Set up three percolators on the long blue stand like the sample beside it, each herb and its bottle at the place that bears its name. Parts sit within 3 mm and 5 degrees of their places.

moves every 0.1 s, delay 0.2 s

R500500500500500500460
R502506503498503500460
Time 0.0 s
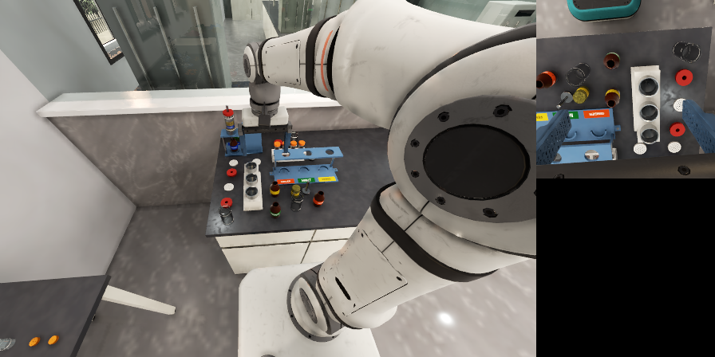C549 R498591353500600499400500491110e532515269 E494549

R506517508496507500460
R511529515492513500460
R514538519488519500464
R515541520486523501500
R514540518486525503500
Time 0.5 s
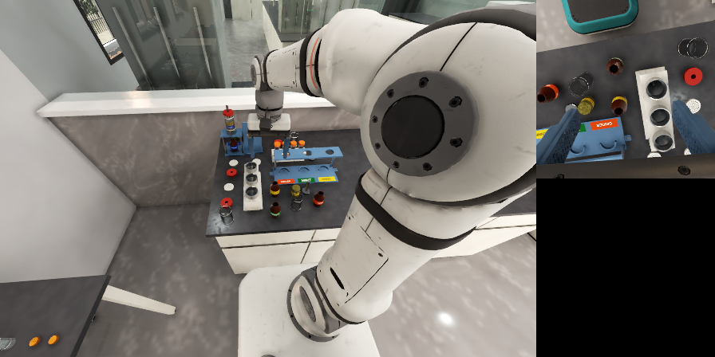C549 R501600358500600490400500505086e530515276 E494549

R512537517486525504500
R510534517486524505500
R509534517487524507500
R509533517488525508500
R509532517489525509500
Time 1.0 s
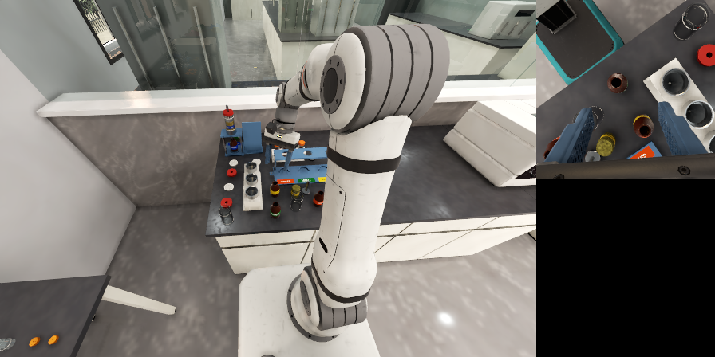C549 R508620367483593467413501549063e528521302 E494549

R508533519490524510500
R508534520491524511500
R508536521491525512500
R507539521493524512500
R505542521494523512500
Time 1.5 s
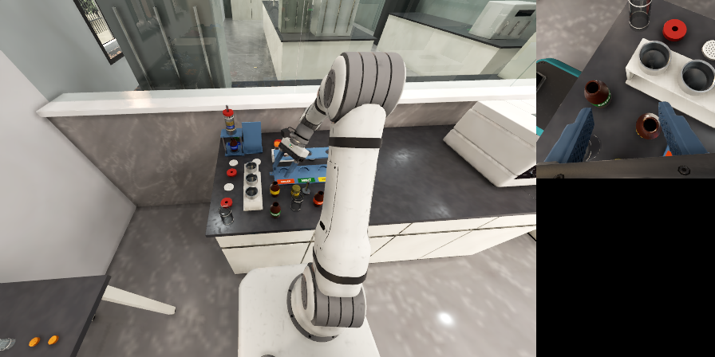C549 R512641378446577466448501585063e538535327 E494549

R501538515496519511500
R498530509498513507500
R497518503499507504500
hold
hold
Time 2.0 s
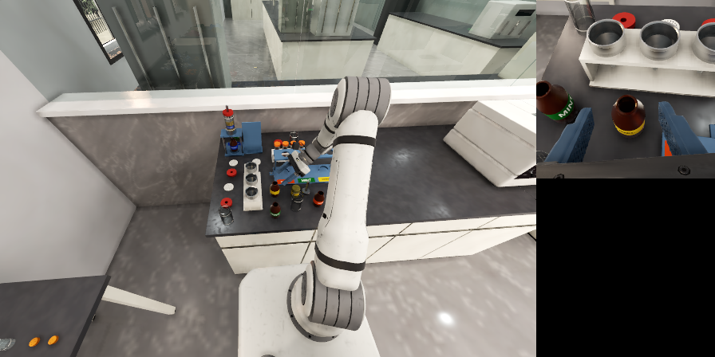C549 R513658385427565480475502597063e545546339 E494549

hold
hold
hold
R495511498
R490522497
R487530497
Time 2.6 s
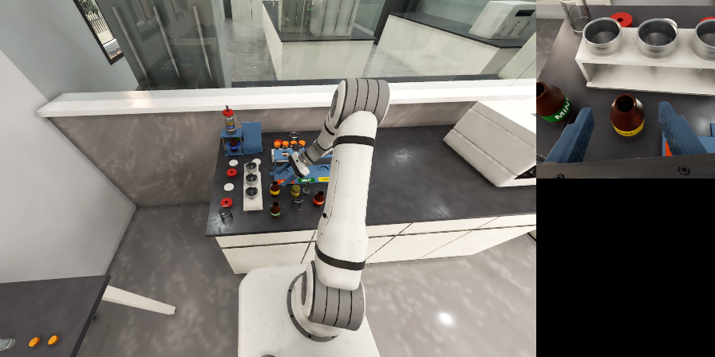C549 R513659385426565481476501597063e546548341 E494549

R487531496
R489526496
R492518497
R496508499
hold
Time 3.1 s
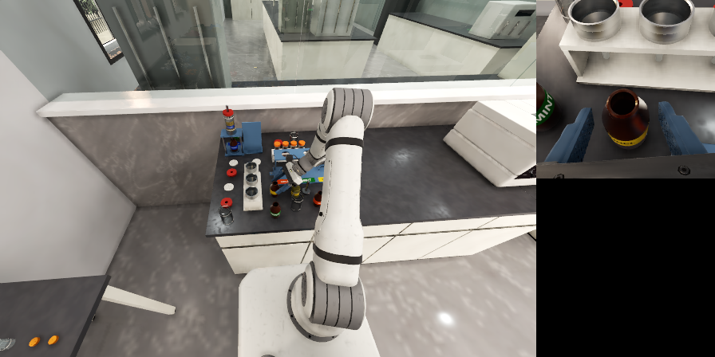C549 R506673383426565481476501597063e543556348 E494549

hold
hold
R500500500
R500500500500500500477
hold
hold
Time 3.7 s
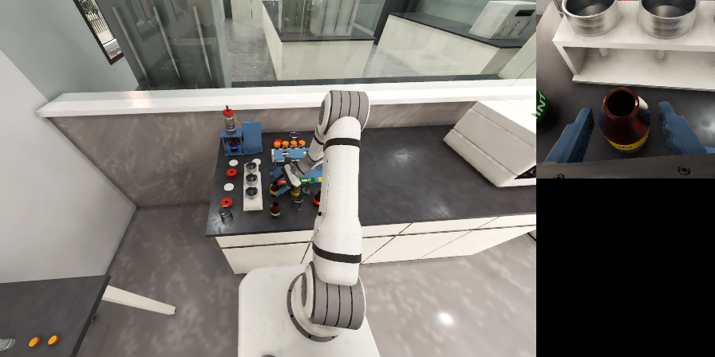C549 R506675383426565481476501597061e543556348 E494549

hold
hold
hold
R500500499500500500492
hold
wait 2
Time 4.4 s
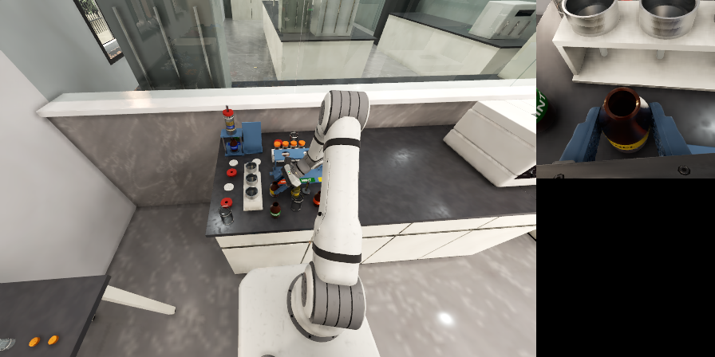C549 R506675383426565481476501597045e543556348 E494549

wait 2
R500488501500503500500
R502474502500507500500
R509460505500515500500
R517453508500522500500
R528457511500526500500
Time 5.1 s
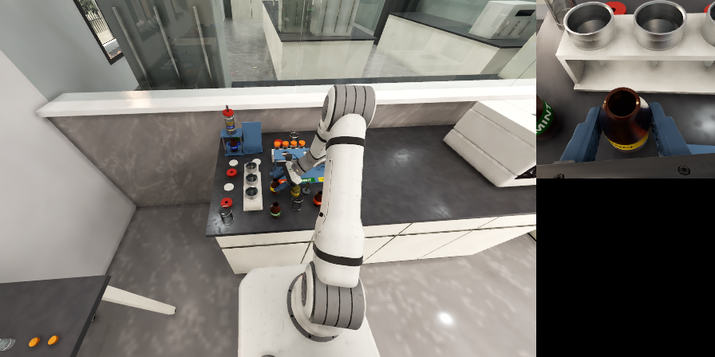C549 R507668384425565486483501599045e543552345 E494549

R536467513500528500500
R540478515500528500500
R542485515500528500500
R543490515500528500500
R544494514500528500500
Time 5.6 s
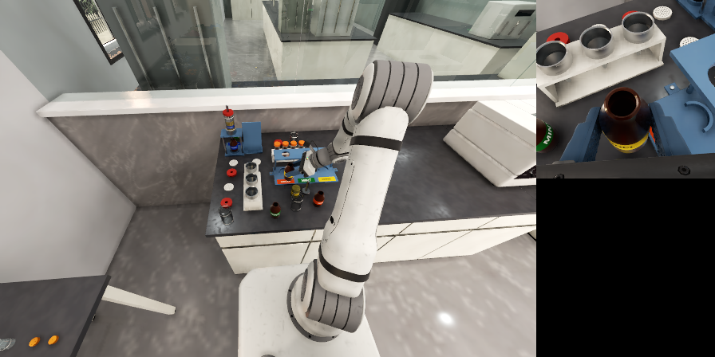C549 R526649392430565528538501593045e551535324 E494549

R544498514500528499500
R545500514500528499500
R546502514500528500500
R548505513500528500500
R549510513500528499500
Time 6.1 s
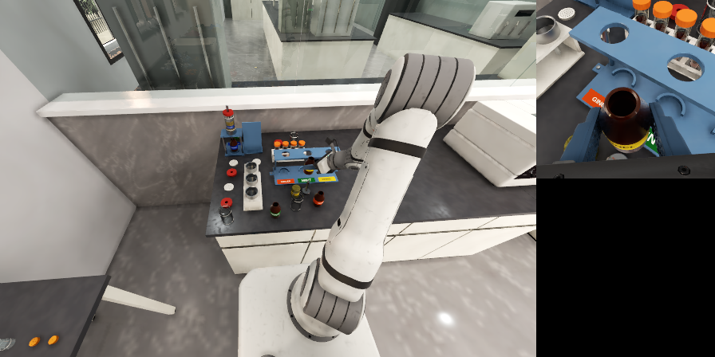C549 R551648399453566559579501561045e556532318 E494549

R548515512500528499500
R544524511500526499500
R536531509500522500500
R523530505500517500500
R511524502500511499500
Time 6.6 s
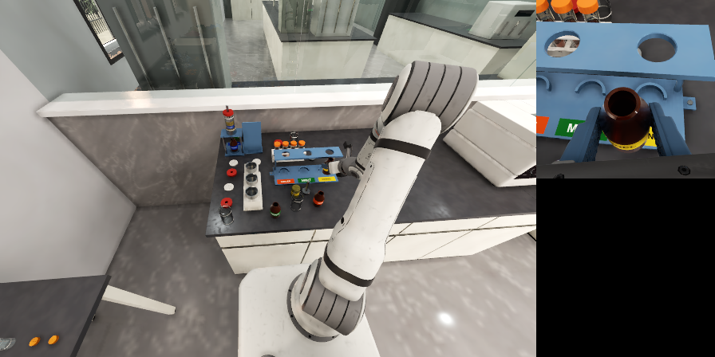C549 R575658405486566574599501517045e562537323 E494549

R502514500500505499500
hold
hold
R500499500500500500500
R500500502
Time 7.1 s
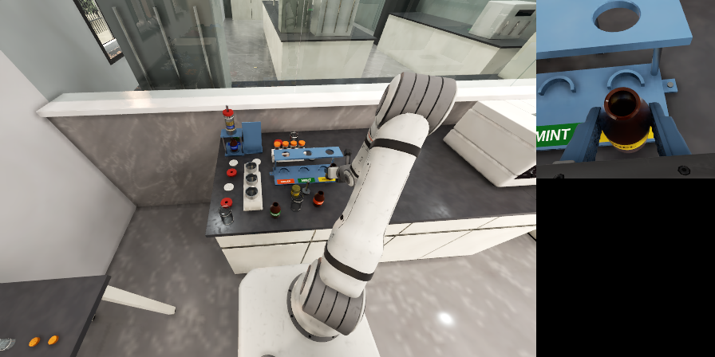C549 R578665405495566575600501507045e564541328 E494549

R499501512
R497502521501500500500
R497504528
R498507530
R498511528
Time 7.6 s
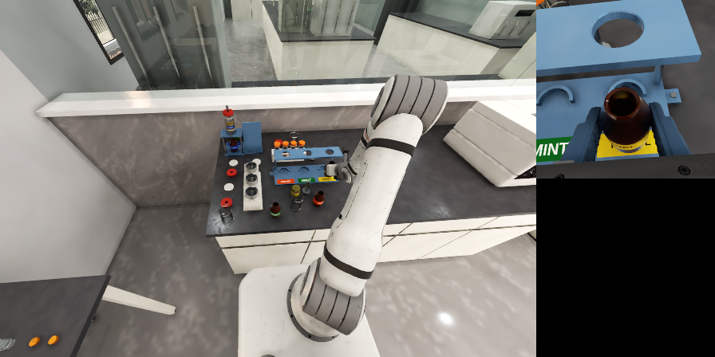C549 R577666411495566575600501507045e563543330 E494549

R498515525
R498513518
R499510510
R500504504
R500501501
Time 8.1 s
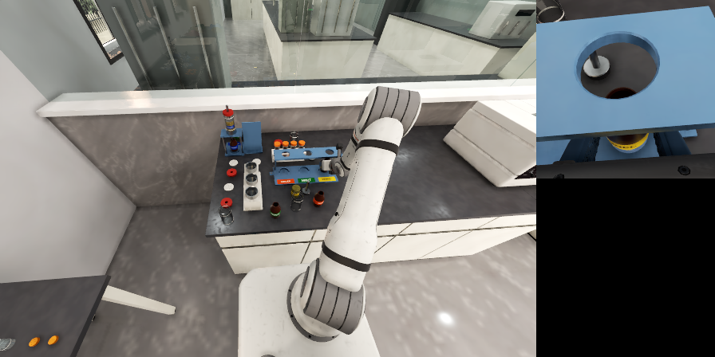C549 R576673424495566575600501507045e562551339 E494549

hold
hold
R500500499500500500512
hold
R500500500
hold
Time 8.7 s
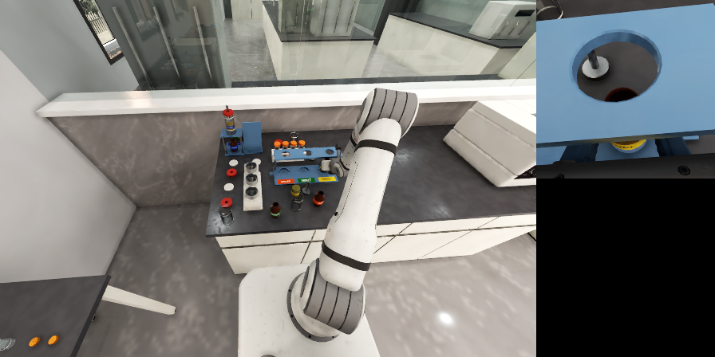C549 R576673425495565575600500507052e563553340 E494549

hold
hold
R500494492500499500506
R501488484
R502482476
R502479470500499500500
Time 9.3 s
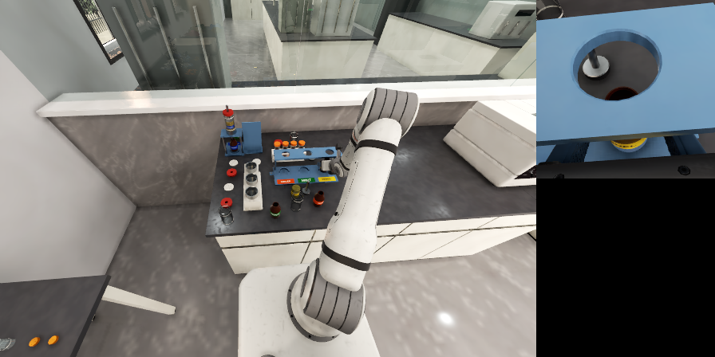C549 R576672423494566575600500507063e563550337 E494549

R498479461500493500500
R493481452500486500500
R489484446500480500500
R486486442500476500500
R485487439501474501500
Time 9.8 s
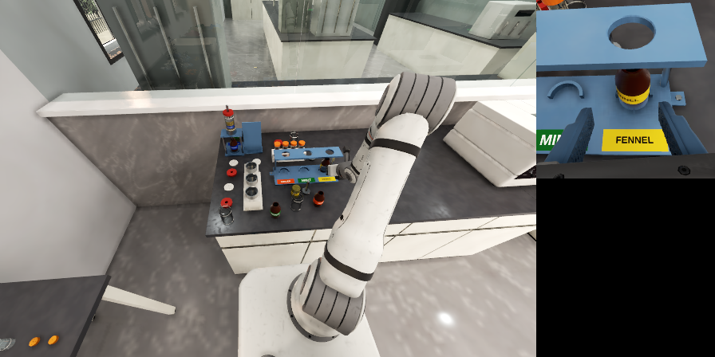C549 R575661402484565574598500521063e565538322 E494549

R485487439500473501500
R484492442500476501500
R484498449500480500500
R487506466500486500500
R490511483499491500500
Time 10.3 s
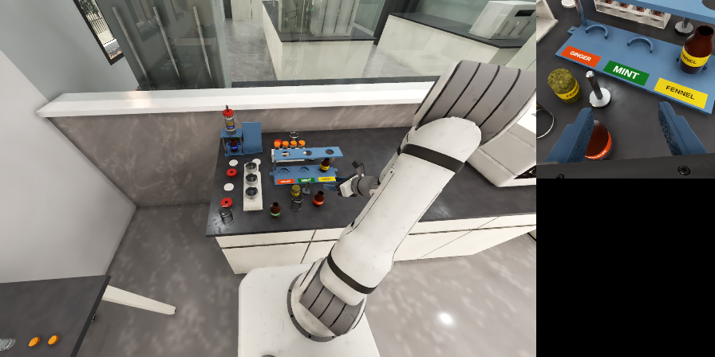C549 R566655371453564561579500561063e570531308 E494549

R494510495
hold
hold
hold
R498508503
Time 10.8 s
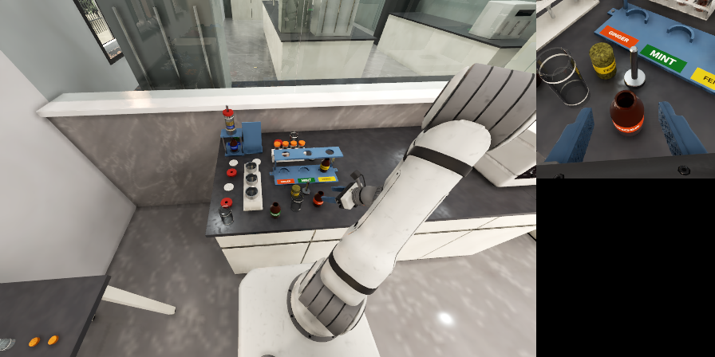C549 R563658364447564555572500569063e572533309 E494549

R495517505
R492525508
R491528510
R490529510
R491527508
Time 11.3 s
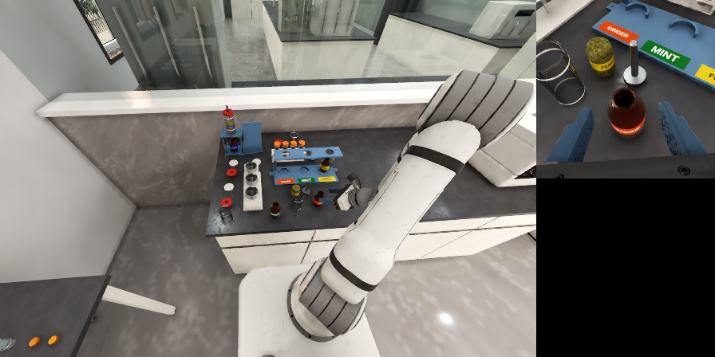C549 R560666367447564555572501569063e576540318 E494549

R494520506501500500500
R496513504
R498506502500500500500
hold
R500500500
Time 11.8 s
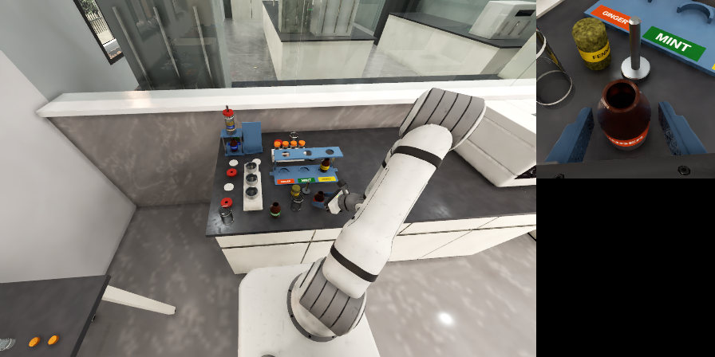C549 R556677371447564555572500570063e578548326 E494549

hold
R500500500500500500477
hold
hold
hold
hold
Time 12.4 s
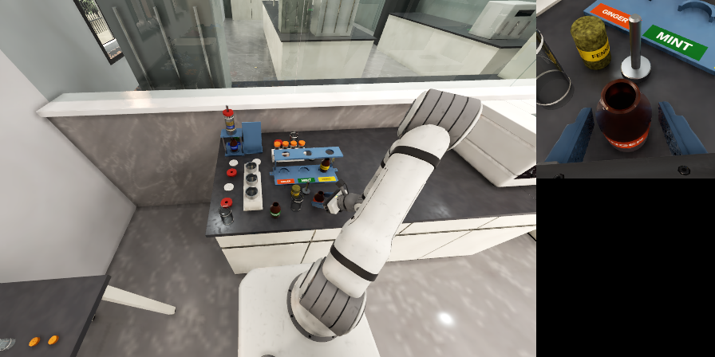C549 R556678371447564555572500570056e578548326 E494549

hold
hold
R500500500500500500494
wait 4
R500488500500501500500
R499474501500502500500
R494458505500504500500
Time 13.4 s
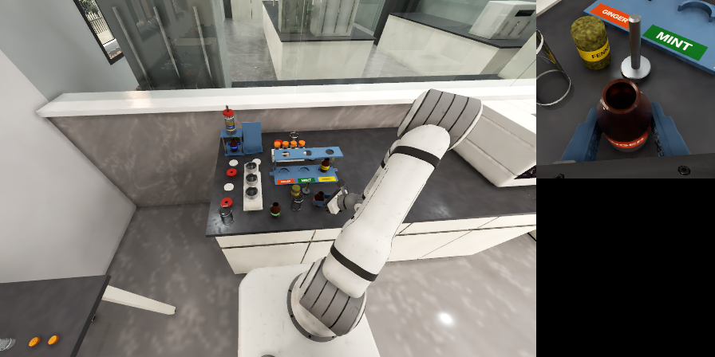C549 R556676371447564555572500569044e577546325 E494549

R489449511500506500500
R479452519500508500500
R471462527501509500500
R463477535501509501500
R458489540500510501500
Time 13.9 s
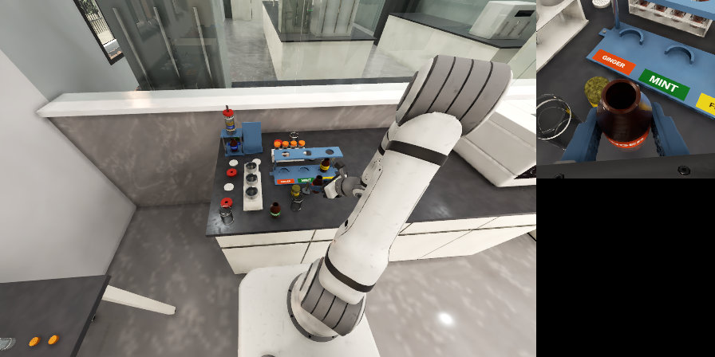C549 R548653379454564561580500560044e558529312 E494549

R457502541500510500500
R459514538501509500500
R468527530501508500500
R479535521500507500500
R489532511500505500500
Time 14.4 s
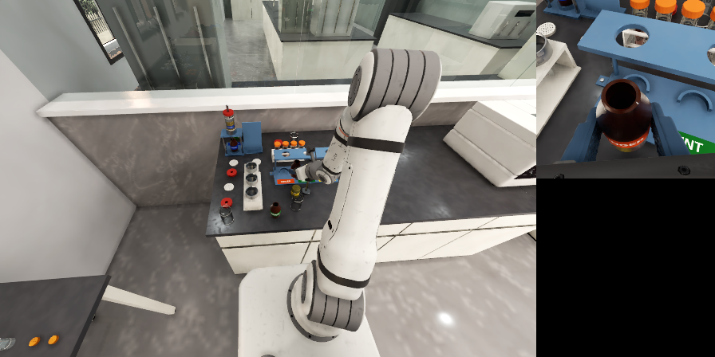C549 R527657399465564568589500545044e542533324 E494549

R496526504500503500500
R500514501
hold
hold
hold
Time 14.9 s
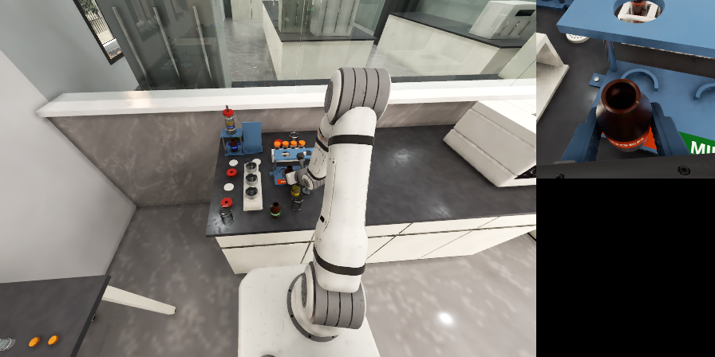C549 R524667402469564570591500541044e540540334 E494549

R498501510
R496503521
R495506527
R495508529
R495512527
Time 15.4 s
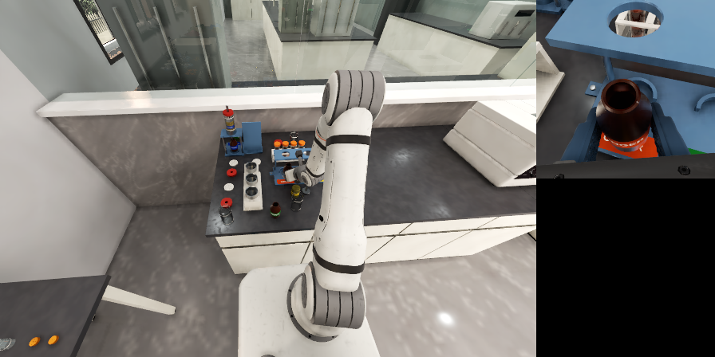C549 R523669409469564570591500541044e539543337 E494549

R495515524
R497514517
R498510509
R499504504
R500501501
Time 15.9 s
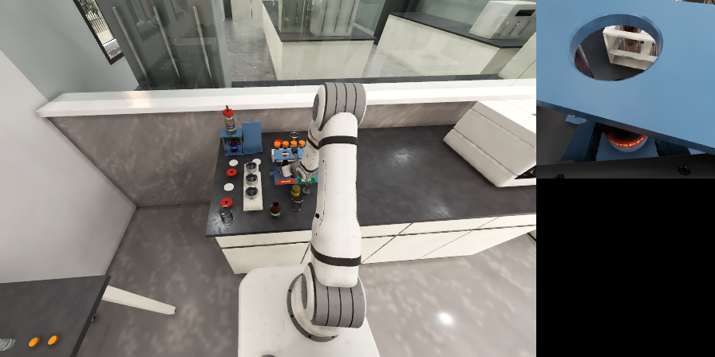C549 R521676420469564570591500541044e537551345 E494549

hold
hold
R501500500500500500512
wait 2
R500499500
hold
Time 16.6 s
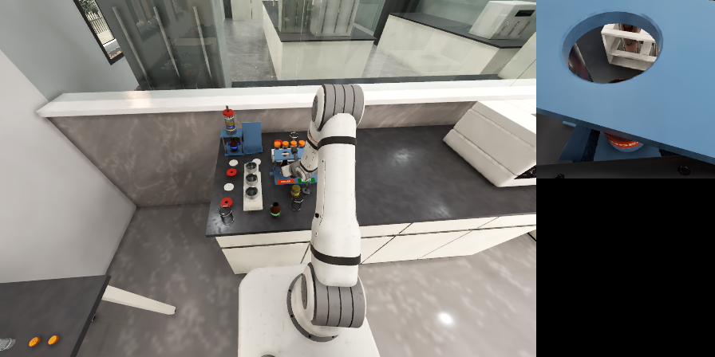C549 R521676421469564570591500541056e537552345 E494549

hold
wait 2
R503494493500500500519
R506488485
R509482478
R509480475
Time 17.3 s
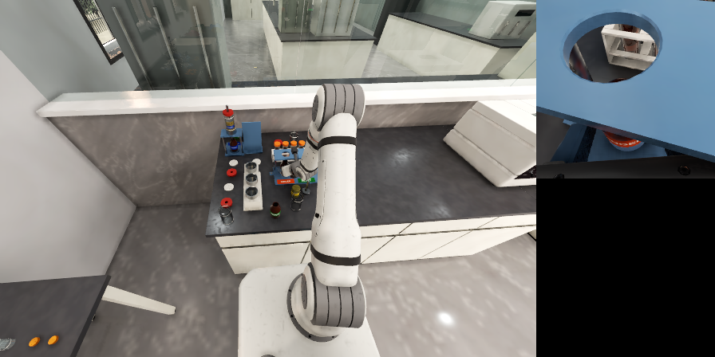C549 R522674419469564570591500541060e538549342 E494549

R501481474498498499500
R490482472496496498500
R474481468492493496500
R462480465489491494500
R458480472489491494500
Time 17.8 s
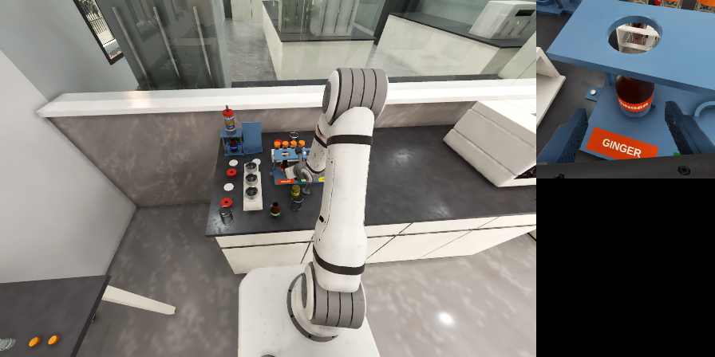C549 R521664405467568566590500544075e536536329 E494549

R461482484490491495500
R469487496492493495500
R476490503494494496500
R481492505495495497500
R484494506496496497500
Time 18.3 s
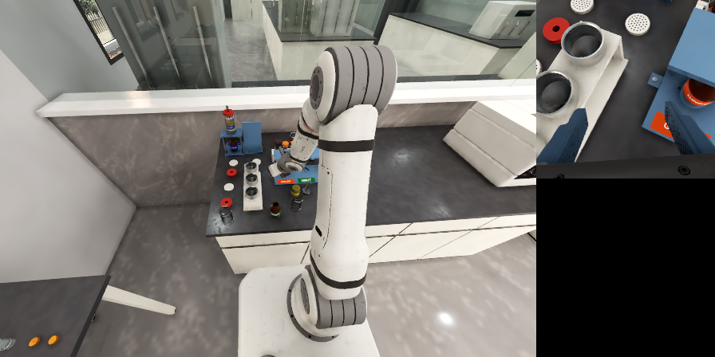C549 R502655395467581548582500557075e527529318 E494549

R485495506496497497500
R485495507496497497500
R485494509496496497500
R483495511496496497500
R479497514496496496500
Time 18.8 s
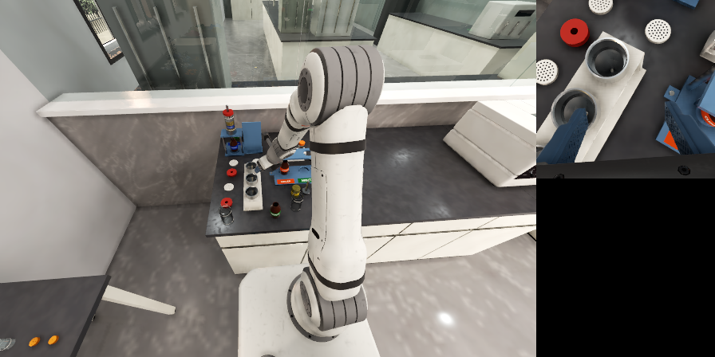C549 R493652399468586539578500563075e523529318 E494549

R475501516495496496500
R479508513496496497500
R486513509497497497500
R494509504
R498503501
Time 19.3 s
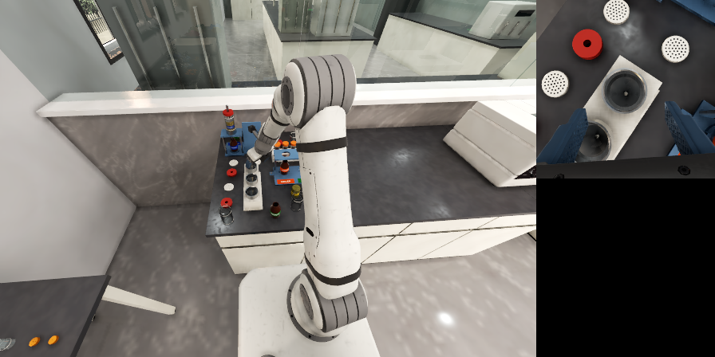C549 R483653406471591530573500569075e517535325 E494549

hold
hold
R498506503
R496513505
R495519507
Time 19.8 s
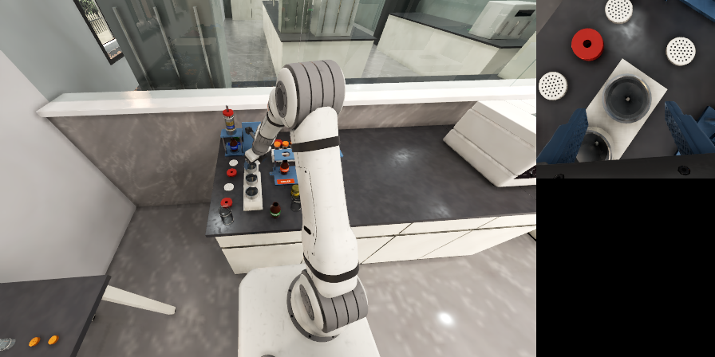C549 R481655407472592529572500569075e516536327 E494549

R494521507
R495517505
R496511503
hold
R500501501
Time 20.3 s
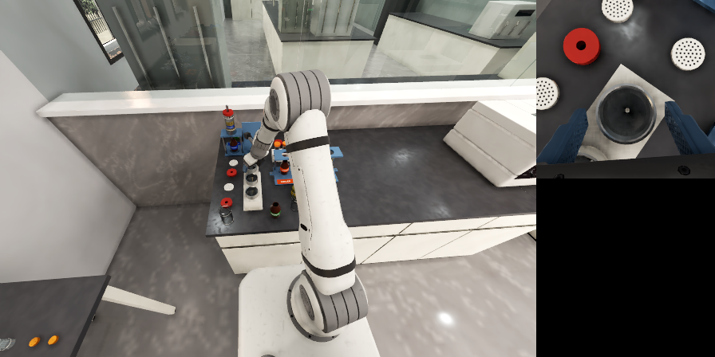C549 R479665410472592529572500569075e513542333 E494549

hold
hold
R500499500500499500477
hold
R500500500500500500500
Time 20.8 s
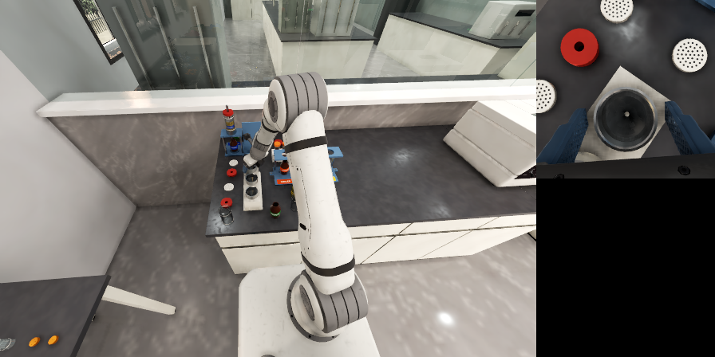C549 R478665411472592529572500570075e513543334 E494549

hold
R500500499
hold
hold
R500500500500500500493
R500500500500500500504
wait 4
R500490500
R500479500
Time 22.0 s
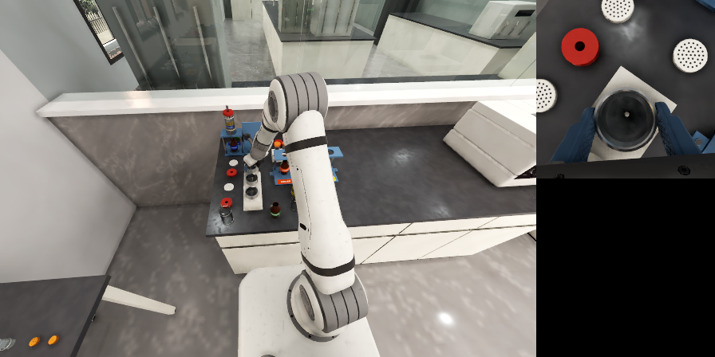C549 R478665411472592529572500570057e513543334 E494549

R500467500
R502459499
R508452501
R518448503
R533453507
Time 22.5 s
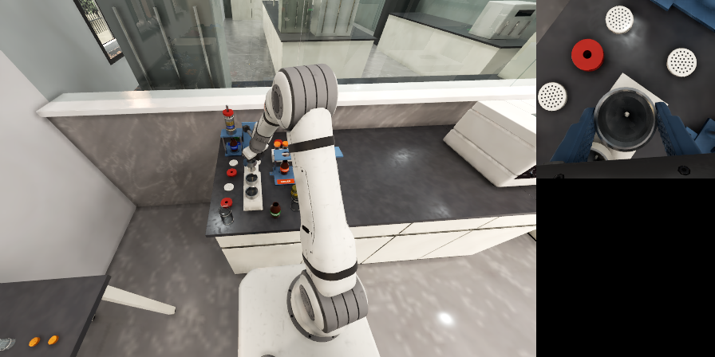C549 R479650411472592529572500570057e516535324 E494549

R546461510
R555469512
R558475513
R557484512
R552492512
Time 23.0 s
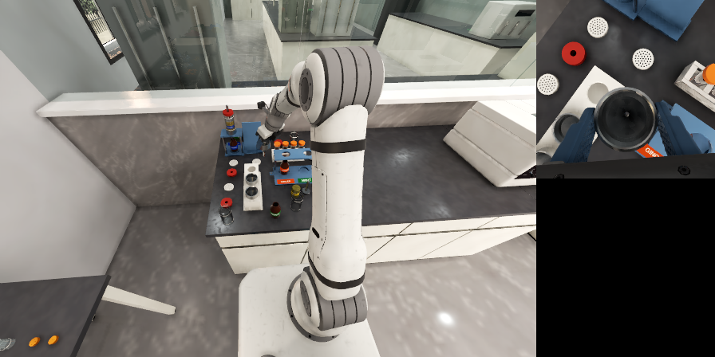C549 R501629415472592529572500570057e528529318 E494549

R537503508
R521511505
R508509502
R502503500
hold
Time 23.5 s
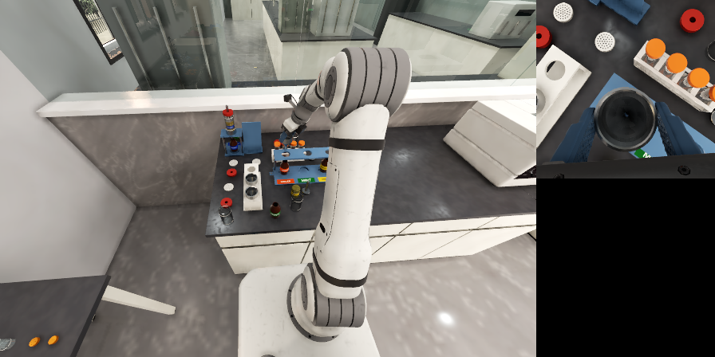C549 R521629420472592529572501570057e535531321 E494549

hold
hold
R500500500
R500504500
R500513501
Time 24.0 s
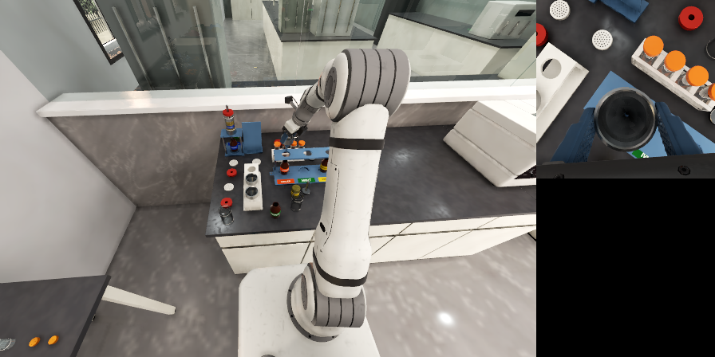C549 R521629420472592529572500570057e535530321 E494549

R499522501
R499527500
R500528500
R501527500
R500522499
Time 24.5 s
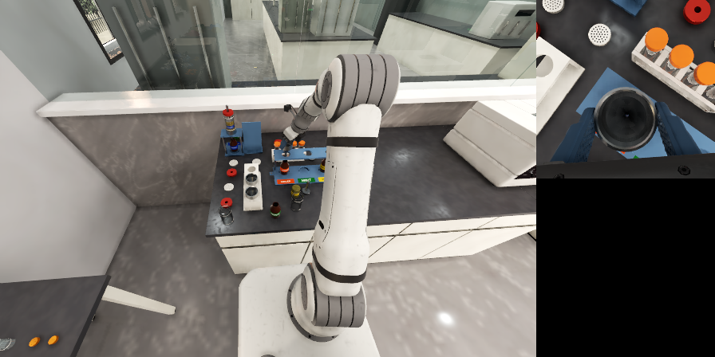C549 R521640420472592529572500570057e535534326 E494549

R500515499
R500508500
hold
hold
hold
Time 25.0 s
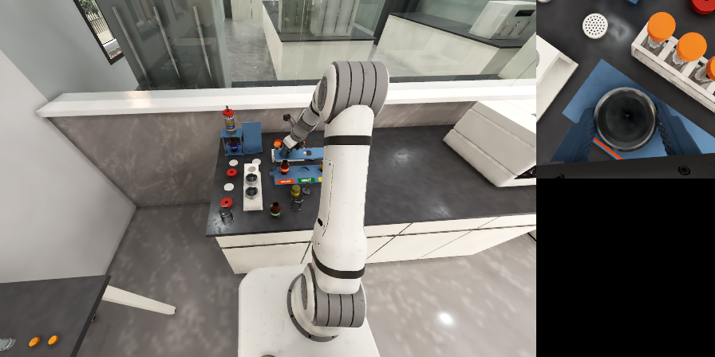C549 R521648420472592529572500570057e535537330 E494549

R500500499500500500512
hold
hold
hold
hold
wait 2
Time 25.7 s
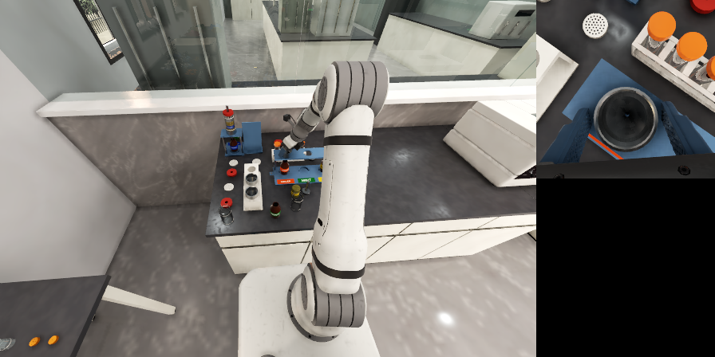C549 R521648420472592529572500570069e535537330 E494549

hold
R500490500500500500506
R500479500
R497471497499500499500
R493470494
R482477486498500498500
R471488476497500497500
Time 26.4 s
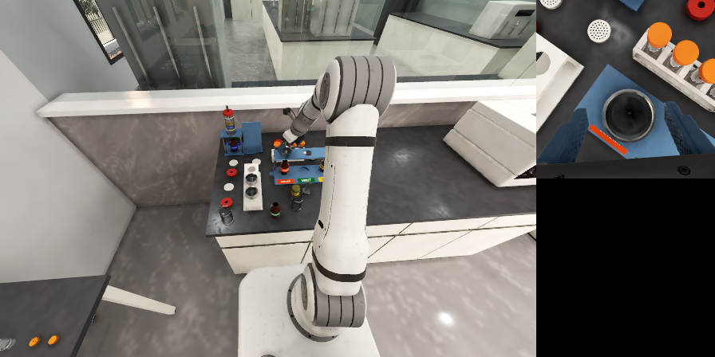C549 R520637419473592528572500570075e534533324 E494549

R460501468496500496500
R454513463495500496500
R453521462495500495500
R454525463495500495500
R457528466495500496500
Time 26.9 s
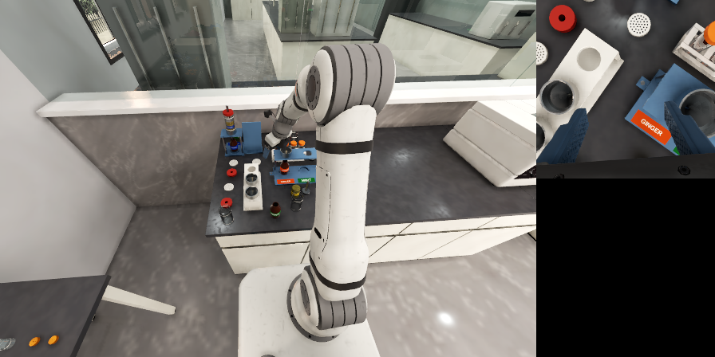C549 R499640402480596521572500569075e524528316 E494549

R462530470495500497500
R474529480497500498500
R486523490498500499500
R495513497
hold
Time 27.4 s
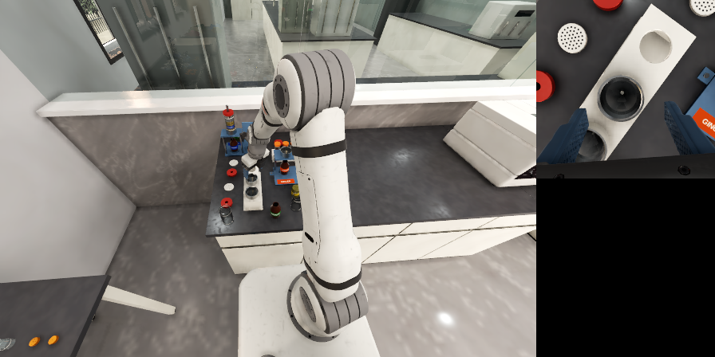C549 R482654389486598515572500569075e514531319 E494549

hold
R500499499
R500502500
R498512502
R497522504
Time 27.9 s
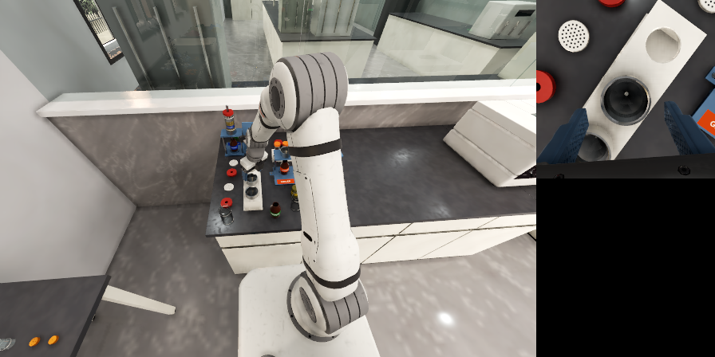C549 R482656389485598514572501569075e513532319 E494549

R496524504
R497519502
R499510501
hold
R500500500
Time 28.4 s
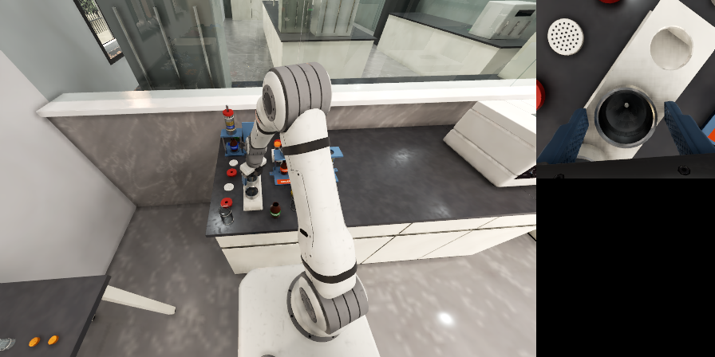C549 R480665390486598514572501569075e511536325 E494549

hold
R500500500500500499477
hold
hold
hold
hold
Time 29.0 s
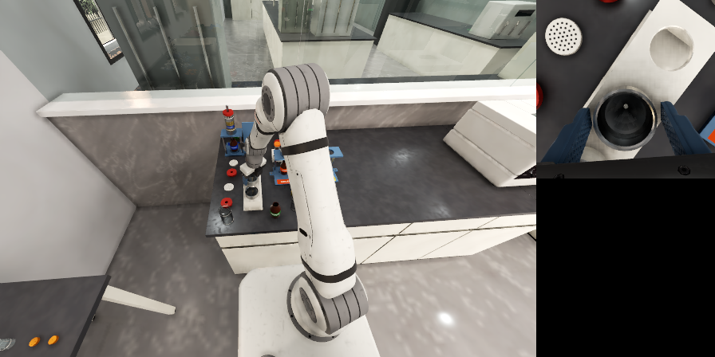C549 R480665391486598514572500569059e510537326 E494549

hold
R500500499500500500494
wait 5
R500491500
R500481500
R500471500
R501466500
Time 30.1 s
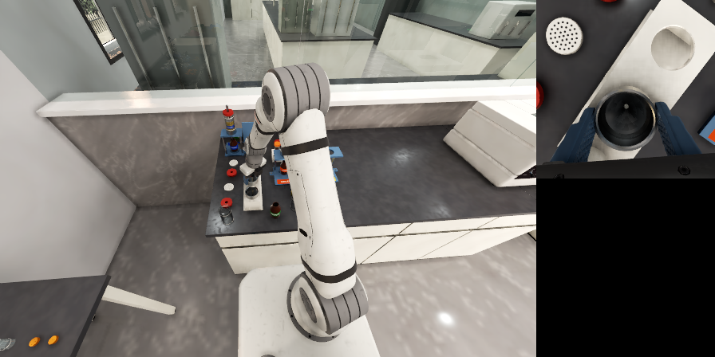C549 R480663390486598514572500569057e511535324 E494549

R504461502
R510459504
R524462508
R538468513
R548474517
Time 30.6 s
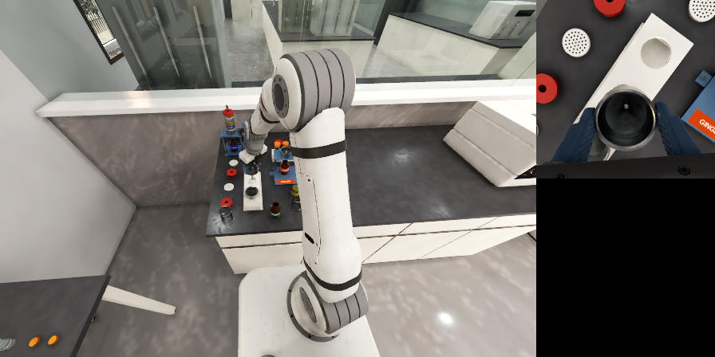C549 R482646391486598514572500569057e515529316 E494549

R552480518
R554484518
R555487519
R556489519
R556491519
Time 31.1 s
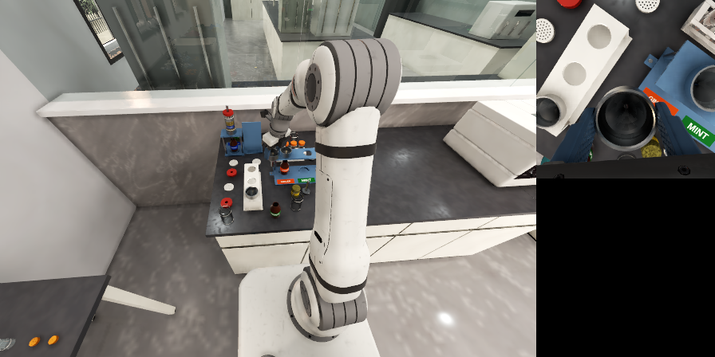C549 R510632401486598514572501569057e529526314 E494549

R556491519
R556491519
R556491519
R556491519
R556492519
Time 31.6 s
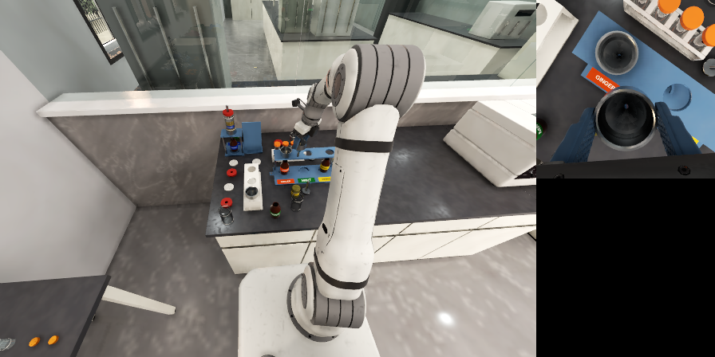C549 R537628410486598514572501569057e538529318 E494549

R555493519
R552498518
R546504516
R532511511
R517514506
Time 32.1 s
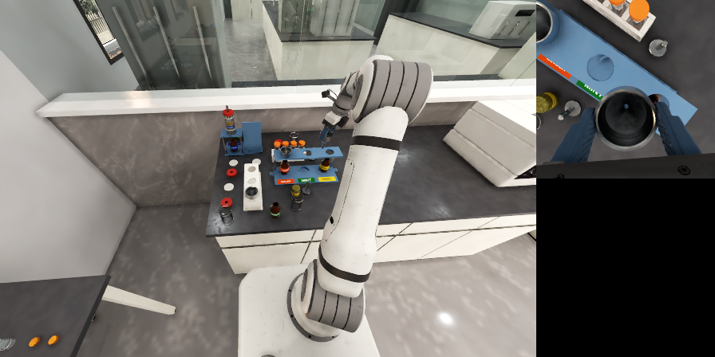C549 R570625421486598514572501569057e553539329 E494549

R505509502
R501502500
hold
hold
R500508500
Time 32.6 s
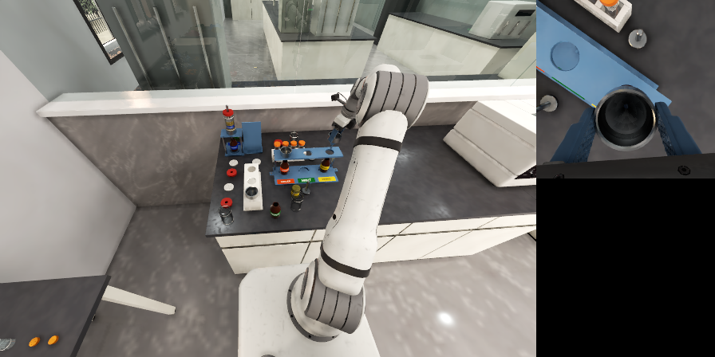C549 R577629423486598514572500569057e555542332 E494549

R500518500
R500526500
R500528500
R500527500
R500525500
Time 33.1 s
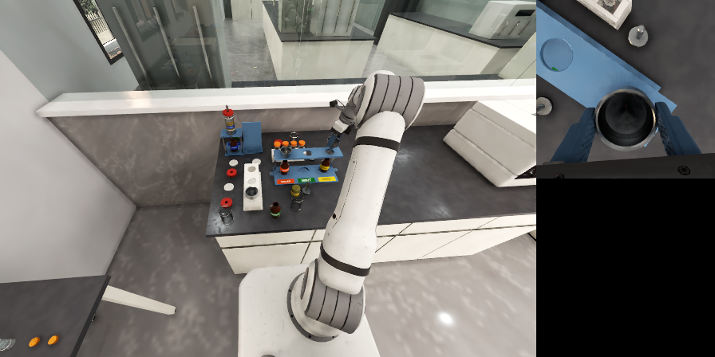C549 R577639423486598514572500569057e556544334 E494549

R500519499
R500512499
hold
hold
R500500500
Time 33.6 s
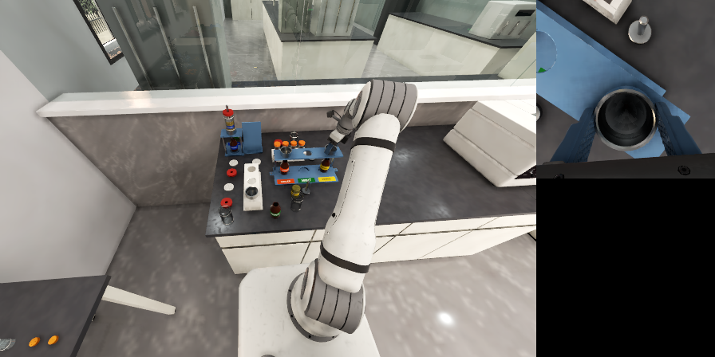C549 R577648423486598514572500569057e557547337 E494549

hold
R500500500500500500512
hold
hold
hold
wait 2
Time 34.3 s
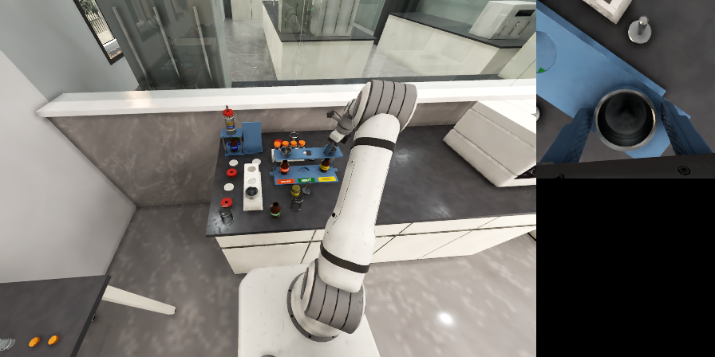C549 R577648423486598514572500569069e557547337 E494549

R500491500
R500482500
R498473501501500501500
R493470505502500503500
R482468514505501504500
R469469522507501506500
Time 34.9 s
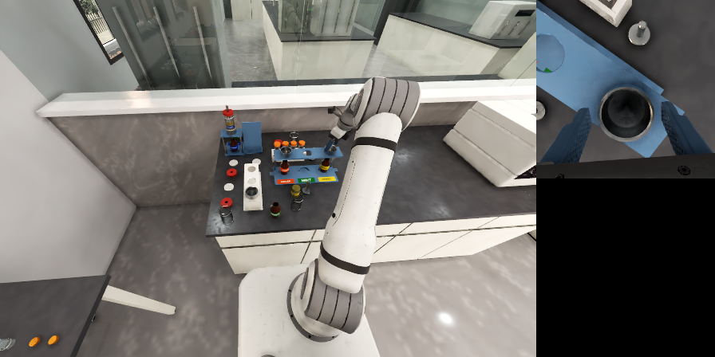C549 R576640424485598515572501569069e556544334 E494549

R459474529508501508500
R453481534509501509500
R450486537510502510500
R449489537511502510500
R450491537512502511500
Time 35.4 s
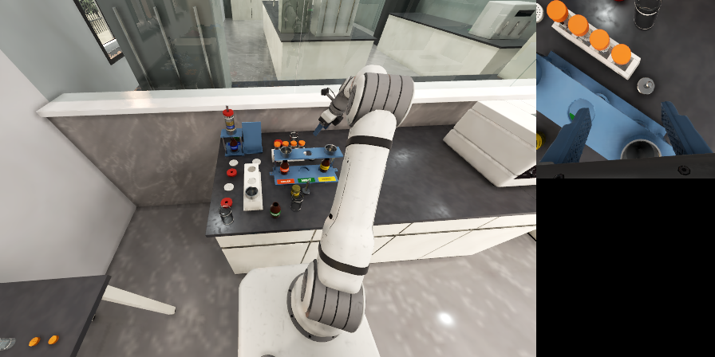C549 R559627436474593527573500568069e551543335 E494549

R450492538512502511500
R449494538512502510500
R450495537511502509500
R453500534510502508500
R459505531508501507500
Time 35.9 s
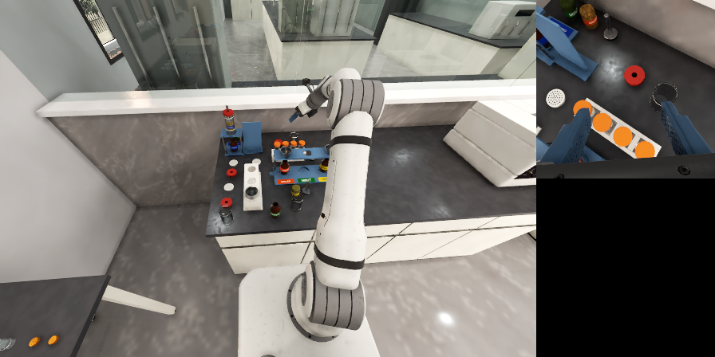C549 R532622457460579546576500565069e543548341 E494549

R471512522506501505500
R485515512504501503500
R495510504
hold
hold
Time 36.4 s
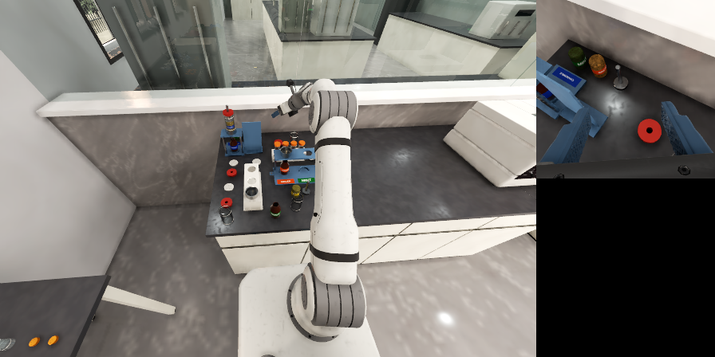C549 R514626470453568556577500563069e537557349 E494549

hold
B503500500
B511500500
B521500500
B528500500
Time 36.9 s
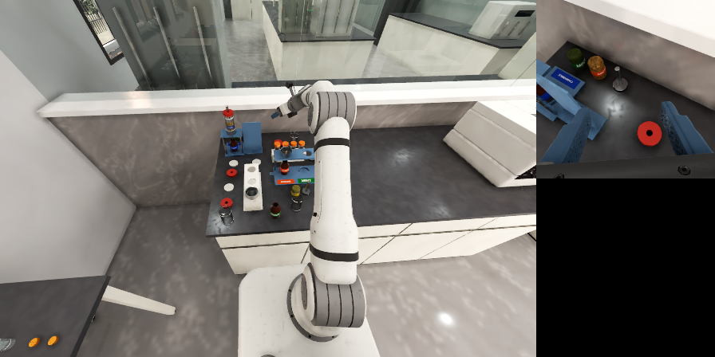C549 R513627471453567557577500563069e537557350 E494549

B530500500
B525500500
B516500500
hold
hold
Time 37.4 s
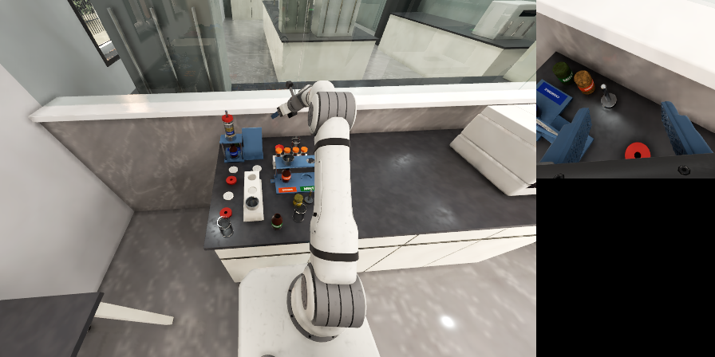C549 R513628471453568557577500563069e537557348 E494549

hold
hold
R497506490498497498500
R493512477496494496500
R488519464493489493500
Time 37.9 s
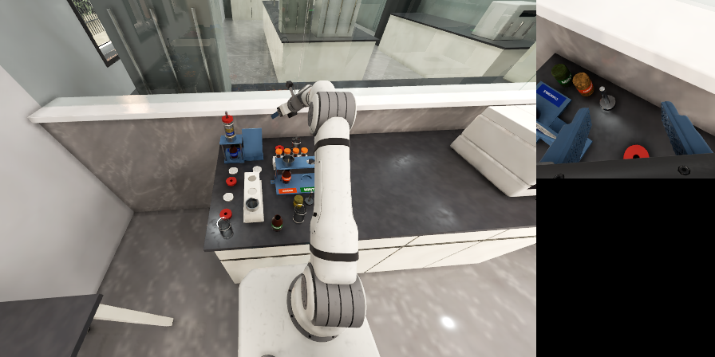C549 R513628470453568556577500564069e537557349 E494549

R484525455490484490500
R483529452489481487500
R484529453489480486500
R484529457490479485500
R484529461491479484500
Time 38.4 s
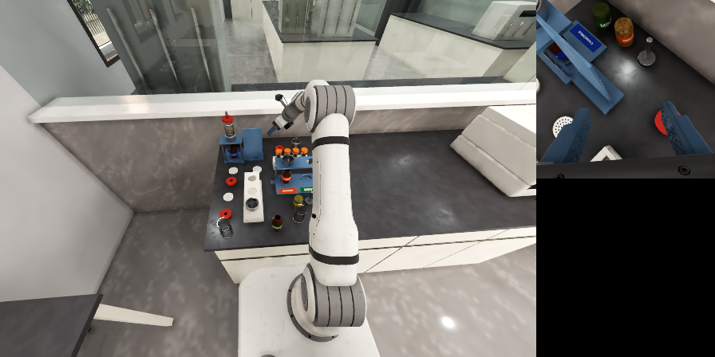C549 R506640449455583532558500582069e533552346 E494549

R482530464493480483500
R480531467494480483500
R477534475495480483500
R474538483496480483500
R474541490498482484500
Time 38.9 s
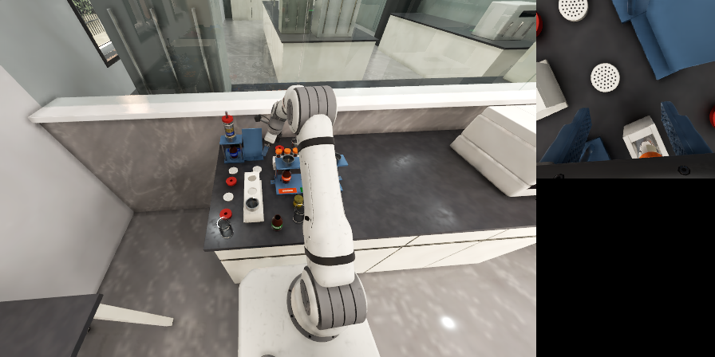C549 R495658429478597504519500598069e520555347 E494549

R478541494499484486500
R487533497500489490500
R494524498501493494500
R499512499
R500504500500499499500
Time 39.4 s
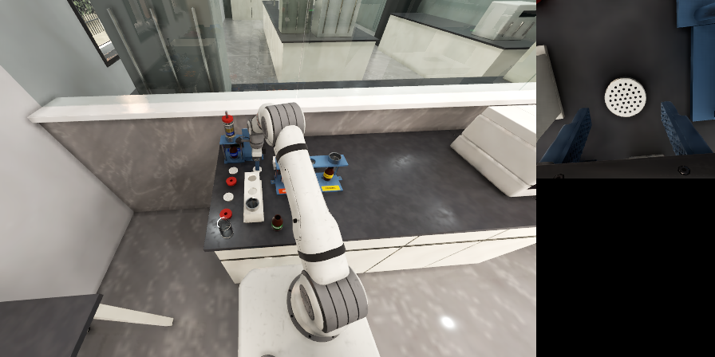C549 R485677425500600499494501600069e508566351 E494549

R500499500
hold
hold
hold
R500507500
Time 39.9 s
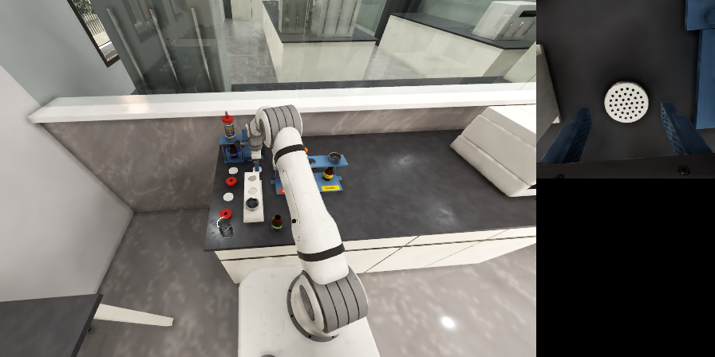C549 R485678425501600499493501600069e507567352 E494549

R500515500
R500517500
R500513500
R500506500
hold
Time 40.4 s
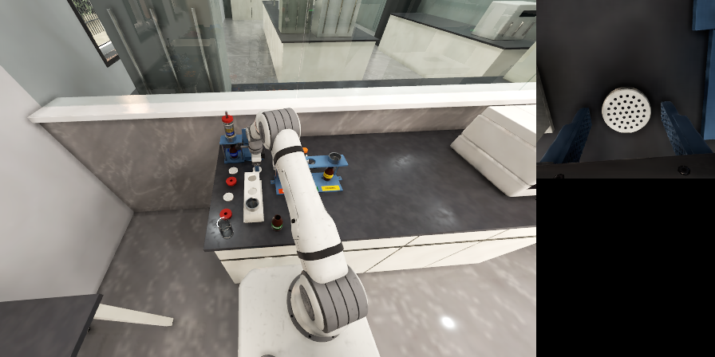C549 R485684425501600499493501600069e507570353 E494549

hold
R500500500500500500475
hold
hold
hold
hold
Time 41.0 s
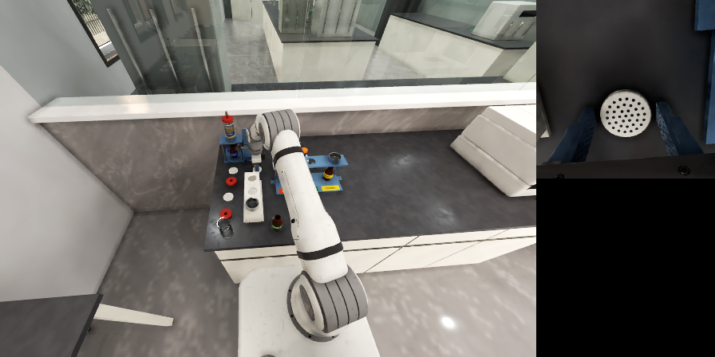C549 R485685425501600499493501600050e507571354 E494549

hold
hold
R500499500500500500495
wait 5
R500488499
R501473499
R506456497
R511446494
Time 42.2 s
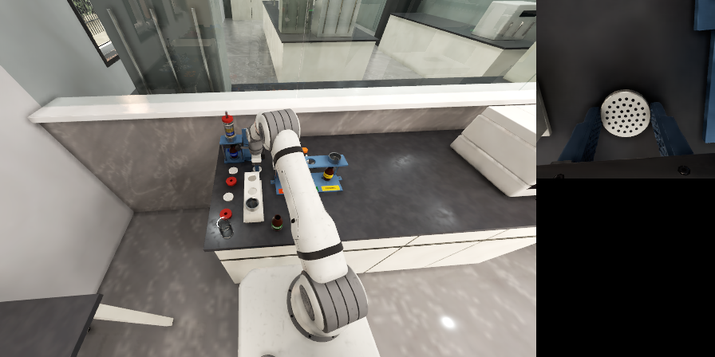C549 R485681425501600499493501600048e507568352 E494549

R519443490
R526446486
R533452481
R539457478
R544462476
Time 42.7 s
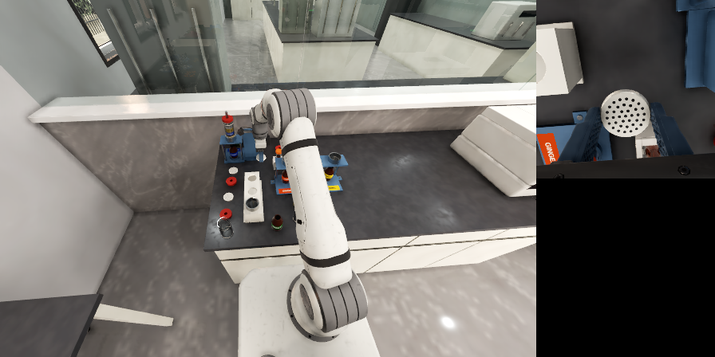C549 R493656421500600500493500600048e513552343 E494549

R546467475
R544475476
R539483479
R528496485
R516507492
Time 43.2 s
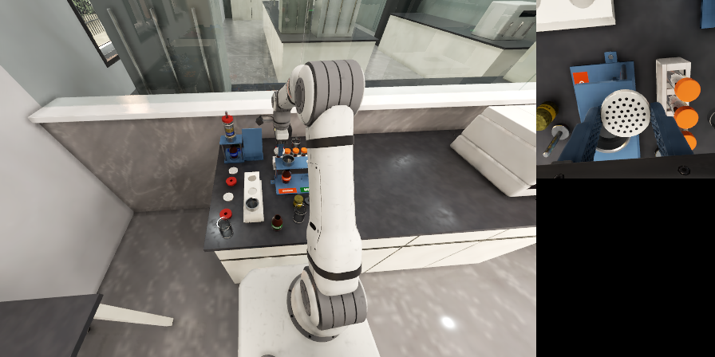C549 R515637409500600500493500600048e525535327 E494549

R506507497
R501503499
hold
hold
R500507501
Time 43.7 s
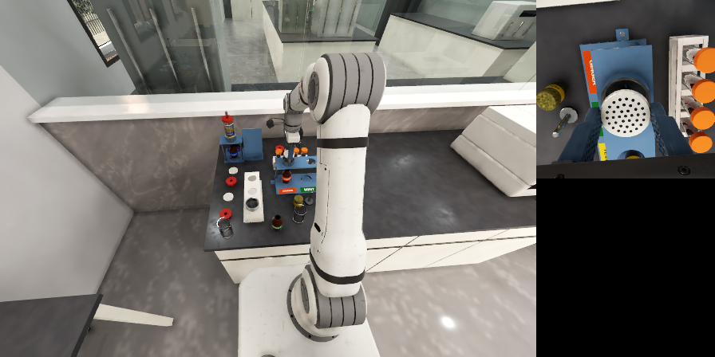C549 R524638404500600499493501600048e529532324 E494549

R500514500
R500516500
R500513500
R500507500
hold
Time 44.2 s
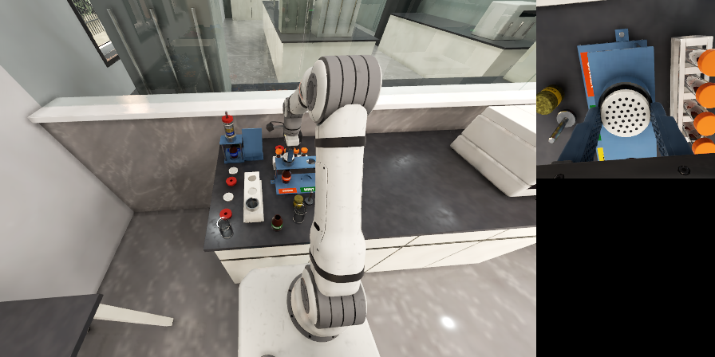C549 R524642404500600499493501600048e529534326 E494549

hold
R500499499500500500513
hold
hold
hold
hold
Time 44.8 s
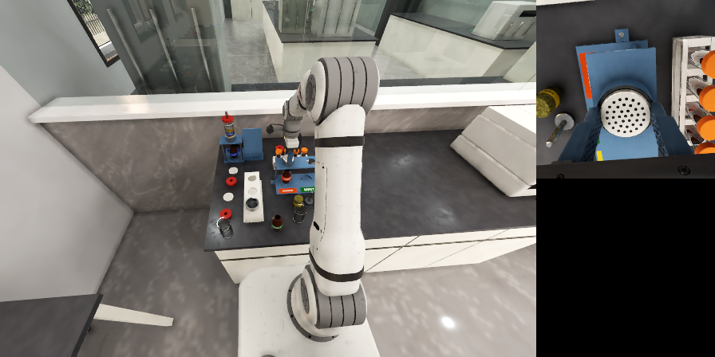C549 R523644404500600499493501600055e529534327 E494549

R500500500
hold
hold
R498492501500500500506
R494486502500498500500
R483488504500496500500
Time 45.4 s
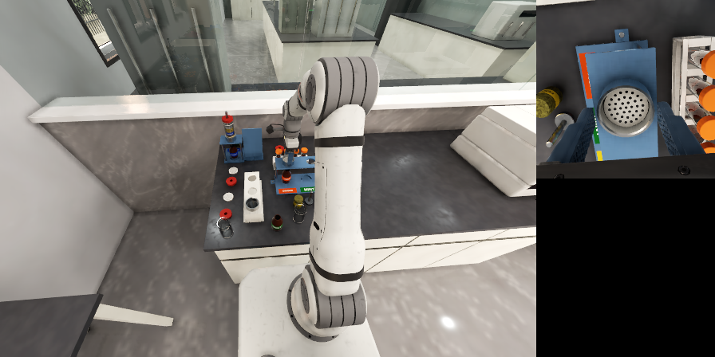C549 R523644404500600499493501600061e529534326 E494549

R471497507500493500500
R458507511500489500500
R450513514500486500500
R446517514500484500500
R445518514500482501500
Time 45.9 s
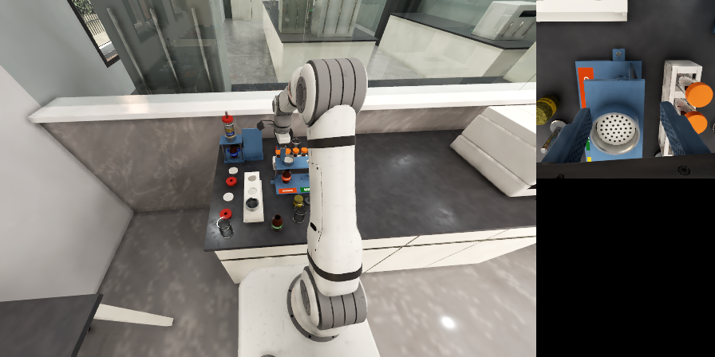C549 R509642408501600499480501598067e521538330 E494549

R445518514500481501500
R446519514500480501500
R446521514500480500500
R448524514500481500500
R450528513501482501500
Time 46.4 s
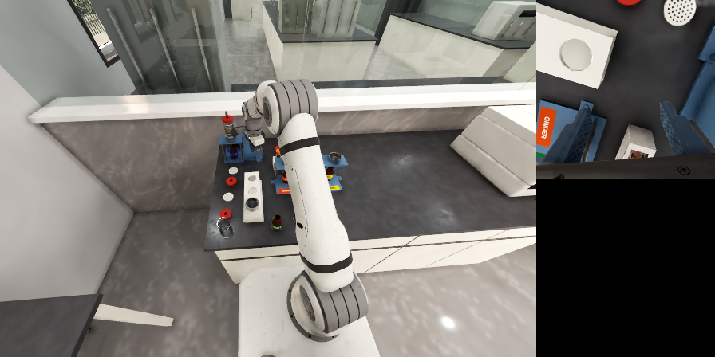C549 R479652416501600499447501585067e505552340 E494549

R454532512501483501500
R462537510500485501500
R471539507500488500500
R484533504501492500500
R493523502501495501500
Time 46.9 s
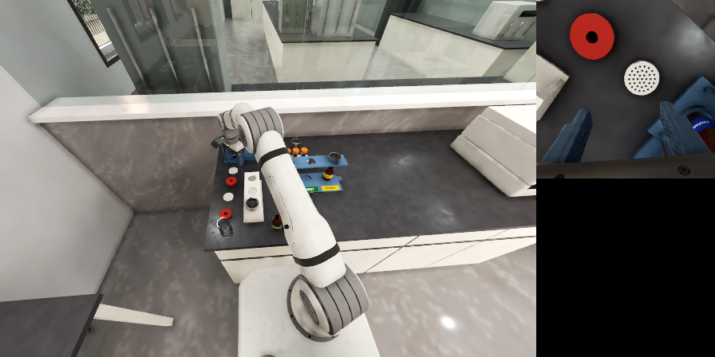C549 R456669423501600498424502564067e492573349 E494549

R499512501500497501500
hold
hold
hold
hold
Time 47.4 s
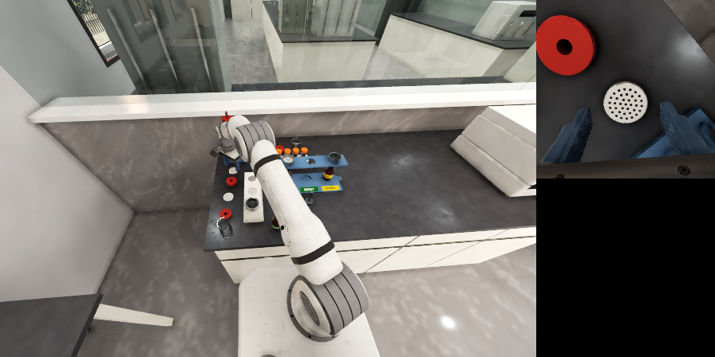C549 R452678424500600499419501559067e490578350 E494549

R500507500
R500515500
R500517500
R500512500
R500506500
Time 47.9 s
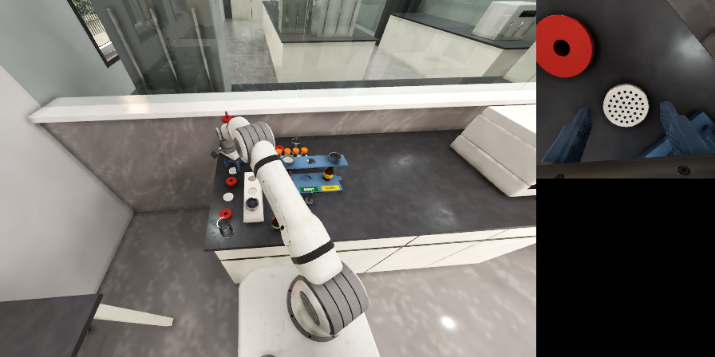C549 R452682424500600499419501559067e490580351 E494549

R500502500
hold
hold
hold
hold
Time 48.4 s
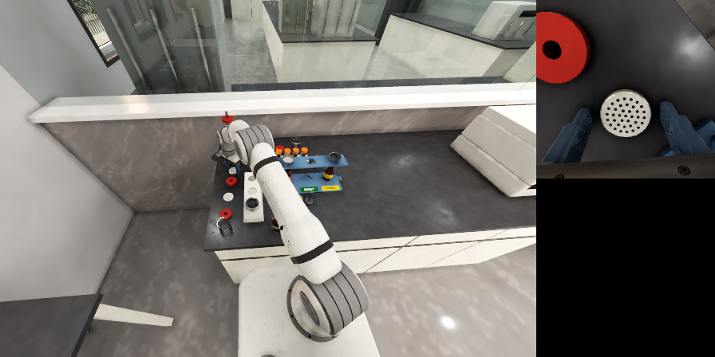C549 R452685424500600499419501559067e490581351 E494549

R500499500500500500477
hold
hold
hold
hold
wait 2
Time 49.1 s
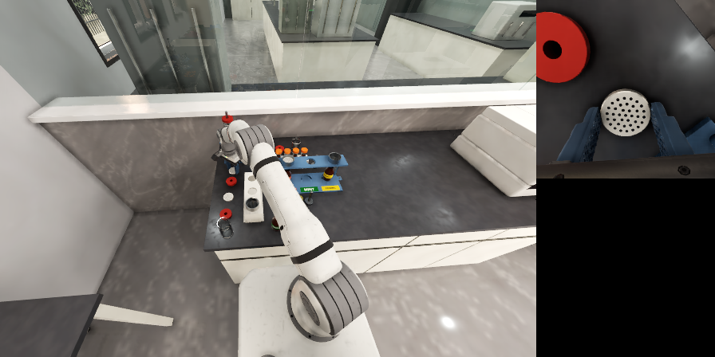C549 R452685424500600499419501559048e489581351 E494549

R500500500500500500494
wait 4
R501488499
R502473499
R506456499
R511447499
R520444498
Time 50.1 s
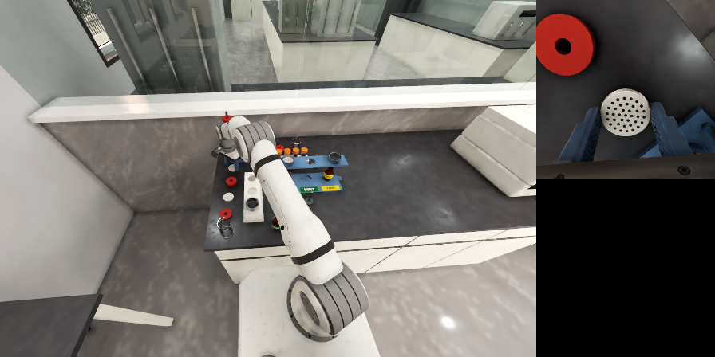C549 R453674423500600499419501559048e491575349 E494549

R528447496
R538453495
R545459495
R551467494
R555474493
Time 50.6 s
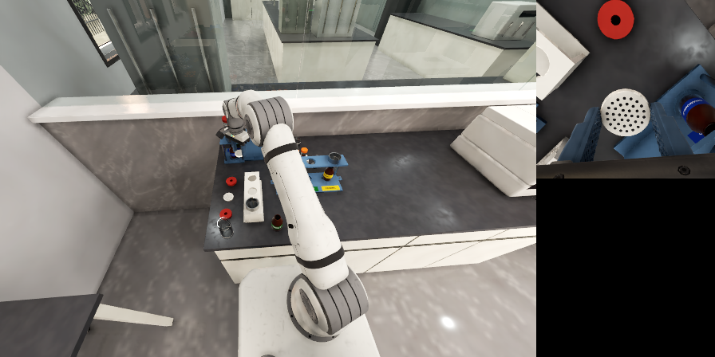C549 R470647422500600499419500559048e503555342 E494549

R559481493
R561486493
R561490493
R561492493
R561493492
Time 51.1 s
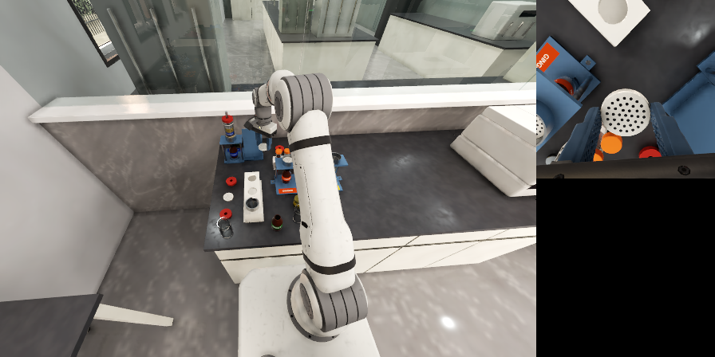C549 R502638418500600499419500559048e519542334 E494549

R562494492
R562494493
R561493493
R561494492
R562494492
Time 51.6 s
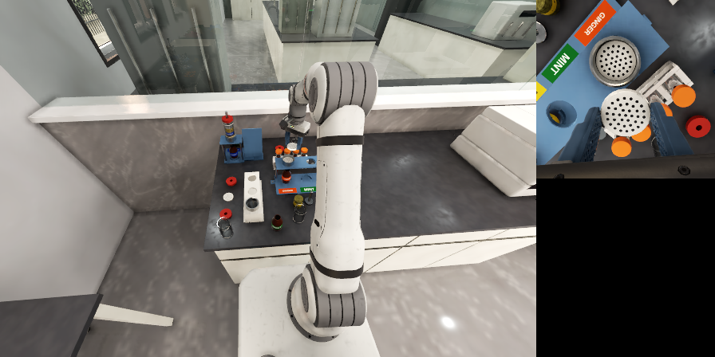C549 R535634413499600499419500559048e534536329 E494549

R562494493
R561495493
R558500493
R552507493
R536513496
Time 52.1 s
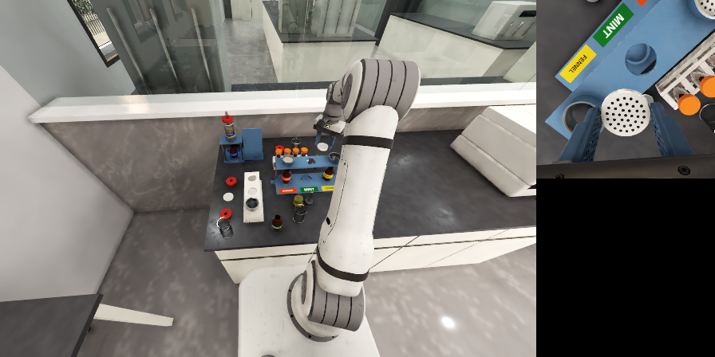C549 R565632409499600499419500559048e545535327 E494549

R519515498
R507510499
hold
hold
hold
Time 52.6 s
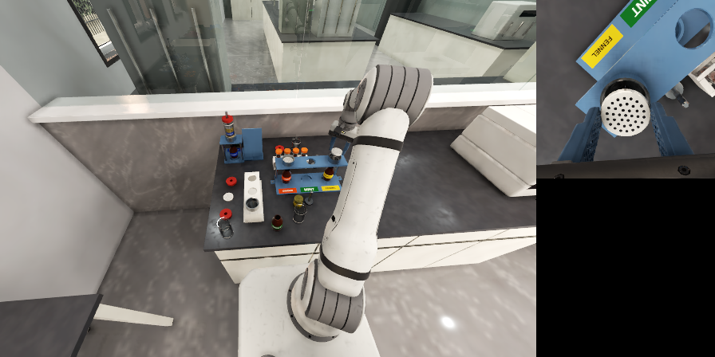C549 R578638408500600499419500559048e553538328 E494549

hold
hold
R500507500
R500515500
R500517500
R500512500
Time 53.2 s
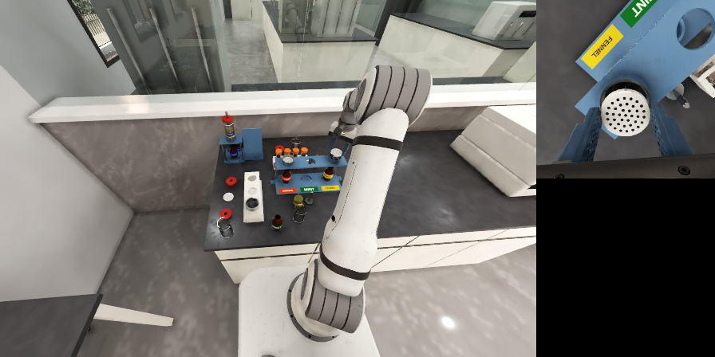C549 R578641408500600499419501559048e553539330 E494549

R500506499
hold
hold
hold
R500500500500500500513
hold
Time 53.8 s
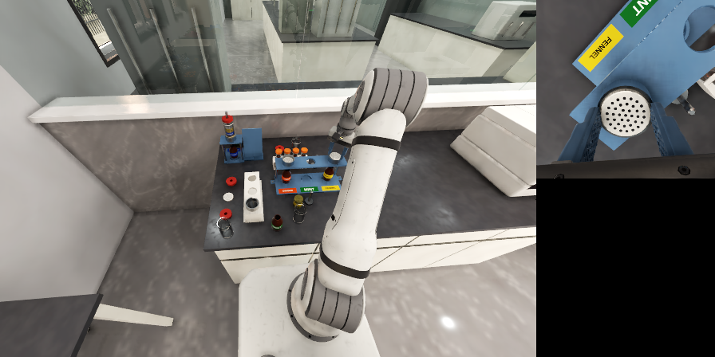C549 R578644407500600499419500559048e553540331 E494549

hold
hold
hold
hold
hold
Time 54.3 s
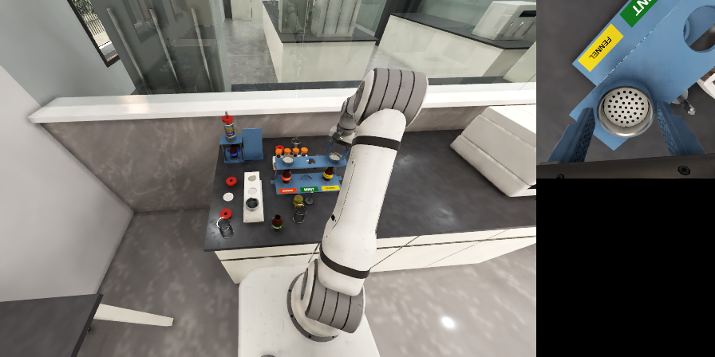C549 R578644408500600499419500559061e553540331 E494549

hold
R499488499500501500500
R496478496
R488478489499501501500
R479486480498502502500
R469499471497503502500
R460511462496504503500
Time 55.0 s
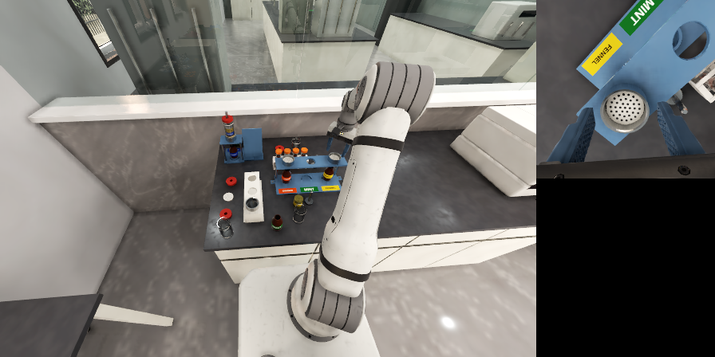C549 R573636403498600498420500561061e550535325 E494549

R457521459495505504500
R457526460495505505500
R458529461495505505500
R459530461495505504500
R462532464495505504500
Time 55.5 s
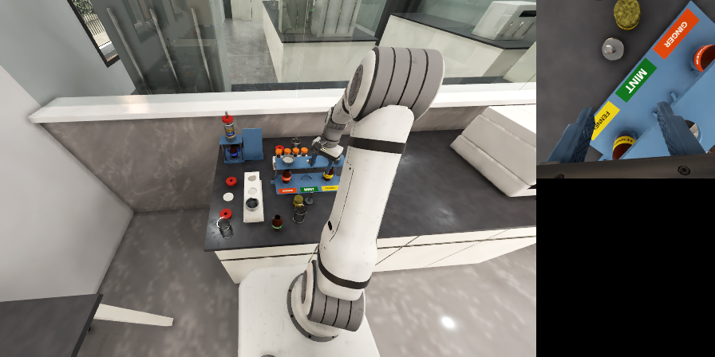C549 R551647382491599490426500567061e542529318 E494549

R467533470496504504500
R478530480498503503500
R488523488499502502500
R495512495
hold
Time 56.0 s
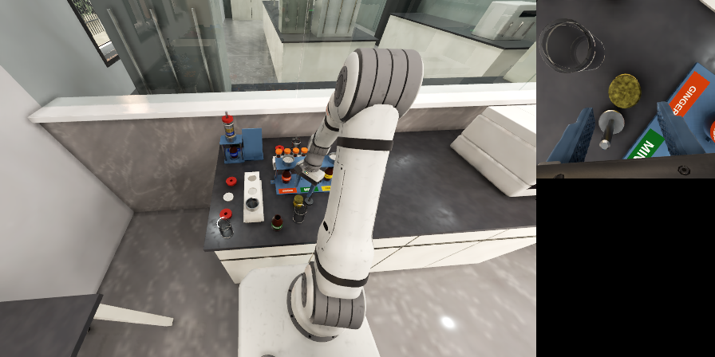C549 R536663368485598485431500572061e539531322 E494549

hold
hold
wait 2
R499507499
R498515498
R497521497
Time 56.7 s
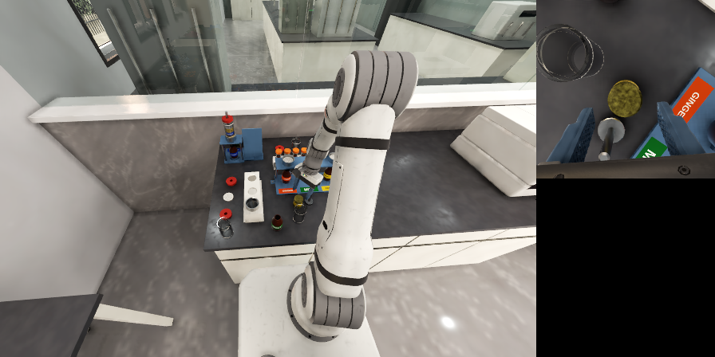C549 R536664368485598485431500572061e539532323 E494549

R497522496
R497518496
R498512498
hold
R500501499
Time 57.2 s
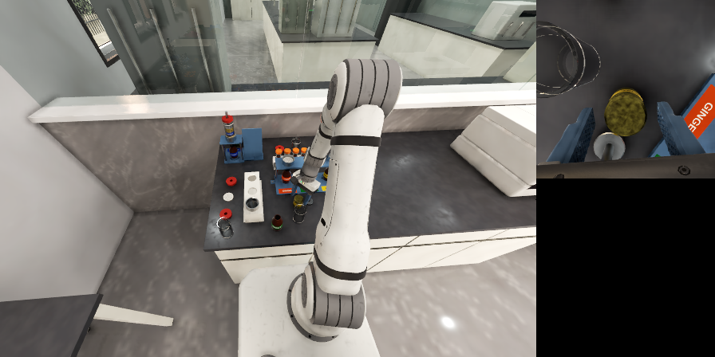C549 R534674366485598485431500572061e539536328 E494549

hold
R500500500
hold
hold
R500500500500500500476
hold
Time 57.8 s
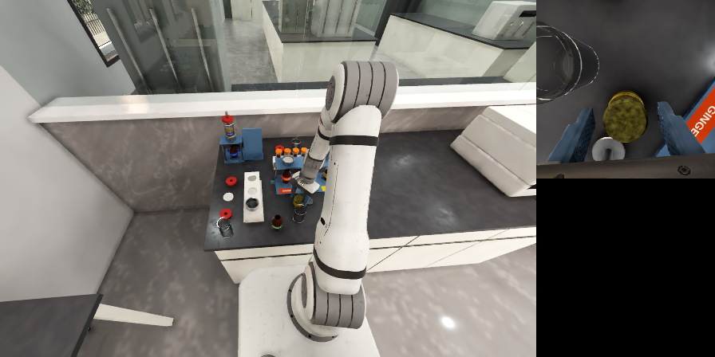C549 R534675366485598485431500572061e539537330 E494549

hold
hold
hold
hold
hold
hold
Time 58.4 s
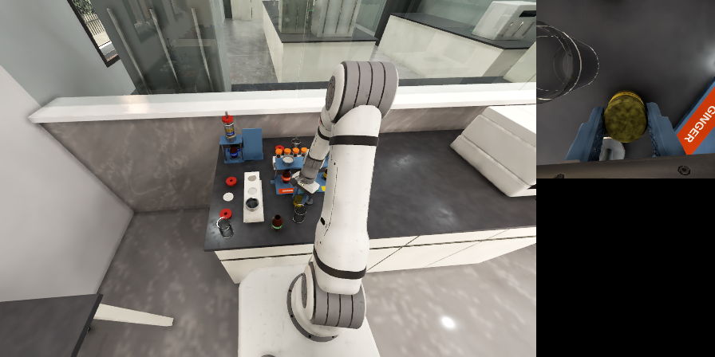C549 R534675366485598485431500572039e539537330 E494549

R500488500500501500497
R501474501500503500500
R504459503500508500500
R507449507500513500500
R513446513500516500500
R519449518499518500500
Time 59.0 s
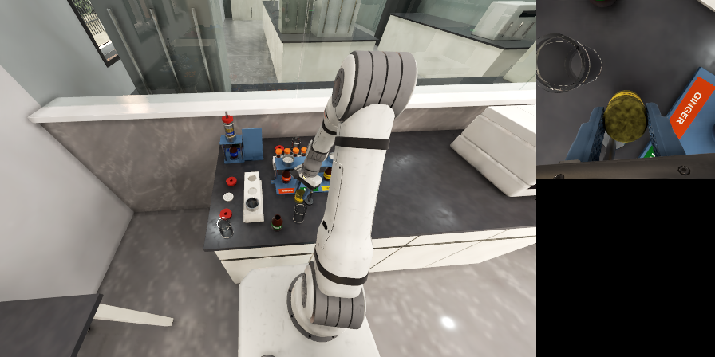C549 R535662368484598487437500578039e539531322 E494549

R526455525499519500500
R531461531500520500500
R536469535500521500500
R539476537500521500500
R542483540500520500500
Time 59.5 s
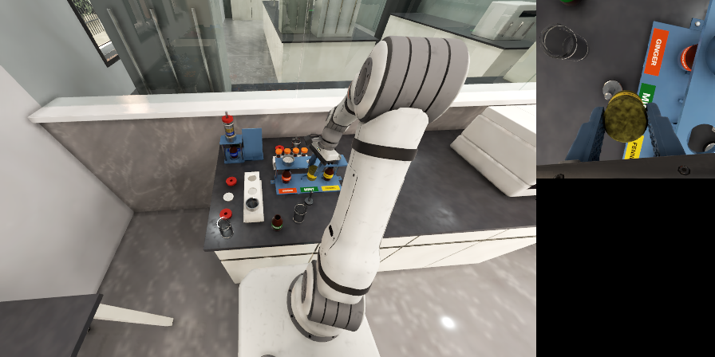C549 R550636382480598493472501596039e544526312 E494549

R542487540500519500500
R541492539500517499500
R538495535500514499500
R529497527501510500500
R519498518501506500500
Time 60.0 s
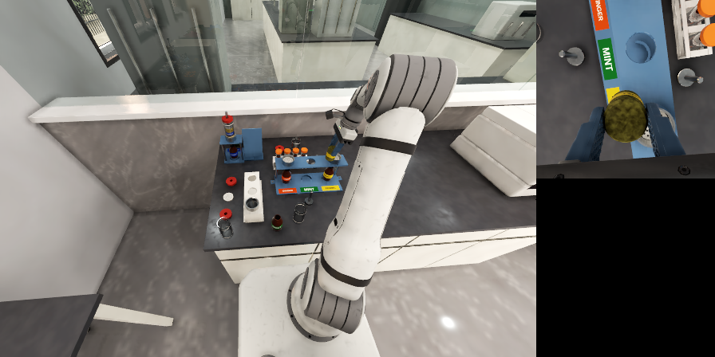C549 R572630403479598499505502600039e554535323 E494549

R509499509
R503500503
hold
hold
hold
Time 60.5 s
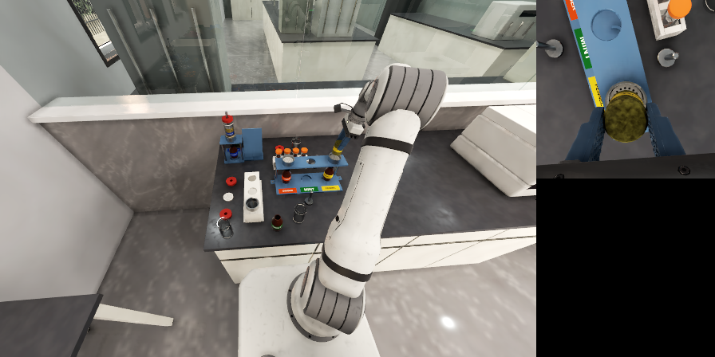C549 R578629408479598501510501599039e557538327 E494549

hold
R500509500
R500517500
R500520500
R500516500
R500509499
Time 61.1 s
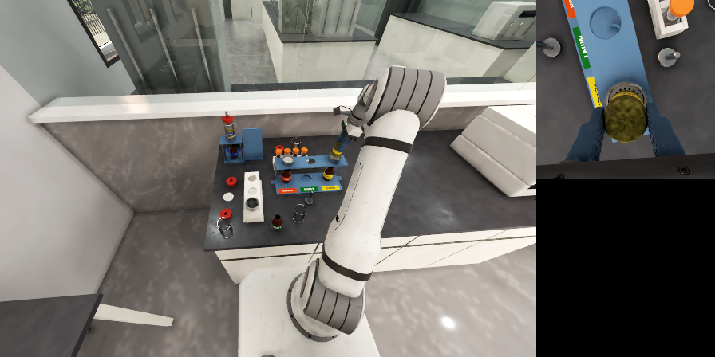C549 R578634408479598501510501599039e558540328 E494549

hold
hold
R500500500500500500512
hold
hold
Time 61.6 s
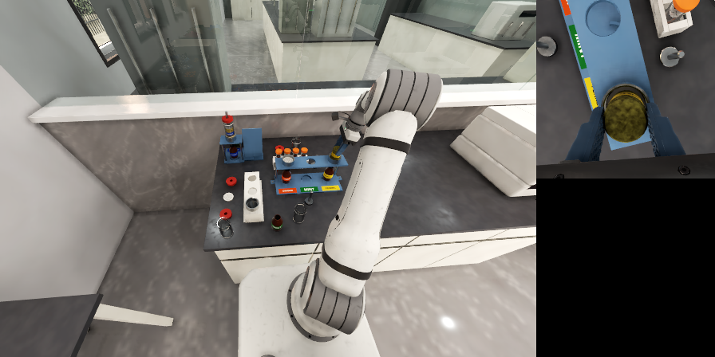C549 R578637408479598502510501599039e558540329 E494549

hold
hold
hold
R500490500500500500516
R499481500500501500500
R498473503500502500500
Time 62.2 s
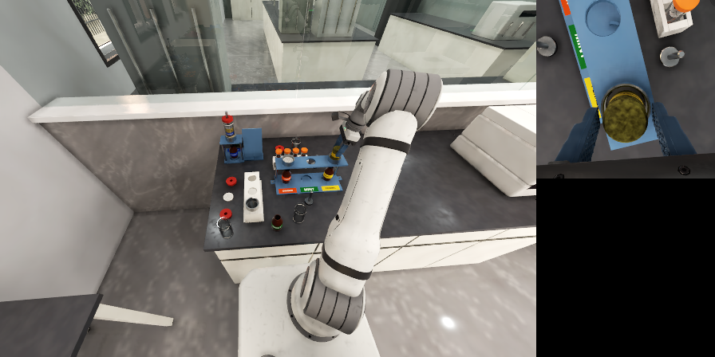C549 R578636408479598501510501599060e558540328 E494549

R495472508500503501500
R488480519500505502500
R480491530500507503500
R473506541501510504500
R469517548502513505500
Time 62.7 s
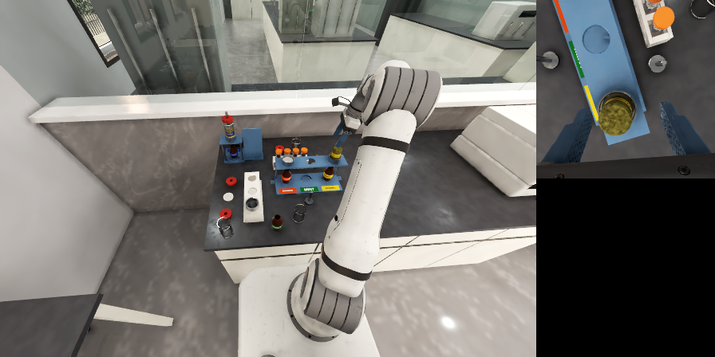C549 R573625416477597503518501598067e556541331 E494549

R468523551502515506500
R468527551502515506500
R468529550503515506500
R469530549504515506500
R472532545504514505500
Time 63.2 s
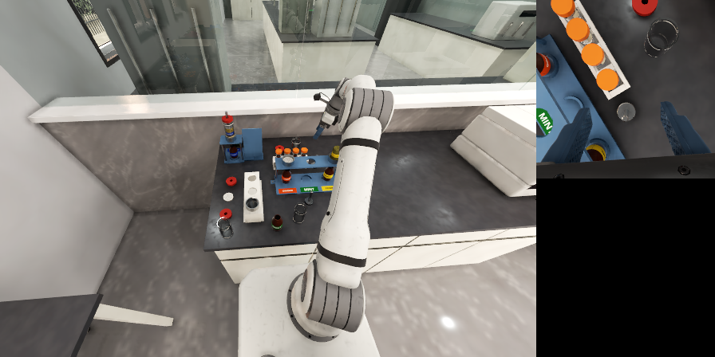C549 R556637442470594513543501590067e552558347 E494549

R475534539503511504500
R482530527502508503500
R489523515502505501500
R497512505
R499504501501501500500
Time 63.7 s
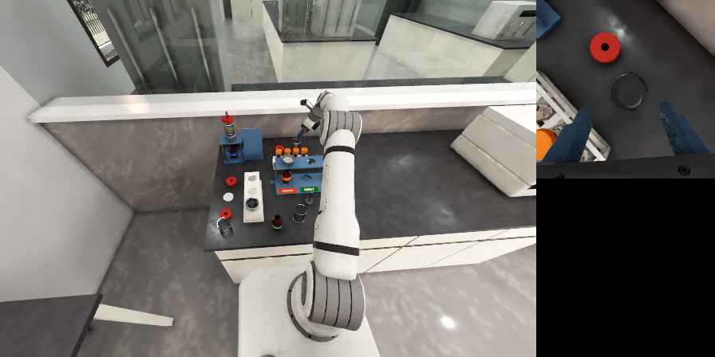C549 R545652459467592522558501582067e549573357 E494549

hold
hold
R498507502
R495515504
R492522506
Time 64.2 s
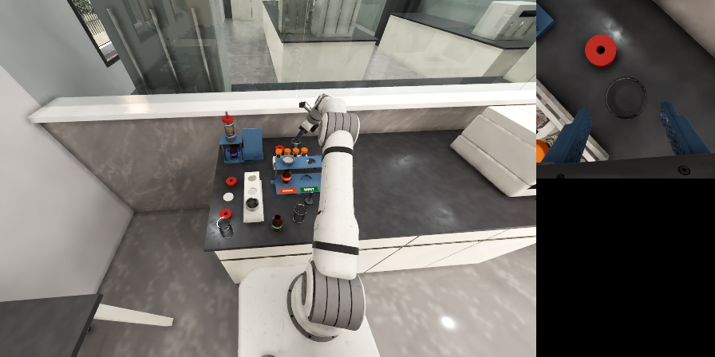C549 R544655461468592523559500581067e548576359 E494549

R491523506
R493519505
R496512503
R498505501
R500502500
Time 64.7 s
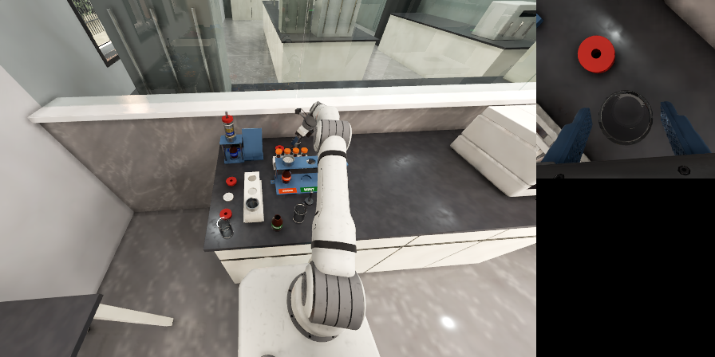C549 R541665463468592523559500581067e547583361 E494549

hold
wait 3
R500499500500500500477
hold
hold
hold
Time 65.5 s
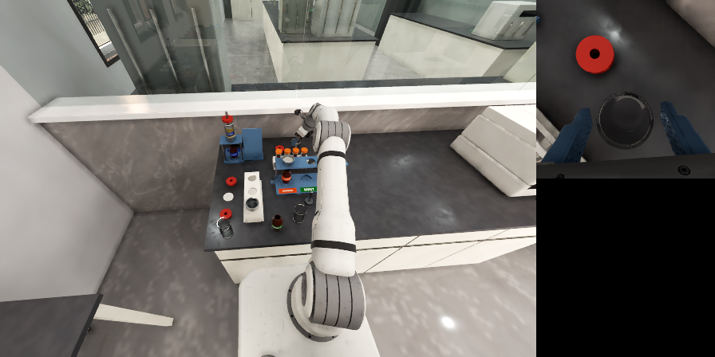C549 R540666463468592523559500581067e547584362 E494549

hold
hold
hold
hold
R500500500500500500495
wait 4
R500487500
R500473499
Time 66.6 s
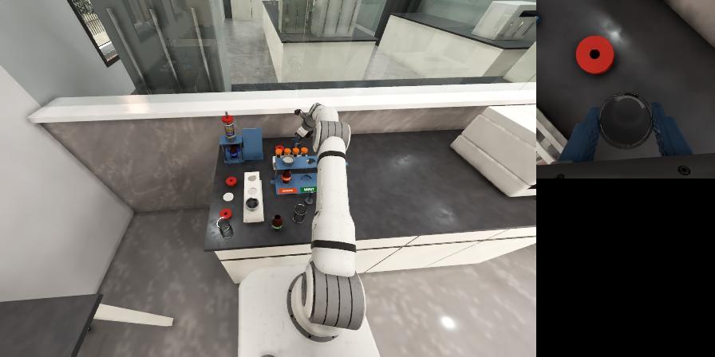C549 R540666463468592523559500581048e547584362 E494549

R502455496
R505444493
R509439488
R512440482
R516444475
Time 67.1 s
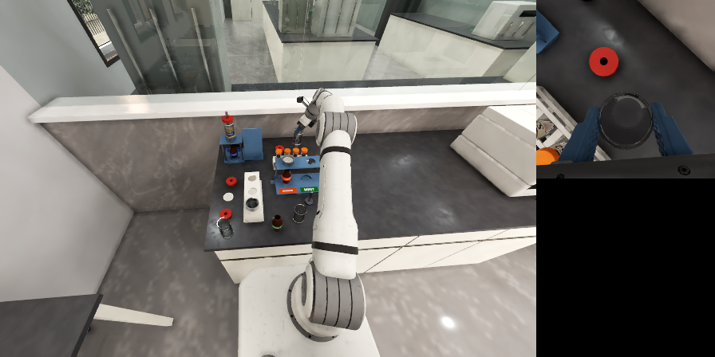C549 R542642461468592523559500581048e547571356 E494549

R520449470
R525456464
R528463459
R531470454
R533475452
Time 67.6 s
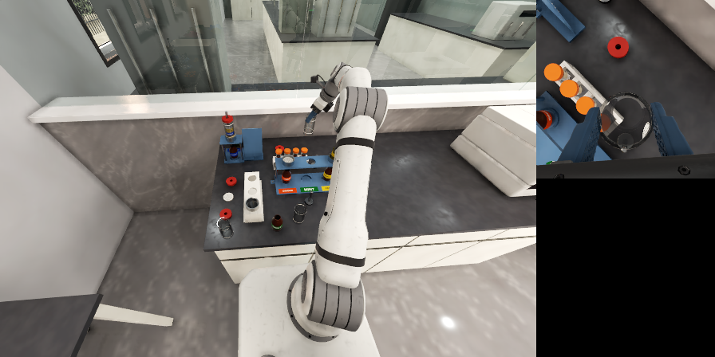C549 R552618446468592524559500581048e550553344 E494549

R534479451
R534481450
R532487452
R529494457
R520504471
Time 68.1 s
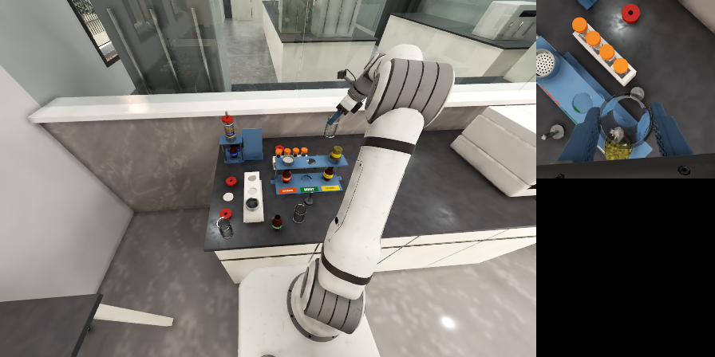C549 R570606420467591524559500581048e554535323 E494549

R511511484
R505510494
hold
hold
R500500500
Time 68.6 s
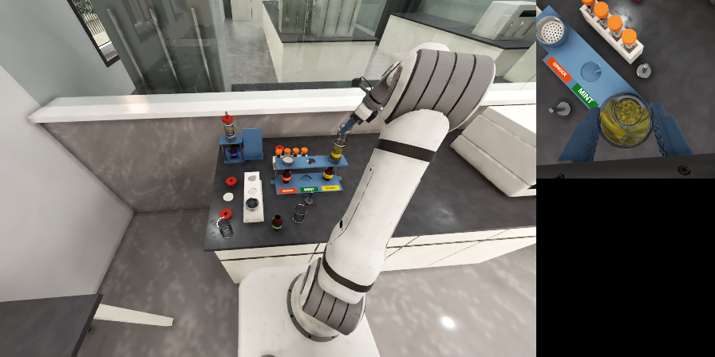C549 R577608408467592523559500581048e556530314 E494549

R500502500
R500509500
R500518500
R500525500
R501527500
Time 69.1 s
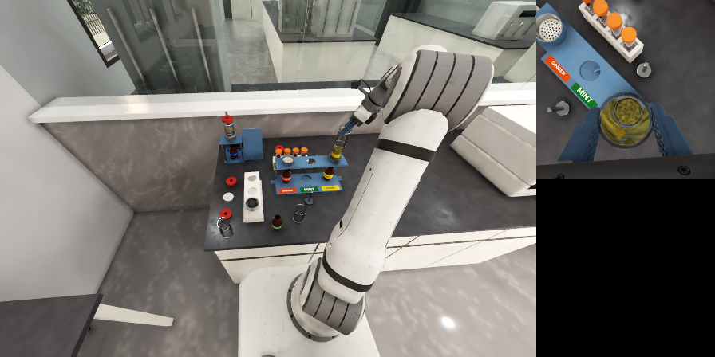C549 R577613408467592523559501581048e557530315 E494549

R500524500
R500521499
R500515499
R500509500
R500507500
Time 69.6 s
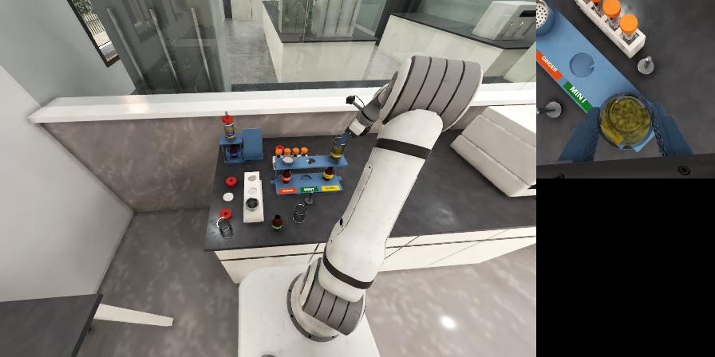C549 R577624408467592523559500581048e558533318 E494549

R500506500
hold
R500501499
hold
R500500500
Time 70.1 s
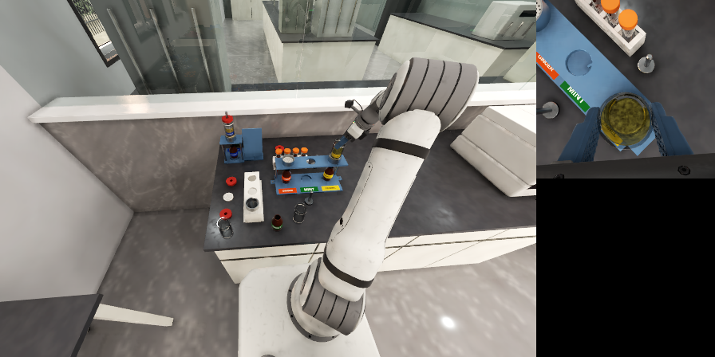C549 R577627408467592523559500581048e559533319 E494549

R500500500500500501513
hold
R500500500500500500500
hold
hold
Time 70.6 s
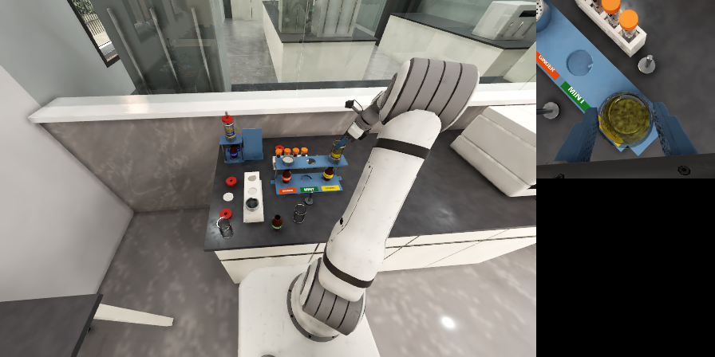C549 R577627408467591523559501581061e559534319 E494549

hold
R500491500
R500482500
R498478501
R494479504500500501500
R483484514501500502500
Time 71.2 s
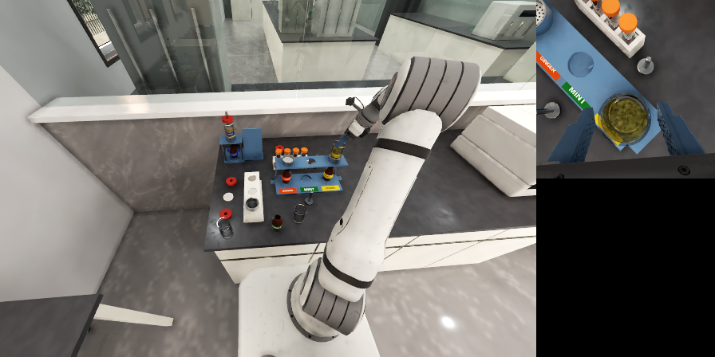C549 R577623408467591523559501581061e558532318 E494549

R472492523502500502500
R461500532503500503500
R455504537503501504500
R453506539504501505500
R453507539504500506500
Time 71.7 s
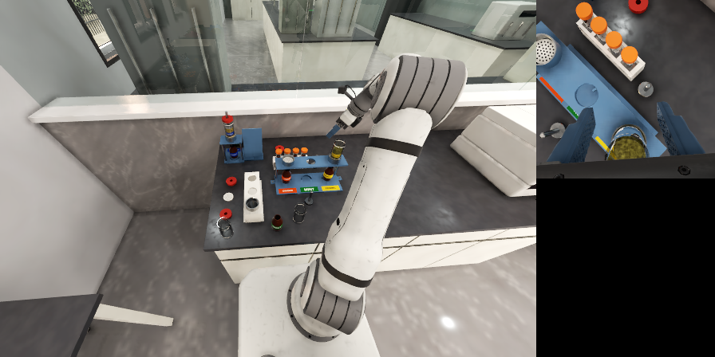C549 R564618420464589526559500581061e553535324 E494549

R453507538504500506500
R453507539505501506500
R452507539505501506500
R452507538505501506500
R453507539505500506500
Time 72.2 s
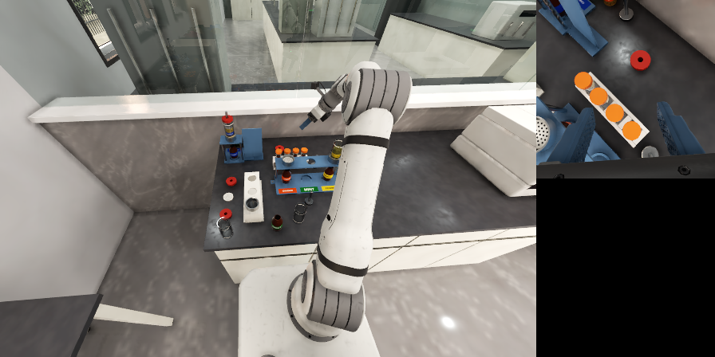C549 R541621439456584532560501580061e547542334 E494549

R453506539505500506500
R453507539504501506500
R454509538504501505500
R458514535504501504500
R463518531504501504500
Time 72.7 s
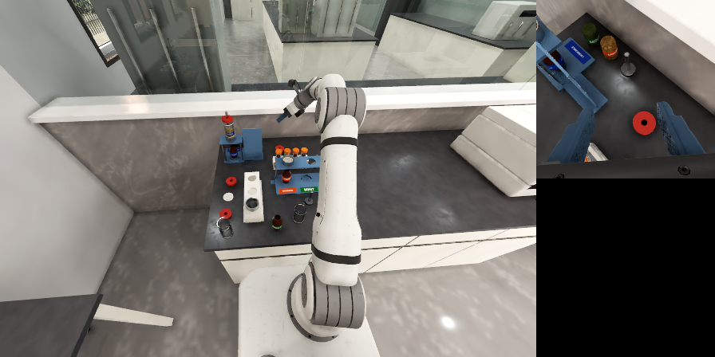C549 R513626462448576539561501579061e537559351 E494549

R475519521503500503500
R488517511502500502500
R497510504
hold
hold
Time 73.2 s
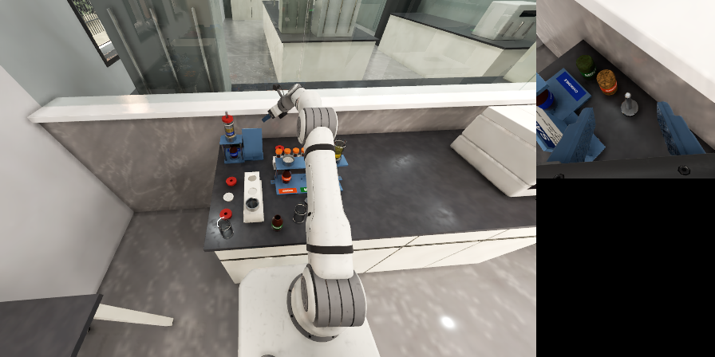C549 R499634474444571542561500579061e532572358 E494549

hold
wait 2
R500502500
R500508500e500509500
R500516500e500518500
R500523500e500523500
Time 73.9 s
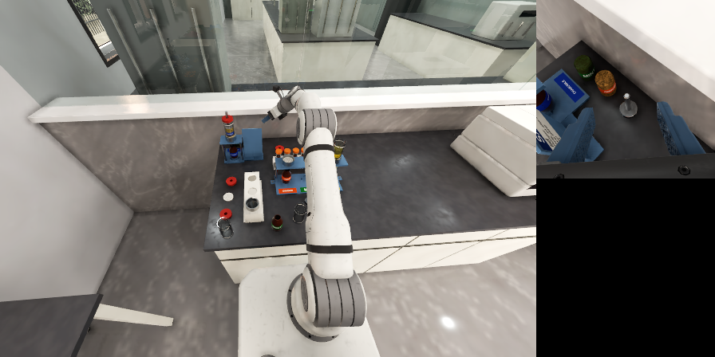C549 R499635474444571543561500579061e532573358 E494549

R500526500e500523501
R500524499e500522501
R500522500e500521500
R500519500e500520500
R500515500e500518499
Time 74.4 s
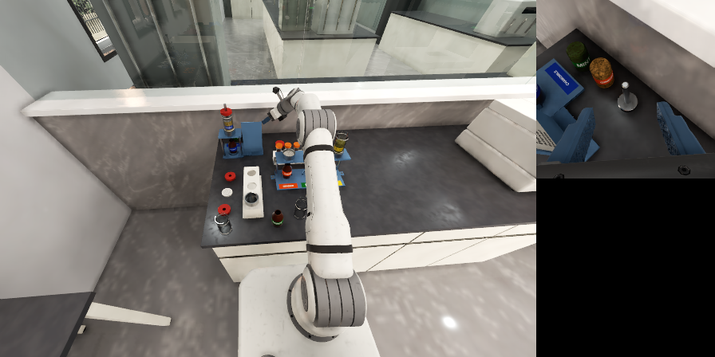C549 R499637474444571543561500579061e532574358 E494549

Re500512499
hold
R500499499
hold
hold
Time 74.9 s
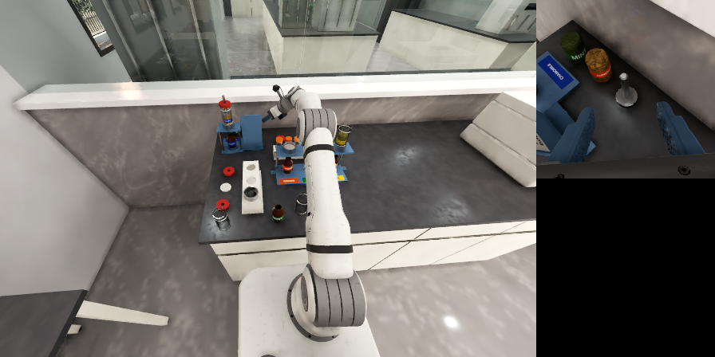C549 R499635474444571543561500579061e532572358 E494549

hold
B505500500
B513500500
B518500500
B515500500
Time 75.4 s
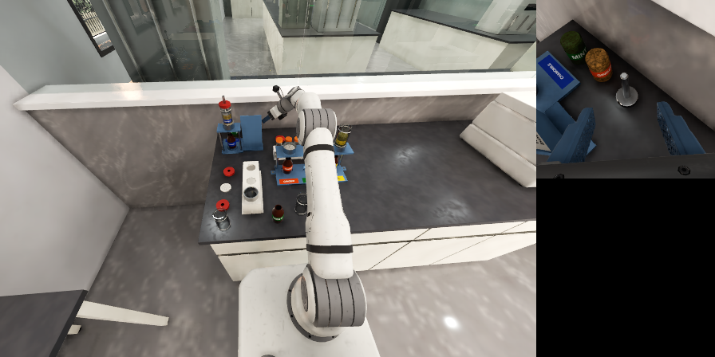C549 R499635474444571543561500579061e532572359 E494549

hold
hold
hold
hold
hold
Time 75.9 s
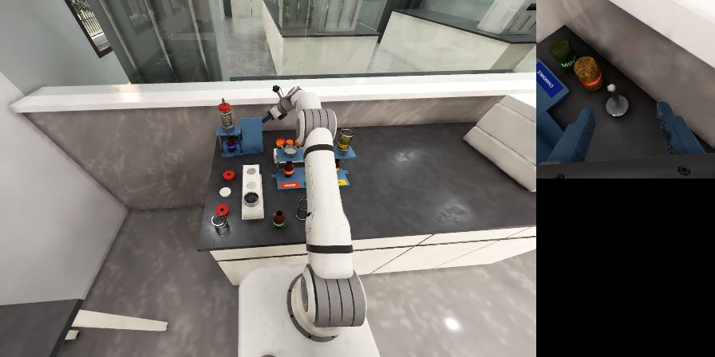C549 R499635474444571543561500579061e532572358 E494549

hold
R493504499500500500473
R486510498
R479518502
R476523507
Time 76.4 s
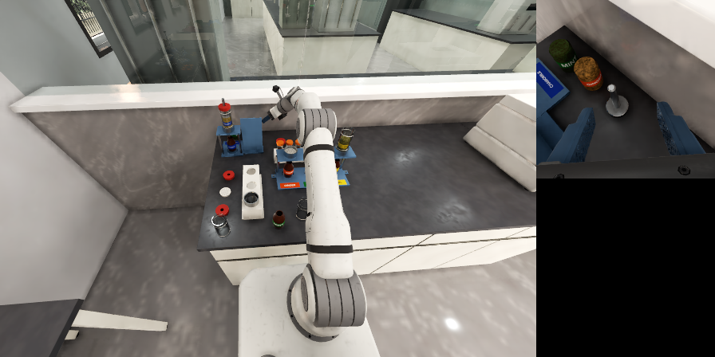C549 R497636474444571543561500579061e531573358 E494549

R477525510
R480522511500501500500
R486515508
R492510506
R497504503
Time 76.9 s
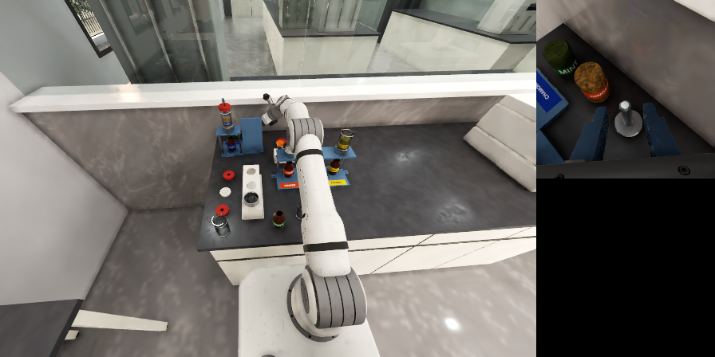C549 R486647478444571543561500579034e526583362 E494549

hold
hold
hold
hold
R500499500500500500466
hold
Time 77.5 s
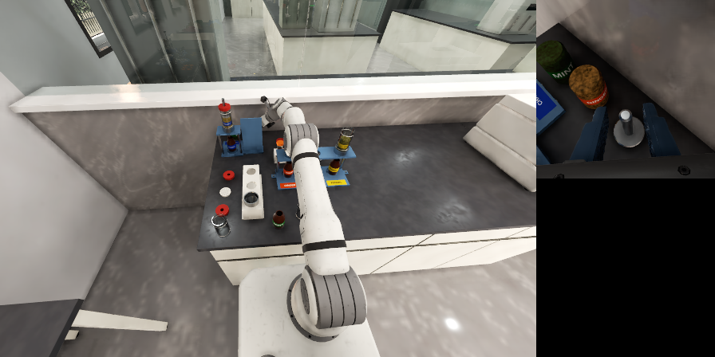C549 R484650479445571543562500579034e525587363 E494549

R500500499
hold
hold
hold
hold
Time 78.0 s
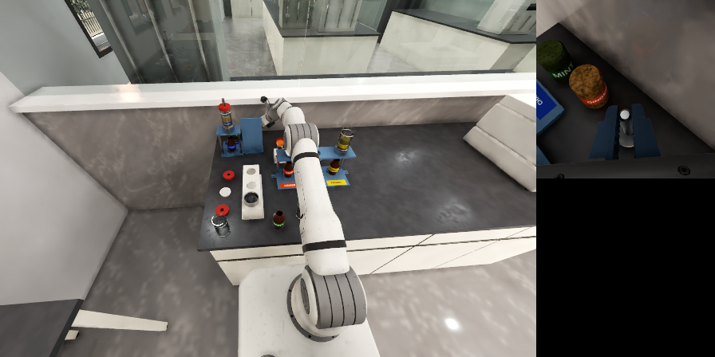C549 R484650479445571543562500579011e525587363 E494549

hold
R501487499
R504473497
R515459488
R526454479500499500500
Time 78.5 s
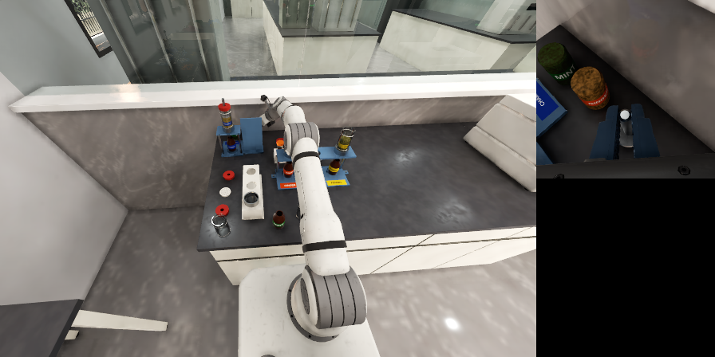C549 R485645478445571543562500579011e525583362 E494549

R534454472
R538460468
R542465466
R544467464500499500500
R545469464
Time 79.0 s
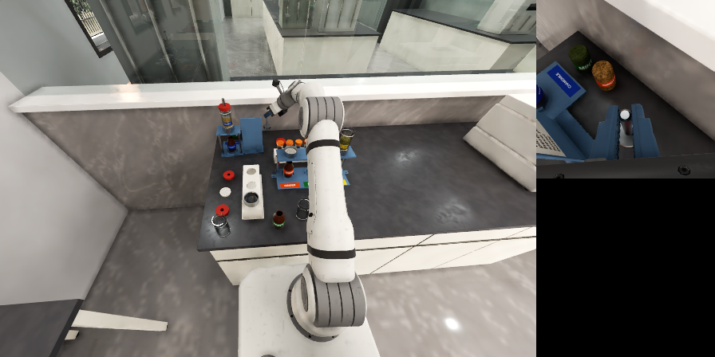C549 R503623464444571543561500579011e534556349 E494549

R545471463
R545471463
R545471463500499500500
R545472464
R545472464
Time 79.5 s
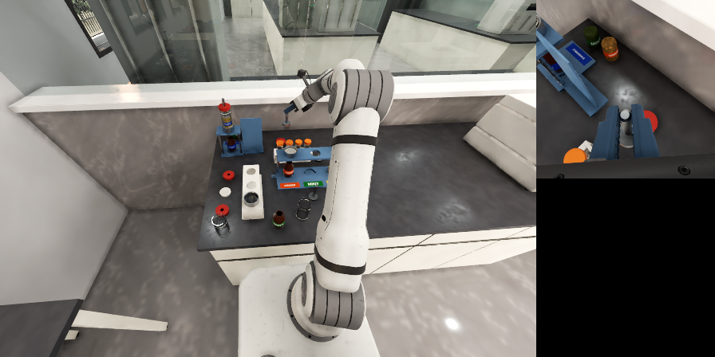C549 R526607444444571543560500580011e544539331 E494549

R546472463499499500500
R546471463
R546472464500499500500
R545472464
R545472463
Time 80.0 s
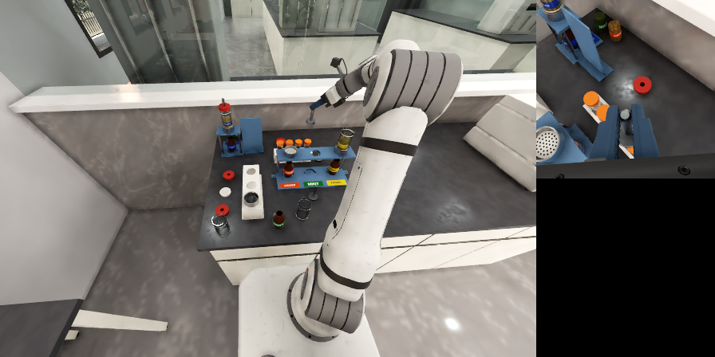C549 R550592424443571542560500580011e551529315 E494549

R546473463
R544479465
R539486469500499500500
R528499479
R516508489
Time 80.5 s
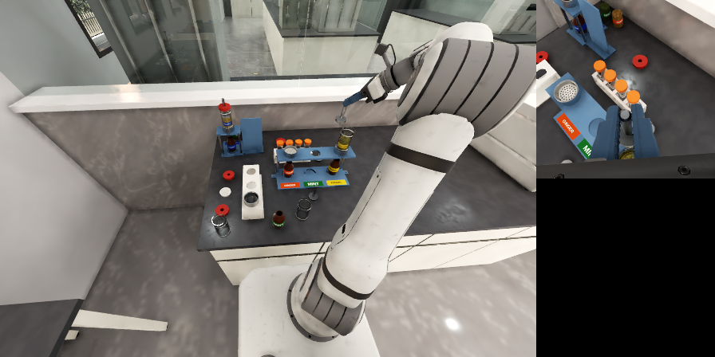C549 R573580405443570542559500581011e556525304 E494549

R507509495
R502503498
hold
hold
R500508501
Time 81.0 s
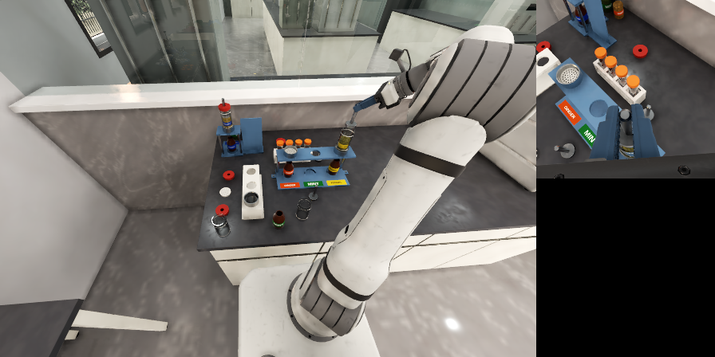C549 R577582402442571541559500581011e558525303 E494549

R500516501
R500521501
R500522500
R500521499
R500523501
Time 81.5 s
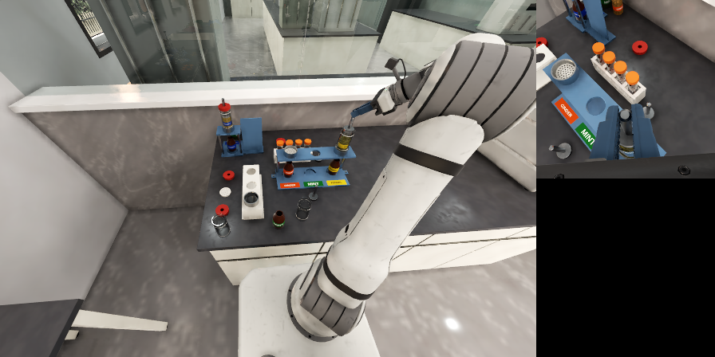C549 R577589403442570542559500581011e559526304 E494549

R500520501
R499515501
R499512501
R499510501
R500508501
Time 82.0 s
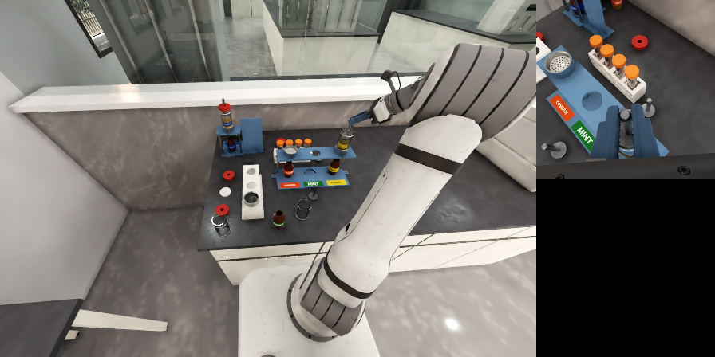C549 R578596403442570542559500581011e560527306 E494549

hold
R500504501
R500503501
R499502501
R499502500499500499500
hold
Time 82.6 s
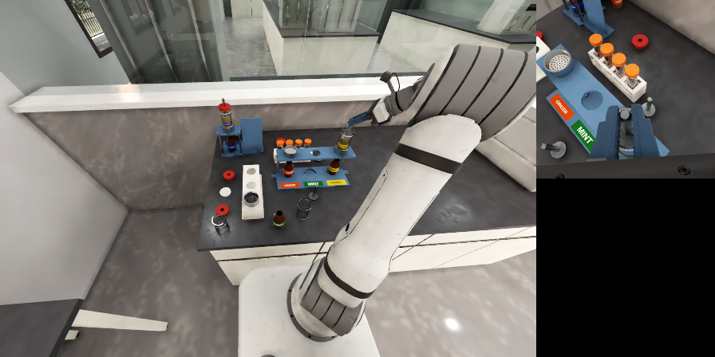C549 R578596402442570542559500581011e560527306 E494549

R500502500
R500502500499500500517
hold
R500501500
hold
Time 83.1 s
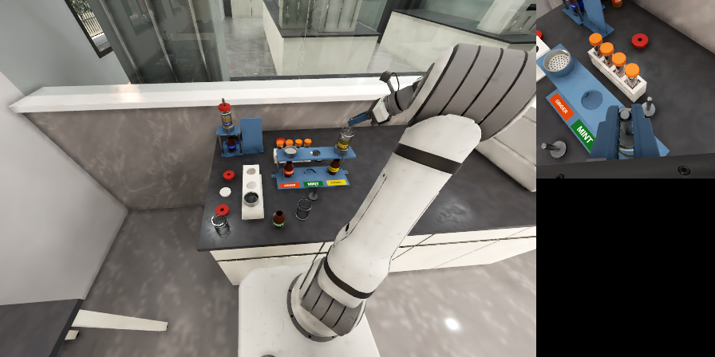C549 R577597402442571541559500581016e560527306 E494549

R500499500
hold
hold
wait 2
R500490500500500500540
R500481500500500500540
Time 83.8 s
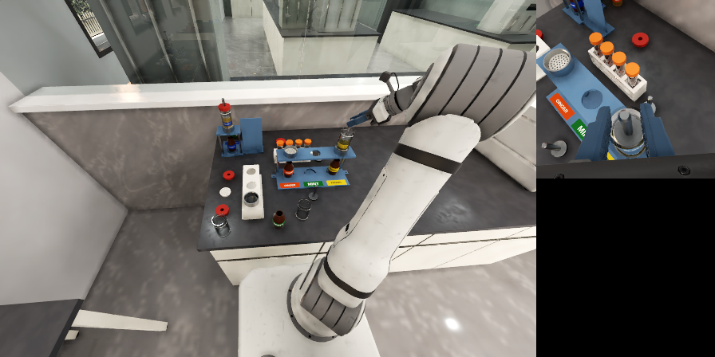C549 R577597402443571541559501581028e560527306 E494549

R497478502500500499540
R493483506499500499540
R485496515498501498500
R477511524498501497500
R468524531497502495500
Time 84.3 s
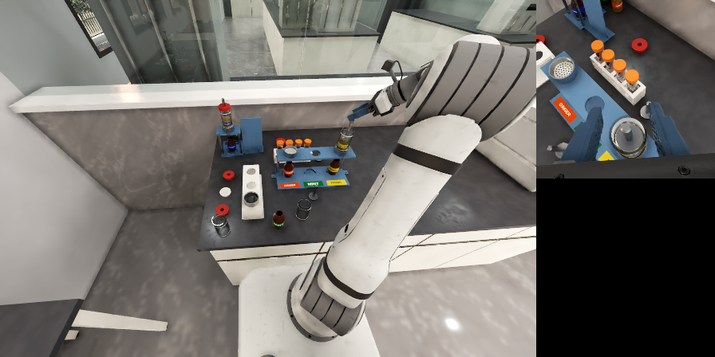C549 R575589405444572540559501581054e558526306 E494549

R464531535495503494500
R463534537494503493500
R464535537494503492500
R463535536494503491500
R463534536494503491500
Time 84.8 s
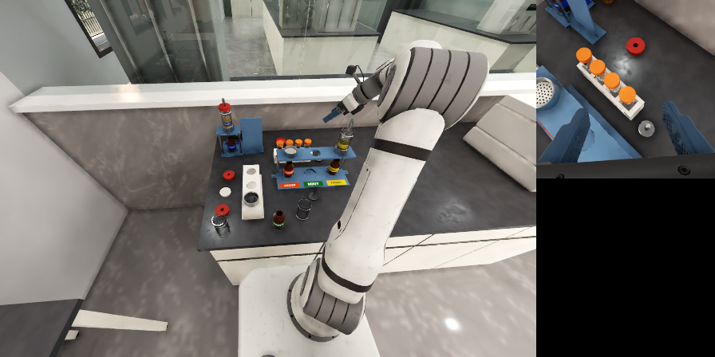C549 R560601420452580536562501579071e553530316 E494549

R464535536494504492500
R465537535493504492500
R465538534493503492500
R466539533493503492500
R468542532494503492500
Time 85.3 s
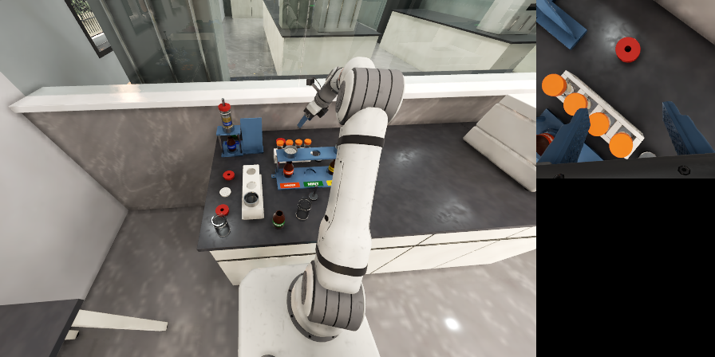C549 R538623442469591526567501574071e542546340 E494549

R469544530495503493500
R473546526495503494500
R479545521495502495500
R487537513497502497500
R493526506499501498500
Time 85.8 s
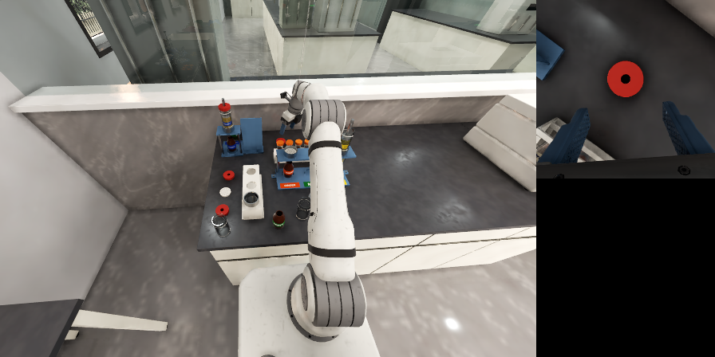C549 R524644456482597517571500571071e533567355 E494549

R497512502
R499504501500500500500
hold
hold
hold
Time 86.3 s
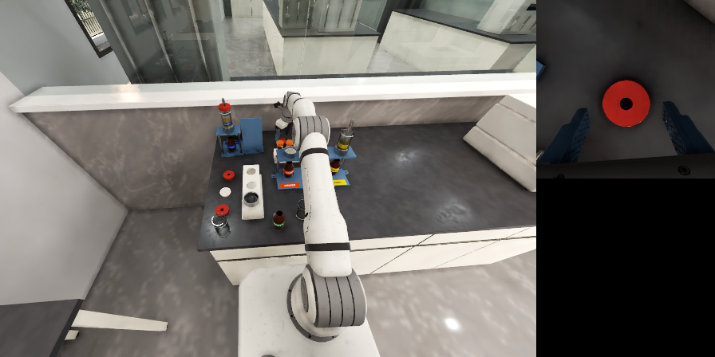C549 R520656461486598514572500570071e530579361 E494549

hold
R499510501
R497519503
R496522503
R497516502
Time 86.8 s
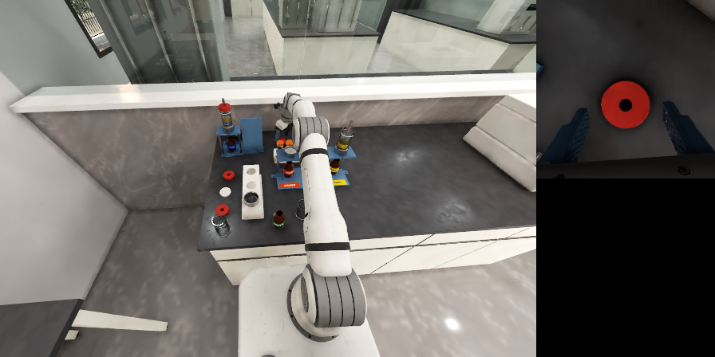C549 R519660461486598514572500570071e530582362 E494549

R499508501
hold
hold
hold
hold
R500500500500500500475
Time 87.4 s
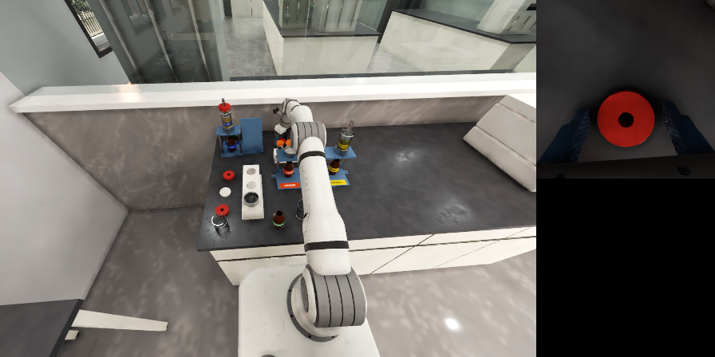C549 R518665462486598514572500570071e530585363 E494549

hold
hold
hold
hold
hold
R500500499500500500492
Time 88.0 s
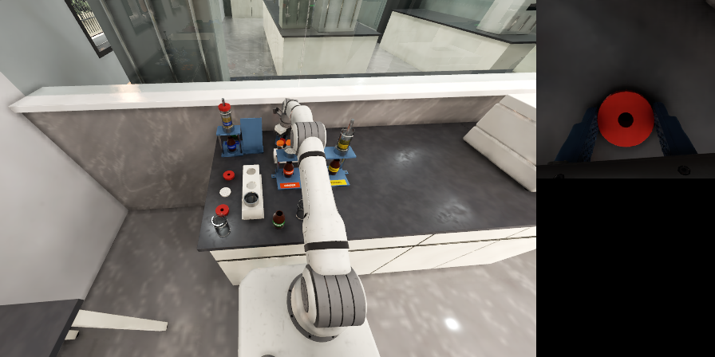C549 R518665462486598514572500570052e530585363 E494549

hold
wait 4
R501487500
R501473500
R503455497
R506445493
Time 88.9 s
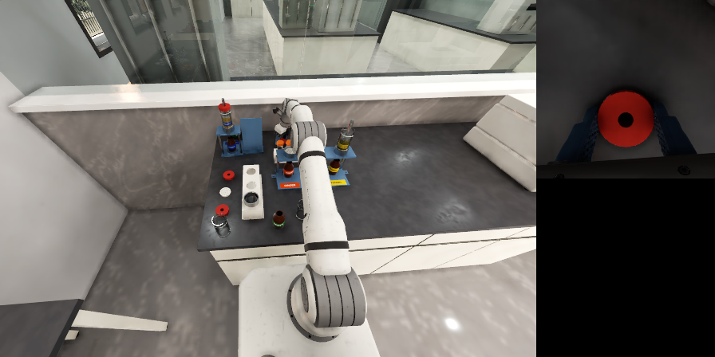C549 R519662462486598514572500570051e530582362 E494549

R511440489
R515442485
R520445480
R524447476
R528451472
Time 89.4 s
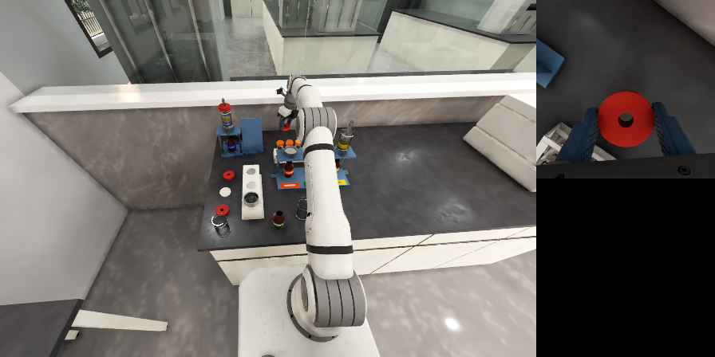C549 R524632456486598514572500570051e533564354 E494549

R531456469
R534460466
R536463464
R538466463
R539469462
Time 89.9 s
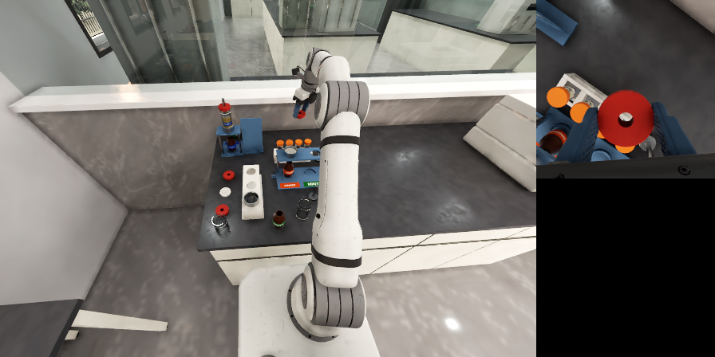C549 R540608440485598515572500570051e540543337 E494549

R540471461
R539471461
R540472461
R539474461
R537479463
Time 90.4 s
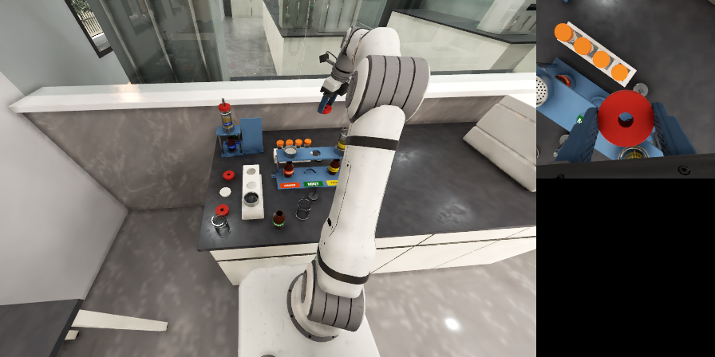C549 R561592419485598515572500570051e547530319 E494549

R533486467
R524499477
R513509487
R505508496
hold
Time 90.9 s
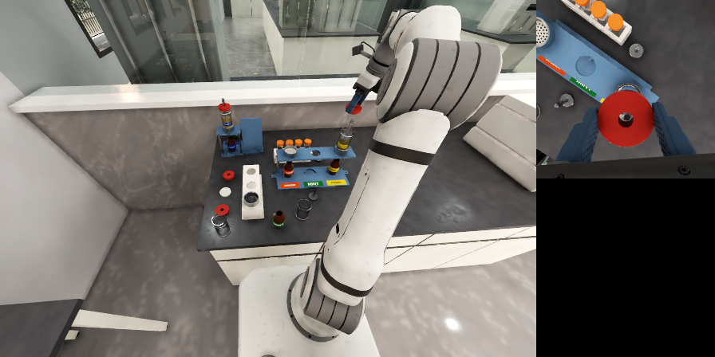C549 R577585403485598515572501570051e550526309 E494549

R500500500
hold
R500501500
R500506500
R500513500
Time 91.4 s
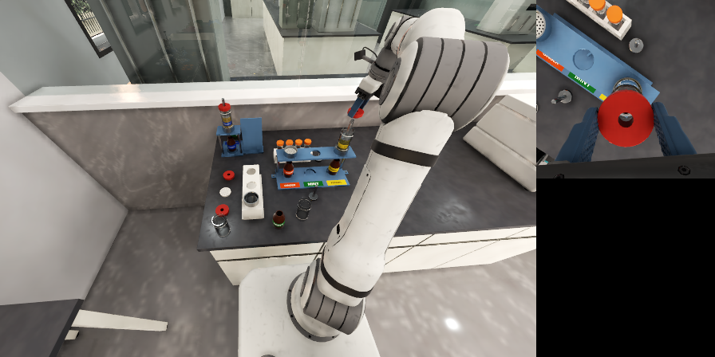C549 R578587402486598514572501570051e550525308 E494549

R499518500
R500519500
R500520499
R500519499
R500517500
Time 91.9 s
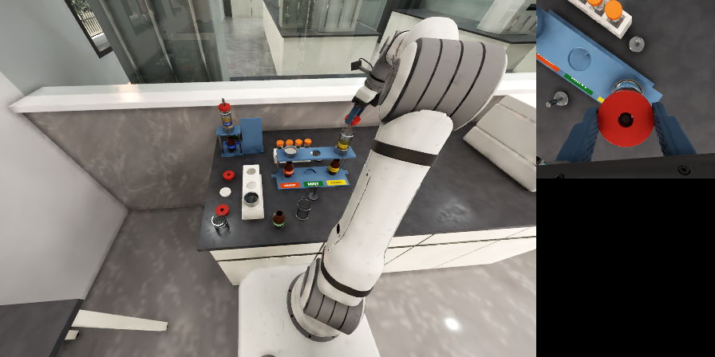C549 R578595402485598514572501570051e550526309 E494549

R500515500
R500511500
R500507500
R500506500
R500507500
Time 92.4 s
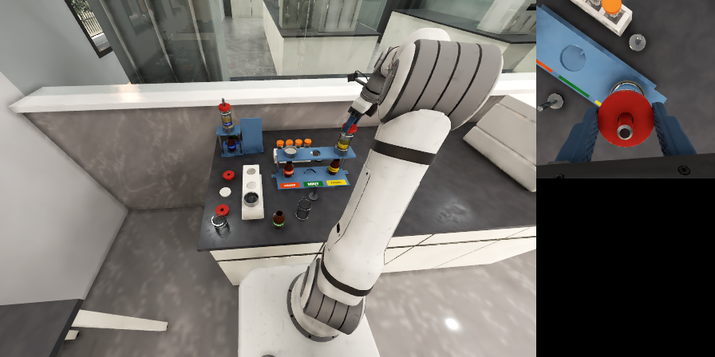C549 R578603402486598515572500570051e551526310 E494549

hold
hold
R500503500
R500502500
hold
hold
R500501500500500500514
R500500500
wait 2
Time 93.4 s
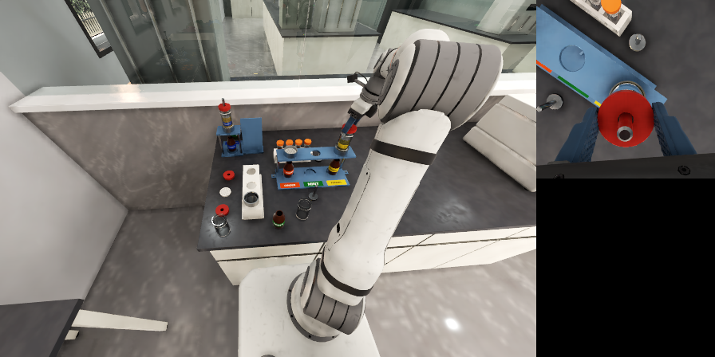C549 R578603402485598515572500570051e551526310 E494549

hold
hold
hold
R499490500
R497482501
R490484507501499502500
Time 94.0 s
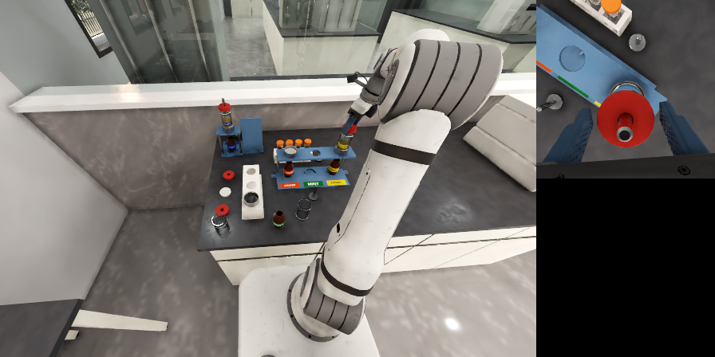C549 R578602402485598514572500570065e551526309 E494549

R481494515502499503500
R470505526504498504500
R460512532506496506500
R455517535507495508500
R454519537508495509500
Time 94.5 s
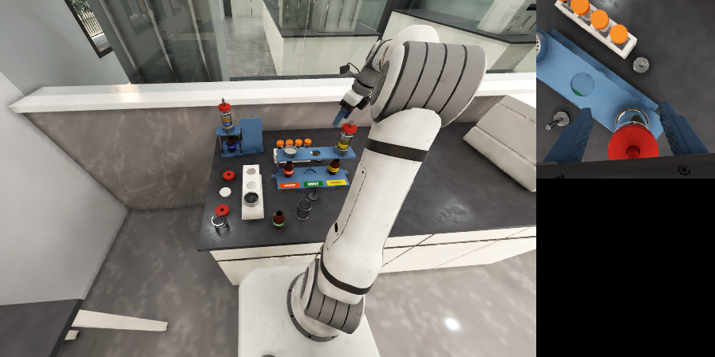C549 R566600412479596519569501572065e549528314 E494549

R453520537509495509500
R453520536509495510500
R453519536509495511500
R453519537509494511500
R453519536509494512500
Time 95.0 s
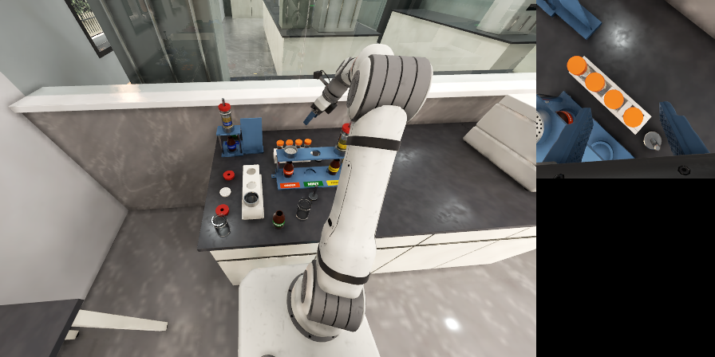C549 R541611432461587530562501578065e545535326 E494549

R453519536508494512500
R454519535508494512500
R454521535508494512500
R454522534508495512500
R455524533507495512500
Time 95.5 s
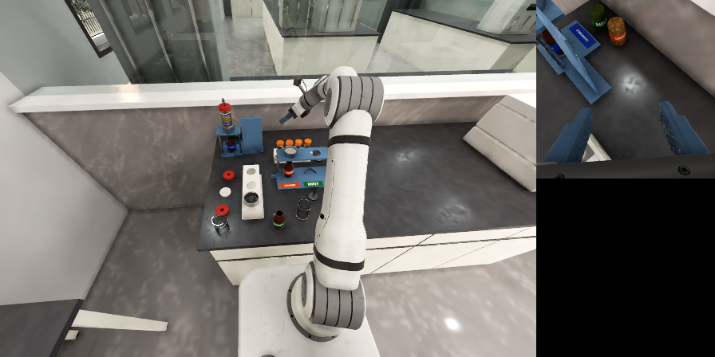C549 R515622451440572536553501585065e541549343 E494549

R455526532506495511500
R457528531506495510500
R461530527505496509500
R466530522504497508500
R476525515504498506500
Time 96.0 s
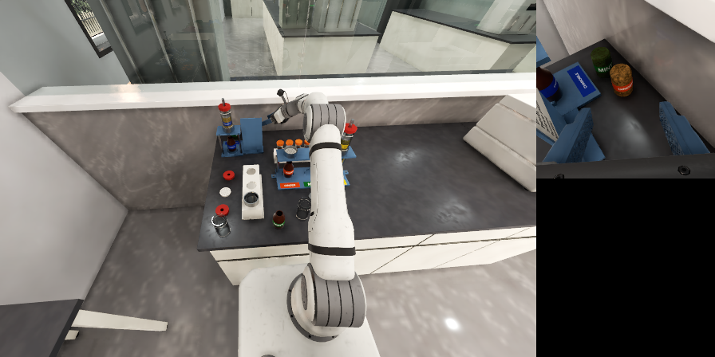C549 R492636468425555536544501590065e535573358 E494549

R485519508503499504500
R494509503
R498503501500500501500
hold
hold
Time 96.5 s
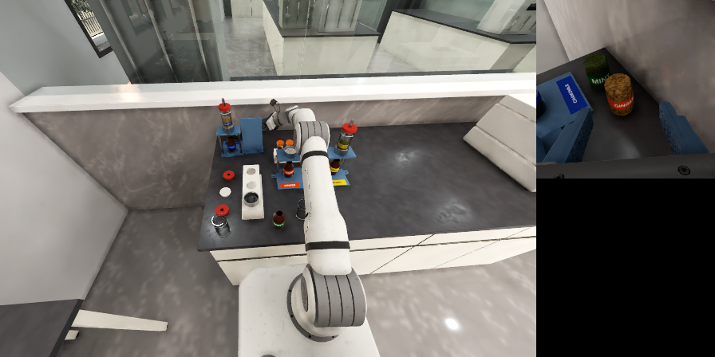C549 R485645473421549537542500591065e532585363 E494549

R492505502500500500492
R483510505
R475515508
R472516509
R472517508
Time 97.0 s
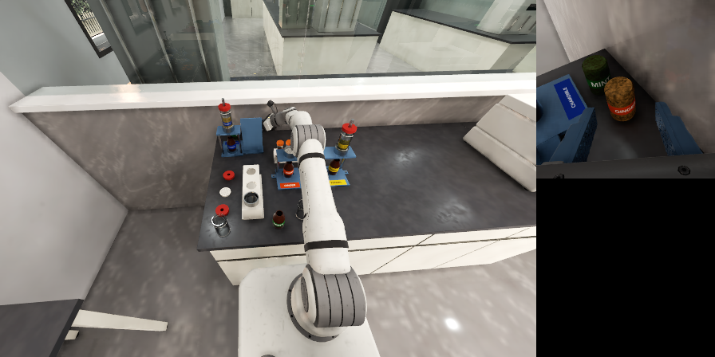C549 R478648475421549536542501591057e529591365 E494549

R473515507
R480511506
R486507504
R494503502
hold
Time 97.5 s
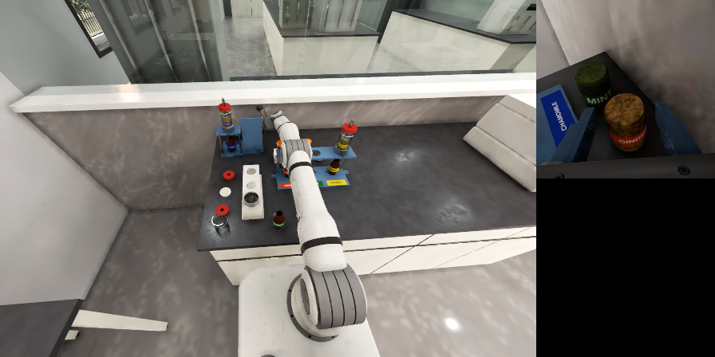C549 R466655478421549536542501591057e522605367 E494549

R500499500
hold
R500500500500500500479
hold
hold
hold
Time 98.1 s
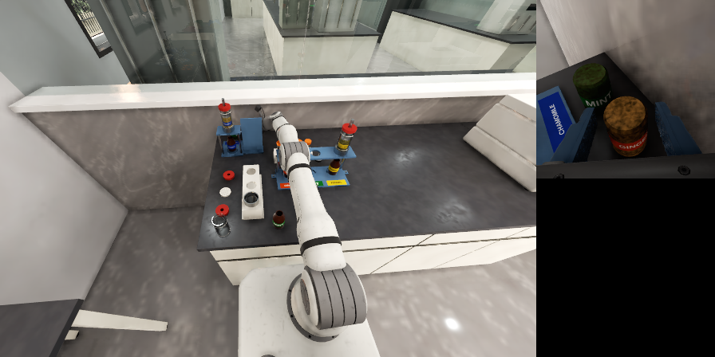C549 R466656479421549537542501591048e522606367 E494549

hold
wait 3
R508495497
R516490495
R525484492
R531482490
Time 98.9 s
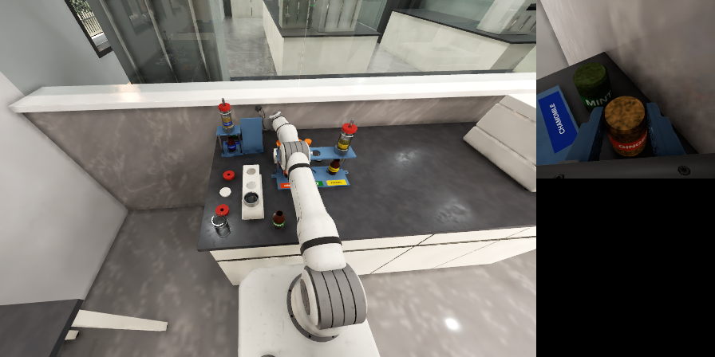C549 R468655478421549537542501591039e524601366 E494549

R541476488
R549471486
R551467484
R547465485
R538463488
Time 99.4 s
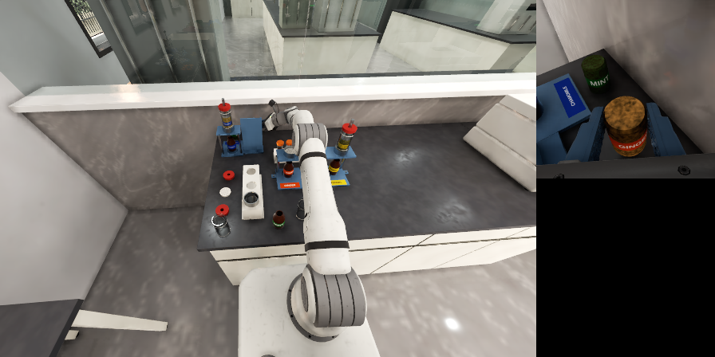C549 R489642472421549537543501590039e535580361 E494549

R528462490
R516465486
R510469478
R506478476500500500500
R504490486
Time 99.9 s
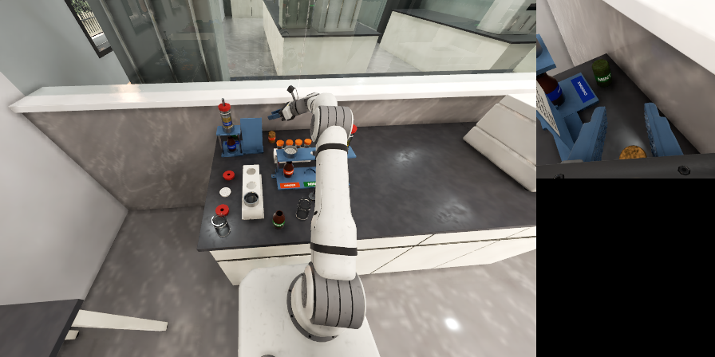C549 R504623464421549537543501591036e542564353 E494549

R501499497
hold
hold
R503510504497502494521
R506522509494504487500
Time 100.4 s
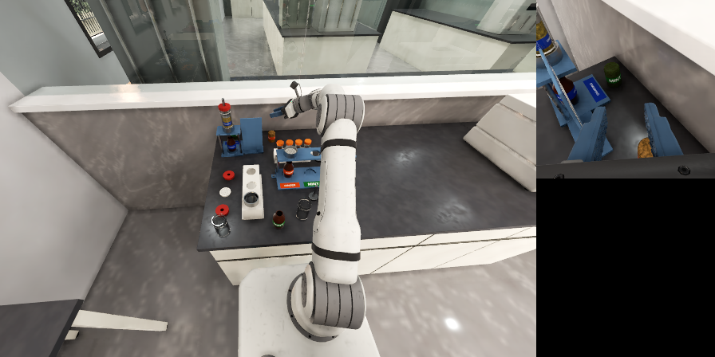C549 R506619459421549537543501590036e542559350 E494549

R506531511490506481500
R506535509488508477500
R505536507486509475500
R503536505486508476500
R502531504489507481500
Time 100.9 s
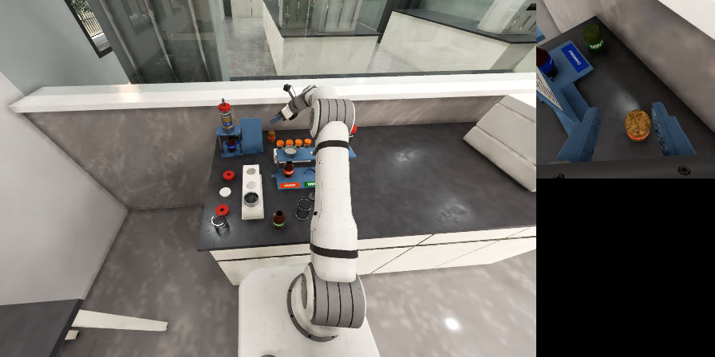C549 R508631463439572534550501587055e538564353 E494549

R501523502492505487500
R501511500496503493500
R500504500
hold
hold
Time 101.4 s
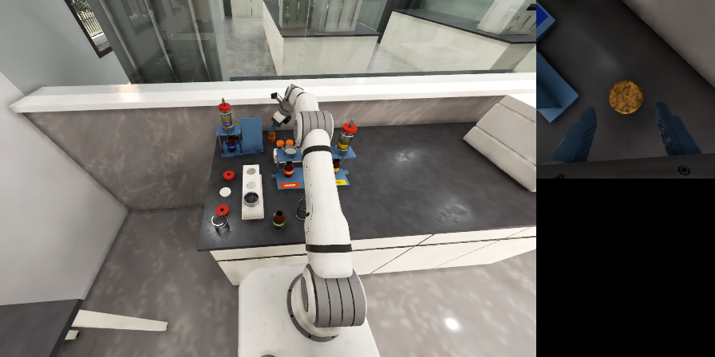C549 R510645465468592524559500580057e531574359 E494549

R497507502499499500500
R494514504
R492521506
R492522505
R493518504
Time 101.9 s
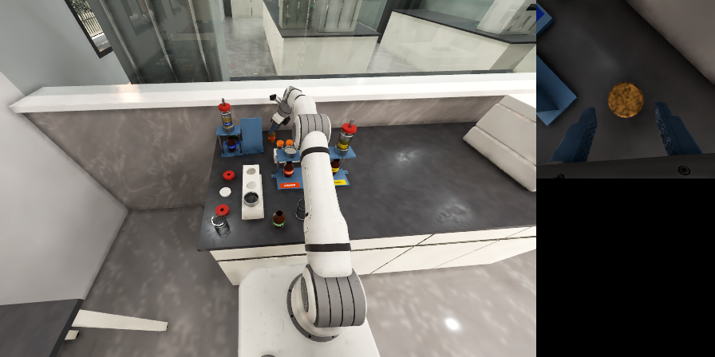C549 R508650466468592523559501581057e529580361 E494549

R495512503
R498505502
hold
R500500500
hold
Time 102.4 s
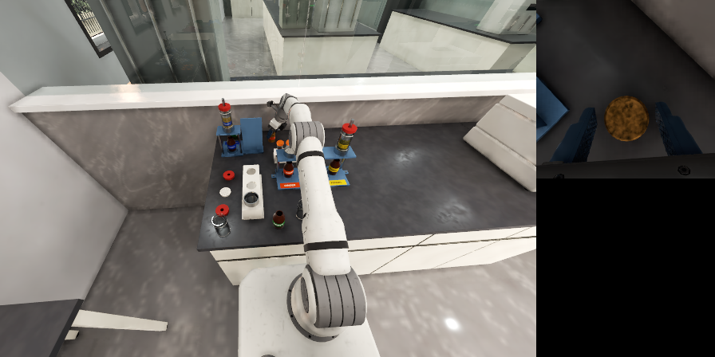C549 R505657468467592523559500581057e528585363 E494549

R500500500500500500479
hold
hold
hold
hold
hold
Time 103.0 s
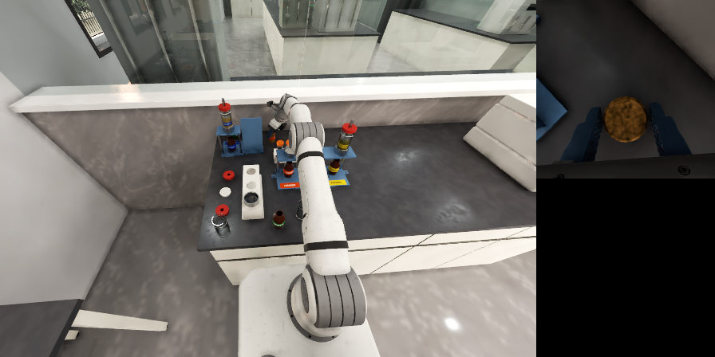C549 R505657468467592523559501581041e528585363 E494549

hold
R500499499500500500496
hold
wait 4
R500488500
R501475498
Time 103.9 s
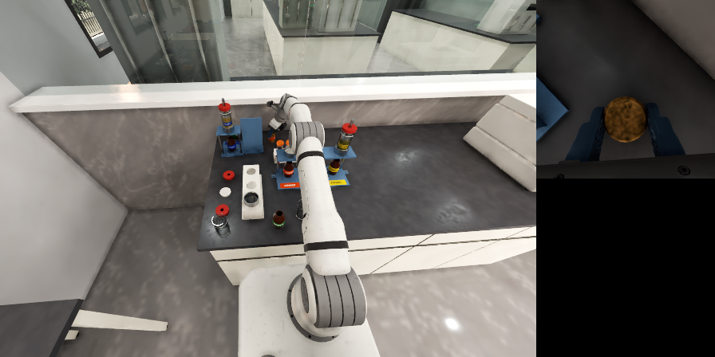C549 R505657468468592523559501581039e528585363 E494549

R503460492
R505451484
R507448474
R509452465500500500500
R511459458
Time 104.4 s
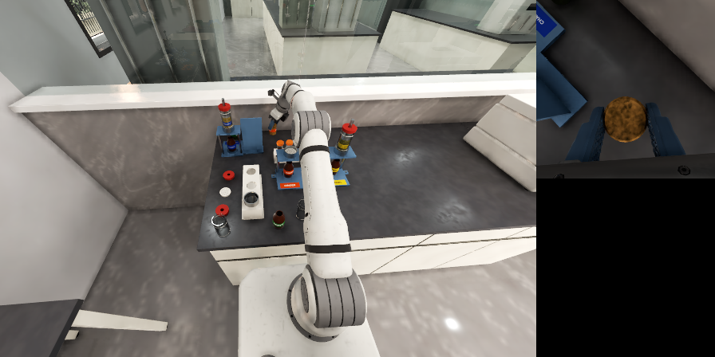C549 R507636461467592523559500581039e529568356 E494549

R513465453
R513470450
R514474448
R515477446
R515478446
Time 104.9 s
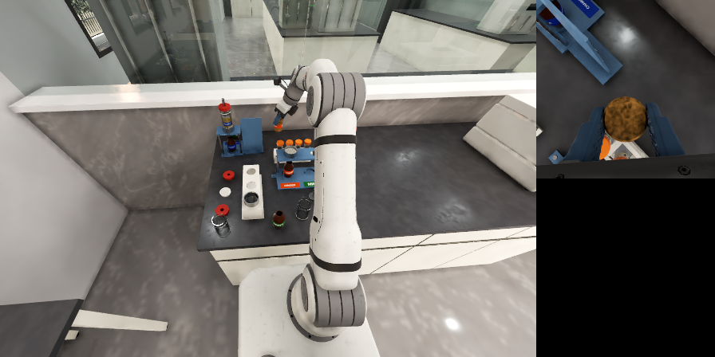C549 R513618436467591524559500581039e533539332 E494549

R514480445
R514482446
R514487449
R513494455
R509504469
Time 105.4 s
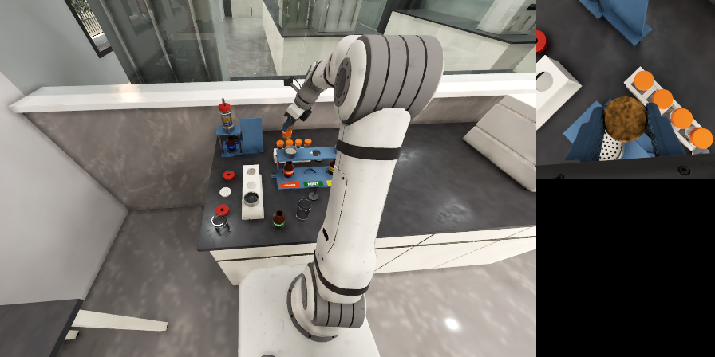C549 R521608407467591524559500581039e535523306 E494549

R505511484
R502510495
hold
R500499500
hold
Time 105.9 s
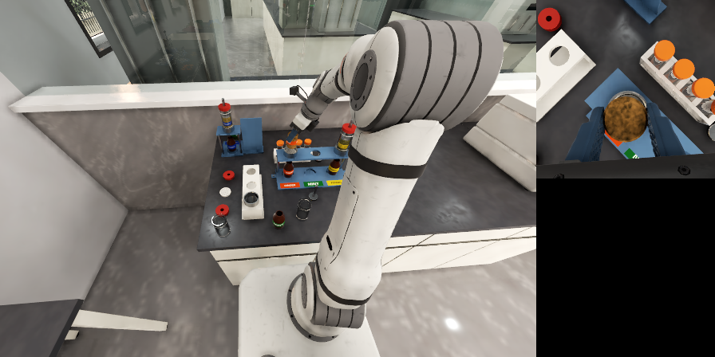C549 R523611398467592523559501581039e535520299 E494549

hold
hold
R500509500
R500518500
R500520501
R499516500
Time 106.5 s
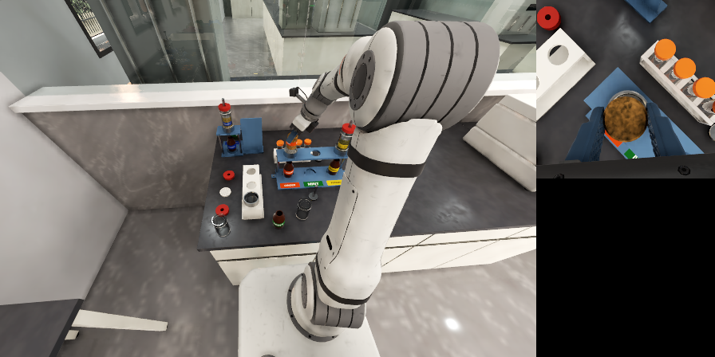C549 R523614398467592523559500581039e536521300 E494549

R500508500
R500503500
hold
hold
R500500500500500500512
hold
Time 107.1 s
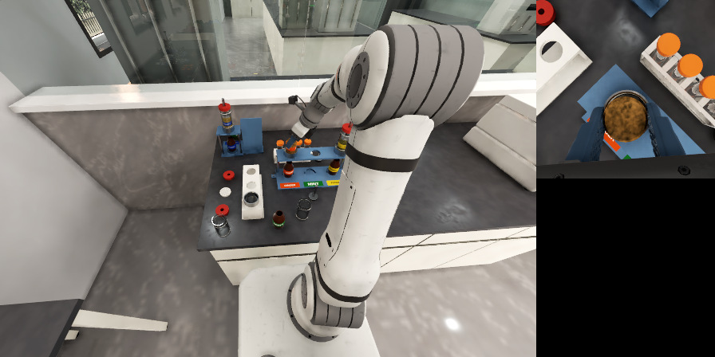C549 R523619398467592523559500581039e536521302 E494549

hold
hold
hold
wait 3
R500491499500500500516
R500481499
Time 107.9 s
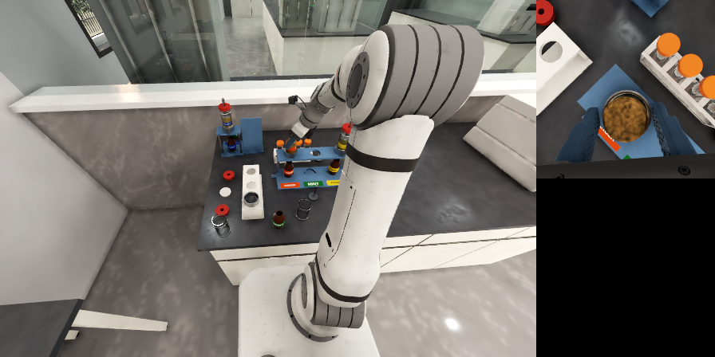C549 R523619398467592523559500581051e536521302 E494549

R501474497500500499500
R502473493499500498500
R503480481497500497500
R505489469496500496500
R508504456495500494500
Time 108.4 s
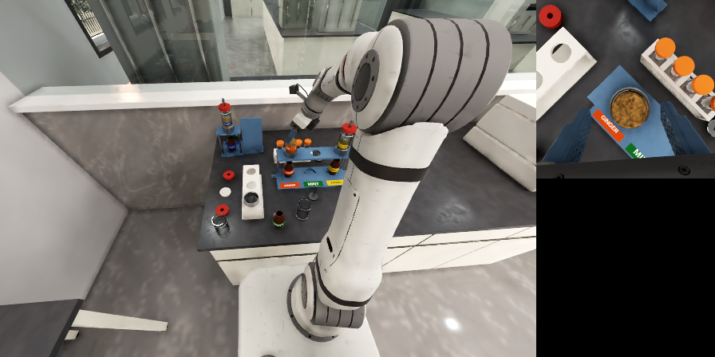C549 R524607394470593522559500581067e535519295 E494549

R511516447494500492500
R511524443493500490500
R511528443493500490500
R511530445492500490500
R511531447492500490500
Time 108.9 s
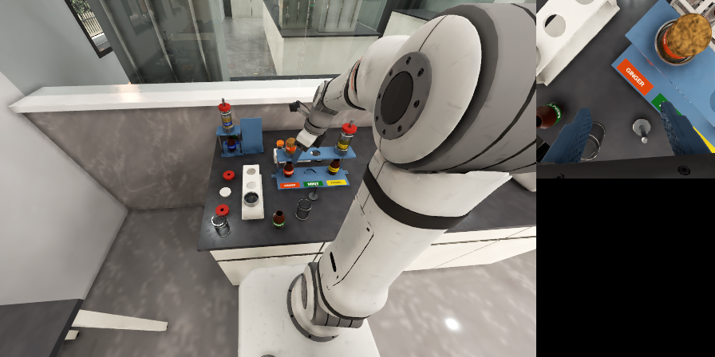C549 R529616367484598511559500581067e533516277 E494549

R510534452493500491500
R509534459495500492500
R506529473496499495500
R503522486497499497500
R501513495
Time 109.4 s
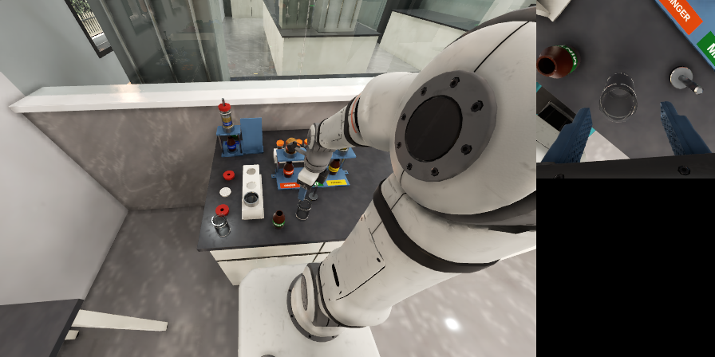C549 R534633343499600501559500581067e533515271 E494549

hold
hold
hold
hold
hold
R500507500
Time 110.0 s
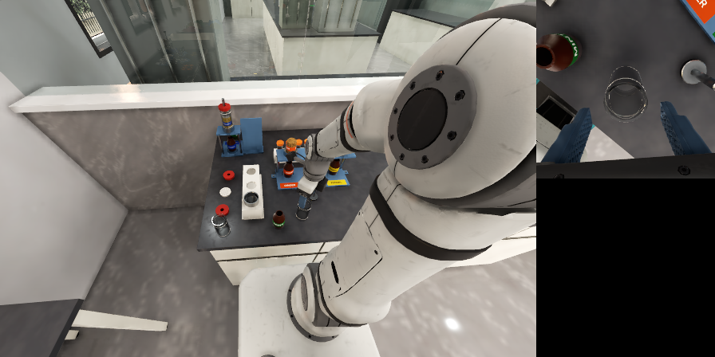C549 R534636342500600499558501581067e533515273 E494549

R500515500
R500521500
R500522500
R500518500
R500512500
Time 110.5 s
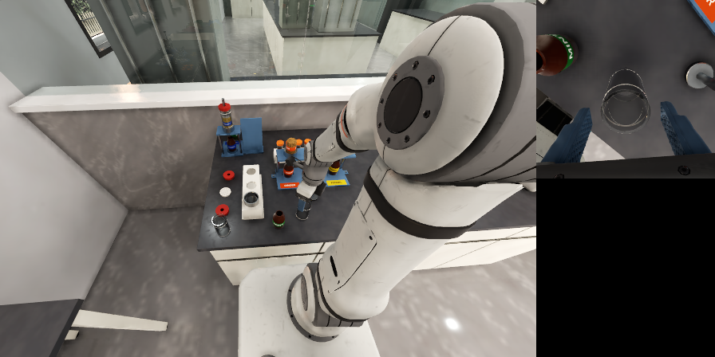C549 R534644342500600499558501581067e533516280 E494549

hold
R500501500
R500500500
hold
R500500500500501500477
hold
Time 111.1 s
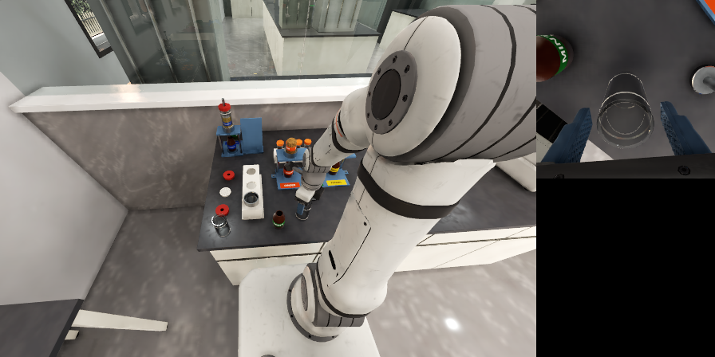C549 R534647342500600499558501581067e533516284 E494549

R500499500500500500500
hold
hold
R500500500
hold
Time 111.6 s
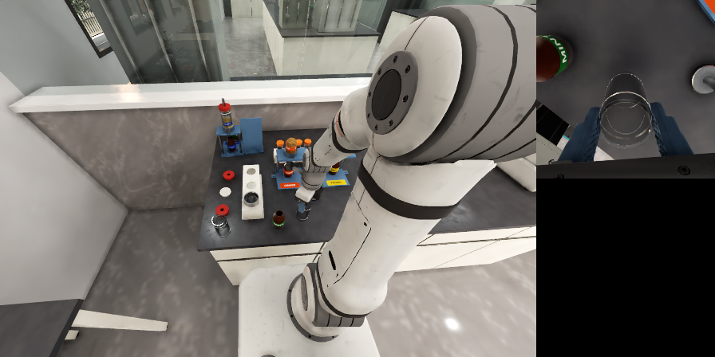C549 R534647342500600499559501581048e533516283 E494549

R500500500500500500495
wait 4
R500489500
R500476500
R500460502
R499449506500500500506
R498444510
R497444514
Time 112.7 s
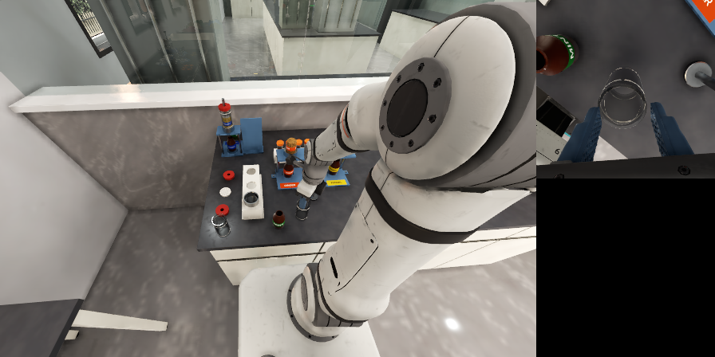C549 R534638342500600500559500581048e533515275 E494549

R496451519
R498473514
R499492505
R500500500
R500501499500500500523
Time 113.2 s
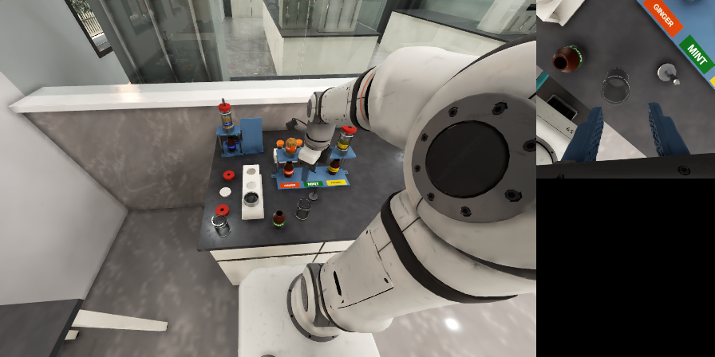C549 R533612349500600499559501581044e533515265 E494549

R502510493
R503521486
R503537483
R502549486
R501545492
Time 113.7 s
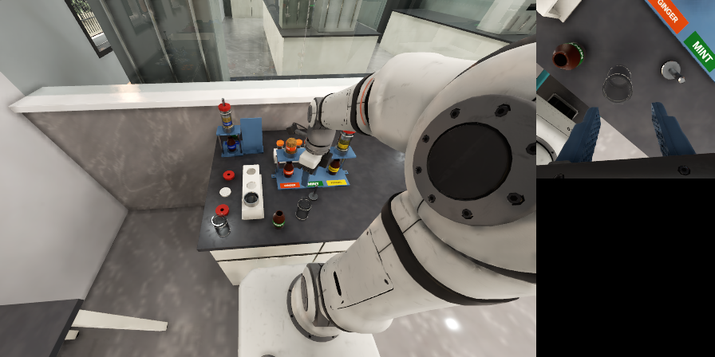C549 R533619346500600499559501581059e533515265 E494549

R500532496
R500516498
hold
hold
hold
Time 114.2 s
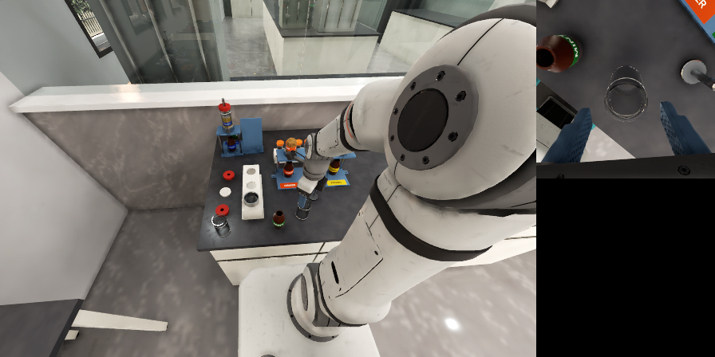C549 R534636342500600499559501581067e533515273 E494549

R500507500
R500515500
R500521501
R500522501
R500518500
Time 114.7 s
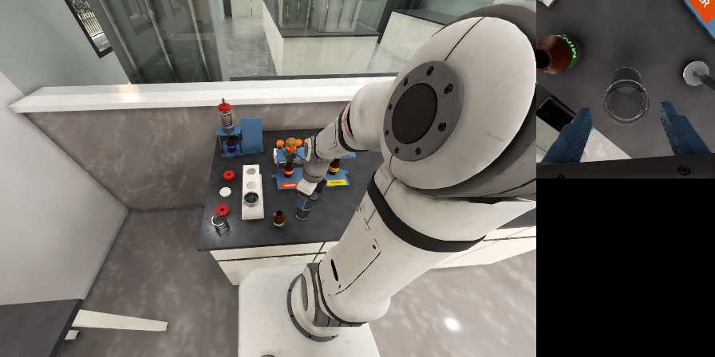C549 R534640342500600499559501581067e533516278 E494549

R500512500
R500506499
hold
hold
hold
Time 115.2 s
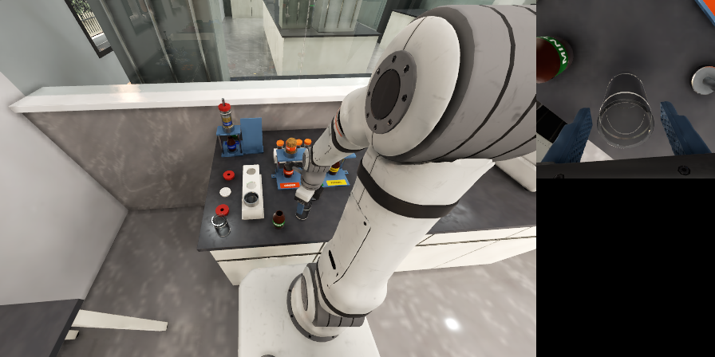C549 R534647342500600499559501581067e533516284 E494549

R500500500500500500476
hold
hold
hold
hold
hold
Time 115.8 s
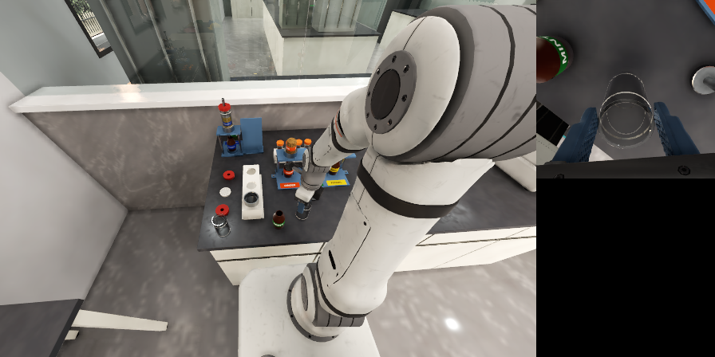C549 R534647342500600499559501581048e533516284 E494549

hold
R500499500500500500494
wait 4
R500500500
hold
hold
hold
R500488500
R500475501
R500460502
R499449505
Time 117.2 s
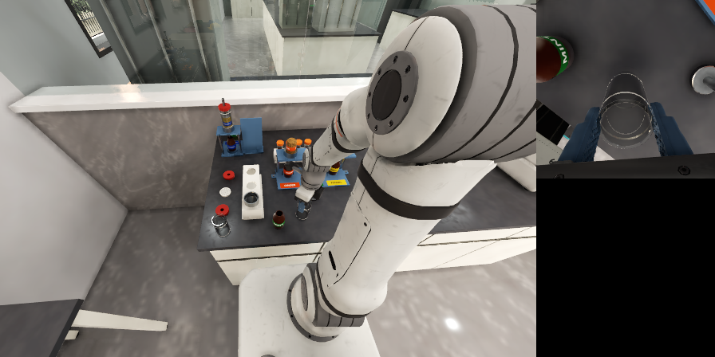C549 R534644342500600499559501581047e533516279 E494549

R498444510
R497444515
R496447522
R495450527
R494455535
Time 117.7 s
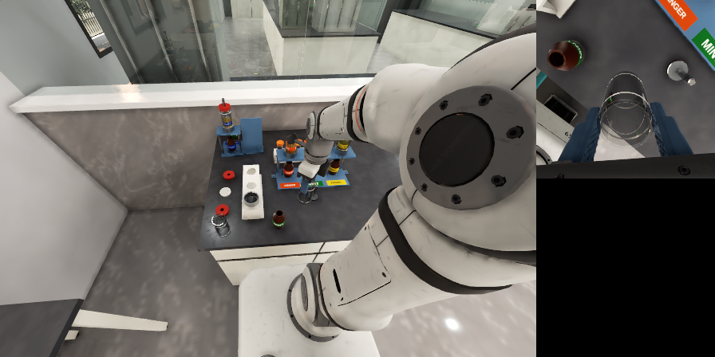C549 R533616348500600499559501581047e533515265 E494549

R493460541
R491467547
R490473551
R490478554
R491481554
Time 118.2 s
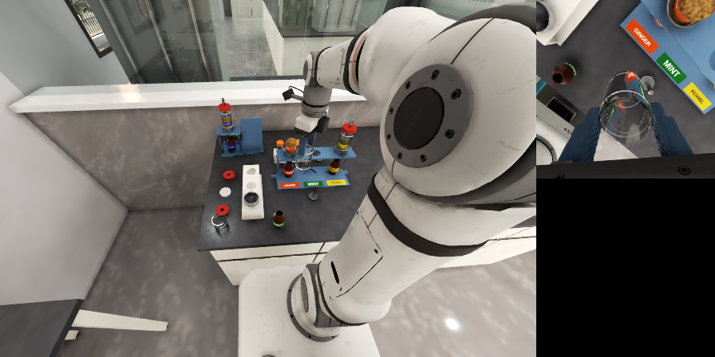C549 R530596366500600499559501581048e533515276 E494549

R491487550
R492494543
R494504530
R497510516
R499507506
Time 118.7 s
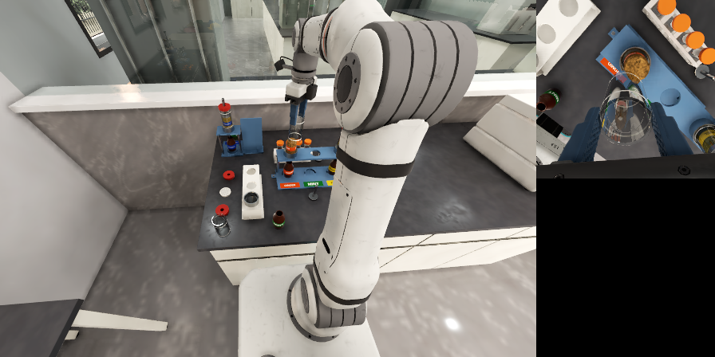C549 R525588393500600499559501581047e531521301 E494549

R500502501
hold
hold
R500508500
R500518500
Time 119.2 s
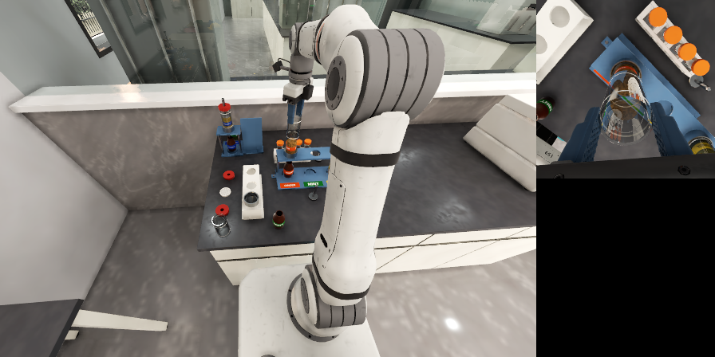C549 R524591398500600499559501581047e530523306 E494549

R500524500
R500525500
R500523500
R500519500
R500513500
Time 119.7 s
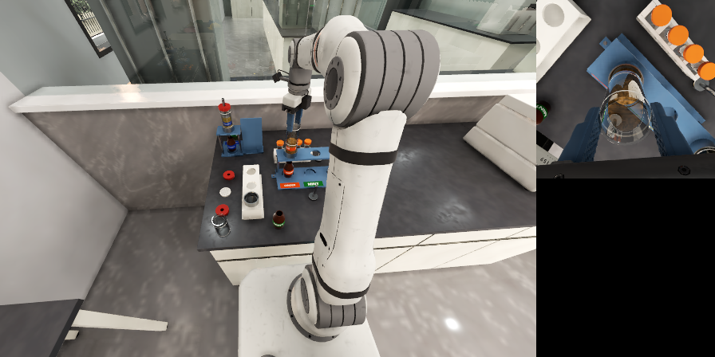C549 R524601398500600499559501581047e530523308 E494549

R500509499
R500506500
R500505500
R500503500
hold
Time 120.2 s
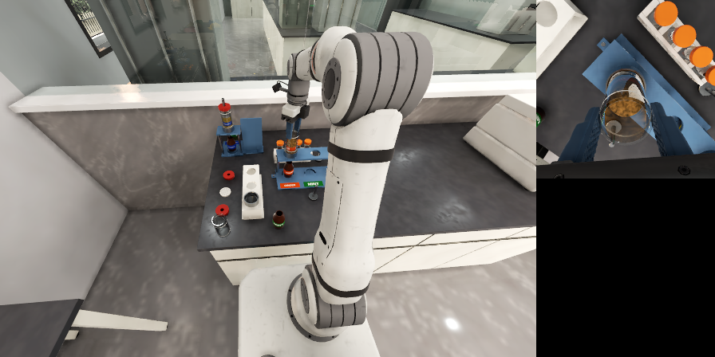C549 R524608398500600499559501581047e530524309 E494549

hold
R500500499500500500513
hold
hold
hold
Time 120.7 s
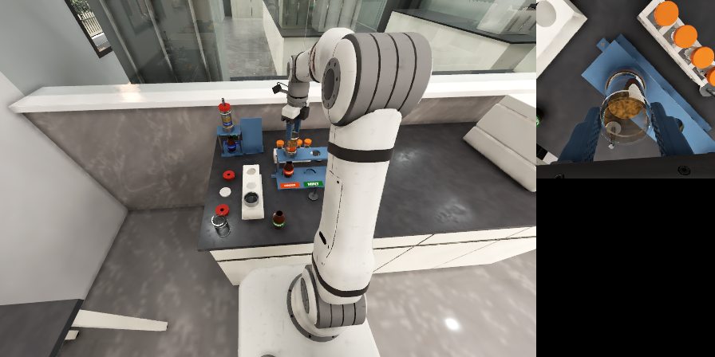C549 R524608398500600499559501581057e530524309 E494549

hold
hold
R500491500
R500482501
R502474501
R505472503
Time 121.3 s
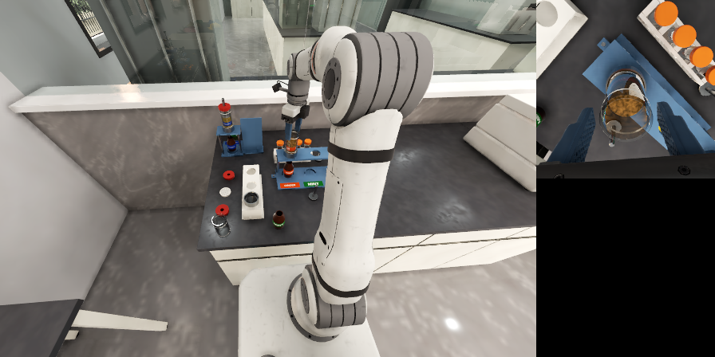C549 R524605398500600499559501581060e530524308 E494549

R513478508
R522488514
R533503522
R541516528
R544525530
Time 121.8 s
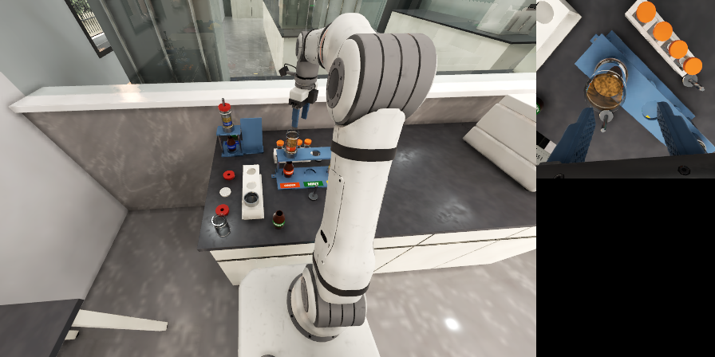C549 R533596404500600499559501581060e533525312 E494549

R544530529
R543532528
R542533528
R538535525
R532536520
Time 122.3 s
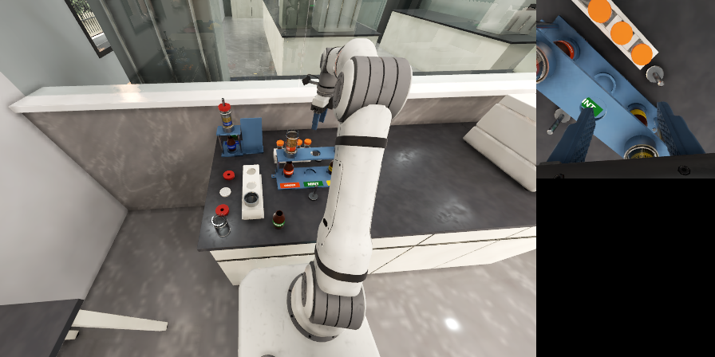C549 R557612419499600499559501581060e543537329 E494549

R520531513
R510522507
R503511502
hold
hold
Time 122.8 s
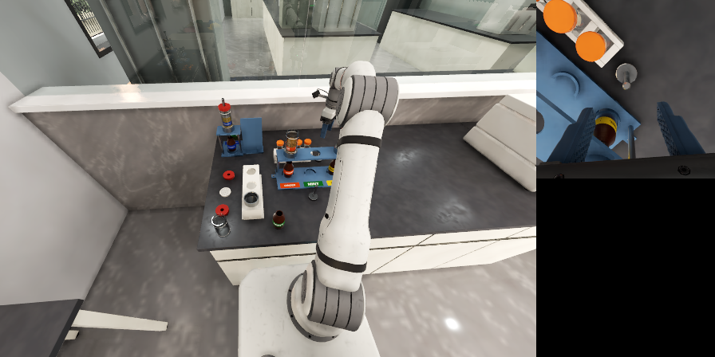C549 R567626426500600499559501581060e548545337 E494549

R500500500
R500502500500500500473
R500511500
R499521501
R499531501
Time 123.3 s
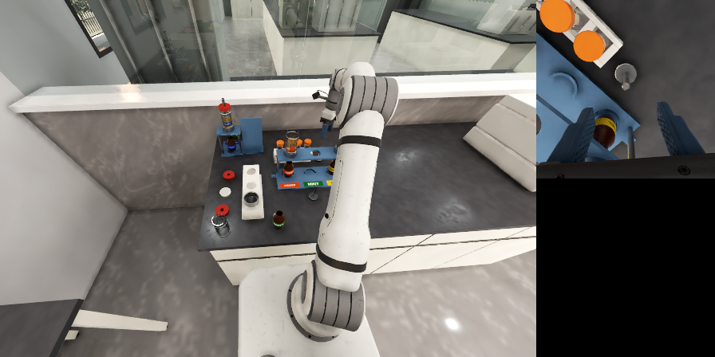C549 R567628426500600499559501581056e548546338 E494549

R500536501
R500536500
R500534500
R500526500
R500518499
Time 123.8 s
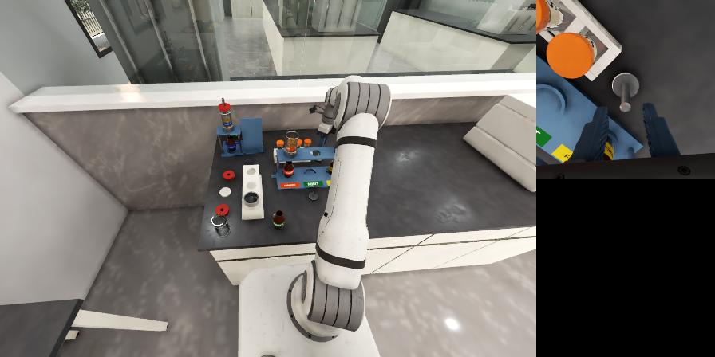C549 R566646426500600499559501581033e549551343 E494549

R500508499
R500502500
R500500500
hold
R500500500500500500466
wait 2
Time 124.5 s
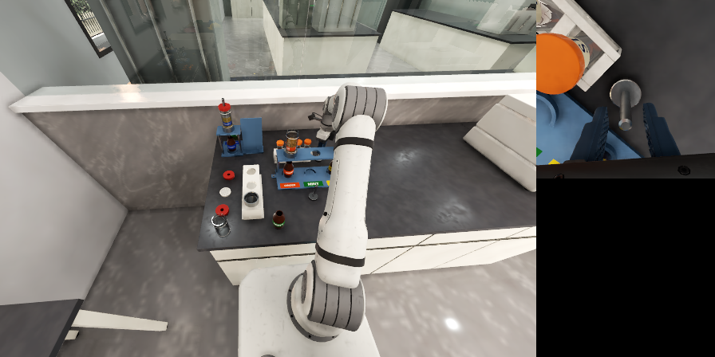C549 R566651426500600499559501581033e549552344 E494549

hold
hold
hold
hold
hold
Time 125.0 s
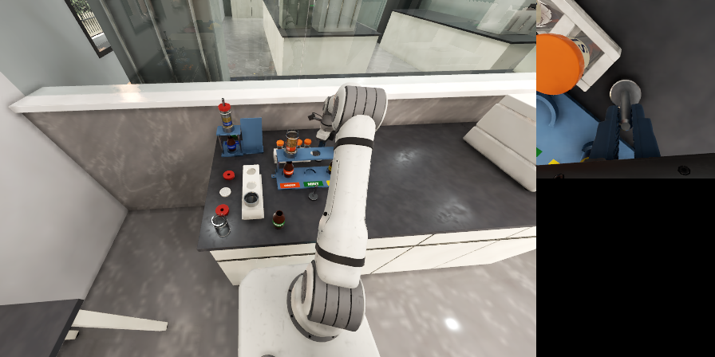C549 R566651426500600499559501581011e549553344 E494549

R500487500
R500472500
R500453499
R499441498
R497436498
R494436496
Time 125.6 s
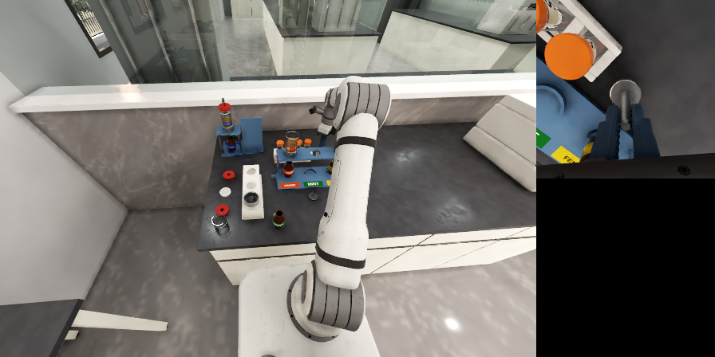C549 R566637426500600499559501581011e548547339 E494549

R490437493
R486438491
R480441487
R475446483
R468454477
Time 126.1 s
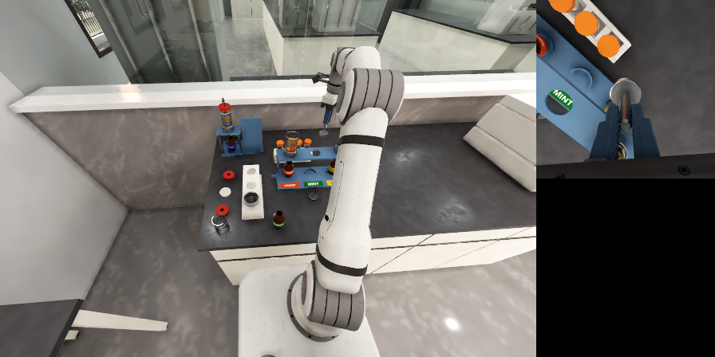C549 R561603423500600499559501581011e544538330 E494549

R461462473
R455472470
R452480468
R453488467
R457495470
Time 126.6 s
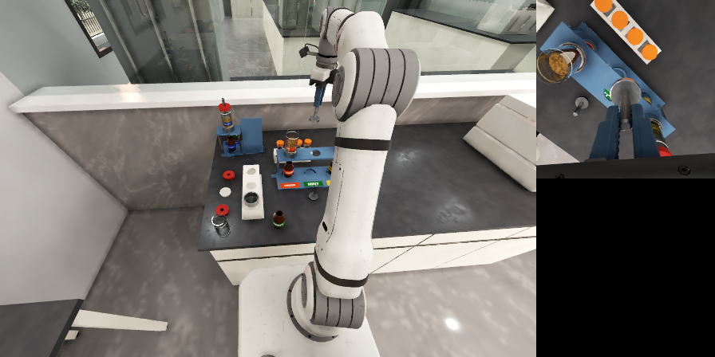C549 R541583409500600499559500581011e535527315 E494549

R469504479
R483511489
R494509496
R498503499
hold
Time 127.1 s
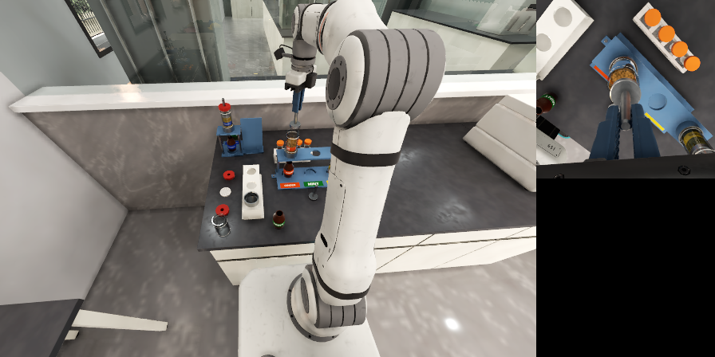C549 R524584398500600499559501581011e530522305 E494549

hold
R501508500
R500516500
R500521501
R500522501
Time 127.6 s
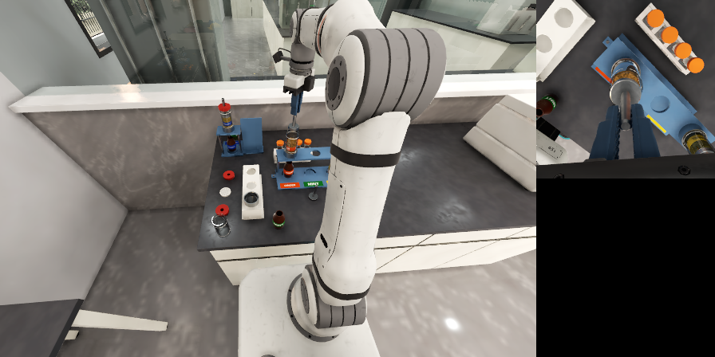C549 R524586398500600499559501581011e530523306 E494549

R500521500
R500523500
R500520500
R500515500
R500512500
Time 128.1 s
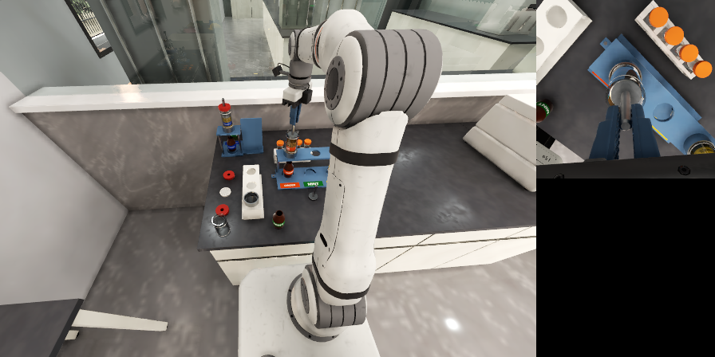C549 R524595398500600500559500581011e530523307 E494549

R500510500
hold
hold
R500501500
R500499500
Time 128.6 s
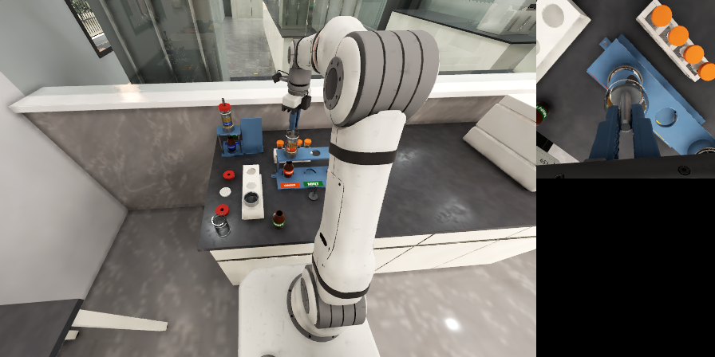C549 R524599398500600499559501581011e530523307 E494549

hold
hold
R500500500500500500517
hold
hold
hold
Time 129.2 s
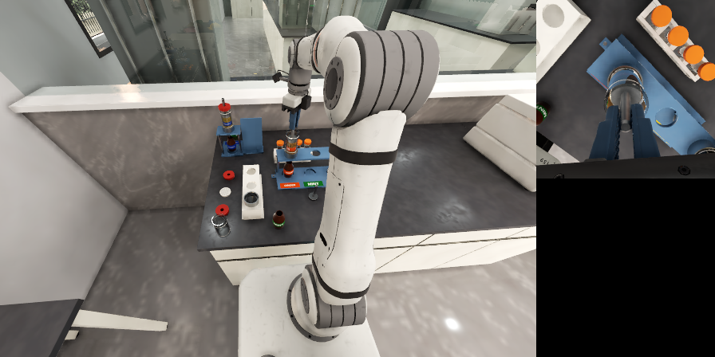C549 R524599398500600499559501581015e530523307 E494549

hold
hold
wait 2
R501490500500500500540
R500481500500500500540
R496479499500500500540
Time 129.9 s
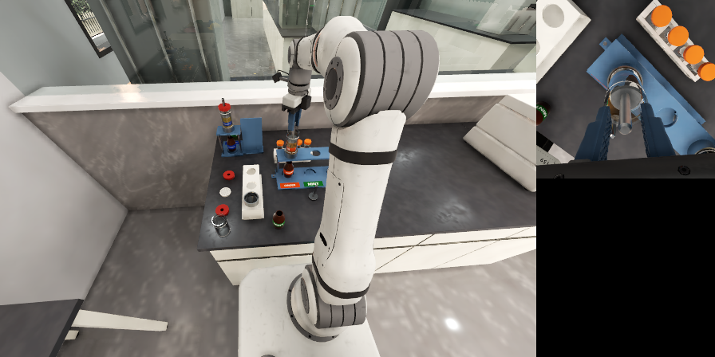C549 R524599398500600499559501581028e530523307 E494549

R490485499500500500537
R479500500
R468517499
R459532499
R454539498
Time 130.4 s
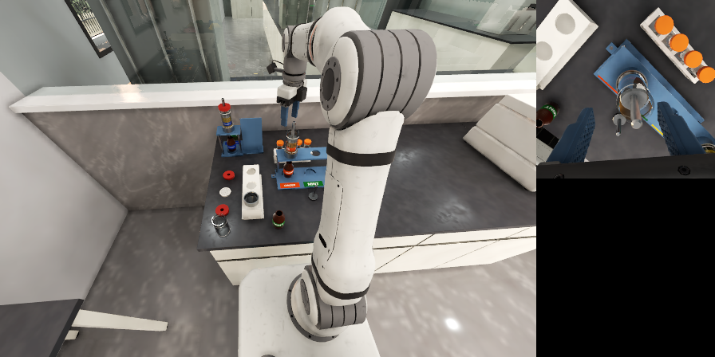C549 R515595398500600499559501581070e527523307 E494549

R452542498
R452542498
R452542498
R452542498
R452542498
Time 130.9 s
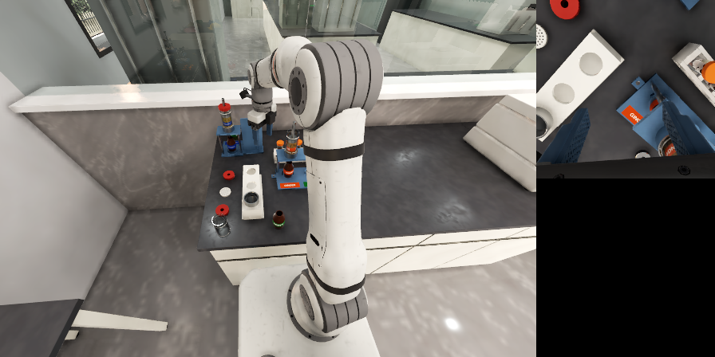C549 R493615397501600499559500581071e520526312 E494549

R452542498
R452542498
R454543499
R459544499
R465543499
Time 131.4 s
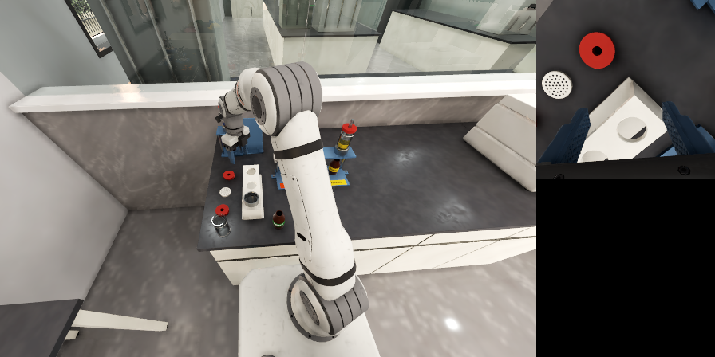C549 R464640396501600499559500581071e503538324 E494549

R477535499
R488525499
R497512499
R499504500
hold
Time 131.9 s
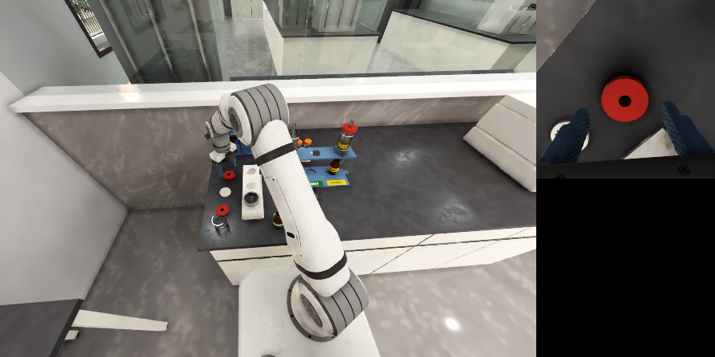C549 R453657396501600499559500581071e494547330 E494549

hold
R500509500
R500518500
R500520500
R500515500
R500508500
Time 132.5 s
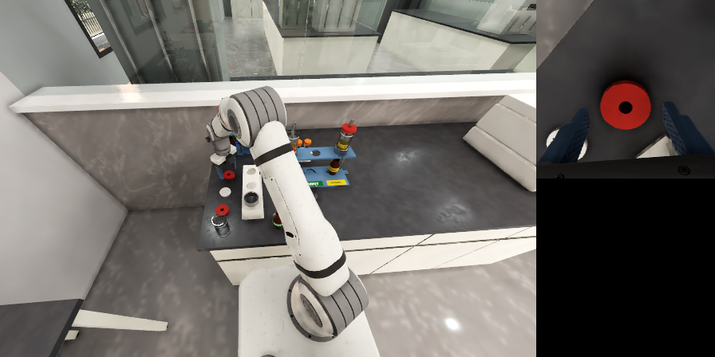C549 R453662396500600499559501581071e493550332 E494549

hold
hold
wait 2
R500500500500500500475
hold
hold
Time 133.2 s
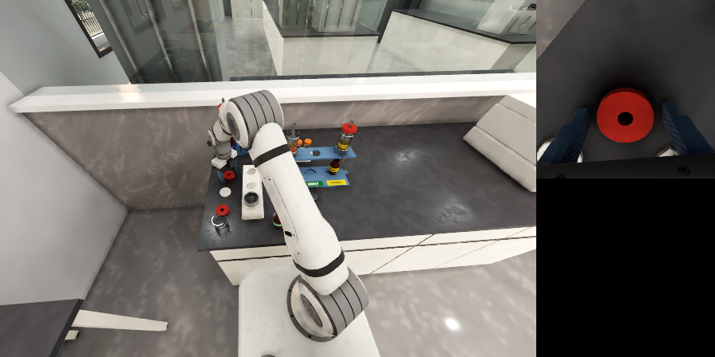C549 R453665396500600499559500581071e492551333 E494549

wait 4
R500499500500500500493
hold
R500499500500500500504
hold
hold
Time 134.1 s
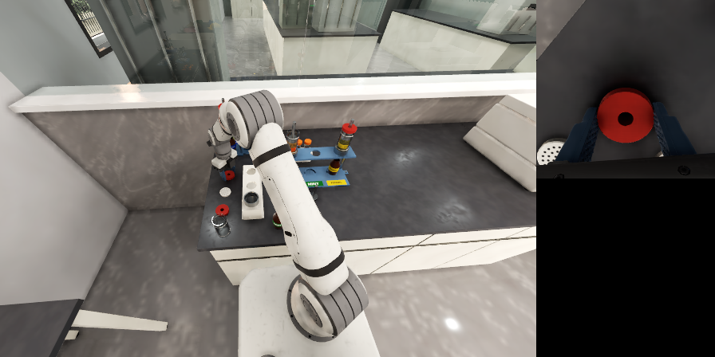C549 R453665396500600499559500581051e492551333 E494549

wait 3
R501487499
R501472499
R504455500
R508444501
R514439500
R520439500
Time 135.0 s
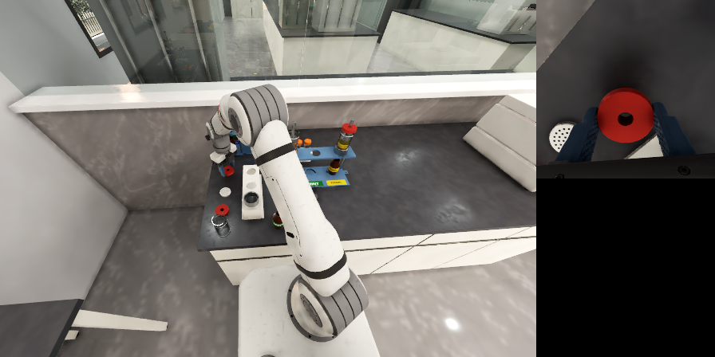C549 R454651396500600499559500581051e497543327 E494549

R526442501
R532445501
R538449501
R543453501
R547457501
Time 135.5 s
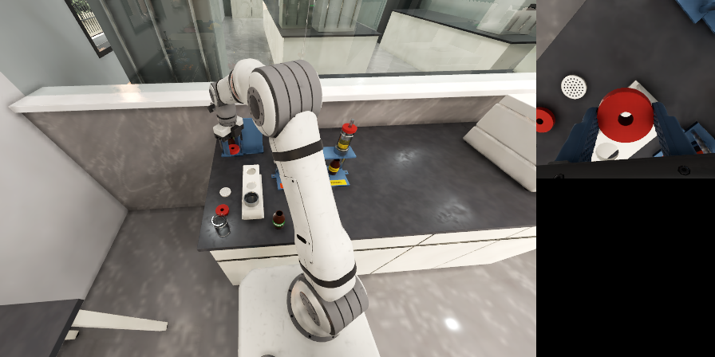C549 R466622397500600499559501581051e506533319 E494549

R550461501
R552464502
R554466502
R555467502
R554469501
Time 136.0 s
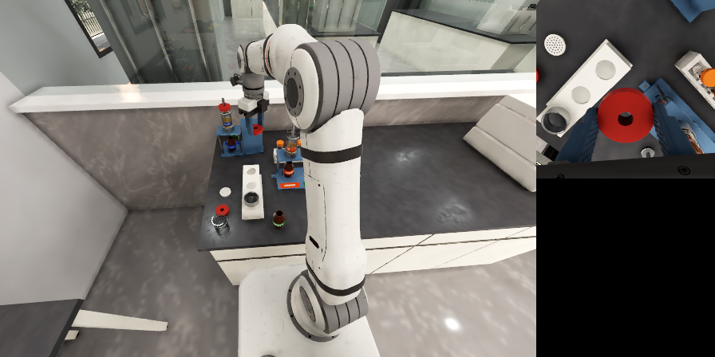C549 R494598397500600499559501581051e522525309 E494549

R551475501
R546482502
R533496501
R519507500
R507508500
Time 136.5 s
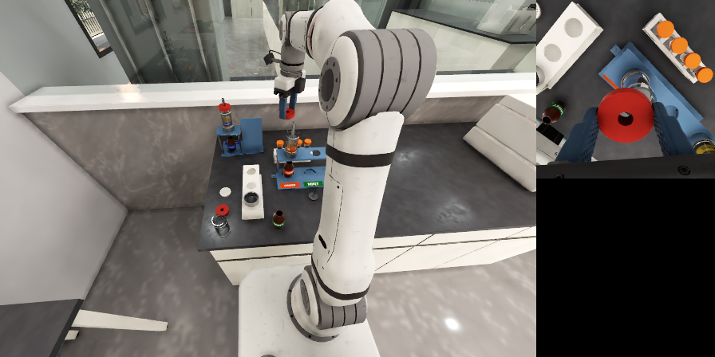C549 R521584398499600499559501581051e530523305 E494549

hold
hold
hold
R500506500
R500513500
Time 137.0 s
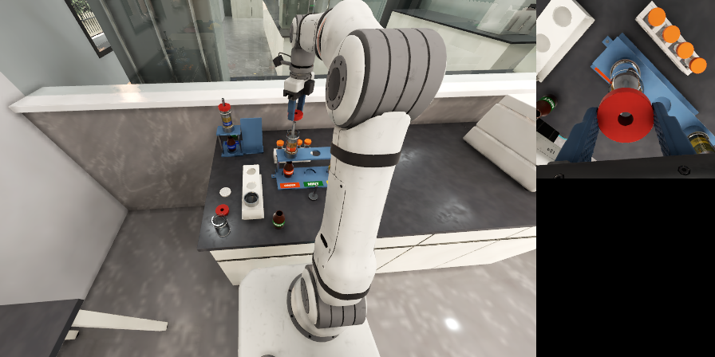C549 R524587398500600499559501581051e530523305 E494549

R500518500
R500520500
R500520500
R500519500
R500517500
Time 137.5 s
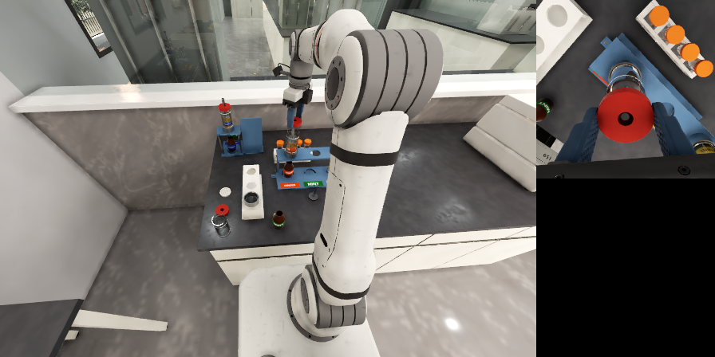C549 R524596398500600499559501581051e530523307 E494549

R500515500
R501511499
R500507500
R500506500
R500506500
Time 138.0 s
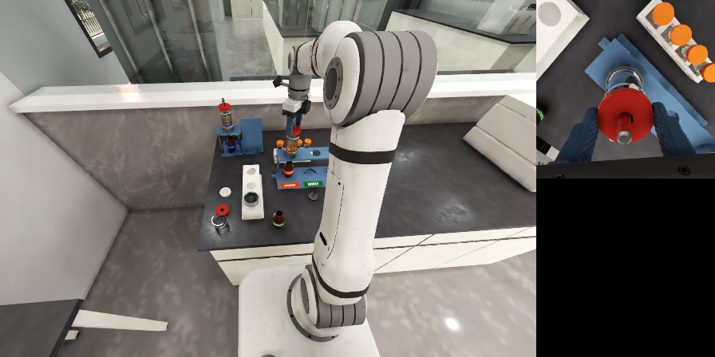C549 R524603398500600499559501581051e530523308 E494549

hold
hold
R500503500
R500502500
hold
hold
R501501500500500500514
R501500500
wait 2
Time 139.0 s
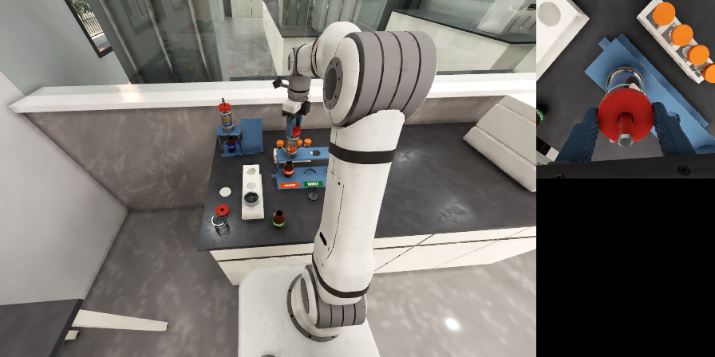C549 R524604398500600499559501581051e530523308 E494549

hold
hold
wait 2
R500490499
R501481497
R505482487
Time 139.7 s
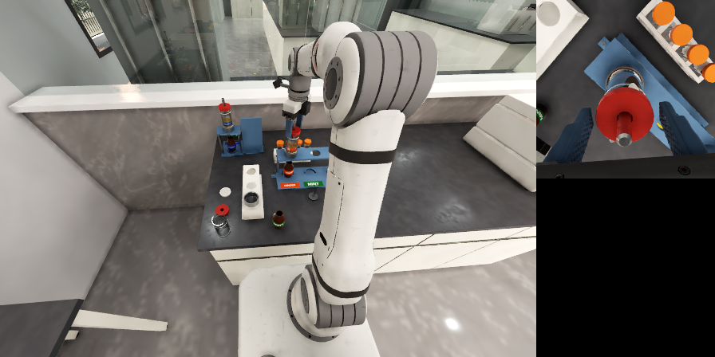C549 R524603398500600499559501581065e530523307 E494549

R509489475
R514497460
R518503450501498501500
R518507447504493506500
R516508450507488512500
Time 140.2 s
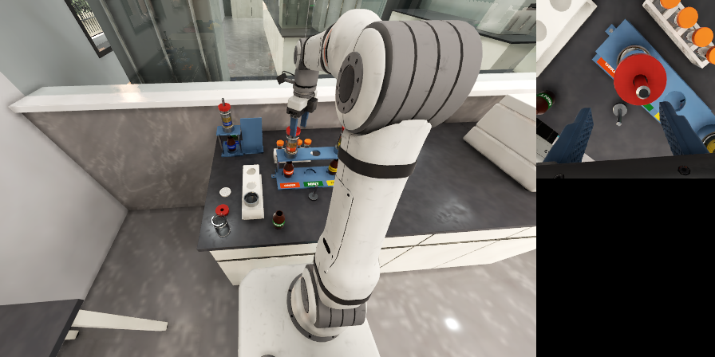C549 R529598384500600500559501581065e532518291 E494549

R512510456508486515500
R507512461508486515500
R502515466506485515500
R499517469505485516500
R496521472504485517500
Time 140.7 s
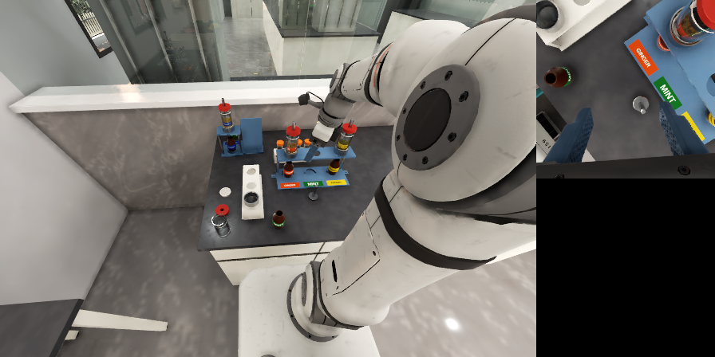C549 R535603360475596510539500592065e533515267 E494549

R492524473504484517500
R488528475503483518500
R485531477502483520500
R482534479501482521500
R479536480500482521500
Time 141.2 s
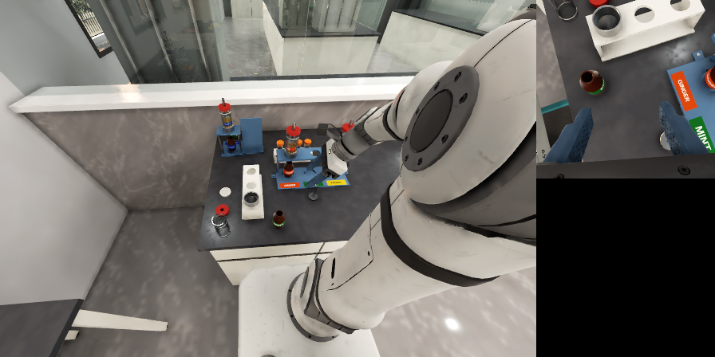C549 R531616345442582505510501599065e536515274 E494549

R477539483498483520500
R477538486498485518500
R482531490498489513500
R487521493498493507500
R494511496499496503500
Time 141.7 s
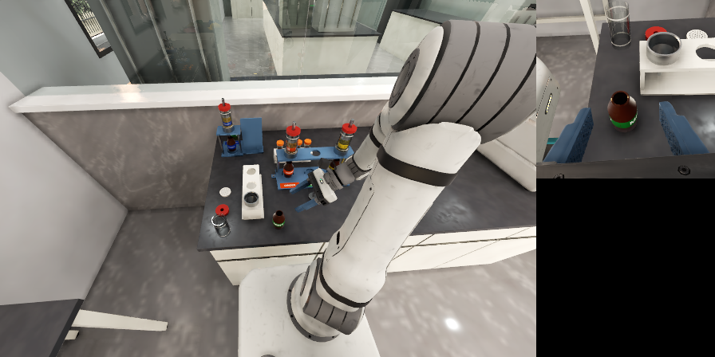C549 R520634336419557485483500598065e547521299 E494549

R498503499
hold
hold
R494511499
R488522497
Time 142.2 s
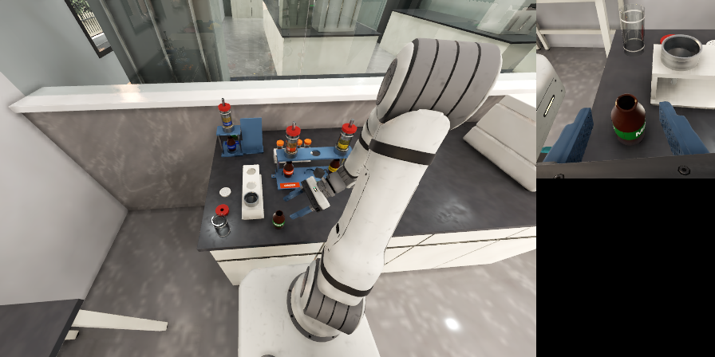C549 R516639335417551479476501597065e550526309 E494549

R484530496
R483531495
R486526496
R490518498
R495509499
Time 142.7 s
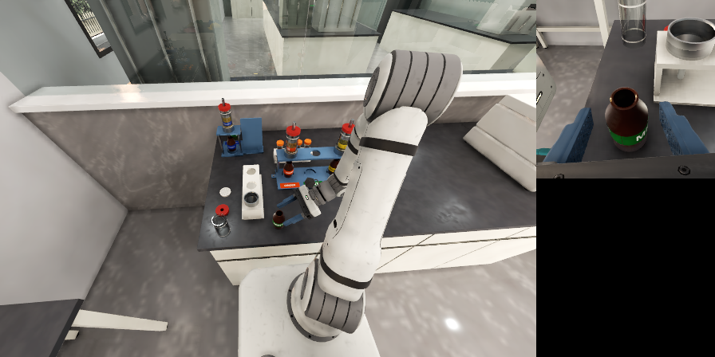C549 R509652333417551479476501597065e550533323 E494549

hold
hold
hold
R500500500500500500475
hold
hold
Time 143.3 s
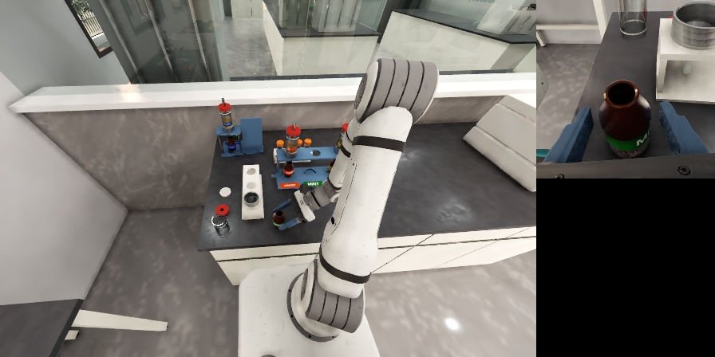C549 R507656332417551479476501597065e550535325 E494549

hold
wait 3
R500499500500500500492
hold
hold
hold
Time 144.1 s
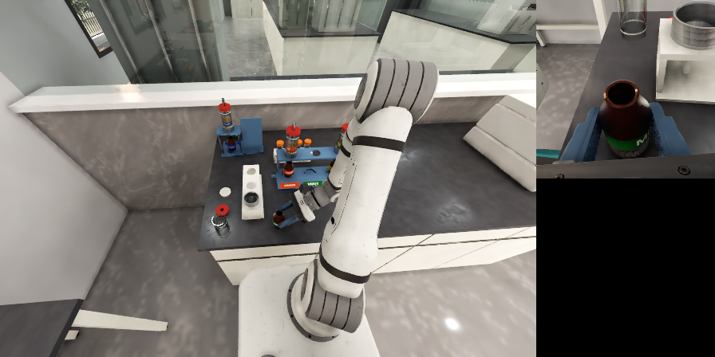C549 R507656332417551479476501597045e550535325 E494549

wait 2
R500489501500502500500
R502477504500506500500
R506469512501512500500
R511468523500517500500
R516475535500522501500
R520483543500525501500
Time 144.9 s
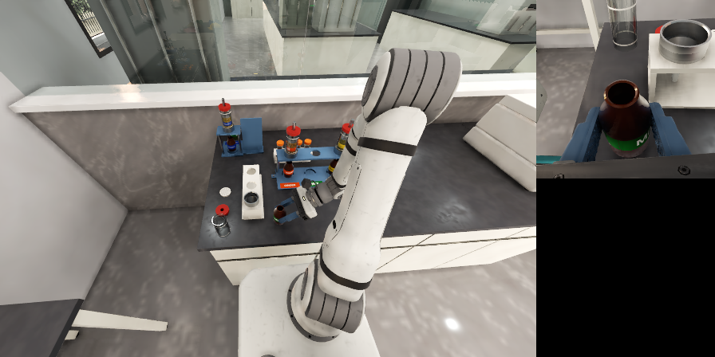C549 R509646336415552490488500599045e549527312 E494549

R522491545500527500500
R523496544500527500500
R524498542500527500500
R526499541500527500500
R529499538501527499500
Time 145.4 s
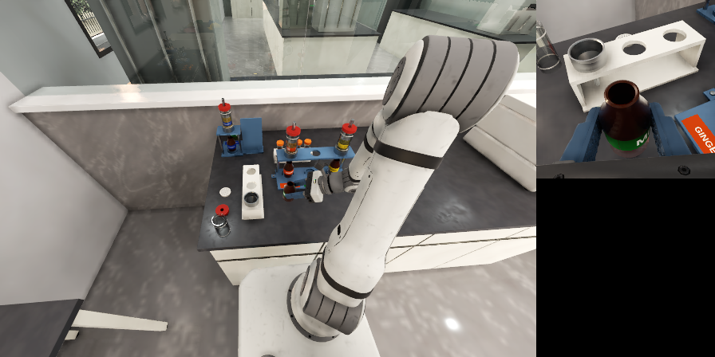C549 R519639357418551525530501595045e551525307 E494549

R532499535501527499500
R539499530500528500500
R544500525500527500500
R545505517500524500500
R541511511500520499500
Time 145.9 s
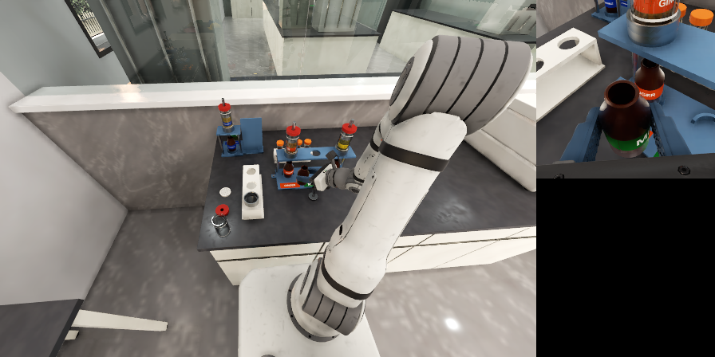C549 R539639378444551565576501565045e553524305 E494549

R528516506500515499500
R514518503500510500500
R504512501
hold
R500500499500500499500
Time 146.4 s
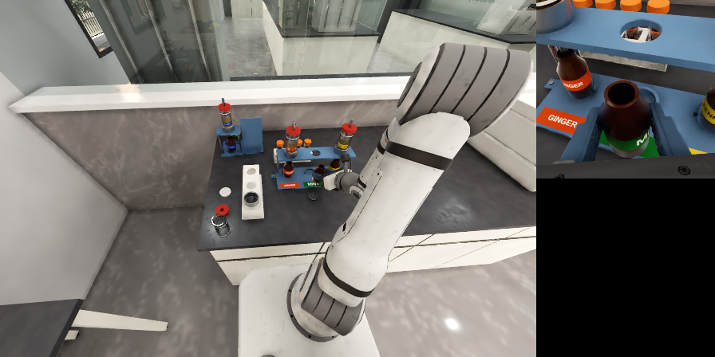C549 R554646382465551578591501541045e558528309 E494549

R500500499
hold
R499500501
R497501511
R496503521
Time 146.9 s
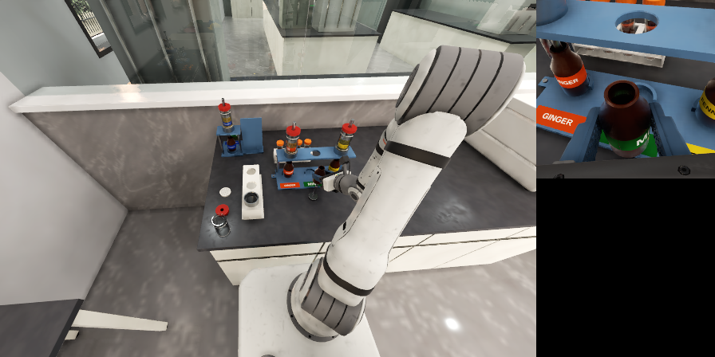C549 R554646382465552578591500541045e558528309 E494549

R495506527
R494509529
R495513528
R496515524
R497513516
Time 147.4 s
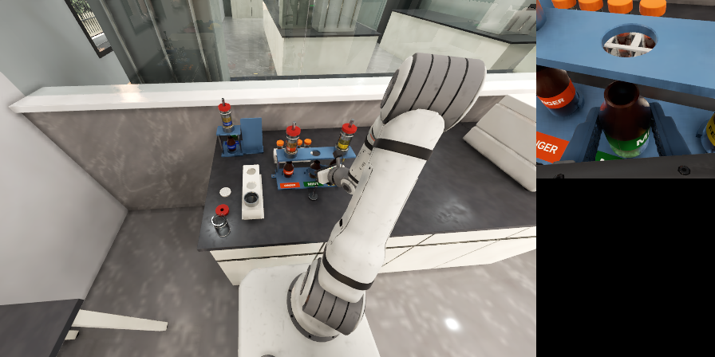C549 R551649395465552578591500541045e557531317 E494549

R498510509
R499505504
hold
R500502500
hold
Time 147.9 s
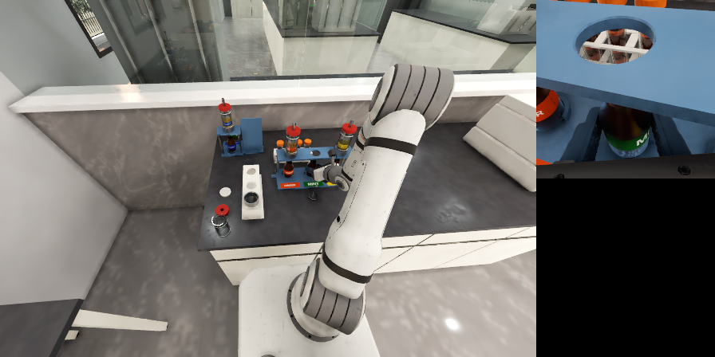C549 R550654401465552578591500541045e558537325 E494549

R500502500500500500512
R500501500
R500500500
hold
hold
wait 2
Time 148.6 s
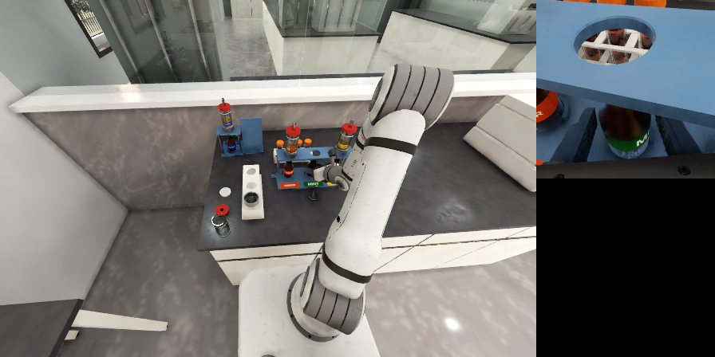C549 R550654401465552578591500541057e558537325 E494549

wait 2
R503494493500500500518
R506488486
R509482478
R510480474499500500500
R503480471496497498500
R491482470493493496500
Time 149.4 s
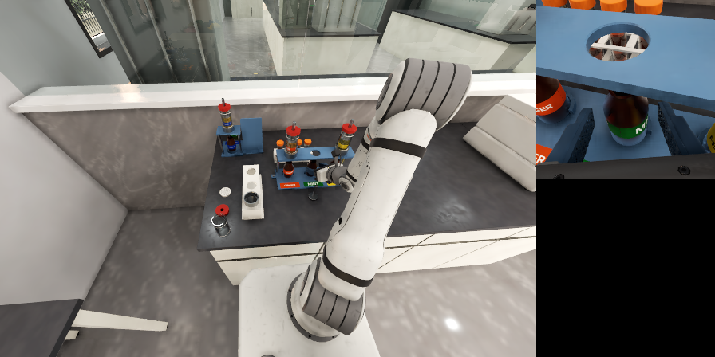C549 R553649394465552578591500541071e558531316 E494549

R472485467488489494500
R457489466485485491500
R450493468484483489500
R452496473484483488500
R457498477485484488500
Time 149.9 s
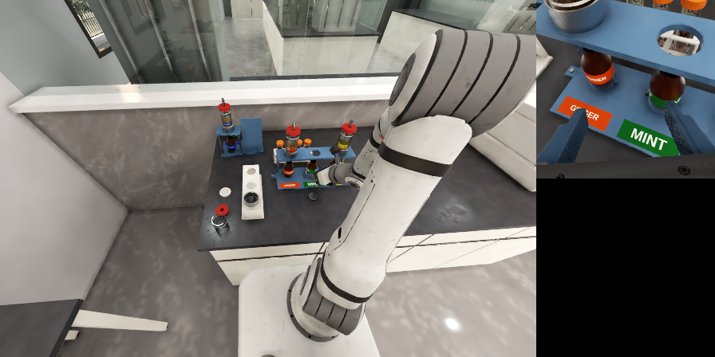C549 R540641377459569559582500557075e544520296 E494549

R462499480487485489500
R465499483489486489500
R467499483490487488500
R466498482491487488500
R465498482491487487500
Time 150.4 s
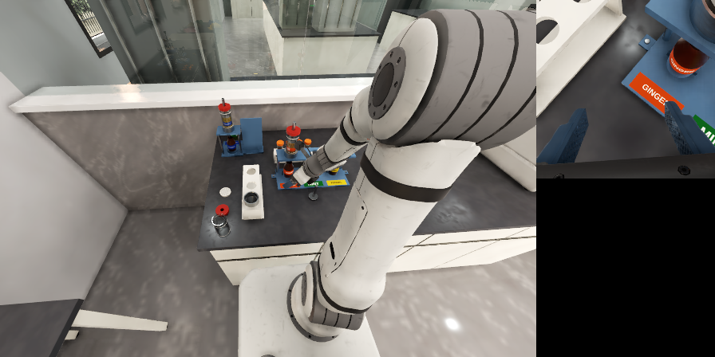C549 R519640366464589529563500578075e534517287 E494549

R462497481491486485500
R458497479491485484500
R454496477492485484500
R455496478493486485500
R464497483495490489500
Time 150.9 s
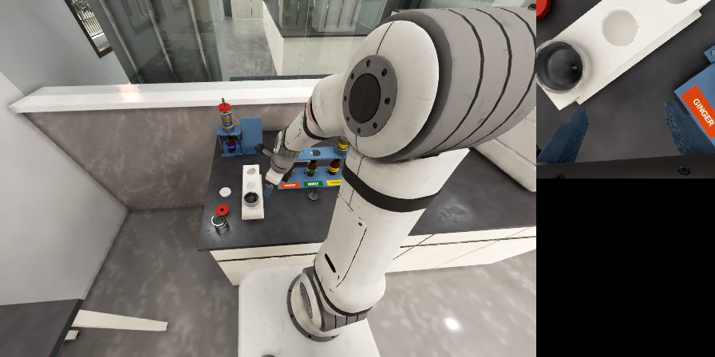C549 R501639357483598508543500590075e528517286 E494549

R475498488497494494500
R488499494499497498500
hold
R500500500
hold
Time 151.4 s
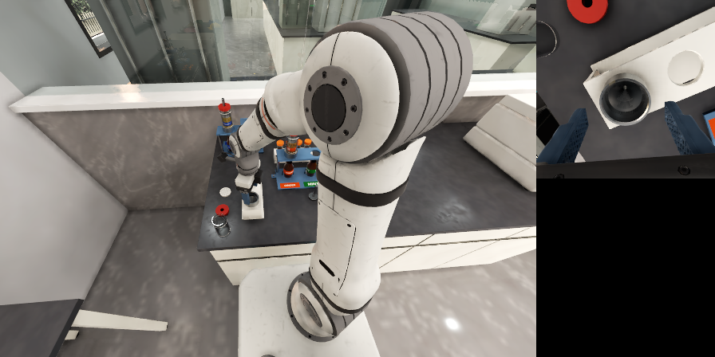C549 R484637349501600500527500596075e521518288 E494549

R500502500
R500511500
R500521500
R500523500
R500518500
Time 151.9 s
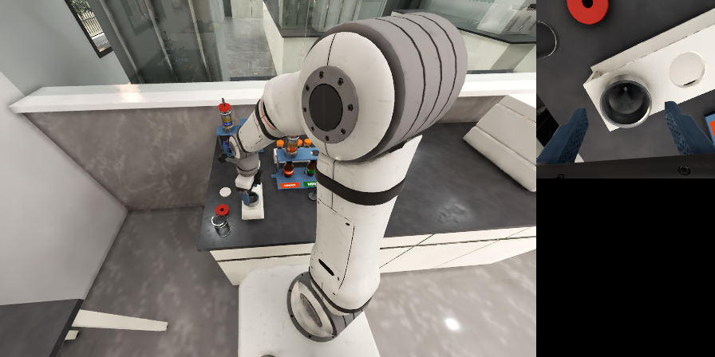C549 R484640349500600500527500596075e519519291 E494549

R500509500
R500503500
hold
hold
R500500500500500500477
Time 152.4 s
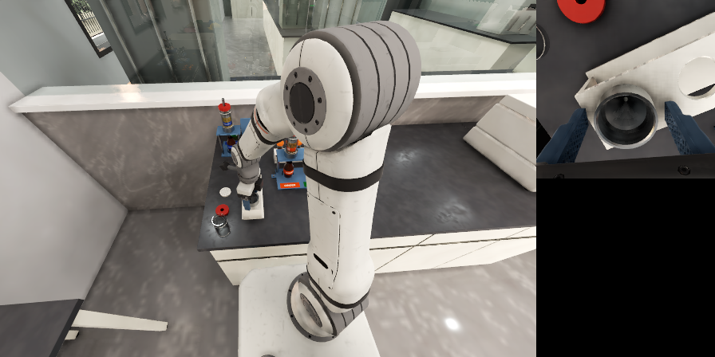C549 R484647349500600500527500596075e517520294 E494549

hold
hold
hold
hold
hold
hold
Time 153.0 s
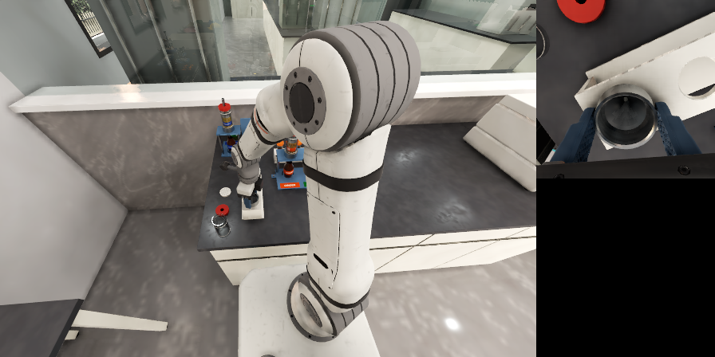C549 R484647349500600500527500596057e517520294 E494549

R500500500500500500493
R500500500500500500504
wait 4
R501491500
R501481500
R500472500
R500466500
R504457501
R510452502500501500500
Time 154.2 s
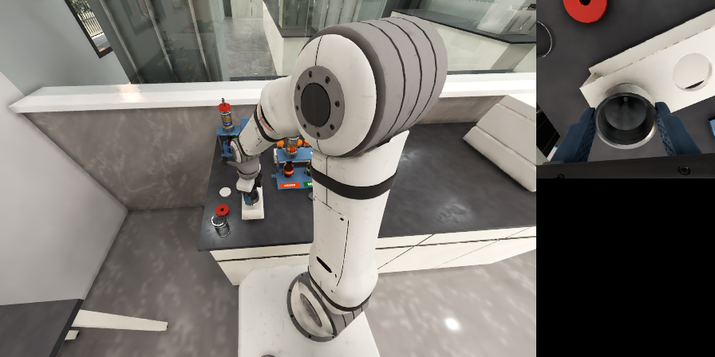C549 R484640349500600500527500596057e519519290 E494549

R523456505500502500500
R536465509499503499500
R547474512499503499500
R553482515500503499500
R554487520501503500500
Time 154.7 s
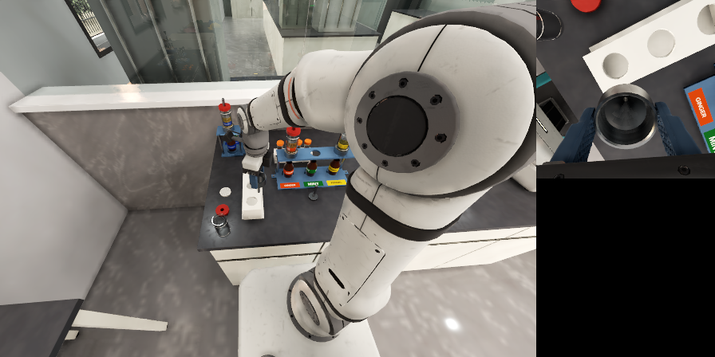C549 R496616352500600499531501595057e530515275 E494549

R553489526500504500500
R549490533500504499500
R546491539500503499500
R542491543500503499500
R540492546500503499500
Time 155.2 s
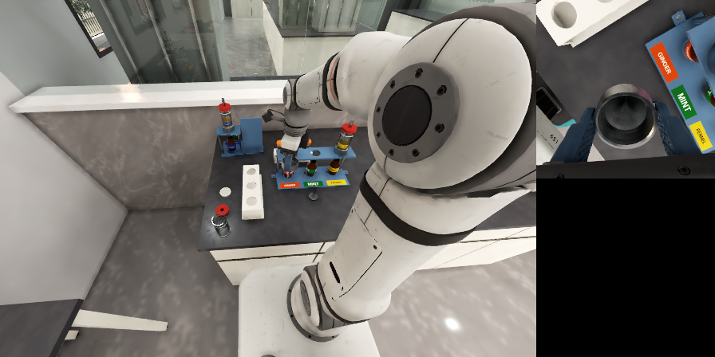C549 R521610363499600499536501593057e532516278 E494549

R537493548501503499500
R535495548501503499500
R533500545500503500500
R529506541500502500500
R520512529
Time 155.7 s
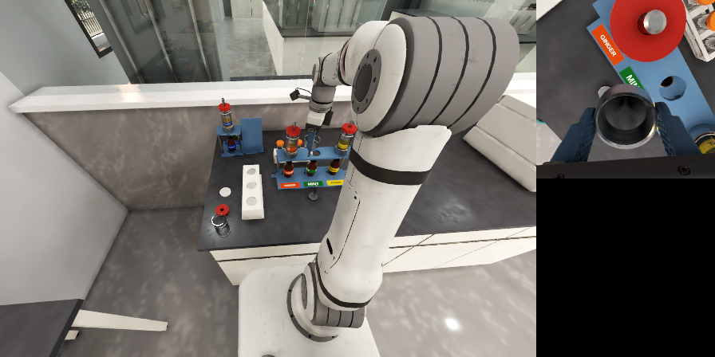C549 R544605389500600499542501591057e536522303 E494549

R511514515501501499500
R504509505
R501503501
hold
hold
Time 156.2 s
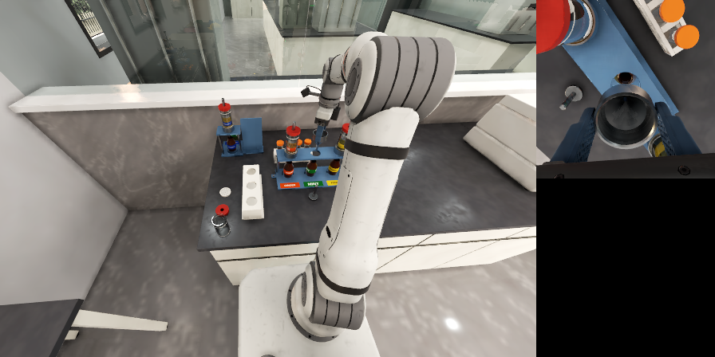C549 R551611400500600499544500590057e539525311 E494549

R499509500
R499518500
R500525500
R500528500
R500528499
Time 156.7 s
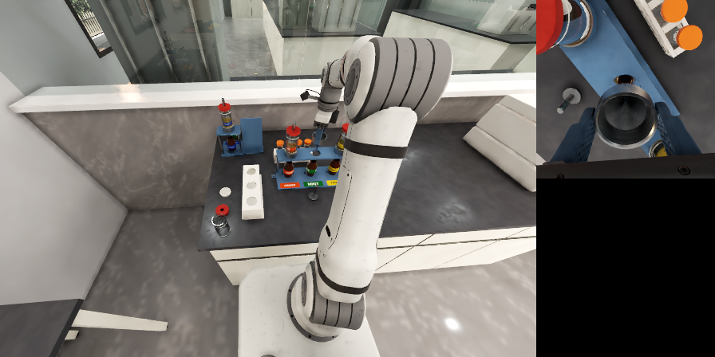C549 R551616400500600499544501590057e539526313 E494549

R500525500
R500518500
R500511500
R500505499
hold
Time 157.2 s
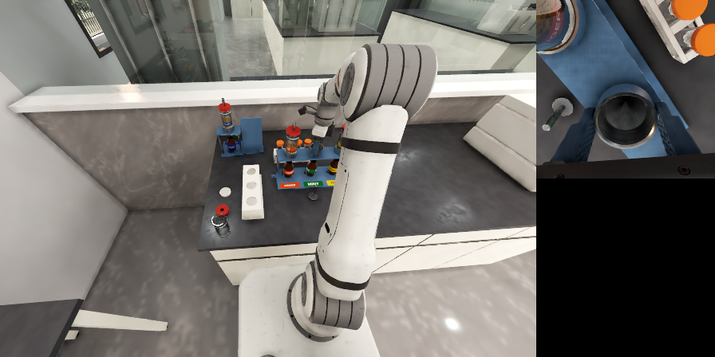C549 R551629400500600499544500590057e540529317 E494549

hold
hold
R500500500500500500512
hold
hold
hold
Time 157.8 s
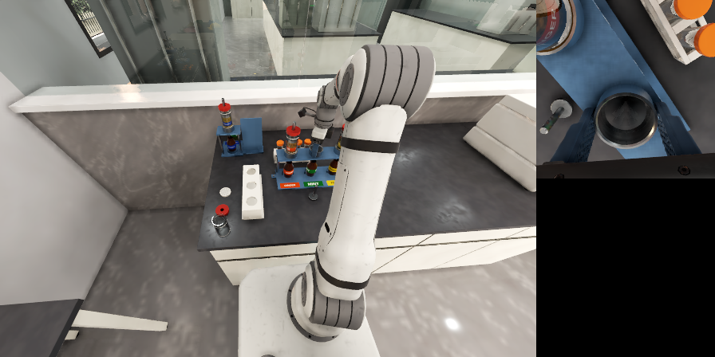C549 R551630400500600499544501590057e540529318 E494549

hold
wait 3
R500491500
R500481499
R498473497
R495471494
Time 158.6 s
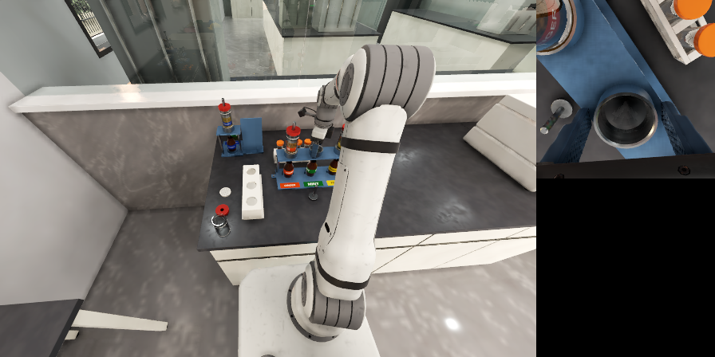C549 R551627399500600499544500590069e540528316 E494549

R487475484
R478482472
R469491461
R464500455
R462508453
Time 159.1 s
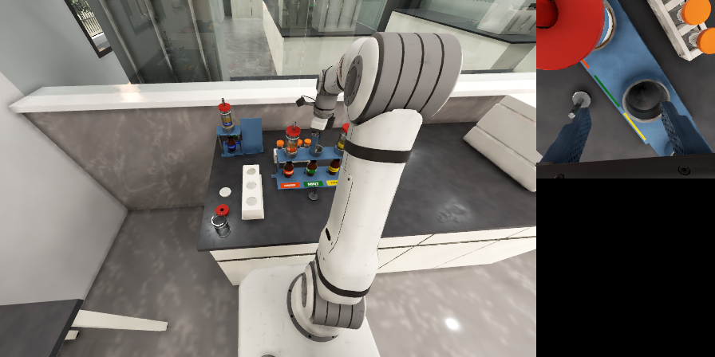C549 R546616393500600500544500590069e537523306 E494549

R461512454
R459515457
R456516461
R451517468
R447518476
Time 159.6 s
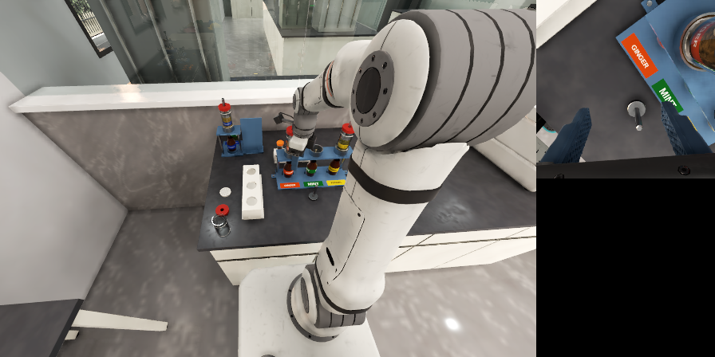C549 R523621367501600500544500590069e530517285 E494549

R443518487
R441518496
R441518505
R441517513
R442518519
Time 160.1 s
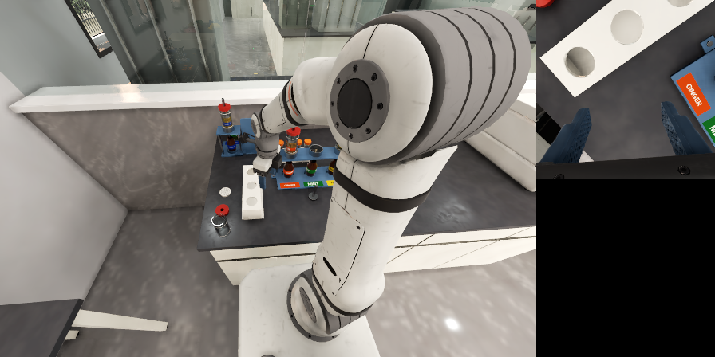C549 R493630358501600500544500590069e522518290 E494549

R444520522
R446525522
R449530520
R458537517
R468541513
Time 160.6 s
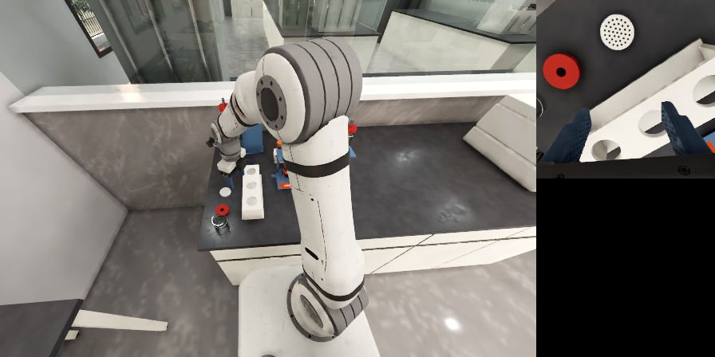C549 R464642368501600499544500590069e504529308 E494549

R482536509
R492527505
R498513502
R499504500
hold
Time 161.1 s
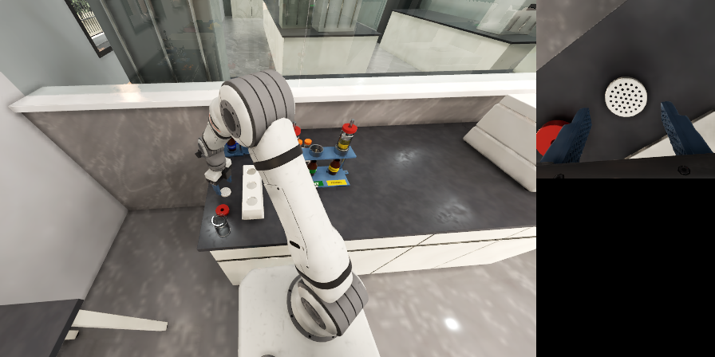C549 R452659372501600499544500590069e494538318 E494549

hold
R500508501
R500515501
R500516501
R501513500
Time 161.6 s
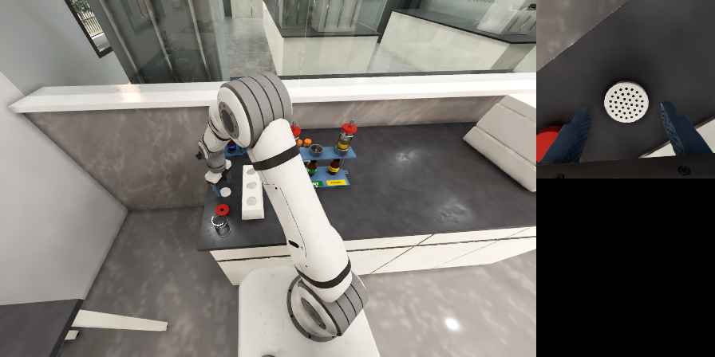C549 R452660373501600500544500590069e493538319 E494549

R500507500
R500502500
hold
hold
R500500500500500500475
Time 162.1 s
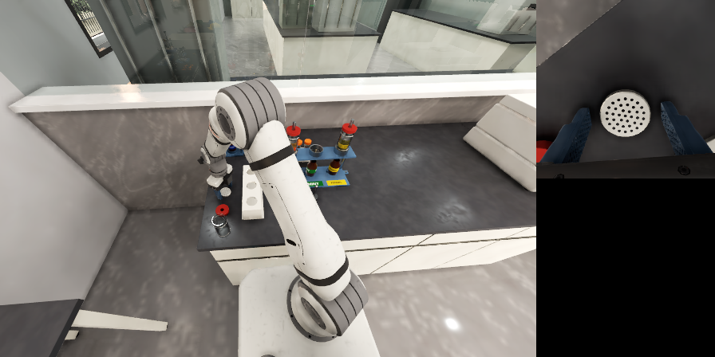C549 R452666373501600500544500590069e492541321 E494549

hold
hold
hold
hold
hold
hold
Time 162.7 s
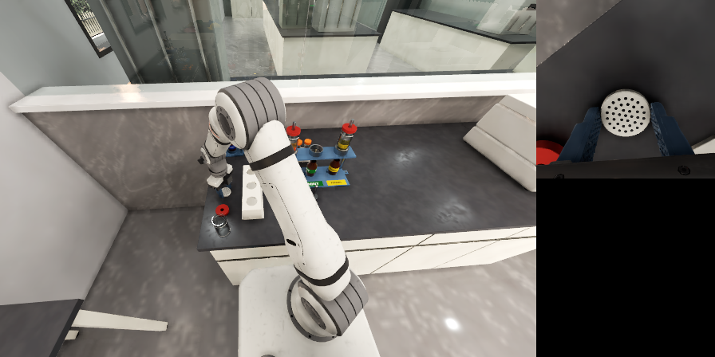C549 R452666373501600500544500590048e492541321 E494549

R500500500500500500494
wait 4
R501488499
R502474499
R508458497
R517449494
R529449489
R539456485
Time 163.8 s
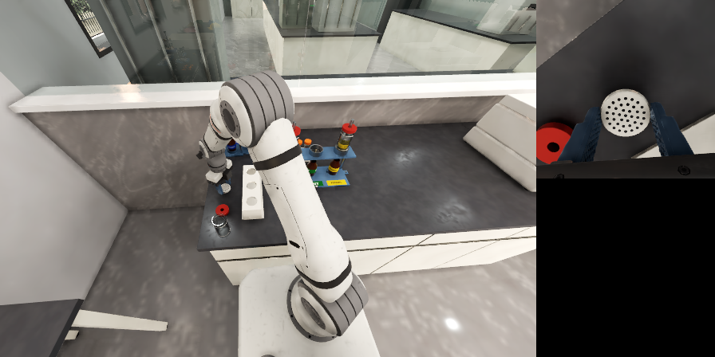C549 R455653372501600500544500590048e499533313 E494549

R546465482
R552473480
R556480480
R557484481
R558486487
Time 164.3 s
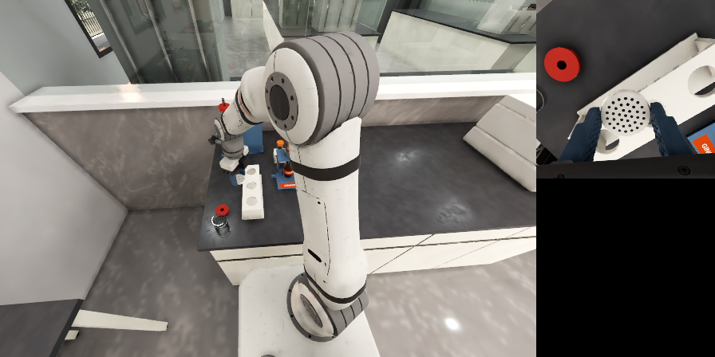C549 R478633363500600500544500590048e518520295 E494549

R560486494
R560485504
R559485513
R555485524
R551485533
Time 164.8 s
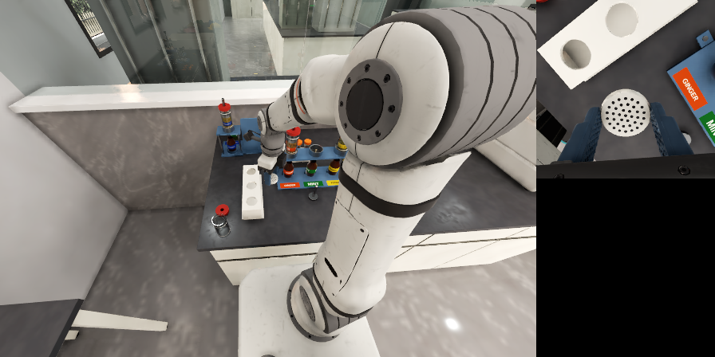C549 R509625359500600500544501590048e529516283 E494549

R547486540
R543488545
R540489548
R539490549
R537494547
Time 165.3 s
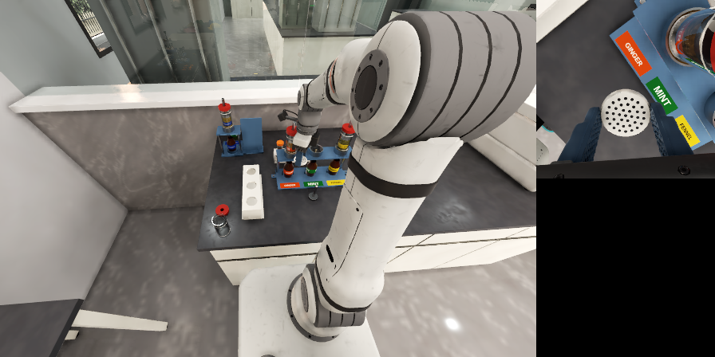C549 R534617378500600499544501590048e534519297 E494549

R534501542
R524509529
R513514516
R504510506
hold
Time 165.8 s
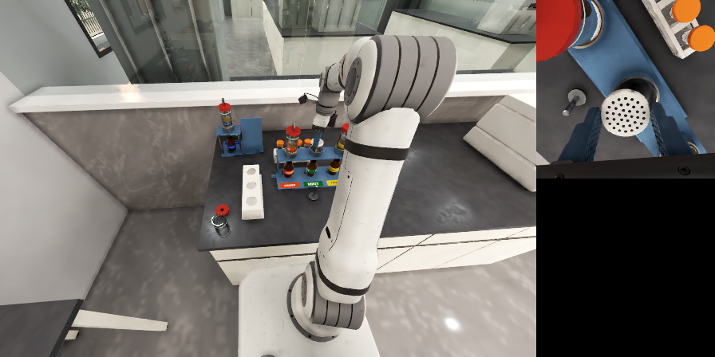C549 R551617398500600499544501590048e539526313 E494549

R500500500
hold
R500501500
R499507500
R499514500
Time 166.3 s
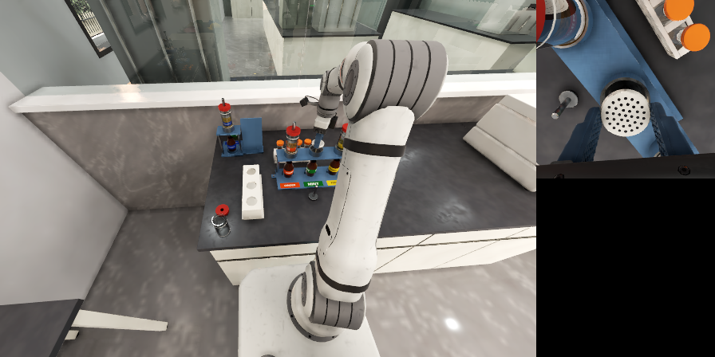C549 R552619399500600499544500590048e539527314 E494549

R500515500
R500512500
R500506499
hold
hold
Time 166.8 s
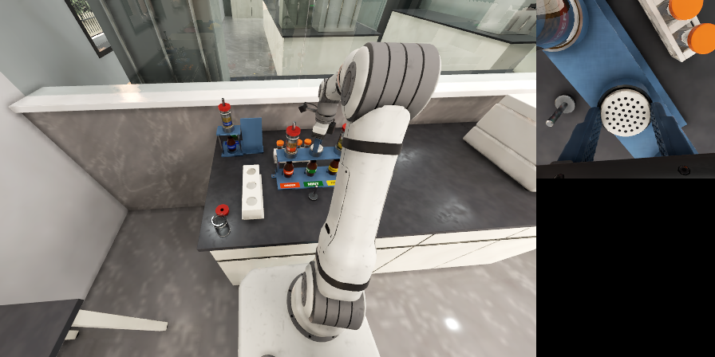C549 R551625399500600499544501590048e540528316 E494549

hold
hold
R500500500500500500513
hold
hold
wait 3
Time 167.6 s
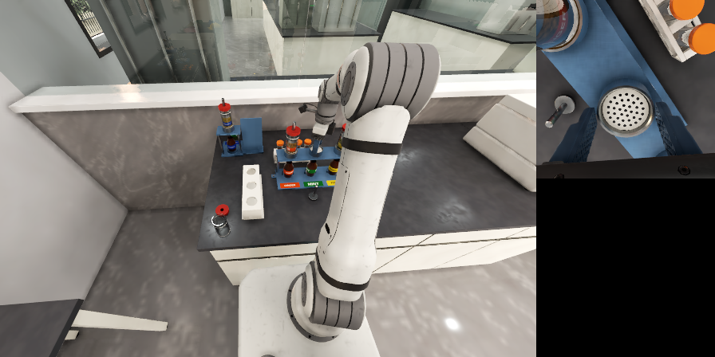C549 R551625399500600499544500590061e540528316 E494549

hold
hold
R500487500500495500496
R500474499500489500500
R500466497500481500500
R501464496500474500500
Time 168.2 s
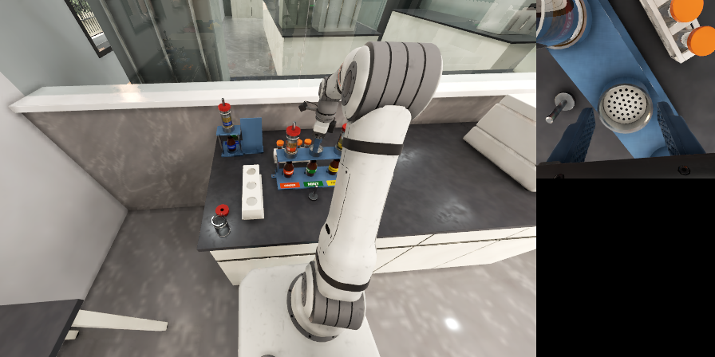C549 R551620399500600500536500593057e539527314 E494549

R502465495500471500500
R502468493500471500500
R502471492499471500500
R502472492499471500500
R503472490500471500500
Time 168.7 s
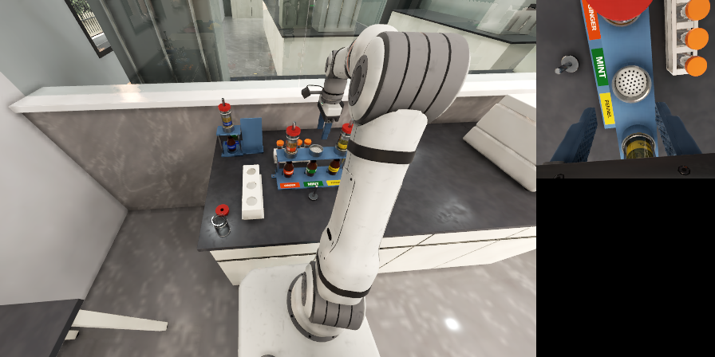C549 R552602396500600500485500599057e539523307 E494549

R503472488500470500500
R503472487500470500500
R503473487500471500500
R504471484500471500500
R504470482499472500500
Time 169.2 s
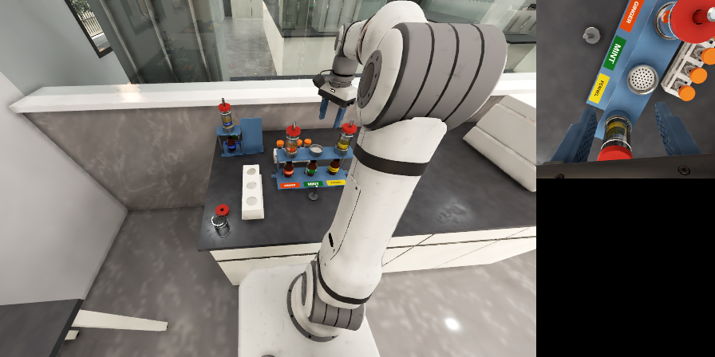C549 R554587390500600500435500576057e538520299 E494549

R504475484499478500500
R503482488500485500500
R502490493500493500500
hold
hold
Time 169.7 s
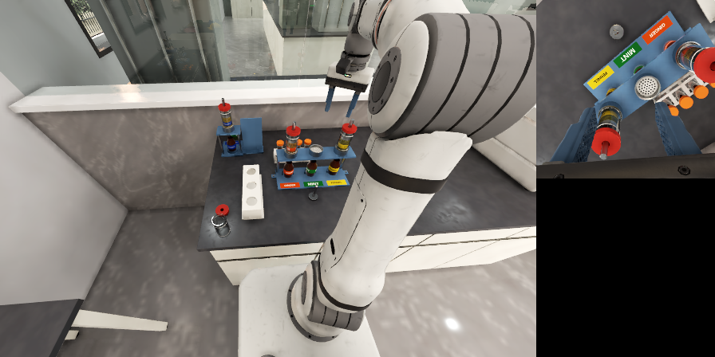C549 R555576383500600500413500550057e538518292 E494549

hold
E501500
E510501
E528502
E552504
E577506
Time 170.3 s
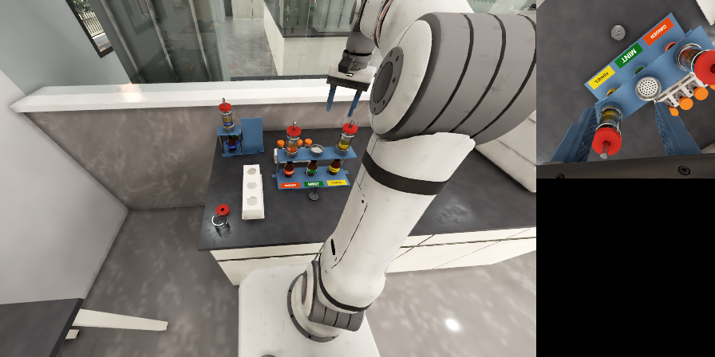C549 R558576382500600499414500552057e539518291 E496549

E601508
E623509
E643511
E659512
E670513
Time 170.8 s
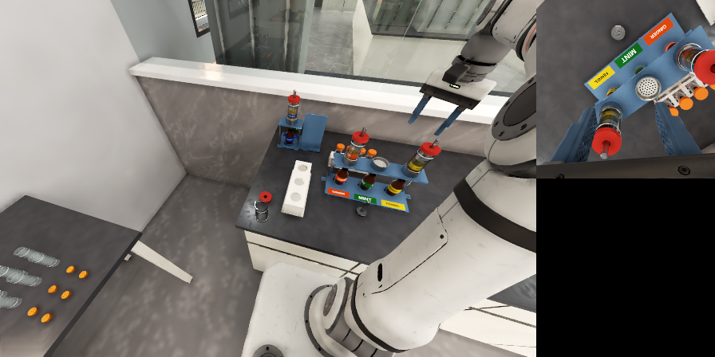C551 R622575337499600500448500586057e563517266 E523551

E678514
E681514
E680514
E674513
E663512
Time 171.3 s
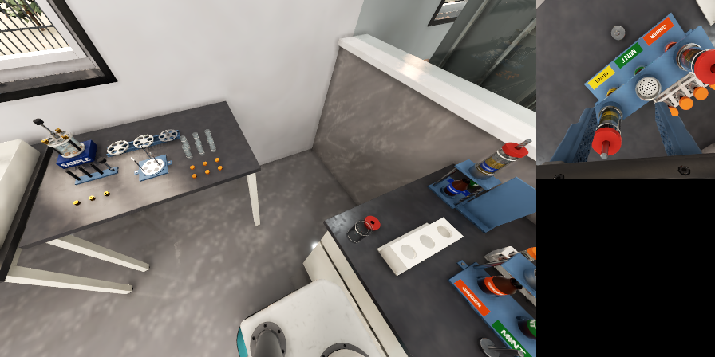C555 R658574196499600500538500593057e565516201 E577555

E649511
E631510
E610509
E587507
E561505
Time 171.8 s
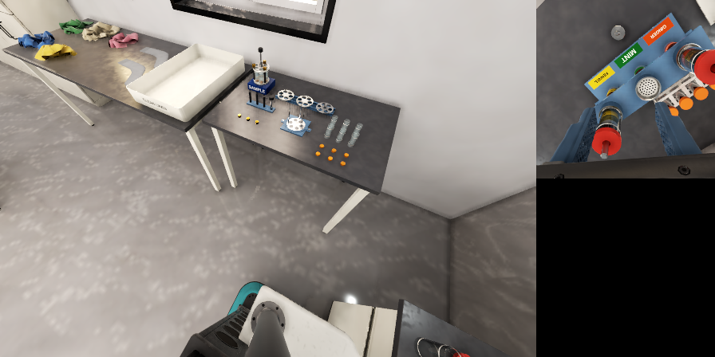C559 R579572091500600501594500534057e521515163 E625559

hold
hold
hold
hold
hold
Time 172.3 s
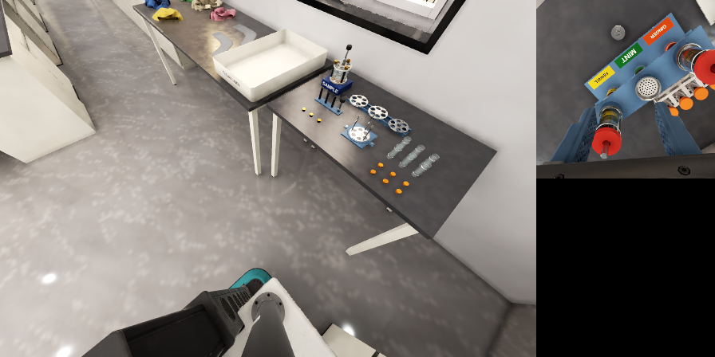C560 R539572075500600501600500509057e502515160 E640560

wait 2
E499500
E490499
E472498
E450497
E426495
E403494
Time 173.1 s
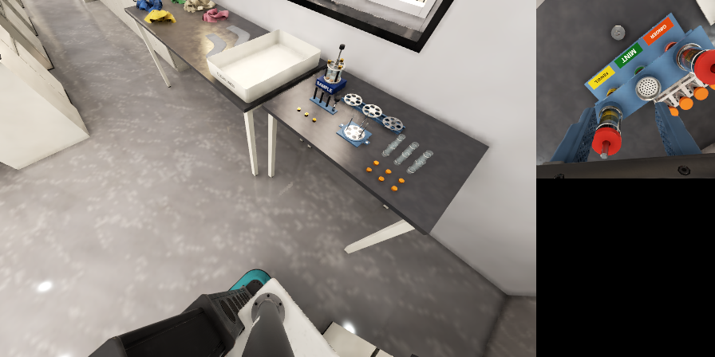C560 R553572079500600501598500518057e508515160 E635560

E381493
E362492
E346490
E333489
E323489
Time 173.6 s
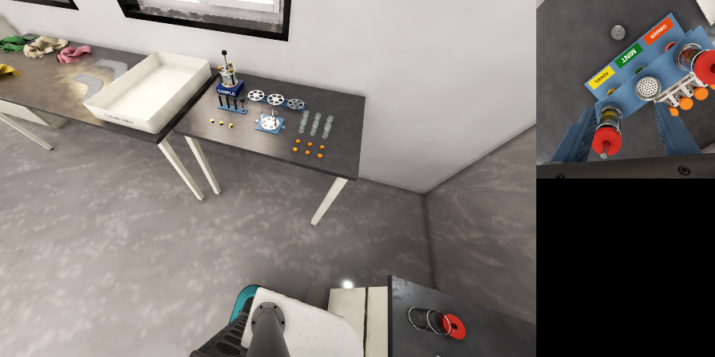C558 R634573142499600501569500573057e550515180 E598557

E317489
E315489
E317489
E323489
E332489
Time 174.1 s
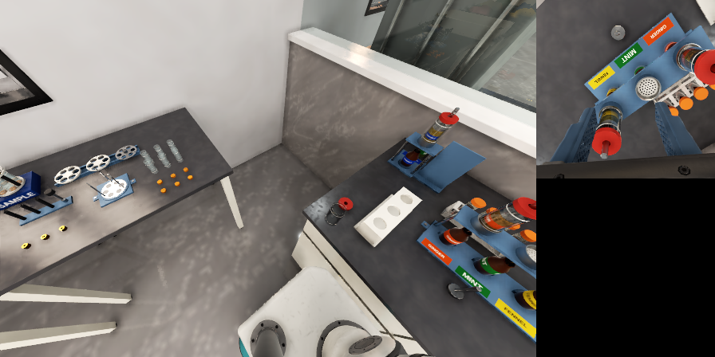C554 R649574293499600500478500598057e570517245 E542554

E345490
E361491
E380493
E401494
E424496
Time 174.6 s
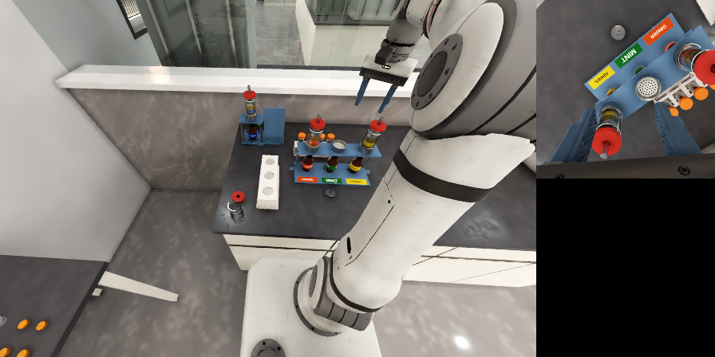C551 R555575383500600499413500550057e538518292 E494551

E449497
hold
hold
hold
hold
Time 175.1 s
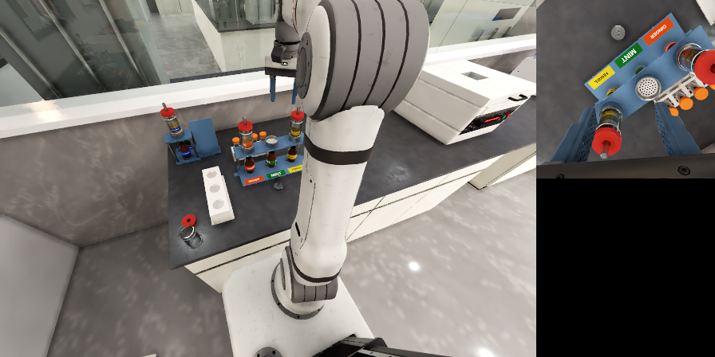C550 R511575393500600499403500524057e519518301 E478550

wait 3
B499500502
B494500508
B486500520
B477499535
R500498498 B470499550
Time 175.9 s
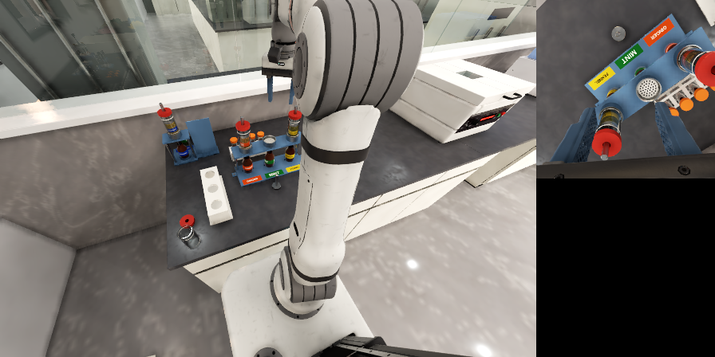C550 R510576393500600499403500524057e519518300 E478550

R498499499500499500500 B463499563
B456498577
B450498589
R500500499 B447498598
B444497608
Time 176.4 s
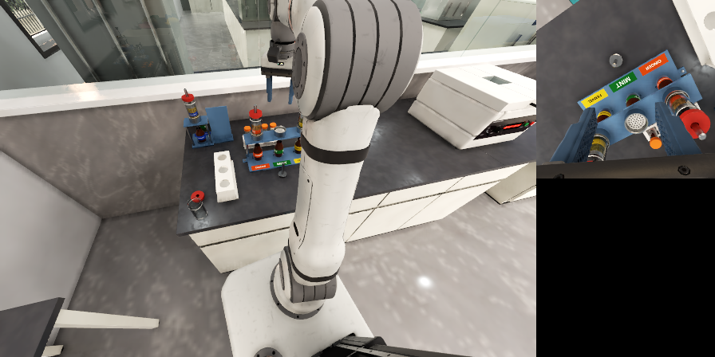C550 R510575393500600499403500523057e519518301 E478550

B443496617
R500499499 B443495620
B445495622
B446492622
B448492614
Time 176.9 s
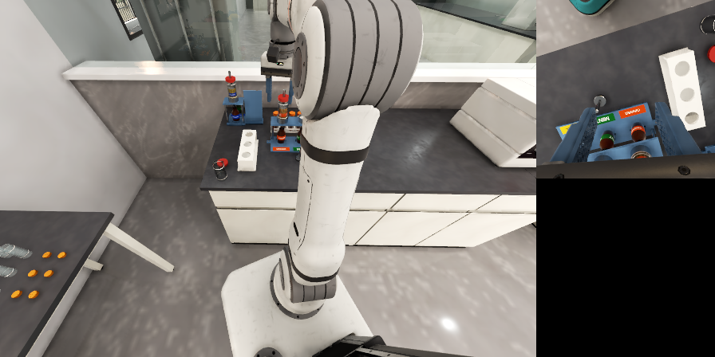C550 R509575393500600499403500523057e519518301 E478550

R503500500 B454494602
B459492592
R502500501 B463491576
B473494557
R497502503 B481494541
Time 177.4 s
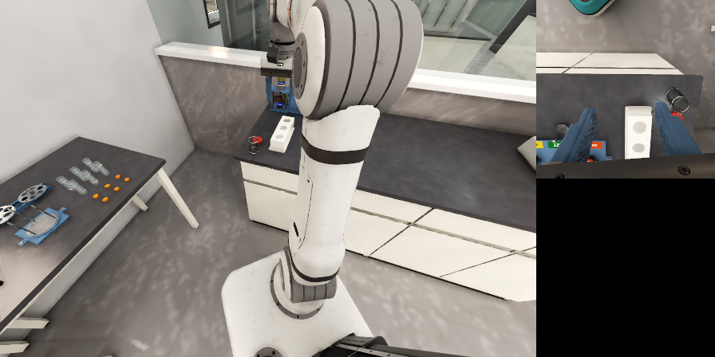C550 R509575393500600499403500523057e517518301 E478550

B488492521
R505500500 B496492509
R499500501 B504492509
B511492517
B519493529
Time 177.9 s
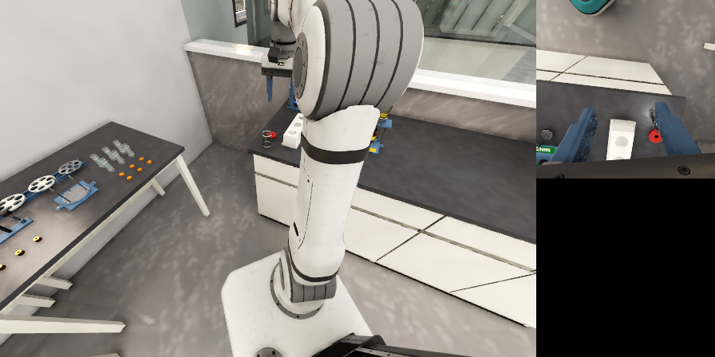C550 R510575393500600499403500523057e519518301 E478550

B525493544
R498501501 B531495563
B537497578
R498500500 B543499591
B547501600
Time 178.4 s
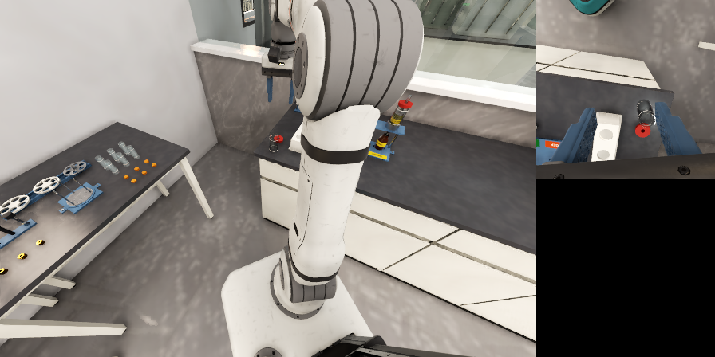C550 R510575393500600499403500523057e518518301 E478550

B551503606
R499500500 B554506610
B555507609
B555509607
B555512601
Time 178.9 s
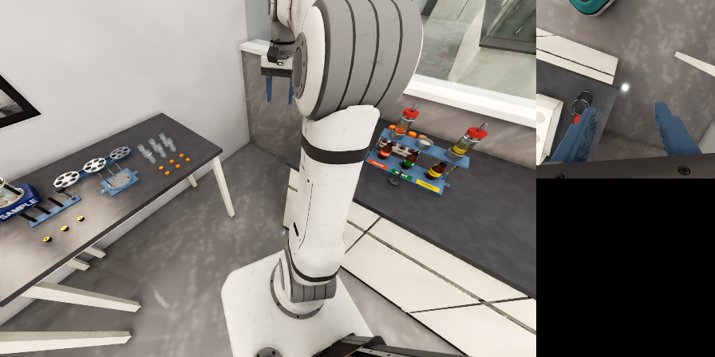C550 R509575393500600499403500523057e519518301 E478550

B554515590
B550514577
B546516562
R501499499 B541519546
B534519541
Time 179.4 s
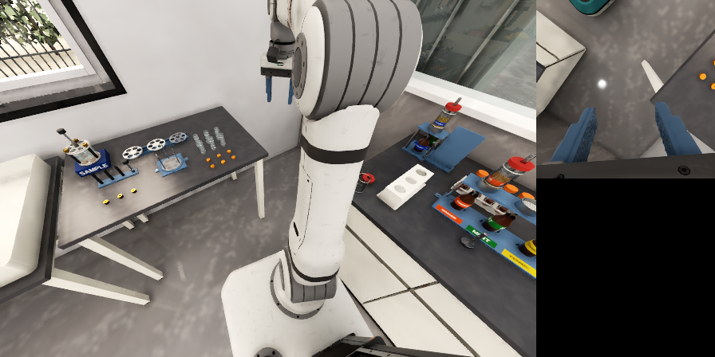C550 R509575393500600499403500523057e519518299 E478550

R503499498 B528521532
B521523519
B514523513
B508525504
hold
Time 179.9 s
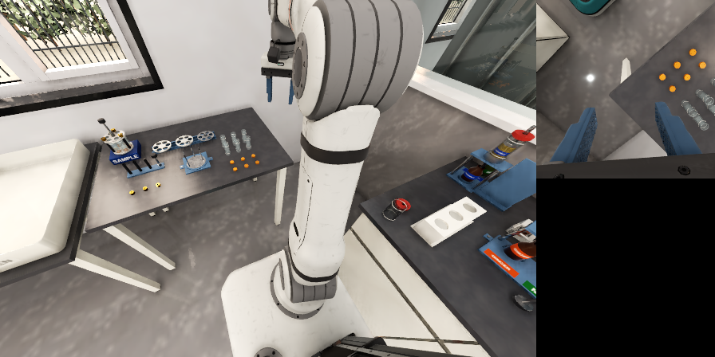C550 R510575393500600499403500523057e519518300 E478550

R501500500
R502499499
hold
hold
B500500500
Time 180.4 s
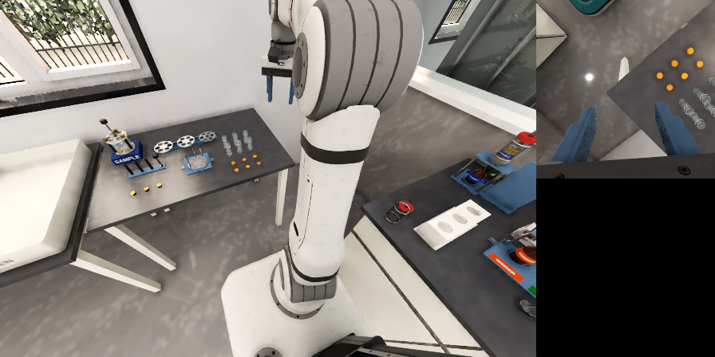C550 R510575393500600499403500523057e519518301 E478550

B501500498
B501500493
B502500485
B504500475
R501500500 B506499465
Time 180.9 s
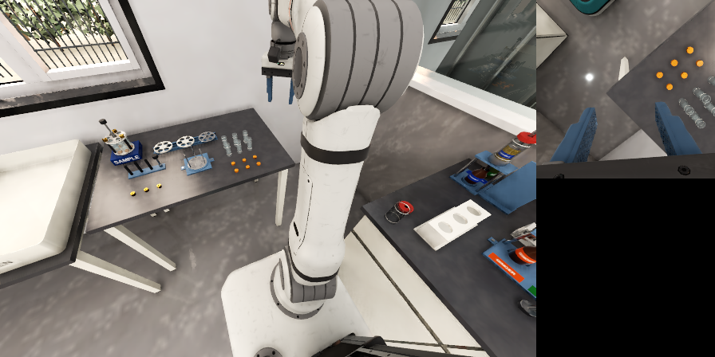C550 R510575393500600499403500523057e519518301 E478550

B508499454
R501500500 B510499444
B511498435
B512497425
R501500501 B514497418
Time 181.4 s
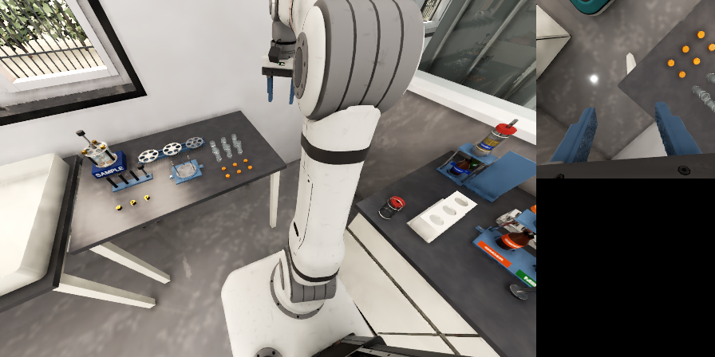C550 R510575393500600499403500523057e519518301 E478550

B515496413
B516495407
B518493401
R501500500 B519492398
B519492399
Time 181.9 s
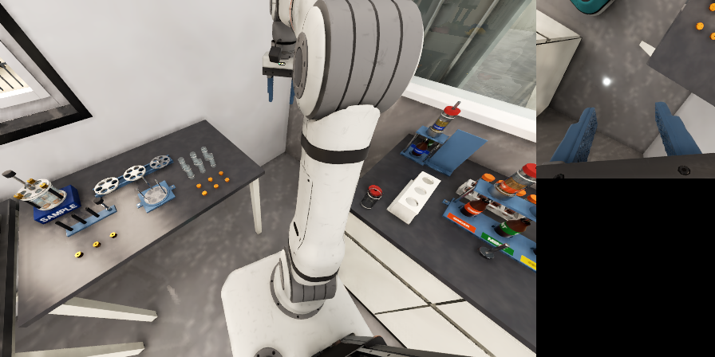C550 R511575393500600499403500523057e519518301 E478550

B519490398
B521486403
B519487404
B518486403
B523480415
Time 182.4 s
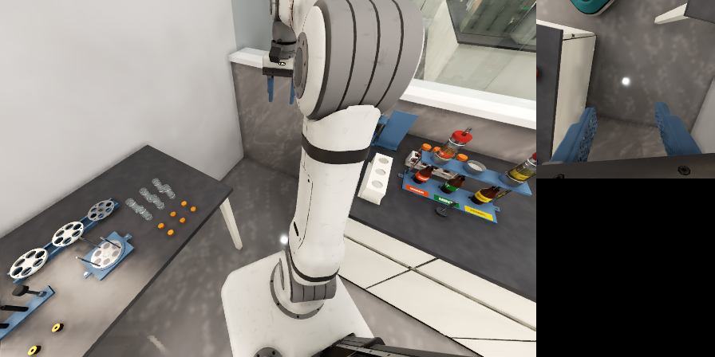C550 R511576393500600499403500523057e519518300 E478550

B523480417
B520482416
B522477421
B520476422
B516478421
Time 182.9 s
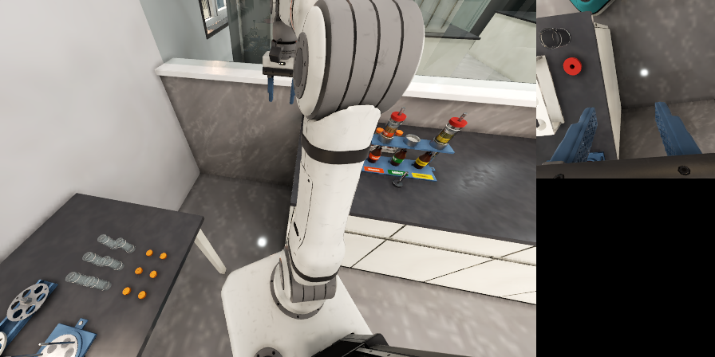C550 R511574393500600500403500523057e519518301 E478550

B517474430
B516471438
B512472436
B512469441
B511466450
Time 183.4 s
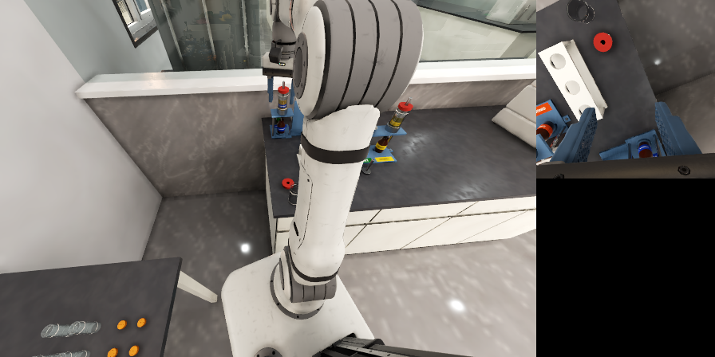C550 R511575393500600499403500523057e519518301 E478550

B509467452
B507466459
B506464468
B503464474
R499499499 B501463481
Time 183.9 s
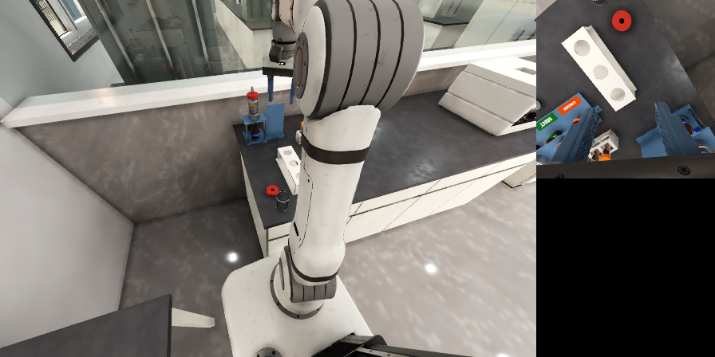C550 R511575393500600499403500523057e519518300 E478550

B500462489
B499461493
hold
R499500499
hold
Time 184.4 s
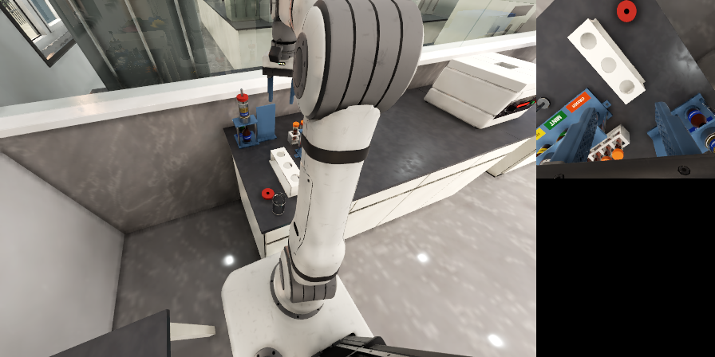C550 R511575393500600499403500523057e519518301 E478550

R500500500
hold
hold
hold
R493509498498495500500 B500500500
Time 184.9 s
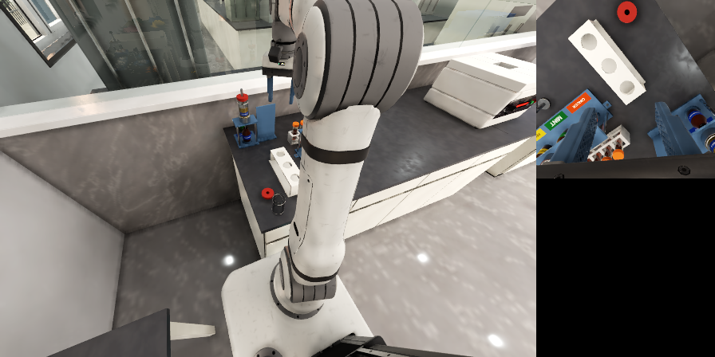C550 R510575393500600499403500523057e519518301 E478550

R484519496495490501500
R475529497492484501500
R470535497490478500500
R470536499489476500500
R471533501489475499500
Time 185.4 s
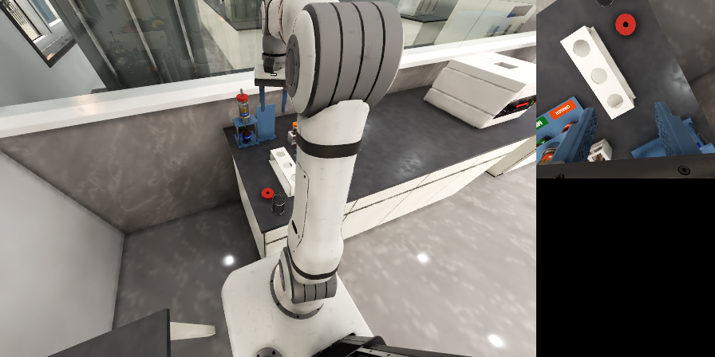C550 R501586392500599488400500500057e516520307 E478550

R473530504489475498500
R474527506489475497500
R476526508489475496500
R478524510490475495500
R479522512491476493500
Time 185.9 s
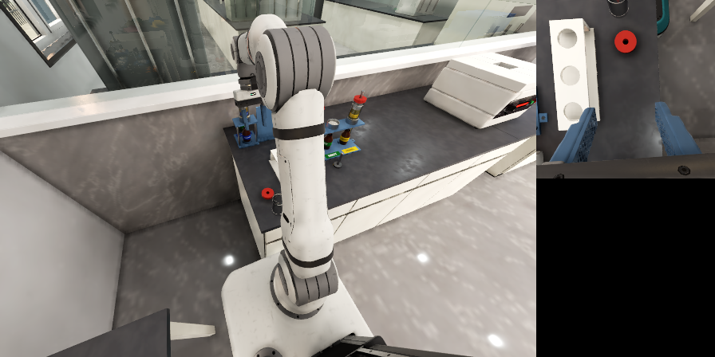C550 R486603394515594471411499454057e506528324 E478550

R480520514492476493500
R481519516492475492500
R482518518493475491500
R481518520494475491500
R482516522495475491500
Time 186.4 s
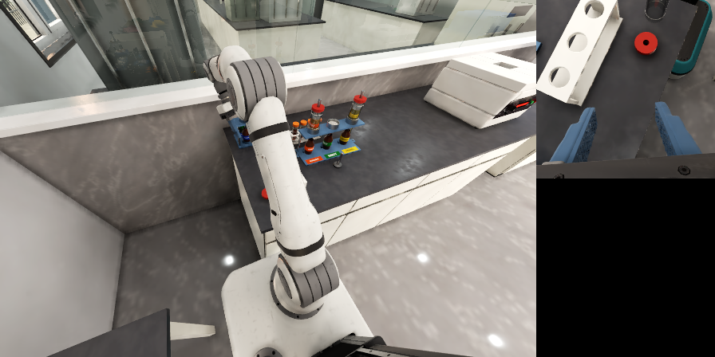C550 R477613401539586468438499422057e494540336 E478550

R483514523496475490500
R483514525497475489500
R482513527498475489500
R482512528499475489500
R482511529500475488500
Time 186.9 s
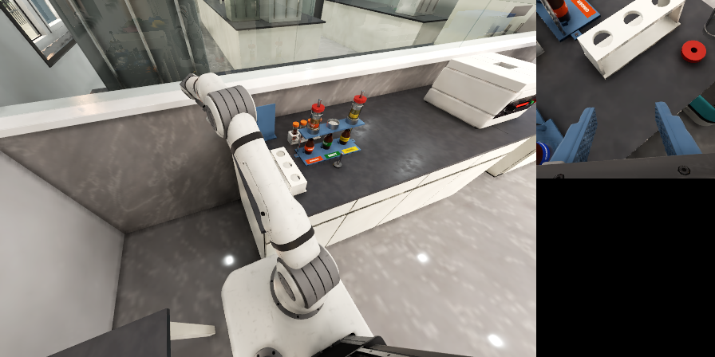C550 R467621414565574486480499402057e479556345 E478550

R481511531501475488500
R480512532502475489500
R480512533503475490500
R478512534505475490500
R477513535506474490500
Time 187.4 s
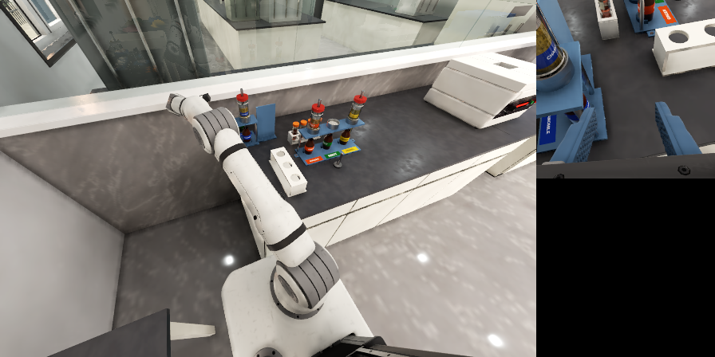C550 R457627431578559520526498403057e467570347 E478550

R475514537506474490500
R475516538507475491500
R476520540508476492500
R479522539508477494500
R488520531506482496500
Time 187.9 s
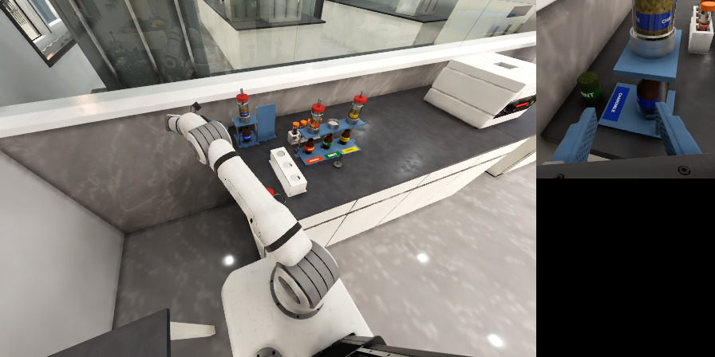C550 R443637453567538564569498428057e460582348 E478550

R496516520504488498500
R500509510502494499500
hold
R500500500
hold
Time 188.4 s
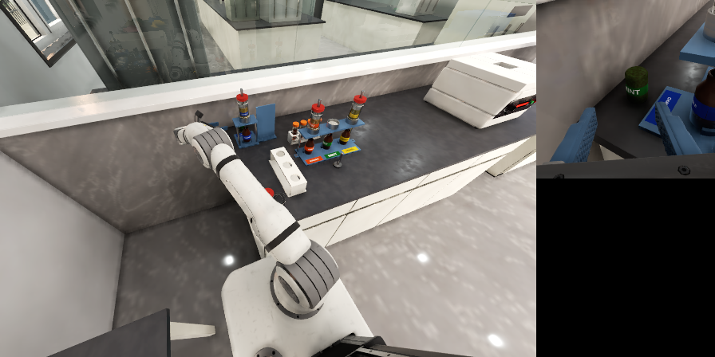C550 R439644462555531578582498443057e460587351 E478550

R502500502
R509503509
R517507516
R523511523
R525512527
R526512528
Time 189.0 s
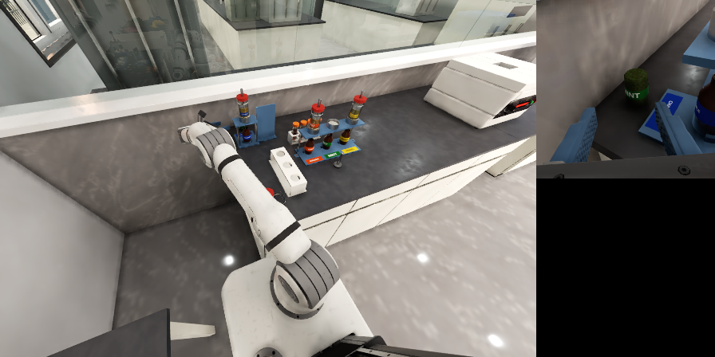C550 R444646467555531578582499443057e463590354 E478550

R526513528
R526512528
R525512527
R519509521
R513506514
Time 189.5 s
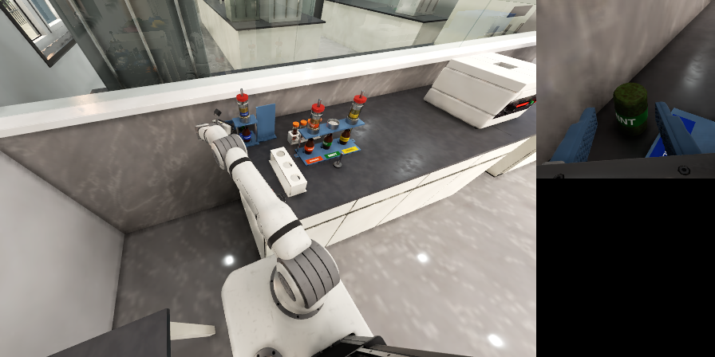C550 R458653482555531577582499442057e471604362 E478550

R506501506
R502500501
hold
hold
R500500500500500500479
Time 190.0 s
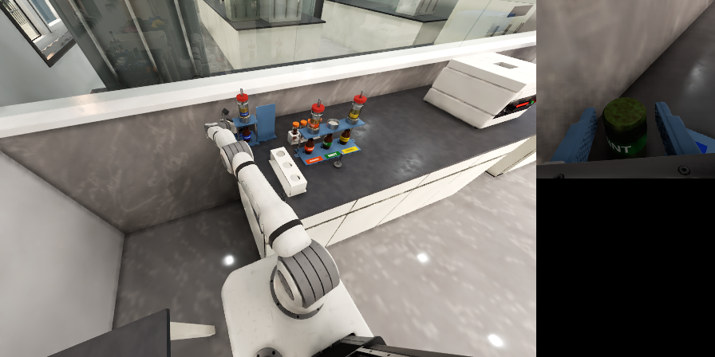C550 R463655487555531578582499443057e473608364 E478550

hold
hold
hold
hold
hold
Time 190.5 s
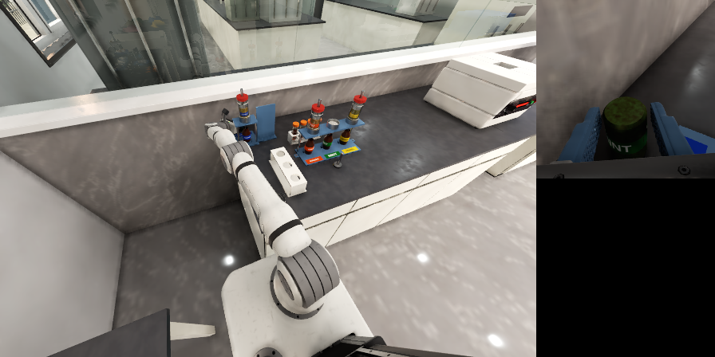C550 R463655487555531578582499443040e473608364 E478550

hold
R500499500500500500496
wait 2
R496494495
R492489490
R486486485
R482488480
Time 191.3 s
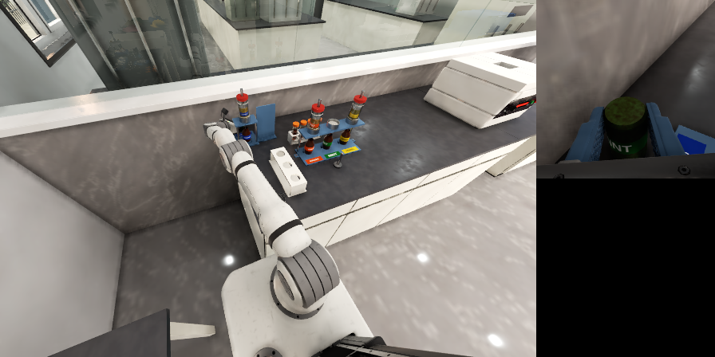C550 R461653485555531578582499443039e472604363 E478550

R473485470
R466480464500499500500
R462474471500495500500
R463469484499491500500
R465459493498487500500
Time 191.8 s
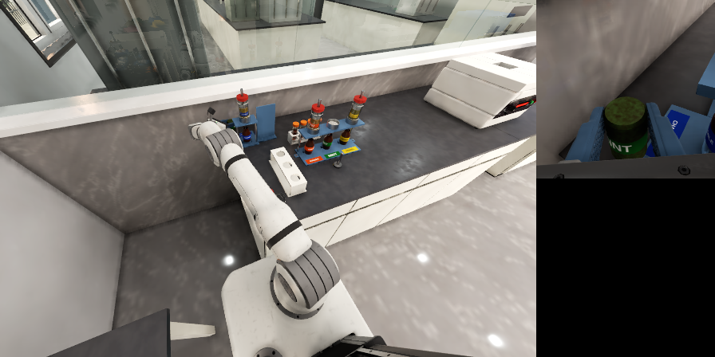C550 R446643471552531580584499446039e465588355 E478550

R470448497499484500500
R481441500499483500500
R493440503499484501500
R507441505499486501500
R519443507499488501500
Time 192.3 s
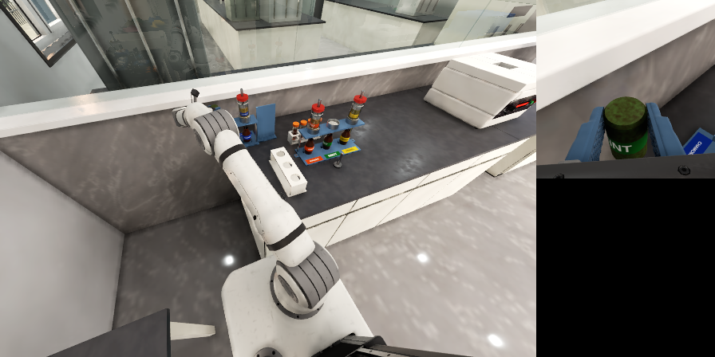C550 R433616470528533590596498471039e469566346 E478550

R530447507499490501500
R537452507500491501500
R542457506500492501500
R547461505500494500500
R551466503500495500500
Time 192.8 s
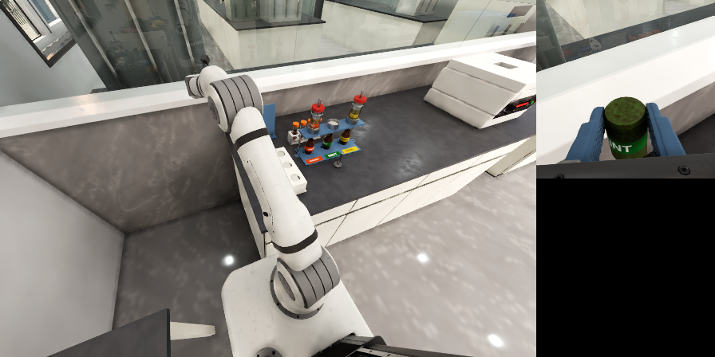C550 R449589473510534593599499489039e486546339 E478550

R553470502501496500500
R556473500501496500500
R557477498500497500500
R559481496500497500500
R559484495
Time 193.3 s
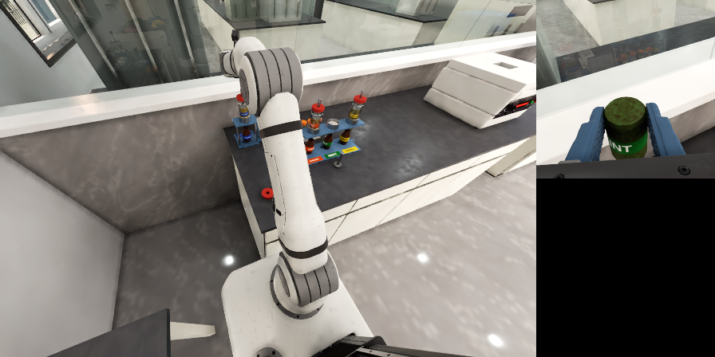C550 R475574474503533594600500497039e500535333 E478550

R560487493500498500500
R560490491500498500500
R560494488500498499500
R560498487500498499500
R559502485
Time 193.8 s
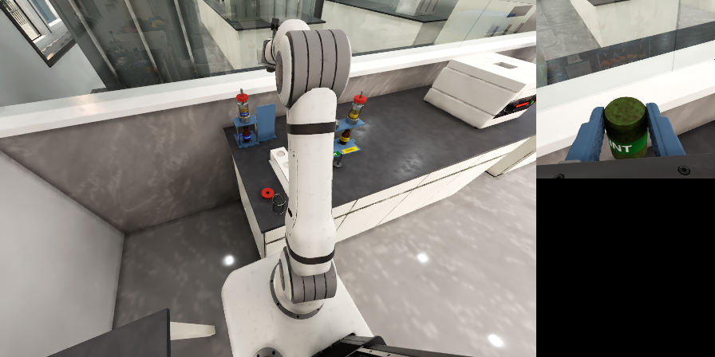C550 R510567469498533594600499502039e518527323 E478550

R559506484500499500500
R558509482500498499500
R557513481
R555517479500498500500
R553521478500498500500
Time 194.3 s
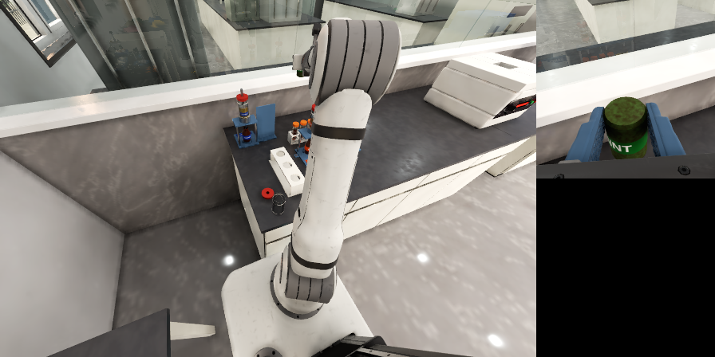C550 R542571460496533594600498505039e528524317 E478550

R551527478500498500500
R548532479500498500500
R543538480500497500500
R539542481500497501500
R531548484500497501500
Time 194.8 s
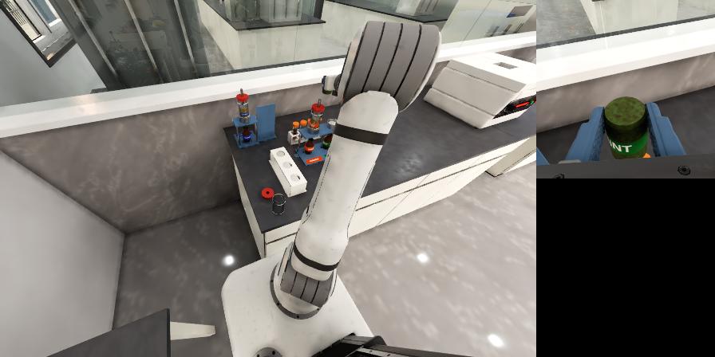C550 R568586448491533594599499510039e539525317 E478550

R523549490501497501500
R513540497
R505527502500499500500
R500513502
hold
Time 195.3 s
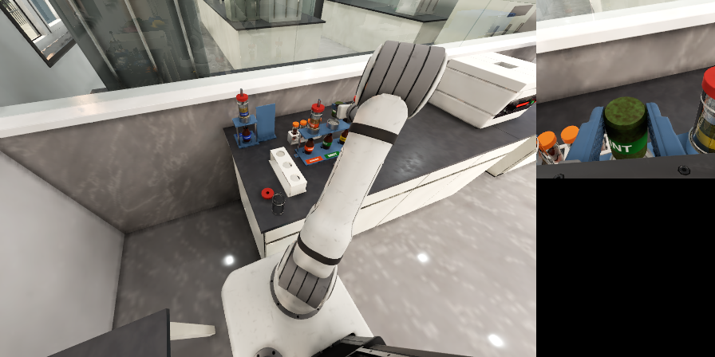C550 R579608443486531594599500514039e550532325 E478550

hold
hold
hold
R500509500
R500517499
R500520500
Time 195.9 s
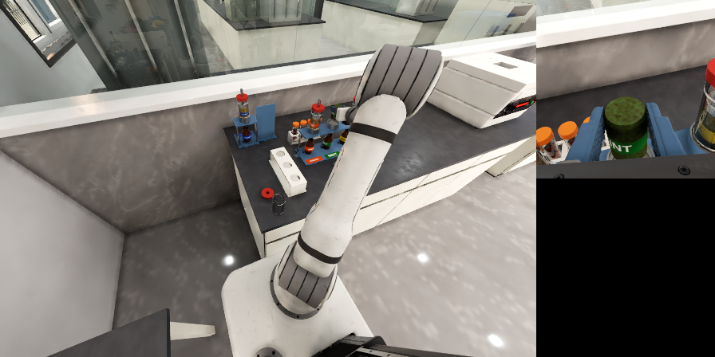C550 R579609444486532594599500514039e550533325 E478550

R500516500
R500509500
R500503500500499500500
hold
hold
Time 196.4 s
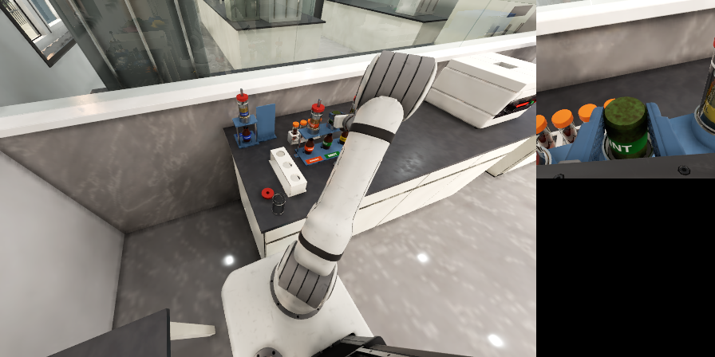C550 R579617444486532594599500515039e552536329 E478550

R500500500500500500512
hold
hold
hold
hold
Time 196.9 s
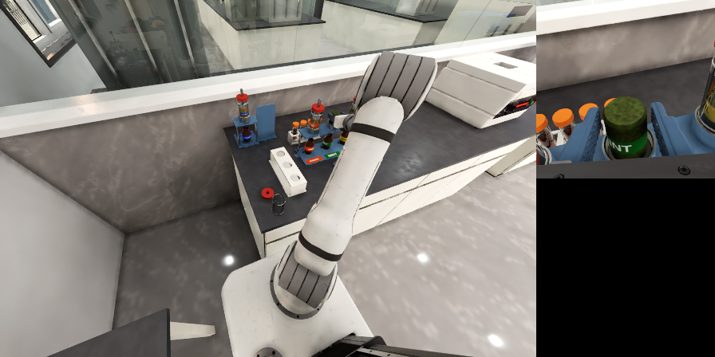C550 R579617444485532594599500515051e552536329 E478550

hold
R501493495500500500516
R502486489
R503480485
R502479482500501501500
R501478475498506503500
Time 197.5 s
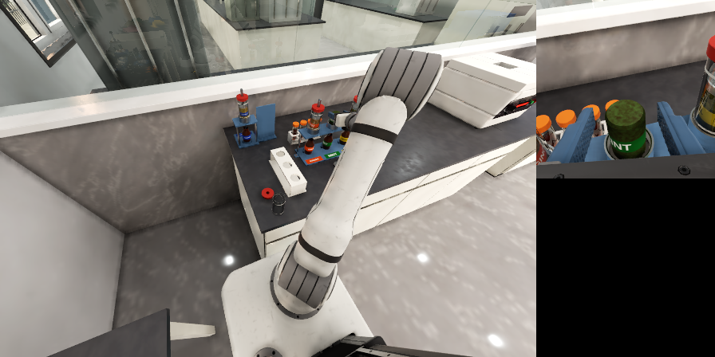C550 R579613441485532594599500515065e552534327 E478550

R498476466495511505500
R488476459492516508500
R479480455490520510500
R471487453488521510500
R466493454486521511500
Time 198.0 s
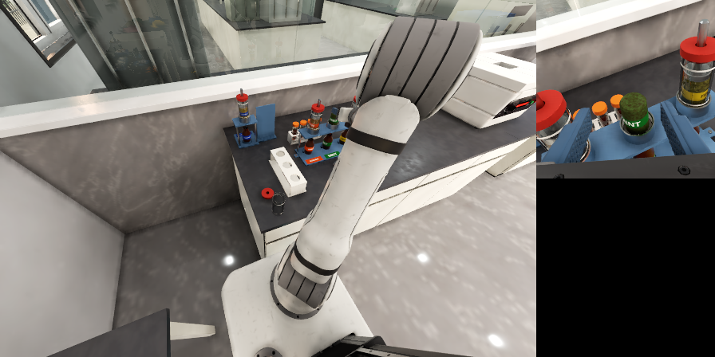C550 R575600421503540591599512492067e537520303 E478550

R462498455486521511500
R459501456487522511500
R457505456487522511500
R455508457487522511500
R455510458487522510500
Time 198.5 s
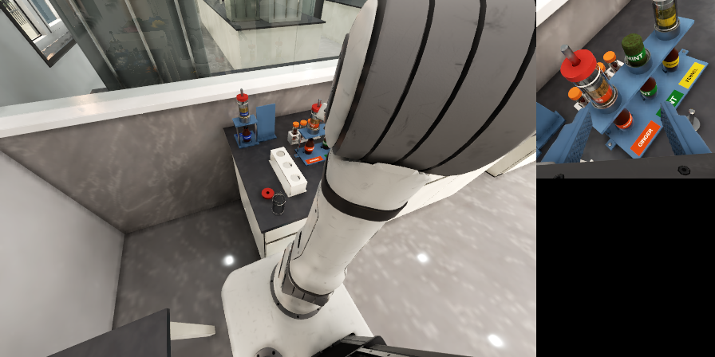C550 R557598399524561575586523454067e522515280 E478550

R455512458488522510500
R455515458488523510500
R455518458488524509500
R455521459488524508500
R457525460489524507500
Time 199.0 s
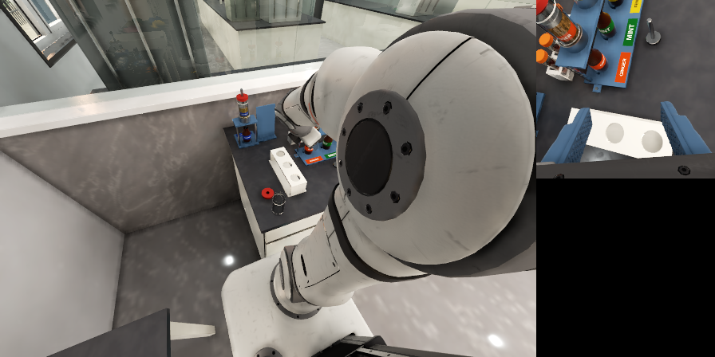C550 R534604376538580546553522418067e522515266 E478550

R460531462489525506500
R462536463489526505500
R467542464489526504500
R473544466490524503500
R483539475493519502500
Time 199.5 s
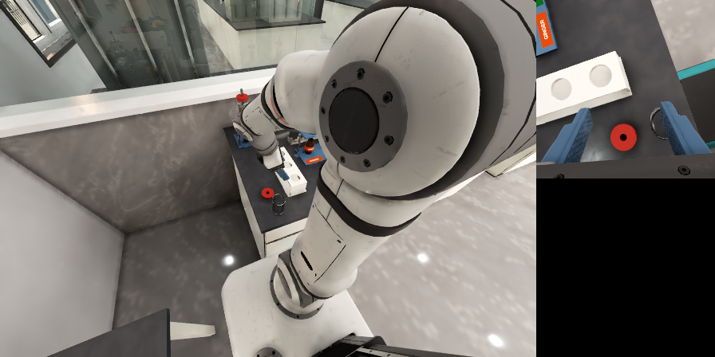C550 R511622352543590508504507400067e519515280 E478550

R491529485496513502500
R496516492
R498506497499502501500
hold
hold
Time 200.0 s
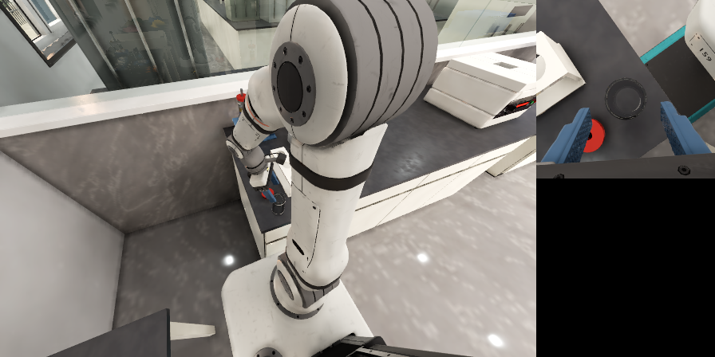C550 R506635344541591493483500401067e513516290 E478550

hold
hold
R504507500
R507516500
R509522499
R510523498
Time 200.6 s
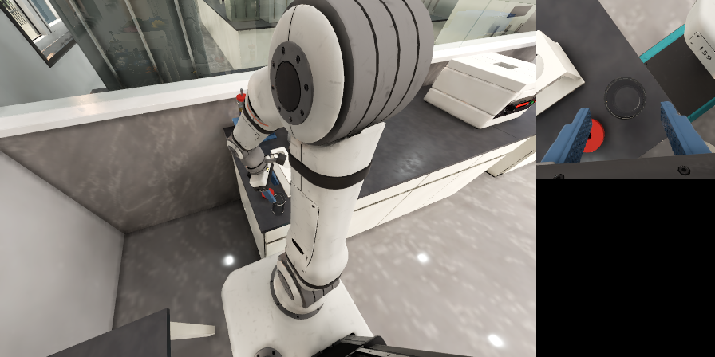C550 R507636344541591492483499401067e513516291 E478550

R509518498
R506512499
R502506499
hold
hold
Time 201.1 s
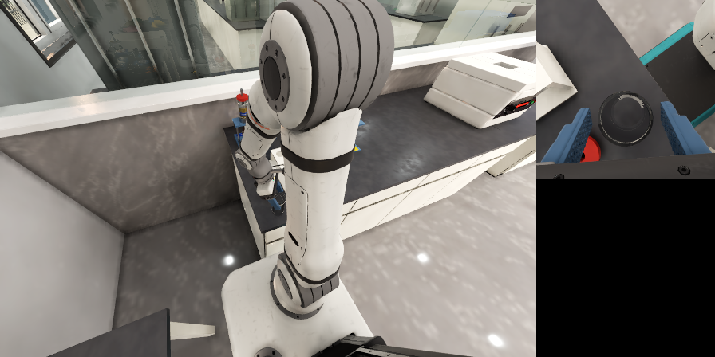C550 R511646344541591492483499401067e511518298 E478550

hold
R501500500500500500476
hold
R500499500
hold
hold
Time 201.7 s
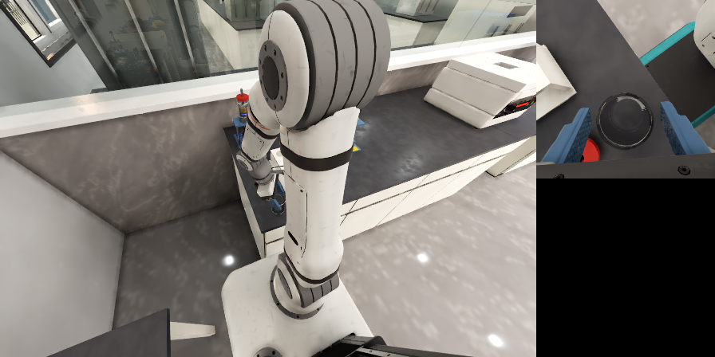C550 R511646343541591492483499401066e511518298 E478550

hold
hold
R500500500500500500492
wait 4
R501488501
R503474503500499500500
R511461510500498500500
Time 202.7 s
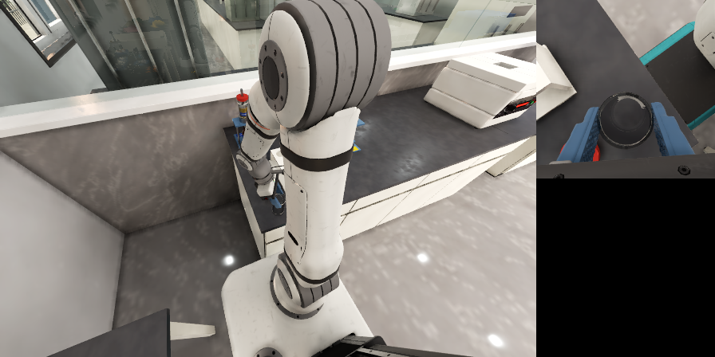C550 R511644343541591492483499401049e512517296 E478550

R519454519500497500500
R528455528500496500500
R534459533500496499500
R537465537500496499500
R538469539500495499500
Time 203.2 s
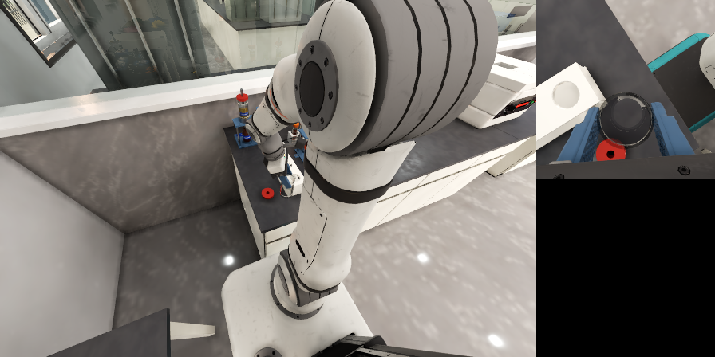C550 R521624353540592494488499401049e518515285 E478550

R538472542501495499500
R537474545501495499500
R535476547500495499500
R534476548500494499500
R533477550501494500500
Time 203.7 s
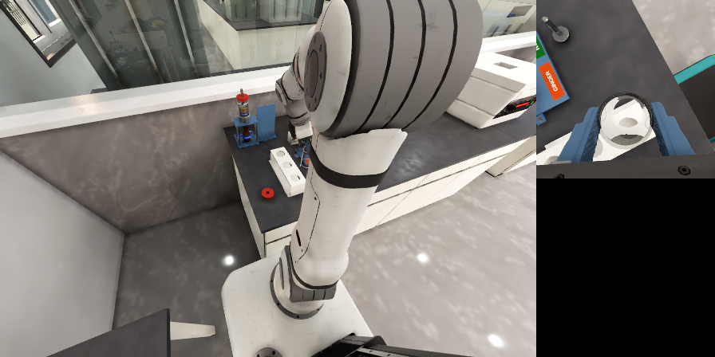C550 R543607377540591498497498400049e521516293 E478550

R532479551501495500500
R531480552500495499500
R530481553500494499500
R529481553501495499500
R529482553501495500500
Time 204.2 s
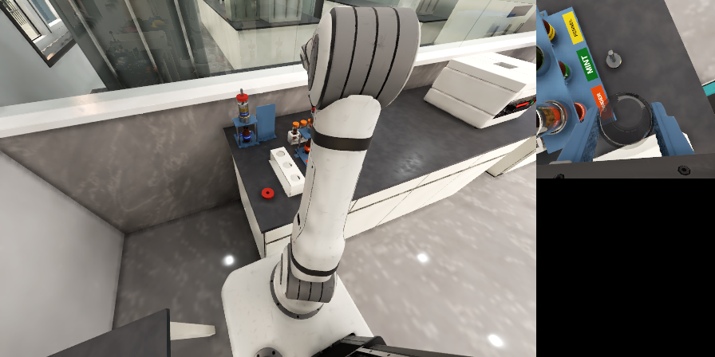C550 R560595404540592501508498400049e525522313 E478550

R529482554501495500500
R529484554501496499500
R527489551501496499500
R524495545
R517504531500498500500
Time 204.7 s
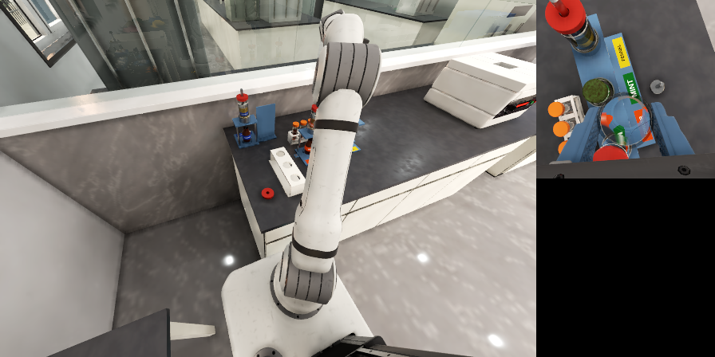C550 R574587430540592505515499401049e532533333 E478550

R509511518
R504508507501499499500
hold
hold
hold
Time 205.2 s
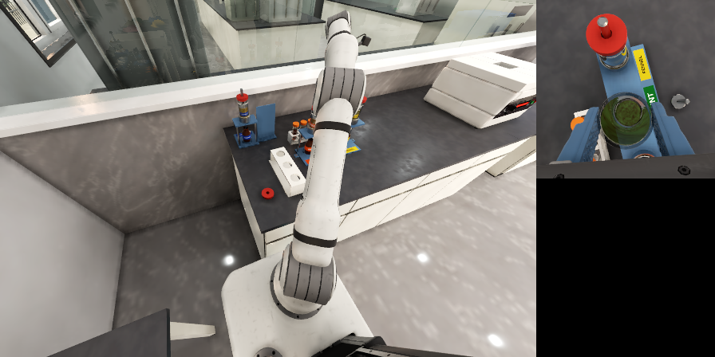C550 R581590442540591506518499402049e537547348 E478550

R499509500
R499519500
R499525500
R500526499
R500524499
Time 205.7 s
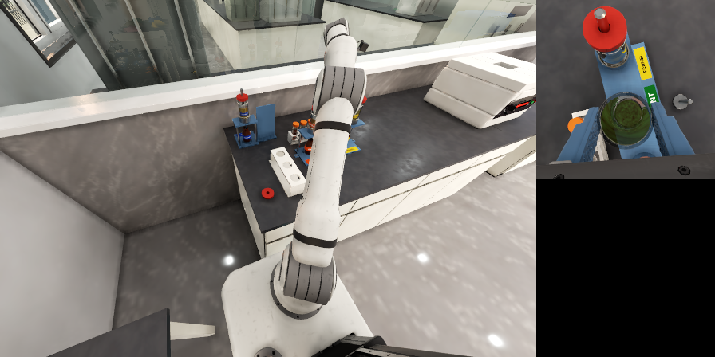C550 R580597442540591506518499402049e537546347 E478550

R500520500
R500515500
R500510500
R500507499
R500506499
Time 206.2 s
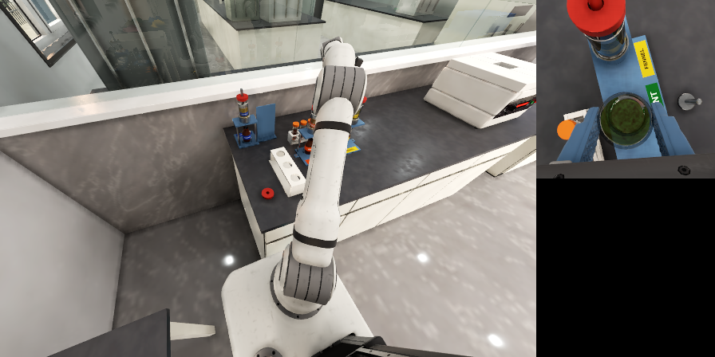C550 R581606442540591506518499402049e537546347 E478550

R500503500
hold
hold
R500500500500500500512
hold
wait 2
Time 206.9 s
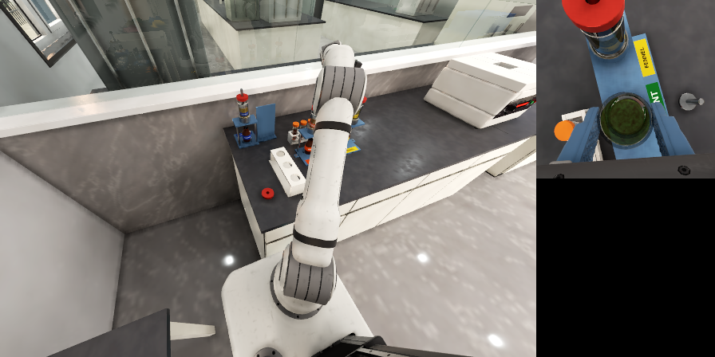C550 R581608442540591506518499402049e537546347 E478550

hold
hold
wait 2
R500491500
R500480499
R500471497500499501500
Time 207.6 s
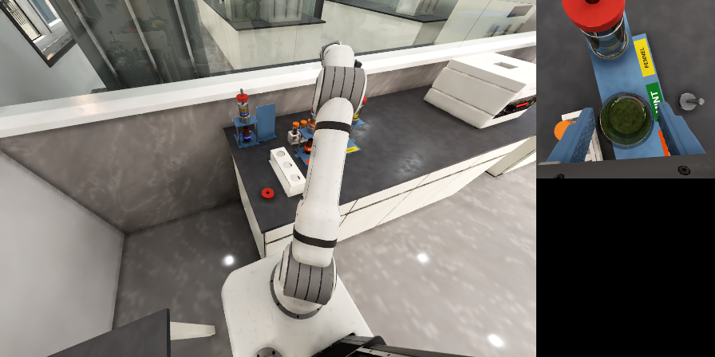C550 R581608442540591506518499402061e537546347 E478550

R500469494
R501476485500499502500
R502487474499498503500
R503503461499497504500
R504519452499496504500
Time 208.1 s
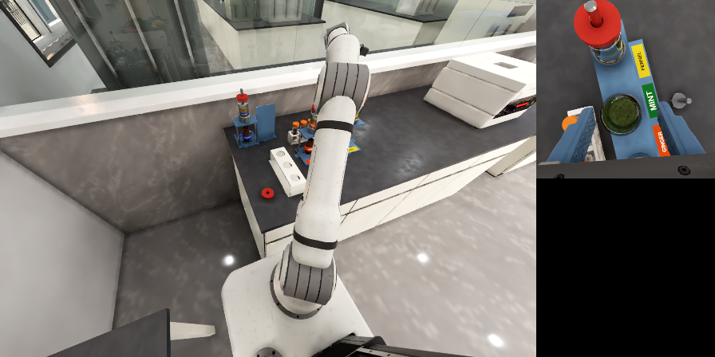C550 R581595437538592507519499402061e537540341 E478550

R504532451498495505500
R504542456498495506500
R505551466498495507500
R505556474498495506500
R505557484498495505500
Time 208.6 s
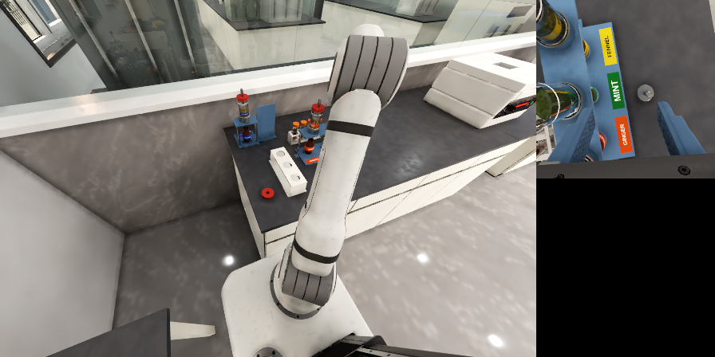C550 R583610414529596508528499404061e538528324 E478550

R504554491498496505500
R503542496
R502528499499499502500
R501514500
hold
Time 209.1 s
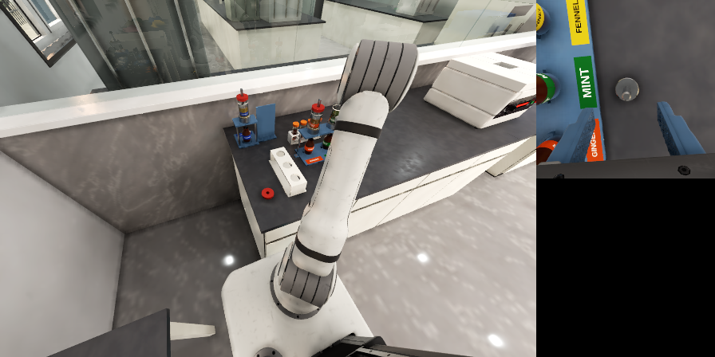C550 R585637407520598506534499406061e543533329 E478550

hold
hold
hold
R501507501500500500473
R503515501
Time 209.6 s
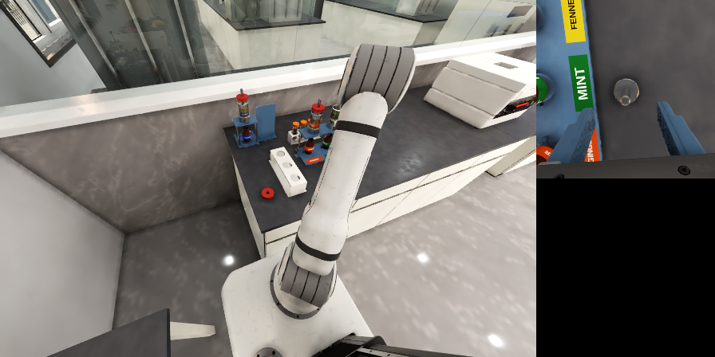C550 R585639407519598506534499406061e543533330 E478550

R504522501
R505523501
R504519501
R503512501
R501506500
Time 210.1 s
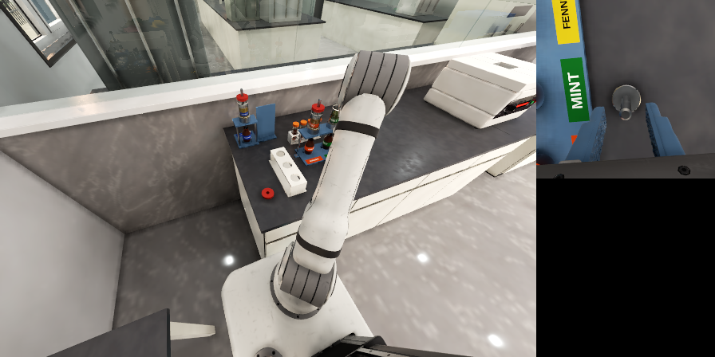C550 R587649408519598506534499406034e546537334 E478550

hold
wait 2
R500499500500500500466
hold
hold
R500500500
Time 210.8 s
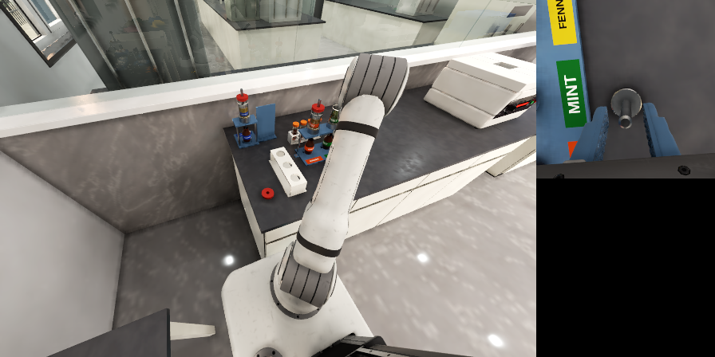C550 R587651408519598506534499406031e546538335 E478550

hold
hold
hold
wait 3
R500488500
R500475500
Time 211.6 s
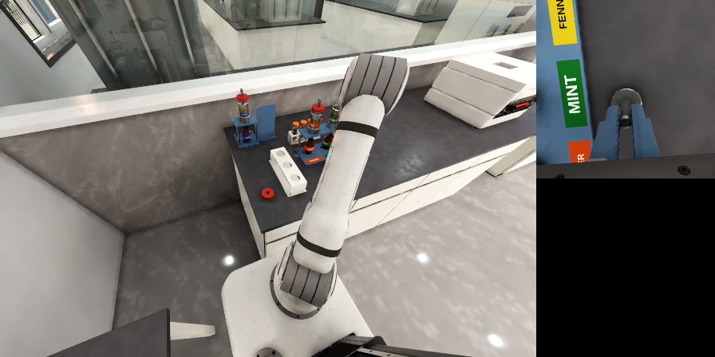C550 R587651408519598506534499406011e546538335 E478550

R500458500
R500446501
R500440502
R499439504
R498440506
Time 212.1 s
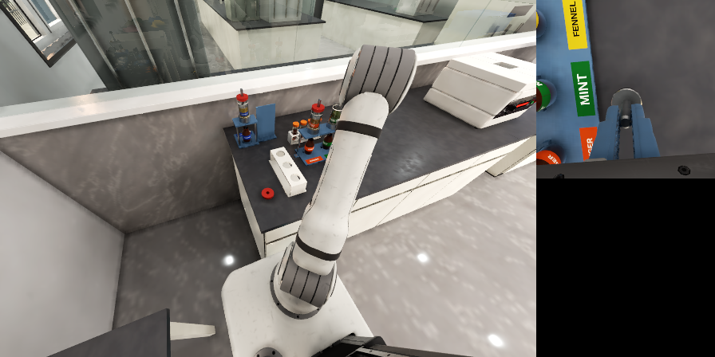C550 R587635408519598506534499406011e544533329 E478550

R498441509
R497442513
R496444518
R494449526
R493456533
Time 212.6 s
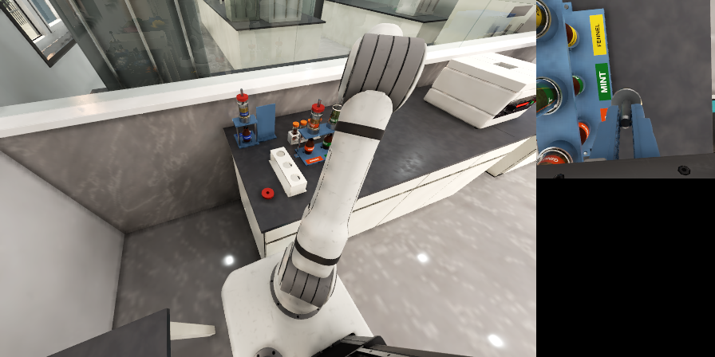C550 R586599413519598506534499406011e540530325 E478550

R491467540
R490477543
R491488540
R493496535
R495504524
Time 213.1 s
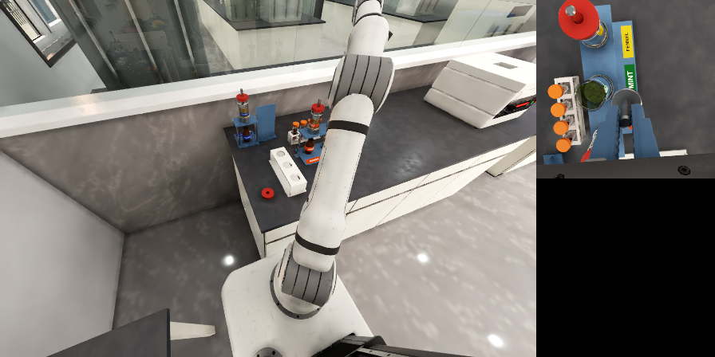C550 R582580433519598506534499406011e543546345 E478550

R497511514
R499507505
hold
hold
hold
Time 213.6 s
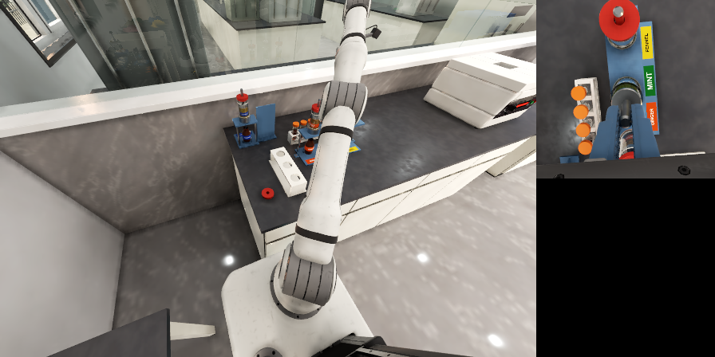C550 R580583442519598506534499406011e544556354 E478550

hold
hold
R500507499
R500516499
R500520499
R500521500
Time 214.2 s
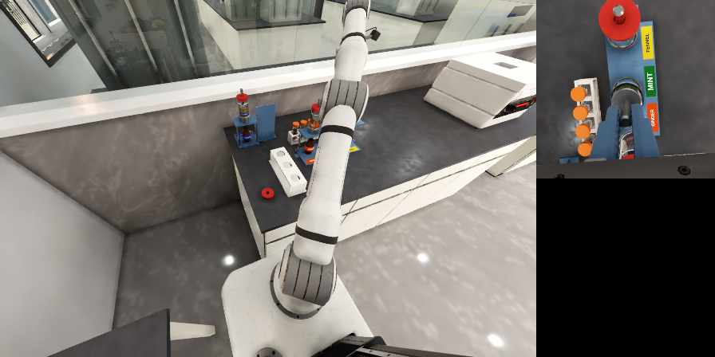C550 R580587442519598506534499406011e543553352 E478550

R500521500
R500522500
R500518500
R500514500
R500511500
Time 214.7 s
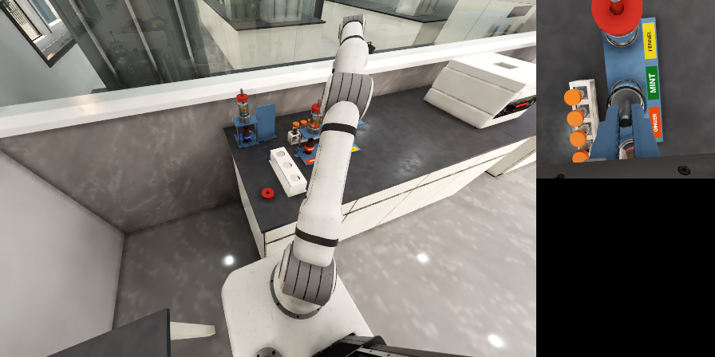C550 R580595442520598507534500406011e542550350 E478550

R500509500
hold
hold
R500504501
R500502501
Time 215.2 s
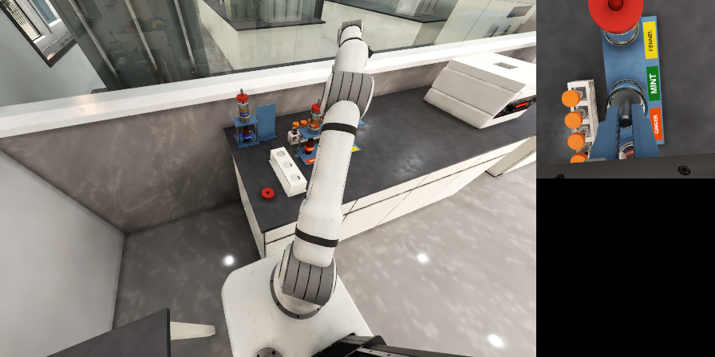C550 R580598442520598507534500406011e542549349 E478550

hold
hold
R500502500500500500517
R500501500
hold
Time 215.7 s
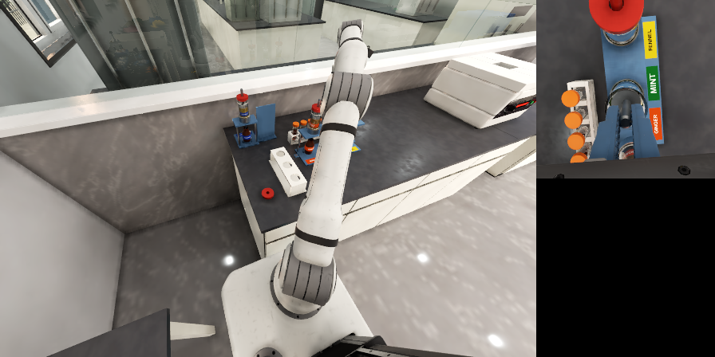C550 R580598442520598506534499406011e542550349 E478550

hold
hold
hold
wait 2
R500490500500500500540
R500481499500500500540
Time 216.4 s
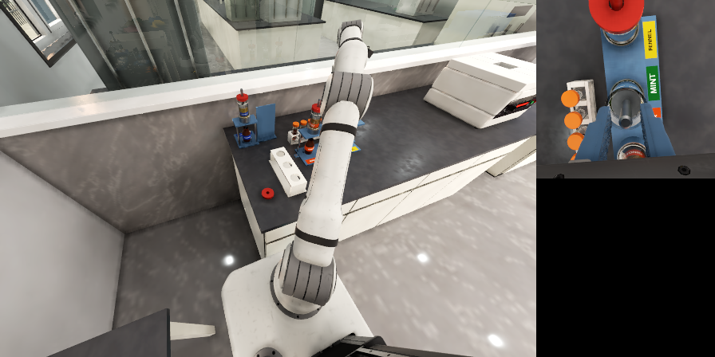C550 R580598442520598506534499406028e542550349 E478550

R498474497500500500540
R494472494500500500537
R483476485
R473483474
R463492464
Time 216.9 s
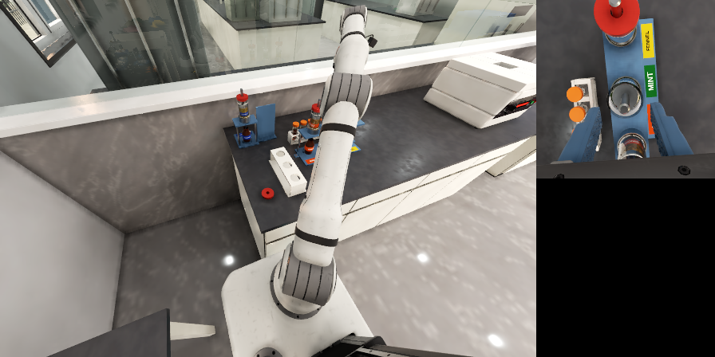C550 R579588441520598506534499406052e542550349 E478550

R457502459
R455510457
R455513457
R455516457
R455517458
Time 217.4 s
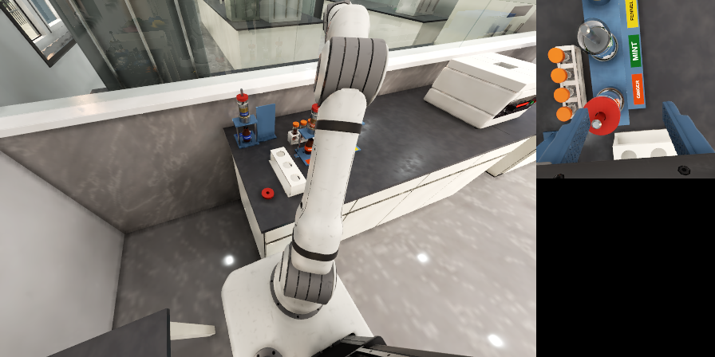C550 R556587420520598507534499406071e528526322 E478550

R455517458
R456518458
R456518458
R457519458
R458522459
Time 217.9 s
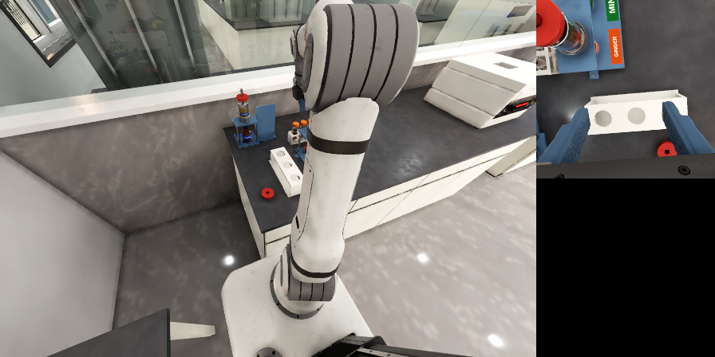C550 R532596397520598507534499406071e520518301 E478550

R459526460
R461532463
R464538466
R468544470
R473549473
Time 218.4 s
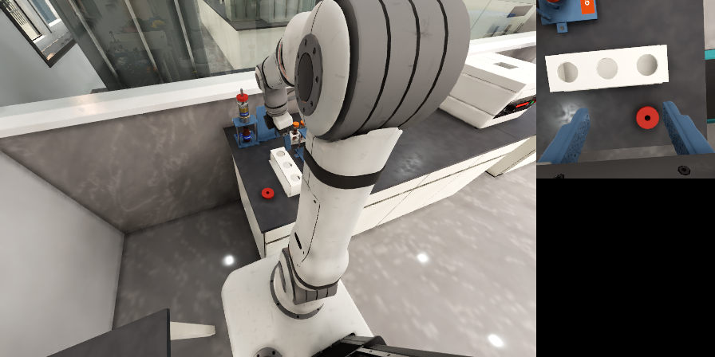C550 R510610376521598507534499406071e518516289 E478550

R480554478
R486557484
R492558490
R497555494
R500542497
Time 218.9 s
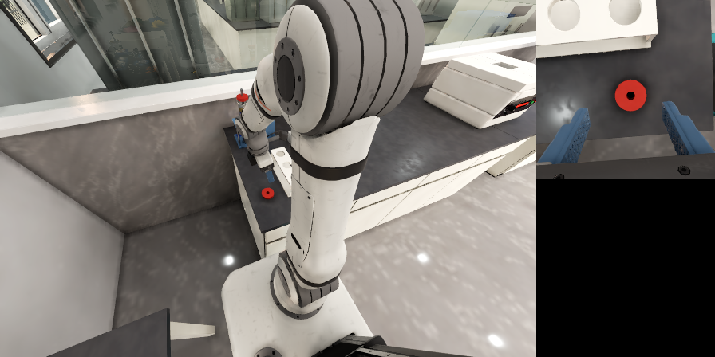C550 R499639364521598506534499406071e511518300 E478550

R501528499
R501514500
hold
hold
hold
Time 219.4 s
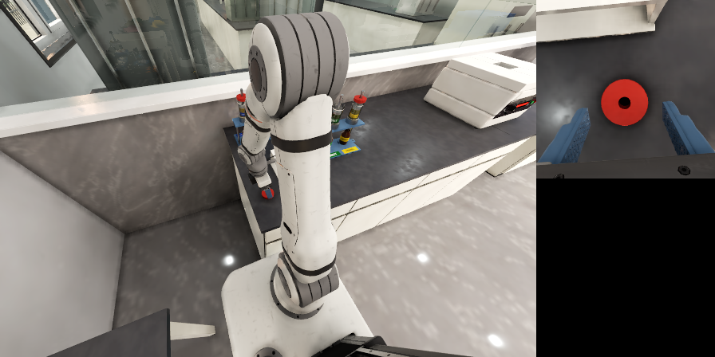C550 R499656363520598506534499406071e507522310 E478550

hold
hold
R502510501
R504519502
R504521502
R503516501
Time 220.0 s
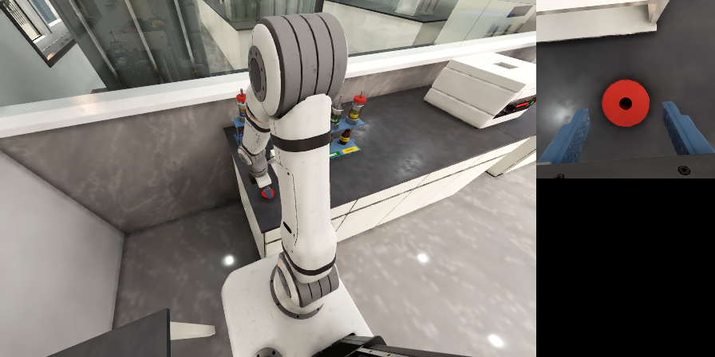C550 R499658363520598506534499406071e506523314 E478550

R502509500
hold
hold
hold
R500500500500500500475
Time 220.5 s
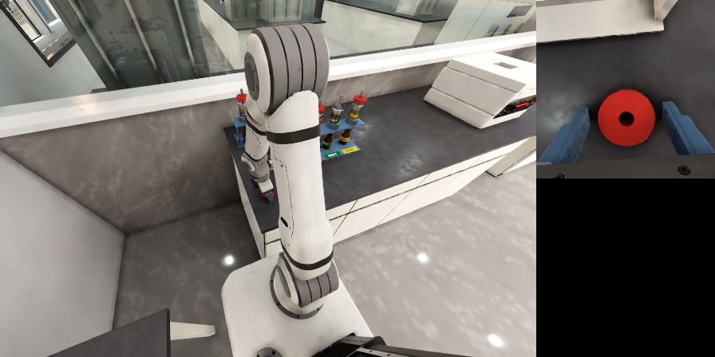C550 R500664364520598506534499406071e505525318 E478550

hold
hold
hold
hold
hold
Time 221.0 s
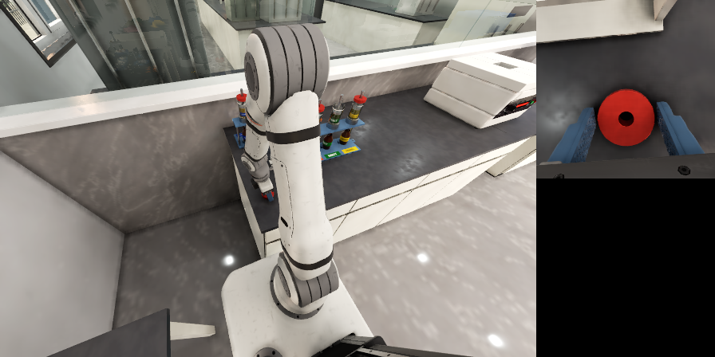C550 R500664364520598506534499406052e505525318 E478550

hold
R500499499500499500492
hold
R500500500500500500500
hold
hold
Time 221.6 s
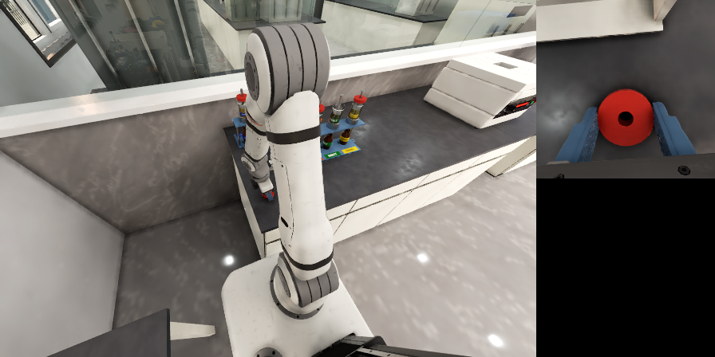C550 R500664363520598507535499406051e505525317 E478550

hold
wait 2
R501488500
R503475501
R510461505
R519453511
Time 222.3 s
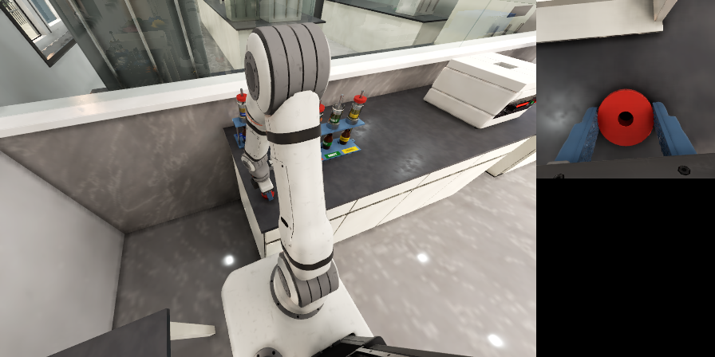C550 R501661363520598506535499406051e507523313 E478550

R527451516
R533454519
R537457521
R539460523
R540463525
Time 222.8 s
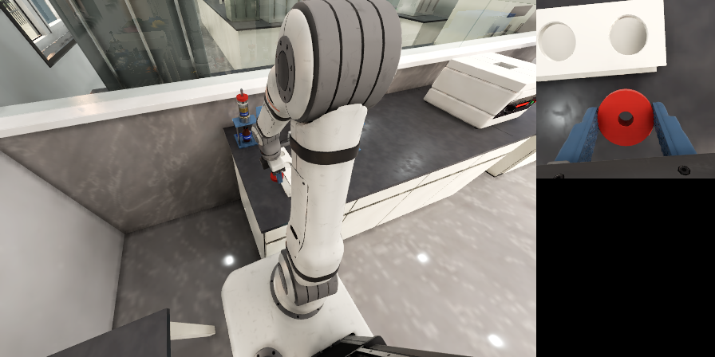C550 R511639370519598506535499406051e515518300 E478550

R540465528
R539466531
R538467533
R537468536
R536469537
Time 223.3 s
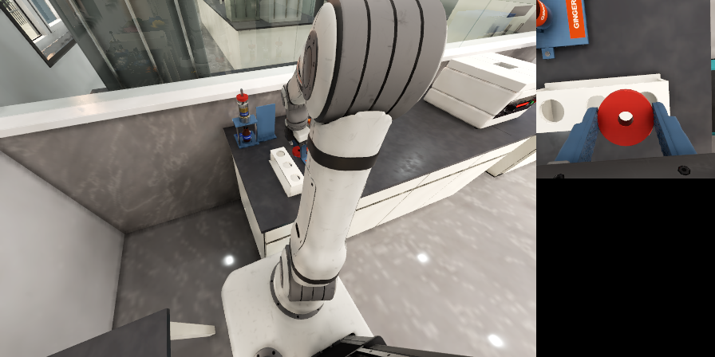C550 R535617386519598506535499406051e522518300 E478550

R534470539
R533471540
R533472542
R533473543
R532473543
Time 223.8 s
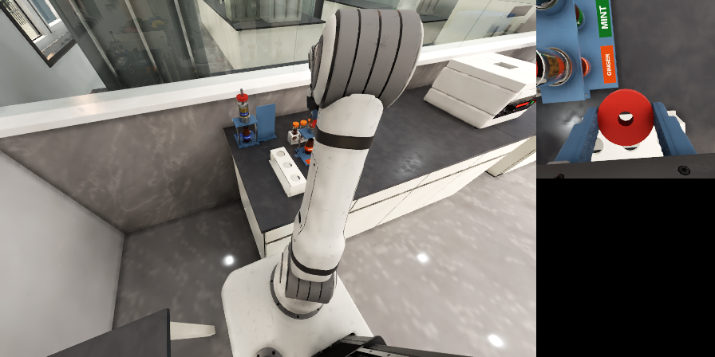C550 R554600406519598506535499406051e528523315 E478550

R531473543
R530475543
R529479541
R526485537
R522492531
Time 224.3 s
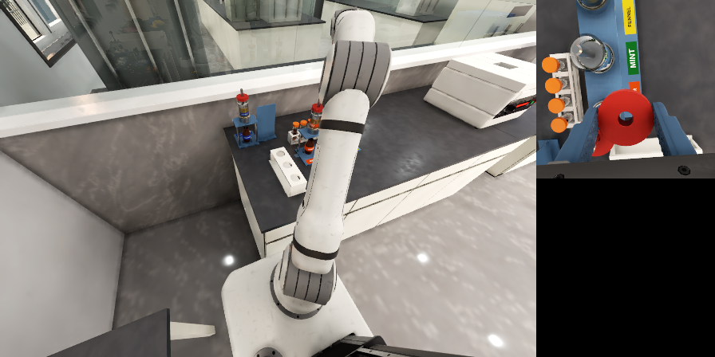C550 R569588427519598506535499406051e535534334 E478550

R515502522
R509509513
R504507505
hold
hold
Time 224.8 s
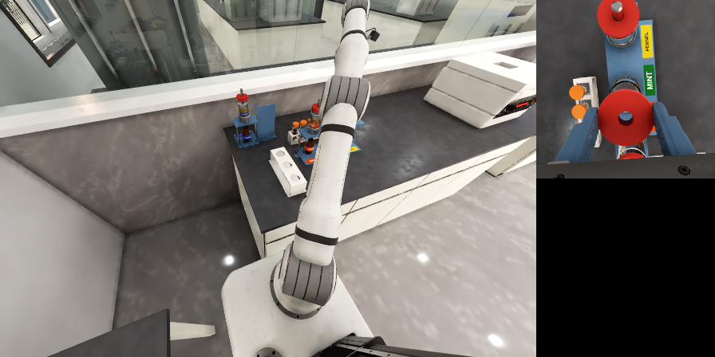C550 R580586442519598506535499406051e543554352 E478550

hold
hold
R500506500
R501513500
R501518500
R500519500
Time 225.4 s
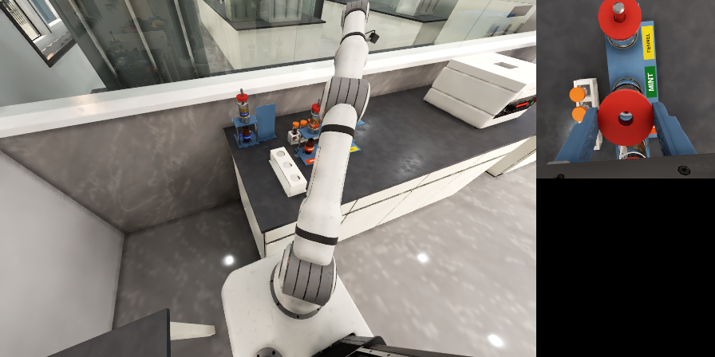C550 R580588442520598506535499406051e543552351 E478550

R500520500
R500519500
R500517500
R500514500
R500511499
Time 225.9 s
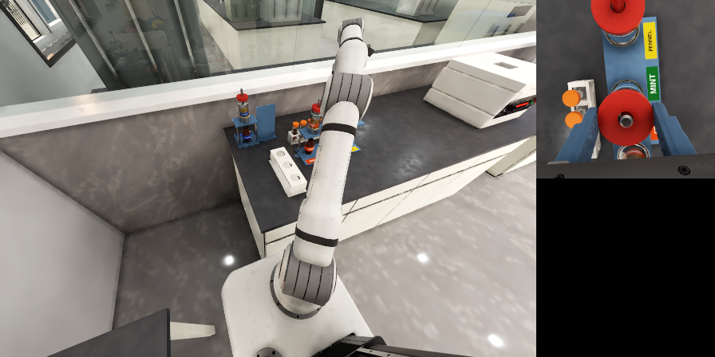C550 R580599442520598506535499406051e542550349 E478550

R500508499
R500506500
R500506500
hold
hold
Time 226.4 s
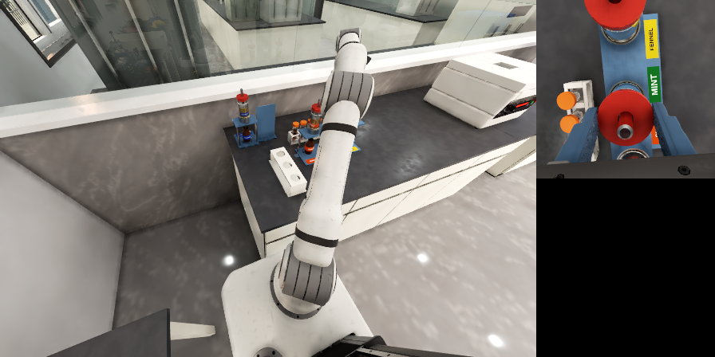C550 R580603442520598507535499406051e542549349 E478550

R500503501
R500502501
hold
R500501500
hold
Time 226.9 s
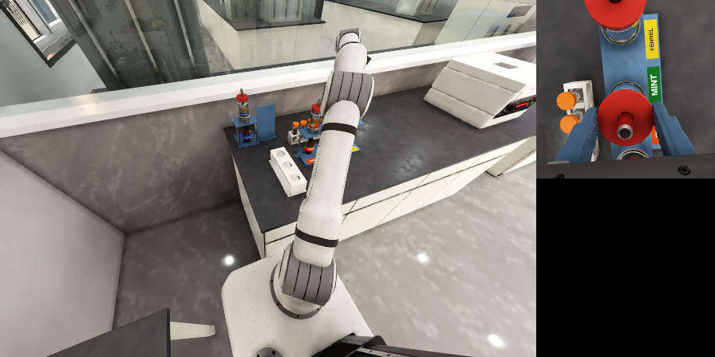C550 R580603442520598507535499406051e542549349 E478550

hold
R500501500500500500514
hold
hold
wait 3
R500500500
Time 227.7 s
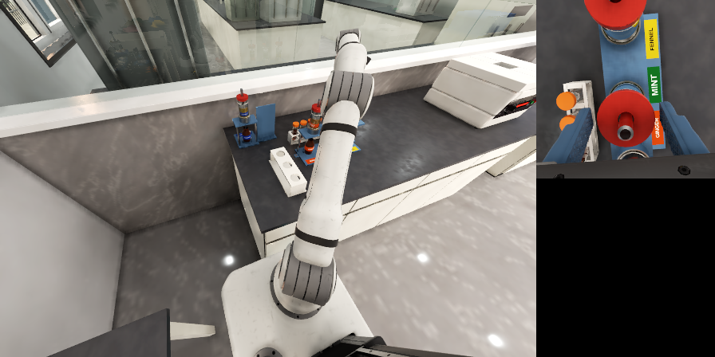C550 R580603442520598506535499406065e542549349 E478550

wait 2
R500490500500500500515
R501478499500501501500
R504463496500503501500
R508454492499505501500
R516454484499506502500
R524459476499507502500
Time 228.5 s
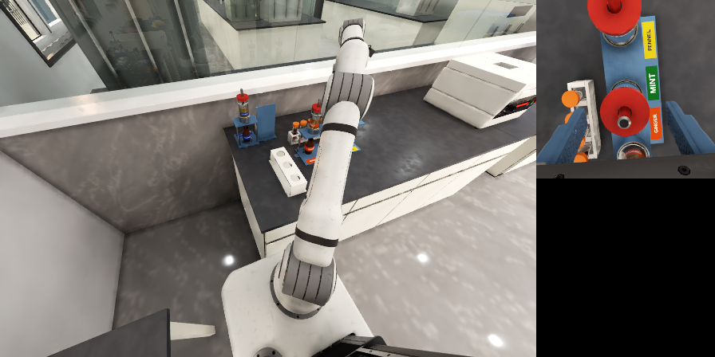C550 R581592441519598506532499405080e544552350 E478550

R533467469499508502500
R537476465499509503500
R540485462500509503500
R542491460500509502500
R541494459499508502500
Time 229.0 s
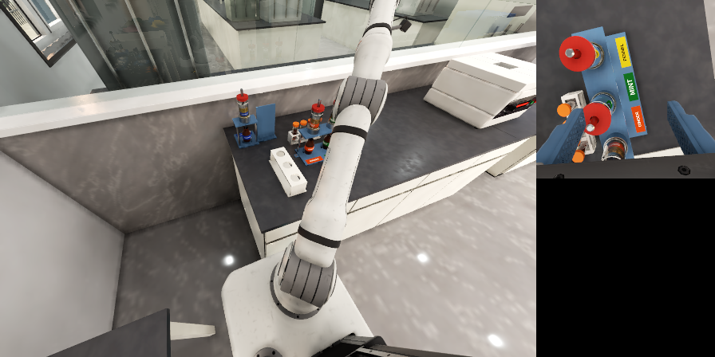C550 R594574428516599502520499402080e552551347 E478550

R541498461499508502500
R539503463500507502500
R534508467500506502500
R523513478
R513515489499502500500
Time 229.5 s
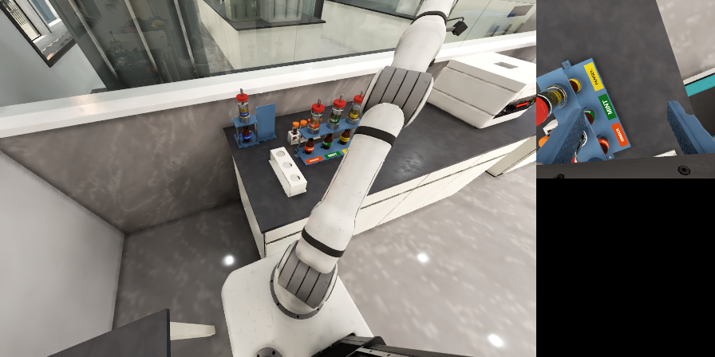C550 R618573405511599500504500400080e561541331 E478550

R504510496
R501503498500501500500
hold
hold
hold
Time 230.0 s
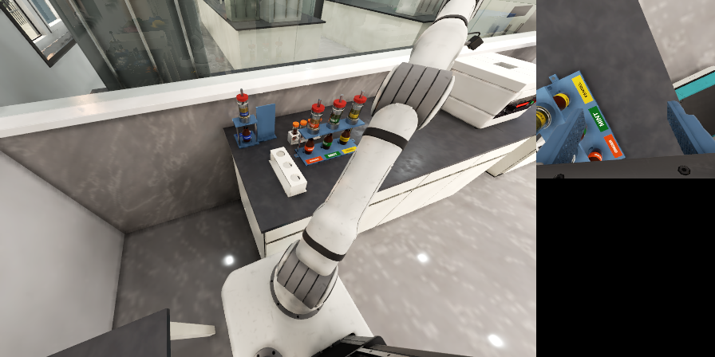C550 R623578400510599499500499400080e562540329 E478550

hold
hold
hold
hold
hold
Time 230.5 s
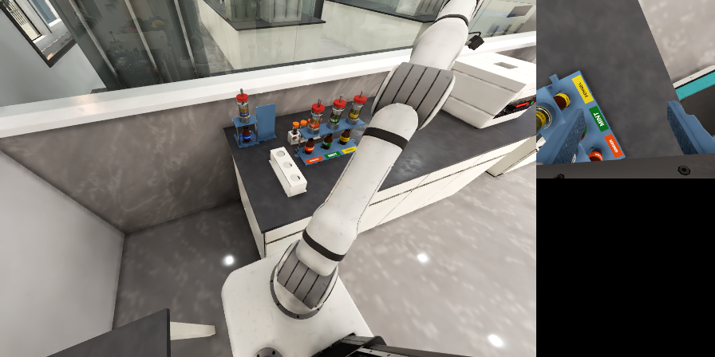C550 R623578400510599499500499400080e562540329 E478550

hold
hold
hold
hold
hold
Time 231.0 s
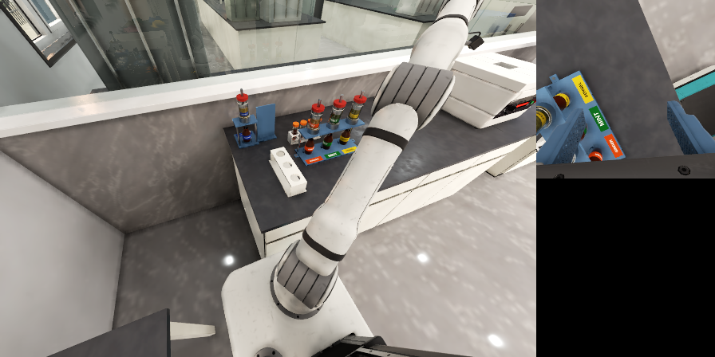C550 R623578400510599499500499400080e562540329 E478550

done
